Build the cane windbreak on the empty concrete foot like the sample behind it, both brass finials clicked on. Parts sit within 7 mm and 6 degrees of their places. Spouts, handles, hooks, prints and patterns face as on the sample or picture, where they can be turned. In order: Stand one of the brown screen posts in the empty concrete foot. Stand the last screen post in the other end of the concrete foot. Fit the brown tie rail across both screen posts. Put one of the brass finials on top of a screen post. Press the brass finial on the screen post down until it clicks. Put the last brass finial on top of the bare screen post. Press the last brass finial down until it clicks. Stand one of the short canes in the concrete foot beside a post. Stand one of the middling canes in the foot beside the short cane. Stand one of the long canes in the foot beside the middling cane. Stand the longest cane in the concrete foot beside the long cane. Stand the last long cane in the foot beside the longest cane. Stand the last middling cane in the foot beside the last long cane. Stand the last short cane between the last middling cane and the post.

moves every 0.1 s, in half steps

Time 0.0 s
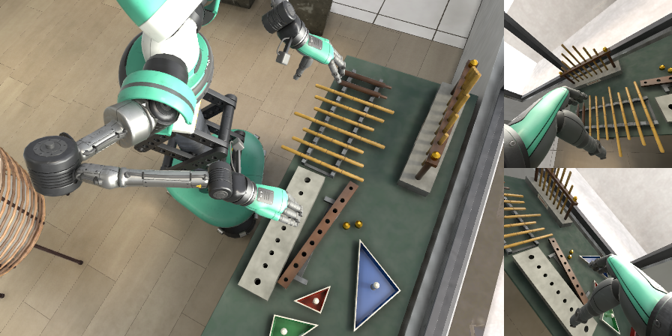C564 R491721323499600500599501487096t515488623i521606624m504606625r487607622l472604602e385652327 L525706413501600500401501514096t515512623i521394624m504394625r487393622l472396602e503671502

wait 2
Li501500500r500511501l500502501
Li502500500m501500500r500542494l502524507
Lm502500500r502564467l506554496
Li502500500r503553447l507562468
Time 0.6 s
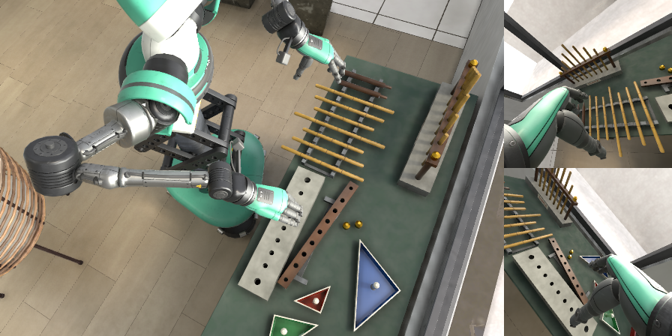C564 R491721323499600500599501487096t515488623i521606624m504606625r487607622l472604602e385652327 L525706413501600500401501514096t515512623i523394624m505394625r488435615l474421609e503671502

Lr502525453l504539454
Ll502513465
Ll501500485
Lr500499497l501500497
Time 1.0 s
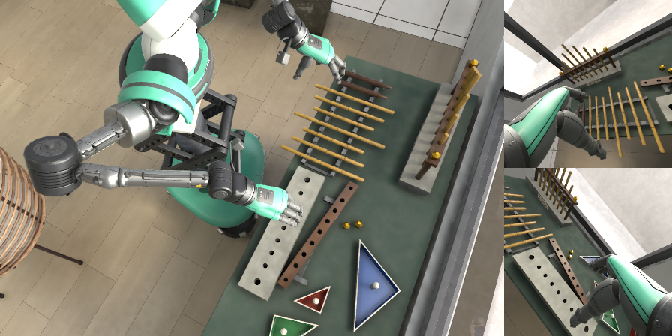C564 R491721323499600500599501486096t515488623i521606624m504606625r487607622l472604602e385652327 L525706413501600500401501514096t515512623i524395624m506394625r490460568l478461564e503671502

R498492500 L498492500r500500498l501500498e503512495
R498476500e491504488 L498476500l500500498e506526491
R498456500500500498500e488502480 L498458500500500498500e504530483
R498446500e489492478 L498446498l500500498e499524478
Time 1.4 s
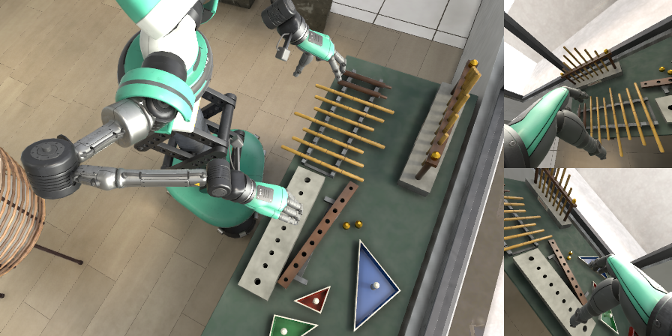C564 R491716324500600500599500487096t515488623i521606624m504606625r487607622l472604602e383652325 L525701413501600500401501514096t515512623i524395624m506394625r490460566l479461562e504675500

R498448498e494478483 L498446498e495514477
R500456500e501474484 L498456500l500500498e493512479
R502466500e503472485 L502468502e490516480
R502480500500500502500e505474487 L504484501500500502500e490526480
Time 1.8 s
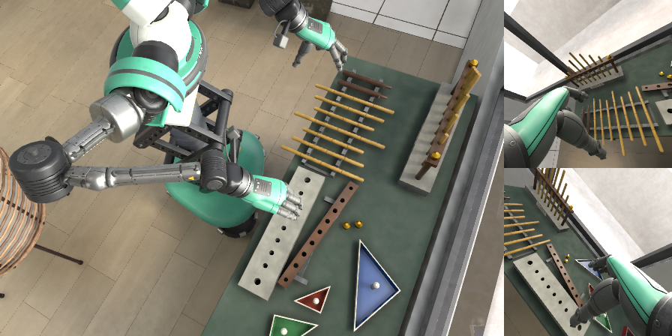C564 R490707323500600500599500487096t515488623i521606624m504606625r487607622l472604602e382648322 L525691413501600500401501514096t515512623i524395624m506394625r490460566l478461560e503678496

R502496500e505486493 Le492528483
Re503500497
hold
R500496502
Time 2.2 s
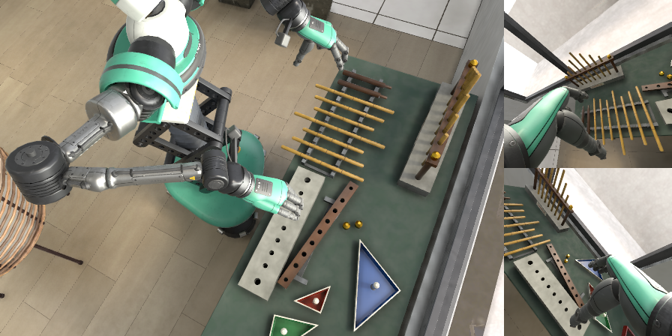C564 R491707323499600500599501487096t515488623i521606624m504606625r487607622l472604602e383646321 L525691413500600500401500514096t515512623i524395624m506394625r490460566l478461559e502681494

hold
B501501498
B505506489
B513514474
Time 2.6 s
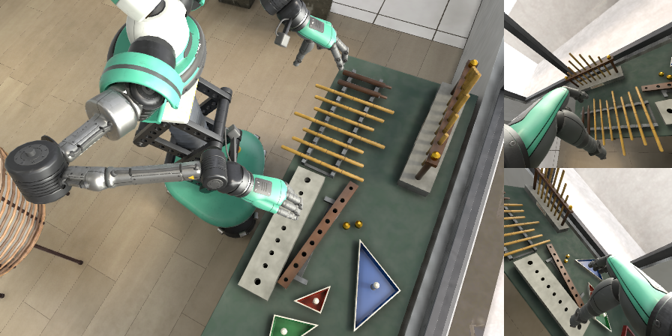C564 R490706323499600500599501486096t515488623i521606624m504606625r487607622l472604602e383646322 L525691412501600500401501514096t515512623i524395624m506394625r490460566l478461559e503681493

B522524455
B530531441
B534536431
B536537429
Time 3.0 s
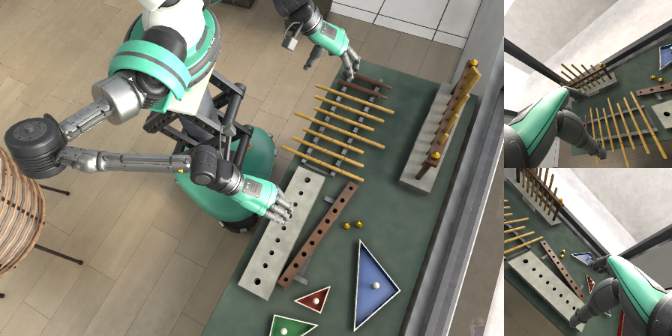C564 R485706323499600500596501471096t515488623i521606624m504606625r487607622l472604602e378646337 L533691406501600500404501529096t515512623i524395624m506394625r490460566l478461559e522681489

L502500498 B535536431
B531531439
B523524452
B514515469
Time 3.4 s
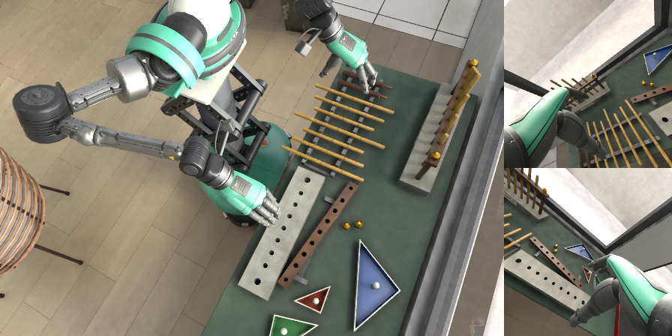C564 R479706323499600500589501455096t515488623i521606624m504606625r487607622l472604602e376646355 L541692396500600500411500545096t515512623i524395624m506394625r490460566l478461559e544681480

hold
hold
hold
hold
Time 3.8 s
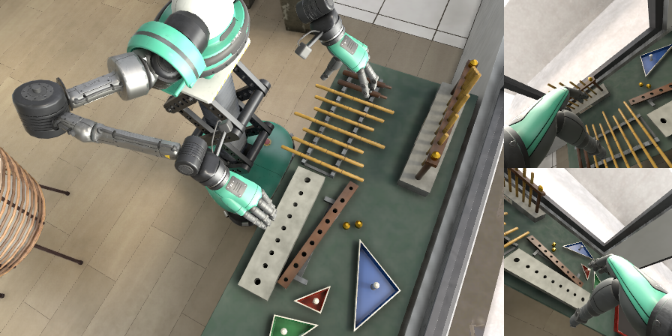C564 R477706322500600500588501453096t515488623i521606624m504606625r487607622l472604602e375646357 L540691394501600500412501547096t515512623i524395624m506394625r490460566l478461559e546681478

hold
hold
hold
hold
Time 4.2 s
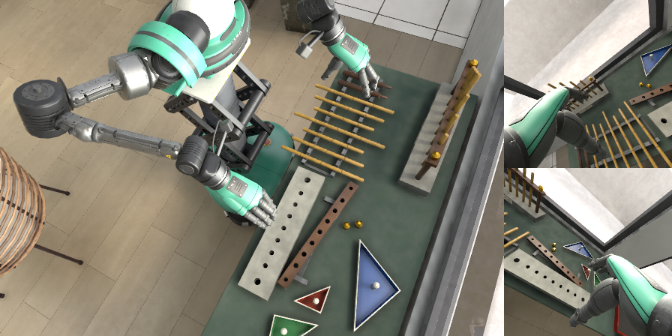C564 R477706323499600500588501453096t515488623i521606624m504606625r487607622l472604602e375646357 L541691395500600500412500547096t515512623i524395624m506394625r490460566l478461559e546681478

hold
L508518509500508500500t500496501i500507501m500504500e508502527
L521538520498518502500t500491501i500512501m500510500e514506556
L534562536499530504500t500489501i500514501m500512500e516524585
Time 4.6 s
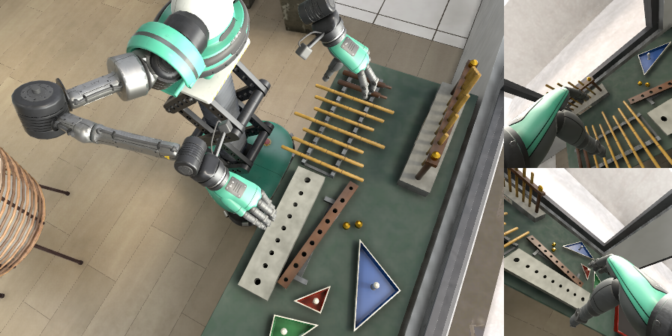C564 R477706322500600501588501453096t515488623i521606624m504606625r487607622l472604602e375646357 L542695396500600500414500552094t515508624i524402625m506398625r490460566l478461559e548682483

L540572543499536504500t500487500i500512500m500512500e510542596
L539578547499540504500t500488500i500511500m500512500e501548602
L537570547497540505500t500487500i500511500m500512500e492552596
L535564550497540505500t500486500i500511500m500512500e485546593
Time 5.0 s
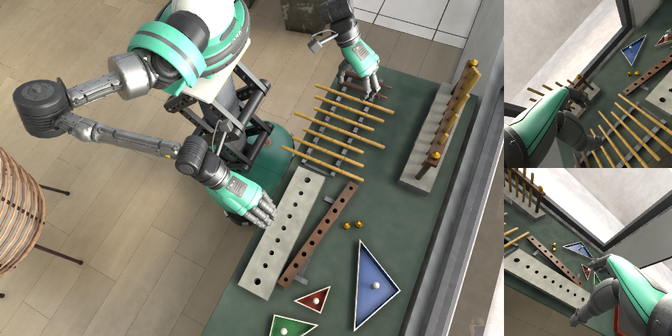C564 R477706323499600500588501453096t515488623i521606624m504606625r487607622l472604602e375646358 L549708404497600499429499570067t515495624i524415626m506411625r490460566l478461559e548690502

L533560550498540502500t500494500i500505500m500510500
L533552550498542502500t500496500i500504500m500505500
L532548553499542504500t500497500m500503500
L530542553497540505500i500503500
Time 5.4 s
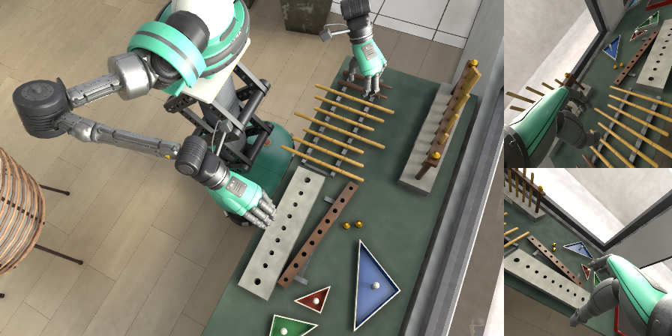C564 R477706323499600501588501453096t515488623i521606624m504606625r487607622l472604602e375646357 L557721415495600500454498589048t515485624i524423626m506422625r490460566l478461559e545696519

L529538551497540505500t500488499i499507499m500506499r500499498l501499498
L529538551499542504500t500499500i500501500m500501500r500499500l501500500
L529536551498542502500i500498500
L527536551498542502500r500500501
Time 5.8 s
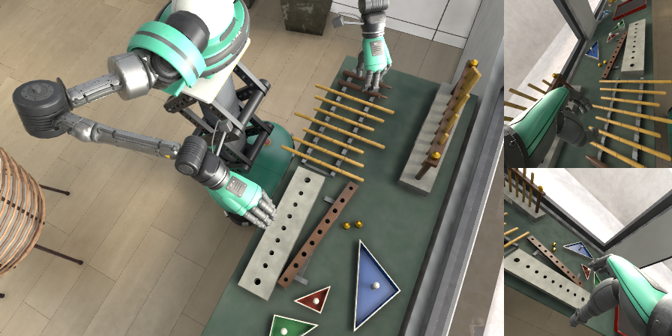C564 R477706323499600501588501453096t515488623i521606624m504606625r487607622l472604602e375646357 L562728425492600500481498598040t515480624i523426625m506425625r490460566l479461559e541697528

L529536551499540504500
L529540549499542504500
L529544549499542504500
L528550547498542502500
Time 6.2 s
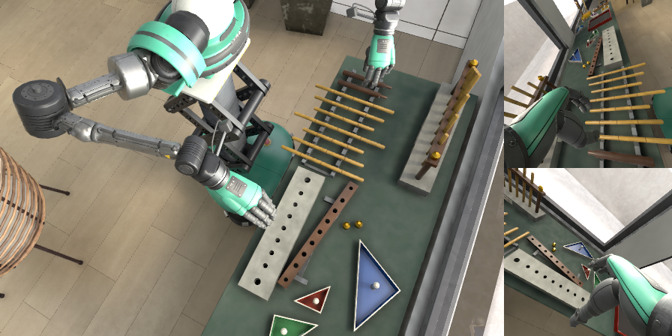C564 R477706323499600500588501453096t515488623i521606624m504606625r487607622l472604602e375646357 L568736435489599502510499600044t515483624i524424625m506424625r490460566l479461559e539698531

L528556545498542502500
L526566546498542502500
L526574544499540504500
L522584538498534502500
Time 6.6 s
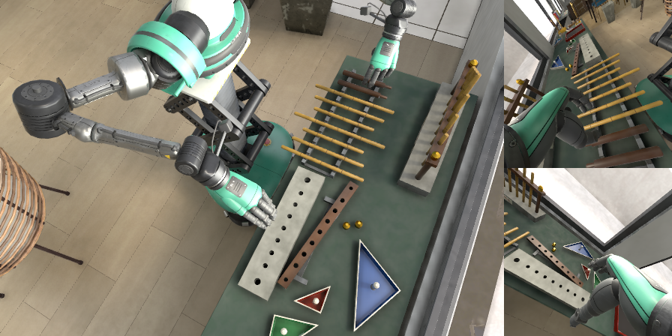C564 R477706323499600500588501453096t515488623i521606624m504606625r487607622l472604602e375646357 L573749444488599504537501593044t515483624i524424625m506424625r490460566l479461559e539702528

L518584529500526502500
L510574518500516500500e501516477
L504556507500508500500
L502530502
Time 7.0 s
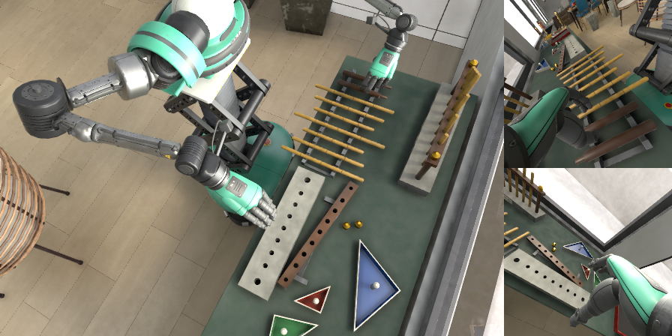C564 R477706323499600500588501453096t515488623i521606624m504606625r487607622l472604602e375646357 L576763449487599505549502587044t515483624i524424625m506424625r490460566l479461559e539706523

L500512500
hold
hold
hold
L502510500502500500500t500494500i500505500m500505500
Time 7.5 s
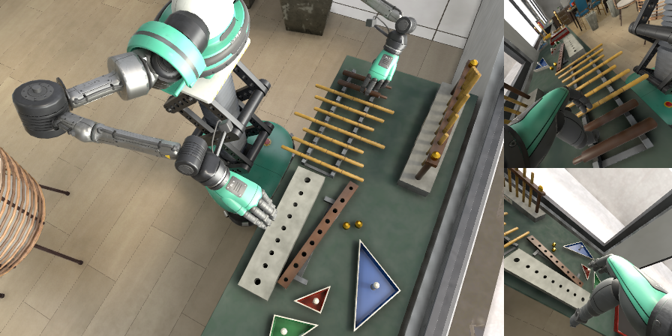C564 R477706323499600500588501453096t515488623i521606624m504606625r487607622l472604602e375646357 L576766449487599506549501587044t515483624i524424625m506424625r490460566l479461559e539707523

L504524499504500499500
L502532498504500499500i500505500m500505500
L502530498t500496500i500505500m500505500
L500528500502500500500t500496500i500505500m500505500
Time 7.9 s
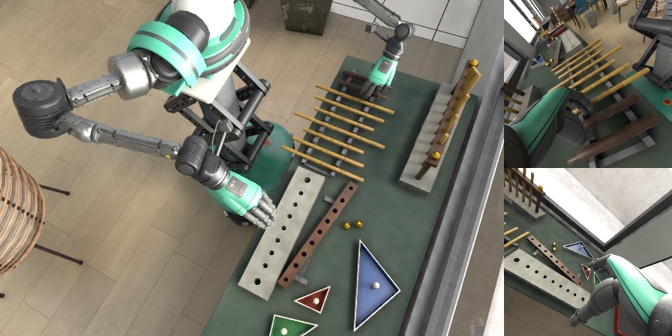C564 R477706323499600500588501453096t515488623i521606624m504606625r487607622l472604602e375646357 L577772448487599508549499587031t515476624i524431625m506431625r490460566l479461559e539708520

L500524500t500496500i500505500m500505500
L500516500t500496500i500505500m500505500
Lt500496500i500505500m500505500
Lt500496500i500505500m501505500
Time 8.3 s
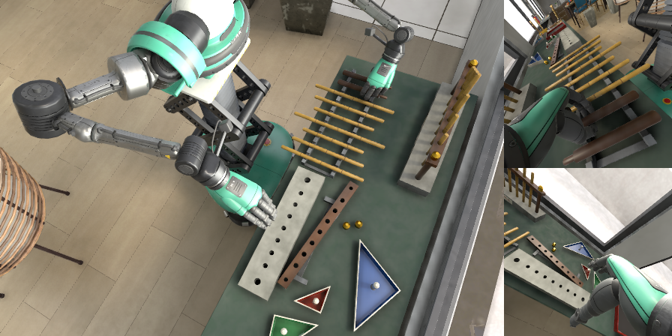C564 R477706323499600500588501453096t515488623i521606624m504606625r487607622l472604602e375646357 L577774448487599508549499587020t515471624i524437626m506437625r490460566l479461559e539709519

Lt500496500i500506500m501505500
Lt500496500i500506500m500505500
Lt500499500i500501500m500501500
Lt500493498i499503499m499502499r500500499
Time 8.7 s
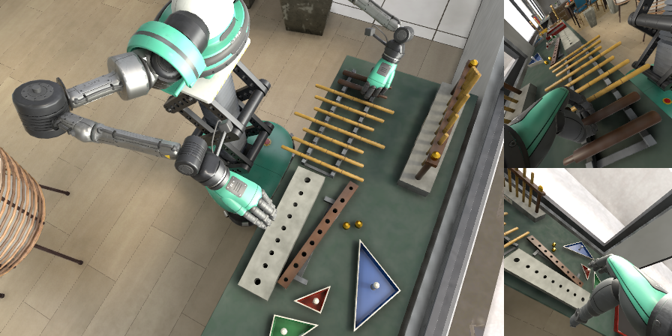C564 R477706323499600500588501453096t515488623i521606624m504606625r487607622l472604602e375646357 L577774448488599508549499587016t515471625i524440626m506440626r490460566l479461559e539709519

Lt501486495i499505497m500505497r500500497l500500498
Lt501483494i499508497m499507496l501500497
Lr500500497
Li498509498m499508497r500500497l501499497
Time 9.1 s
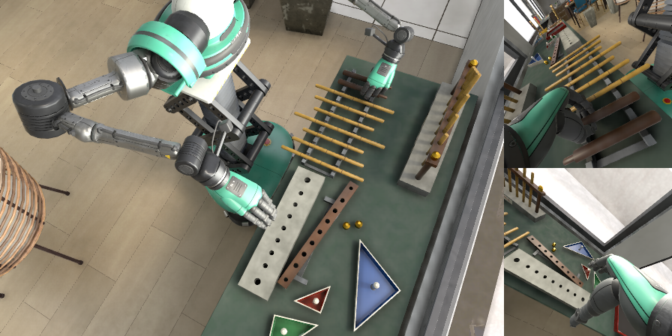C564 R477706323499600500588501453096t515488623i521606624m504606625r487607622l472604602e375646357 L577774448488599508549499587014t515468624i524440625m506440625r490460563l479461557e539709519

Li498509497
Lr500500498l501501500
hold
Lm500507497
Li499508498l501501501
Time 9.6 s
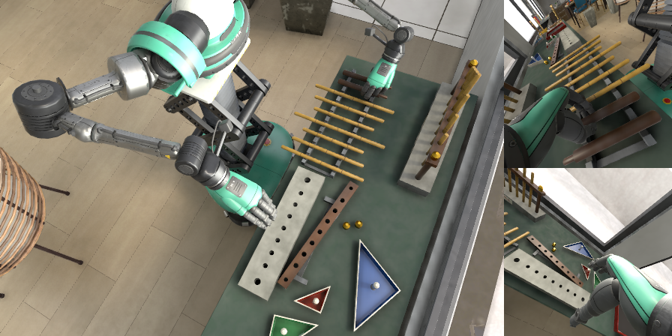C564 R477706323499600500588501453096t515488623i521606624m504606625r487607622l472604602e375646357 L577774448488599508549499587014t515469624i523440625m506441625r490460561l480462556e539709519

hold
Ll501501501
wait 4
L500478500
L498456500
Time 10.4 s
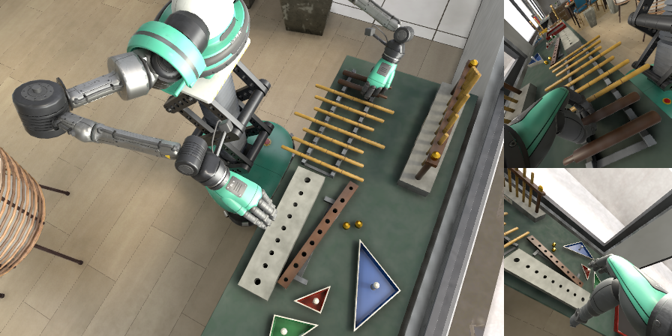C564 R477706323499600500588501453096t515488623i521606624m504606625r487607622l472604602e375646357 L577773448487599508549499587014t515469624i524440626m506441625r490460561l480463557e539709519

L496432493497498497500
L488424484496498491500
L476424462492498481500e501476535
L461432441488498474500
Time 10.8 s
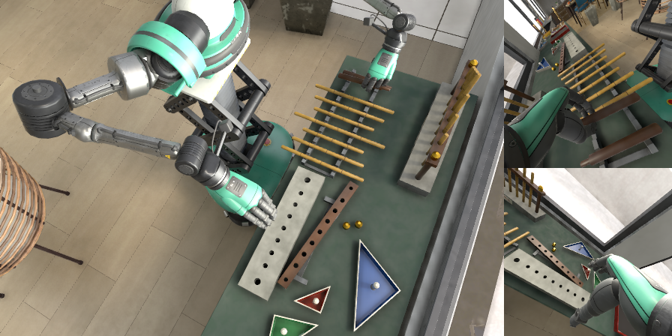C564 R477706323499600500588501453096t515488623i521606624m504606625r487607622l472604602e375646357 L575759445494600505548498588014t515469624i524440626m506441625r490460561l480463557e539705525

L449442425485496468500
L443450422484496465500
L434458420482496463500
L428462419482496465500
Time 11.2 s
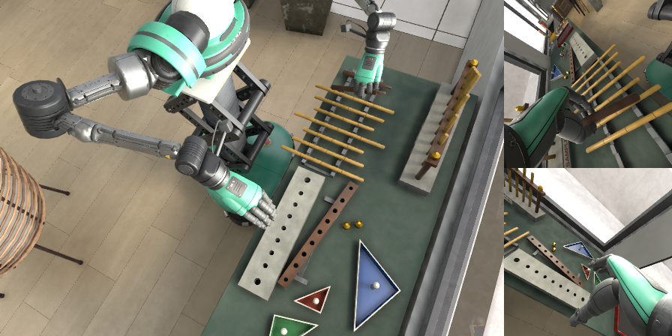C564 R477706323499600500588501453096t515488623i521606624m504606625r487607622l472604602e375646357 L565749429518598495545496589014t515469624i524440626m506441625r490460561l480463557e538704529

L423464418482496465500
L421468419484498465500
L421470417484498463500
L421472419484496463500
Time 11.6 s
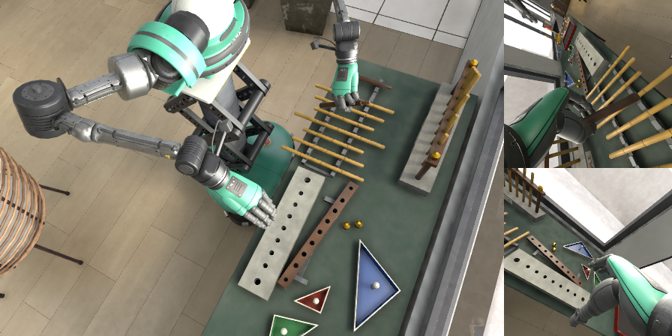C564 R477706323499600500588501453096t515488623i521606624m504606625r487607622l472604602e375646357 L552743415539591486543496590014t515469624i524440626m506441625r490460561l480463557e539707523

L423472418482496463500
L425474418482496463500
L431476417484496463500
L435476418484496463500
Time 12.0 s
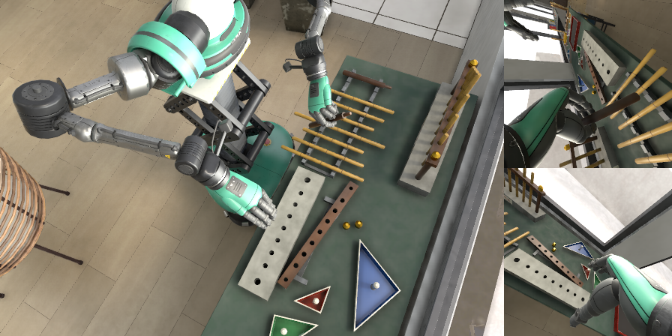C564 R477706323499600500588501453096t515488623i521606624m504606625r487607622l472604602e375646357 L537737398560576477539496592014t515469624i524440626m506441625r490460561l480463557e537716508

L440478419482496463500
L444484422482496463500e473526414
L454492426484496463500
L459496431483496461500
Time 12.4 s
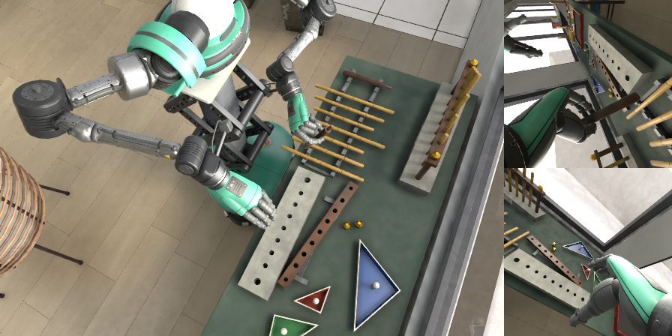C564 R477706323499600500588501453096t515488623i521606624m504606625r487607622l472604602e375646358 L525732380580553472535498594014t515469624i524440626m506441625r490460561l480463557e532721490

L464506436483496461500
L466516444484496463500
L471528449484498463500
L474538454484498465500
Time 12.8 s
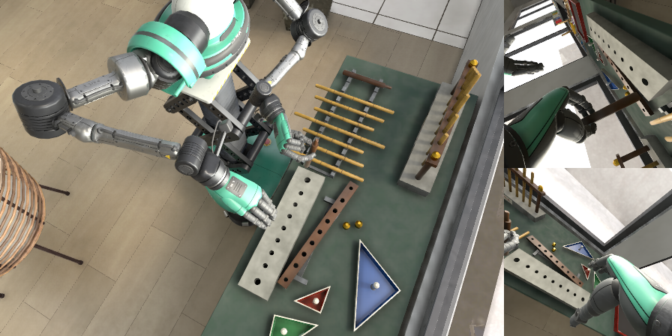C564 R477706323499600500588501453096t515488623i521606624m504606625r487607622l472604602e375646357 L518734368591527470532500595014t515469624i524440626m506441625r490460561l480463557e524725478

L481544469489500476500
L491544486493500487500e483508489
L499528496
hold
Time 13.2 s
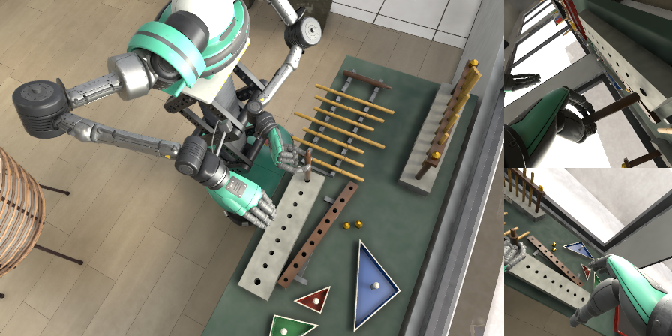C564 R477706323499600500588501453096t515488623i521606624m504606625r487607622l472604602e375646357 L515741363594515469531502595014t515469624i524440626m506441625r490460561l480463557e519727475

L500500502
L500500502
hold
hold
L500506500498500500500
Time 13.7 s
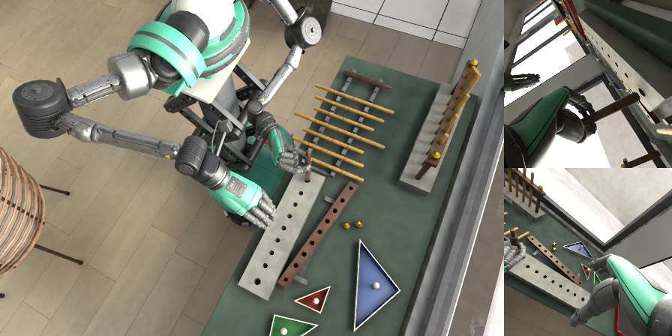C564 R477706323499600500588501453096t515488623i521606624m504606625r487607622l472604602e375646357 L515742364594515469532502595014t515469624i524440626m506441625r490460561l480463557e519727475

L500510502496500499500
L500510502496500499500
hold
hold
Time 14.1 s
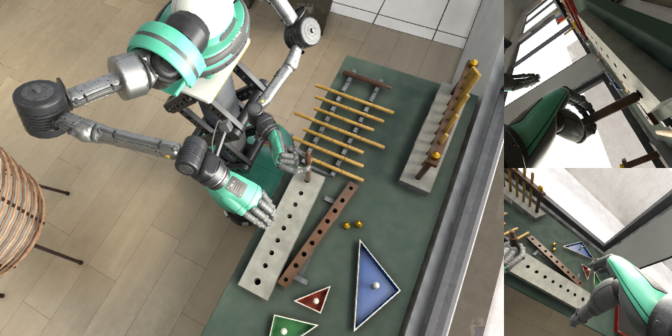C564 R477706323499600500588501453096t515488623i521606624m504606625r487607622l472604602e375646357 L516743364594514468532504595014t515469624i524440626m506441625r490460561l480463557e519728476

hold
hold
L498500498498500498500
hold
L498500498498498498500
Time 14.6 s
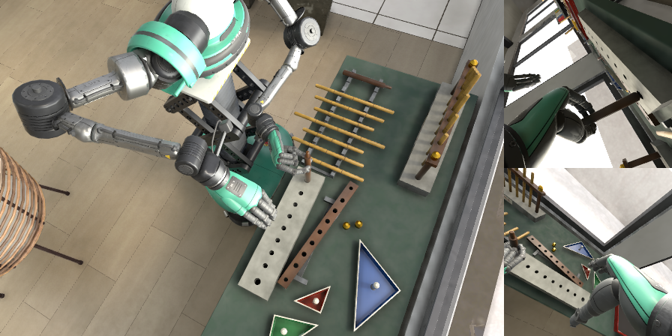C564 R477706323499600500588501453096t515488623i521606624m504606625r487607622l472604602e375646357 L515743363594513468532505595014t515469624i524440626m506441625r490460561l480463557e519728475

hold
L500500500
hold
hold
L500504500
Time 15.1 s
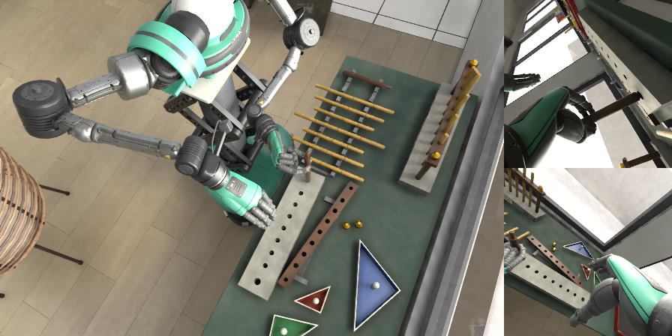C564 R477706323499600500588501453096t515488623i521606624m504606625r487607622l472604602e375646357 L515743363594512469531505595014t515469624i524440626m506441625r490460561l480463557e518728475

L500510500
L500512500
L500510500
L500508500500500500500
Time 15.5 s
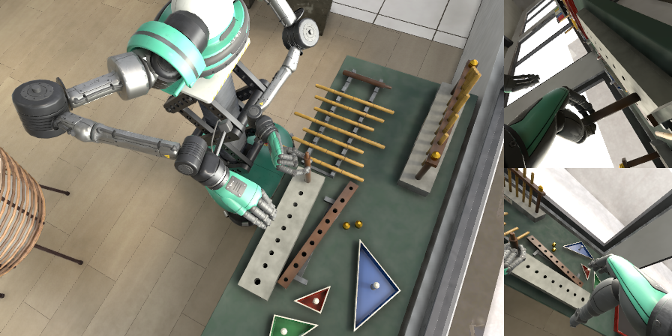C564 R477706323499600500588501453096t515488623i521606624m504606625r487607622l472604602e375646357 L515745363594512469531505595013t514469624i524440626m506441625r490460561l480463557e518729475

hold
hold
L502502500
L500496500
L500492500500500500500
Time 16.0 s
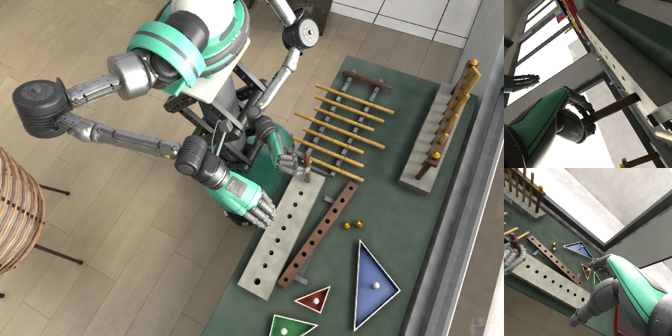C564 R477706323499600500588501453096t515488623i521606624m504606625r487607622l472604602e375646357 L515745363594512469531505595013t514469624i524440626m506441625r490460561l480463557e518729475

L500490500
L500492500
hold
hold
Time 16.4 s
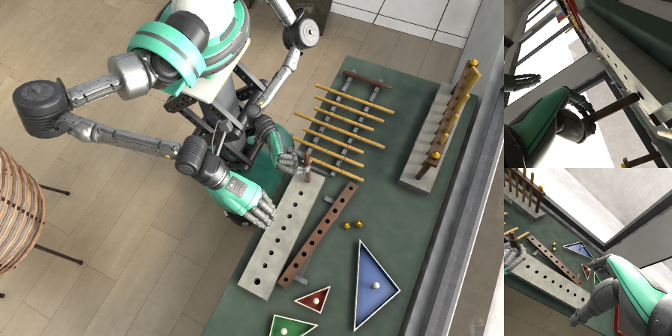C564 R477706323499600500588501453096t515488623i521606624m504606625r487607622l472604602e375646357 L515743363594511469531505595013t514469624i524440626m506441625r490460561l480463557e518728475

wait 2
L500498502503500503500
L501496504505500505500
L501496504
hold
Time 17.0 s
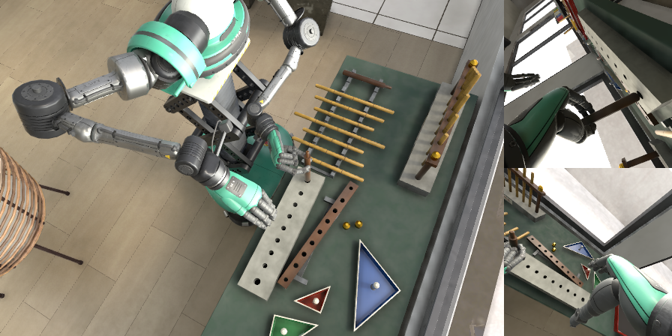C564 R477706323499600500588501453096t515488623i521606624m504606625r487607622l472604602e375646357 L515743364594514469531504595013t514469624i524440626m506441625r490460561l480463557e518728475

hold
L500498500
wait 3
L500504500500500502500
L500508500503498503500
L500512500
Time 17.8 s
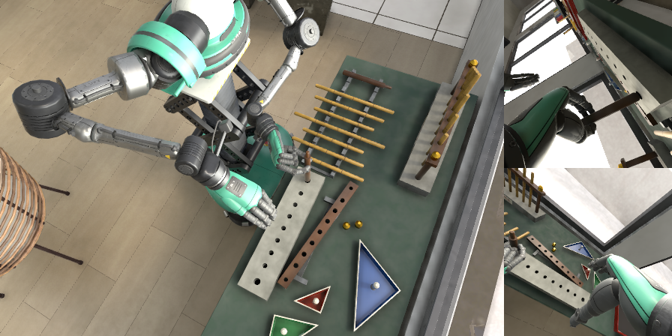C564 R477706323499600500588501453096t515488623i521606624m504606625r487607622l472604602e375646357 L515744364594515470530503595013t514469624i524440626m506441625r490460561l480463557e518728475

L500510500
hold
hold
hold
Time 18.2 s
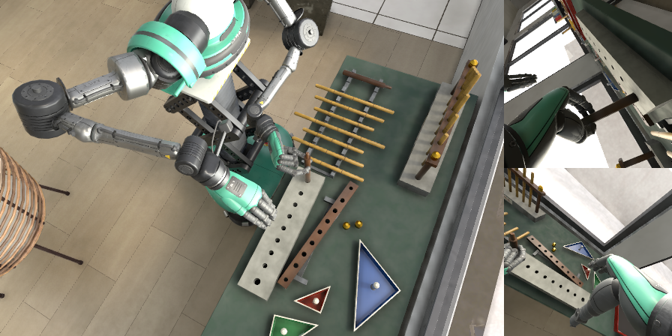C564 R477706323499600500588501453096t515488623i521606624m504606625r487607622l472604602e375646357 L515745364594516470530503595013t514469624i524440626m506441625r490460561l480463557e517729475

L500514502
L500526502
L498534500
L498530500500502500500e498502498
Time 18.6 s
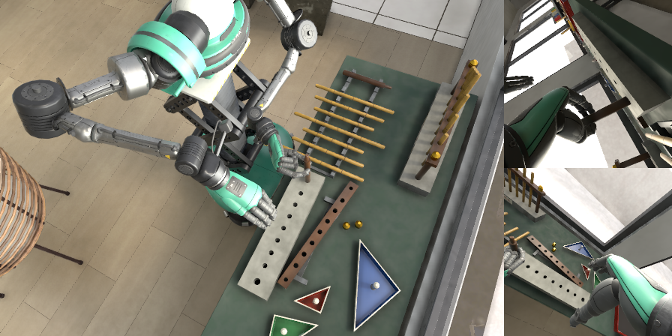C564 R477706323499600500588501453096t515488623i521606624m504606625r487607622l472604602e375646357 L515749364594516470530503595013t514469624i524440626m506441625r490460561l480463557e516730475

L498520500
hold
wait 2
L502506500
L505508497
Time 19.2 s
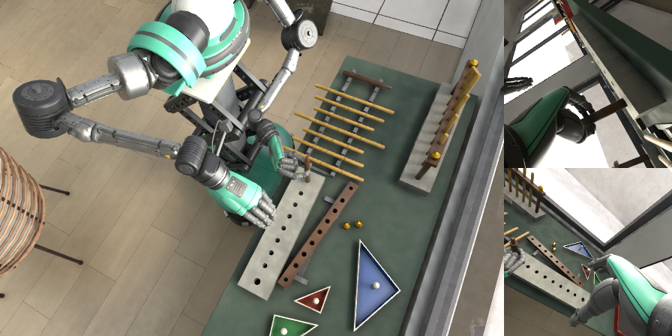C564 R477706323499600500588501453096t515488623i521606624m504606625r487607622l472604602e375646357 L515751363594516469531503595013t514469624i524440626m506441625r490460561l480463557e517730475

hold
hold
hold
L500500500t501492498i499504499m500504499l500501501
Lt499500500i500501500m500501500l500500501
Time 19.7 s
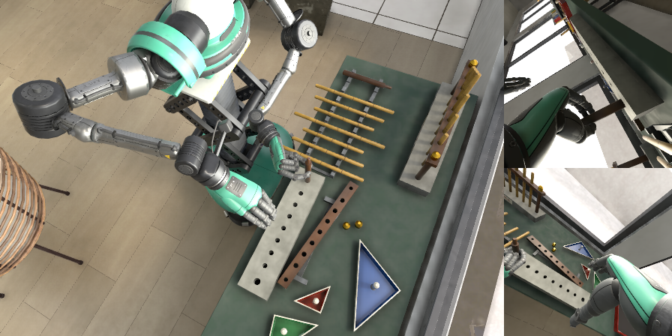C564 R477706323499600500588501453096t515488623i521606624m504606625r487607622l472604602e375646357 L516752363594516469530503595014t514469624i524440626m506440625r490460561l480463557e516730475

Lt500501500i500499500m500499500l500499500
Lt500502500i500498500m500498500l500499500
Li500497500m500497500
L498500500t500502500i500497500m500497500l501500500
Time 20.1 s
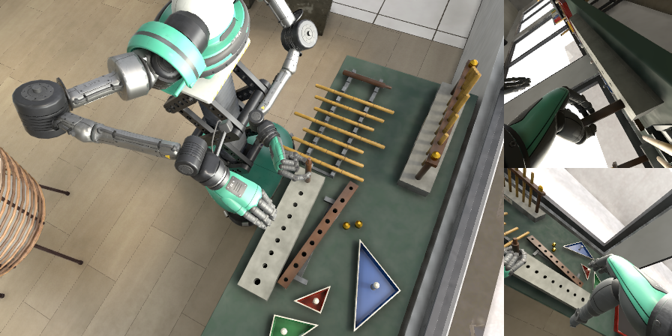C564 R477706323499600500588501453096t515488623i521606624m504606625r487607622l472604602e375646357 L516752363594516469530503595018t514471624i524438626m506438626r490460561l479463557e516730475

L481494508t501508500i500490499m500491499r500500502l500500501
L463484516t501513500i500486499m500486499r500500503l500499501
L458474533504500507500t501510500r500499503
L470466549507502515500t501505500i500494500m500493500r500500502l500499501
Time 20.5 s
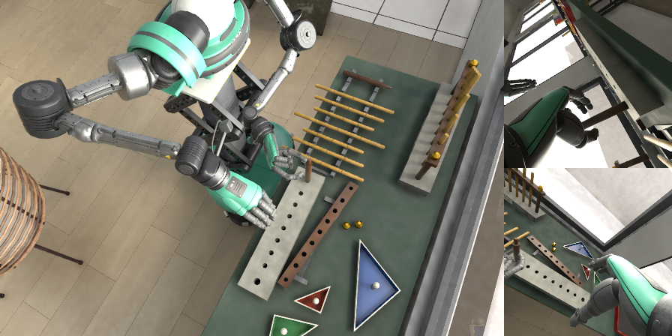C564 R477706323499600501588501453096t515488623i521606624m504606625r487607622l472604602e375646357 L510750366594518469531503595042t515482624i524425625m506425625r490460563l479462558e515731476

L504462569511502524500r500500502e538494555
L541462577513502532500r500500502l500499501e557480574
L565468582516502535500r500500502
L569476585516504537500
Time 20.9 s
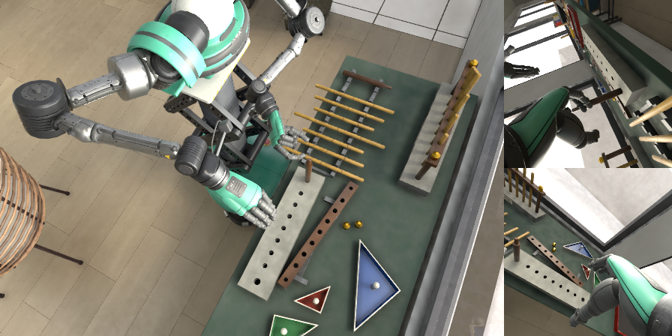C564 R477706323500600501588501453096t515488623i521606624m504606625r487607622l472604602e375646357 L514744379588535470532501595044t515483624i524424625m506424625r490460565l479461559e525728490

L569488585516504537500
L571496585516504537500
L573502585518504537500e544436601
L576506586518504537500e538428600
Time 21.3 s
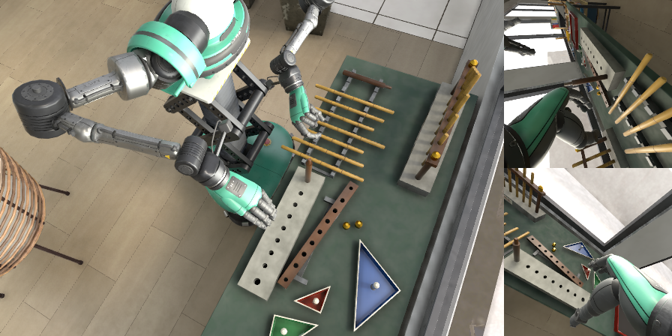C564 R477706323500600501588501453096t515488623i521606624m504606625r487607622l472604602e375646357 L528744398573562473536498593044t515483624i524424625m506424625r490460566l479461559e534719511

L575506584518502537500e527424597
L575508584516502537500e516422593
L575504584516502537500e507422582
L575508584517504539500
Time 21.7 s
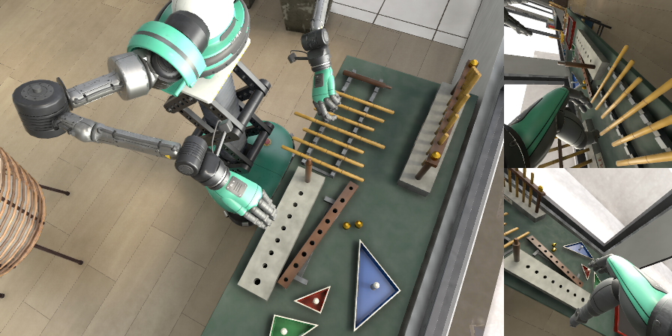C564 R477706323499600501588501453096t515488623i521606624m504606625r487607622l472604602e375646357 L543746415555581480539497592044t515483624i524424625m506424625r490460566l479461559e538703529

L577506584517504539500
L579506581517504539500
L579506581518502537500
L576508580518504537500
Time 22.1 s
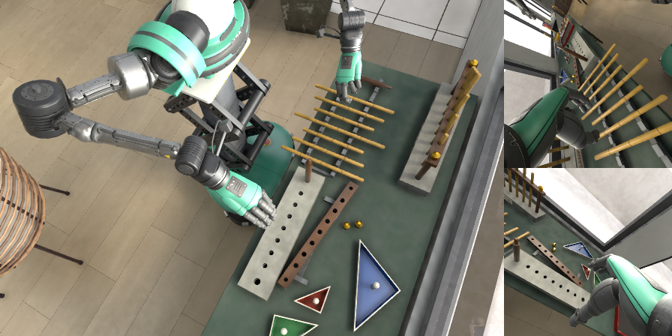C564 R477706323499600500588501453096t515488623i521606624m504606625r487607622l472604602e375646357 L557748431531594489542496591044t515483624i524424625m506424625r490460566l479461559e537693539

L576514580517504539500
L578518579517504539500
L578528577516504537500
L577536574516504535500
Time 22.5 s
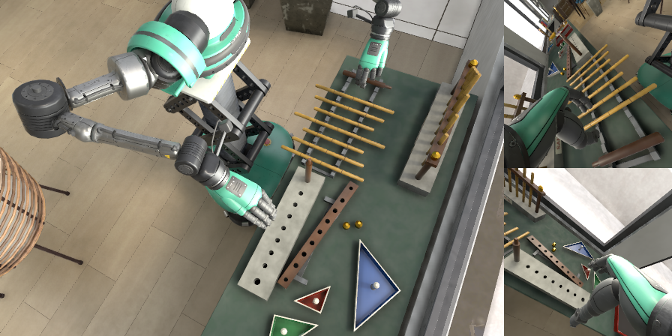C564 R477706323499600500588501453096t515488623i521606624m504606625r487607622l472604602e375646357 L572752448506600500546498589044t515483624i524424625m506424625r490460566l479461559e538693537

L567550563515504530500
L554558550511504524500
L533560530507502515500
L515552515e506512472
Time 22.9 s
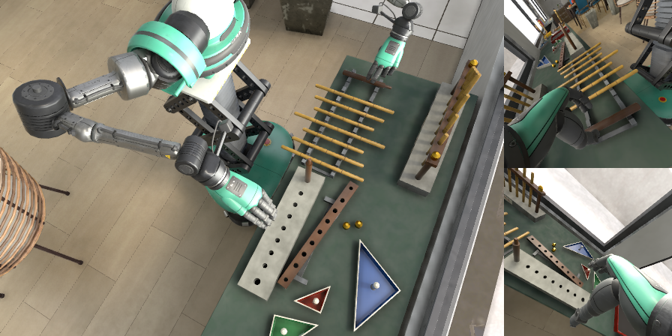C564 R477706323499600500588501453096t515488623i521606624m504606625r487607622l472604602e375646357 L582762458487599507548500588044t515483624i524424625m506424625r490460566l479461559e541698527

L505530505
L500510502
hold
hold
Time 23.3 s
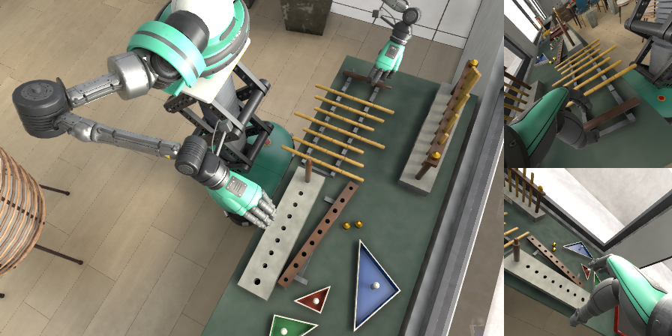C564 R477706323499600500588501453096t515488623i521606624m504606625r487607622l472604602e375646357 L583766459488599508548499588044t515483624i524424625m506424625r490460566l479461559e542699525

hold
L500510500502500500500t500498500i500503500m500502500
L498520500502502500500t500495500i500505500m500505500
L496526499i500505500
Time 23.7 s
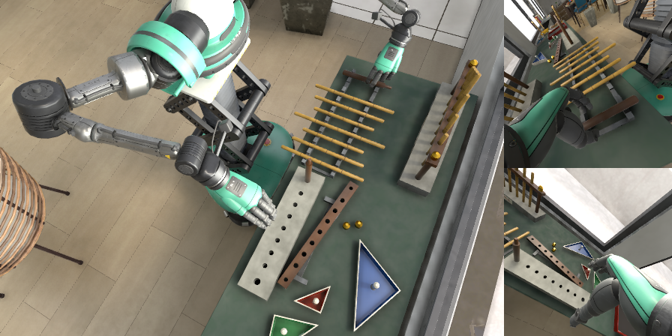C564 R477706323499600500588501453096t515488623i521606624m504606625r487607622l472604602e375646357 L583768459488599509549498587041t515481624i524426626m506425625r490460566l479461559e542699525

L498524500i500505500m500505500
L500524500t500497500i500505500m500505500
L500522500t500497500i500505500
Lt500497500i500506500m500505500
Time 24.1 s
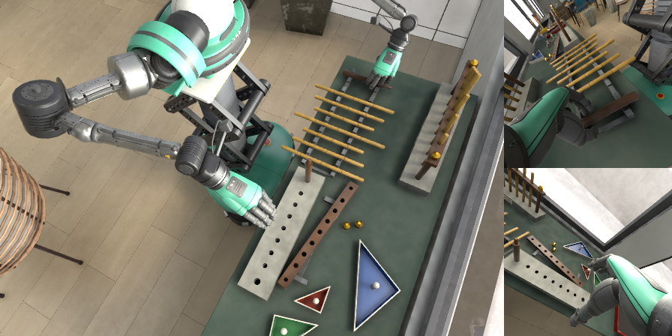C564 R477706323499600500588501453096t515488623i521606624m504606625r487607622l472604602e375646357 L582774459488599509549498587029t515476624i524433626m506432625r490460566l479461559e541701523

L500504500t500497500i500506500m500504500
Lt500497500i500506500m500504500
Lt499496500i500506500m500505500
Li500506500
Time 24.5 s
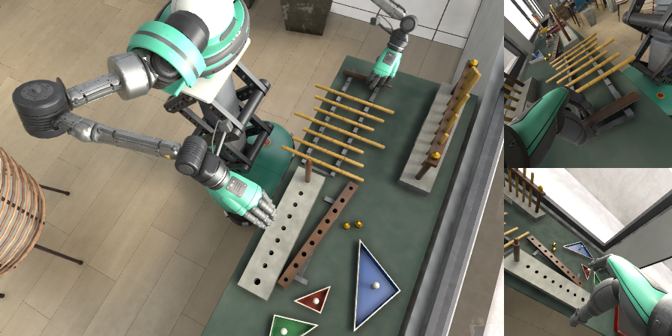C564 R477706323499600500588501453096t515488623i521606624m504606625r487607622l472604602e375646357 L583774459488599509549498587021t515473624i524439626m506437625r490460566l479461559e541702523

Lt500496500i500506500m500505500
Lt500501500i500501499m500505500
Lm500505500
Lt500498500i499502499m501500500
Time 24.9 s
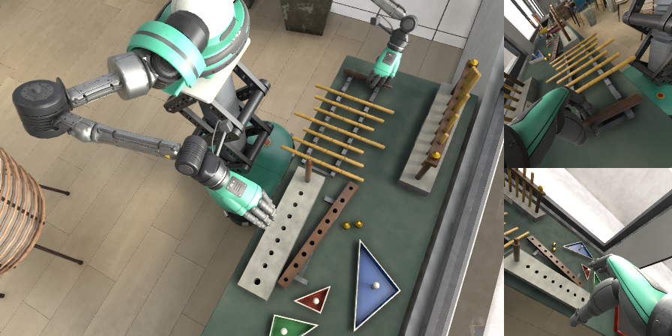C564 R477706323499600500588501453096t515488623i521606624m504606625r487607622l472604602e375646357 L583774459488599509549498587017t515474624i524442625m506442626r490460566l479461559e541701523

Lt501491498i499506499m500501499r500500499
Lt501484497i499508499m500503498r500500497l500500498
Lt502482495i498510497m499507497l501500497
Lr500500497
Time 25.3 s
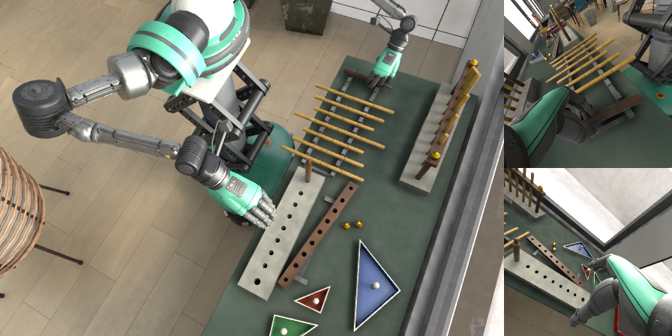C564 R477706323499600500588501453096t515488623i521606624m504606625r487607622l472604602e375646357 L583774459488599509549498587014t515471624i524443626m506442625r490460563l479461557e541701523

Li498511496m499508497r500500497l501499497
Li498511496r500500497
Lr500500497l500500498
Lt501483495m500507497r500500497l500500498
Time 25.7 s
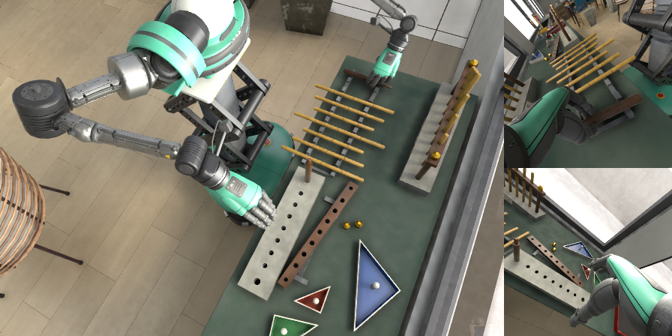C564 R477706323499600500588501453096t515488623i521606624m504606625r487607622l472604602e375646357 L583774459488599509549498587014t515471624i524443626m506442625r490460560l479460555e541701523

hold
Lr500499497l500499498
hold
Ll501501502
Li498508497l501501502
hold
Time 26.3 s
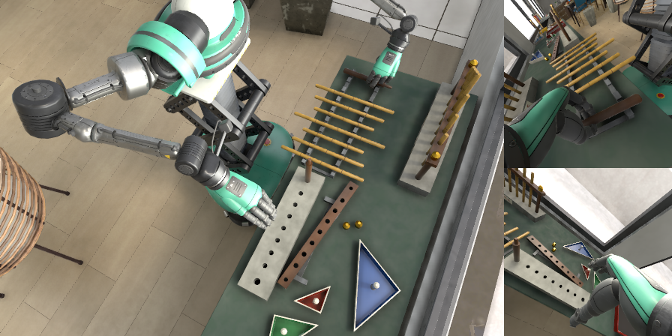C564 R477706323499600500588501453096t515488623i521606624m504606625r487607622l472604602e375646357 L583774459488599509549498587014t515471624i524443626m506442625r491459557l479461554e541701523

Ll501501502
Li498509497
Lt502483495
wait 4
L500478500
L500456500
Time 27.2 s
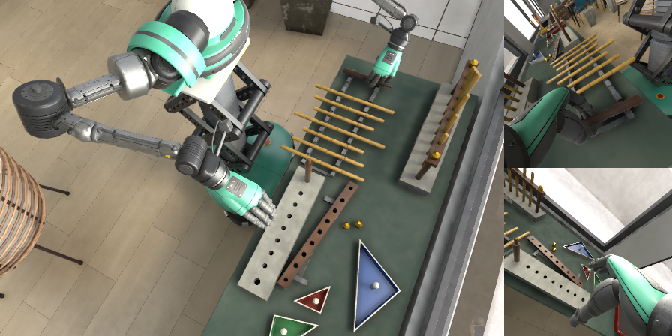C564 R477706323499600500588501453096t515488623i521606624m504606625r487607622l472604602e375646357 L583771459488599509549498587014t515471624i524443626m506442625r491459557l480462555e541701523

L499432494499500496500
L495422487498498492500
L490412471495496485500
L484408454491494477500e498462537
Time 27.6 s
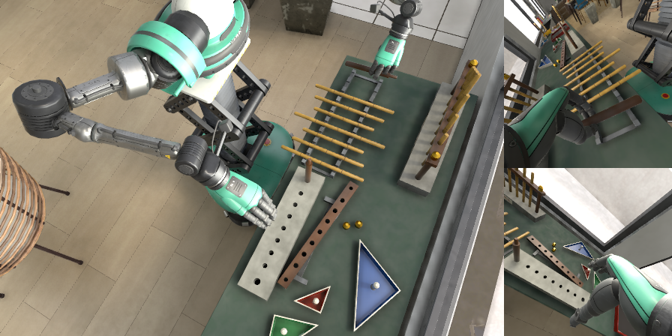C564 R477706323499600500588501453096t515488623i521606624m504606625r487607622l472604602e375646357 L582756455496600506547497588014t515471624i524443626m506442625r491459557l480462555e541696529

L477408441489494470500
L476408434489494466500
L475410430488494464500
L475410430489492466500
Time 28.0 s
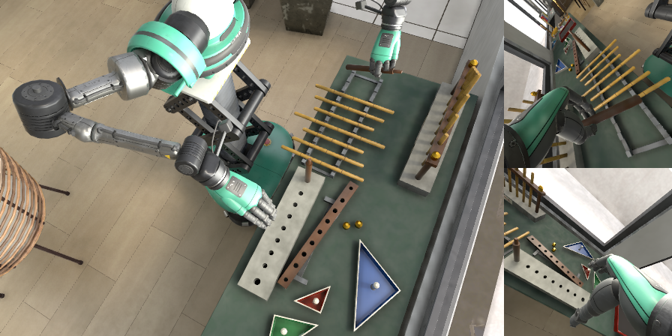C564 R477706323499600500588501453096t515488623i521606624m504606625r487607622l472604602e375646357 L578737442519598499542493591014t515471624i524443626m506442625r491459557l480462555e541689535

L475412430489492466500
L477412429489492466500
L476414427488494464500
L476414427488494464500
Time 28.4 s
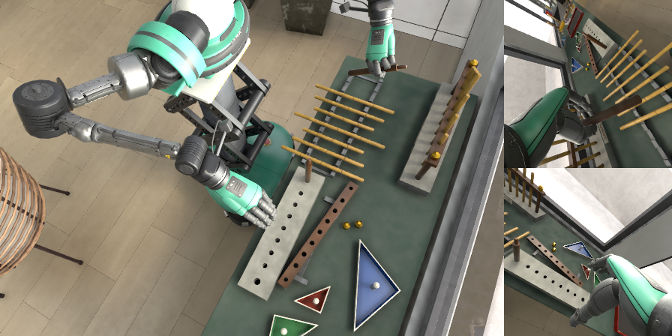C564 R477706323499600500588501453096t515488623i521606624m504606625r487607622l472604602e375646357 L574720427543590493535491593014t515471624i524443626m506442625r491459557l480462555e543686532

L476416427489494466500e521478457
L476418427489492466500e522476450
L478420427489492466500
L479424429489494468500
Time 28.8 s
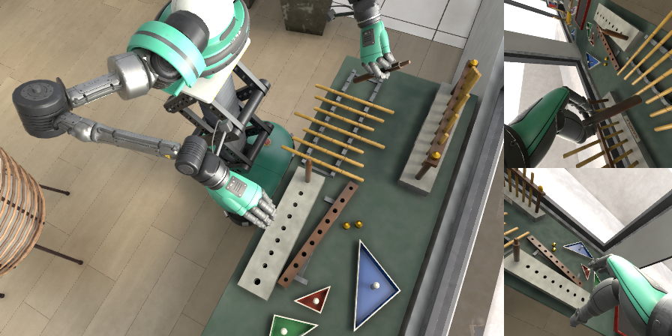C564 R477706323499600500588501453096t515488623i521606624m504606625r487607622l472604602e375646357 L570704414561579490529491595014t515471624i524443626m506442625r491459557l480462555e547682523

L484440444493496475500
L488458462494496483500
L494478481498498490500
hold
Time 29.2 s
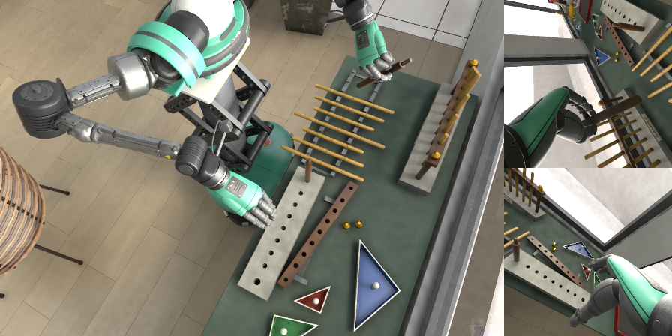C564 R477706323499600501588501453096t515488623i521606624m504606625r487607622l472604602e375646357 L568695405571569488525491596014t515471624i524443626m506442625r491459557l480462555e549679514

hold
hold
L500500500
hold
B500495496
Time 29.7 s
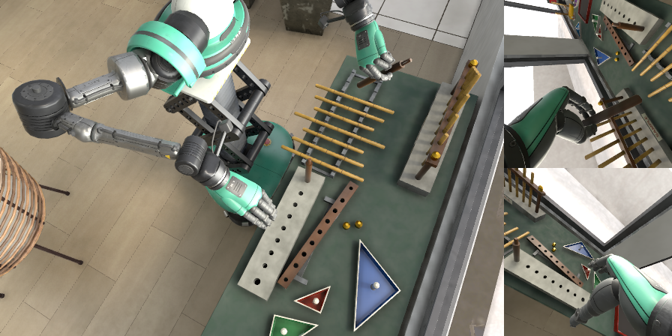C564 R477706323499600500588501453096t515488623i521606624m504606625r487607622l472604602e375646357 L568695405571569488525491596014t515471624i524443626m506442625r491459557l480462555e549679514

B499487488
B499477479
B498468471
B497460464
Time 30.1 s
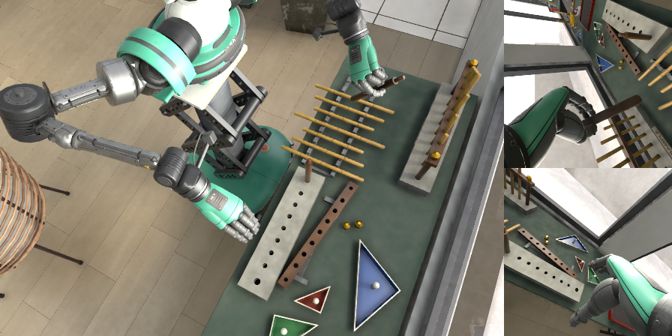C564 R464706313499600500585501448096t515488623i521606624m504606625r487607622l472604602e367646354 L560695390570569483531491595014t515471624i524443626m506442625r491459557l480462555e548679502

B496453458
B495449453
B495446450
B494445448
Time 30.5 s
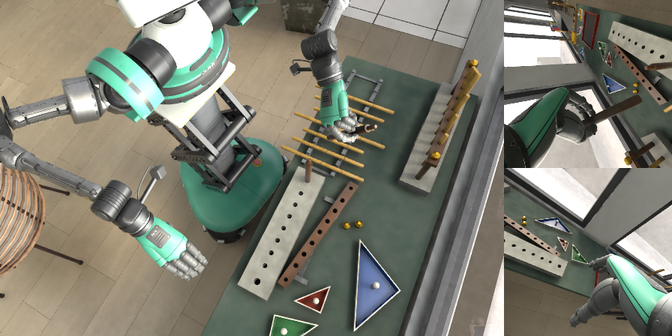C564 R433706294499600501578501437096t515488623i521606624m504606625r487607622l472604602e343646349 L538695358568569475543491590014t515471624i524443626m506442625r491459557l480462555e541679472

B495444449
B495446451
B496450455
B496457460
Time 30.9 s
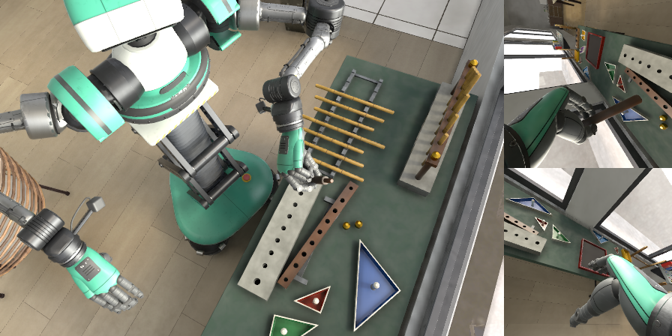C564 R399707279500600501569501427096t515488623i521606624m504606625r487607622l472604602e317646346 L511695328564569466555490583014t515471624i524443626m506442625r491459557l480462555e530679441

B497464466
B498472474
B499481482
B500490491
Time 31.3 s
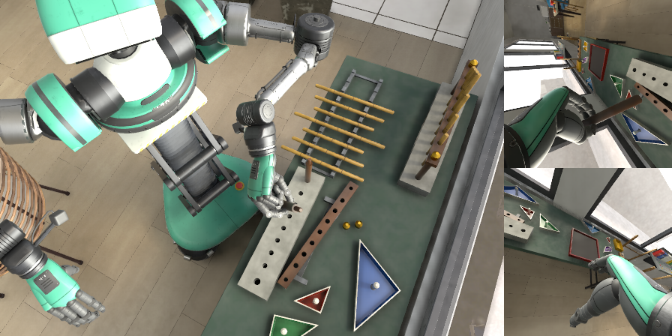C564 R381707274500600501564501423096t515488623i521606624m504606625r487607622l472604602e302646346 L497695315561569462560490579014t515471624i524443626m506442625r491459557l480462555e522679424

hold
hold
hold
hold
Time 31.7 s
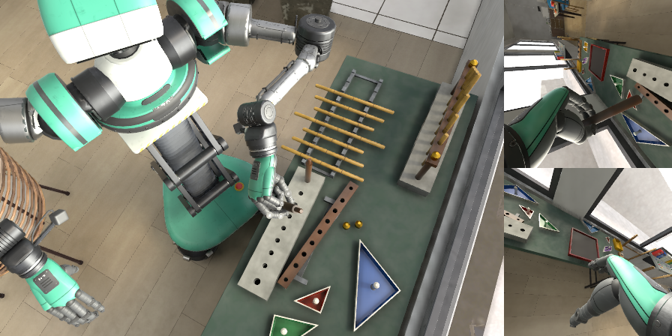C564 R382706275500600501563501423096t515488623i521606624m504606625r487607622l472604602e301646346 L498695316561569462560491579014t515471624i524443626m506442625r491459557l480462555e522679423

hold
hold
hold
hold
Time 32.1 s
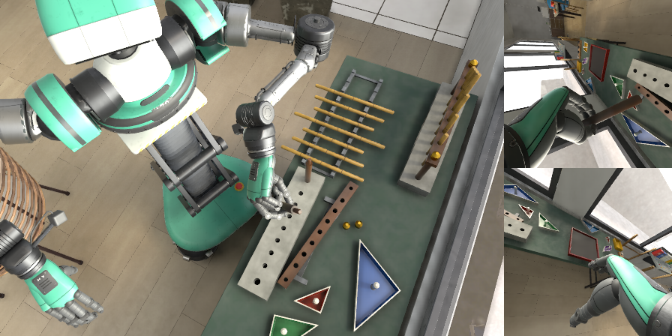C564 R381706274500600501563501423096t515488623i521606624m504606625r487607622l472604602e301646346 L497695315561569462560491579014t515471624i524443626m506442625r491459557l480462555e522679423

L492514491495498495500
L481530477492496490500
L467554462486496483500
L459568451481494479500
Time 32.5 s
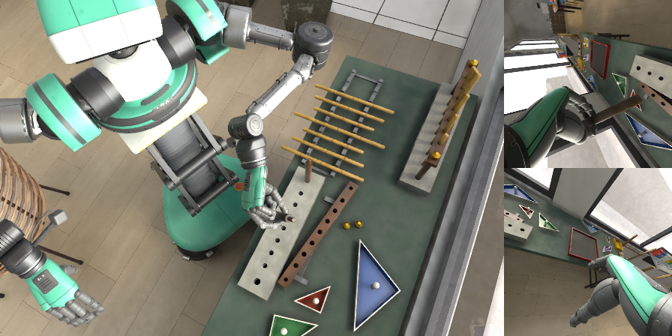C564 R381706274500600501563501423096t515488623i521606624m504606625r487607622l472604602e301646346 L493702310567561459558491581014t515471624i524443626m506442625r491459557l480462555e521682419

L451578445477494476500
L451580443474492475500
L451582443474492473500
L451584443474492473500
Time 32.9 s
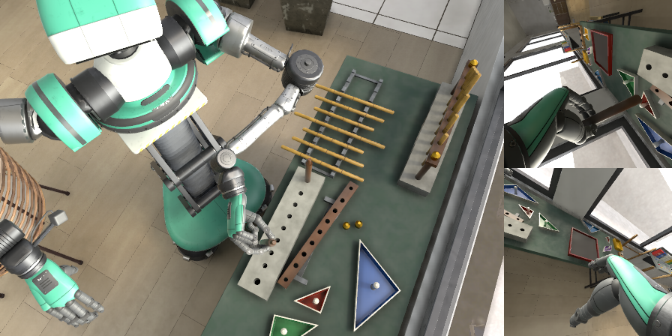C564 R382706274500600501563501423096t515488623i521606624m504606625r487607622l472604602e301646346 L484717298579542454552496585014t515471624i524443626m506442625r491459557l480462555e513695408

L449584441474492473500e438560440
L451584441476494474500
L456580448479494476500
L465578458482494481500
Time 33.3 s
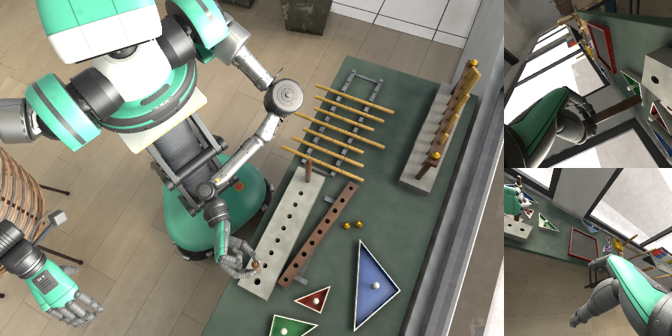C564 R381706274500600501563501423096t515488623i521606624m504606625r487607622l472604602e301646346 L476731288585523453548501588014t515471624i524443626m506442625r491459557l480462555e500706397

L478562474487496488500
L489546488494500493500
L499526496
hold
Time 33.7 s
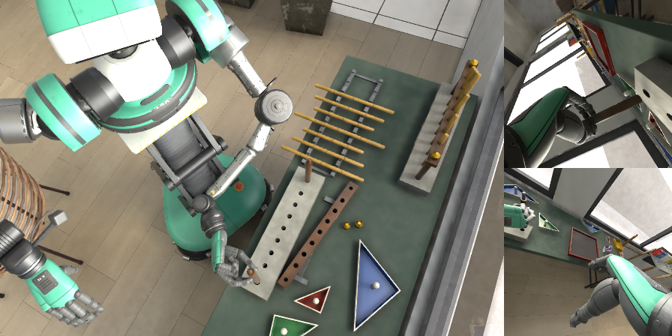C564 R381706274500600501563501423096t515488623i521606624m504606625r487607622l472604602e301646346 L473740285587515453547503588014t515471624i524443626m506442625r491459557l480462555e493712394

hold
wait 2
L500512502498500502500
L502522502
L502526502500500502500
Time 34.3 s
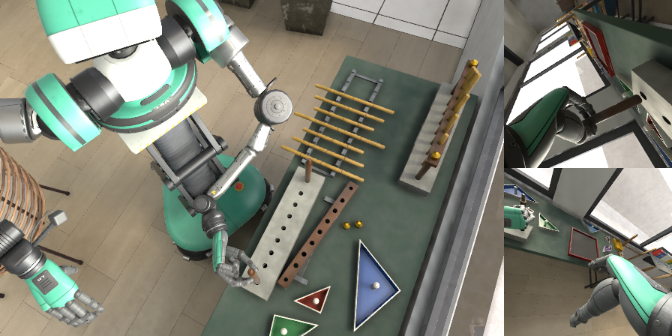C564 R381706274500600501563501423096t515488623i521606624m504606625r487607622l472604602e301646346 L473743285587516453547504588014t515471624i524443626m506442625r491459557l480462555e492713394

L500520500e497502497
hold
L500506502
hold
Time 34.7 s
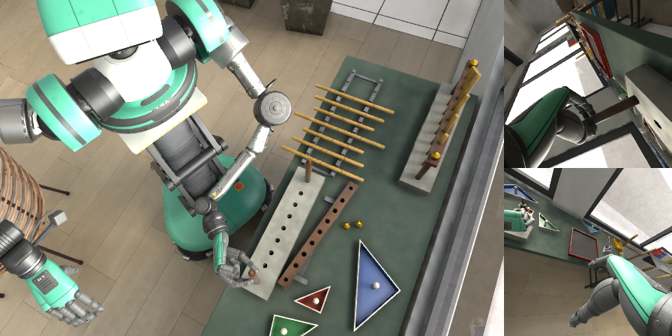C564 R381706274500600501563501423096t515488623i521606624m504606625r487607622l472604602e301646346 L473745285587516453547504588014t515471624i524443626m506442625r491459557l480462555e492713394

hold
hold
L500512500
L500524500
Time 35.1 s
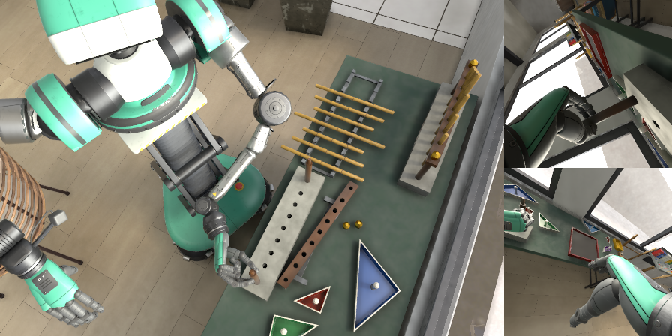C564 R381706274500600501563501423096t515488623i521606624m504606625r487607622l472604602e301646346 L473747285587516453547504588014t515471624i524443626m506442625r491459557l480462555e492713394

L500532500
L500530500
L500520500
hold
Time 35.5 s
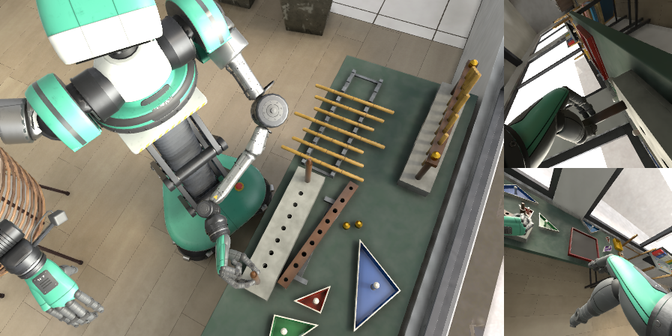C564 R381706274500600501563501423096t515488623i521606624m504606625r487607622l472604602e301646346 L473752285587516453547504588014t515471624i524443626m506442625r491459557l480462555e490715394

hold
Lt501487497i499507498m500505498l500501501
L500502500t500496499i500502499m500502499
Lt500501500i500499500m500499500l500499500
Lt500501500m500499500l500499499
Lt500502500i499498500m500498500
L498500502t501502500i500498500m500498500
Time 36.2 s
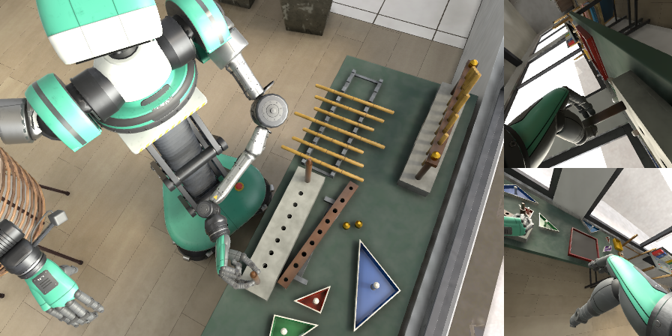C564 R381706274500600501563501423096t515488623i521606624m504606625r487607622l472604602e301646346 L473752285587516453547504588019t514474625i524441626m506440626r491459557l479461555e490716394

L484494510t501505500i500493500m500493500r500500502l501500501
L465486520498498502500t501510500i500486500m500487500r500502503l501500502
L451478529498494509500t500514500i500482499m500483500r500501506l500500503
L450476533497488515500t500514500i500483499m500484500r499501504l500500503e487508497
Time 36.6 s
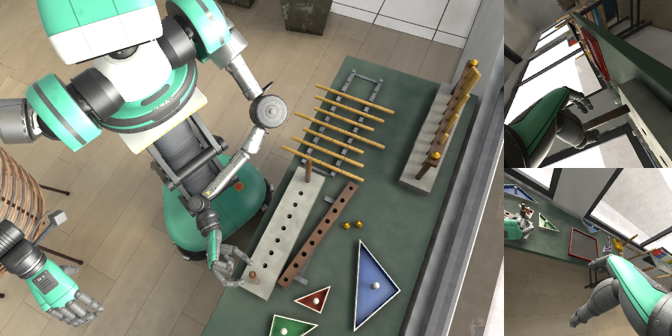C564 R382706274500600501563501423096t515488623i521606624m504606625r487607622l472604602e301646346 L468750288587518454545506589039t515482625i524428626m506428626r491460560l479462557e489717394

L465478530494482522500t500508500
L485482524494478528500t500502500r500500502
L500484520495476532500r500500502l500499501
L506484519495476532500r500500502
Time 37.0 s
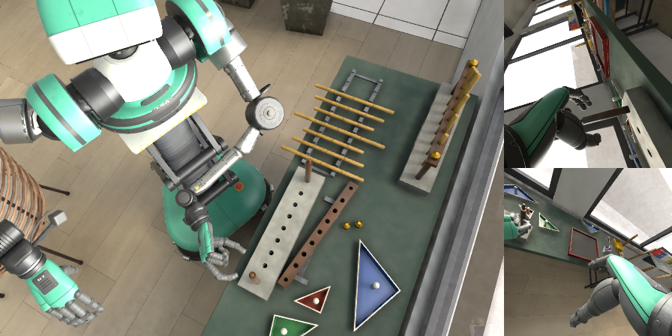C564 R381706274500600501563501423096t515488623i521606624m504606625r487607622l472604602e301646346 L463747294588533465531516594057t515490625i524418625m506418626r490460563l479461559e486719395

L514488517494476530500t500499500r500500502
L520488516492476530500
L528490518492476530500
L532490518493476532500r500499501
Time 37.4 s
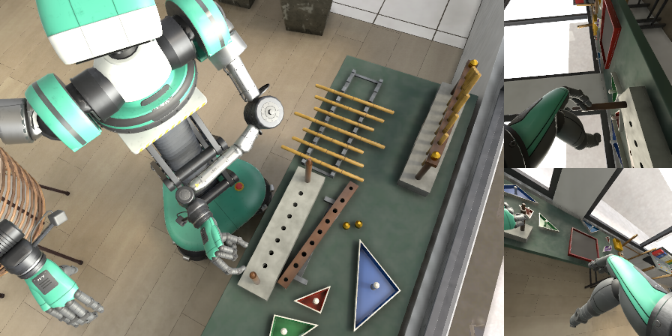C564 R381706274500600501563501423096t515488623i521606624m504606625r487607622l472604602e301646346 L468745299583552479508526596056t515489625i524418625m506418626r490460565l479461560e486722397

L539490518495476532500
L545490517494476530500
L551492518494476530500e516502517
L553494519494476530500e516500519
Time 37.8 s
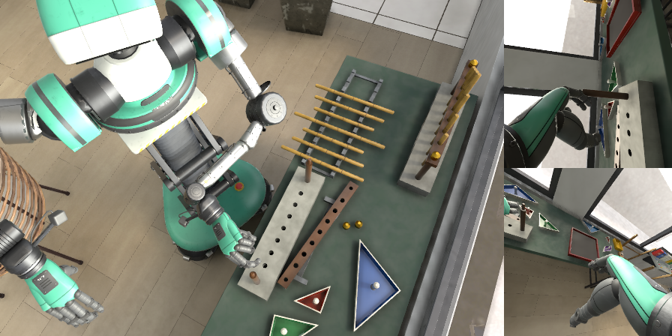C564 R381706274500600501563501423096t515488623i521606624m504606625r487607622l472604602e301646346 L476744302572569489487529595056t515489625i524418625m506418626r490460566l479461560e487723400

L557492518493476532500e517502523
L558494520493476532500e515504523
L562496522495476532500
L564498521494476530500
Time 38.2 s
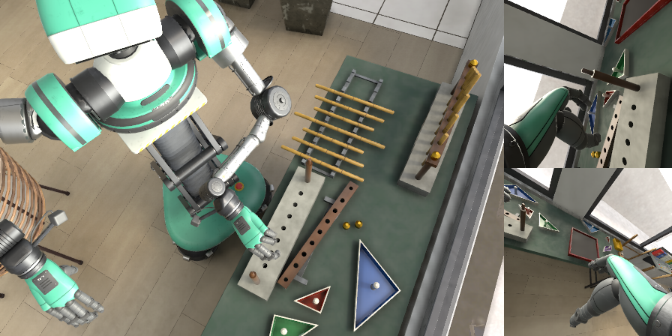C564 R381706274500600501563501423096t515488623i521606624m504606625r487607622l472604602e301646346 L488744307556583497465527590056t515489625i524418625m506418626r490460566l479461560e491724405

L566502523494476530500
L569506524494476530500
L569510524495476532500
L571514526493476532500
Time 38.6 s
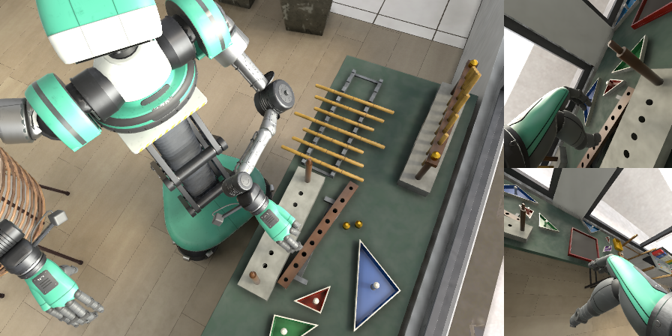C564 R381706274500600501563501423096t515488623i521606624m504606625r487607622l472604602e301646346 L501746311537593501445521581056t515489625i524418625m506418626r490460566l479461560e494725410

L571522526492476530500
L573528527492476530500e517502533
L574536529494478530500
L572544530494478530500
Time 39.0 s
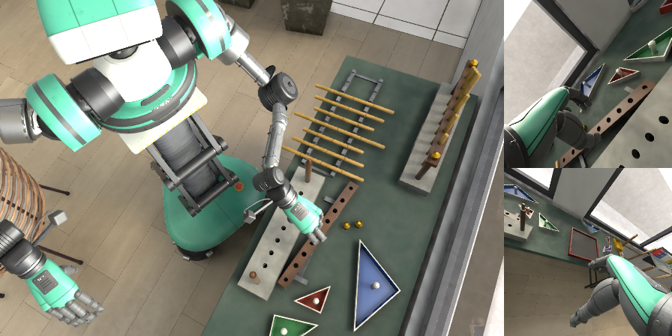C564 R381706274500600501563501423096t515488623i521606624m504606625r487607622l472604602e301646346 L515752317516599500430511570056t515489625i524418625m506418626r490460566l479461560e497726417

L563558525494480528500
L550566522494482522500
L532564516497490513500
L514550507499496504500
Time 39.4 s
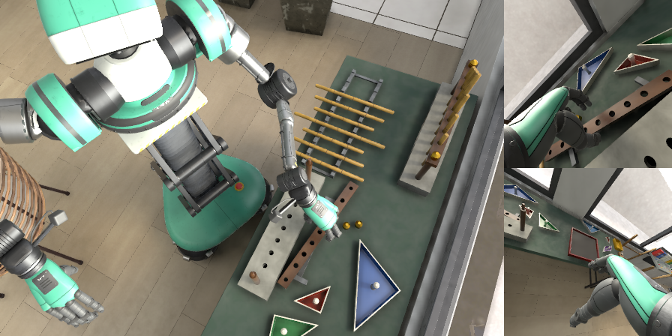C564 R382706274500600501563501423096t515488623i521606624m504606625r487607622l472604602e301646346 L523765321502600498422503563056t515489625i524418625m506418626r490460566l479461560e496728422

L502530502
L500510498500500500500
hold
L500498500
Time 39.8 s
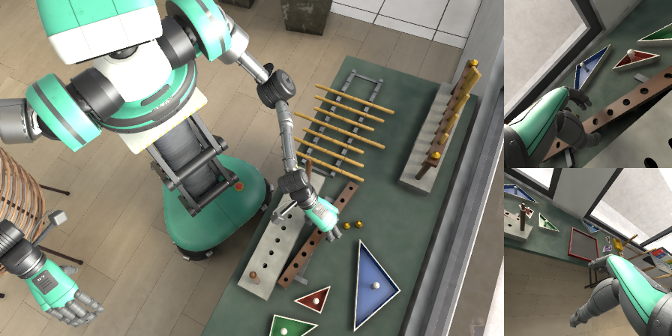C564 R381706274500600501563501423096t515488623i521606624m504606625r487607622l472604602e301646346 L523767320502600498422503563056t515489625i524418625m506418626r490460566l479461560e496729422

hold
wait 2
L500510502t500495500i500505500m500506500
L502520502498500502500
L502528502i500505500m500506500
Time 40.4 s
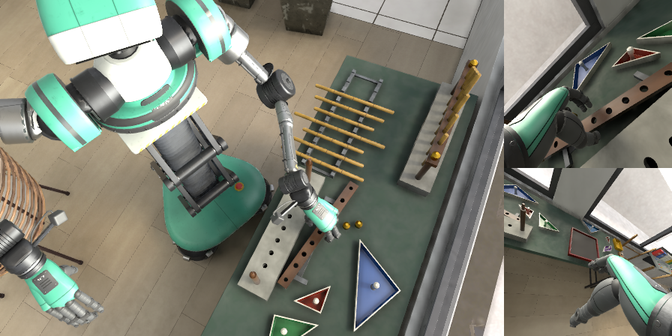C564 R381706274500600501563501423096t515488623i521606624m504606625r487607622l472604602e301646346 L523770321501600498422502563048t515485625i524422625m506423626r490460566l479461560e495729422

L502526500t500496500i500505500m500506500
L500526500t500496500i500505500m500506500
L500522500t500496500i500505500m500506500
Lt500496500i500505500m500506500
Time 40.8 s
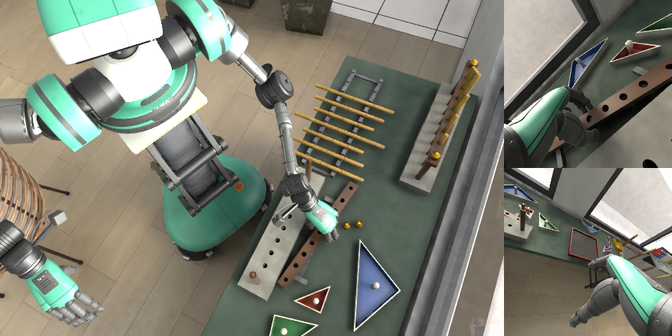C564 R381706274500600501563501423096t515488623i521606624m504606625r487607622l472604602e301646346 L523775321501600498422502562037t515481625i524428625m506430626r490460566l479461560e494730423

Lt500495500i500505500m500506500
Lt500495500i500505500m500506500
L498500500t500495500i500505500m500506500
Lt500499500i500505500m500501499
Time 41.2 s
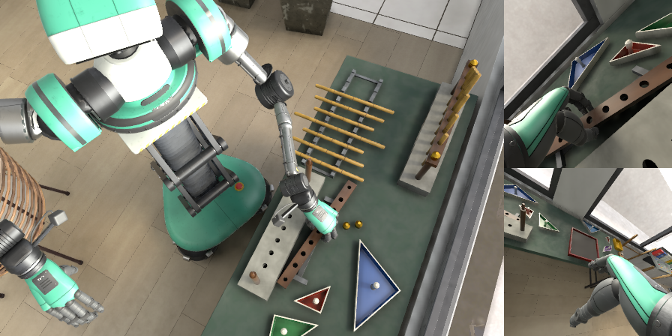C564 R381706274500600501563501423096t515488623i521606624m504606625r487607622l472604602e301646346 L523775321501600498422502563029t515478625i524433625m506434627r490460566l479461560e494730423

Li500505500
L500500500t500493498i499502499m500505498
Lt501484497i499504499m500509498r500500498l500500498
Lt502477494i499507497m499511496r500500497
Lt502476494i499509498m499511496l501500497
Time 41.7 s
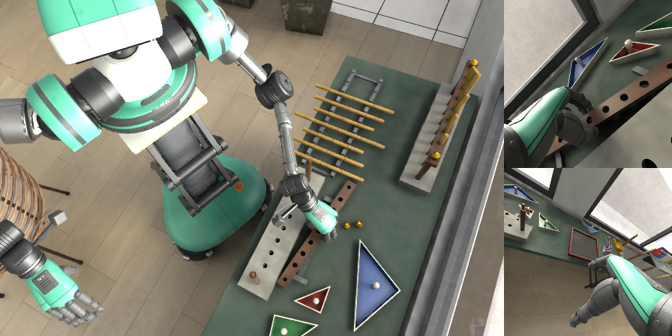C564 R381706274500600501563501423096t515488623i521606624m504606625r487607622l472604602e301646346 L523775321501600498422502563027t515477625i524435625m507435626r490460565l478461559e494730423

Li499509497m499512495r500500497
Lr500500497l501499498
Ll501500498
Lr500500497l500500498
Ll501502500
Lm500510497
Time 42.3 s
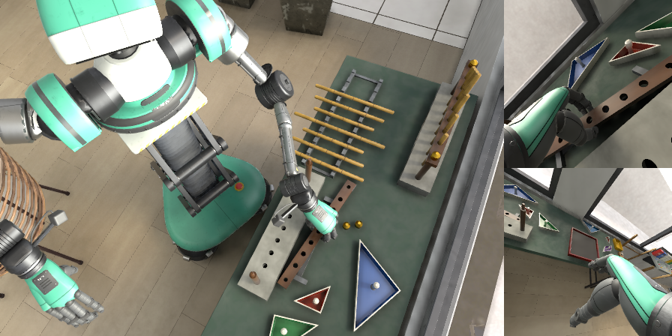C564 R381706274500600501563501423096t515488623i521606624m504606625r487607622l472604602e301646346 L523775321501600498422502563026t515476625i524435625m507435626r491460560l480462555e494730423

hold
Ll501501502
Lt501478494m499511496
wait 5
L500480500
L500458500
L500432500
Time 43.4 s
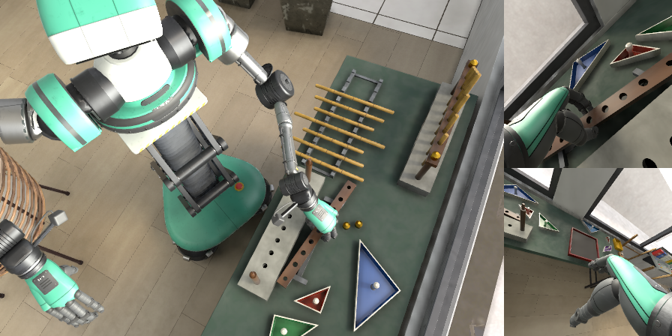C564 R382706274500600501563501423096t515488623i521606624m504606625r487607622l472604602e301646346 L523772321501600498422502563026t515476625i524435625m507435626r491460559l480463557e495730423

L496420501e519482494
L486408503500496500500e518480490
L477402505502494502500
L468396505502494502500
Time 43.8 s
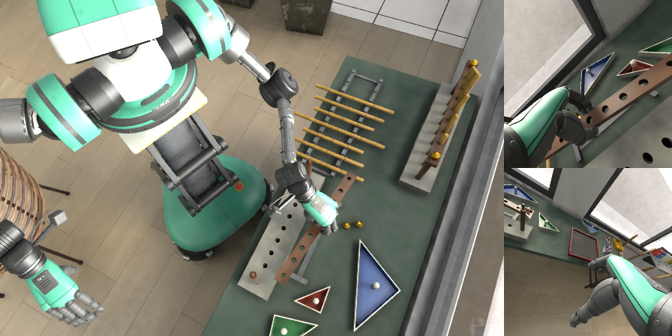C564 R382706274500600501563501423096t515488623i521606624m504606625r487607622l472604602e301646346 L522757321501600498421502561026t515476625i524435625m507435626r491460559l480463557e498726421

L462392504502494502500
L454394506500492502500
L446398505502490502500
L435408504502488502500
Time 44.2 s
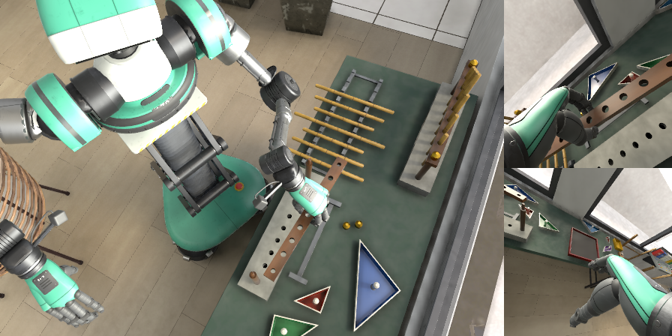C564 R382706274500600501563501423096t515488623i521606624m504606625r487607622l472604602e301646346 L512734323500600498417501556026t515476625i524435625m507435626r491460559l480463557e498723414

L427420501502488502500
L425452504502486502500
L431486504502486502500e485496470
L458516505e492502491
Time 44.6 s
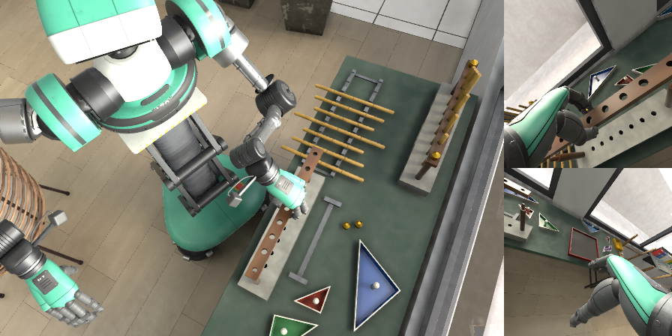C564 R381706274500600501563501423096t515488623i521606624m504606625r487607622l472604602e301646346 L498724323500600499412500548026t515476625i524435625m507435626r491460559l480463557e495721406

L482526502e497506505
L498520500500500502500
L500508500500500502500
hold
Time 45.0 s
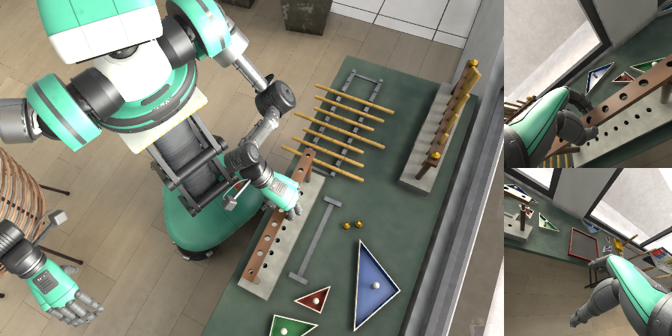C564 R382706274500600501563501423096t515488623i521606624m504606625r487607622l472604602e301646346 L496727324499600500412499547026t515476625i524435625m507435626r491460559l480463557e494722407

hold
hold
hold
L502504500501502496500
L502510498502502491500
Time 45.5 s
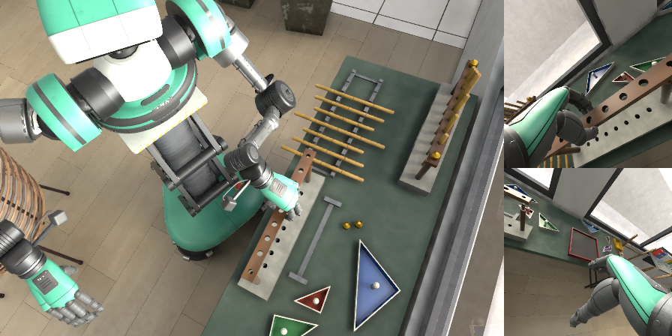C564 R382706274500600501563501423096t515488623i521606624m504606625r487607622l472604602e301646346 L496728324500600500412500548026t515476625i524435625m507435626r491460559l480463557e494722407

L500508498503502493500
L500502500
hold
hold
hold
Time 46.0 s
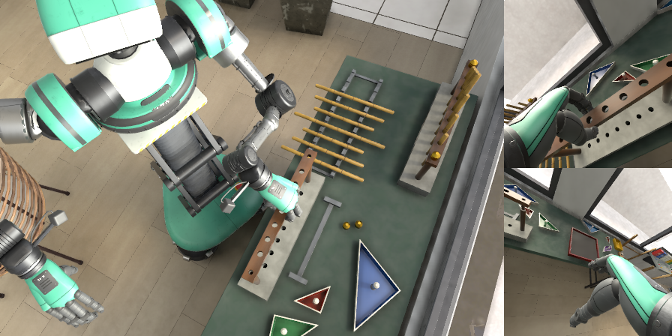C564 R381706274500600501563501423096t515488623i521606624m504606625r487607622l472604602e301646346 L496729323502600501412502548026t515476625i524435625m507435626r491460559l480463557e495722407

L500502500
L500506500502500498500
L500510500
L500512500
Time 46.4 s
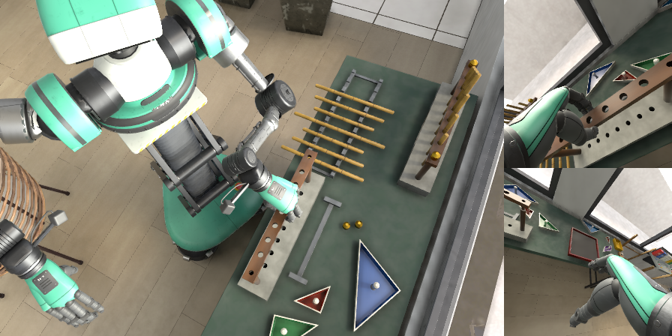C564 R381706274500600501563501423096t515488623i521606624m504606625r487607622l472604602e301646346 L496730323504600502412502548026t515476625i524435625m507435626r491460559l480463557e495722407

L500512502
L500512502
L500510500
L500512500
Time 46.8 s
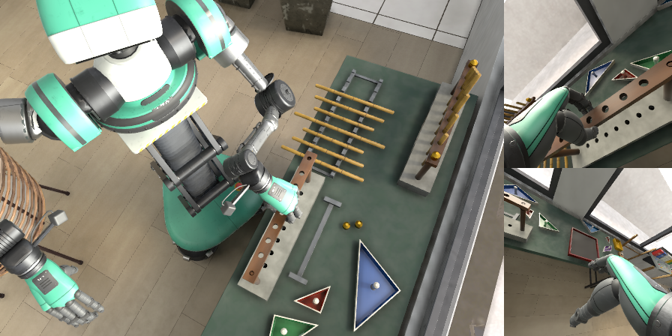C564 R382706274500600501563501423096t515488623i521606624m504606625r487607622l472604602e301646346 L496733323503600502413502548026t515476625i524435625m507435626r491460559l480463557e494723408

L500510500
L500512500
L500510500
L500512502
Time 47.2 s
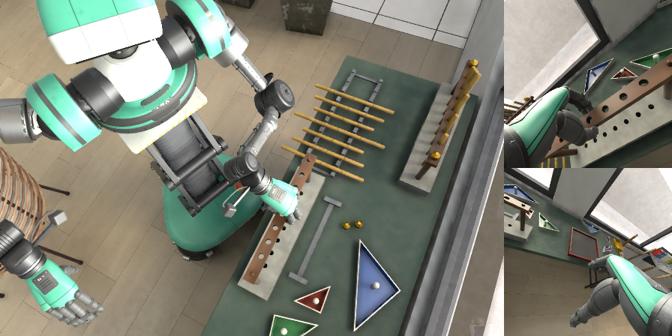C564 R381706274500600501563501423096t515488623i521606624m504606625r487607622l472604602e301646346 L496735323503600502413502548026t515476625i524435625m507435626r491460559l480463557e494724409

L500508500
L498506500
L498500500
hold
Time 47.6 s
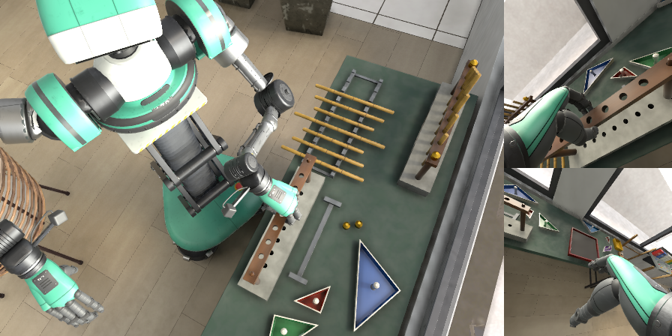C564 R381706274500600501563501423096t515488623i521606624m504606625r487607622l472604602e301646346 L496736323504600502413502548026t515476625i524435625m507435626r491460559l480463557e494725410

hold
Lt501480495i499508498m499510497l500501501
L500502500t500491498i500504499m500505498
Lt500501500i500499500m501500500l500499500
Lt500501500m500499500l500499499
L500502500t500501500i500498500m500498500
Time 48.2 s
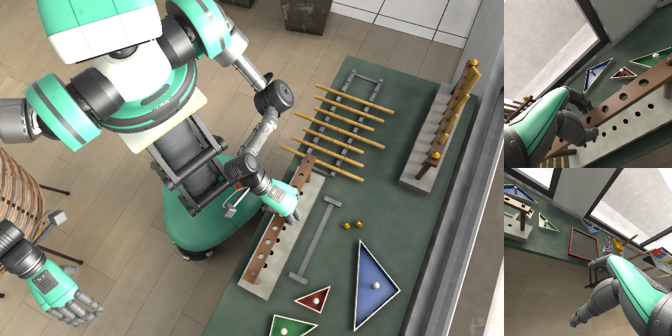C564 R381706274500600501563501423096t515488623i521606624m504606625r487607622l472604602e301646346 L496737323504600502412502548030t515478625i524433625m507434626r490460559l479462556e494725410

L500498500t500501500i500498500m499497500
L500478500t500503500i500496500m500496500l501500500
L504454501t500508499i500491500m500489499r500500502l500500501
L520436500500508500500t500505500m500491499
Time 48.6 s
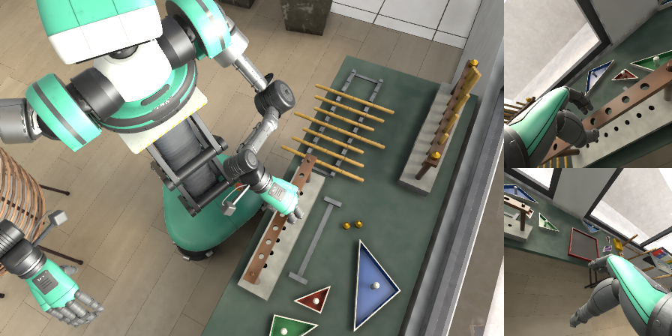C564 R381706274500600501563501423096t515488623i521606624m504606625r487607622l472604602e301646346 L497731324503600502413502549042t515483624i524427625m507426626r491460560l479463557e494723408

L541438501500516500500t500502500m500494499
L570464503500528502500r500500502l500499501
L591498507500536502500e544486552
L602534507498538502500r500500502e541494569
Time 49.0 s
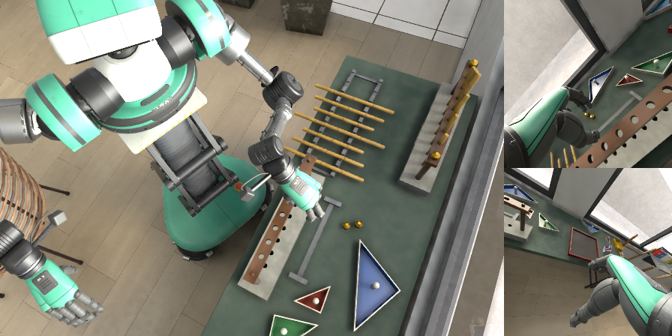C564 R381706274500600501563501423096t515488623i521606624m504606625r487607622l472604602e301646346 L511726324503600502424501565045t515483625i524423625m506423625r491460562l479462558e501719412

L600556507498538502500r500500502l500499501
L595572506498538502500
L593574507498538502500r500500502l500499501
L593574507497538503500r499500502
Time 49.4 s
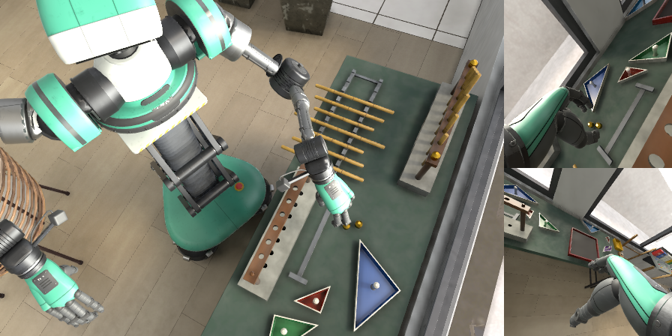C564 R381706274500600501563501423096t515488623i521606624m504606625r487607622l472604602e301646346 L530739325501600501444500583045t515483625i524423625m506423625r491460564l478461559e506719424

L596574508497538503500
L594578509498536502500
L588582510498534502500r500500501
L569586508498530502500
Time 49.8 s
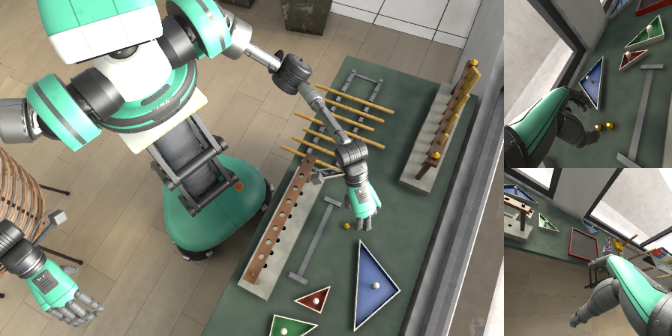C564 R382706274500600501563501423096t515488623i521606624m504606625r487607622l472604602e301646346 L548755326499600501466499594045t515483625i524423625m506423625r490460566l478461559e508717426

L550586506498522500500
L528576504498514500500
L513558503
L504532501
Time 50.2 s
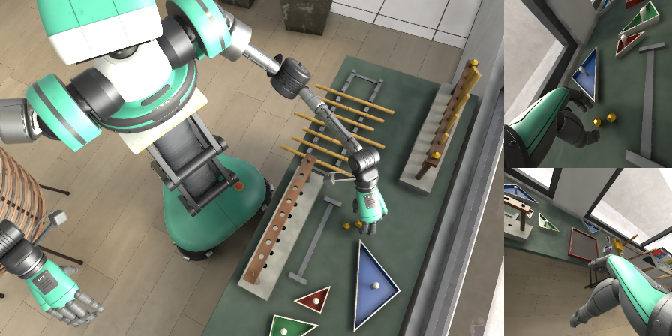C564 R382706274500600501563501423096t515488623i521606624m504606625r487607622l472604602e301646346 L553768327499600500474500597045t515483625i524423625m506423625r490460566l478461559e507718423

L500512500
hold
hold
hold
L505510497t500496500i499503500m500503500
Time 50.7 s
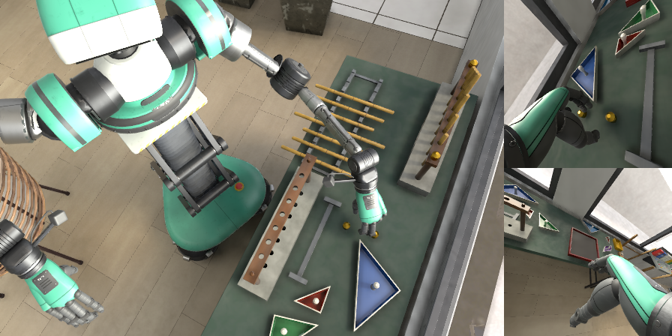C564 R381706274500600501563501423096t515488623i521606624m504606625r487607622l472604602e301646346 L553769327499600500474500597045t515483625i524423625m506423625r490460566l478461559e506718423

L511520494t500494500i499505500m500505500
L510528492500500498500m500505500
L507528494t500495500i500504500m500505500
L504528499t500499500i500499500m500501500
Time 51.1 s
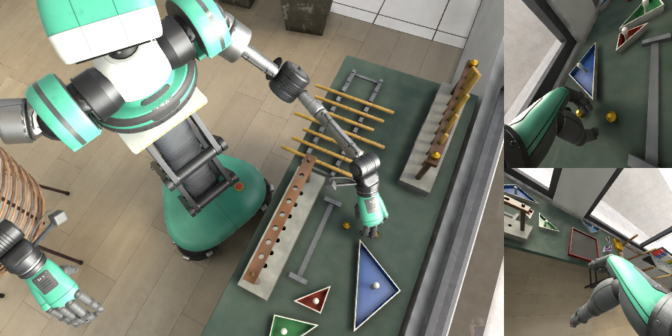C564 R382706274500600501563501423096t515488623i521606624m504606625r487607622l472604602e301646346 L555774326500600500474500597035t515478625i523428625m506428625r490460566l478461559e505718419

L500524500t500495499i500502500m500503499r500500499
L500514500t500498500m500502500r501500500
L500506500t500496499i500502500m500502500r500500499
Lt501490498i500504499m500504499r500500498l501500498
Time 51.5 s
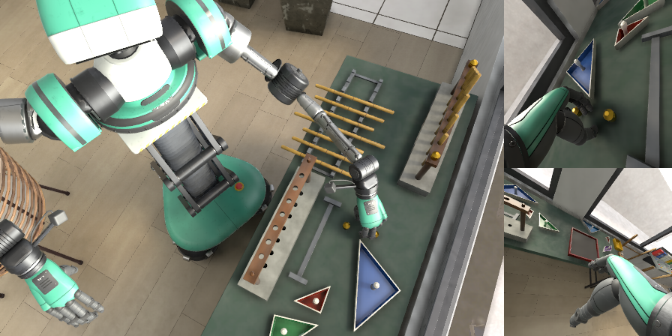C564 R381706274500600501563501423096t515488623i521606624m504606625r487607622l472604602e301646346 L555777326500600500474500597029t515474624i523430625m506431625r490460566l478461559e505718418

Lt500499500i501500500m500501500r499500500l501500500
Lt500503500i500501500r500500501
Lt499500501i500503501m500503501
hold
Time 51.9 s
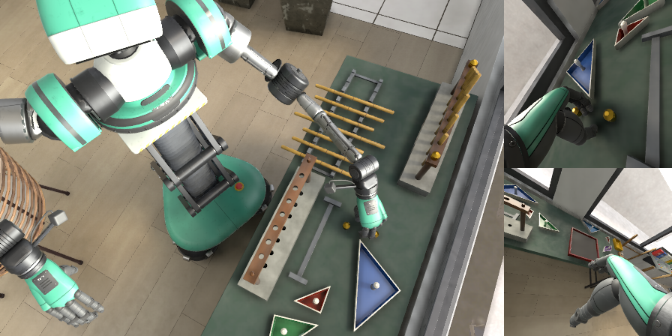C564 R381706274500600501563501423096t515488623i521606624m504606625r487607622l472604602e301646346 L555777326500600500474500597026t515473624i524432625m506433625r490460566l479461559e505718418

Lt500497500i500504500m500505500
Lt500496500i500506500m500505500
Lt500496500i500506500m500505500
Lt500497500i500505500m500505500
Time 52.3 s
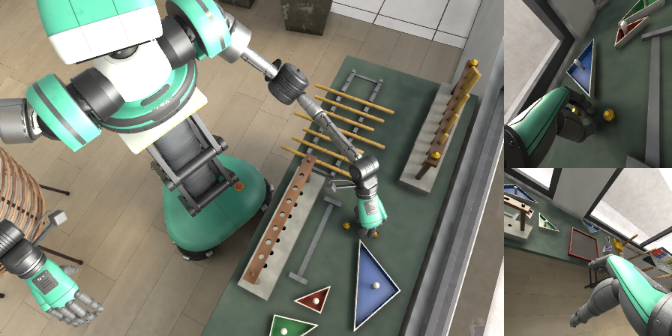C564 R381706274500600501563501423096t515488623i521606624m504606625r487607622l472604602e301646346 L555777326500600500474500597014t515468624i524438626m506439625r490460566l479461559e504718418

Lt500497500i500506500m500505500
Lt500497500i500506500m500505500
Lt500496500i500506500m500505500
Lt500496500i500506500m500505500
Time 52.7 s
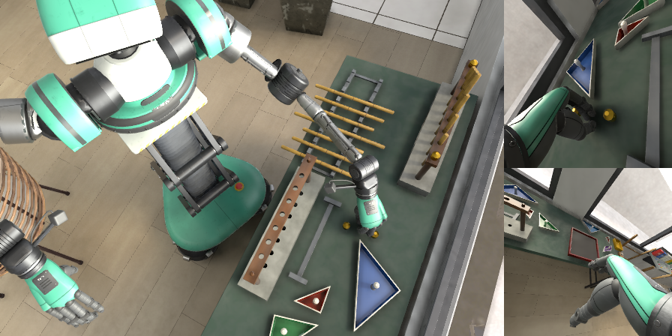C564 R381706274500600501563501423096t515488623i521606624m504606625r487607622l472604602e301646346 L555777326500600500474500597006t515465624i524444626m506444626r490460566l479461559e504718418

Lt500496500m500505500
Lt500496500
Lt500496500i500502499
Lt500498500
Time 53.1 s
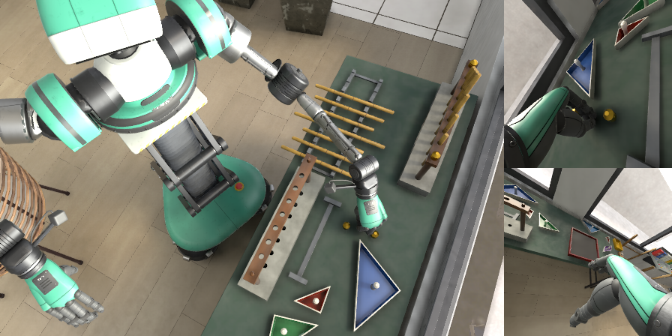C564 R381706274500600501563501423096t515488623i521606624m504606625r487607622l472604602e301646346 L555777326500600500474500597000t515460624i524449626m506449626r490460566l479461559e505718418

Lt500495498i499503498m500503498r500500499
Lt501489496i498506498m499506497r500500497l500500498
hold
Lt500498499i500502499m500502499r500500497l501500497
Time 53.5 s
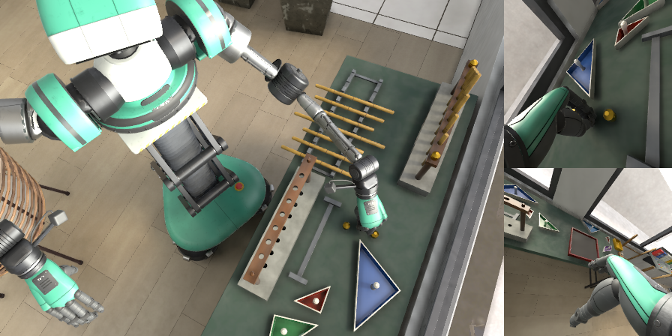C564 R381706274500600501563501423096t515488623i521606624m504606625r487607622l472604602e301646346 L555777326500600500474500597000t515458624i523450625m506451625r490460563l479461557e505718418

Lt500498499i500502499r500500497l500500498
Ll500500498
Lr500499498l500499498
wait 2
L500500500t500499500i500499501m500499500l500500501
Lt500509501i501489502m501488501r500500502
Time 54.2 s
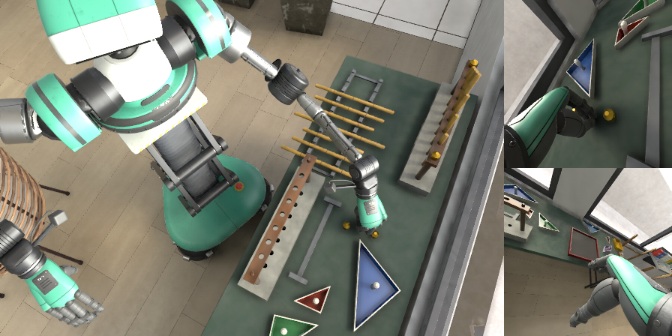C564 R381706274500600501563501423096t515488623i521606624m504606625r487607622l472604602e301646346 L555777326500600500474500597000t515459624i524450625m507450625r490459560l479460555e505718418

Lt500520501i501478501m500482501r500502503l500500503
L500498500t500523500i500478500m499481500r500502503l500500503
L500484500m499482500r500501503l500500502
L500466500i499490498l500500502
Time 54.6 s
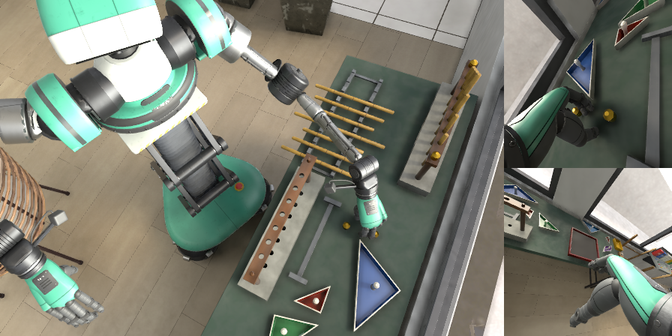C564 R381706274500600501563501423096t515488623i521606624m504606625r487607622l472604602e301646346 L555777326500600500474500597037t515480624i525428627m506429626r490461564l478460558e505718419

L500458500
L500462500r500499502l501501502
L500476500502500502500
hold
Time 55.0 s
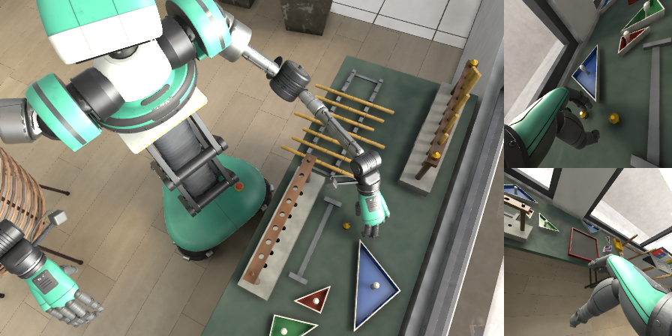C564 R381706274500600501563501423096t515488623i521606624m504606625r487607622l472604602e301646346 L555769326500600500474500596045t515483624i524423625m506423626r491460566l479460560e506717420

hold
hold
hold
L505486493500492500500
L511474483500484500500
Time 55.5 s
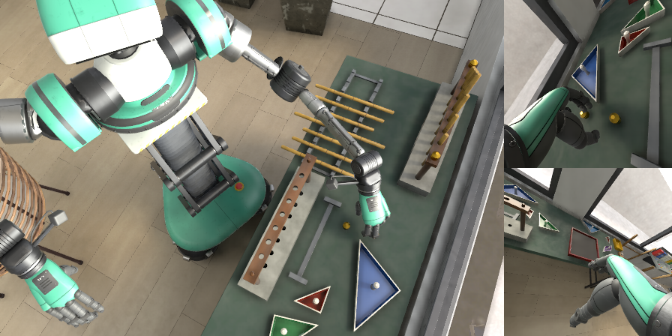C564 R382706274500600501563501423096t515488623i521606624m504606625r487607622l472604602e301646346 L556769325499600501472499596046t515483624i524423625m506423626r491460566l479461560e506717419

L519462475500474500500
L525460472500466500500
L529462475500462500500
L529478482500462500500
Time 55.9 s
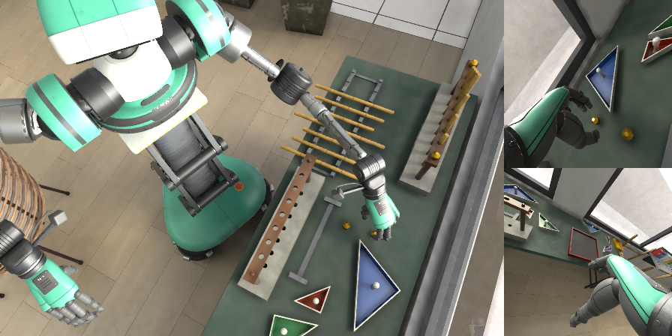C564 R381706274500600501563501423096t515488623i521606624m504606625r487607622l472604602e301646346 L560761320499600500452499588046t515483624i524423625m506423626r491460566l479461560e507713414

L525506491500468500500
L520532496500474500500
L512546497502484500500
L504542499
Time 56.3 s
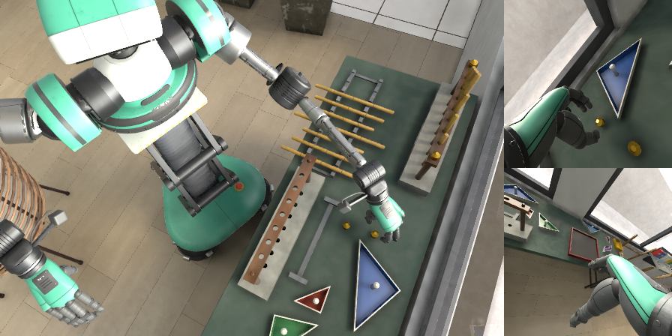C564 R381706274500600501563501423096t515488623i521606624m504606625r487607622l472604602e301646346 L564766319498600500437498578046t515483624i524423625m506423626r491460566l479461560e505712409

L500526500
hold
hold
hold
hold
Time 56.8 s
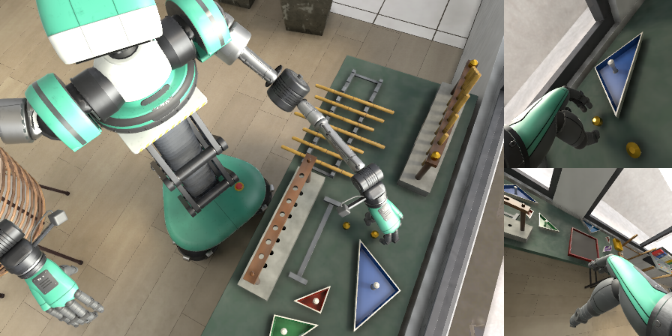C564 R381706274500600501563501423096t515488623i521606624m504606625r487607622l472604602e301646346 L564769319499600501437498577046t515483624i524423625m506423626r491460566l479461560e504712408

L502512500t500495500i500505500m500506499
L502522500498500498500
L500530498t500495500i500505500m500506500
L500530500t500496500i500505500m500505500
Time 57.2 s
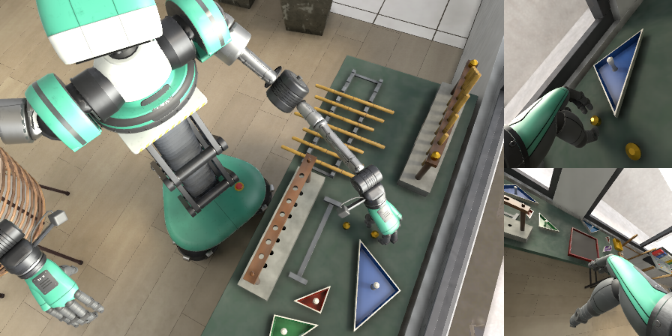C564 R381706274500600501563501423096t515488623i521606624m504606625r487607622l472604602e301646346 L565773319499600500437499577036t515479624i524428625m506428625r491460566l479461560e503713407

L500528498500498500500t500497500i500505500m500504500
L502522500t500497500i500505500m500505500
L500514500t500497500i500505500m500505500
Lt500496500i500505500m500505500
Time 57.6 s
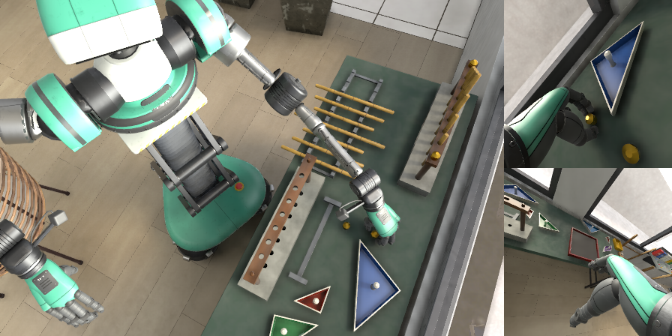C564 R381706274500600501563501423096t515488623i521606624m504606625r487607622l472604602e301646346 L565777319499600500436499577027t515475624i524434625m506434625r491460566l479461560e502713405

Lt500496500i500505500m500505500
Lt500496500i500505500m500505500
Lt500496500i500505500m500505500
Lt500496500i500505500m500505500
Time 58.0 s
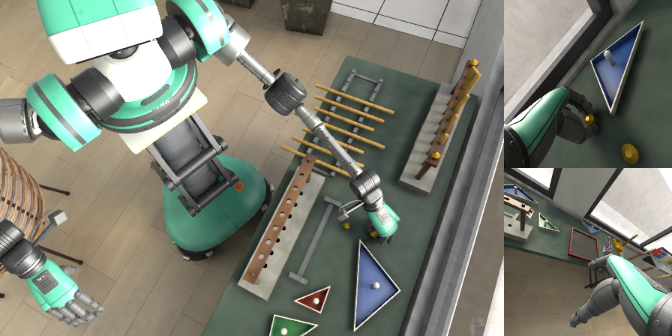C564 R381706274500600501563501423096t515488623i521606624m504606625r487607622l472604602e301646346 L565778319499600500436499577018t515472624i524439626m506439626r491460566l479461560e502713405

Lt499501500i500506500m500500499
Lt500494499i499503499m500503499r500500499l500500499
Lt501487496i499504498m500505497r500500497l500500497
Lt502483495i498504497m500507497
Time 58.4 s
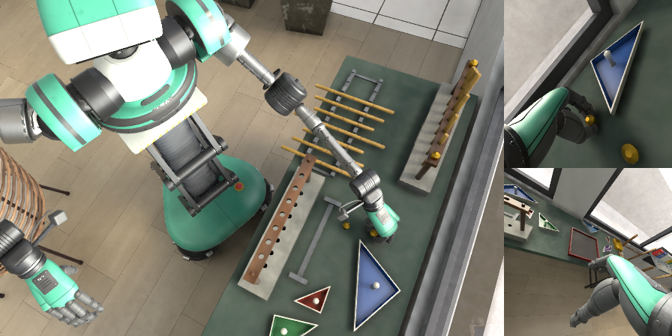C564 R381706274500600501563501423096t515488623i521606624m504606625r487607622l472604602e301646346 L565778319499600500436499577015t515471624i524442626m506441625r491460565l479461559e502713405

Lt501487496i499504498m499506497r500500497
Lt501489497i499505498r500500497l500500497
Li499506498
Lt501489497r499500497
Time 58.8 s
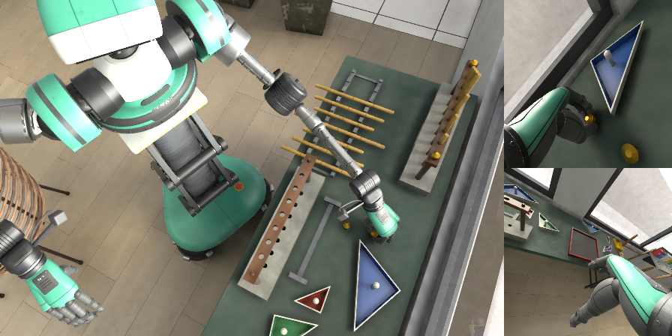C564 R381706274500600501563501423096t515488623i521606624m504606625r487607622l472604602e301646346 L565778319499600500436499577014t516470624i524441625m506441625r491460562l479460555e502713405

L500496500t500488497r499500497l501499498
L500480500l501499498
L500458500i499506498m500507497r500499497l500499498
L497434503500502500500t500487496i499507498l500500498
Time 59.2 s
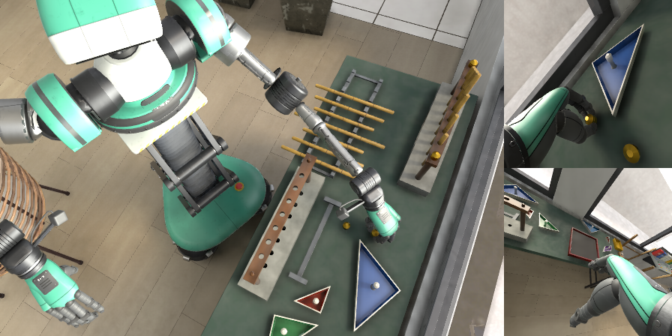C564 R382706274500600501563501423096t515488623i521606624m504606625r487607622l472604602e301646346 L565774318499600500436500577014t516470624i524441625m506441625r490460559l479459553e503713407

L490420508500506500500l500499498
L474412522500512500500t500486496i498507498r500499499e524504556
L460410535500518502500t501485495m500508496l500499499
L448410546500524502500i498507497r500499499
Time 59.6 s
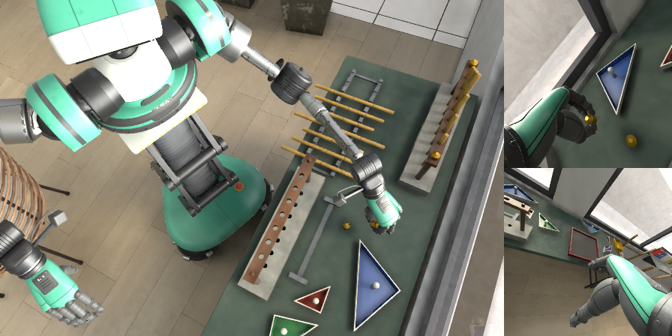C564 R382706274500600501563501423096t515488623i521606624m504606625r487607622l472604602e301646346 L562759321500600500440500580013t515469624i524442625m506441625r490459557l478459551e507714417

L439414552500528502500m500508497r500499499
L435418559500530502500
L433422561500532502500
L432424564502532502500
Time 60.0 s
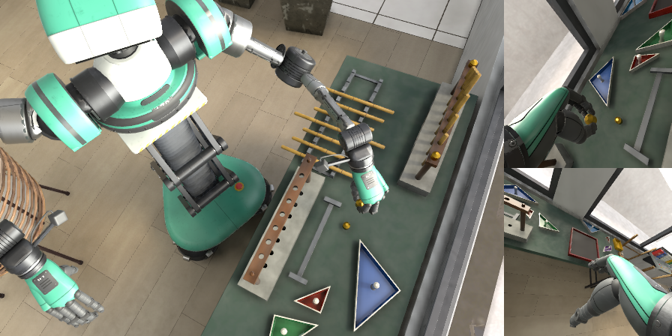C564 R381706274500600501563501423096t515488623i521606624m504606625r487607622l472604602e301646346 L550743332500600499456500590013t516469624i524442625m506440625r490458556l478458551e511714432

L432426564502532502500
L430428566500534502500
L429432568500536502500
L425442571500536502500
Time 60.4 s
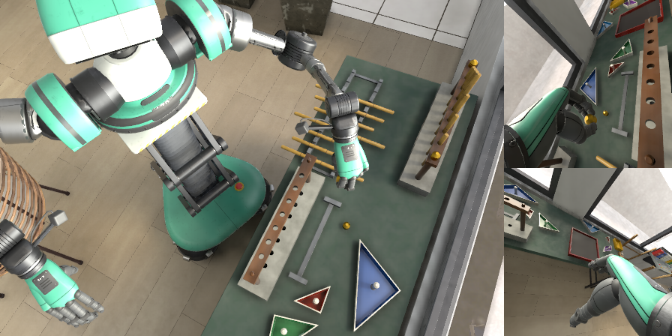C564 R382706274500600501563501423096t515488623i521606624m504606625r487607622l472604602e301646346 L534726346500600500480500598013t516469624i524442625m506440625r490458556l478458551e513711445

L423454572500538502500
L423482572500538502500
L430508564500534502500
L452530545501524504500
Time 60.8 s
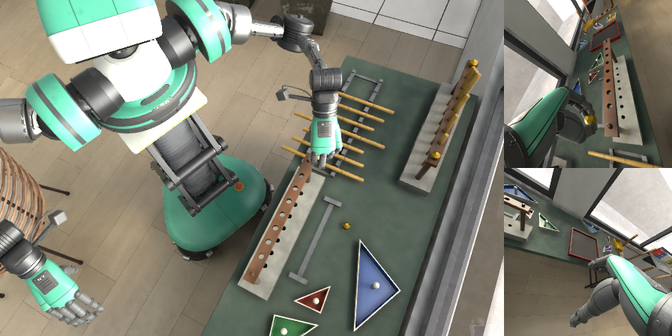C564 R381706274500600501563501423096t515488623i521606624m504606625r487607622l472604602e301646346 L520722360501600500504500600013t516469624i524442625m506440625r490458556l478458551e511708460

L478536521t500485496r499499500
L495526505500504502500
L500512500
hold
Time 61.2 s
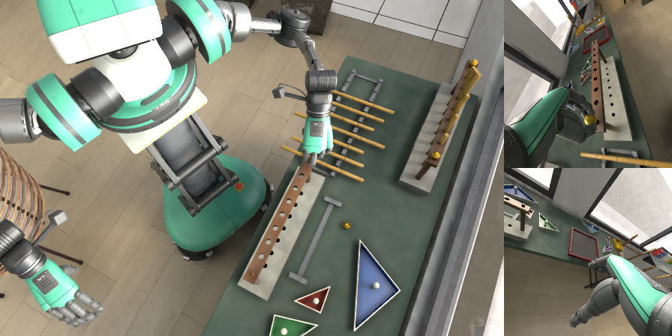C564 R382706274500600501563501423096t515488623i521606624m504606625r487607622l472604602e301646346 L517727363500600500510500599013t515469624i524442625m506440625r490457556l478458551e510709464

hold
hold
L500502500
L500506500499500496500
L498510500496500493500
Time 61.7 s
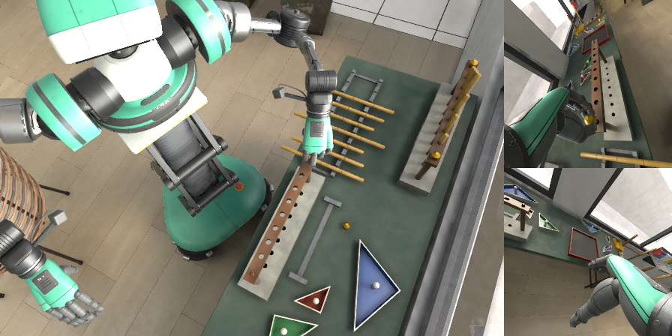C564 R381706274500600501563501423096t515488623i521606624m504606625r487607622l472604602e301646346 L517727363500600500510500600013t515469624i524442625m506440625r490457556l478458551e509709464

L497512503496500493500
L498512502
L500512502500500498500
L500512500
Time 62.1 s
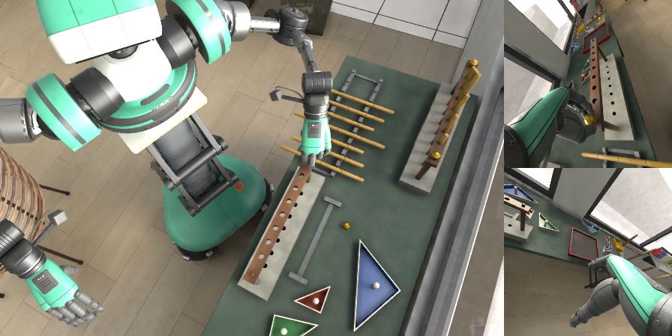C564 R381706274500600501563501423096t515488623i521606624m504606625r487607622l472604602e301646346 L517730363504600498510502599013t515469624i524442625m506441625r490457556l478458551e508709466

L500500500
hold
hold
hold
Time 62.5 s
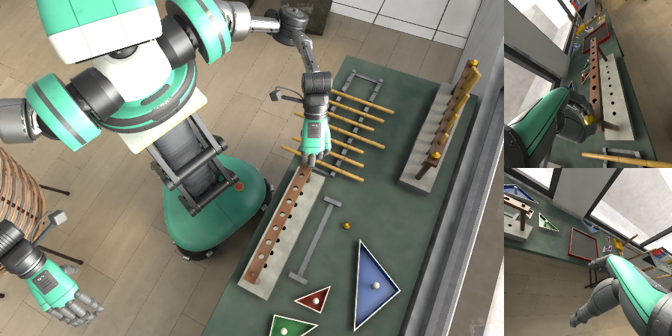C564 R382706274500600501563501423096t515488623i521606624m504606625r487607622l472604602e301646346 L517730363504600498510502599013t515469624i524442625m506441625r490457556l478458551e508709466

hold
hold
L500500500
L500494500
L498490500
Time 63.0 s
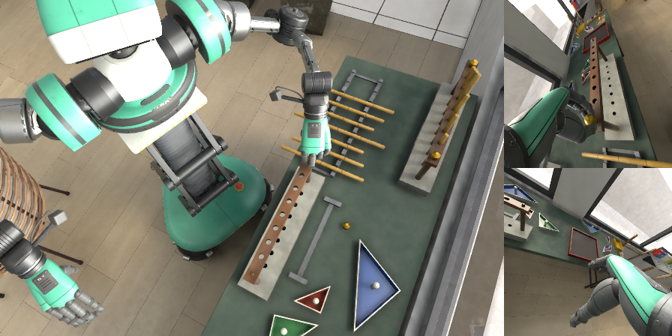C564 R381706274500600501563501423096t515488623i521606624m504606625r487607622l472604602e301646346 L517730363504600498510501599013t515469624i524442625m506440625r490457556l478458551e508709466

L498490500498500498500
hold
L500498500
hold
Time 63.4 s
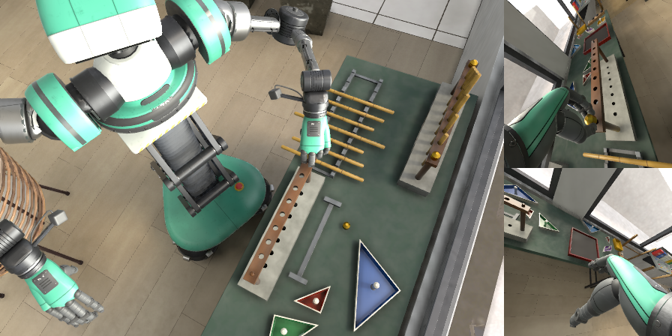C564 R381706274500600501563501423096t515488623i521606624m504606625r487607622l472604602e301646346 L516728363505600497510502599013t515469624i524442625m506440625r490457556l478458551e509709466

hold
hold
L500502500502500500500
L500506498
L500510498502500500500
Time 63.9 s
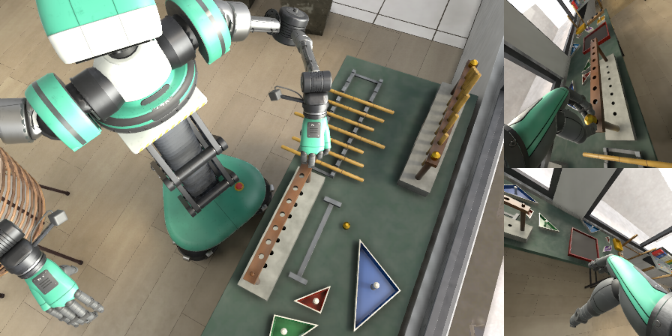C564 R381706274500600501563501423096t515488623i521606624m504606625r487607622l472604602e301646346 L516729363505600498510501599013t515469624i524442625m506440625r490457556l478458551e509709466

L500512500
L500512502
L500512500
L500510500
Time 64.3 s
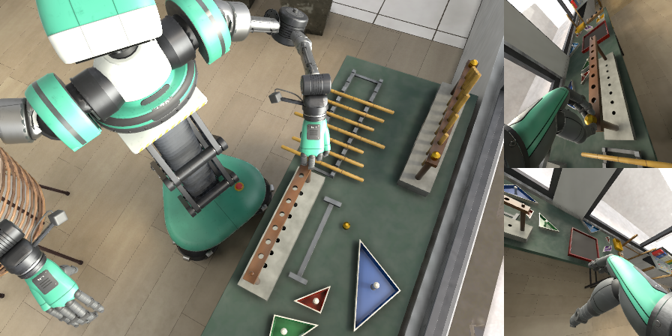C564 R381706274500600501563501423096t515488623i521606624m504606625r487607622l472604602e301646346 L516731363505600498510501600013t515469624i524442625m506440625r490457556l478458551e508710466

Lt500485495i499506498m500509496
hold
hold
Lt500490497i499504499m500506497
L500502500t500498500i500501500m500502500
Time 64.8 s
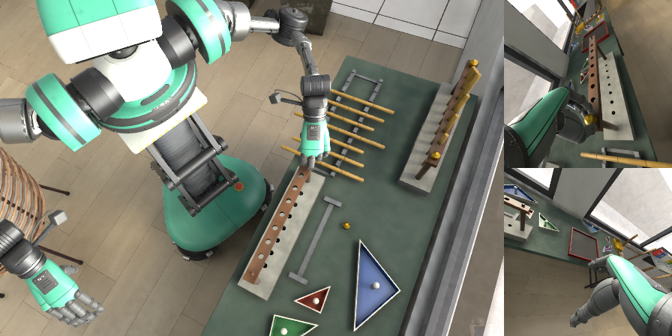C564 R381706274500600501563501423096t515488623i521606624m504606625r487607622l472604602e301646346 L516732363505600498510501599013t515469624i524442625m506440625r490457556l478458551e508710467

Lt500501500i500499500m500499500
Lt500501500i500499500m500499500
Lt500502500i500498500m500498500
L500500500t500502500i500497500m500497500
L500488502t500504500i500496500m500496500
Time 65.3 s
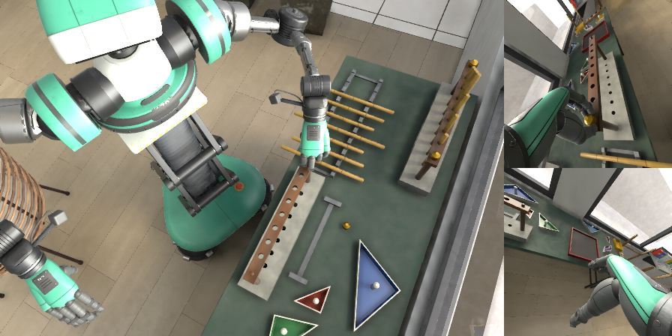C564 R381706274500600501563501423096t515488623i521606624m504606625r487607622l472604602e301646346 L516732363505600498510501599019t515472624i524439625m506438626r490457556l478458551e508710467

L500474502t500502500
L503468503t501500500i500496500m500497500r500502502l500501501
L503470503498500500500t500499500r500501504l501503503
L500482502r501503505l501502505
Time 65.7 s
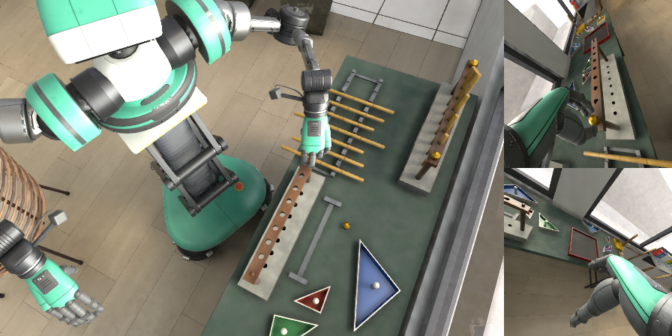C564 R381706274500600501563501423096t515488623i521606624m504606625r487607622l472604602e301646346 L517727364505600498510502600024t515474624i524435625m506434626r490459558l478460552e509708466

Li500499500r500501506
Ll500500502
Li500499500r500499503l500500502
Lr500500502
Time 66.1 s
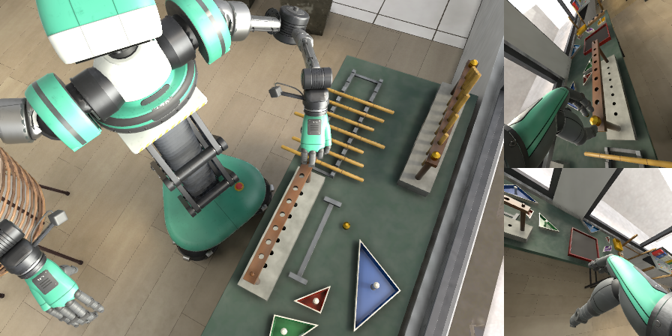C564 R381706274500600501563501423096t515488623i521606624m504606625r487607622l472604602e301646346 L517726364504600498510502599025t515474624i524434625m506434626r490460564l478461557e509708466

Lt500495500i500504500m500506500r500500502l501500503
Lr500500502
Lm500506500
L500500500t500496500i500504500m500506499l500500501
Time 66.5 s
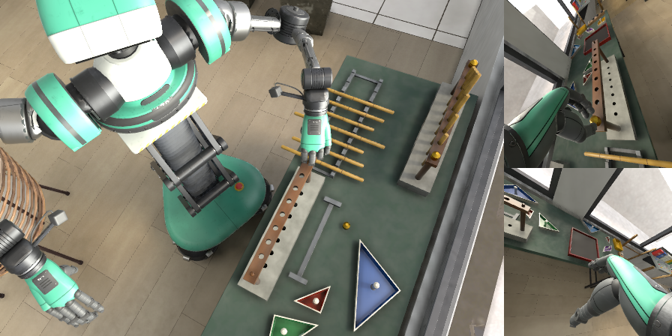C564 R381706274500600501563501423096t515488623i521606624m504606625r487607622l472604602e301646346 L517726363504600498510502599015t515469624i524438625m506440626r490460566l479461559e509708466

Lt500496500i500504500m500506500
Lt500496500i500504500m500505500
Lt500496500i500505500m500505500
Lt500496500i500505500m500505500
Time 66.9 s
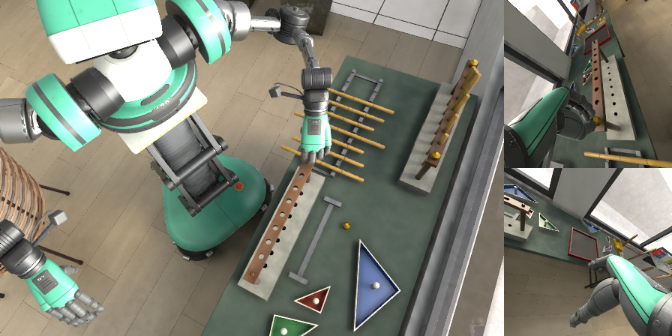C564 R381706274500600501563501423096t515488623i521606624m504606625r487607622l472604602e301646346 L517727363504600498510502599005t515464624i524443625m506446625r490460566l479461559e509708466

L500504500t500496500i500505500
L500510500t500496500i500505500
L500516500t500496500i500504500
L500518500t500499500i499501500
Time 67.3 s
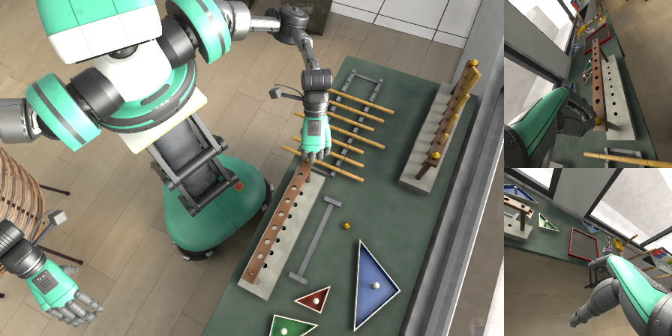C564 R381706274500600501563501423096t515488623i521606624m504606625r487607622l472604602e301646346 L517728363505600497510502599000t515461625i525448626m506450625r490460566l479461559e509709466

L500518502t500493497i498503498m500503498r500500499l500500499
L500518502r500500498l500500498
Lm500503499r500500497
hold
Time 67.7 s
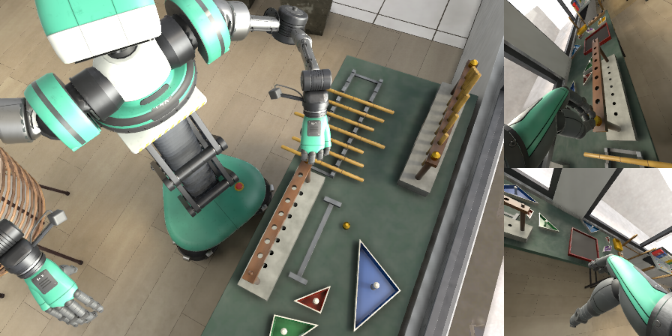C564 R381706274500600501563501423096t515488623i521606624m504606625r487607622l472604602e301646346 L517728363505600497510503599000t515461624i523447625m506450624r490460564l478461558e508709467

hold
L500494500t500497499i500501500m500501500
L503476495504500501500t500499500i500499500m500499500r500500501
L518466472502500502500t500501500
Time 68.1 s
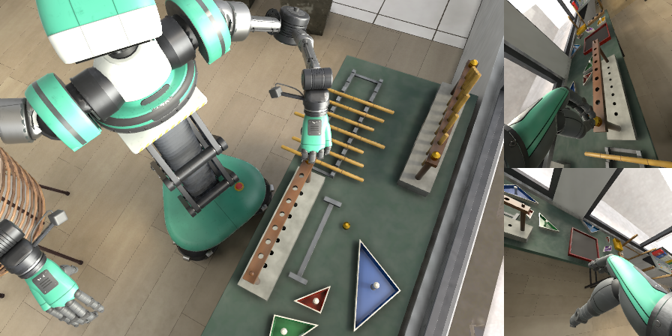C564 R381706274500600501563501423096t515488623i521606624m504606625r487607622l472604602e301646346 L517726363505600498510502599000t515460624i523448625m506450624r490460563l478461558e509708465

L536476449503502503500t500507500i500493500m500491500r500500502l500500501
L548514437503504503500t500512501i500488501m500485501
L554556437501504504500t500517501i500485501m500483501l500500502
L555582439t500519501i500482501m500481501r500500501l501500501
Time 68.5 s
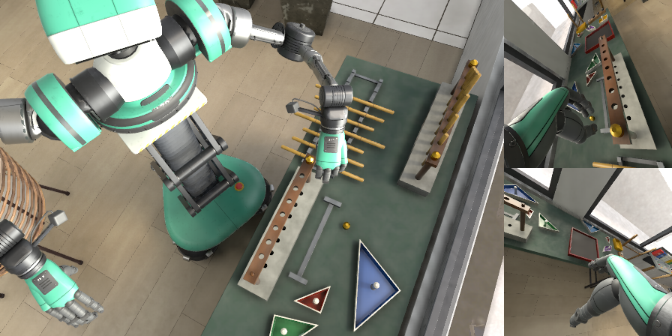C564 R381706274500600501563501423096t515488623i521606624m504606625r487607622l472604602e301646346 L525728352502600500512500599020t515471624i523436626m506437625r490460565l478461559e512711452

L555586439500502502500t500512500i500487500
L550586436
L549584434500502500500m500497500
L549584432498502500500t500501500
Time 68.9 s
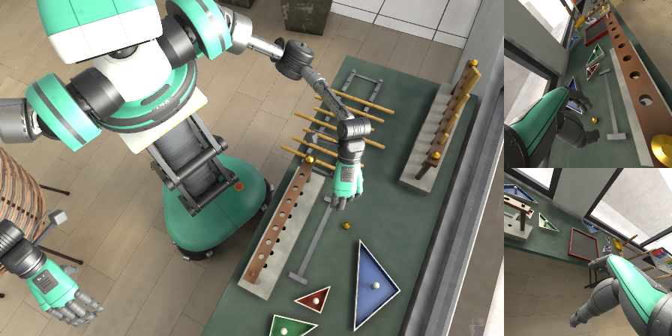C564 R381706274500600501563501423096t515488623i521606624m504606625r487607622l472604602e301646346 L536747338500600501514499599044t515483624i523424626m506424625r490460566l479461559e511715438

L549582434498502500500
L543584444
L534582458500500500500
L519572475
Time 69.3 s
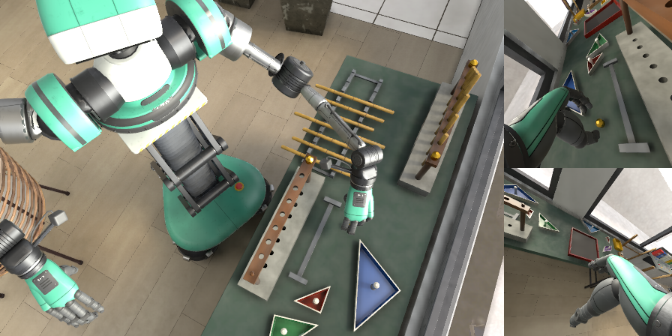C564 R382706274500600501563501423096t515488623i521606624m504606625r487607622l472604602e301646346 L544763327498600501515499599045t515483625i523423626m506423625r490460566l479461559e508716422

L508554490
L504532499498500498500
hold
hold
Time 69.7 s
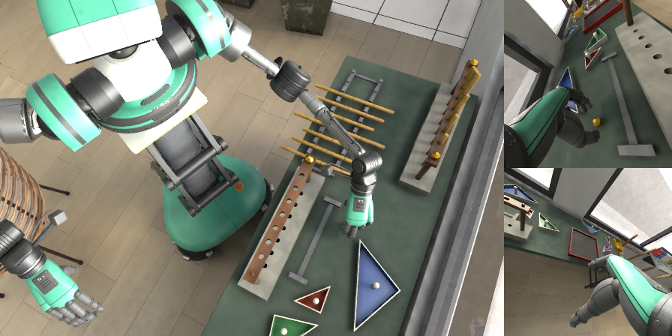C564 R381706274500600501563501423096t515488623i521606624m504606625r487607622l472604602e301646346 L544769327499600501515500599045t515483625i523423626m506423625r490460566l479461559e506717419

hold
hold
L500512500t500494500i500506500m500505500
L502524500500500498500
L500530500m500505500
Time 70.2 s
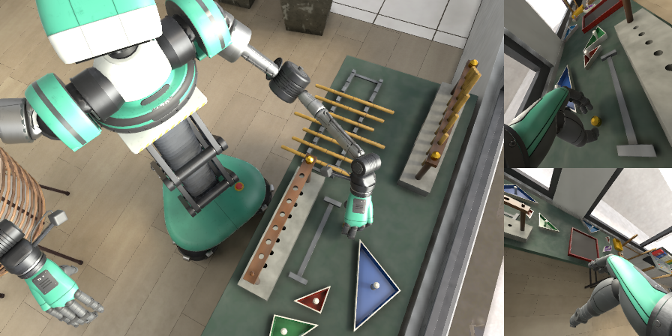C564 R381706274500600501563501423096t515488623i521606624m504606625r487607622l472604602e301646346 L545771327499600500515500599038t515480625i523428626m506427626r490460566l479461559e506717419

L500528500t500495500i500506500m500505500
L500528500t500495500i500506500m500505500
L500526502i500506500m500505500
Lt500495500i500506500m500506500
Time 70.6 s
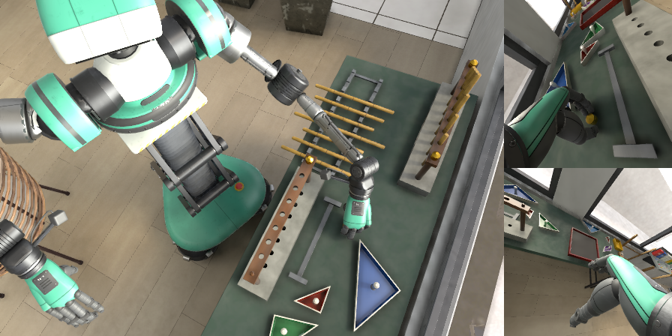C564 R381706274500600501563501423096t515488623i521606624m504606625r487607622l472604602e301646346 L545777327499600500515500599026t515474625i523434626m506433626r490460566l479461559e504718418

L500504500t500495500i500506500m500505500
Lt500495500i500506500m500506500
L500500500t500495500i500506500m500506500
Lt500499500i500501500m500503500
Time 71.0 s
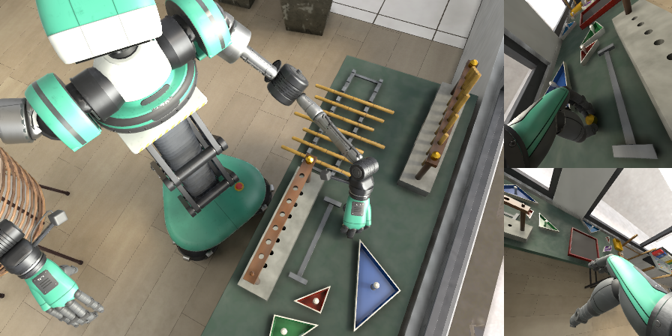C564 R381706274500600501563501423096t515488623i521606624m504606625r487607622l472604602e301646346 L545777326500600500515500599017t515471625i524440626m506439626r490460566l479461559e504718417

Lt500492497i499504498m500503498r500500499
Lt501485495i499506497m500505497r500500497l500500498
Lt501483494i499508497m500506496
Lt501485496r500500497l501500497
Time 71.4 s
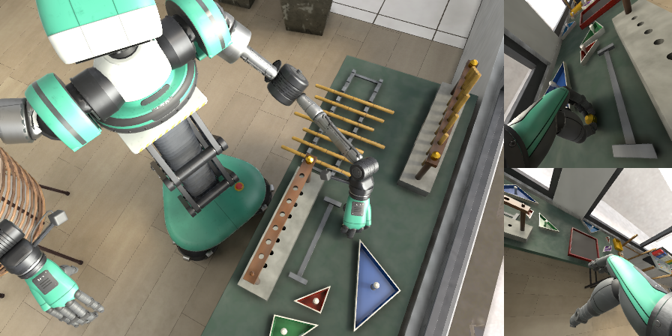C564 R382706274500600501563501423096t515488623i521606624m504606625r487607622l472604602e301646346 L545778327500600500515500599014t515468624i524441625m507439625r490460563l479461557e504718417

Lm499507497r500500497
Lt501486496r500500497l501499498
Lt501485495m499508497r500500497l500500498
L500496500i498508497r500500497l500500498
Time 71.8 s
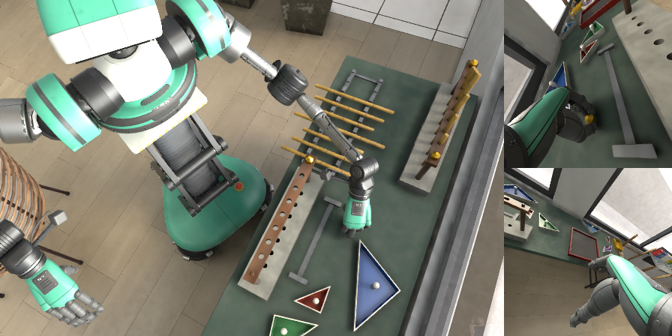C564 R381706274500600501563501423096t515488623i521606624m504606625r487607622l472604602e301646346 L545778327500600500515500599014t515468624i524441625m506439625r490460560l479460555e504718417

L500478500l500500498
L500454500t502485495i498509497r500499497l500499498
L493432495t502484495l500499498
L482422492
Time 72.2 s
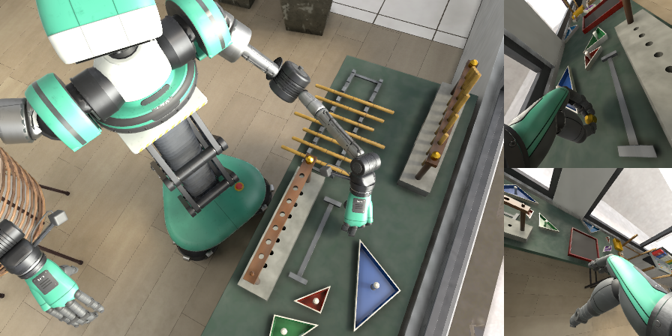C564 R382706274500600501563501423096t515488623i521606624m504606625r487607622l472604602e301646346 L544768326500600500515500599013t515468624i524441625m506439625r491459557l479460552e506717419

L459420478500496500500
L440424466500494500500r499499499l500499499
L421430456500494500500
L416432452500494502500
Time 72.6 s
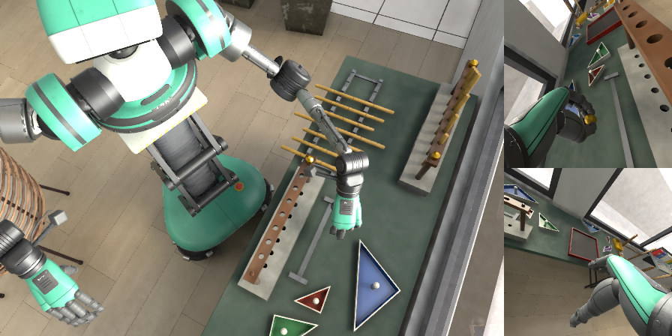C564 R381706274500600501563501423096t515488623i521606624m504606625r487607622l472604602e301646346 L531753319500600500512500599013t515468624i524441625m506439625r490458556l478459551e506717420

L412434451500492502500r500498499
L412434451500492500500
L410438452500492500500
L410438452500492502500
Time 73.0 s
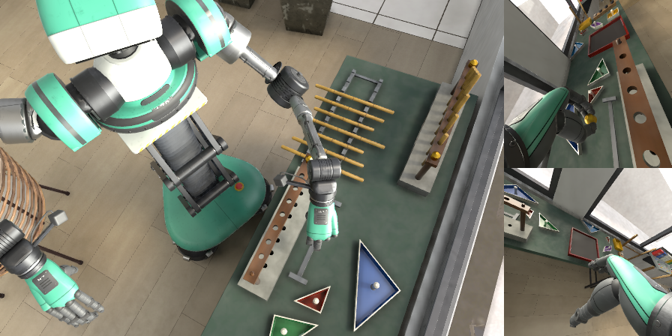C564 R382706274500600501563501423096t515488623i521606624m504606625r487607622l472604602e301646346 L514741310500600500506500600013t515468624i524441625m506439625r490457556l478459551e504716414

L411440449500492502500
L411442447500494500500
L411444445500492500500
L410446443500492500500
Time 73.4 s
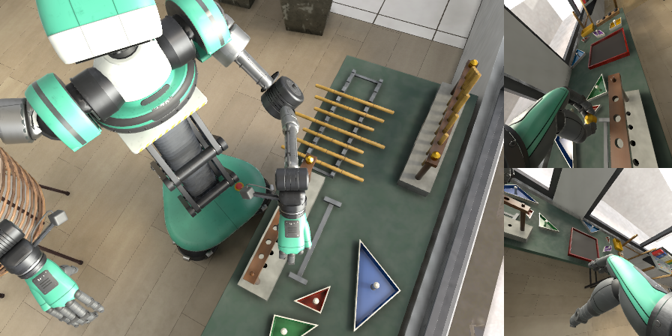C564 R382706274500600501563501423096t515488623i521606624m504606625r487607622l472604602e301646346 L496729299499600500500500600013t515468624i524441625m506439625r490457556l478459551e500713403

L410450442500490500500
L412458441500490500500
L420478443500488500500
L434500451500488500500
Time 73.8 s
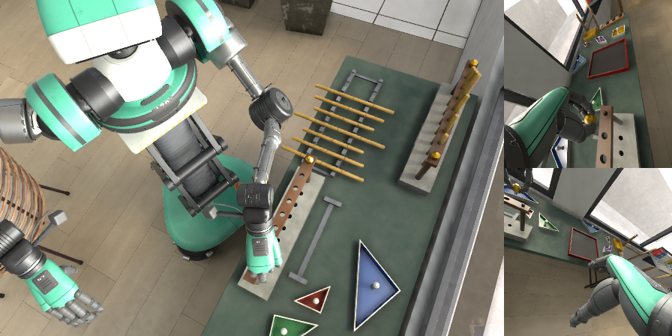C564 R381706274500600501563501423096t515488623i521606624m504606625r487607622l472604602e301646346 L479723288499600501493499600013t515468624i524441625m506439625r490457556l478459551e492708389

L461522470500490500500
L483530489
L500524500
hold
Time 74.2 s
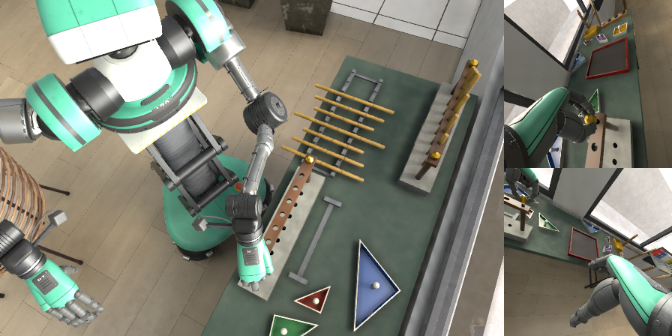C564 R381706274500600501563501423096t515488623i521606624m504606625r487607622l472604602e301646346 L475727285499600501489499599013t515468624i524441625m506439625r490457556l478459551e487709387

hold
hold
hold
L498502502495500497500e508502507
L497504503492500493500
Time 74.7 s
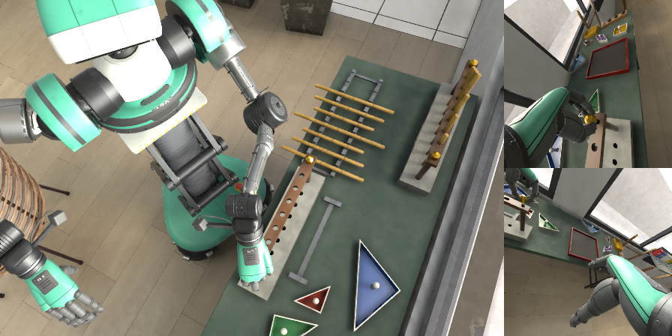C564 R381706274500600501563501423096t515488623i521606624m504606625r487607622l472604602e301646346 L475727285500600500490500599013t515468624i524441625m506439625r490457556l478459551e488709387

L497504505490500492500
L495502503492500493500
L497502503495500495500
hold
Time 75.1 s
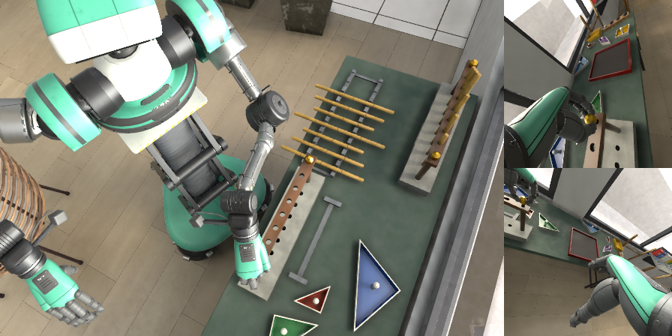C564 R381706274500600501563501423096t515488623i521606624m504606625r487607622l472604602e301646346 L474728285504600494490506599013t515468624i524441625m506439625r490457556l478459551e489711390

hold
hold
hold
L500502500
L502506500
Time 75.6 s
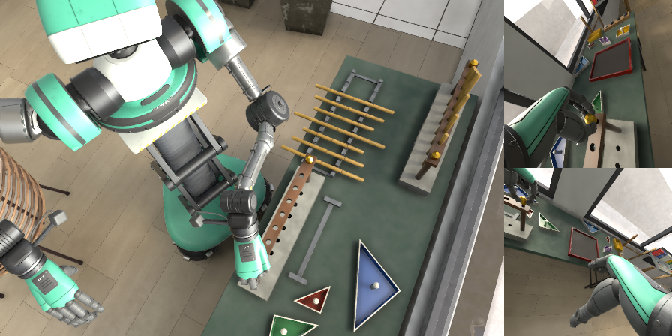C564 R381706274500600501563501423096t515488623i521606624m504606625r487607622l472604602e301646346 L475729285505600494490506599013t515468624i524441625m506439625r490457556l478459551e489711390

L502510500
L502512500
L500512500
L500512500
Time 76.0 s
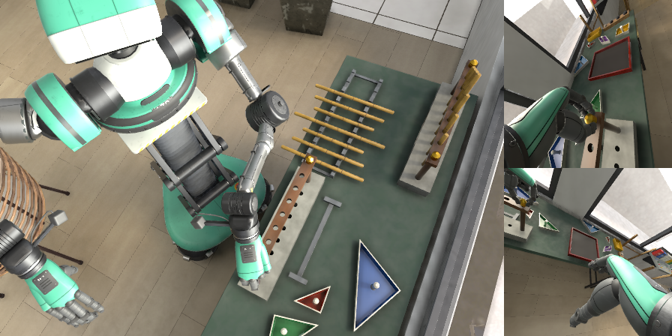C564 R381706274500600501563501423096t515488623i521606624m504606625r487607622l472604602e301646346 L475731285505600494490506599013t515468624i524441625m506439625r490457556l478459551e489712390

L500510500
L500508500
hold
hold
L500502502t501491498i499505498m500505498
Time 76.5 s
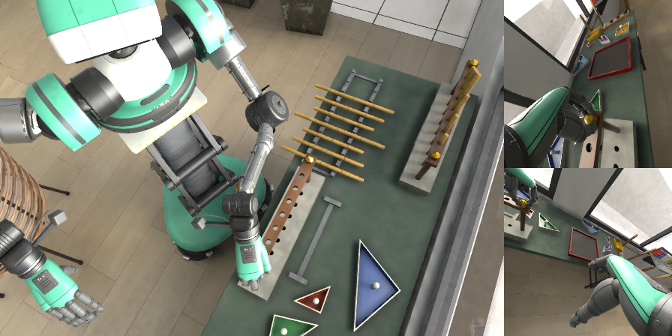C564 R381706274500600501563501423096t515488623i521606624m504606625r487607622l472604602e301646346 L475732285505600494490507599013t515468624i524441625m506439625r490457556l478459551e489713391

L500504502t500499500i500501500m500501500
Lt500501500i500499500m500499500
Lt500501500i500498500m500498500
Lt500502500i500497500m500498500
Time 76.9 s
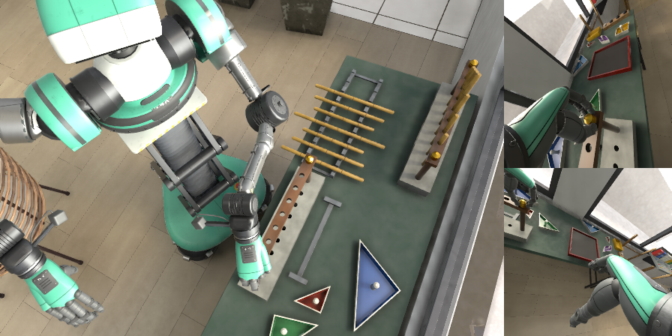C564 R381706274500600501563501423096t515488623i521606624m504606625r487607622l472604602e301646346 L475732285505600494490507599017t515470624i524439625m506437625r490457556l478459551e489713391

L500500500t500502500i500497500m500497500
L500488500t500504500i500497500m500496500
L500476500t500504500m500498500
L500468500i500496500m500499500r500501502l500501501
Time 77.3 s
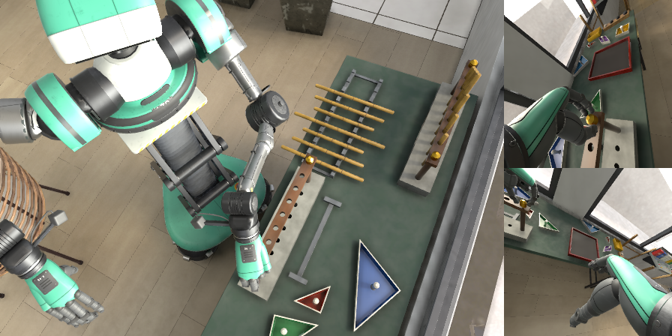C564 R382706274500600501563501423096t515488623i521606624m504606625r487607622l472604602e301646346 L475730285505600494490506599024t515473624i524436625m506434625r490457556l478459551e489712390

L500470502t501500500r500502504l500500503
L500480502t500499500r500501503l500501503
Lr500502506l501501506
Lr500501505
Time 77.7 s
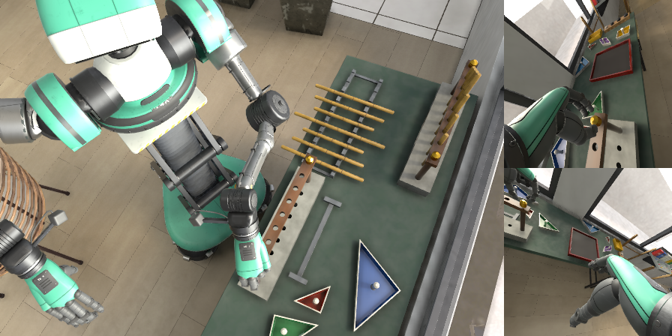C564 R381706274500600501563501423096t515488623i521606624m504606625r487607622l472604602e301646346 L475727286505600494490507599025t515473624i524433625m506434625r490459561l478460556e489711390

Lr500500504l500500503
Lr500500502l500500502
L500500500t500496500i500505500m500505500r500500503l500501502
hold
L500502500t500496500i500505500m500505500
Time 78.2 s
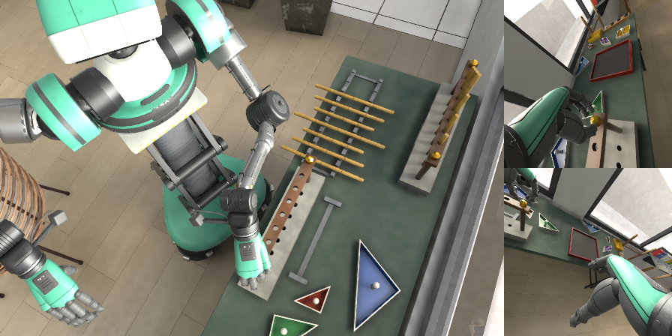C564 R381706274500600501563501423096t515488623i521606624m504606625r487607622l472604602e301646346 L475727285505600494490506599021t515471624i524435625m506436625r490459565l478461559e489711390

Lt500496500i500505500m500505500
Li500505500m500505500
Lt500497500i500506500m500505500
Lt500496500i500506500m500505500
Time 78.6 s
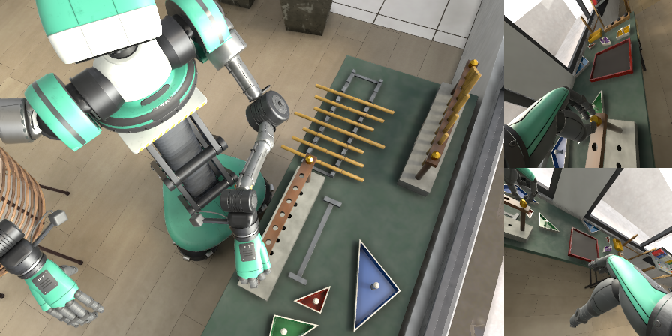C564 R381706274500600501563501423096t515488623i521606624m504606625r487607622l472604602e301646346 L475727285505600494490506599009t515467624i524442626m506443625r490459566l478461560e489711390

Li500506500m500505500
L500502500t500496500i500506500m500505500
L500508500t500496500
L500514500t500496500
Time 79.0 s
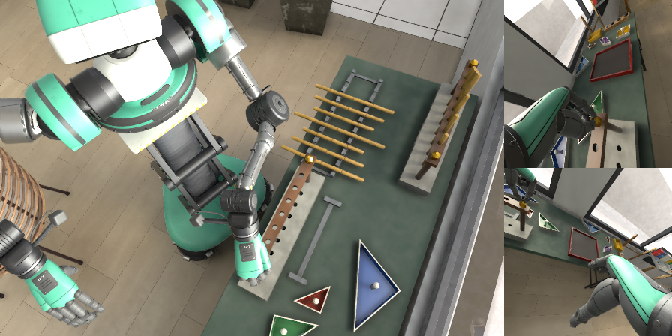C564 R381706274500600501563501423096t515488623i521606624m504606625r487607622l472604602e301646346 L475727285505600494490507599000t515463624i524448626m506448626r490459566l478461560e489711390

L500520502t500495498i499505498m500503498
L500522502t500494498i498505498r500500498l501500499
Ll501499498
Lm500503499r500500497
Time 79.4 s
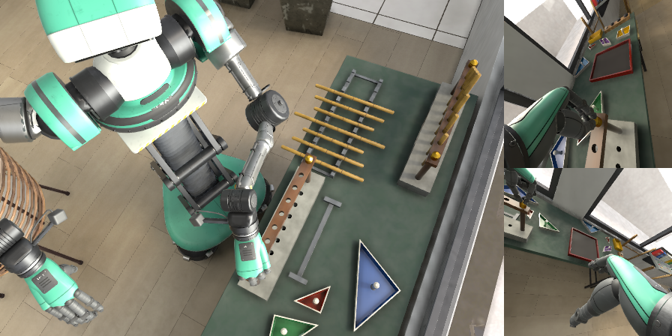C564 R381706275500600500563501423096t515488623i521606624m504606625r487607622l472604602e301646346 L475728285505600493490508599000t515462624i524450626m506449625r490459565l479461559e489712390

Ll500499498
hold
L502516500
L502498500t500500499i500498500m500497500
L505476503t500510500i501486501m501487501r500500502l500500501
L519454523500504500500t500518500i500482500m500483500l500501503
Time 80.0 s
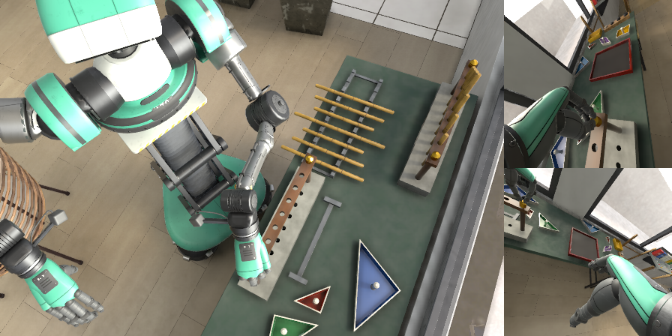C564 R381706274500600501563501423096t515488623i521606624m504606625r487607622l472604602e301646346 L475727286505600494490506599002t515463624i524447626m506445625r490459563l479460557e489711390

L539444547500508500500t500517501i500481500m500480501e547484529
L556456572500512500500i499486499r500500502l500500501e562490552
L567474584502514500500m500493500
L572494589502516500500t500502500
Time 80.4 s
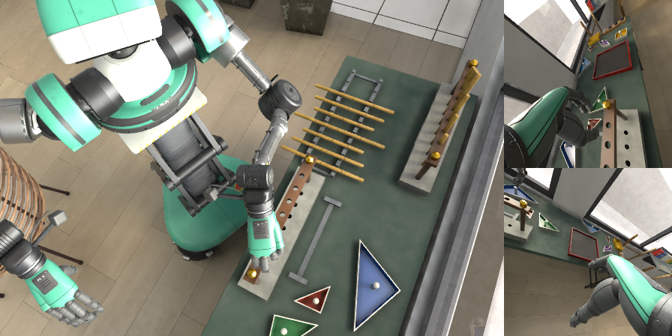C564 R381706274500600501563501423096t515488623i521606624m504606625r487607622l472604602e301646346 L483718295505600493496507600038t515479625i524428625m506426626r490460566l478461559e499709399

L575508590504516499500i500499500l501500500
L573520591503516497500
L570526589503516497500
L570532589502518500500
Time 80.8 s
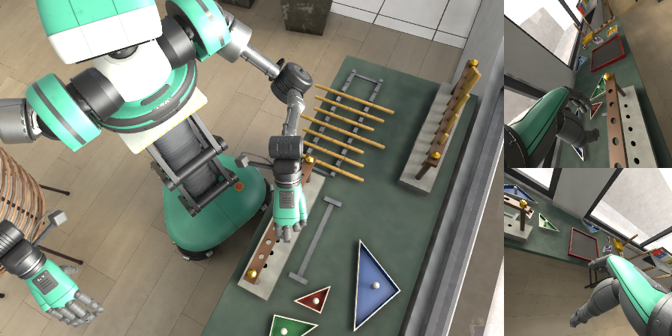C564 R381706274500600501563501423096t515488623i521606624m504606625r487607622l472604602e301646346 L499721315506600494508505600040t515481624i524426625m506425625r490460566l479460559e508713416

L572532589502516500500
L572534587502516500500
L569536585504516499500
L569536585504516499500
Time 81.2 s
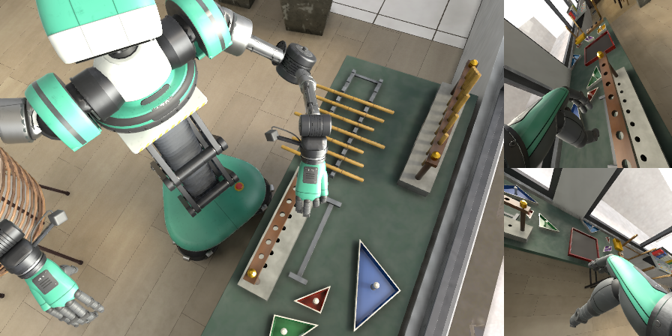C564 R382706274500600501563501423096t515488623i521606624m504606625r487607622l472604602e301646346 L514728333506600495519504598040t515481624i524426625m506425625r490460566l479460559e511714435

L570534587502516498500
L570534587502514498500
L570534587502514500500
L569534585502514500500
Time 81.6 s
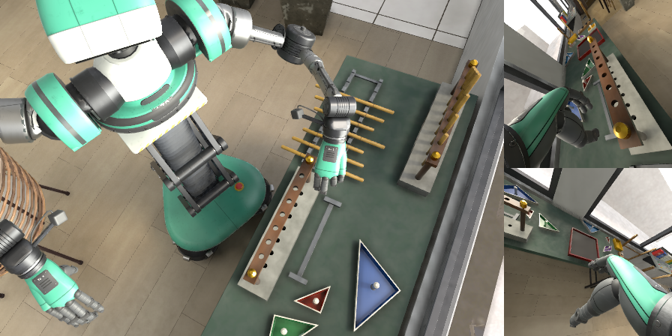C564 R381706274500600501563501423096t515488623i521606624m504606625r487607622l472604602e301646346 L528735350507600495529503596040t515481624i524426625m506425625r490460566l479460559e512711451

L571534585502514500500
L571536585503514497500
L569538585503514497500
L567542584502512498500
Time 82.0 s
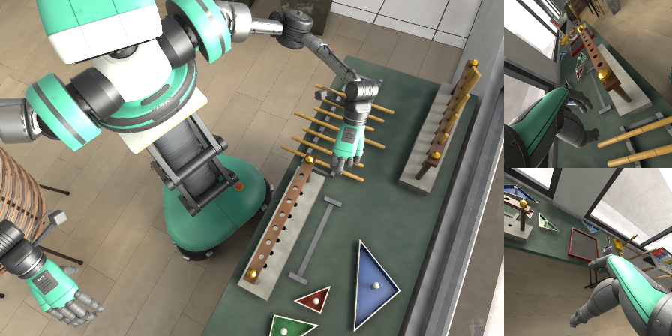C564 R381706274500600501563501423096t515488623i521606624m504606625r487607622l472604602e301646346 L542742367508600495539501592040t515481624i524426625m506425625r490460566l479460559e511707462

L567546582502512500500
L566552580502512500500
L563558576502510498500
L551566565502508498500
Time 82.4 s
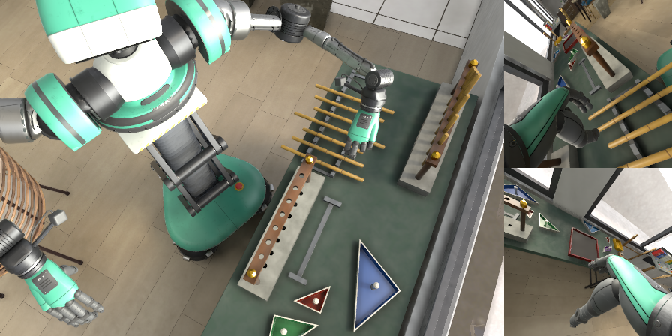C564 R381706274500600501563501423096t515488623i521606624m504606625r487607622l472604602e301646346 L555752383508600495546501589040t515481624i524426625m506425625r490460566l479460559e510706466

L539570547502506498500
L522566526502504500500
L511552512
L503528503
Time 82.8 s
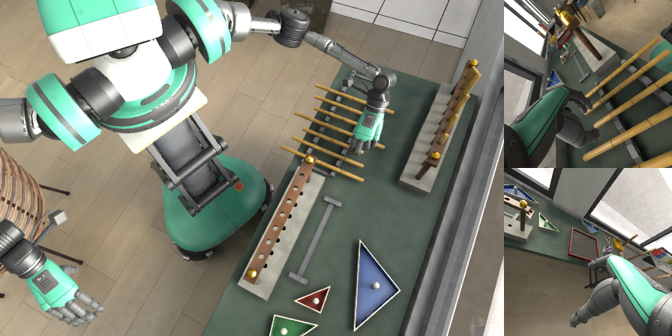C564 R382706274500600501563501423096t515488623i521606624m504606625r487607622l472604602e301646346 L561764389507600495548500588040t515481624i524426625m506425625r490460566l479461559e509710464

L500510500
hold
hold
hold
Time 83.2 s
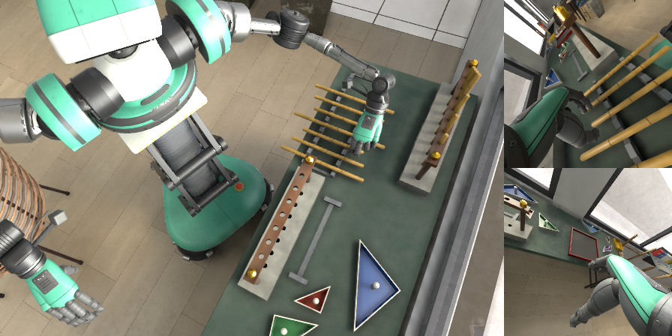C564 R381706274500600501563501423096t515488623i521606624m504606625r487607622l472604602e301646346 L561767390508600496548500588040t515481624i524426625m506425625r490460566l479461559e509710464

L500512500t500495500i500505500m500505500
L500524500502500500500
L500530500t500495500m500505500
L500528500t500496500i500505500m500505500
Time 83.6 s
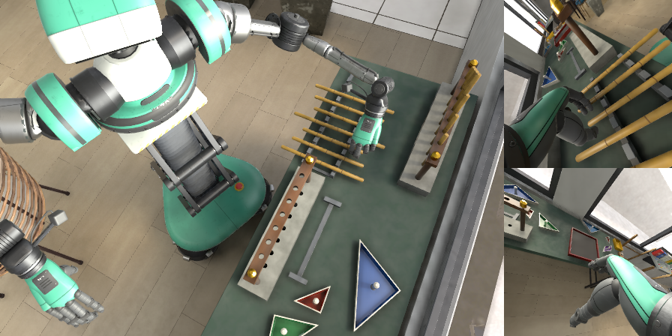C564 R381706274500600501563501423096t515488623i521606624m504606625r487607622l472604602e301646346 L561771390508600497548499588031t515476624i524430625m506431625r490460566l479461559e508711463

L500526500t500496500m500505500
L498524502t500496500i500505500m500505500
L500514502t500495500i500505500m500505500
Lt500495500i500505500m500505500
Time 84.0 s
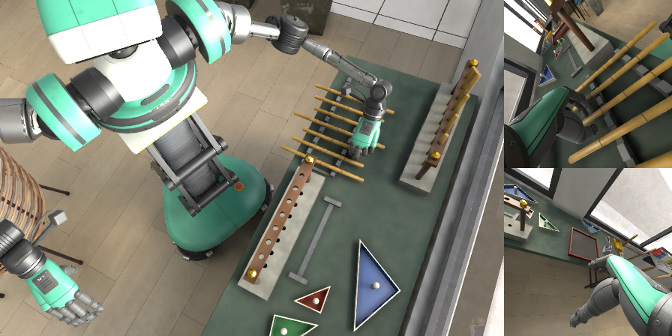C564 R382706274500600501563501423096t515488623i521606624m504606625r487607622l472604602e301646346 L561775390508600497548499587019t516471625i524436625m506437625r490460566l479461559e508713462

Lt499496500i500505500m500505500
Lt499495500i500505500m500505500
Lt500495500i500505500m500505500
Lt500495500i500505500m500505500
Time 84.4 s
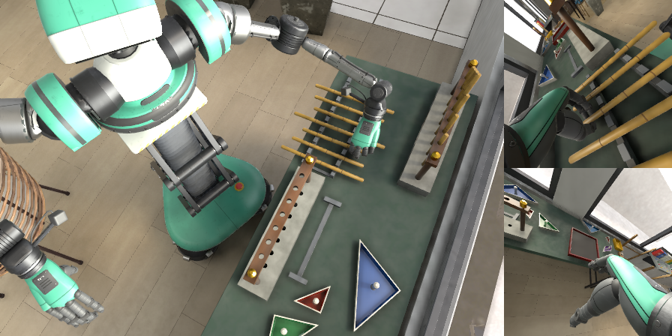C564 R381706274500600501563501423096t515488623i521606624m504606625r487607622l472604602e301646346 L561775390508600497548499587010t515467625i524442626m506442626r490460566l479461559e508713462

Lt500499500i500502500m500501500
Lt501493497i499503498m500503498r500500499
Lt501486495i499505498m500505497r500500497l500500498
Lt502482494i499507497m500507496
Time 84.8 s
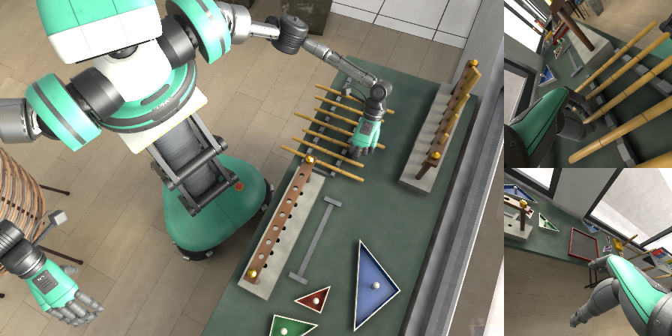C564 R381706274500600501563501423096t515488623i521606624m504606625r487607622l472604602e301646346 L561775390508600497548499588008t515466624i524442625m506443625r490460565l479460558e508713462

Lr500500497l500500497
Lt501484495r500500497
Ll501500498
Lm499508497l502502500
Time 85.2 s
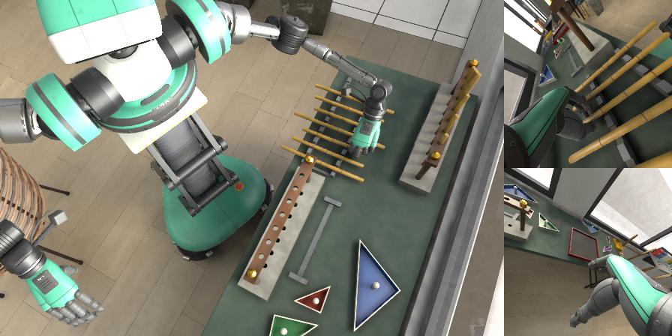C564 R381706274500600501563501423096t515488623i521606624m504606625r487607622l472604602e301646346 L561775390508600497548499588008t515465624i524443625m507442625r490460562l479460556e508713462

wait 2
Ll501501501
Li498507497
Ll501501501
hold
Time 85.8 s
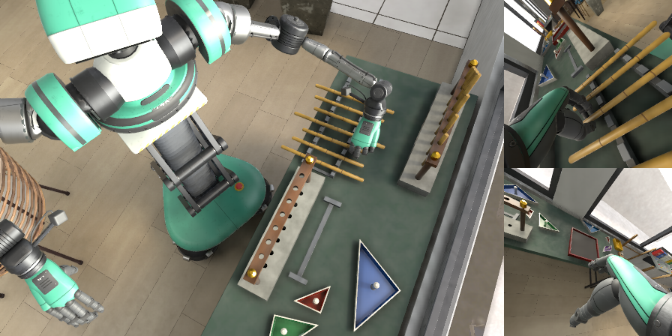C564 R381706274500600501563501423096t515488623i521606624m504606625r487607622l472604602e301646346 L561775390508600497548499588008t515465624i524443625m507443625r491460561l480463557e508713462

hold
hold
hold
L500478500
L500452498
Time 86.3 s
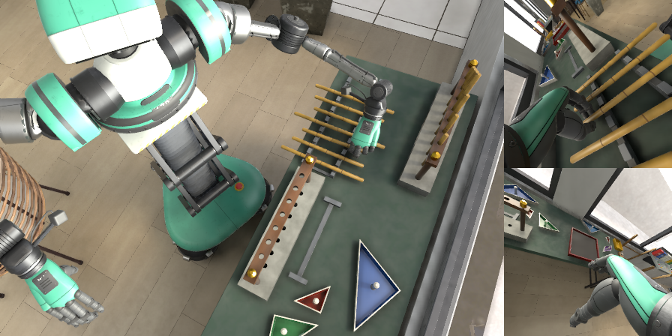C564 R382706274500600501563501423096t515488623i521606624m504606625r487607622l472604602e301646346 L561773390508600497548499588008t515465624i524443625m507443625r491460561l481463557e508713462

L497428495500500498500
L490416490499500496500
L479406478496500491500
L466400466491500486500e502462540
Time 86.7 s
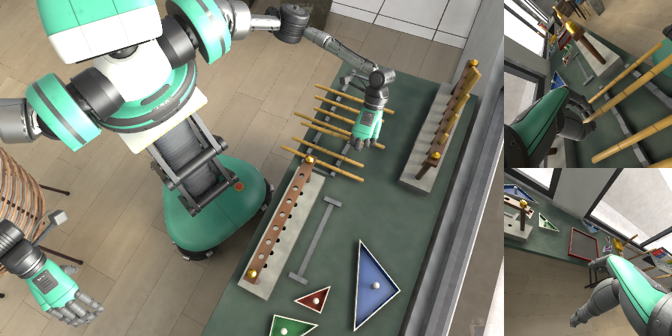C564 R382706274500600501563501423096t515488623i521606624m504606625r487607622l472604602e301646346 L558756387513599495548498588008t515465624i524443625m507443625r491460561l481463557e509708467

L458400456488500482500e502460538
L453400451487502478500
L452402447487502476500
L450404447487500476500
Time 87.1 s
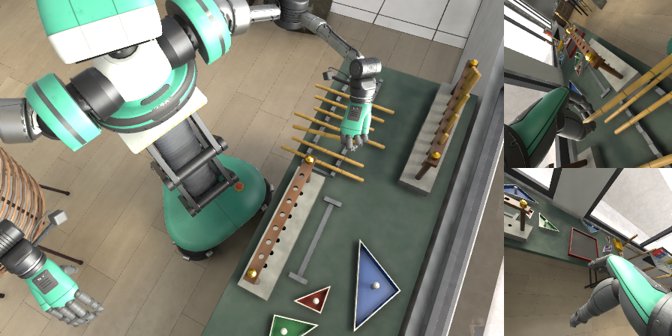C564 R381706274500600501563501423096t515488623i521606624m504606625r487607622l472604602e301646346 L550735376528595486549498587008t515465624i524443625m507443625r491460561l481463557e509700474

L449406445487500476500
L447408444486500474500
L444412440484500473500
L440414439484500471500
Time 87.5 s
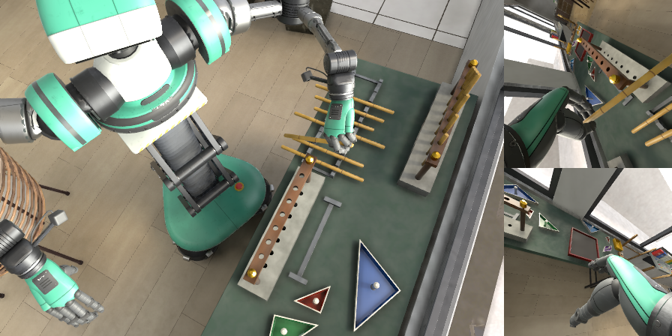C564 R381706274500600501563501423096t515488623i521606624m504606625r487607622l472604602e301646346 L539717365545586477548498588008t515465624i524443625m507443625r491460561l481463557e511696474

L440418437484502471500
L437420436484502471500
L437424434483500469500
L434428432483500467500
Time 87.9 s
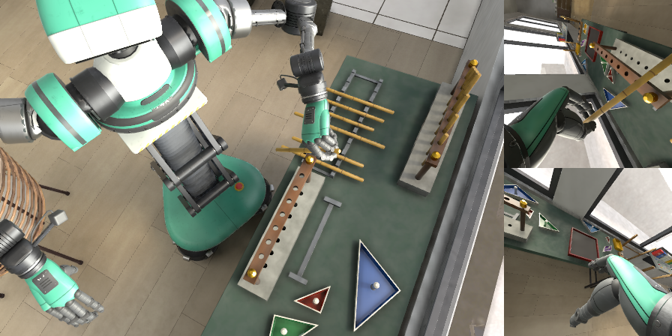C564 R382706274500600501563501423096t515488623i521606624m504606625r487607622l472604602e301646346 L527701352562572469547498588008t515465624i524443625m507443625r491460561l481463557e515698464

L432432429483502467500
L431436427481502467500
L429440425481500467500
L429444425481500467500
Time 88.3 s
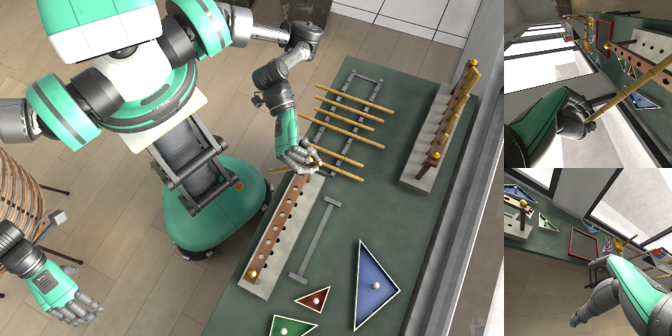C564 R382706274500600501563501423096t515488623i521606624m504606625r487607622l472604602e301646346 L514687337576552460547498588008t515465624i524443625m507443625r491460561l481463557e517703445

L426448422483502467500
L426454420482502465500
L423462416480500465500
L424470414480500465500
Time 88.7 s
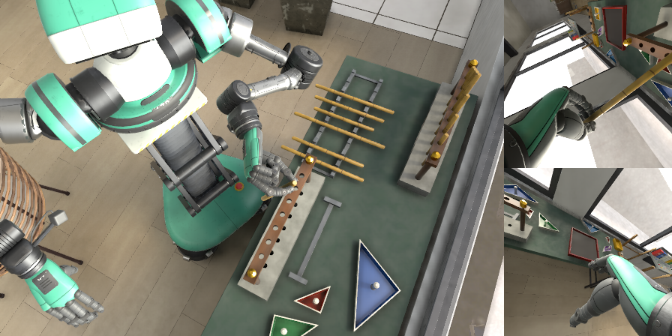C564 R381706274500600501563501423096t515488623i521606624m504606625r487607622l472604602e301646346 L499678320585527455547498588008t515465624i524443625m507443625r491460561l481463557e514705422

L424482410480500463500
L425496408480502463500
L426514412480502463500
L436530420483502467500
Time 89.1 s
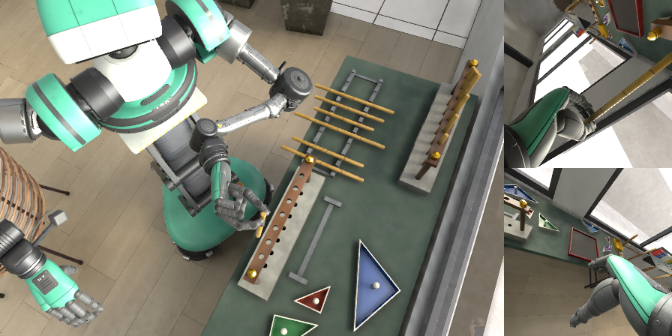C564 R381706274500600501563501423096t515488623i521606624m504606625r487607622l472604602e301646346 L484676302588499453547498588008t515465624i524443625m507443625r491460561l481463557e506706404

L458542446489502478500
L480546472494502489500
L496532493
hold
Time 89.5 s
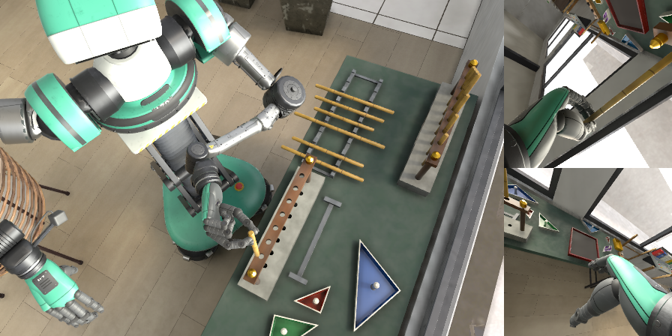C564 R381706274500600501563501423096t515488623i521606624m504606625r487607622l472604602e301646346 L479683297588491453547499588008t515465624i524443625m507443625r491460561l481463557e501710400

hold
hold
hold
L502510502499500496500
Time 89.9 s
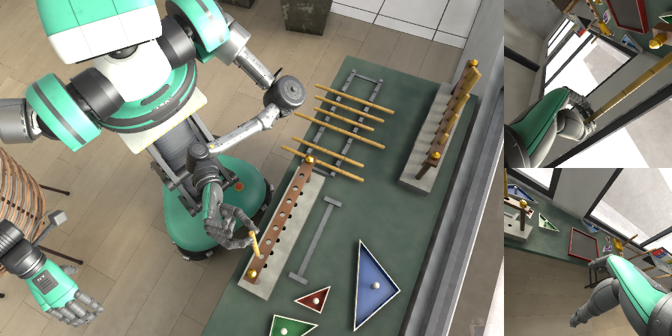C564 R381706274500600501563501423096t515488623i521606624m504606625r487607622l472604602e301646346 L479683297588491453547498588008t515465624i524443625m507443625r491460561l481463557e501710401

L505516503498500492500
L502514502
L502504502
hold
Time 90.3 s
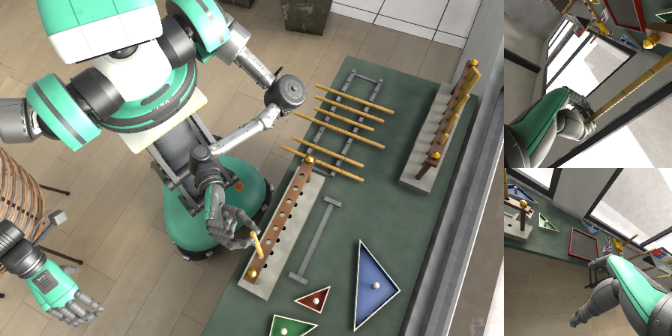C564 R382706274500600501563501423096t515488623i521606624m504606625r487607622l472604602e301646346 L480685297587488453547497588008t515465624i524443625m507443625r491460561l481463557e501711402

hold
hold
L498502500495500497500
L496506501491500494500
L497510503491500494500
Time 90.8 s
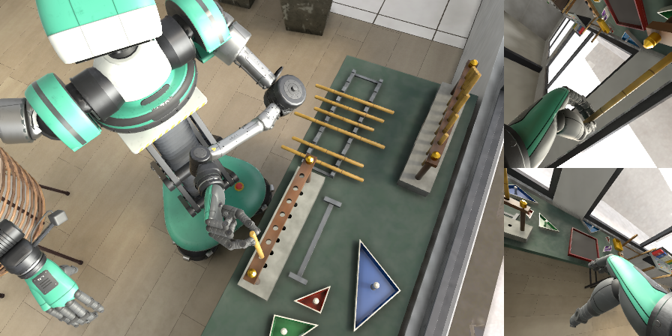C564 R381706274500600501563501423096t515488623i521606624m504606625r487607622l472604602e301646346 L479686297587486453547499588008t515465624i524443625m507443625r491460561l481463557e501711403

L497508503493500495500
L498504502495500497500
hold
hold
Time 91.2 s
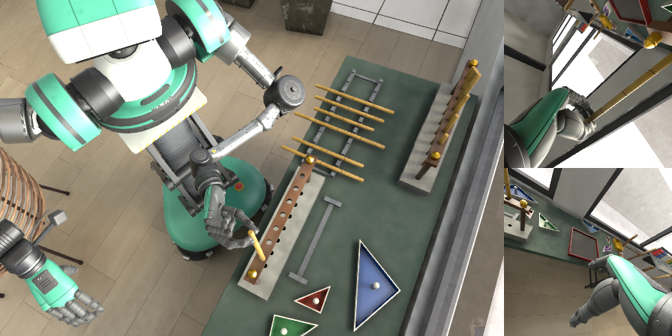C564 R381706274500600501563501423096t515488623i521606624m504606625r487607622l472604602e301646346 L479687298587481454547501588008t515465624i523443625m507443625r491460561l481463557e501713404

L500502500
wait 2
L503506497
L505510497
L505512497500498502500
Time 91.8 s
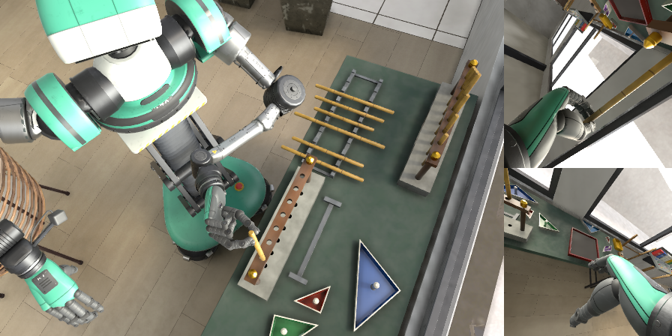C564 R381706274500600501563501423096t515488623i521606624m504606625r487607622l472604602e301646346 L479687297587480454547502588007t513465624i523443625m507443625r491460561l481463557e501713404

L504516499
hold
hold
Ll500501501
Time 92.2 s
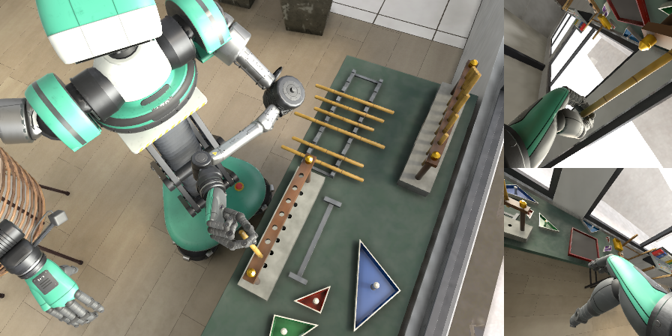C564 R382706274500600501563501423096t515488623i521606624m504606625r487607622l472604602e301646346 L480689297587481455546502589000t515456622i523447623m506447624r491460561l481463557e501714404

hold
hold
Ll500501501
hold
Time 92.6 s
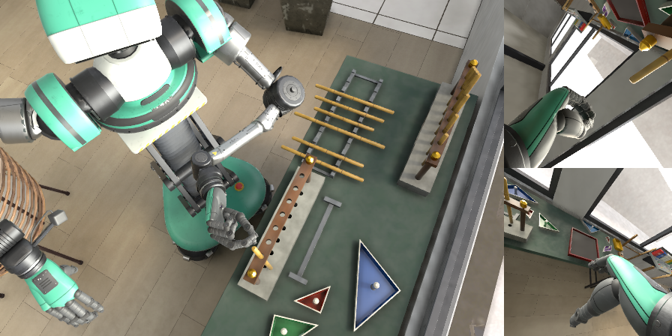C564 R381706274500600501563501423096t515488623i521606624m504606625r487607622l472604602e301646346 L480689297587481455546502589000t515456622i523447623m506447624r491460561l480465558e501713404

hold
hold
hold
hold
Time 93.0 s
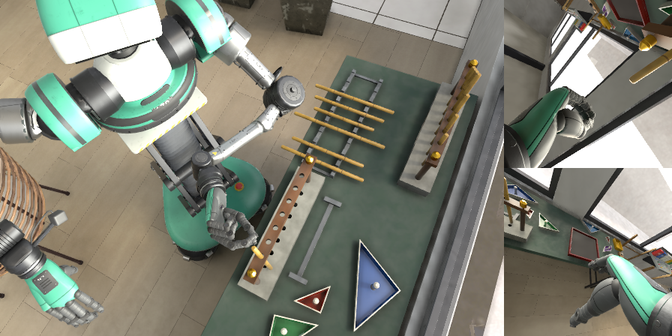C564 R381706274500600501563501423096t515488623i521606624m504606625r487607622l472604602e301646346 L480689297587481455546502589000t515456622i523447623m506447624r491460561l480465558e501713404

hold
hold
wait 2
L498502500t501499500i500498501m500499500r500500502l500498501
L491518504t500514503i501489502m500489502
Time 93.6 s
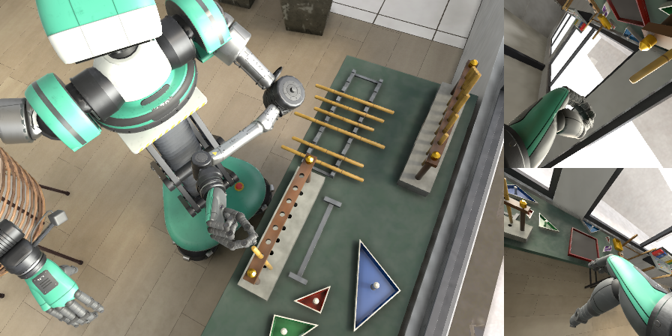C564 R381706274500600501563501423096t515488623i521606624m504606625r487607622l472604602e301646346 L480689297587481455546502589000t515456622i523447623m506447624r491460562l480465559e501714404

L483538508502500498500t500520503i501487502m500484502
L476556511t500518502i501487501m500486501r500500502l500499500
L470566515502500498500l500499500
L468570515502500498500i500496500r500500502l500499500
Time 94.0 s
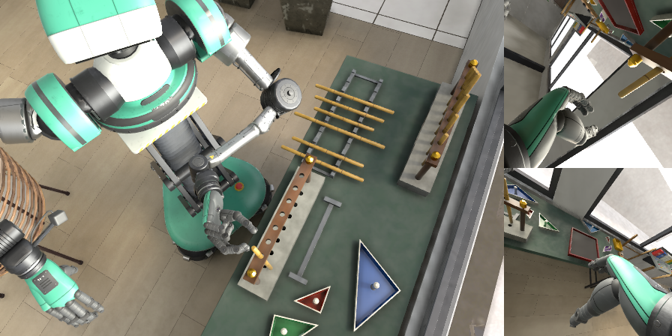C564 R381706274500600501563501423096t515488623i521606624m504606625r487607622l472604602e301646346 L475699299587481454547500589028t515475624i524432625m506431625r491460564l479463559e498718406

L472570512l500499500e483522508
L481566508502498498500l500499500
L491562504l500499500
L498558500
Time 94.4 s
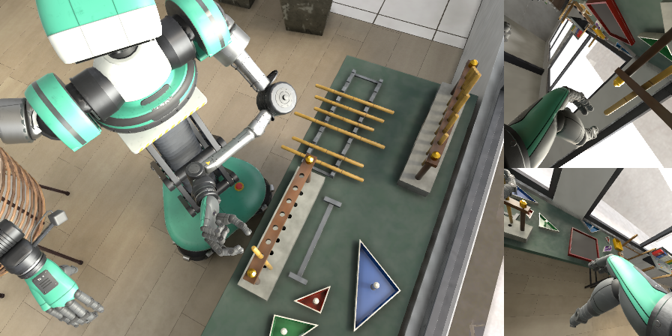C564 R381706274500600501563501423096t515488623i521606624m504606625r487607622l472604602e301646346 L471712301587479455546499589030t515476624i524431625m506431625r491460565l479462559e495722408

L504554499
L506546499
L506540499
L503524497
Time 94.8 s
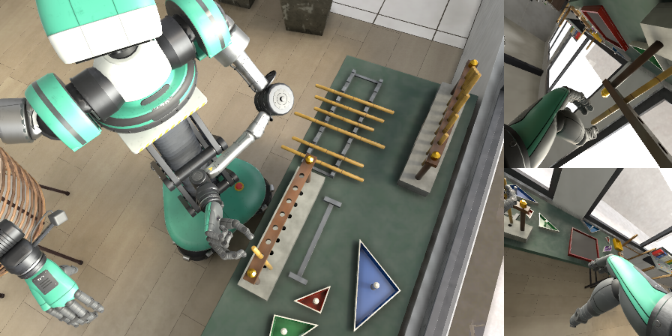C564 R381706274500600501563501423096t515488623i521606624m504606625r487607622l472604602e301646346 L472722301587479455546499589030t515476624i524431625m506431625r491460566l479462559e493725410

hold
L500500500
hold
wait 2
L511496496t500495500i500505500m500505500
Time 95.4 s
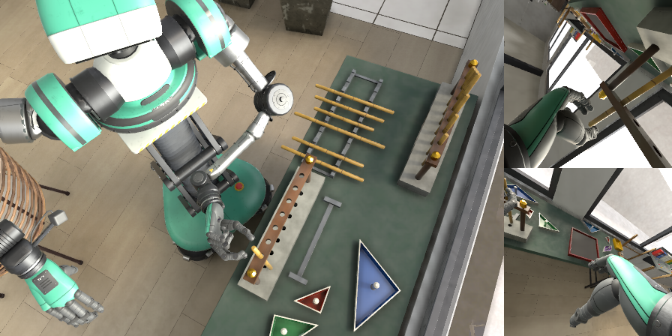C564 R381706274500600501563501423096t515488623i521606624m504606625r487607622l472604602e301646346 L472723301587480455546499589030t515476624i524431625m506431625r491460566l479462559e493725410

L520494490
L526494486t500495500i500505500m500505500
L522494487t500498500i500501500m500501500
L513496493500502502500t500494498i500503499m500503499r499500499l500499499e512488497
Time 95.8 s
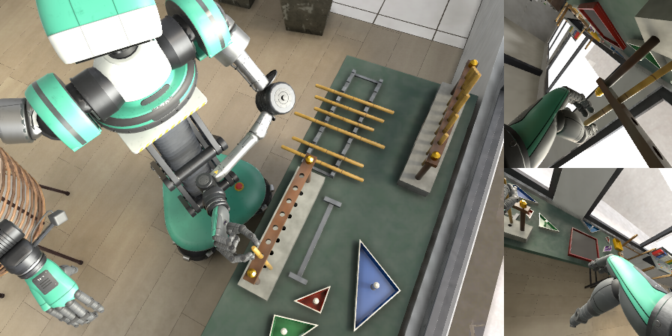C564 R382706274500600501563501423096t515488623i521606624m504606625r487607622l472604602e301646346 L476722298587480455546499589020t515470624i524436625m506436625r491460566l479462559e494724410

Lt500500499i500501500m500501500r499500501l500499500e508492498
L500500500t500496499i500503499m500503499r500500499
Lt501493498i499504499m500504498r500500497l500499498
Lt501490498i499505499m500505498r500500497l501500497
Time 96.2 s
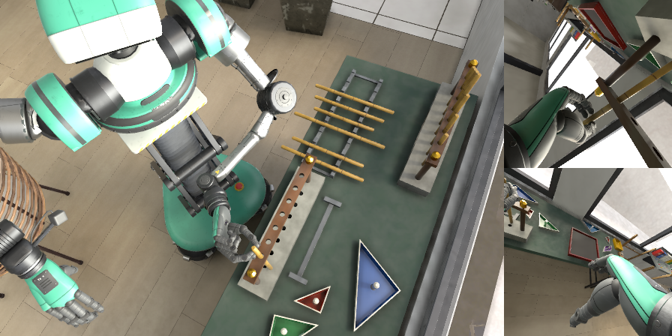C564 R381706274500600501563501423096t515488623i521606624m504606625r487607622l472604602e301646346 L477722298587480454547499589010t516465623i523440624m506440624r490460564l478460558e495723409

Lt500501501i500502501m500503501r500500502l500501501
Lt500504502i500497501m500498502r500500503
Lt500499500i500499500m500499500r500500501l500500501
Lt501490497i499505498m500504498r500500497l501499498
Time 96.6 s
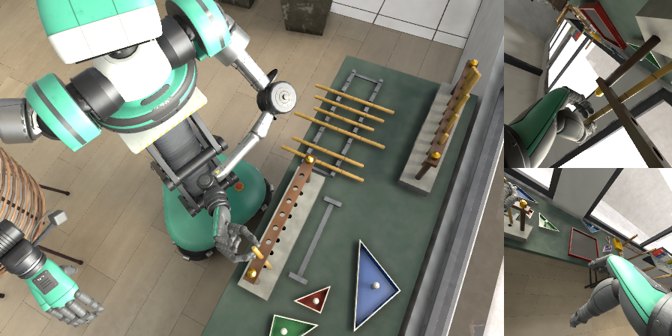C564 R381706274500600501563501423096t515488623i521606624m504606625r487607622l472604602e301646346 L477722298587480454547499589012t516466624i523439625m506439625r490460565l478461559e495723409

Lt501488496m500506497
Lm500506498r500500497l501499497
Lr500500497
Ll500500498
Lr500500497l500500498
L500498500l500500498
L500494500500500502500
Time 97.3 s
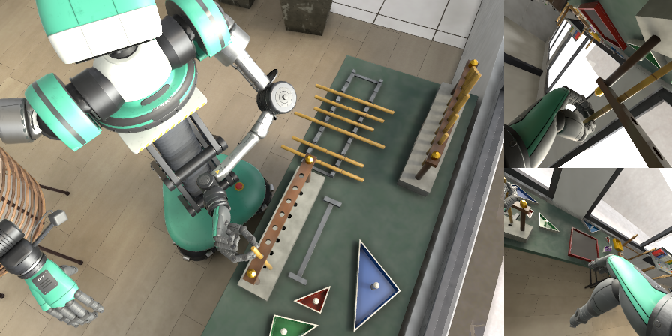C564 R381706274500600501563501423096t515488623i521606624m504606625r487607622l472604602e301646346 L477722298587480454547499589008t516464623i523441625m507441624r490460559l479460554e495723409

L502490500503500503500r500499498l500499498
L506488499504500511500
L510488498505500515500
L510492498505500515500r500499498l500499499
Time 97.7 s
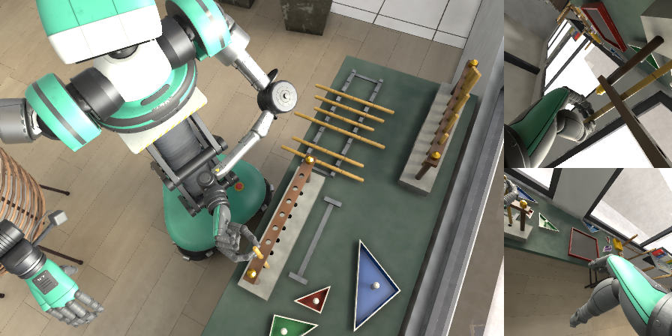C564 R381706274500600501563501423096t515488623i521606624m504606625r487607622l472604602e301646346 L478721297588487454547500588008t516464623i523441625m507441624r490459558l478459552e496722409

L508494498505500513500
hold
Lt500491498r499498499
hold
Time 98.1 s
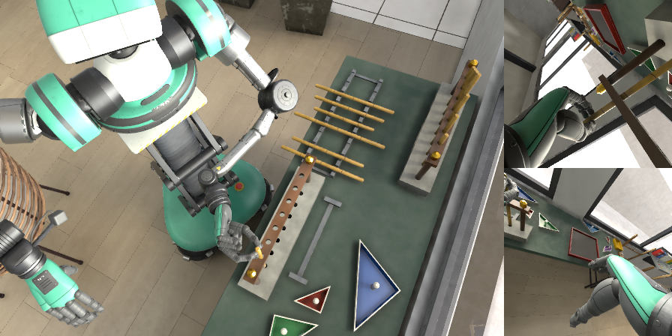C564 R381706274500600501563501423096t515488623i521606624m504606625r487607622l472604602e301646346 L479720297588494454547500588008t516464623i523441625m507441624r490458556l478458551e496722410

hold
hold
hold
L502504500
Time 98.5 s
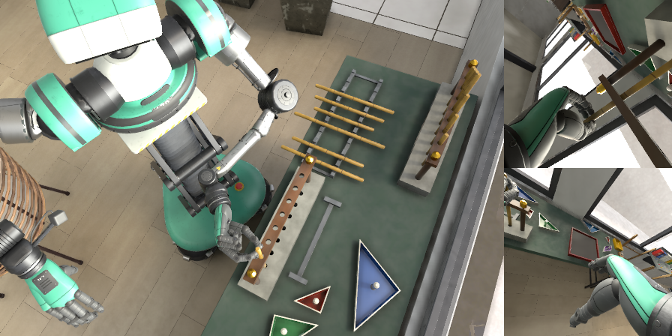C564 R381706274500600501563501423096t515488623i521606624m504606625r487607622l472604602e301646346 L479720297588493454547500588008t516464624i523441625m507441624r490457556l478458551e496722410

L504510501
L504514501
L502514502
hold
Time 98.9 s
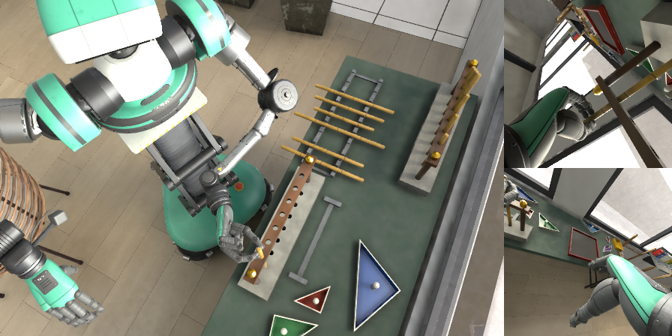C564 R381706274500600501563501423096t515488623i521606624m504606625r487607622l472604602e301646346 L479722297588493454547500588008t516464624i523441625m507441624r490457556l478458551e496723410

hold
hold
L500512500
L500526500
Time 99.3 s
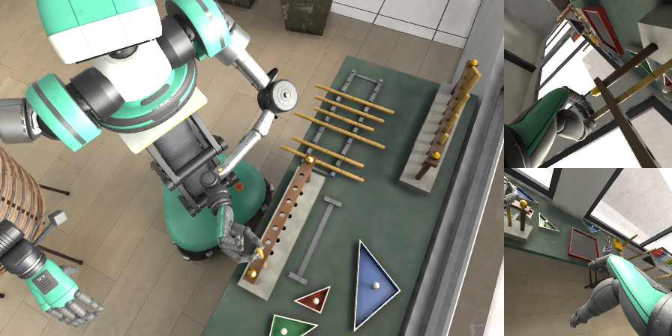C564 R381706274500600501563501423096t515488623i521606624m504606625r487607622l472604602e301646346 L479724297588493454547500589008t516464624i523441625m507441624r490457556l478458551e496723410

L498534500t501490497i500505499
L498530500
L500518500
Lm499506498
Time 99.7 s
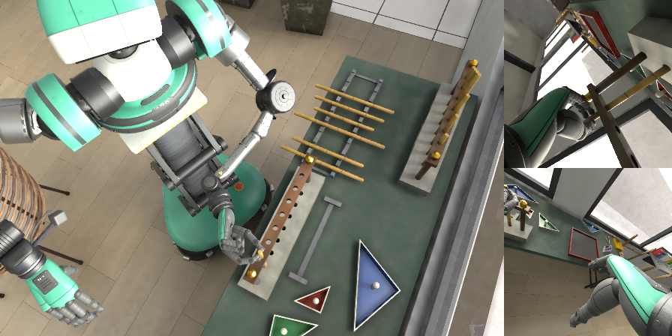C564 R381706274500600501563501423096t515488623i521606624m504606625r487607622l472604602e301646346 L479729297588493454547500588008t516464624i524441625m507441624r490457556l478458551e495725411

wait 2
L500500500t500495498i500503499m500503499
L500502500t500499500i500499500m501500500
Lt500501500m500499500
Lt500501500i500498500m500498500
Lt500502500i500498500m500497500
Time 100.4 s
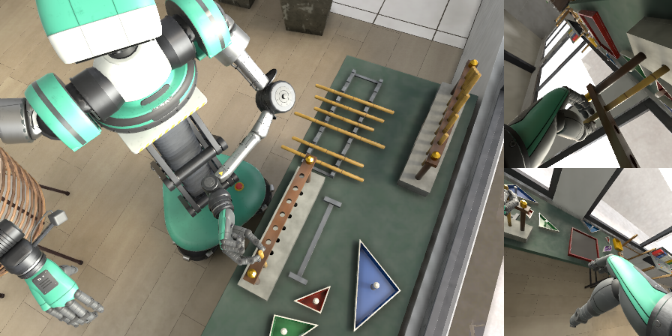C564 R381706274500600501563501423096t515488623i521606624m504606625r487607622l472604602e301646346 L479730297588493454547500588011t515466624i524440625m506440625r490457556l478458551e495725411

L497498503t500503500i500497500m500497500
L484492510t500509500i500491500m500491500r500502504l501502502
L469486519t500515500i500486500m500486500l500501503e498502498
L460482535503500505500r500502507l501502505e499504504
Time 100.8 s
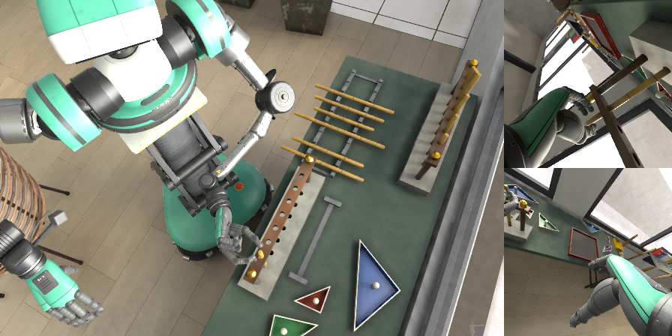C564 R382706274500600501563501423096t515488623i521606624m504606625r487607622l472604602e301646346 L477729298588493453547500588022t515471624i524434625m507434625r490458557l478459552e494725411

L459480550506500511500t500509500r500500504l500500504
L479484566510500520500r500500504
L501488573513500524500l500500502
L514492565513500524500r500500502
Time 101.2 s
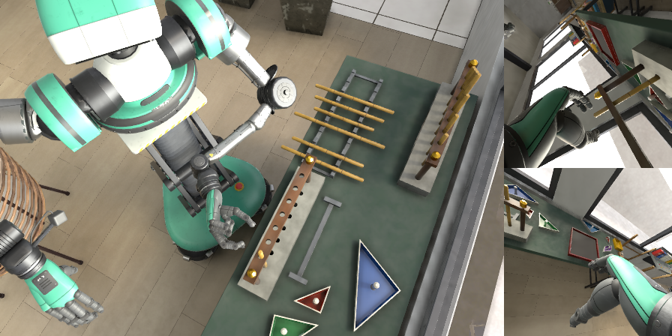C564 R381706274500600501563501423096t515488623i521606624m504606625r487607622l472604602e301646346 L472726311588507453547500588043t515482624i524424625m507424625r490459563l478460557e497726418

L512494547510498518500r500500502
L507498523l501500501
L502500508r500501501
L500500500500500500500r500501501
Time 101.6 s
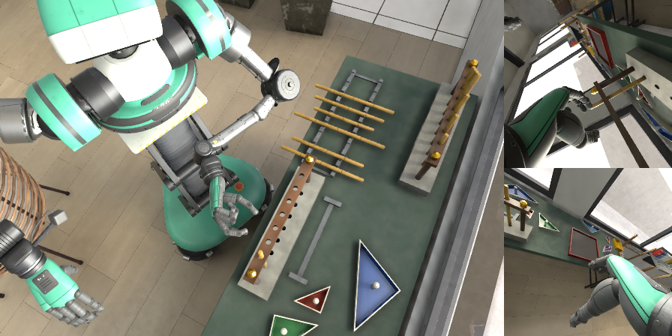C564 R381706274500600501563501423096t515488623i521606624m504606625r487607622l472604602e301646346 L474726317587516454547500588044t515483624i524424625m507424625r490459565l479460559e499726423

Ll500501501
hold
B499502500
B496508500
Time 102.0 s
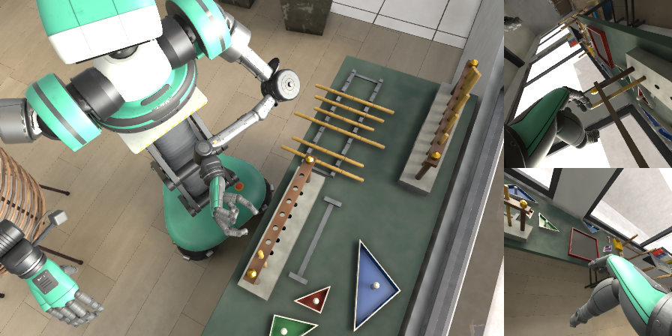C564 R382706274500600501563501423096t515488623i521606624m504606625r487607622l472604602e301646346 L474726317587516454547500588044t515483624i524424625m507424625r490460566l478461559e499726423

B492516500
B488525500
B485534500
B481541499
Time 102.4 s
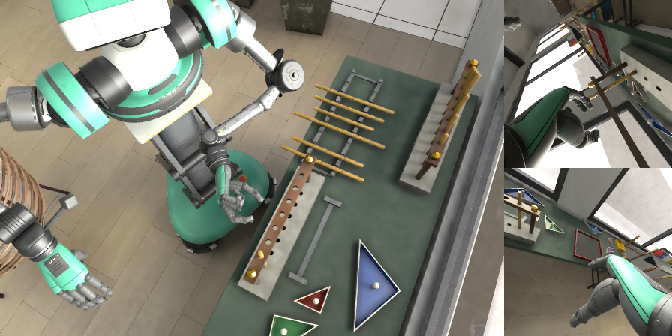C564 R386707285500600501563501423096t515488623i521606624m504606625r487607622l472604602e305646355 L478726328587516454547500588044t515483624i524424625m507424625r490460566l478461559e503726431

B479546499
B477548499
B477550500
B476550500
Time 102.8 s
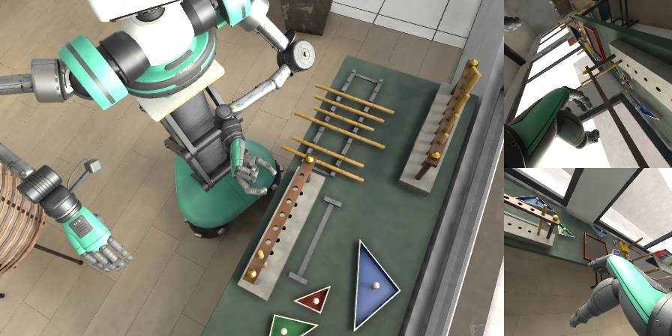C564 R396706305500600501563501423096t515488623i521606624m504606625r487607622l472604602e314646374 L488726347587516454547500588044t515483624i524424625m507424625r490460566l478461559e512726450

B477549500
B479545499
B481540499
B484533500
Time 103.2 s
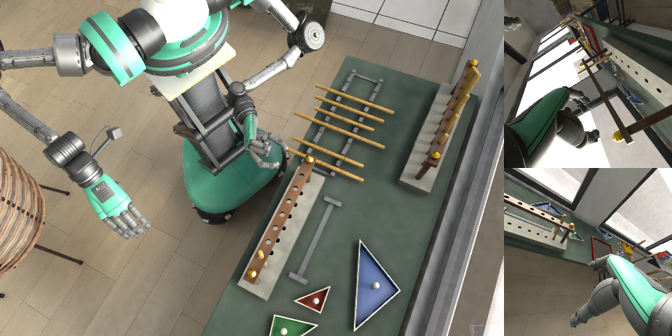C564 R404706323499600500563501422096t515488623i521606624m504606625r487607622l472604602e323646392 L496726365587516453547500588044t515483624i524424625m507424625r490460566l478461559e521726468

B488525500
B493516500
B496508500
hold
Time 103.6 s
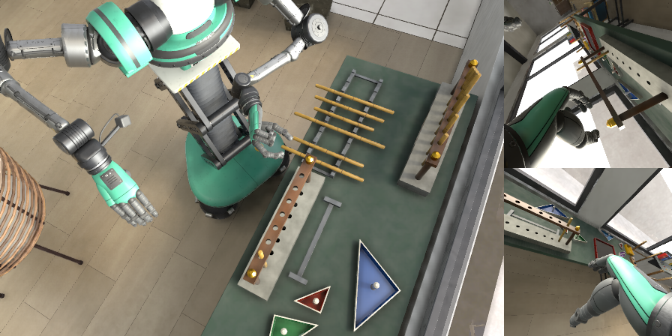C564 R407706329499600500563501422096t515488623i521606624m504606625r487607622l472604602e327646400 L499726371587516454547500588044t515483624i524424625m507424625r490460566l478461559e525726476

hold
hold
hold
hold
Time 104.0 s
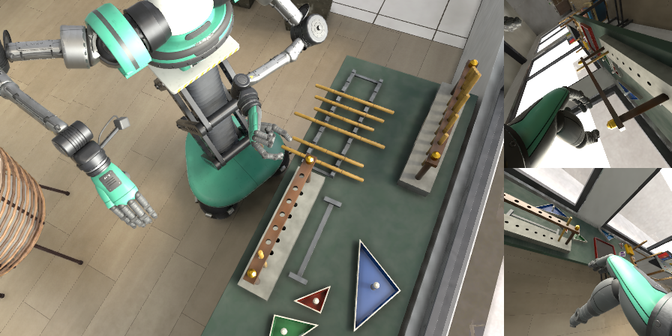C564 R407706328500600501563501422096t515488623i521606624m504606625r487607622l472604602e327646400 L499726370587516454547500588044t515483624i524424625m507424625r490460566l478461559e525726476

hold
hold
hold
L514498509504500507500t500499500
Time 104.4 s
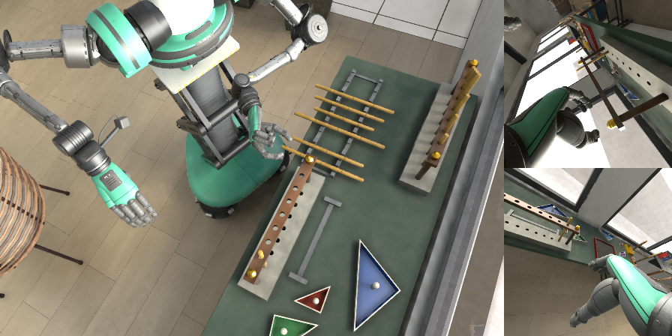C564 R407706328500600501563501422096t515488623i521606624m504606625r487607622l472604602e327646400 L499726371587516454547500588044t515483624i524424625m507424625r490460566l478461559e525726476

L532496518510500516500t500494500i500502500m500502500r500500499l501500499
L553494528514500526500t500498500r500499500l501500500
L562494532517500533500t500497500r500499500
L566502531518500535500t500502500r500500501
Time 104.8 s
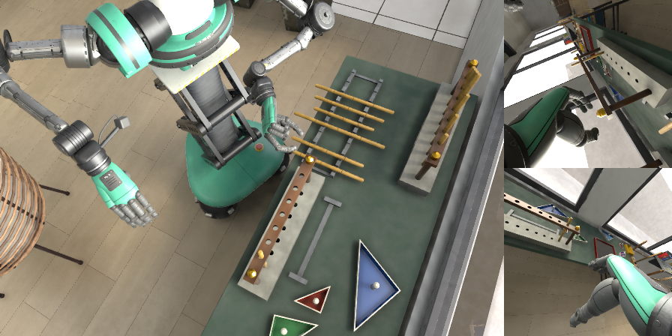C564 R407706328500600501563501423096t515488623i521606624m504606625r487607622l472604602e327646400 L509726376582537456547500588039t515479624i524426625m507426625r490459566l479461559e530722483

L565508527520500535500
L564518523520500537500
L565522519520500537500
L564528513520500537500
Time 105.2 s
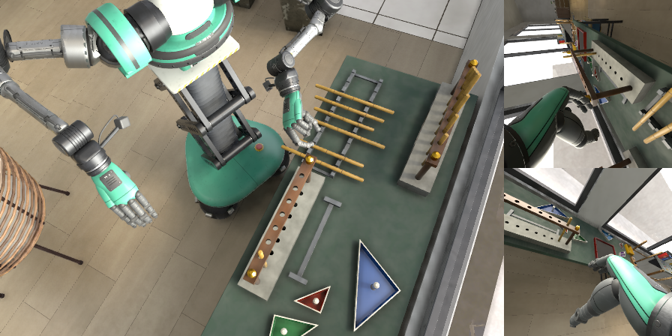C564 R407706328500600501563501422096t515488623i521606624m504606625r487607622l472604602e327646400 L522731380570561463548499588040t515481624i524426625m507426625r490460566l479461559e537714492

L561532509518500537500e524460528
L561536507518500537500
L560538506520500537500
L558540502520500537500
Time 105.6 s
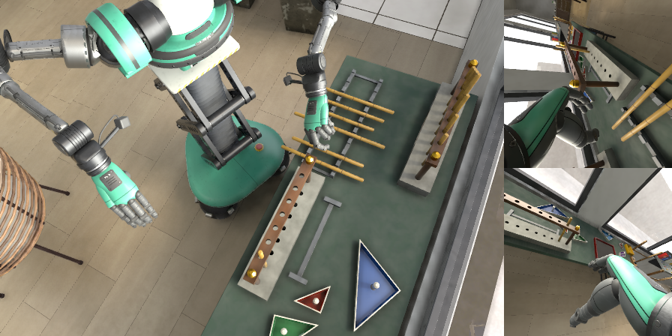C564 R407706328500600501563501422096t515488623i521606624m504606625r487607622l472604602e327646400 L533739382552581473548499588040t515481624i524426625m507426625r490460566l479461559e541708497

L557542500518502537500
L557542498518500537500
L556544496520500537500
L554548495520500537500
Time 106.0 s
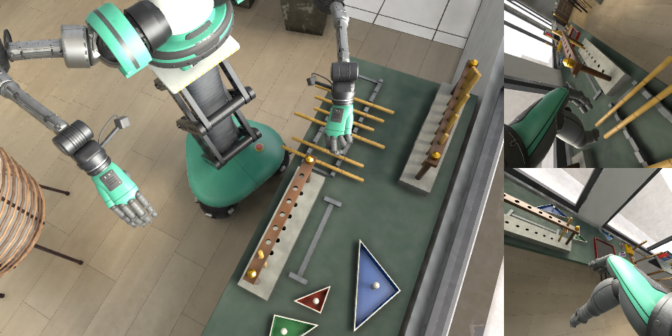C564 R407706328500600501563501422096t515488623i521606624m504606625r487607622l472604602e327646400 L544748382530594484548499588040t515481624i524426625m507426625r490460566l479461559e542706494

L552552495518502535500
L544560497515500532500
L538570496514500526500
L524566499510500516500
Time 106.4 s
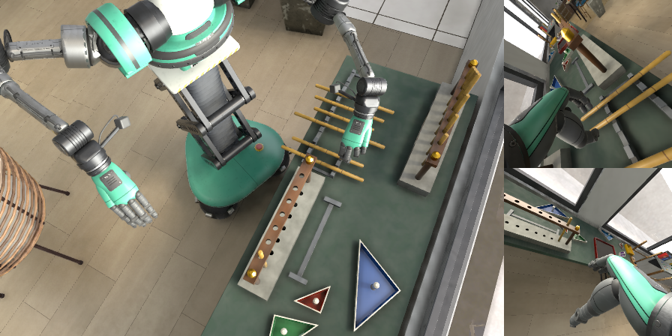C564 R407706328500600501563501422096t515488623i521606624m504606625r487607622l472604602e327646400 L552761381510599495549500587040t515481624i524426625m507426625r490460567l479461559e540708485

L510552500504500507500
L502530502
hold
L500500500
hold
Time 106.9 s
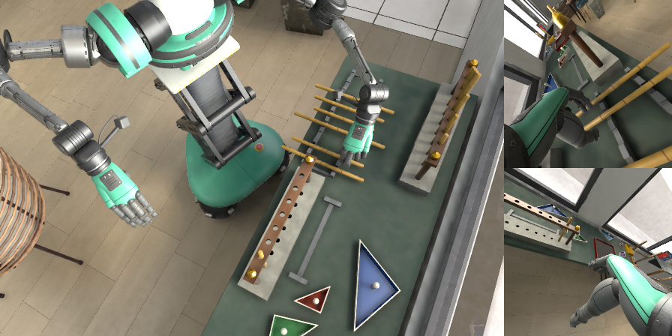C564 R407706328500600501563501422096t515488623i521606624m504606625r487607622l472604602e327646400 L553767381508600495549500587040t515481624i524426625m507426625r490460567l479461559e539711482

hold
L500510498t500495500i500504500m500504500
L499522496502500500500
L497530497i500504500m500504500
L500528498t500496500i500504500m500504500
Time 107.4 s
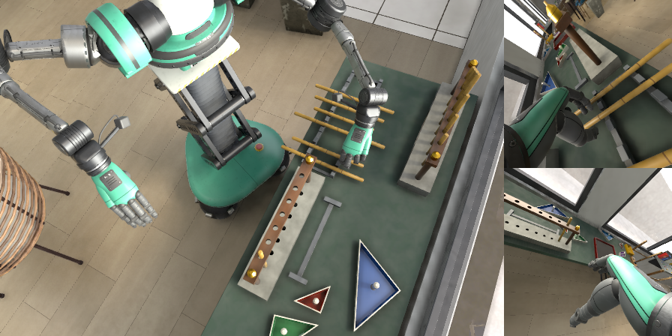C564 R407706328500600501563501422096t515488623i521606624m504606625r487607622l472604602e327646400 L553770381508600496549499587032t515477624i524430625m507430625r490460567l479461559e538712481

L500526500t500497500i500504500m500504500
L500524502t500496500i500504500m500504500
Lt500496500i500504500m500504500
L500506500t500496500i500504500m500504500
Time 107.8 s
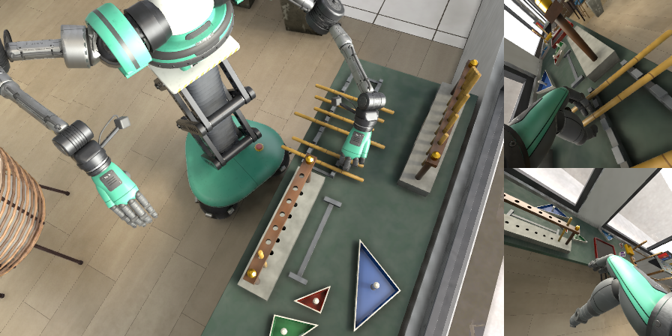C564 R407706328500600501563501422096t515488623i521606624m504606625r487607622l472604602e327646400 L552775381508600496549499587024t515473624i524435625m507434625r490460567l479461559e537713480

Lt500496500i500504500m500504500
Lt500496500i500504500m500504500
Lt500496500i500504500m500504500
Lt500496500i500504500m500504500
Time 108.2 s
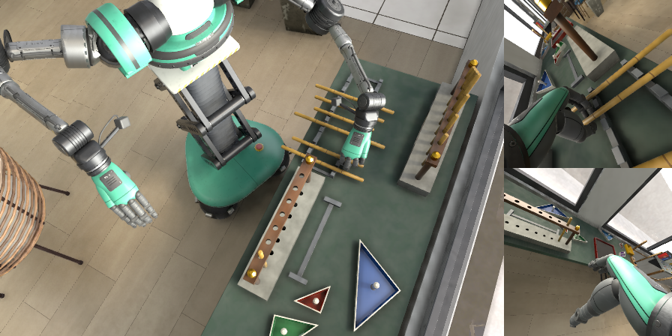C564 R407706328500600501563501422096t515488623i521606624m504606625r487607622l472604602e327646400 L553775381508600496549499587015t515469624i524439625m507439625r490460567l479461559e537713480

Lt499496500i500504500m500504500
Lt499496500i500504500m500504500
Lt500498500i499500500m499500500
Lt501492498i499503499m499502499r500500498l500500499
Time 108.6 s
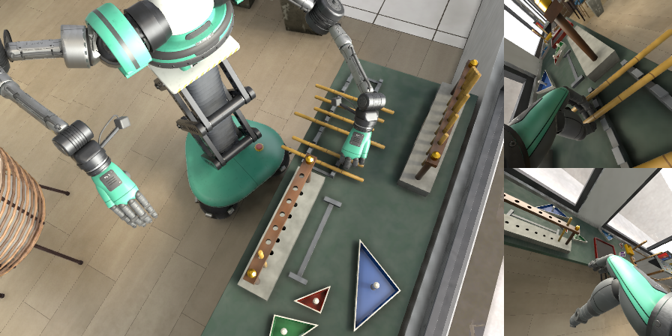C564 R407706328500600501563501422096t515488623i521606624m504606625r487607622l472604602e327646400 L552775381508600496549499587010t515467625i524442626m507442626r490460567l479461559e537713480

Lt502486495i498505498m499505497r500500497l500500497
Lt502484494i499507497m500507496
Lt501486495r500500497
Lt501485495i499509497m500508497l502502499
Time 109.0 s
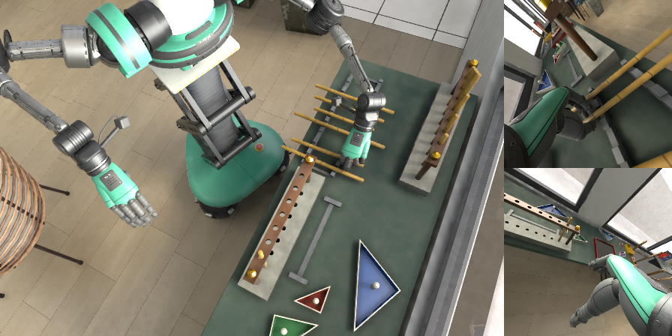C564 R407706328500600501563501422096t515488623i521606624m504606625r487607622l472604602e327646400 L553775381508600496549499587008t516464624i524442625m506442624r490460563l479461557e537713480

hold
Ll502501500
Ll501501501
hold
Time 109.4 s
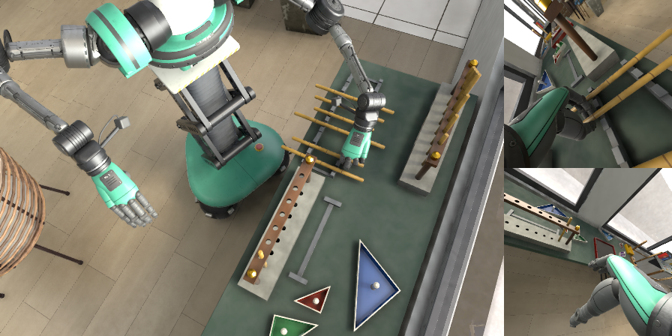C564 R407706328500600501563501422096t515488623i521606624m504606625r487607622l472604602e327646400 L553775381508600496549499587008t515465624i524442625m506442625r490460562l480464557e537713480

Ll501501501
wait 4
L500478500
L498454500
L498428498498500498500
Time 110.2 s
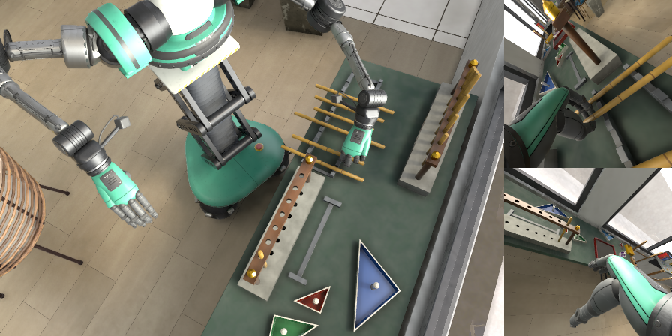C564 R407706328500600501563501422096t515488623i521606624m504606625r487607622l472604602e327646400 L552769381508600496549499587008t515465624i524442625m506442625r490460562l480464557e538712481

L493418495497500495500
L483404487494502489500e520468516
L471398480488502484500
L466394475486502481500
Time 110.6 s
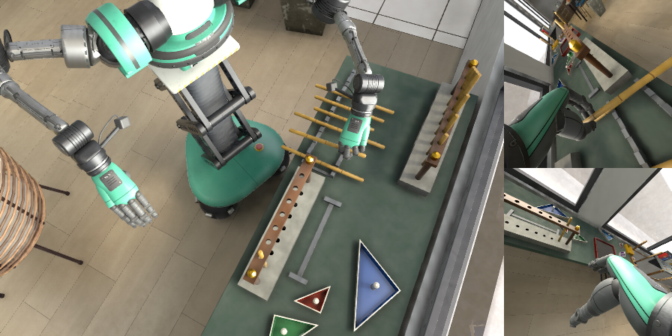C564 R407706328500600501563501422096t515488623i521606624m504606625r487607622l472604602e327646400 L549750377517598490550500587008t515465624i524442625m506442625r490460562l480464557e541706484

L461392470483504477500
L458392468482504475500
L454396467482504473500
L449400464480504474500
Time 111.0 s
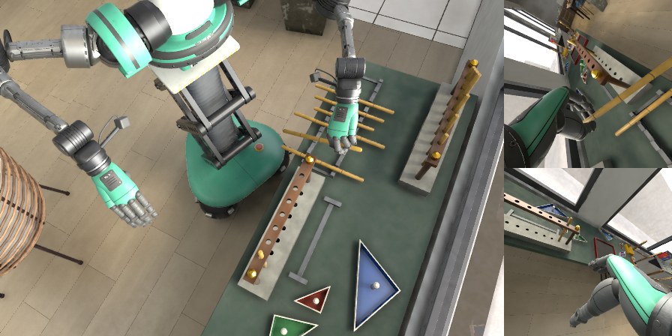C564 R407706328500600501563501422096t515488623i521606624m504606625r487607622l472604602e327646400 L541729371534591477552502585008t515465624i524442625m506442625r490460562l480464557e543702483

L447400462480506472500
L446404458477506470500
L446408456477506468500
L441412453477504468500
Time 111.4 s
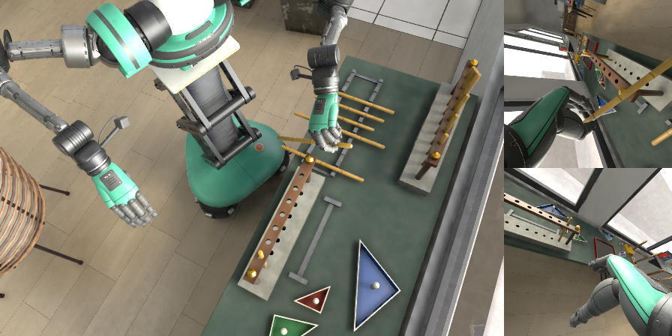C564 R407706328500600501563501422096t515488623i521606624m504606625r487607622l472604602e327646400 L531709362550578462556504583008t515465624i524443625m506442625r490460562l480464557e543699476

L438414450476504466500
L437418444476506466500e487476437
L438424440476506466500
L439426435474506467500
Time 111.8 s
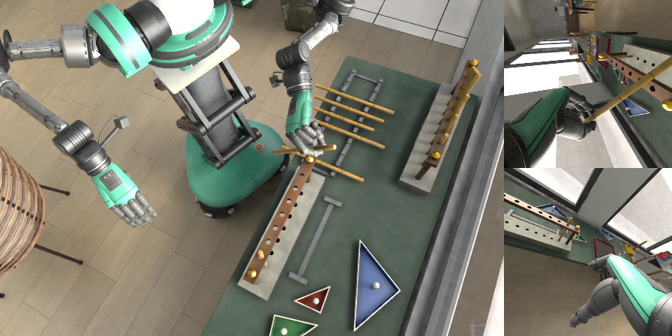C564 R407706328500600501563501422096t515488623i521606624m504606625r487607622l472604602e327646400 L519692350564557449559504580008t515465624i524443625m506442625r490460562l480464557e540694464

L437432434474506467500
L434438430474506467500
L433446424476506466500
L434454420476506466500
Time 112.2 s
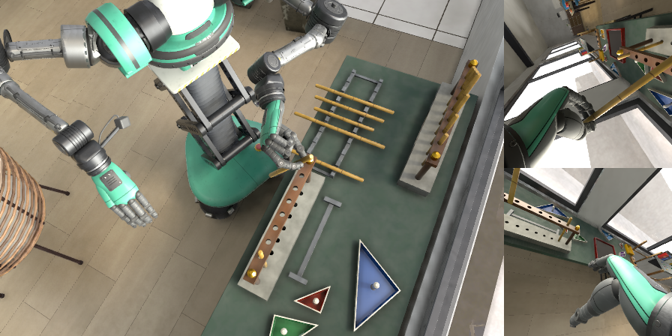C564 R407706328500600501563501422096t515488623i521606624m504606625r487607622l472604602e327646400 L506679335573532439563503577008t515465624i524443625m506442625r490460562l480464557e533691449

L435460416474506467500
L434476410474506467500
L431492408474506467500e434490438
L434514410477506468500e429496444
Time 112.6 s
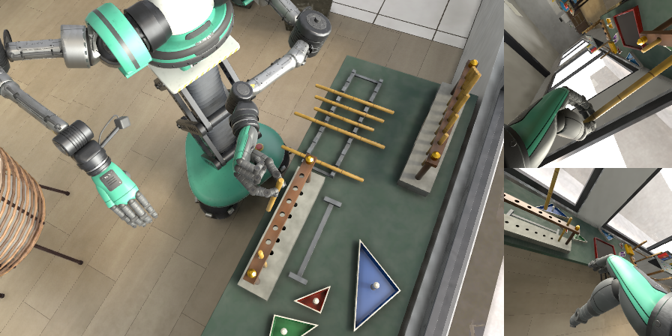C564 R407706328500600501563501422096t515488623i521606624m504606625r487607622l472604602e327646400 L492674317575504434566501575008t515465624i524443625m506442625r490460562l480464557e520689436

L442528418480504472500e433490453
L461542443486504481500e454490469
L482542471492502490500e481490488
L498532492e497496497
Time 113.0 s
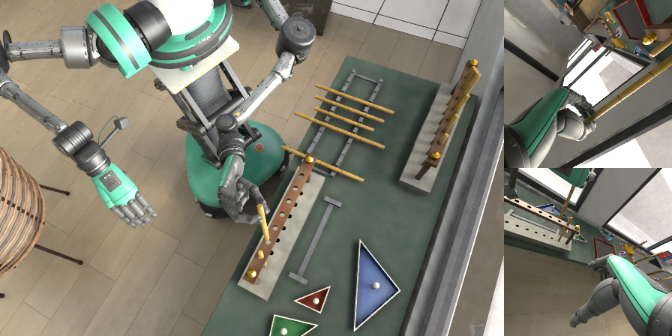C564 R407706328500600501563501423096t515488623i521606624m504606625r487607622l472604602e327646400 L485681307573489433567500574008t515465624i524443625m506442625r490460562l480464557e510687429

Le500498500
hold
hold
L500502500
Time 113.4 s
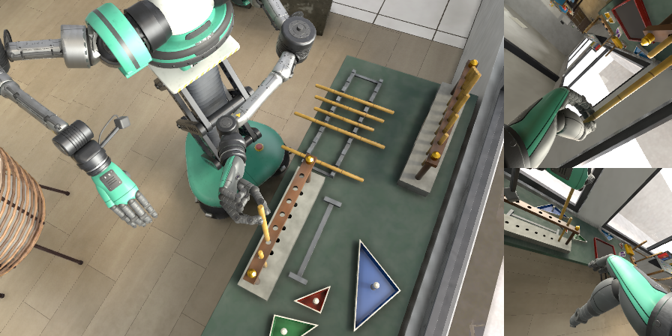C564 R407706328500600501563501422096t515488623i521606624m504606625r487607622l472604602e327646400 L485681307573489433568500574008t515465624i524443625m506442625r490460562l480464557e510686429

hold
hold
hold
L498510498500500498500e500492498
L497522497e497488497
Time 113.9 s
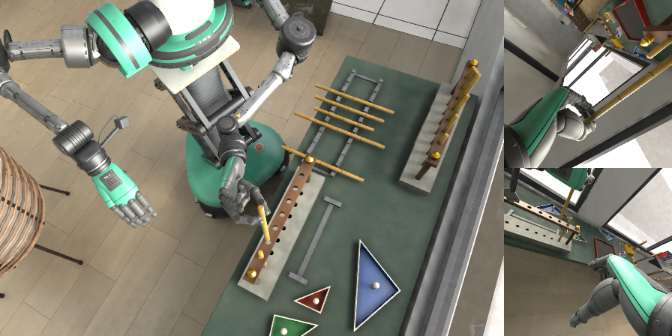C564 R407706328500600501563501422096t515488623i521606624m504606625r487607622l472604602e327646400 L485681307573489433568500574008t515465624i524443625m506442625r490460562l480464557e510686429

L497526497e495494497
L500520498
hold
hold
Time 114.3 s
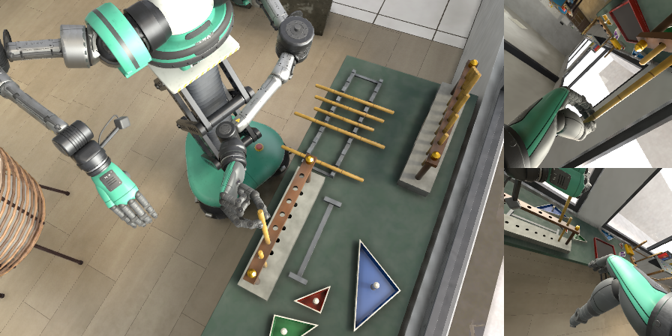C564 R407706328500600501563501422096t515488623i521606624m504606625r487607622l472604602e327646400 L484686306573488433568499574008t515465624i524443625m506442625r490460562l480464557e510686429

hold
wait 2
L500520500
L500542500
L500568500
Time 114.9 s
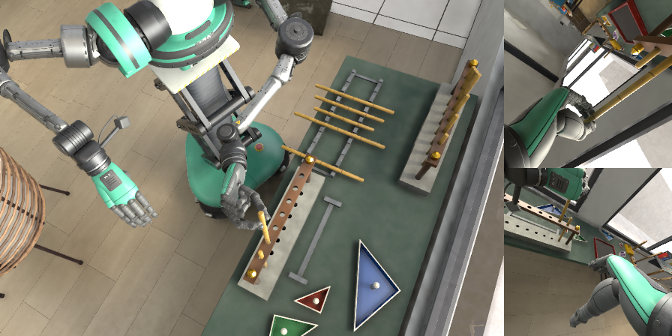C564 R407706328500600501563501422096t515488623i521606624m504606625r487607622l472604602e327646400 L484690306573489433568500574008t515465624i524443625m506442625r490460562l480464557e509688429

L500578500500500498500
L500586502
L500586502e484534503
L500582502
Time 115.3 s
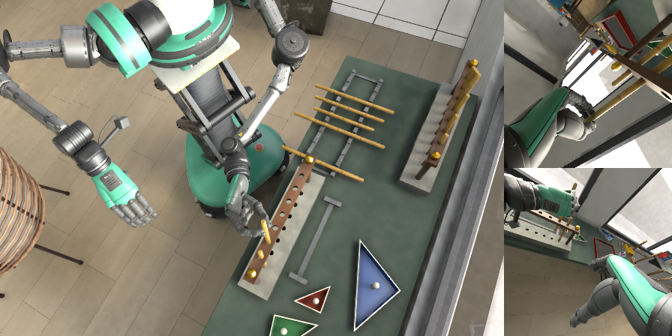C564 R407706328500600501563501422096t515488623i521606624m504606625r487607622l472604602e327646400 L485706306573488433568499574008t515465624i524443625m506442625r490460562l480464557e506696430

L500576500
L500556500e479538507
L500538500e483532508
L500524500
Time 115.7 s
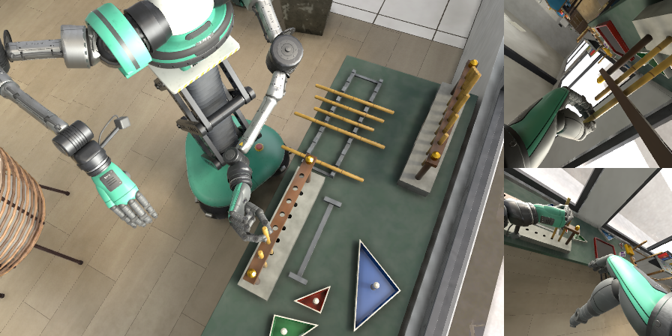C564 R407706328500600501563501422096t515488623i521606624m504606625r487607622l472604602e327646400 L484719306573488433568499574008t515465624i524443625m506442625r490460562l480464557e502703431

L500520502
L500526502
L502532502
L502534500
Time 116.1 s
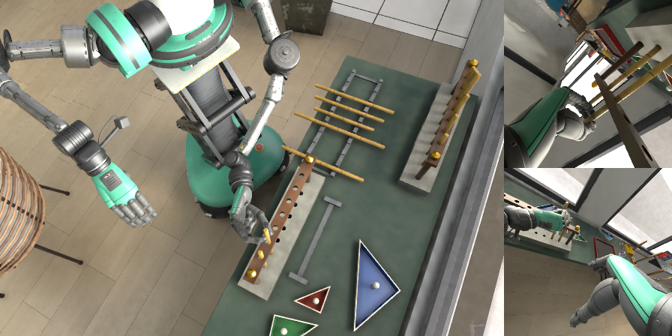C564 R407706328500600501563501422096t515488623i521606624m504606625r487607622l472604602e327646400 L485723307573488433568499574008t515465624i524443625m506442625r490460562l480464557e500705431

L500528500
L498518500
hold
hold
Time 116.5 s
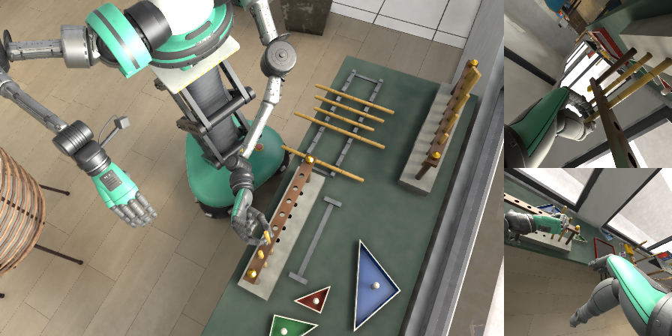C564 R407706328500600501563501422096t515488623i521606624m504606625r487607622l472604602e327646400 L485728307573488433568499574008t515465624i524443625m506442625r490460562l480464557e498706431

hold
Lt501492498i499504499m500504499l500501501
L502502500t501500500i500501500m500501500l500500501
Lt500501500i500499500m500499500l500499500
Lt500501500i500498500m500498500l500499499
Lt500501500i500497500m500497500
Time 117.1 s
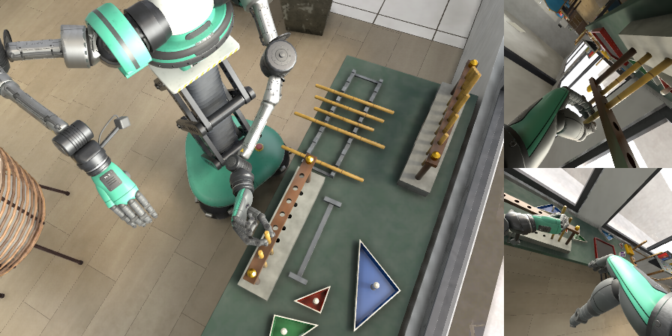C564 R407706328500600501563501422096t515488623i521606624m504606625r487607622l472604602e327646400 L485728306573488433568499574011t515467625i524441625m507441625r490460562l480463557e498706431

L497498503t500502500i500497500m500497500
L485492515t500508500i500492500m500492500r500500502l500499501
L472484531502500502500t500513500i500487500m500487500
L466476550506498509500i500488500r500500502
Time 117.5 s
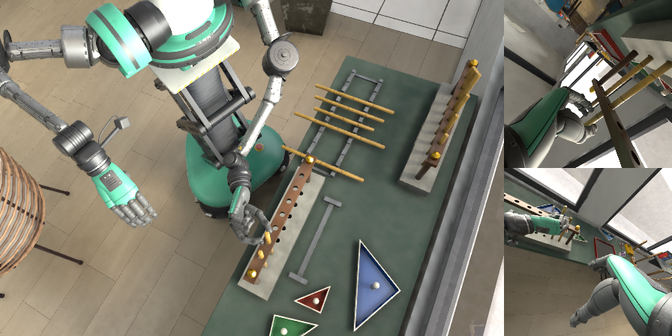C564 R407706328500600501563501423096t515488623i521606624m504606625r487607622l472604602e327646400 L482727309573489433568499574026t515474625i524433626m507433625r490460563l479463558e500707432

L471470564512498516500r500500502l500499501e551504526
L490470570518496525500r500500502e560500530
L514472567521494530500e562496534
L538480561524494534500l500499501e563494538
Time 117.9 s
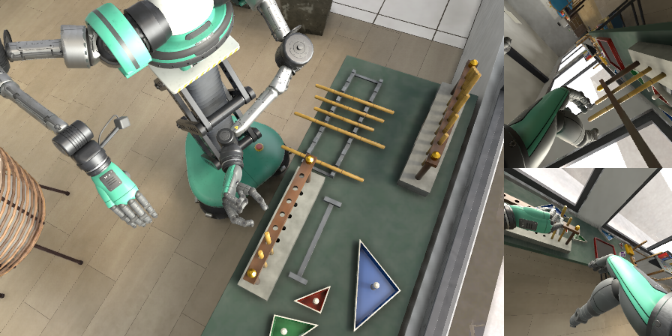C564 R407706328500600501563501423096t515488623i521606624m504606625r487607622l472604602e327646400 L480722322575507434566501575040t515480625i524426626m507426626r490460566l479462559e511708438

L555486556524494534500e562490542
L569492553524494534500e563486546
L576498549524494534500
L585504545524494534500
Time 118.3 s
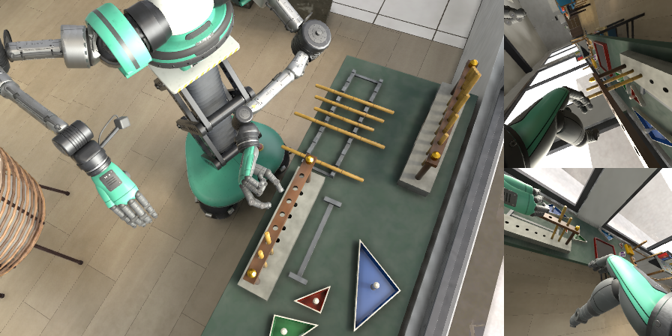C564 R407706328500600501563501422096t515488623i521606624m504606625r487607622l472604602e327646400 L492722333572535440563503577040t515481625i524426626m507426626r490460566l479461560e524705448

L591510542524494534500
L594514539524494534500
L596518539526494533500
L596522537526494533500
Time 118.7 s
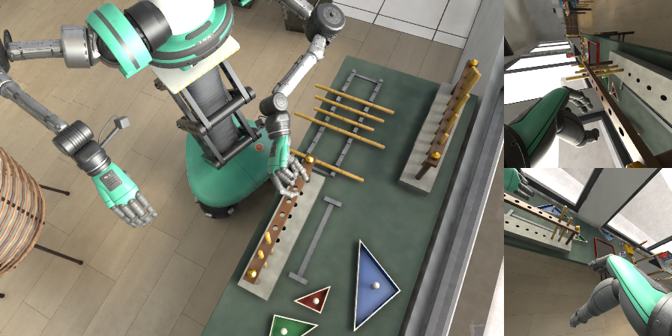C564 R407706328500600501563501423096t515488623i521606624m504606625r487607622l472604602e327646400 L508725340565556449560504580040t515481625i524426626m507426626r490460566l479461560e535702458

L594526537524494536500e536468545
L590532536524494536500
L588536538524494534500
L580542540524494534500
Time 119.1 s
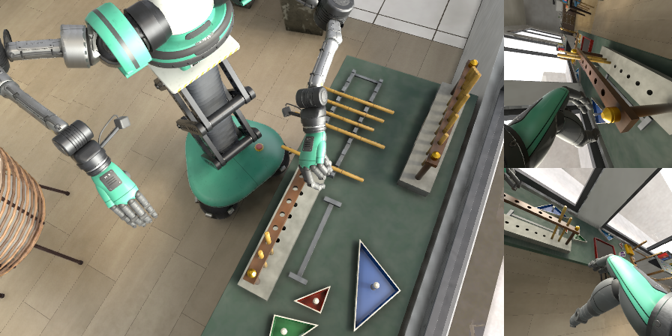C564 R407706328500600501563501422096t515488623i521606624m504606625r487607622l472604602e327646400 L528733349549580464555504583040t515481625i524426626m507426626r490460566l479461560e541696467

L574546541524496534500
L564552544524496536500
L558558549524494536500
L546566554526494533500
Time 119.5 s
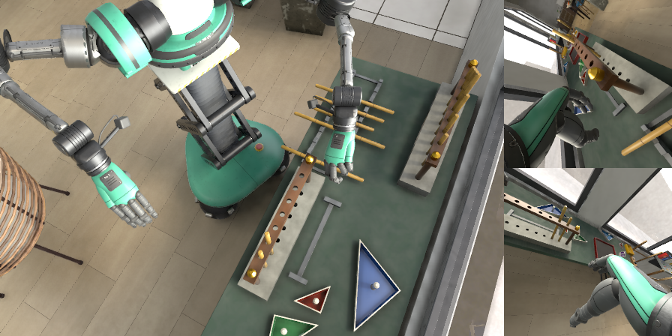C564 R407706328500600501563501422096t515488623i521606624m504606625r487607622l472604602e327646400 L540742357531592478552503585040t515481625i524426626m507426626r490460566l479461560e542697471

L537572558523496532500
L525578550520496528500
L517582541517496523500
L507572525
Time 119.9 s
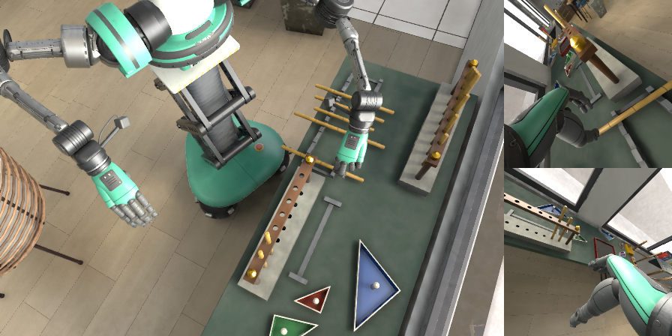C564 R407706328500600501563501422096t515488623i521606624m504606625r487607622l472604602e327646400 L546759369510599494549500587040t515481625i524426626m507426626r490460566l479461560e541701473

L504556511503500505500
L500532502500500502500
hold
hold
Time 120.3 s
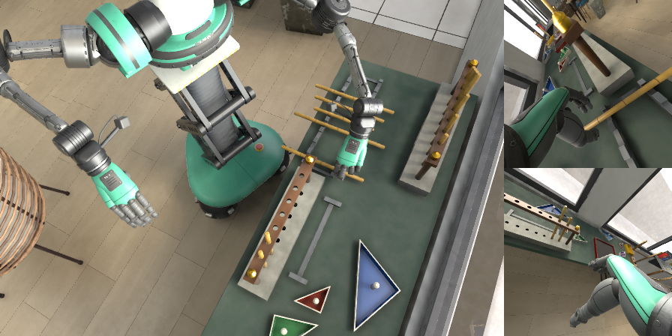C564 R407706328500600501563501422096t515488623i521606624m504606625r487607622l472604602e327646400 L547767371507600496549500587040t515481625i524426626m507426626r490460566l479461560e539705472

hold
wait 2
L500508500t500496500i500503500m500503500
L500518500t500494500i500506500m500506500
L498526500
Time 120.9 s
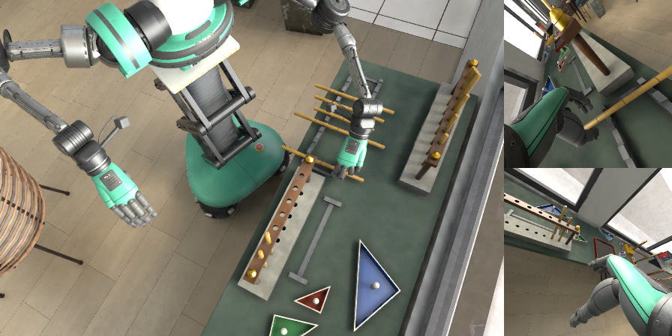C564 R407706328500600501563501422096t515488623i521606624m504606625r487607622l472604602e327646400 L547768371508600496549500587037t515479625i524427626m507427626r490460566l479461560e539705472

L498526498t500495500i500506500m500506500
L500524500t500495500i500506500m500506500e496502493
L500520500t500495500i500506500m500506500e499500494
L500512500t500495500i500506500m500506500
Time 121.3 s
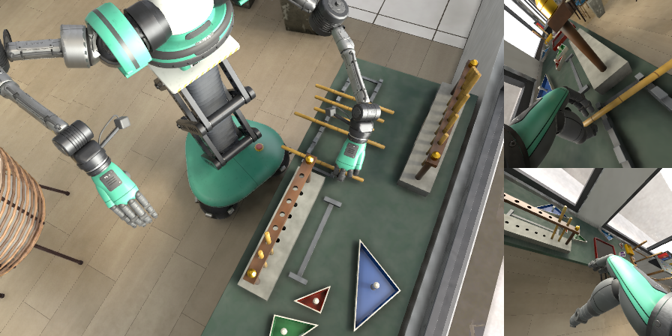C564 R407706328500600501563501422096t515488623i521606624m504606625r487607622l472604602e327646400 L547773370508600496549500587021t515472625i524436626m507436626r490460566l479461560e538706471

Lt500495500i500506500m500506500
Lt500495500i500506500m500506500
Lt500495500i500506500m500506500
Lt500499500i500506500m500506500
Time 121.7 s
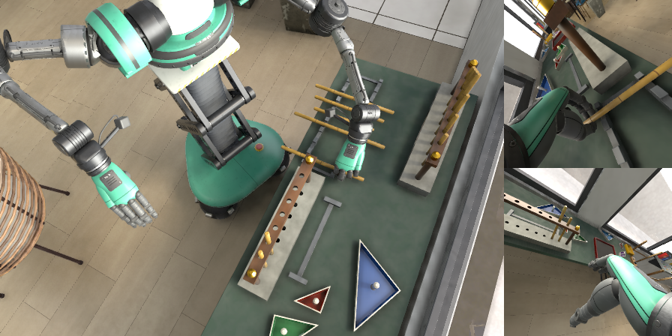C564 R407706328500600501563501422096t515488623i521606624m504606625r487607622l472604602e327646400 L546774370508600496549500587010t515467625i524442626m507442626r490460566l479461560e538706471

Lt500495499i499502499m500502499
Lt501488496i498504498m499504497r500500498l500499498
Lt501481494i498505497m499505496r500500497l501500497
Lt502482494i499507497m499507496l501500497
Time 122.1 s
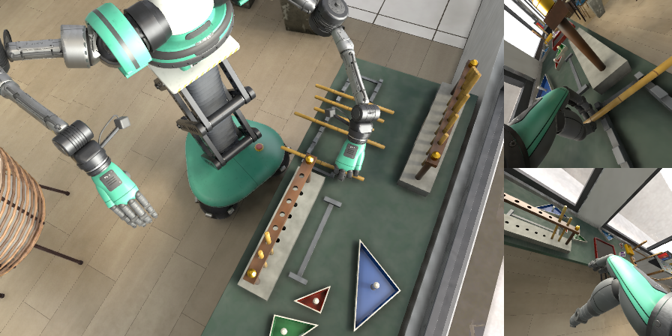C564 R407706328500600501563501422096t515488623i521606624m504606625r487607622l472604602e327646400 L546774370508600496549500587008t515466625i523443626m506443626r490460564l479461558e538706471

Li499509497m499509496r500500497l501500497
Lr500500497
Ll500500498
Lr500500498l501501500
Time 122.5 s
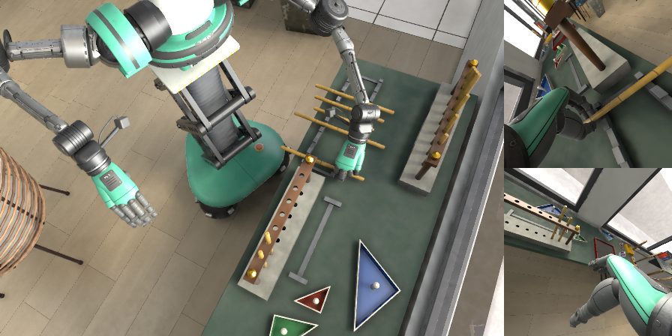C564 R407706328500600501563501422096t515488623i521606624m504606625r487607622l472604602e327646400 L546774370508600496549500587008t515466625i524443626m506444626r490460560l479461555e538706471

Lm500508496
hold
Ll501501501
Lt501483494
Ll501501501
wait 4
L500478500
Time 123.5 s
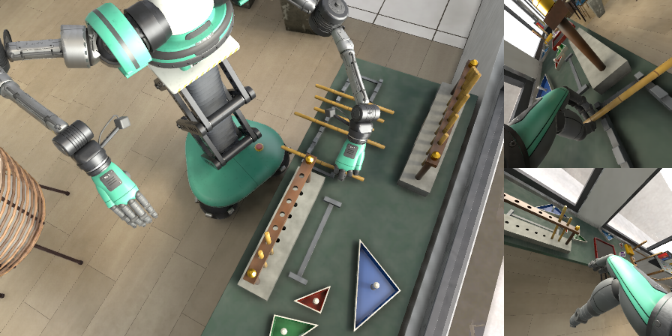C564 R407706328500600501563501422096t515488623i521606624m504606625r487607622l472604602e327646400 L546774370508600496549500587008t515466625i524443626m506443625r491460560l480463556e538706471

L500456500
L500432500500500498500
L498422500497502497500
L494406501492502490500
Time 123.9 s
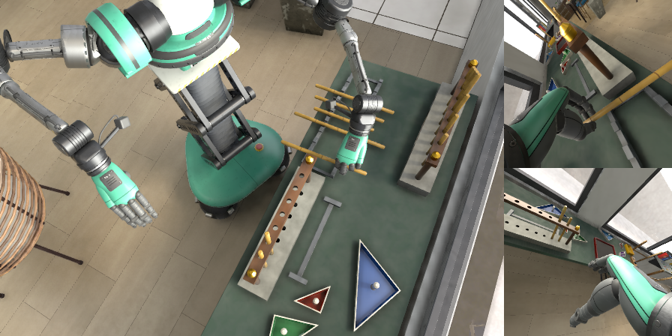C564 R407706328500600501563501422096t515488623i521606624m504606625r487607622l472604602e327646400 L546761370510599495549500587008t515466625i524443626m506443625r491460560l480463556e541702473

L488398503488502482500
L482392502482504475500
L475390499480506472500e522460534
L470392492479506468500e518460525
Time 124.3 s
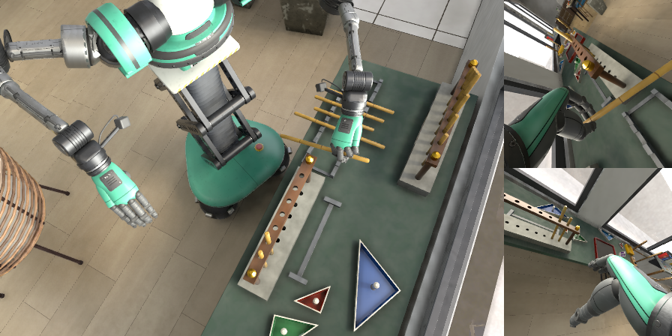C564 R407706328500600501563501423096t515488623i521606624m504606625r487607622l472604602e327646400 L544742370524596484551502586008t515466625i524443626m506444625r491460560l480463556e545695481

L464394485479504468500
L460400478477504468500
L458402476477506468500
L455406471477506468500
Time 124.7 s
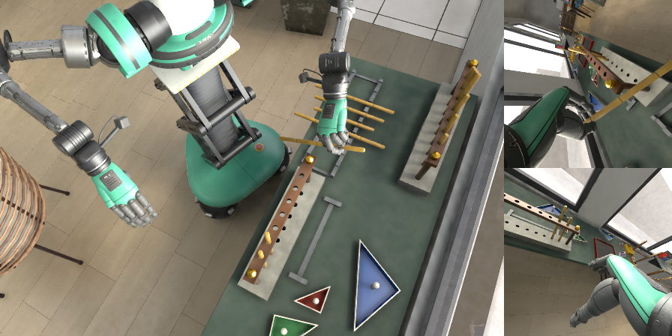C564 R407706328500600501563501422096t515488623i521606624m504606625r487607622l472604602e327646400 L536718365546582466555503583008t515466625i524443626m506443625r491460560l480463556e547690482

L452410467477506468500
L451414461477506468500
L448418460479506468500
L448420456477504468500
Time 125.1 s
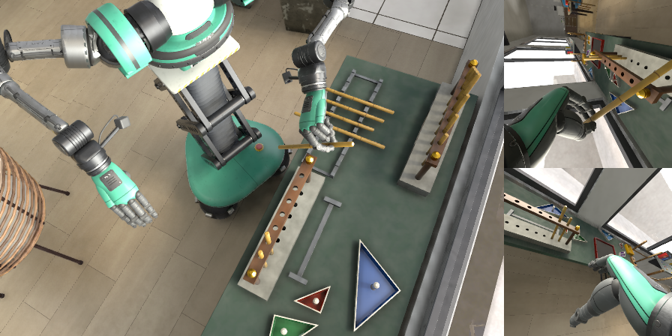C564 R407706328500600501563501422096t515488623i521606624m504606625r487607622l472604602e327646400 L527700357561564453559504581008t515466625i524443626m506443625r491460560l480463556e546687475

L445424454477504468500e486482446
L444428451477506468500
L444430449477506468500
L443438445477506468500
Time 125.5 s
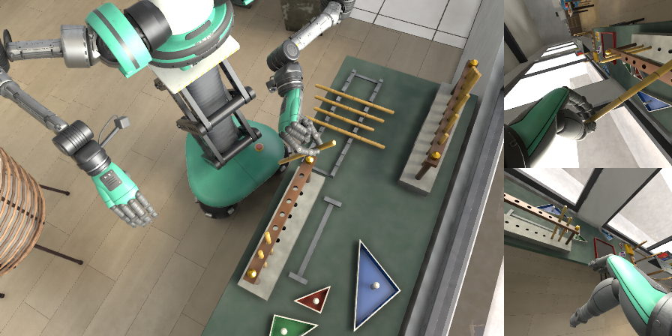C564 R407706328500600501563501422096t515488623i521606624m504606625r487607622l472604602e327646400 L517687348569544443562503578008t515466625i524443626m506443625r491460560l480463556e543684463

L442440441477504468500
L441448435476504466500
L436452432476506466500
L433466424477506468500e451492433
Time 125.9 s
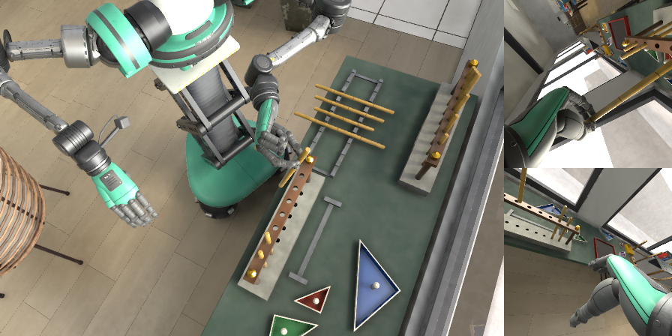C564 R407706328500600501563501422096t515488623i521606624m504606625r487607622l472604602e327646400 L504674333575515435565501576008t515466625i524443626m506443625r491460560l480463556e535682450

L432478420477506470500
L431498419480506472500
L437516425483504477500
L458532448488504484500
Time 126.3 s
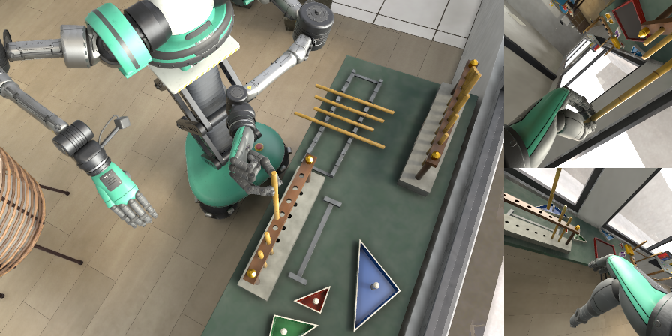C564 R407706328500600501563501422096t515488623i521606624m504606625r487607622l472604602e327646400 L490673318574493433567499574008t515466625i524443626m506443625r491460560l480463556e522683437

L480538474
L496528493
hold
L502502502500500500500
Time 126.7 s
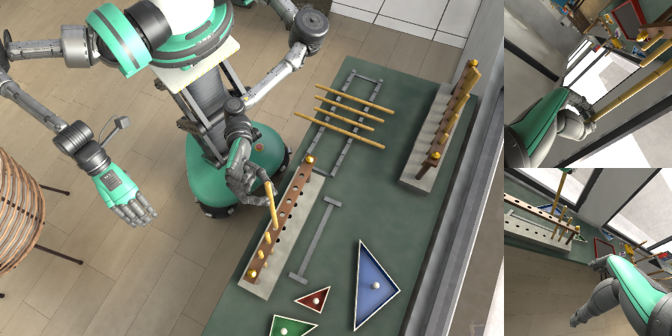C564 R407706328500600501563501422096t515488623i521606624m504606625r487607622l472604602e327646400 L489677316573490432568499573008t515466625i524443626m506443625r491460560l480463556e519686435

hold
hold
hold
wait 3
L498504500
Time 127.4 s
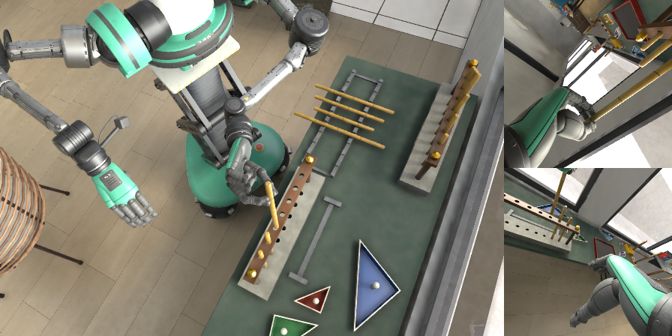C564 R407706328500600501563501422096t515488623i521606624m504606625r487607622l472604602e327646400 L489677316573490432568499573008t515466625i524443626m506443625r491460560l480463556e519686435

L498510500502500502500
hold
hold
hold
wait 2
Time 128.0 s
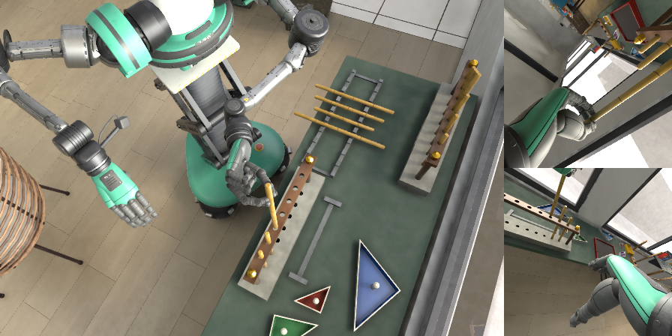C564 R407706328500600501563501422096t515488623i521606624m504606625r487607622l472604602e327646400 L489679316573492432568498573008t515466625i524443626m506443625r491460560l480463556e519687435

L500506502500500502500
L500512502
L500516502
L500512500
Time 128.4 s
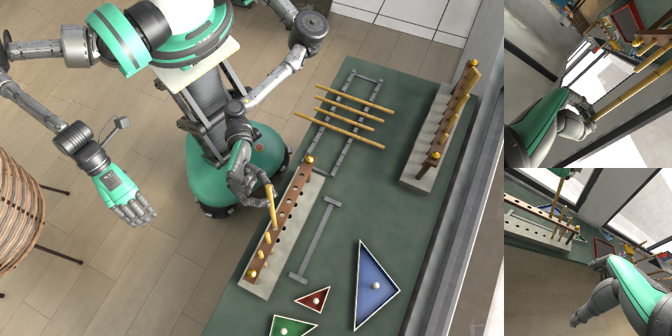C564 R407706328500600501563501422096t515488623i521606624m504606625r487607622l472604602e327646400 L489681316573492432568499573008t515466625i524443626m506443625r491460560l480463556e519688435

hold
hold
hold
L500520502e500504502
L500542502e498516502
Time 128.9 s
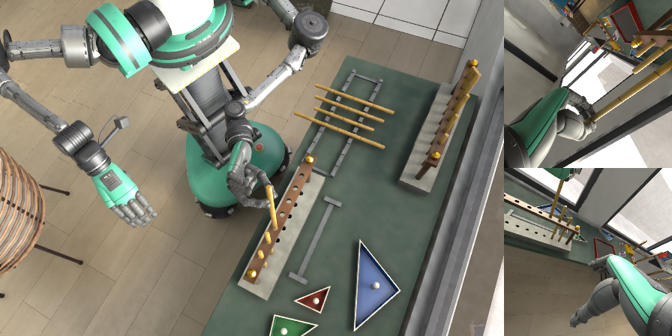C564 R407706328500600501563501422096t515488623i521606624m504606625r487607622l472604602e327646400 L489683316573492432568499573008t515466625i524443626m506443625r491460560l480463556e519689435

L500566500e495532505
L500578500e491540506
L500586500e489542506
L500586502e487542507
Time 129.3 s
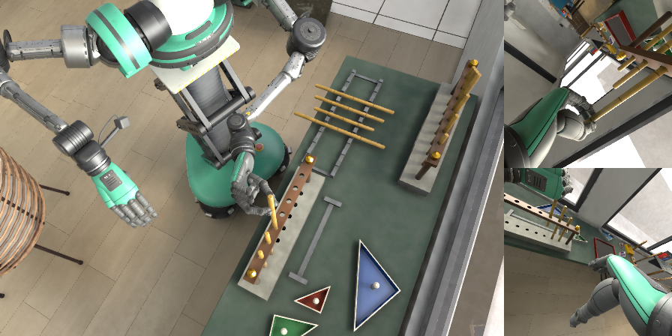C564 R407706328500600501563501422096t515488623i521606624m504606625r487607622l472604602e327646400 L489695316573492432568499573008t515466625i524443626m506443625r491460560l480463556e518695436

L500584502e485542507
L500576500e483536506
L500558500e486526503
L500538500
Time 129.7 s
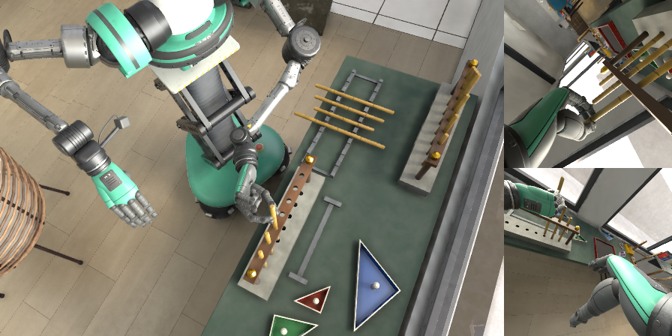C564 R407706328500600501563501422096t515488623i521606624m504606625r487607622l472604602e327646400 L489713316573492432568499573008t515466625i524443626m506443625r491460560l480463556e515703438

L500524500
L500520500
L500524502
L500530502
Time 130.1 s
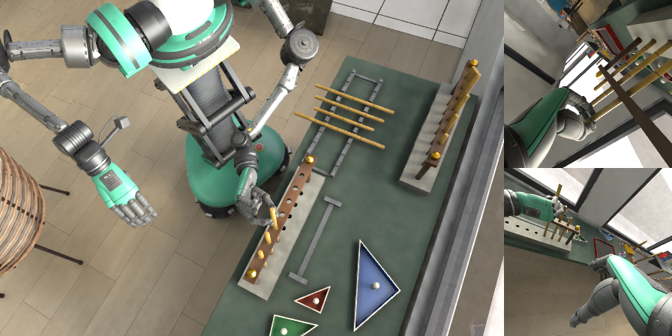C564 R407706328500600501563501422096t515488623i521606624m504606625r487607622l472604602e327646400 L489718316573492432568499573008t515466625i524443626m506443625r491460560l480463556e513705438

L502532500
L500530500
L500520500
hold
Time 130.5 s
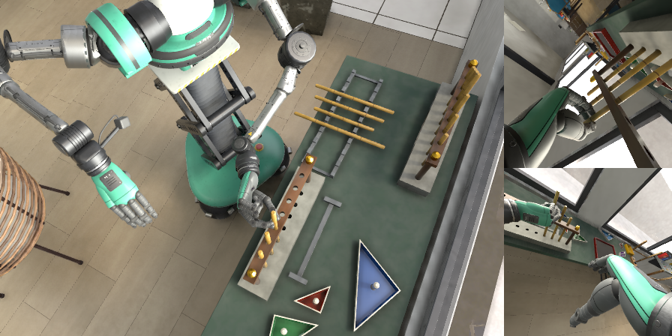C564 R407706328500600501563501422096t515488623i521606624m504606625r487607622l472604602e327646400 L489724316573492432568499573008t515466625i524443626m506443625r491460560l480463556e512708439

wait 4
L500498502
hold
hold
hold
Lt501491497i499504498m500504498l500501501
L500500500t499500500i500501500m500501500l500500501
Lt500501500i500499500m500499500l500499500
Lt500501500i500498500m500498500l500499500
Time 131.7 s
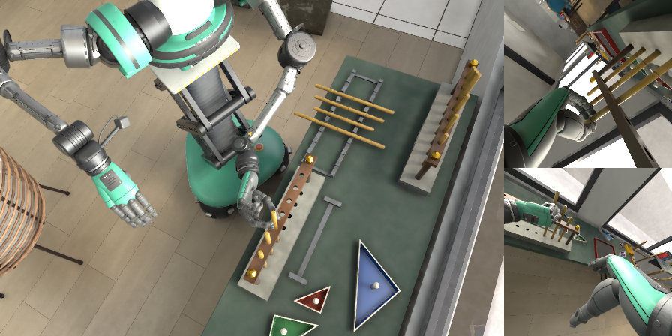C564 R407706328500600501563501422096t515488623i521606624m504606625r487607622l472604602e327646400 L489723316573492432568499573010t515468625i524442626m506443626r490460560l480463556e512708439

Lt500501500i500497500m500497500
L498498502t500502500i500497500m500497500
L485492515t500508500i500491500m500491500r500500502l500500501
L472486531500500502500t500512500i500487500m500487500r500499503
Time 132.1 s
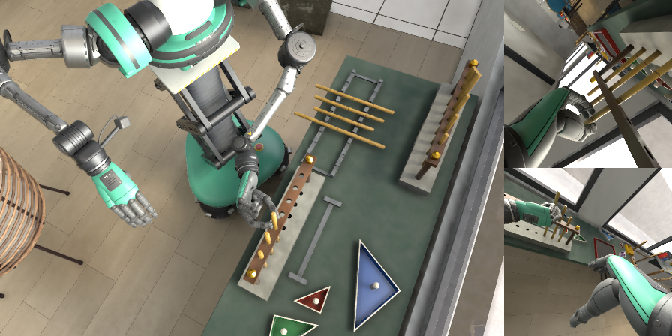C564 R407706328500600501563501422096t515488623i521606624m504606625r487607622l472604602e327646400 L488723317573492432568499573017t515470625i524438626m506438626r490460560l479462556e512708439

L473474555504498507500i499487500m500487500r500500504l500499503e529498520
L487466574509496512500r499499503e548492533
L517460588515496521500r500500502l500499501e568486549
L545460595520496528500r500500502l500499501e577482563
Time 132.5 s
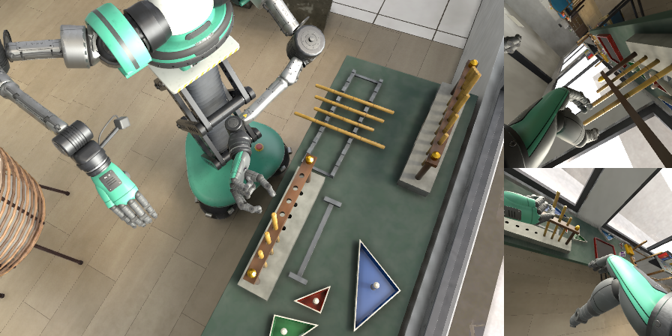C564 R407706328500600501563501422096t515488623i521606624m504606625r487607622l472604602e327646400 L485718331574502433567500574040t515480625i523425626m506426626r490459564l479461559e521707445

L566466596523494532500e579476573
L571476595526494533500e572474581
L579488592526492533500e567472586
L584496586524492536500e561470593
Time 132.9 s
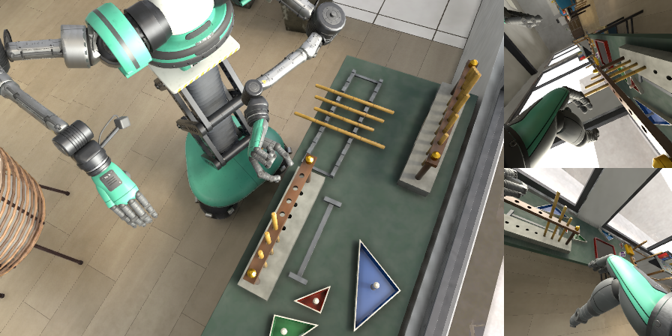C564 R407706328500600501563501423096t515488623i521606624m504606625r487607622l472604602e327646400 L499714349573529438565503576040t515481625i523425626m506425626r490460566l479461560e536702461

L587508584524492536500e554468599
L590514579524494534500
L592522576526494533500
L594526574526494533500
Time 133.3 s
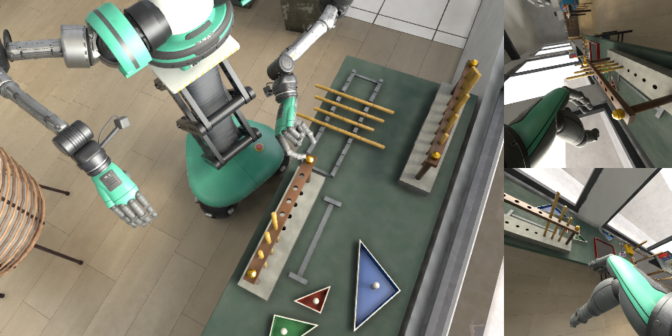C564 R407706328500600501563501422096t515488623i521606624m504606625r487607622l472604602e327646400 L514717364566552446561504579040t515481625i523425626m506425626r490460566l479461560e545695481

L593530570524494534500
L592536568524494534500
L591540564524494536500
L589546563526494535500
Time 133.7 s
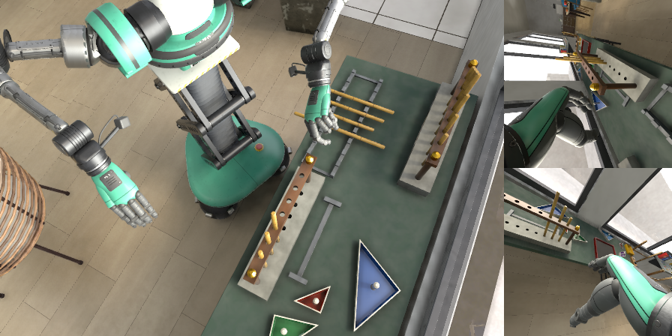C564 R407706328500600501563501423096t515488623i521606624m504606625r487607622l472604602e327646400 L534725380551576461557504582040t515481625i523425626m506425626r490460566l479461560e548689498

L586552559524494536500
L583558556524494534500
L578564551524494534500
L571570546526494535500
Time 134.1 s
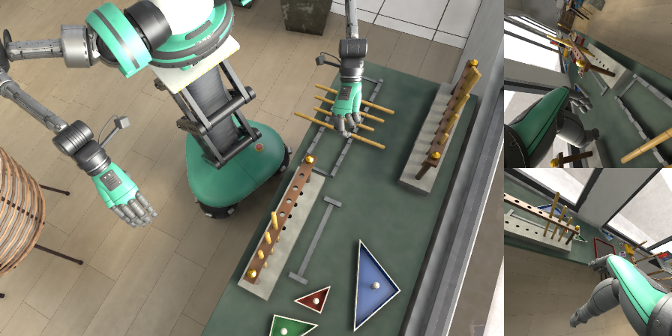C564 R407706328500600501563501422096t515488623i521606624m504606625r487607622l472604602e327646400 L551737391533591476553503585040t515481625i523425626m506425626r490460566l479461560e547686506

L566578541526494535500
L561584536524496534500e500518473
L549588530520496528500
L535586521515496521500
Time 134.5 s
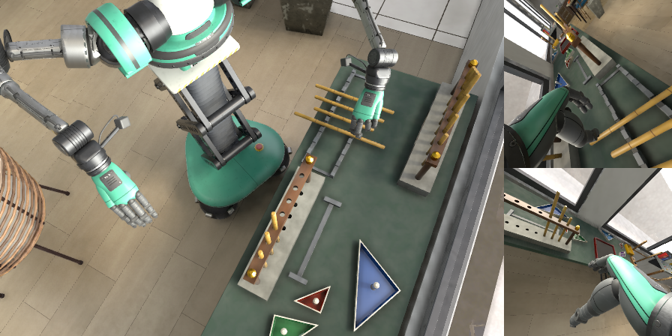C564 R407706328500600501563501422096t515488623i521606624m504606625r487607622l472604602e327646400 L562754400512599493549501587040t515481625i523425626m506425626r490460566l479461560e547690501

L519576512509498512500
L508558507
L502530502502500500500
hold
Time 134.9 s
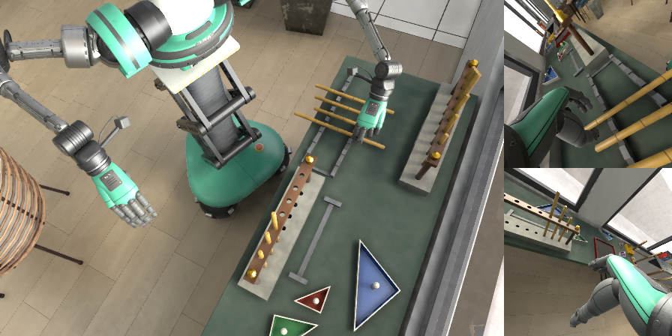C564 R407706328500600501563501422096t515488623i521606624m504606625r487607622l472604602e327646400 L565766401506600497549500587040t515481625i523425626m506425626r490460566l479461560e546695497

hold
hold
L500500500
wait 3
L500510500t500496500i500504500m500504500
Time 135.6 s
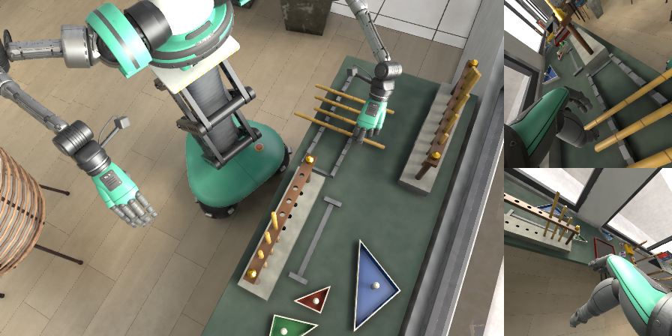C564 R407706328500600501563501422096t515488623i521606624m504606625r487607622l472604602e327646400 L565766401506600497549499587040t515481625i523425626m506425626r490460566l479461560e546695497

L500520500t500494500i500506500m500506500
L500528500t500493500i500506500
L500526498t500494500i500506500m500506500
L500524500t500495500i500506500m500506500
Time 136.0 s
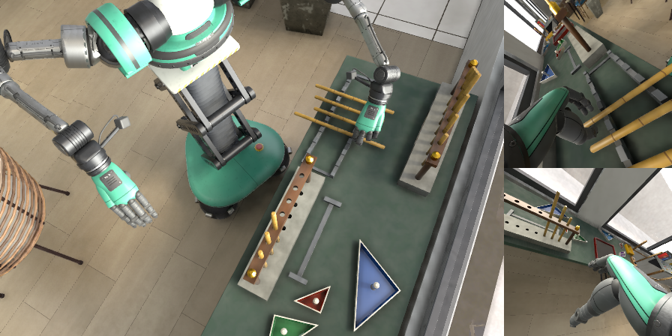C564 R407706328500600501563501422096t515488623i521606624m504606625r487607622l472604602e327646400 L565771401506600498549499587027t515474625i523432626m506432626r490460566l479461560e546698495

L500520500t500495500i500506500m500506500
L500514500t500495500i500507500m500506500
Lt500494500i500507500m500506500
Lt500494499i500507499m500506499
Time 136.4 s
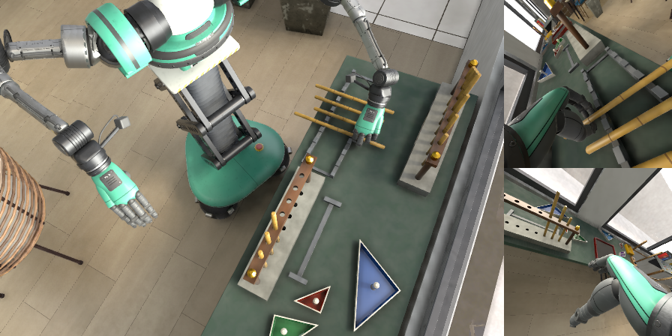C564 R407706328500600501563501422096t515488623i521606624m504606625r487607622l472604602e327646400 L565774401506600498549499587013t515468625i523440626m506439626r490460566l479461560e545699494

Lt500494499i500507499m500506499
Lt500499499i500502499m500506499
Lt500493498i499503499m500503499l500500499
Lt501486496i499505498m499504498r500500497l500500497
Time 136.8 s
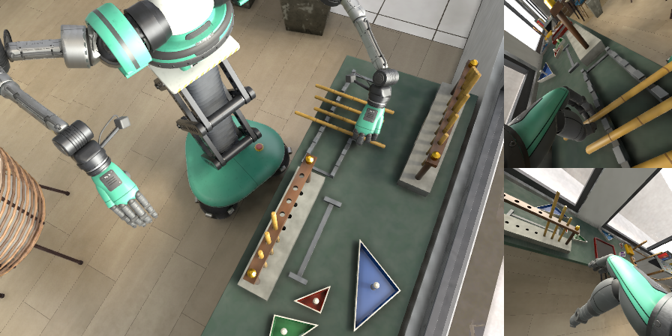C564 R407706328500600501563501422096t515488623i521606624m504606625r487607622l472604602e327646400 L565774401506600497549499587010t515468625i524443626m507443626r490460566l479461560e545699494

Lt502481494i499508498m499505497l501500497
Li499508497m499507496
Li498509497m500508496r500500497l501499498
Ll501500498
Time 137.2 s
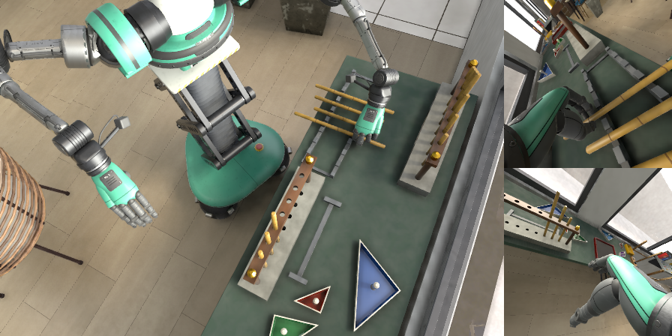C564 R407706328500600501563501422096t515488623i521606624m504606625r487607622l472604602e327646400 L565774401506600497549499587008t515465624i524443626m506443625r490460563l479461556e545699494

Lr500500497l500500498
Ll501502500
Ll501501501
hold
Ll501501501
hold
Ll501501501
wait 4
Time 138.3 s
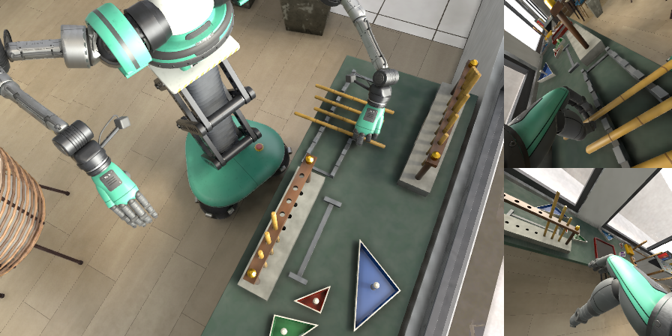C564 R407706328500600501563501422096t515488623i521606624m504606625r487607622l472604602e327646400 L565774401506600498549499587008t515465624i524443626m507443625r491460560l480463556e545699494

L498476500
L498452500
L497428497500500498500e510466516
L492418491497502495500e510462518
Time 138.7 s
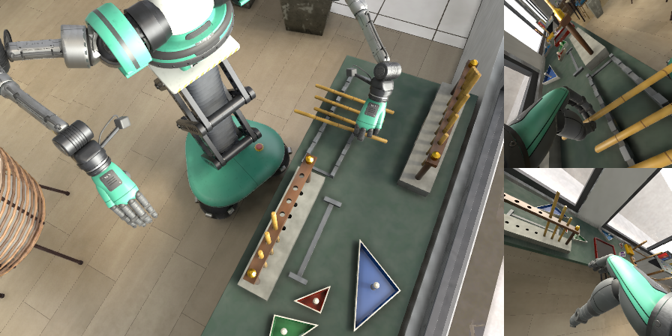C564 R407706328500600501563501422096t515488623i521606624m504606625r487607622l472604602e327646400 L564764401507600497549499587008t515465624i524443626m507443625r491460560l480463556e546696497

L483404479492502490500
L473400469488502484500
L465396458486504481500
L459398453483504477500
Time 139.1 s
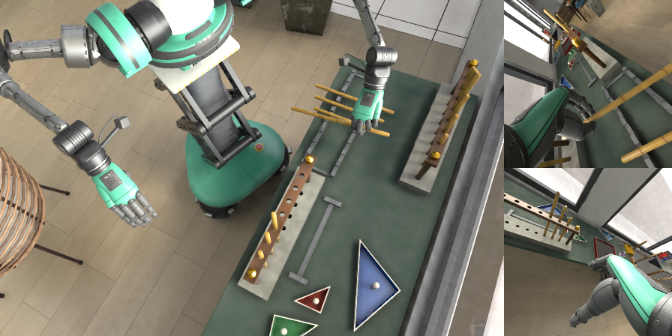C564 R407706328500600501563501422096t515488623i521606624m504606625r487607622l472604602e327646400 L559744394519598488551501586008t515465624i524443626m507443625r491460560l480463556e548689500

L457400450482504473500
L452402449480504472500
L448406446477504470500e505474487
L446410446477506470500
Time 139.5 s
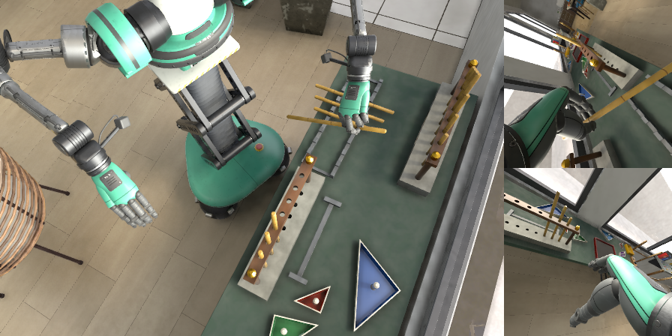C564 R407706328500600501563501422096t515488623i521606624m504606625r487607622l472604602e327646400 L550725383537589474553503585008t515465624i524443626m507443625r491460560l480463556e549684499

L443412445477506468500
L439414445477506468500
L437416444477504468500
L436416442477504468500
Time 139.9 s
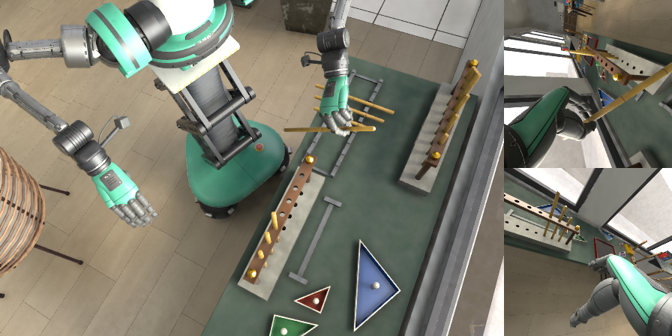C564 R407706328500600501563501422096t515488623i521606624m504606625r487607622l472604602e327646400 L539707371554574459557504582008t515465624i524443626m507443625r491460560l480463556e549681492

L436418442476506466500
L436420442476506466500
L436422442476506466500
L435422442477504468500e487484427
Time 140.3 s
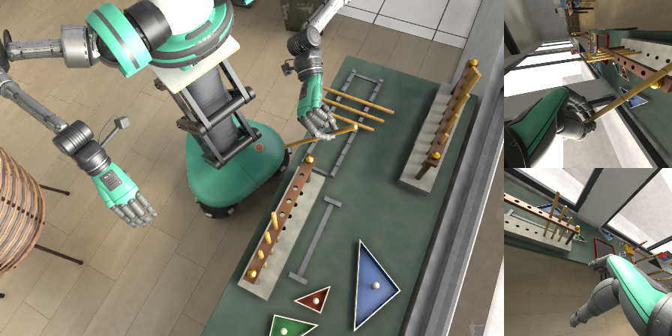C564 R407706328500600501563501422096t515488623i521606624m504606625r487607622l472604602e327646400 L526690359566552447561504579008t515465624i524443626m507443625r491460560l480463556e548680479

L435424442477504468500e482480426
L434424440477506468500
L433428437477506468500
L432432433477506470500
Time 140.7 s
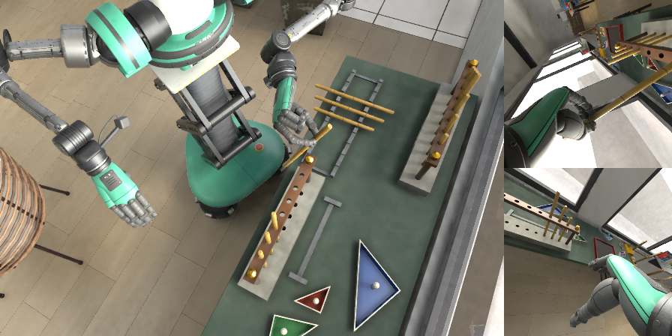C564 R407706328500600501563501422096t515488623i521606624m504606625r487607622l472604602e327646400 L513674347573528438564503577008t515465624i524443626m507443625r491460560l480463556e543676463

L430440429477504468500
L429454425477504468500e452488420
L430478419477506468500e447500423
L436504420477506470500e447514434
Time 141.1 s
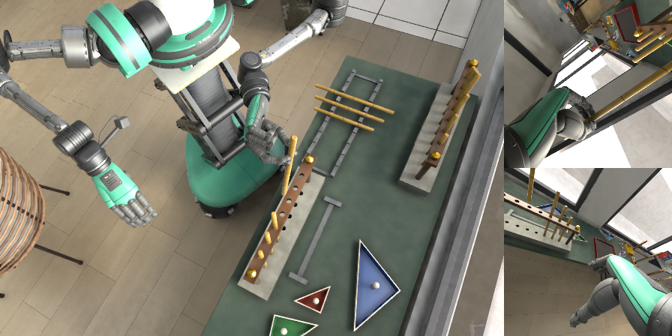C564 R407706328500600501563501422096t515488623i521606624m504606625r487607622l472604602e327646400 L501665333575505434566501575008t515465624i524443626m507443625r491460560l480463556e534674447

L455528442485504479500
L478540472492502490500
L494530493497502497500
hold
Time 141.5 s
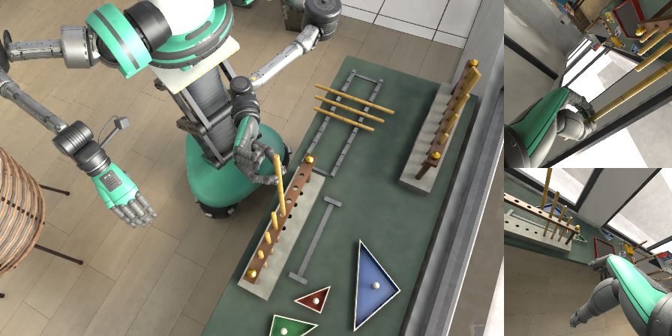C564 R407706328500600501563501422096t515488623i521606624m504606625r487607622l472604602e327646400 L494671325573493433568500574008t515465624i524443626m507443625r491460560l480463556e528679441

L502502502
hold
hold
hold
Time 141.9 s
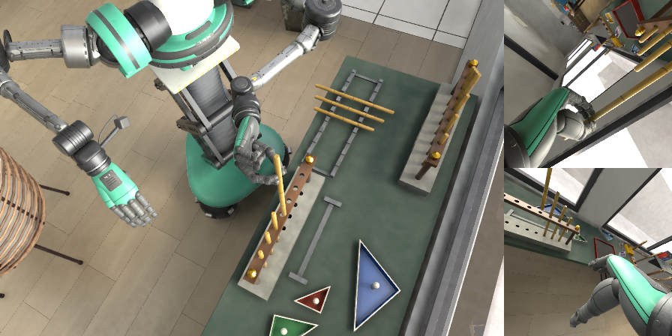C564 R407706328500600501563501422096t515488623i521606624m504606625r487607622l472604602e327646400 L494671325573493432568500574008t515465624i524443626m507443625r491460560l480463556e528679441

hold
L500504502502500502500
L498510502505500503500
L498510500
hold
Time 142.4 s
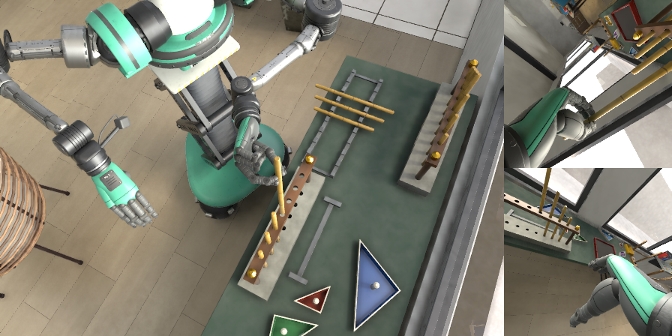C564 R407706328500600501563501422096t515488623i521606624m504606625r487607622l472604602e327646400 L494673325573495432568499574008t515465624i524443626m507443625r491460560l480463556e528679441

hold
hold
hold
L500506502
L500512502
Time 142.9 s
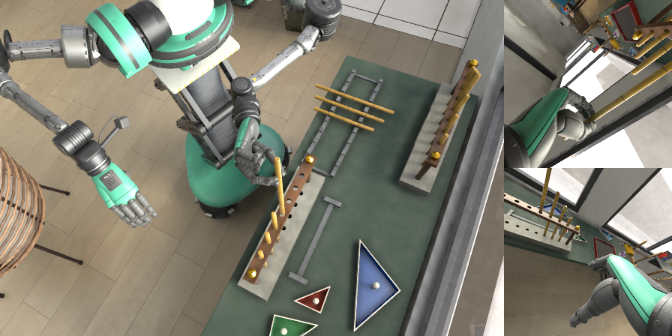C564 R407706328500600501563501422096t515488623i521606624m504606625r487607622l472604602e327646400 L494674325573495432568499574008t515465624i524443626m507443625r491460560l480463556e528679441

L500514502
L500512500
hold
hold
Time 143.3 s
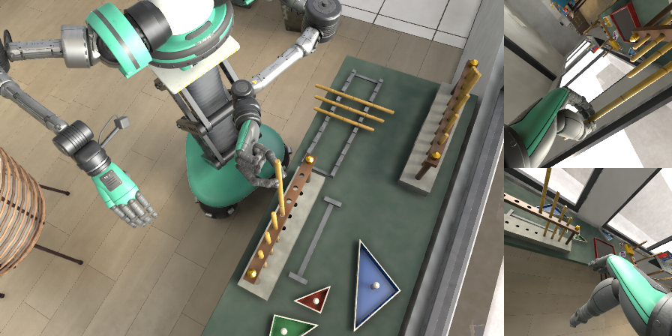C564 R407706328500600501563501422096t515488623i521606624m504606625r487607622l472604602e327646400 L494676325573495432568499574008t515465624i524443626m507443625r491460560l480463556e528681441

hold
L498518502
L500542502
L500568500
L502578500e495540505
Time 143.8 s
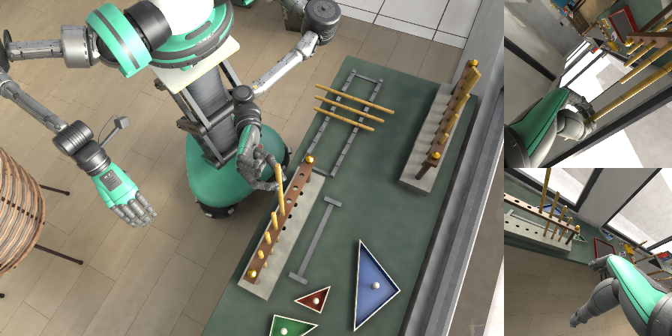C564 R407706328500600501563501422096t515488623i521606624m504606625r487607622l472604602e327646400 L494683326573495432568499574008t515465624i524443626m507443625r491460560l480463556e528685442

L500586500e493542506
L500586502e491542506
L500584500e489544504
L500576500e489540504
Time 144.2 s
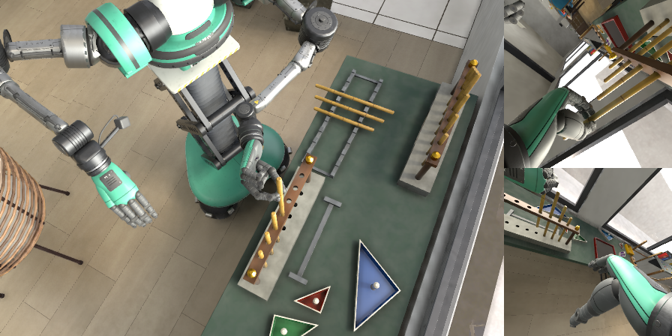C564 R407706328500600501563501422096t515488623i521606624m504606625r487607622l472604602e327646400 L494698326573495432568499574008t515465624i524443626m507443625r491460560l480463556e526694443

L500558500500500502500e491530504
L498538502e492518502
L498522502
L500520500
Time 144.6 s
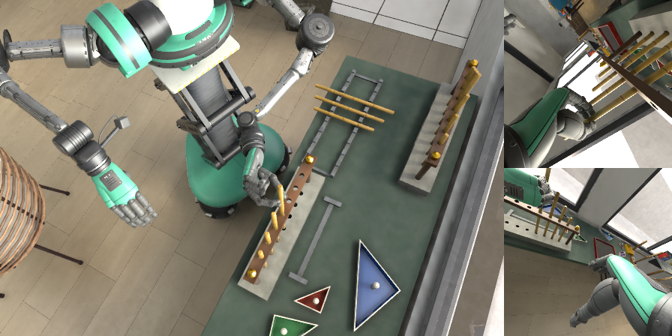C564 R407706328500600501563501422096t515488623i521606624m504606625r487607622l472604602e327646400 L494709326573496432568500574008t515465624i524443626m507443625r491460560l480463556e525698444

L500524500
L500532500
L500534500
L500530500
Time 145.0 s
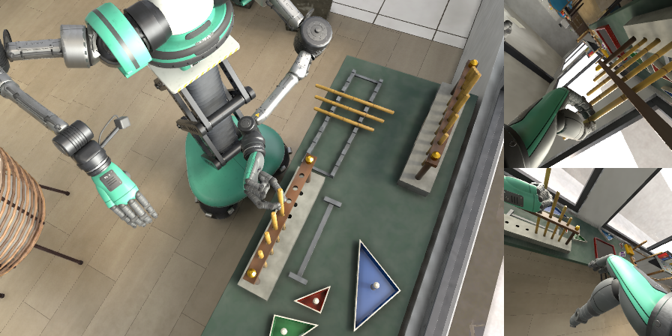C564 R407706328500600501563501422096t515488623i521606624m504606625r487607622l472604602e327646400 L494714325573496432568500573008t515465624i524443626m507443625r491460560l480463556e523701444

L502518500
hold
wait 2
L500500502t501492497i499504498m500504498l500501501
Lt501500500i500501500m500501500l500500501
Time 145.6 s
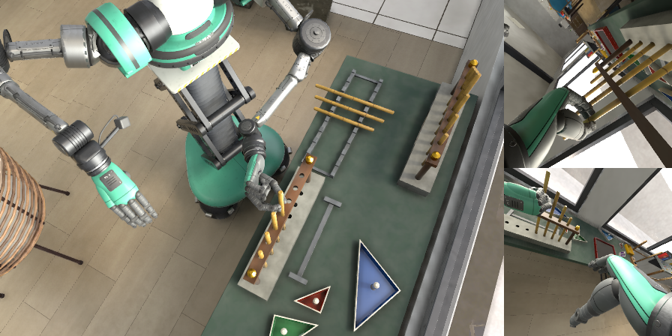C564 R407706328500600501563501422096t515488623i521606624m504606625r487607622l472604602e327646400 L494718325573496432568500573008t515465624i524443626m507443625r491460560l480463556e523703444

Lt500501500i500499500m500499500l500499500
L500500500t500501500i500498500m500498500l500499500
Lt500501500i500497500m500497500
L497498503t500502500i500497500m500497500
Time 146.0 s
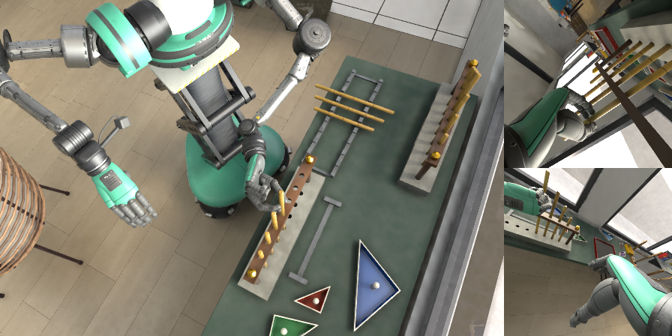C564 R407706328500600501563501422096t515488623i521606624m504606625r487607622l472604602e327646400 L494718325573496432568500573012t515468625i524440626m507441626r491460560l479462556e523703444

L484492514t500508500i500491500m500492500r500500502l500500501
L473486528t500513500i500487500m500487500r500501503
L470482551503498505500i500488500m500488500l500499502e517496515
L479480572506498511500r500500502l500499502e530492526
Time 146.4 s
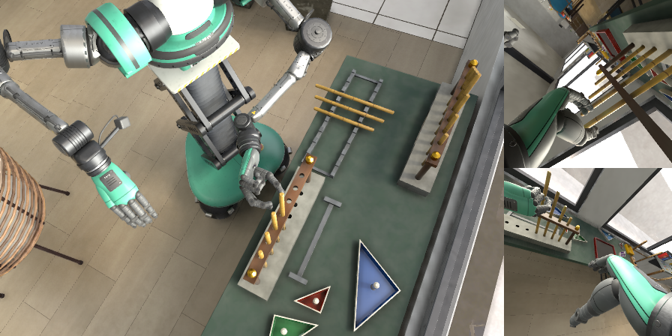C564 R407706328500600501563501422096t515488623i521606624m504606625r487607622l472604602e327646400 L490716331574497432568500574035t515478625i524428626m507429626r491460562l479462558e524703446

L507482589514496519500r500500502l500499501
L537488596520494526500l500499501
L558494598521494530500r499500502
L565502594521494530500e560478589
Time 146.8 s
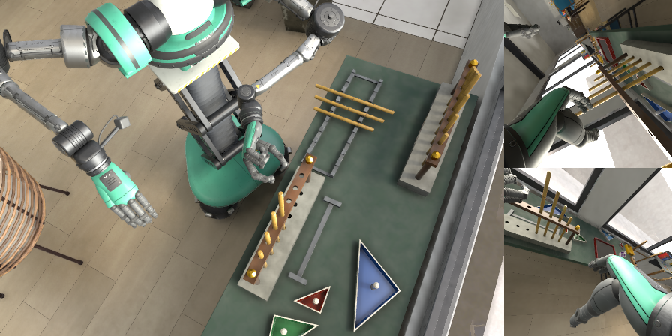C564 R407706328500600501563501423096t515488623i521606624m504606625r487607622l472604602e327646400 L495714349574517435566502575040t515481625i524426626m507426626r490460565l479461559e535701458

L570508589521494530500e555470595
L575512584523494530500
L580516579523494530500
L584522576520494528500
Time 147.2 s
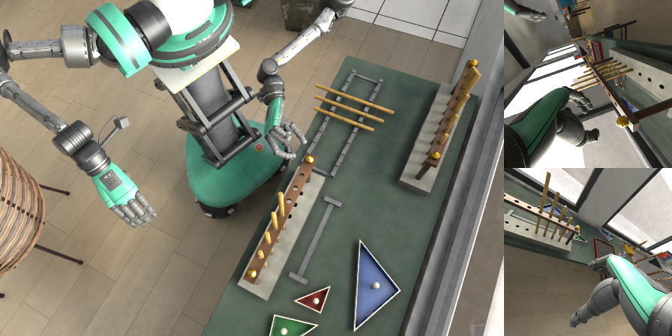C564 R407706328500600501563501422096t515488623i521606624m504606625r487607622l472604602e327646400 L509718366570541442563503578040t515481625i524426626m507426626r490460565l479461559e545695478

L587524571520494528500
L588528569520494528500
L588526567520494526500
L588530567520494526500
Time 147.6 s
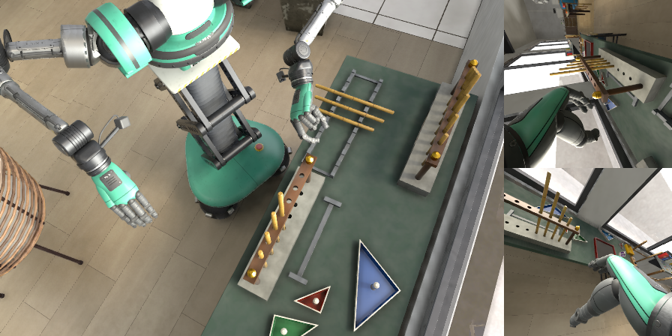C564 R407706328500600501563501423096t515488623i521606624m504606625r487607622l472604602e327646400 L527724381563561451559504580041t515481625i524426626m507426626r490460565l479461559e548688499

L588532565518496527500e494456579
L588534565518496527500
L587536563520496526500
L585536564520496528500
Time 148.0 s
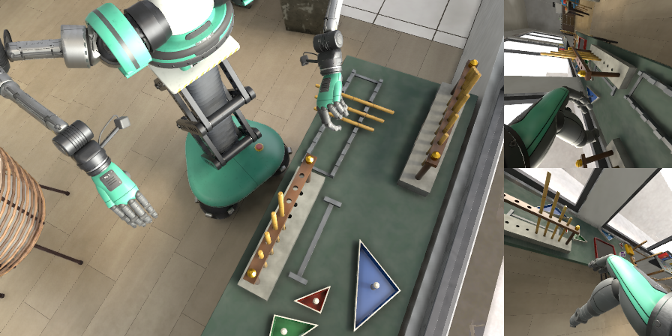C564 R407706328500600501563501423096t515488623i521606624m504606625r487607622l472604602e327646400 L544731394552576461556504583041t515481625i524426626m507426626r490460565l479461559e546680513

L585538564520494528500
L584538566518494527500
L580544567520496526500
L578544569520496526500
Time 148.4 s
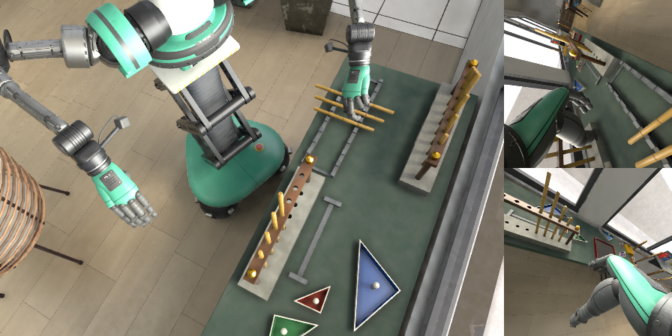C564 R407706328500600501563501423096t515488623i521606624m504606625r487607622l472604602e327646400 L560740407538589474553503585041t515481625i524426626m507426626r490460565l479461559e544679520

L574546568520496528500
L572548570518496529500
L568552571518496527500
L564556570518496525500
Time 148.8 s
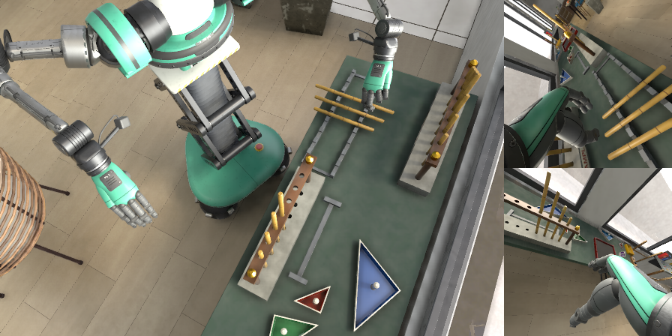C564 R407706328500600501563501422096t515488623i521606624m504606625r487607622l472604602e327646400 L573748420522596486550501586041t515481625i524426626m507426626r490460565l479461559e544680520

L550564561517498523500
L539568547514498517500e508516470
L522562526508498509500
L511550512505498503500
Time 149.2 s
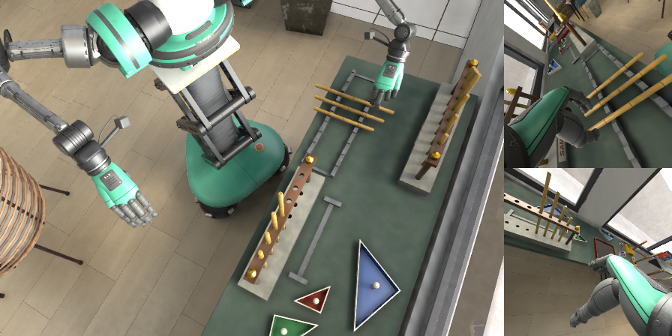C564 R407706328500600501563501422096t515488623i521606624m504606625r487607622l472604602e327646400 L582761432508600496549499587041t515481625i524426626m507426626r490460565l479461559e546684514

L501530504
hold
hold
hold
hold
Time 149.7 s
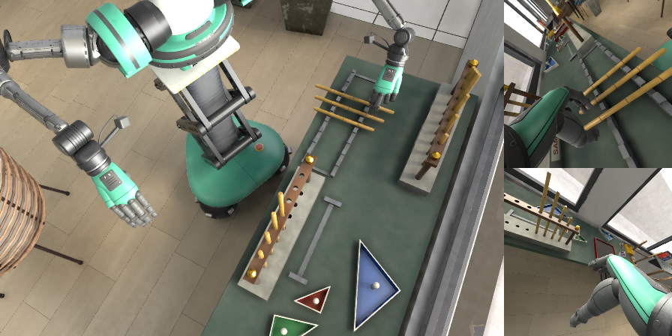C564 R407706328500600501563501422096t515488623i521606624m504606625r487607622l472604602e327646400 L583767432508600497548499588041t515481625i524426626m507426626r490460565l479461559e546685513

L500510498t500496500i500505500m500504500
L500520498t500494500i500507500m500506500
L500526498i500507500
L500526498t499495500i500507500m500506500
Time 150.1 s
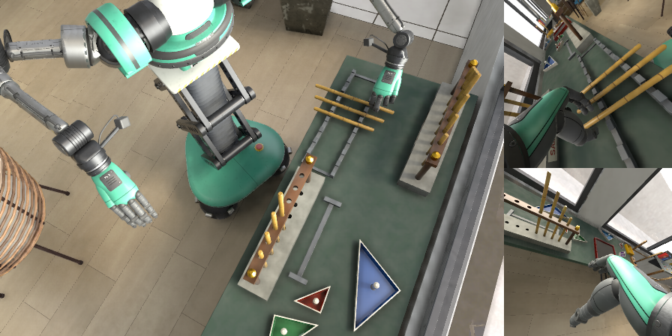C564 R407706328500600501563501422096t515488623i521606624m504606625r487607622l472604602e327646400 L583770432508600498548498588030t516476625i524432626m507431626r490460565l479461559e546687512

L500524500t499495500i500507500m500506500
L498522500t500495500i500507500m500506500
Lt500495500i500507500m500506500
L500504500t500495500i500507500m500506500
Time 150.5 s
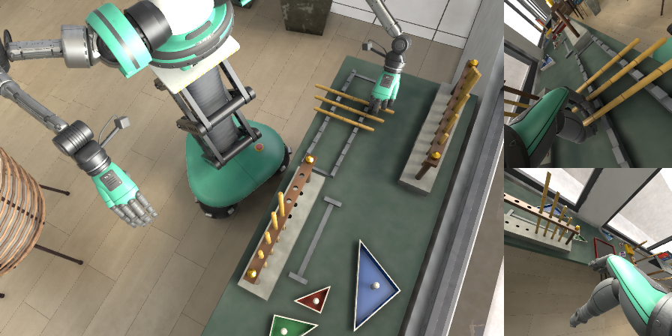C564 R407706328500600501563501422096t515488623i521606624m504606625r487607622l472604602e327646400 L582774432508600498548499588017t515471625i524440626m507438626r490460565l479461559e546689510

Lt500495500i500507500m500506500
Lt500495499i500508499m500506499
Lt500499500i499502499m500506500
L500500500t501495499i499505498m499502499
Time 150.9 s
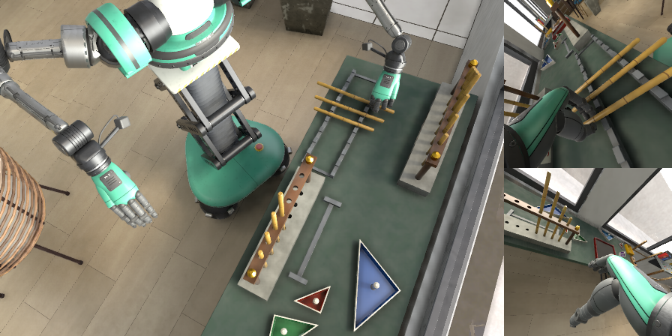C564 R407706328500600501563501422096t515488623i521606624m504606625r487607622l472604602e327646400 L582774432508600497548499588010t515469625i525445626m507444626r490460565l479461559e546689510

Lt501488497i498506498m499503498r500499499l500500499
Lt502482494i498509497m499505496r500500497l501500497
Lt502480494i498510497m500506497
Lm500507497r500500497
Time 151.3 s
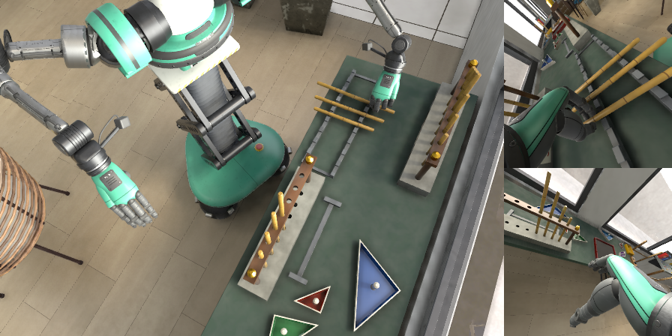C564 R407706328500600501563501422096t515488623i521606624m504606625r487607622l472604602e327646400 L583774432508600497548499588008t515467625i524445626m506444625r490460564l479461558e546689510

Lt502482494i497511496r500500497l501500497
hold
Lr500500497
Lr500499497l500500498
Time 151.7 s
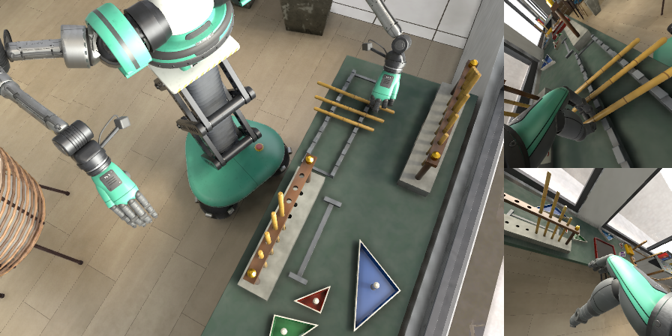C564 R407706328500600501563501422096t515488623i521606624m504606625r487607622l472604602e327646400 L582774432508600497548499588007t515467625i524445626m507444625r490460560l479461554e546688510

hold
L500502500
Li498511496r500499498l500499498
hold
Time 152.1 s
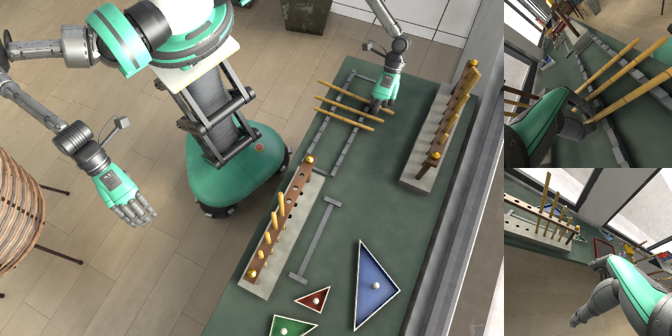C564 R407706328500600501563501422096t515488623i521606624m504606625r487607622l472604602e327646400 L582774432508600497548499588007t514467625i524446626m507444625r490459557l479460552e546689510

hold
Li498508497r500499500l501500503
Ll501500503
hold
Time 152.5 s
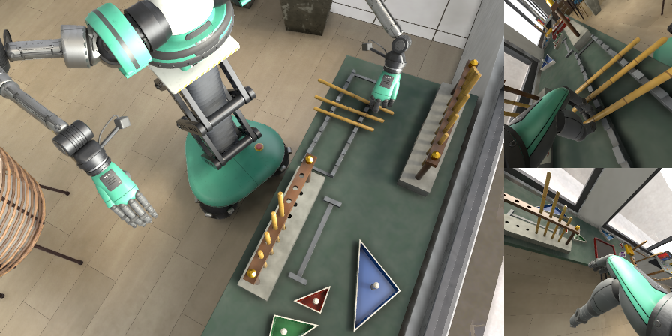C564 R407706328500600501563501422096t515488623i521606624m504606625r487607622l472604602e327646400 L582774432508600497548499588007t514467625i524445626m507444625r490458557l479460554e546689510

Ll501501501
Ll501501501
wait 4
L500478500
L500454498
L496430493497500497500
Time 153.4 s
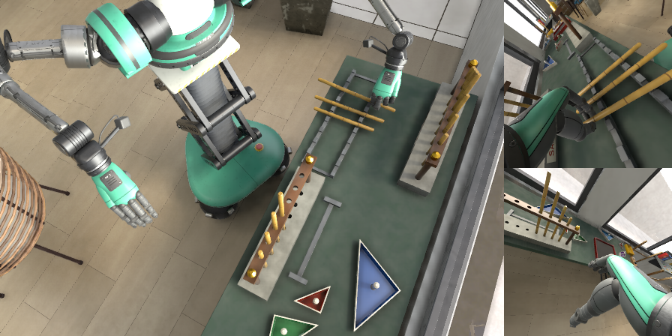C564 R407706328500600501563501422096t515488623i521606624m504606625r487607622l472604602e327646400 L582769432508600497548499588007t514467625i524445626m507444625r490458557l479461555e546687512

L487418486497500495500
L471412469493500487500
L457414450490500482500
L446418438487500478500
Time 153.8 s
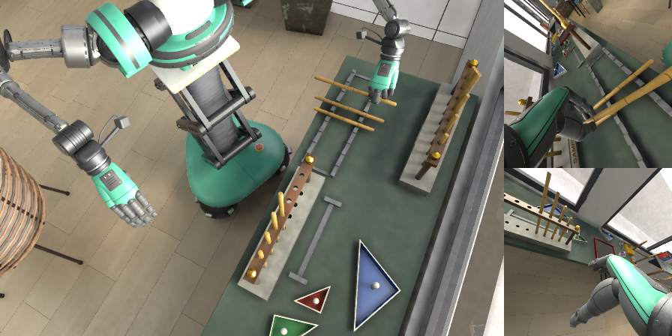C564 R407706328500600501563501422096t515488623i521606624m504606625r487607622l472604602e327646400 L577752424518598492548499588007t514467625i524445626m507444625r490458557l479461555e545681518

L441420433485500477500
L438422431484500475500e499478506
L436424430484500473500
L436424430484500473500
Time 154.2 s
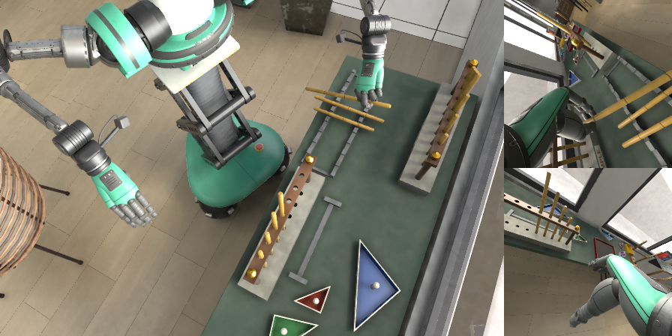C564 R407706328500600501563501422096t515488623i521606624m504606625r487607622l472604602e327646400 L565736410535592482548499588007t514466625i524445626m507444625r490458557l479461555e544677520

L434428430484498473500
L436428428482498471500
L436430428482500471500
L436430428484500471500
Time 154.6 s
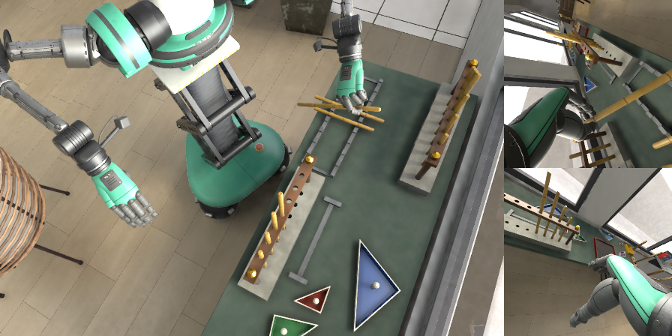C564 R407706328500600501563501423096t515488623i521606624m504606625r487607622l472604602e327646400 L552721396552580471547501588007t514467625i524445626m507444625r490458557l479461555e546676515

L436428430484498471500
L436428430484498471500e516492429
L438428429484498471500
L438428429484500471500
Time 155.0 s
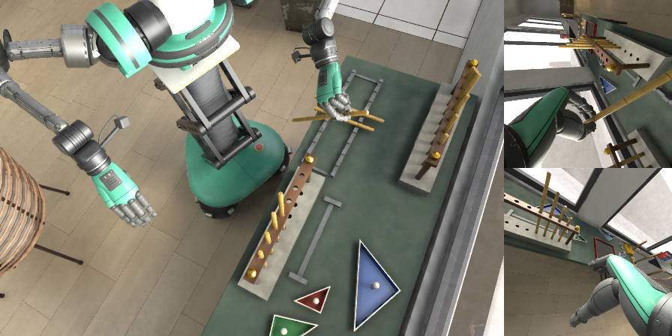C564 R407706328500600501563501422096t515488623i521606624m504606625r487607622l472604602e327646400 L540706381567565464546501589007t514466625i524445626m507444625r490458557l479461555e549675501

L436428430484500471500
L436428432482500471500
L438428429482498471500e490484398
L438428429483498469500e485478399
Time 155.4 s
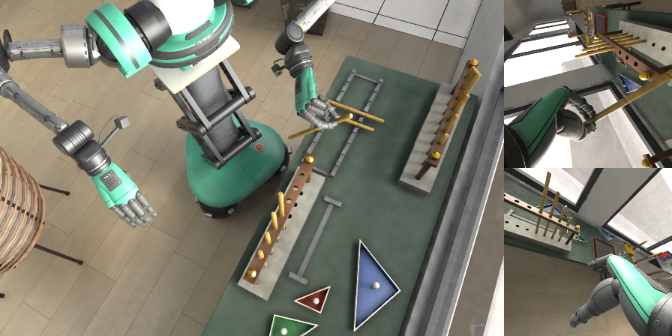C564 R407706328500600501563501422096t515488623i521606624m504606625r487607622l472604602e327646400 L529693369577548458546503589007t514466625i524445626m507444625r490458557l479461555e549674481

L436432428483500469500e474478395
L433436426483500469500e466480399
L433440424481500469500e456480397
L430446423481500467500e448480401
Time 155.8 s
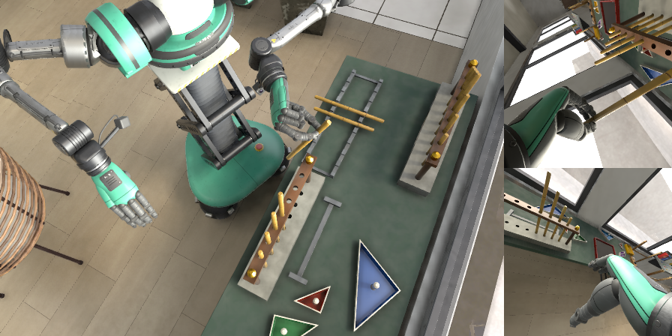C564 R407706328500600501563501422096t515488623i521606624m504606625r487607622l472604602e327646400 L515677352586522454546504589007t514466625i524445626m507444625r490458557l479461555e542669461

L430456419480500465500
L427470417480500463500
L430488421480500465500
L449512443487500476500
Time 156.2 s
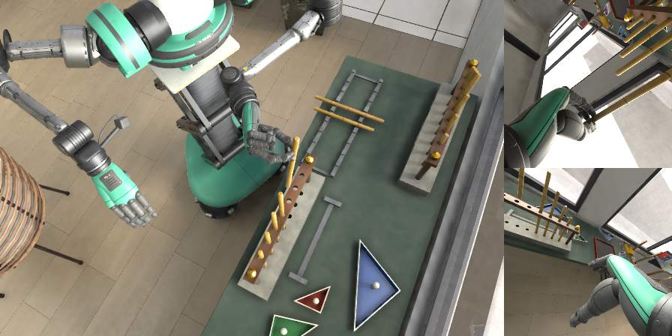C564 R407706328500600501563501422096t515488623i521606624m504606625r487607622l472604602e327646400 L500671336589496454546505589007t514466625i524445626m507444625r490458557l479461555e529668442

L473530471493500487500e469512468
L494528491
hold
hold
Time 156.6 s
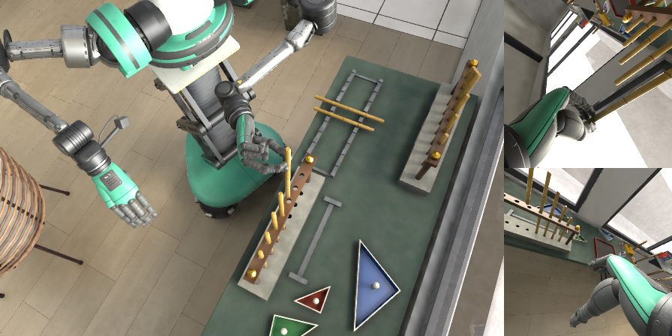C564 R407706328500600501563501423096t515488623i521606624m504606625r487607622l472604602e327646400 L498675334589492454546505589007t514466625i524445626m507444625r490458557l479461555e525670438

hold
hold
L500508500496500499500
L500514498493500495500
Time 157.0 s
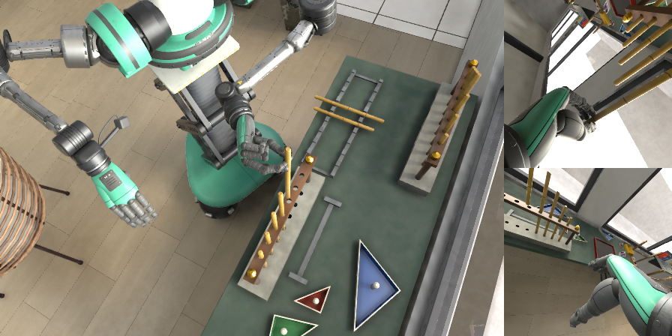C564 R407706328500600501563501422096t515488623i521606624m504606625r487607622l472604602e327646400 L498676334588491454546506588007t514466625i524445626m507444625r490458557l479461555e525670438

L500514498
L500504500498500498500
hold
hold
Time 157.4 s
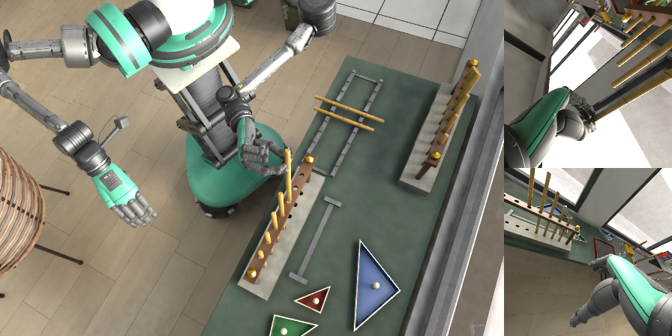C564 R407706328500600501563501422096t515488623i521606624m504606625r487607622l472604602e327646400 L498677334588489454547507588007t514466625i524445626m507444625r490458557l479461555e525672438

hold
hold
L500506500
L500512502498500500500
L498514502
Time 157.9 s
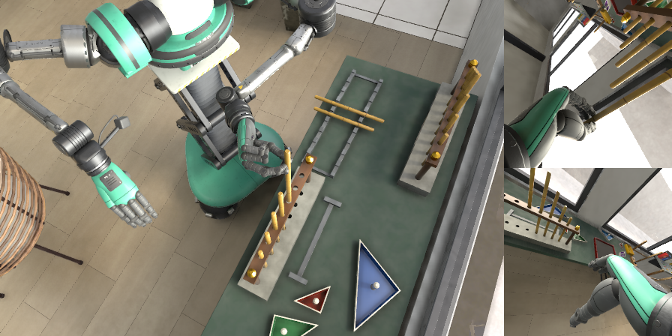C564 R407706328500600501563501422096t515488623i521606624m504606625r487607622l472604602e327646400 L498679334588489454547508588007t514466625i524445626m507444625r490458557l479461555e525672438

L500512500
L500506500
L500502500
hold
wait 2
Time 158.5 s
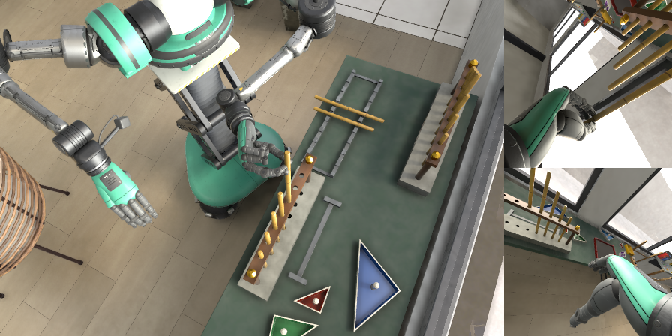C564 R407706328500600501563501422096t515488623i521606624m504606625r487607622l472604602e327646400 L498680334588489454547508588007t514466625i524445626m507444625r490458557l479461555e525673438

L500518500
L500542500
L500566500e495528497
L500578500e493532495
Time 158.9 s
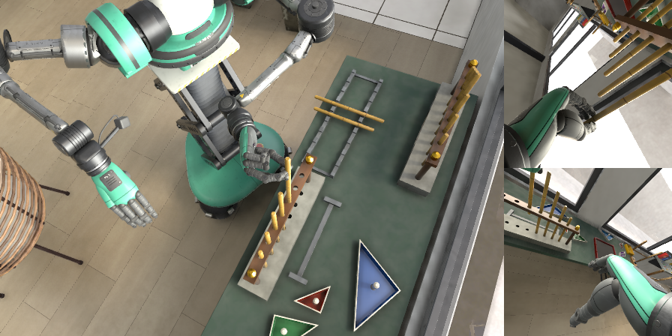C564 R407706328500600501563501422096t515488623i521606624m504606625r487607622l472604602e327646400 L498689334588489454546508588007t514466625i524445626m507444625r490458557l479461555e524677437

L498586502e491538496
L498588502e489542496
L500582500e487540497
L500576500e485536495
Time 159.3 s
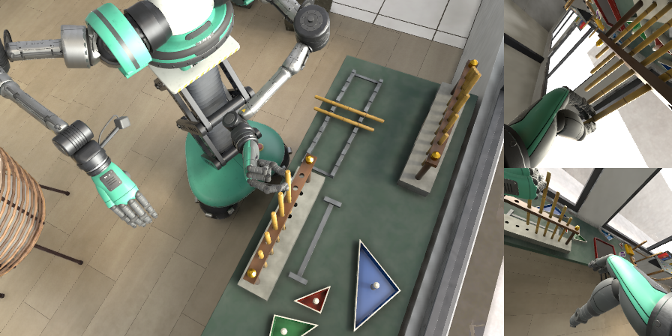C564 R407706328500600501563501422096t515488623i521606624m504606625r487607622l472604602e327646400 L498706334588489454547508588007t514466625i524445626m507444625r490458557l479461555e522684436

L500558500
L500538502
L500524502
L500520500
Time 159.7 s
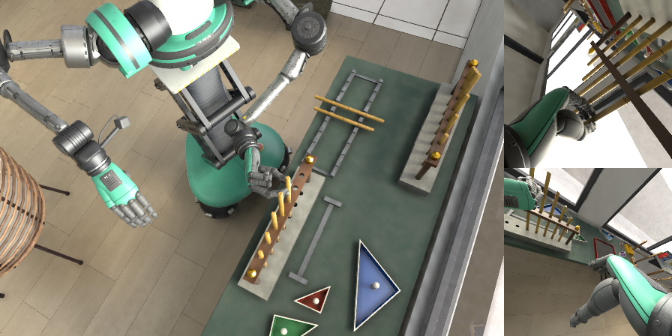C564 R407706328500600501563501422096t515488623i521606624m504606625r487607622l472604602e327646400 L498714334588489454547508588007t514466625i524445626m507444625r490458557l479461555e520689436

L500524500
L500530500
L500534500
L500530500
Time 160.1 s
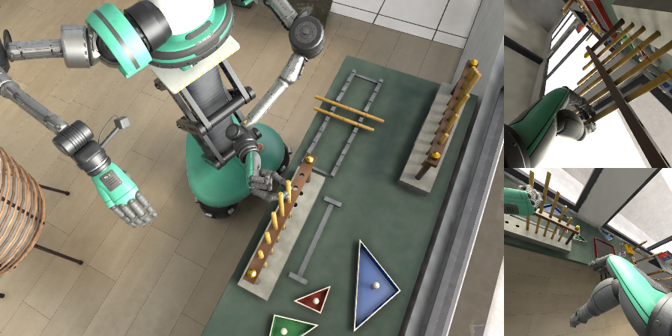C564 R407706328500600501563501422096t515488623i521606624m504606625r487607622l472604602e327646400 L498719334588489454547508588007t514466625i524445626m507444625r490458557l479461555e519692436

L500520500
hold
hold
hold
Lt501491498i499504499m500504499l500501501
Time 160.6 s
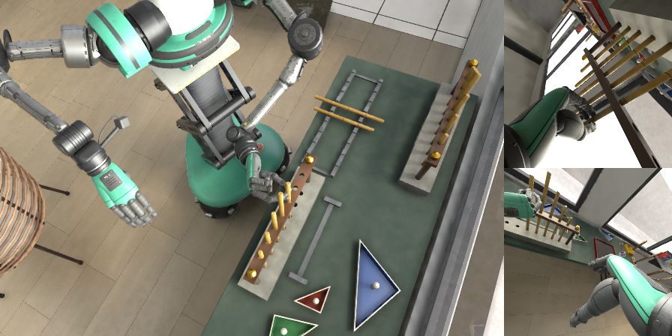C564 R407706328500600501563501422096t515488623i521606624m504606625r487607622l472604602e327646400 L498722334588489454547508588007t514467625i524445626m507444626r490458557l479461555e518694436

L500500502t500501500i500501500m500501500l500500501
Li500499500m500499500l500499500
Lt500501500i500498500m500498500l500499500
L500500500t500501500i500497500m500497500
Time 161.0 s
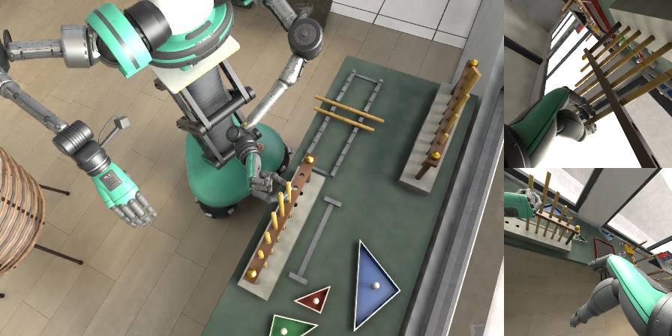C564 R407706328500600501563501422096t515488623i521606624m504606625r487607622l472604602e327646400 L498722334588489454547508588011t514469625i525443627m507442626r490458557l479460555e518694436

L498500500t500502500i500497500m500497500
L482494510t500507499i499487500m500492499r500502502l500500501
L466484522502500502500t501512500i499483500m499487500r500503503l501501502e499492496
L463470545506500509500t501512500i499486499m499486500r500501506l501501504e516482507
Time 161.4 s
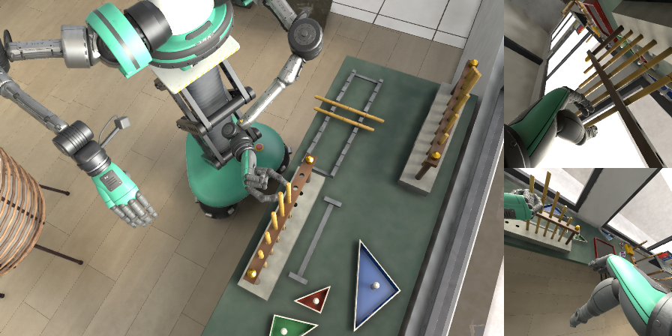C564 R407706328500600501563501422096t515488623i521606624m504606625r487607622l472604602e327646400 L494720337588490454547507588032t515477625i524429627m507432626r490460559l479461556e518693436

L479460564510500516500t501507500m499491500r500500505e540476524
L511460579516500525500t500502500i500498499e566474549
L541468585519500533500r500500502e580472569
L563478587520500537500r500500502e584474588
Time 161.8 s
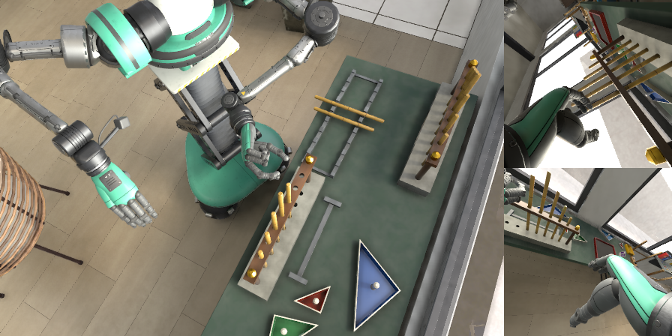C564 R407706328500600501563501423096t515488623i521606624m504606625r487607622l472604602e327646400 L497714352588512453546506588041t515481625i524426626m506426625r491460564l479461559e529688444

L575494584520500537500e579478604
L583508581522500536500r500500502e572480616
L586520578522502536500e561482624
L590528575520502537500e550480630
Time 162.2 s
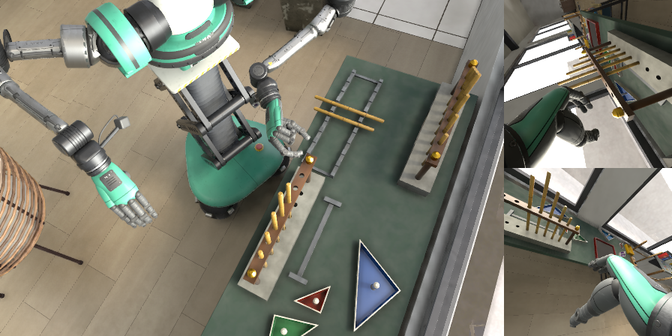C564 R407706328500600501563501423096t515488623i521606624m504606625r487607622l472604602e327646400 L513718368581539456547504588041t515481625i524425626m506426625r491460566l479461559e544684466

L591532573520500535500e538478631
L593534570520500535500e523476628
L592538568522500534500
L590540569520500535500
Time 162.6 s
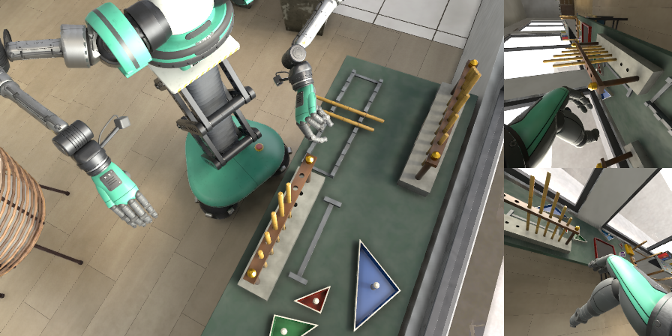C564 R407706328500600501563501422096t515488623i521606624m504606625r487607622l472604602e327646400 L531726382568563463546502589041t515481625i524425626m506426625r491460566l479461559e549680492

L590542569520502535500
L590542569520502535500
L590542567522502534500
L588546567522500534500
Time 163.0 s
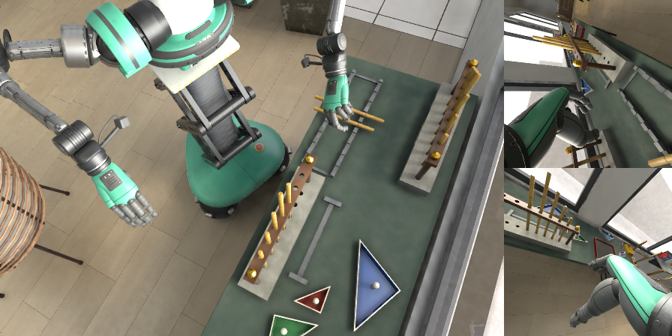C564 R407706328500600501563501422096t515488623i521606624m504606625r487607622l472604602e327646400 L546734394553579471547501588041t515481625i524425626m506426625r491460566l479461559e548676510

L586548568520500535500
L584552570520500537500
L582554568520502537500
L578560567522504538500
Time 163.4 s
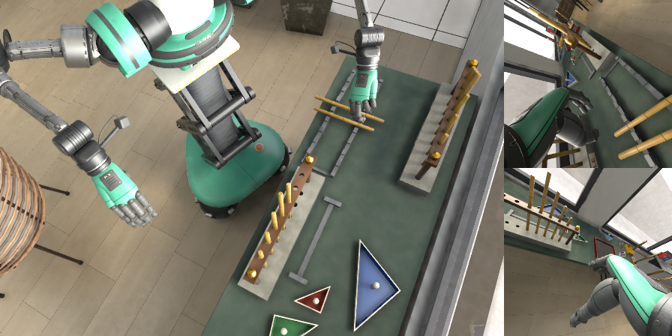C564 R407706328500600501563501422096t515488623i521606624m504606625r487607622l472604602e327646400 L565746410530594484547500588041t515481625i524425626m506426625r491460566l479461559e546676516

L573564564522504536500e507512476
L561568555517502531500e509516467
L548572541513502524500
L528568525509500514500
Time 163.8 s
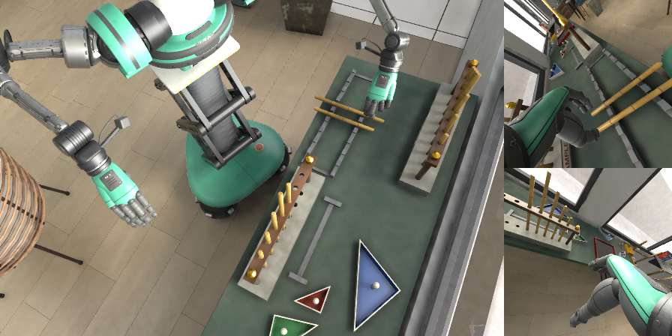C564 R407706328500600501563501422096t515488623i521606624m504606625r487607622l472604602e327646400 L575759420511599495549499587041t515481625i524425626m506426625r491460566l479461559e547679510

L513554512
L503532503
L500510502500500500500
hold
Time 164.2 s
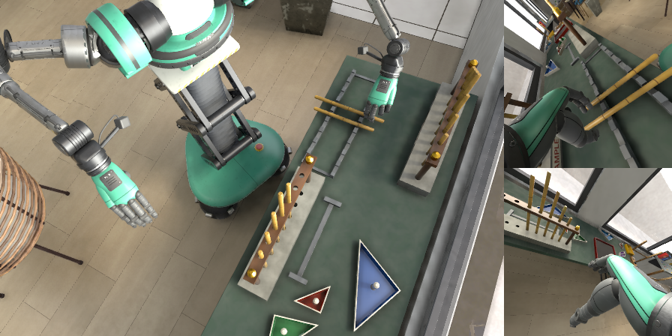C564 R407706328500600501563501422096t515488623i521606624m504606625r487607622l472604602e327646400 L577766422508600497549499587041t515481625i524425626m506426625r491460566l479461559e548683507

hold
L500500498
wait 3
L500510500t500494500i500506500m500505500
L500522498
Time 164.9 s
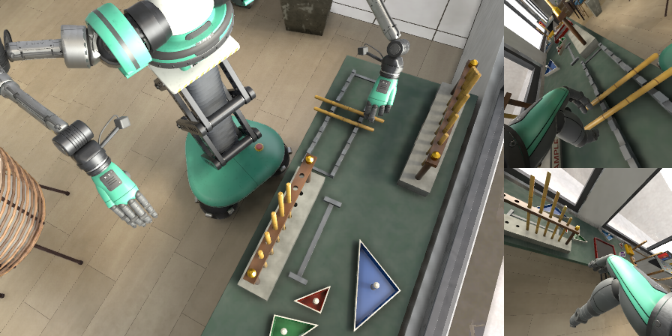C564 R407706328500600501563501422096t515488623i521606624m504606625r487607622l472604602e327646400 L577768422508600497549499587036t515479625i524428626m506428625r491460566l479461559e548683507

L500530498t500494500i500506500m500505500
L500528500t500494500i500506500m500505500
L500526500t500495500i500506500m500505500
L500522500t500495500i500506500m500505500
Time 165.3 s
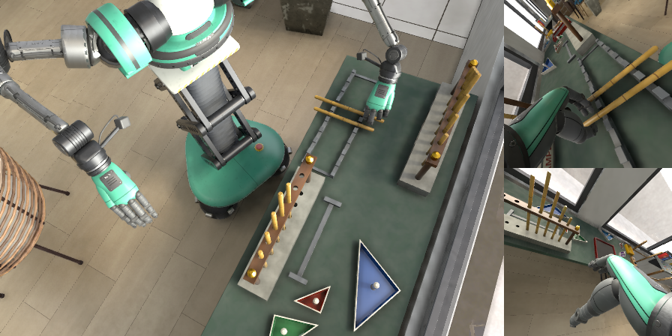C564 R407706328500600501563501423096t515488623i521606624m504606625r487607622l472604602e327646400 L577773421508600497549499587023t515472625i524435626m506433626r491460566l479461559e548685505

L500514500t500495500i500506500m500505500
Lt500495500i500506500m500505500
Lt500495500i500506500m500505500
Lt500494500i500507500m500506500
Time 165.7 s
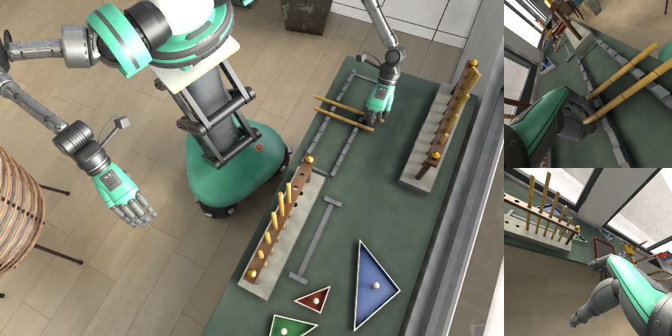C564 R407706328500600501563501422096t515488623i521606624m504606625r487607622l472604602e327646400 L577775421508600497549499587011t515467625i524442626m506440626r491460566l479461559e548686504

Lt500499500i500502500m500506500
Lt500499499m500503500
Lt500491497i499506498m500502498r499500499
Lt501484495i498508497m500503497r500500497l500499498
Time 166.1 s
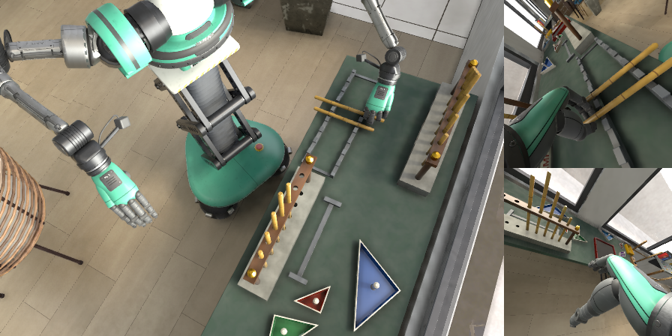C564 R407706328500600501563501422096t515488623i521606624m504606625r487607622l472604602e327646400 L577775421508600497549499587009t515467625i524443626m506442626r490460566l479461559e548686504

Lt501480493i498511496m500506496l501500497
Lt502481494r500500497l501500497
Lm499507497r500500497l501500497
Lr500500497
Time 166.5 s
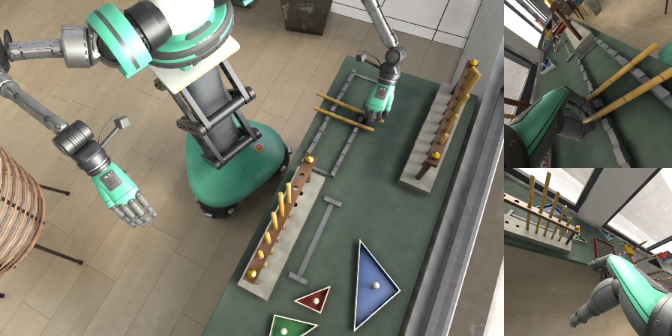C564 R407706328500600501563501422096t515488623i521606624m504606625r487607622l472604602e327646400 L577775421508600497549499587007t514465625i525444626m507442625r490460562l480461555e548686504

Lr500500497l500500498
Lr500500497l500500498
Ll501501501
Li498508497
hold
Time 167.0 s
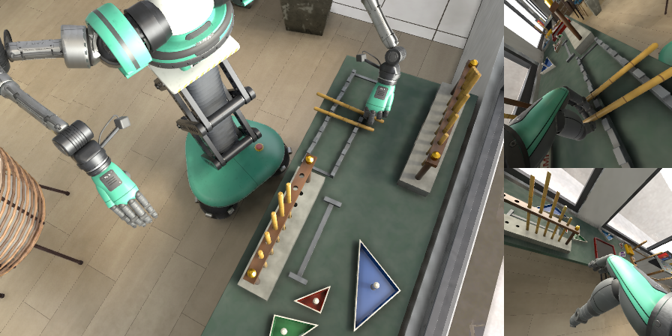C564 R407706328500600501563501422096t515488623i521606624m504606625r487607622l472604602e327646400 L577775421508600497549499587007t514465625i525444626m506442625r491460559l480462555e548686504

Lt503483494l501501502
Lm500508497
hold
hold
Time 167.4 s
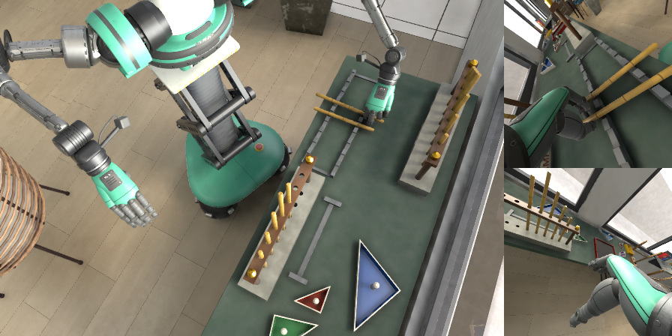C564 R407706328500600501563501422096t515488623i521606624m504606625r487607622l472604602e327646400 L577775421508600497549499587007t515465625i525443626m507442625r491460559l480463556e548686504

hold
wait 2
L500478500
L500454500e501476514
L497428497498500498500e501466522
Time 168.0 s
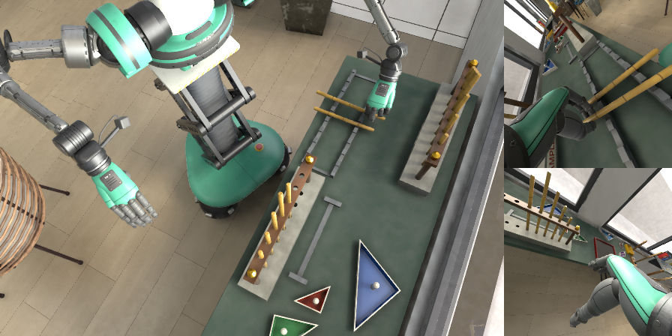C564 R407706328500600501563501422096t515488623i521606624m504606625r487607622l472604602e327646400 L577769421509600496549499587007t515465625i525443626m507442625r491460559l480463556e548684505

L492418491497500495500e500464527
L481408479494500489500
L471404467490500484500
L464400455487500478500
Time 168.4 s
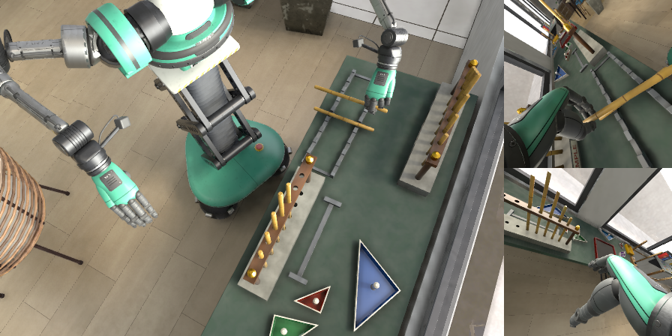C564 R407706328500600501563501422096t515488623i521606624m504606625r487607622l472604602e327646400 L573750416517598491548500587007t515465625i525443626m507442625r491460559l480463556e547678512

L459400451486500474500
L454404448484498471500
L450406447481498469500
L445412444481498467500
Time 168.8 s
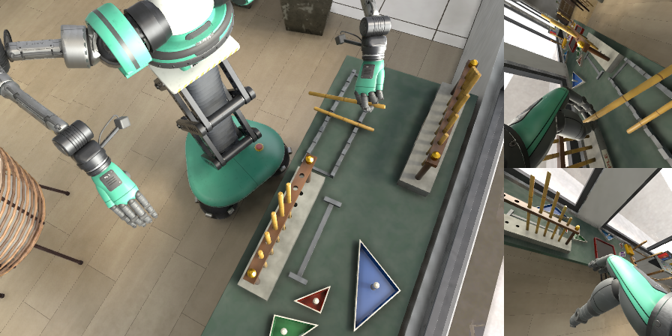C564 R407706328500600501563501422096t515488623i521606624m504606625r487607622l472604602e327646400 L564731406537591480548500588007t515465625i525443626m507442625r491460559l480463556e546673516

L443414443481498467500e503478493
L438418442480498465500
L438420440480498465500
L436424440478498464500
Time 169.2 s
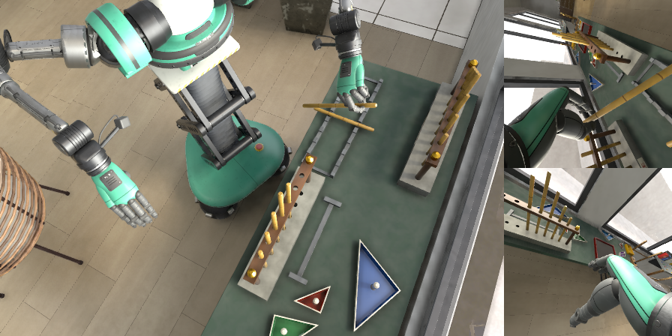C564 R407706328500600501563501422096t515488623i521606624m504606625r487607622l472604602e327646400 L554716395555578470547501588007t515465625i525443626m507442625r491460559l480463556e547670513

L436424440478498464500
L434424440478500464500
L434424438480500465500
L434426438480498465500e506478413
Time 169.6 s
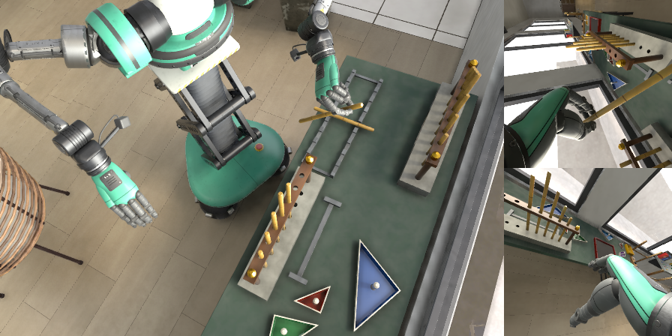C564 R407706328500600501563501422096t515488623i521606624m504606625r487607622l472604602e327646400 L540698381573555460546503589007t515465625i525443626m507442625r491460559l480463556e549667501

L434428438480498465500e500476406
L431430437478498466500e496476405
L431432435478498466500
L430436433480498465500
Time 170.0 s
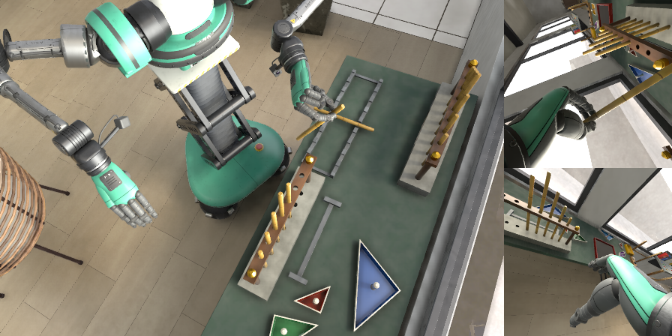C564 R407706328500600501563501422096t515488623i521606624m504606625r487607622l472604602e327646400 L526683368584530455546505589007t515465625i525443626m507442625r491460559l480463556e548662482

L430442431480500465500
L427450426480500465500e461480392
L426464420480498465500e450486388
L429490417480498465500e442502390
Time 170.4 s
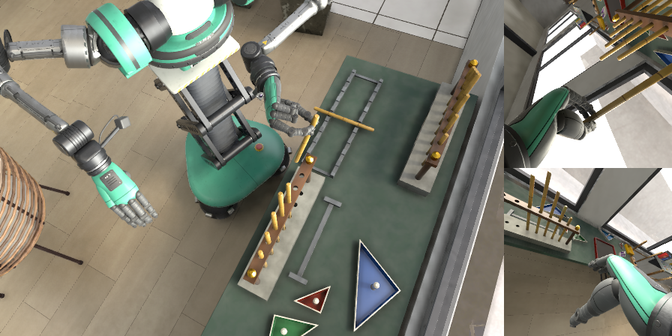C564 R407706328500600501563501422096t515488623i521606624m504606625r487607622l472604602e327646400 L512673353589503454546506589007t515465625i525443626m507442625r491460559l480463556e540659460

L436514422483500469500e440518402
L458534446490500480500e458522435
L478542474494500489500e476522464
L497532495
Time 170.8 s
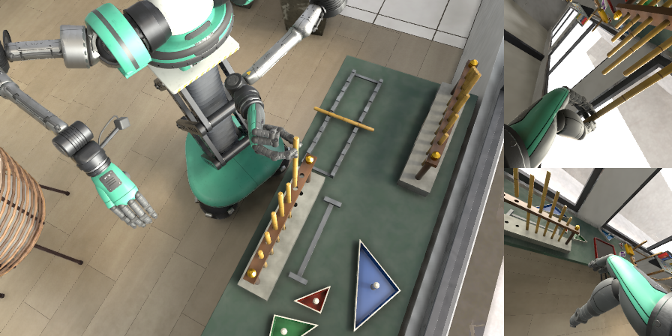C564 R407706328500600501563501423096t515488623i521606624m504606625r487607622l472604602e327646400 L504678344589489455546507589007t515465625i525443626m507442625r491460559l480463556e531663445

L502512500
hold
hold
hold
L500510500502500500500
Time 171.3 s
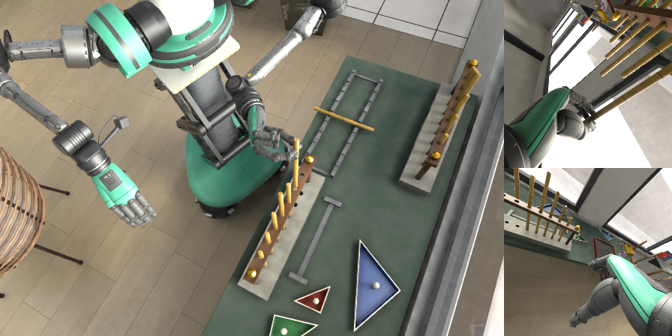C564 R407706328500600501563501422096t515488623i521606624m504606625r487607622l472604602e327646400 L504680343588489455546507588007t515465625i525443626m507442625r491460559l480463556e531664445

L500520500504500499500
L500524500
L500518500
L500510500
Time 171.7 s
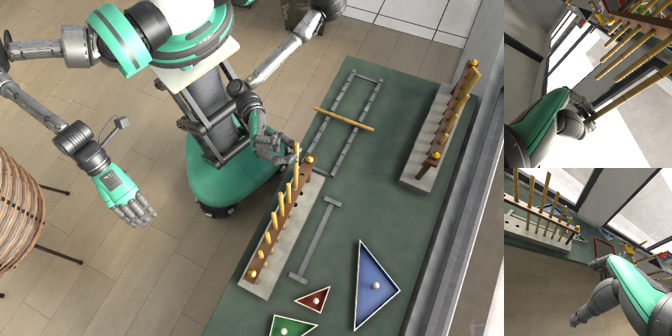C564 R407706328500600501563501422096t515488623i521606624m504606625r487607622l472604602e327646400 L504684343588489455546505589007t515465625i525443626m507442625r491460559l480463556e531666444

hold
hold
hold
L500520500
L500542500
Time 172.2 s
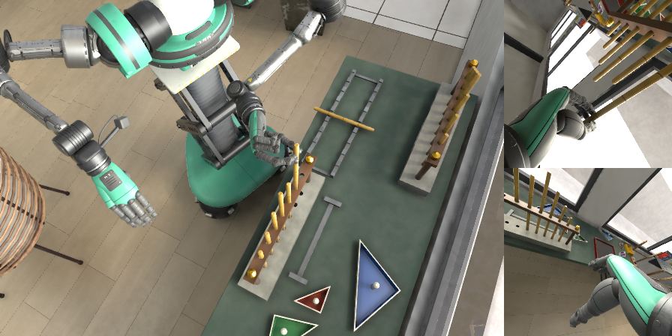C564 R407706328500600501563501422096t515488623i521606624m504606625r487607622l472604602e327646400 L504687343588489454546505589007t515465625i525443626m507442625r491460559l480463556e531666444

L500566500e494530491
L500576500500500498500e492534490
L500586502e489540488
L498588502e487546486
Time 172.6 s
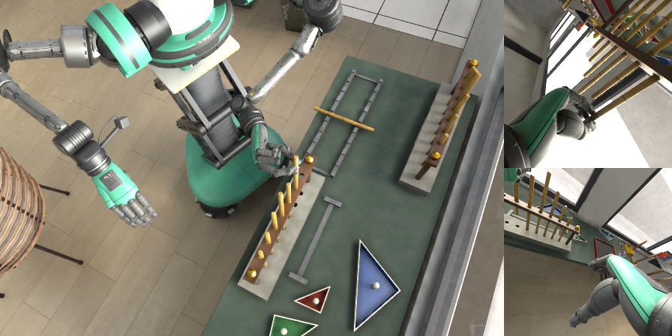C564 R407706328500600501563501422096t515488623i521606624m504606625r487607622l472604602e327646400 L504702343588488454546505588007t515465625i525443626m507442625r491460559l480463556e529673442

L500582500e487544488
L500574500
L500558500
L500538502e494534501
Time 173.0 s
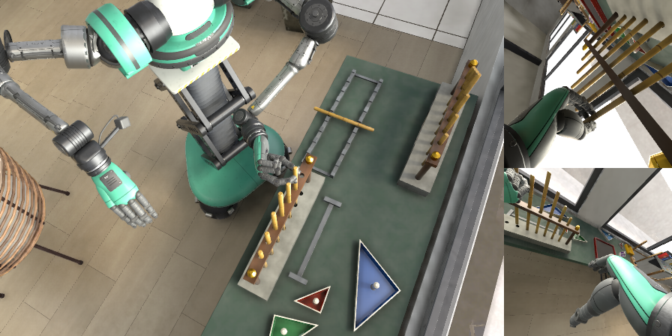C564 R407706328500600501563501422096t515488623i521606624m504606625r487607622l472604602e327646400 L504716343588488455546505589007t515465625i525443626m507442625r491460559l480463556e527682440

L500524502e499530506
L500520502e499528506
L500526500
L500530500
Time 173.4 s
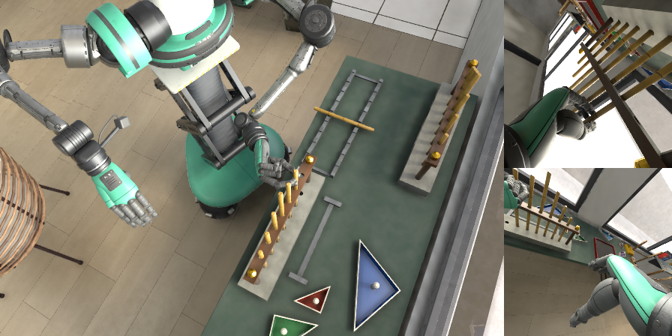C564 R407706328500600501563501422096t515488623i521606624m504606625r487607622l472604602e327646400 L504721343588488455546505589007t515465625i525443626m507442625r491460559l480463556e526687441

L500532500
L500530500
L500520500
hold
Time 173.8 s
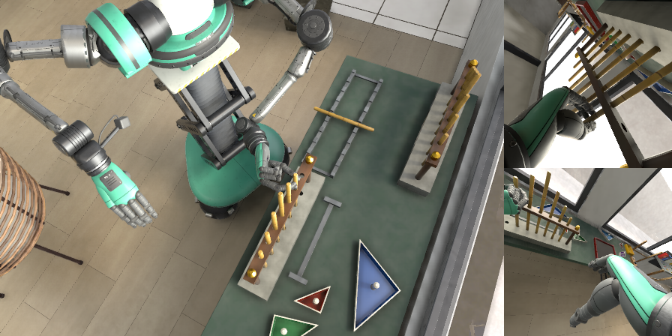C564 R407706328500600501563501422096t515488623i521606624m504606625r487607622l472604602e327646400 L504726343588488454546505589007t515465625i525443626m507442625r491460559l480463556e525691441

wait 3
L500498500
hold
hold
Lt501491497i499504498m500504498l500501501
Lt501500500i500501500m500501500l500500501
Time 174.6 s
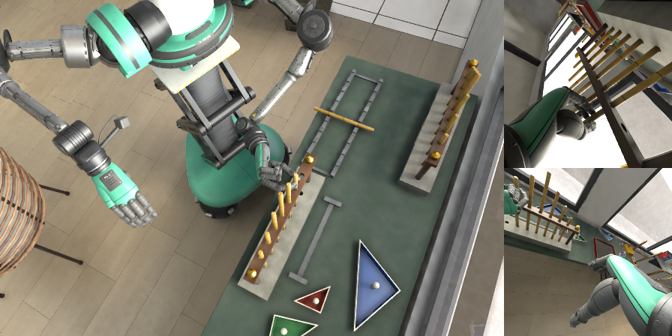C564 R407706328500600501563501422096t515488623i521606624m504606625r487607622l472604602e327646400 L504726343588488454546505588008t515465625i525443626m507442625r491460559l480463556e525691441

Lt500501500i500499500m500499500l500499500
Lt500501500i500498500m500498500l500499500
Lt500501500i500498500m500497500
L497498503t500502500i500497500m500497500l501500500
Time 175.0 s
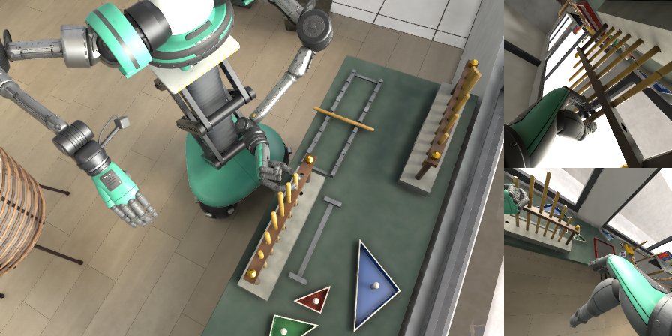C564 R407706328500600501563501422096t515488623i521606624m504606625r487607622l472604602e327646400 L504726343588488454546505588013t515467625i525441626m507439626r491460559l479462556e525691441

L482492510t500507500i499491500m500492500r500500502l500500501
L464486522500500502500t500512499i499486499m499488499r500500504l500499502
L456476542504500509500t500512499i499487499m499488499r500501504l500499503e507490503
L460470562510500516500t500508500m499493500e522482516
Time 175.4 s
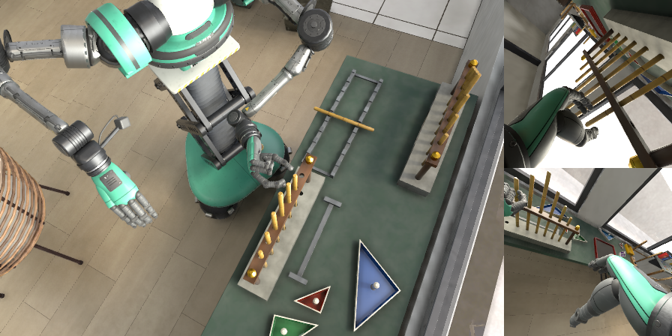C564 R407706328500600501563501423096t515488623i521606624m504606625r487607622l472604602e327646400 L498723349588493454546505588037t515479624i524427625m506427625r491461562l479462558e525690441

L485466573516500525500r500500502e542476536
L510468578519500531500e557474557
L537476576520500535500r499500502e565472576
L552484573520500537500r499500502e567472592
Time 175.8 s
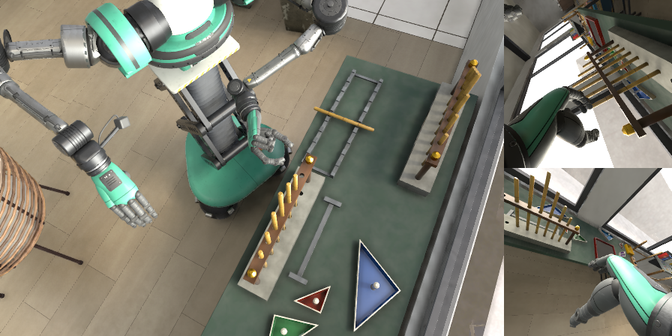C564 R407706328500600501563501423096t515488623i521606624m504606625r487607622l472604602e327646400 L500718364587517454547504588041t515481625i524426625m506426625r490461564l479462559e535685451

L567494565520500539500e563472605
L576500561520500537500r500499501e558472617
L585506555522500536500r500499501e547470623
L589512555522500536500e533472624
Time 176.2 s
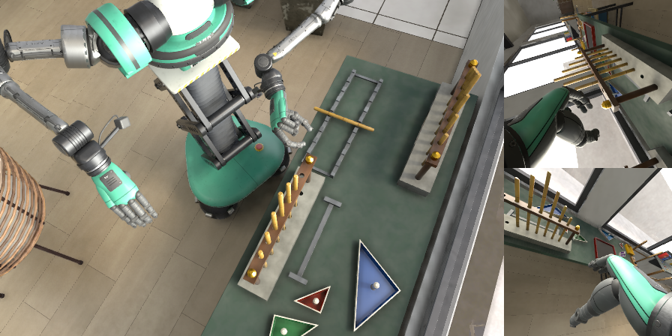C564 R407706328500600501563501423096t515488623i521606624m504606625r487607622l472604602e327646400 L515720376579545458546502589041t515481625i524426625m506426625r490460566l479461559e547680473

L591516552520500537500e523472626
L592520550520500537500e511474616
L592524548520502537500e502474606
L592528546520502537500
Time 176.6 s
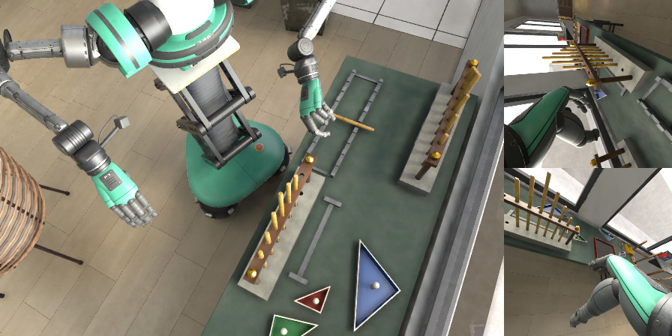C564 R407706328500600501563501422096t515488623i521606624m504606625r487607622l472604602e327646400 L533725386564568465547501588041t515481625i524426625m506426625r490460566l479461559e550674496

L588534547520502539500
L585536545520500539500
L583542546522500536500
L581550546522500536500
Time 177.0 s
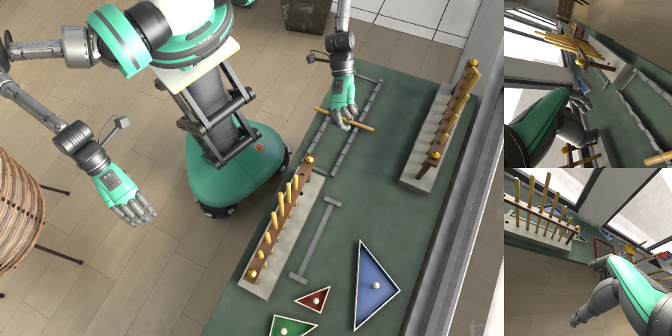C564 R407706328500600501563501422096t515488623i521606624m504606625r487607622l472604602e327646400 L548733394547585475547500588041t515481625i524426625m506426625r490460566l479461559e548672508

L579558546520502537500
L577566547520502537500
L575574545520502537500
L570578542520502535500
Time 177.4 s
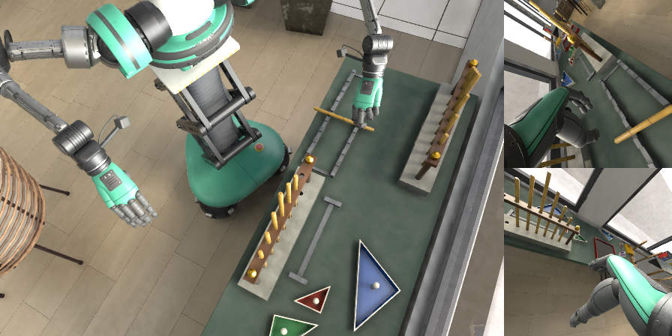C564 R407706328500600501563501422096t515488623i521606624m504606625r487607622l472604602e327646400 L565748405521597489548499588041t515481625i524426625m506426625r490460566l479461559e548675508

L558582535514502528500
L544582525510502520500e503532458
L526572515507500513500e502526463
L512554508
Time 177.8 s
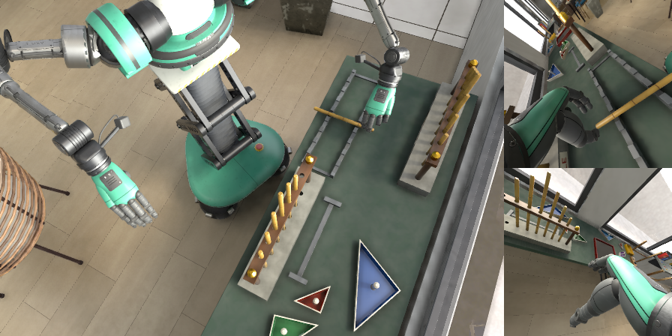C564 R407706328500600501563501422096t515488623i521606624m504606625r487607622l472604602e327646400 L572764410508600496549500587041t515481625i524426625m506426625r490460566l479461559e549681500

L503532503
hold
hold
hold
hold
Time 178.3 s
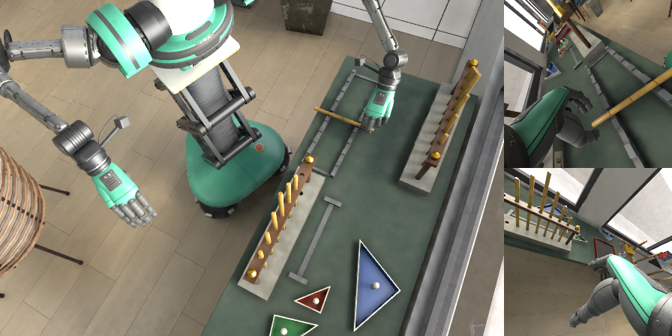C564 R407706328500600501563501422096t515488623i521606624m504606625r487607622l472604602e327646400 L573766410508600496549499587041t515481625i524426625m506426625r490460566l479461559e549683499

L500510500t500494500i500505500m500505500
L500522500
L498530500t500494500m500505500
L500528500t500495500i500504500m500505500
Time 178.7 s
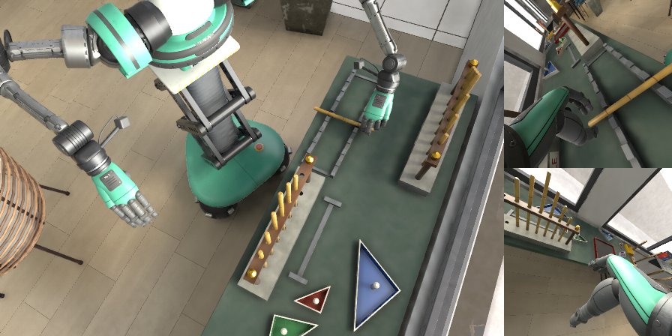C564 R407706328500600501563501422096t515488623i521606624m504606625r487607622l472604602e327646400 L573771410508600496549499587030t516475625i524430625m506431625r490460566l479461559e549685498

L500526500t500495500i500504500m500505500
L500524500t499495500i500504500m500505500
L500514502t499495500i500505500m500505500
Lt500495500i500504500m500505500
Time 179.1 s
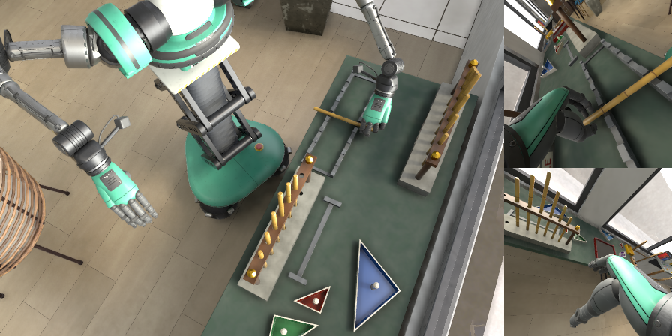C564 R407706328500600501563501422096t515488623i521606624m504606625r487607622l472604602e327646400 L573775410508600496549499587018t515469625i524436625m506437625r490460566l479461559e548687496

Lt500495500i500505500m500505500
Lt500494500i500505500m500505500
Lt500494500i500505500m500505500
Lt500499499i500505500m500501499
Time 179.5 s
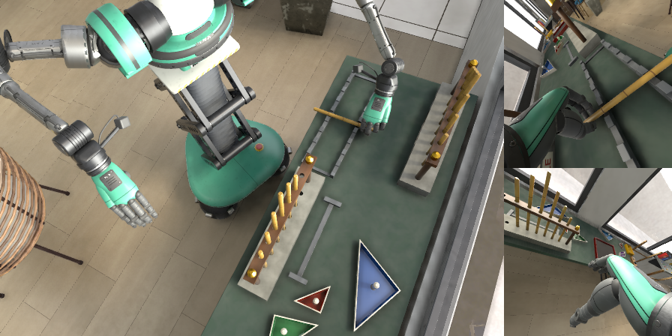C564 R407706328500600501563501422096t515488623i521606624m504606625r487607622l472604602e327646400 L573774410508600496549499587010t515466625i524440626m506441626r490460566l479461559e548687497

Lt500496499i500501500m500502499
Lt501490497i499503499m500504498r500500499l500499499
Lt501484495i499505498m500507497r500500497l500499498
Lt502481493i498507497m500509496l501500497
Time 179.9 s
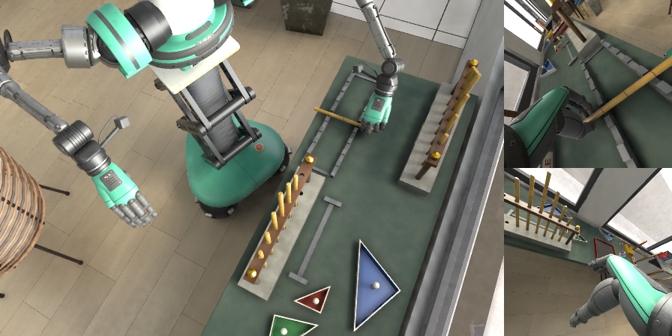C564 R407706328500600501563501422096t515488623i521606624m504606625r487607622l472604602e327646400 L573774410508600496549499587008t515464625i524441626m506441626r490460564l479461558e548687497

Lt502483494r500500497l501500497
Li498508497m499510496r500500497
Ll502501500
hold
Li499508497m500508496
Ll501501501
hold
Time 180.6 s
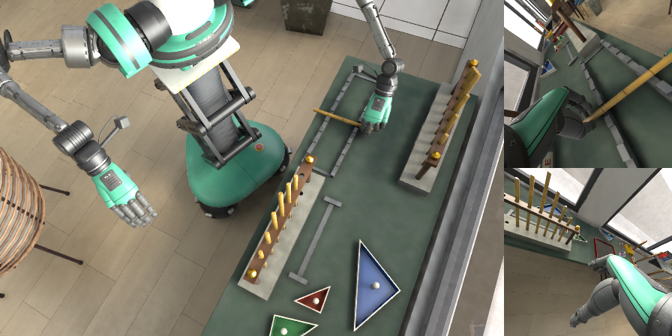C564 R407706328500600501563501422096t515488623i521606624m504606625r487607622l472604602e327646400 L573774410508600496549499587008t515464625i523441625m507442626r490460561l480462556e548687497

Lt501483494m499508497l501501501
hold
hold
hold
hold
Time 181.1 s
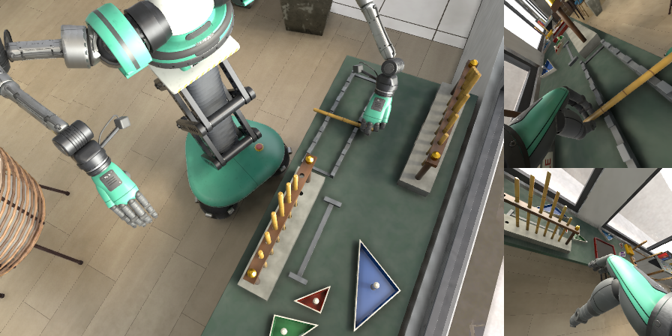C564 R407706328500600501563501422096t515488623i521606624m504606625r487607622l472604602e327646400 L573774410508600496549499587008t515464625i523441625m506441626r490460561l480463557e548687497

L500478500
L498454498
L495430497499500496500
L486420493496502493500e502458528
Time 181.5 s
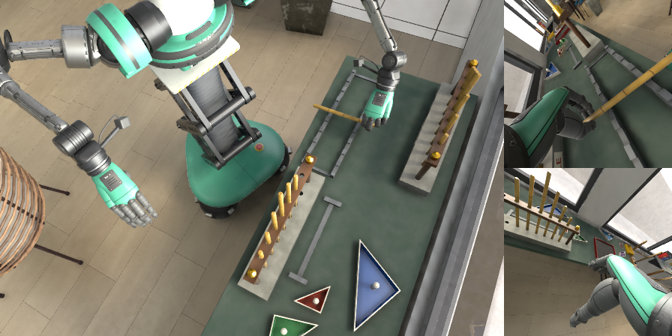C564 R407706328500600501563501422096t515488623i521606624m504606625r487607622l472604602e327646400 L572765410510599496549499587008t515464625i523441625m506441626r490460561l480463557e549684499

L472410483490502484500
L457406472487502476500
L443408465484500471500
L438408458481500467500
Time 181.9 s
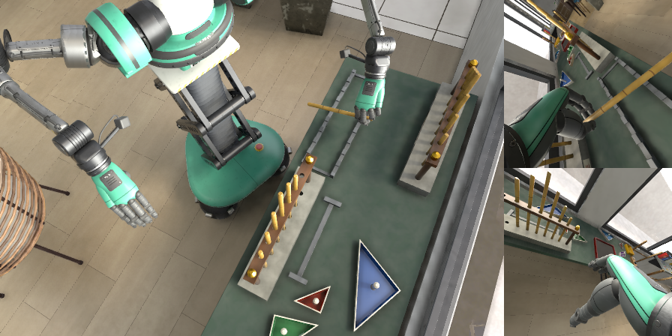C564 R407706328500600501563501422096t515488623i521606624m504606625r487607622l472604602e327646400 L564746404527595486549499587008t515464625i523441625m506441626r490460561l480463557e548675507

L436414456478502466500
L435416453478504464500
L435420455480502463500
L435418453480502463500e503478487
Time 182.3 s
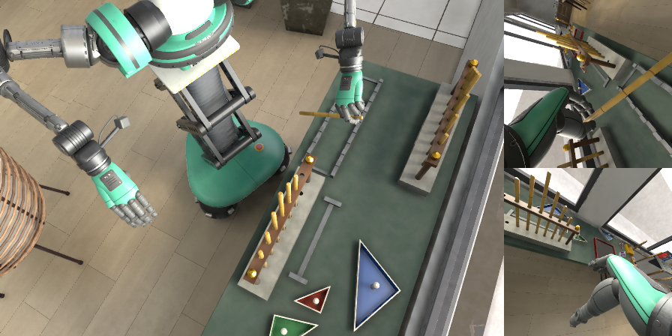C564 R407706328500600501563501422096t515488623i521606624m504606625r487607622l472604602e327646400 L551729394549583472551499586008t515464624i523441625m506441626r490460561l480463557e548671510

L439418452478502466500
L441416451478502466500
L441416451478502464500
L441412453480502463500
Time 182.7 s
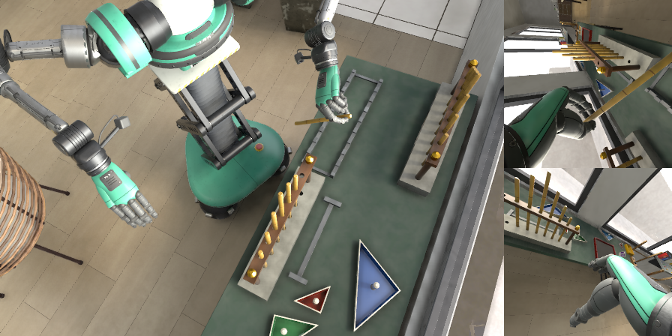C564 R407706328500600501563501422096t515488623i521606624m504606625r487607622l472604602e327646400 L541714386564566461552500585008t515464624i523441625m506441626r490460561l480463557e549668504

L443412453480502463500
L445410454478500464500
L445410454478502464500e498474431
L447412452478502464500e493466428
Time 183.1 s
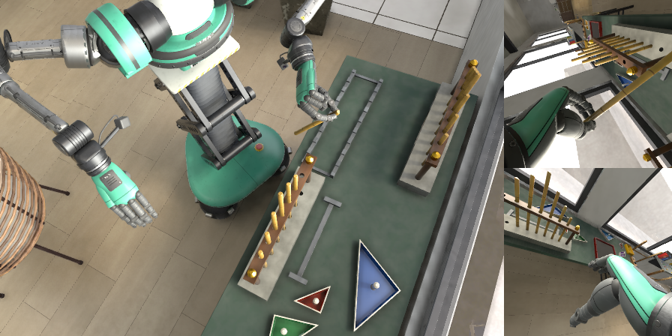C564 R407706328500600501563501422096t515488623i521606624m504606625r487607622l472604602e327646400 L529693375578539452553500585008t515464624i523441625m506441626r490460561l480463557e549665491

L446418450480502463500e492468424
L448428450480502465500
L448444448480502463500
L451460443478502464500
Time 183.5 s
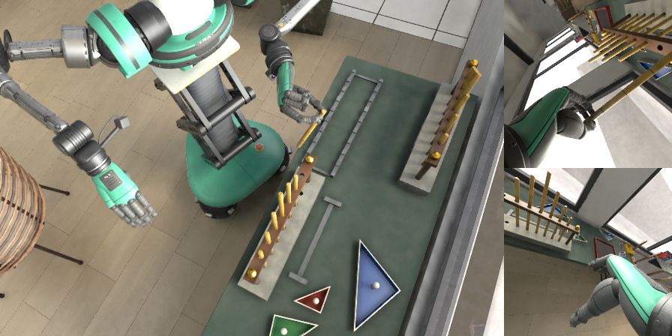C564 R407706328500600501563501422096t515488623i521606624m504606625r487607622l472604602e327646400 L518678364584512447553498585008t515464624i523441625m506441626r490460561l480463557e546659476

L448488438478502464500
L450512437481502467500e469514413
L464532455487502476500
L481538477493502487500
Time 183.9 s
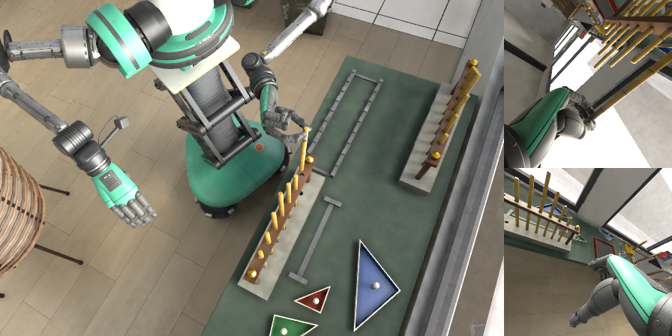C564 R407706328500600501563501422096t515488623i521606624m504606625r487607622l472604602e327646400 L510679354584490446554498584008t515464624i523441625m506441626r490460561l480463557e541662459

L495530495
hold
hold
hold
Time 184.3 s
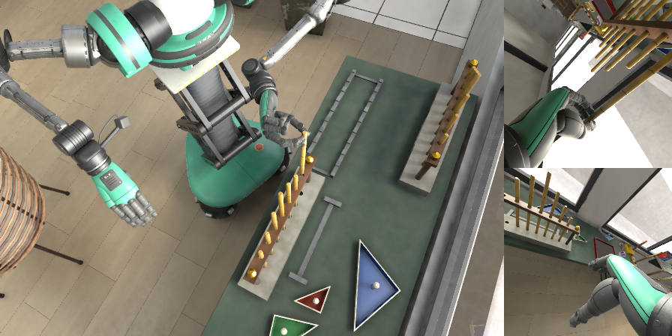C564 R407706328500600501563501422096t515488623i521606624m504606625r487607622l472604602e327646400 L510683354583488446554498584008t515464624i523441625m506441626r490460561l480463557e540664458

hold
L500512498500500498500
L500522500502500498500
L500526500
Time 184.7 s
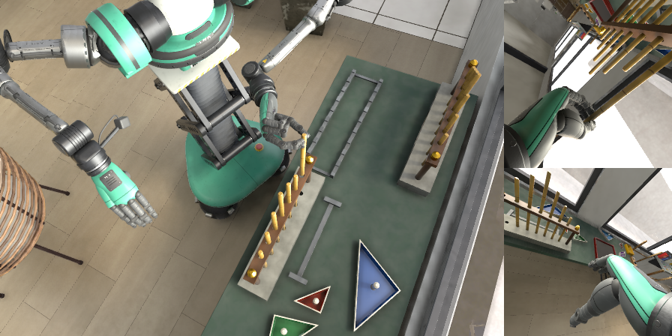C564 R407706328500600501563501422096t515488623i521606624m504606625r487607622l472604602e327646400 L509685353583488446554497584008t515464624i523441625m506441626r490460561l480463557e540666457

L500520500
L500512500
hold
hold
L500520500
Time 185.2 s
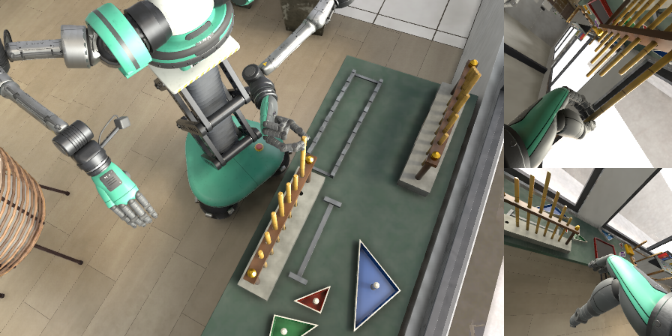C564 R407706328500600501563501422096t515488623i521606624m504606625r487607622l472604602e327646400 L509688353583488446554497584008t515464624i523441625m506441626r490460561l480463557e540667457

L500542500e496516491
L500566500e496528489
L500576500e493536487
L500586502e491546486
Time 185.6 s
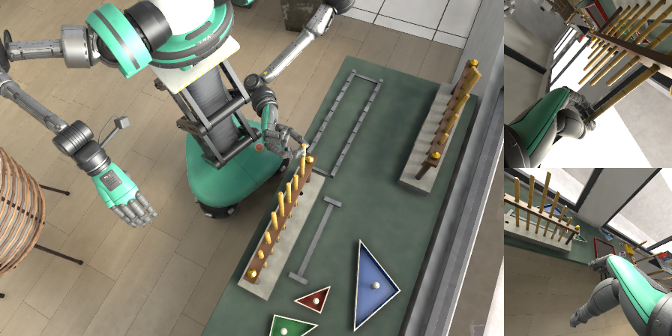C564 R407706328500600501563501422096t515488623i521606624m504606625r487607622l472604602e327646400 L509699353583488446554497584008t515464624i523441625m506441626r490460561l480463557e539672455

L498586502e489546486
L500584502e489546488
L500576500e487542488
L500560500e490532490
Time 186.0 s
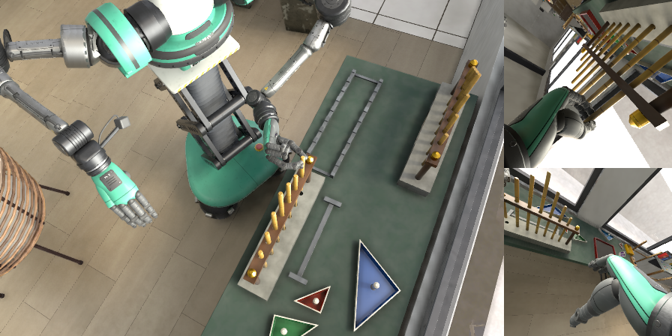C564 R407706328500600501563501422096t515488623i521606624m504606625r487607622l472604602e327646400 L509714353583488446554497584008t515464624i523441625m506441626r490460561l480463557e537681452

L500536500
L500524502
L500520502
L500524500
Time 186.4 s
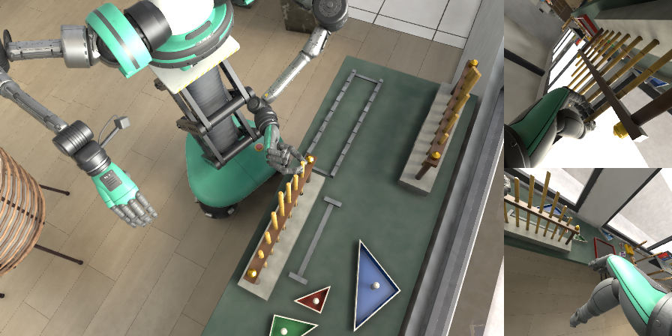C564 R407706328500600501563501423096t515488623i521606624m504606625r487607622l472604602e327646400 L509722353583488446554497584008t515464624i523441625m506441626r490460561l480463557e536685452

L500530500
L500534500
L500530500
L500518500
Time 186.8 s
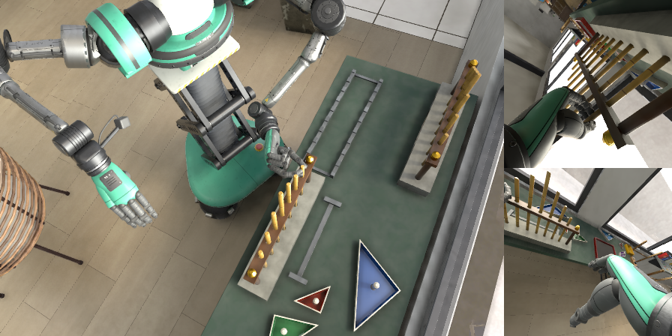C564 R407706328500600501563501422096t515488623i521606624m504606625r487607622l472604602e327646400 L510728353583488446554497584008t515464624i523441625m506441626r490460561l480463557e534689451

hold
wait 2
L500500500t501491498i499504499m500504499l500501501
L500502500t499500500i500501500m500501500l500500501
Lt500501500i500499500m500499500l500499500
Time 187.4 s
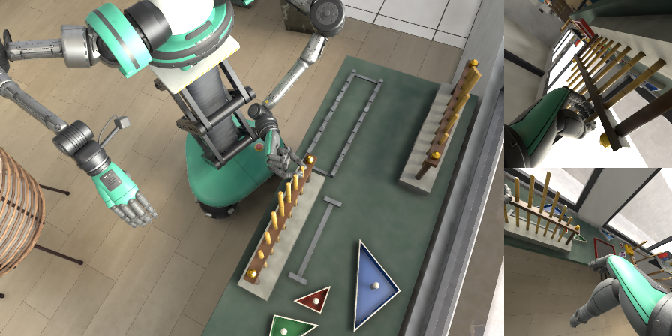C564 R407706328500600501563501422096t515488623i521606624m504606625r487607622l472604602e327646400 L509729353583488446554497584010t515465625i523440626m506441627r490460561l480463557e534689451

Lt500501500i500498500m500498500l500499500
Lt500501499m500497499
Lt500502500i500497500m500497500l501500500
Lt500509500i500492500m500492500r500500502l500500501
L498498502t500514500i500487500m500488500l500499501
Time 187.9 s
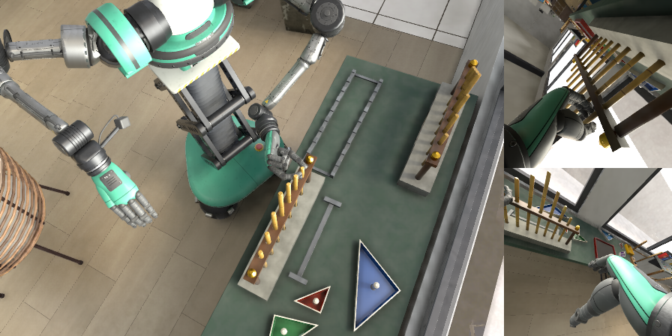C564 R407706328500600501563501422096t515488623i521606624m504606625r487607622l472604602e327646400 L509730353583488446554497584017t515468625i523436625m506436626r490460561l480463557e534689451

L486492511t500517500i500483500m500484499r500499503e499494496
L470486521t500518500i500482500m500483499r500500502l500499501e496494493
L453480528i500489500r500500502e494496491
L444474534i500495500m500494500r500500502l500499501e492500491
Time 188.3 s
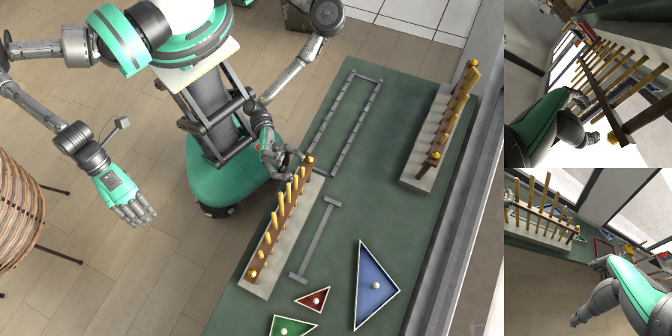C564 R407706328500600501563501423096t515488623i521606624m504606625r487607622l472604602e327646400 L504727357583488446554497584057t515488625i523416626m506417625r490460564l479462559e534688450

L437466540e492500490
L437460540e489500486
L448464534e491498488
L464474522
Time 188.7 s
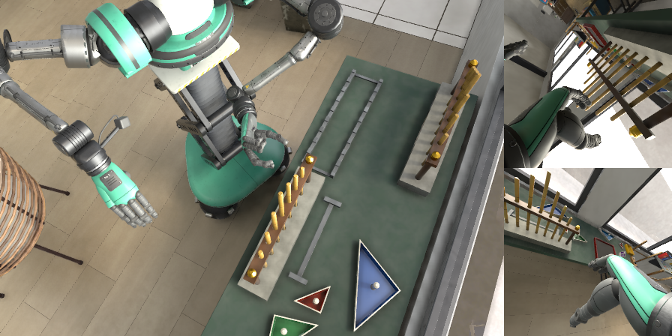C564 R407706328500600501563501422096t515488623i521606624m504606625r487607622l472604602e327646400 L492720364583488446554497584061t515491625i523415626m506416625r490459566l479461559e532688448

L482486512
hold
hold
hold
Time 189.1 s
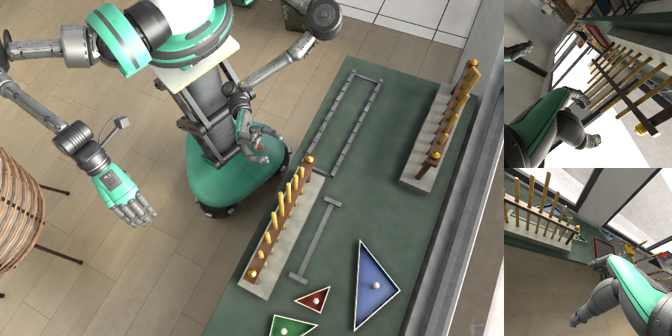C564 R407706328500600501563501422096t515488623i521606624m504606625r487607622l472604602e327646400 L490719366583488446554497584061t515491625i523415626m506416625r490459566l479461559e532688447

hold
hold
hold
hold
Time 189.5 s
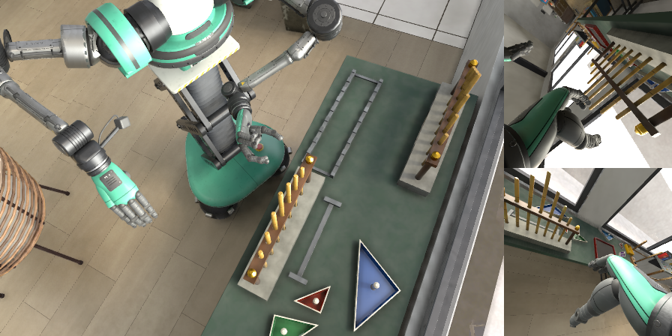C564 R407706328500600501563501422096t515488623i521606624m504606625r487607622l472604602e327646400 L490719366583488446554497584061t515491625i523415626m506416625r490459566l479461559e532688447

hold
hold
hold
hold
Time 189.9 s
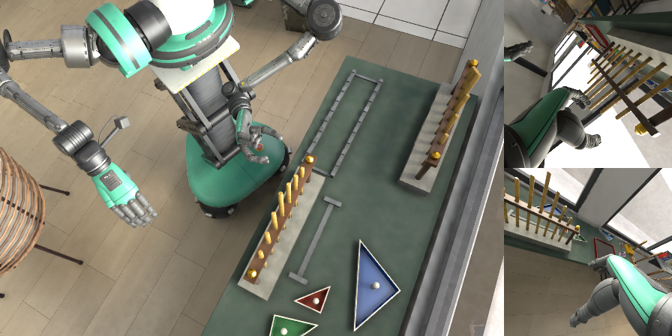C564 R407706328500600501563501422096t515488623i521606624m504606625r487607622l472604602e327646400 L490719366583488446554497584061t515491625i523415626m506416625r490459566l479461559e532688447

hold
hold
hold
hold
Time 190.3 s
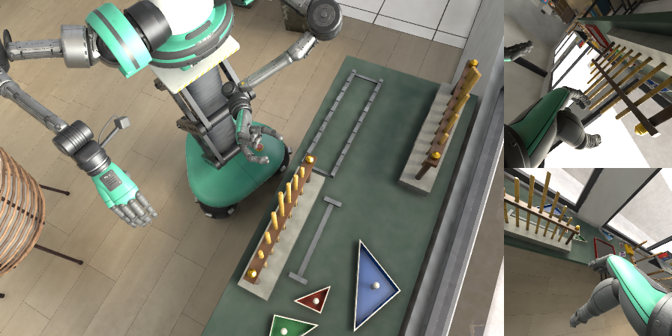C564 R407706328500600501563501422096t515488623i521606624m504606625r487607622l472604602e327646400 L490719366583488446554497584061t515491625i523415626m506416625r490459566l479461559e532688447

done
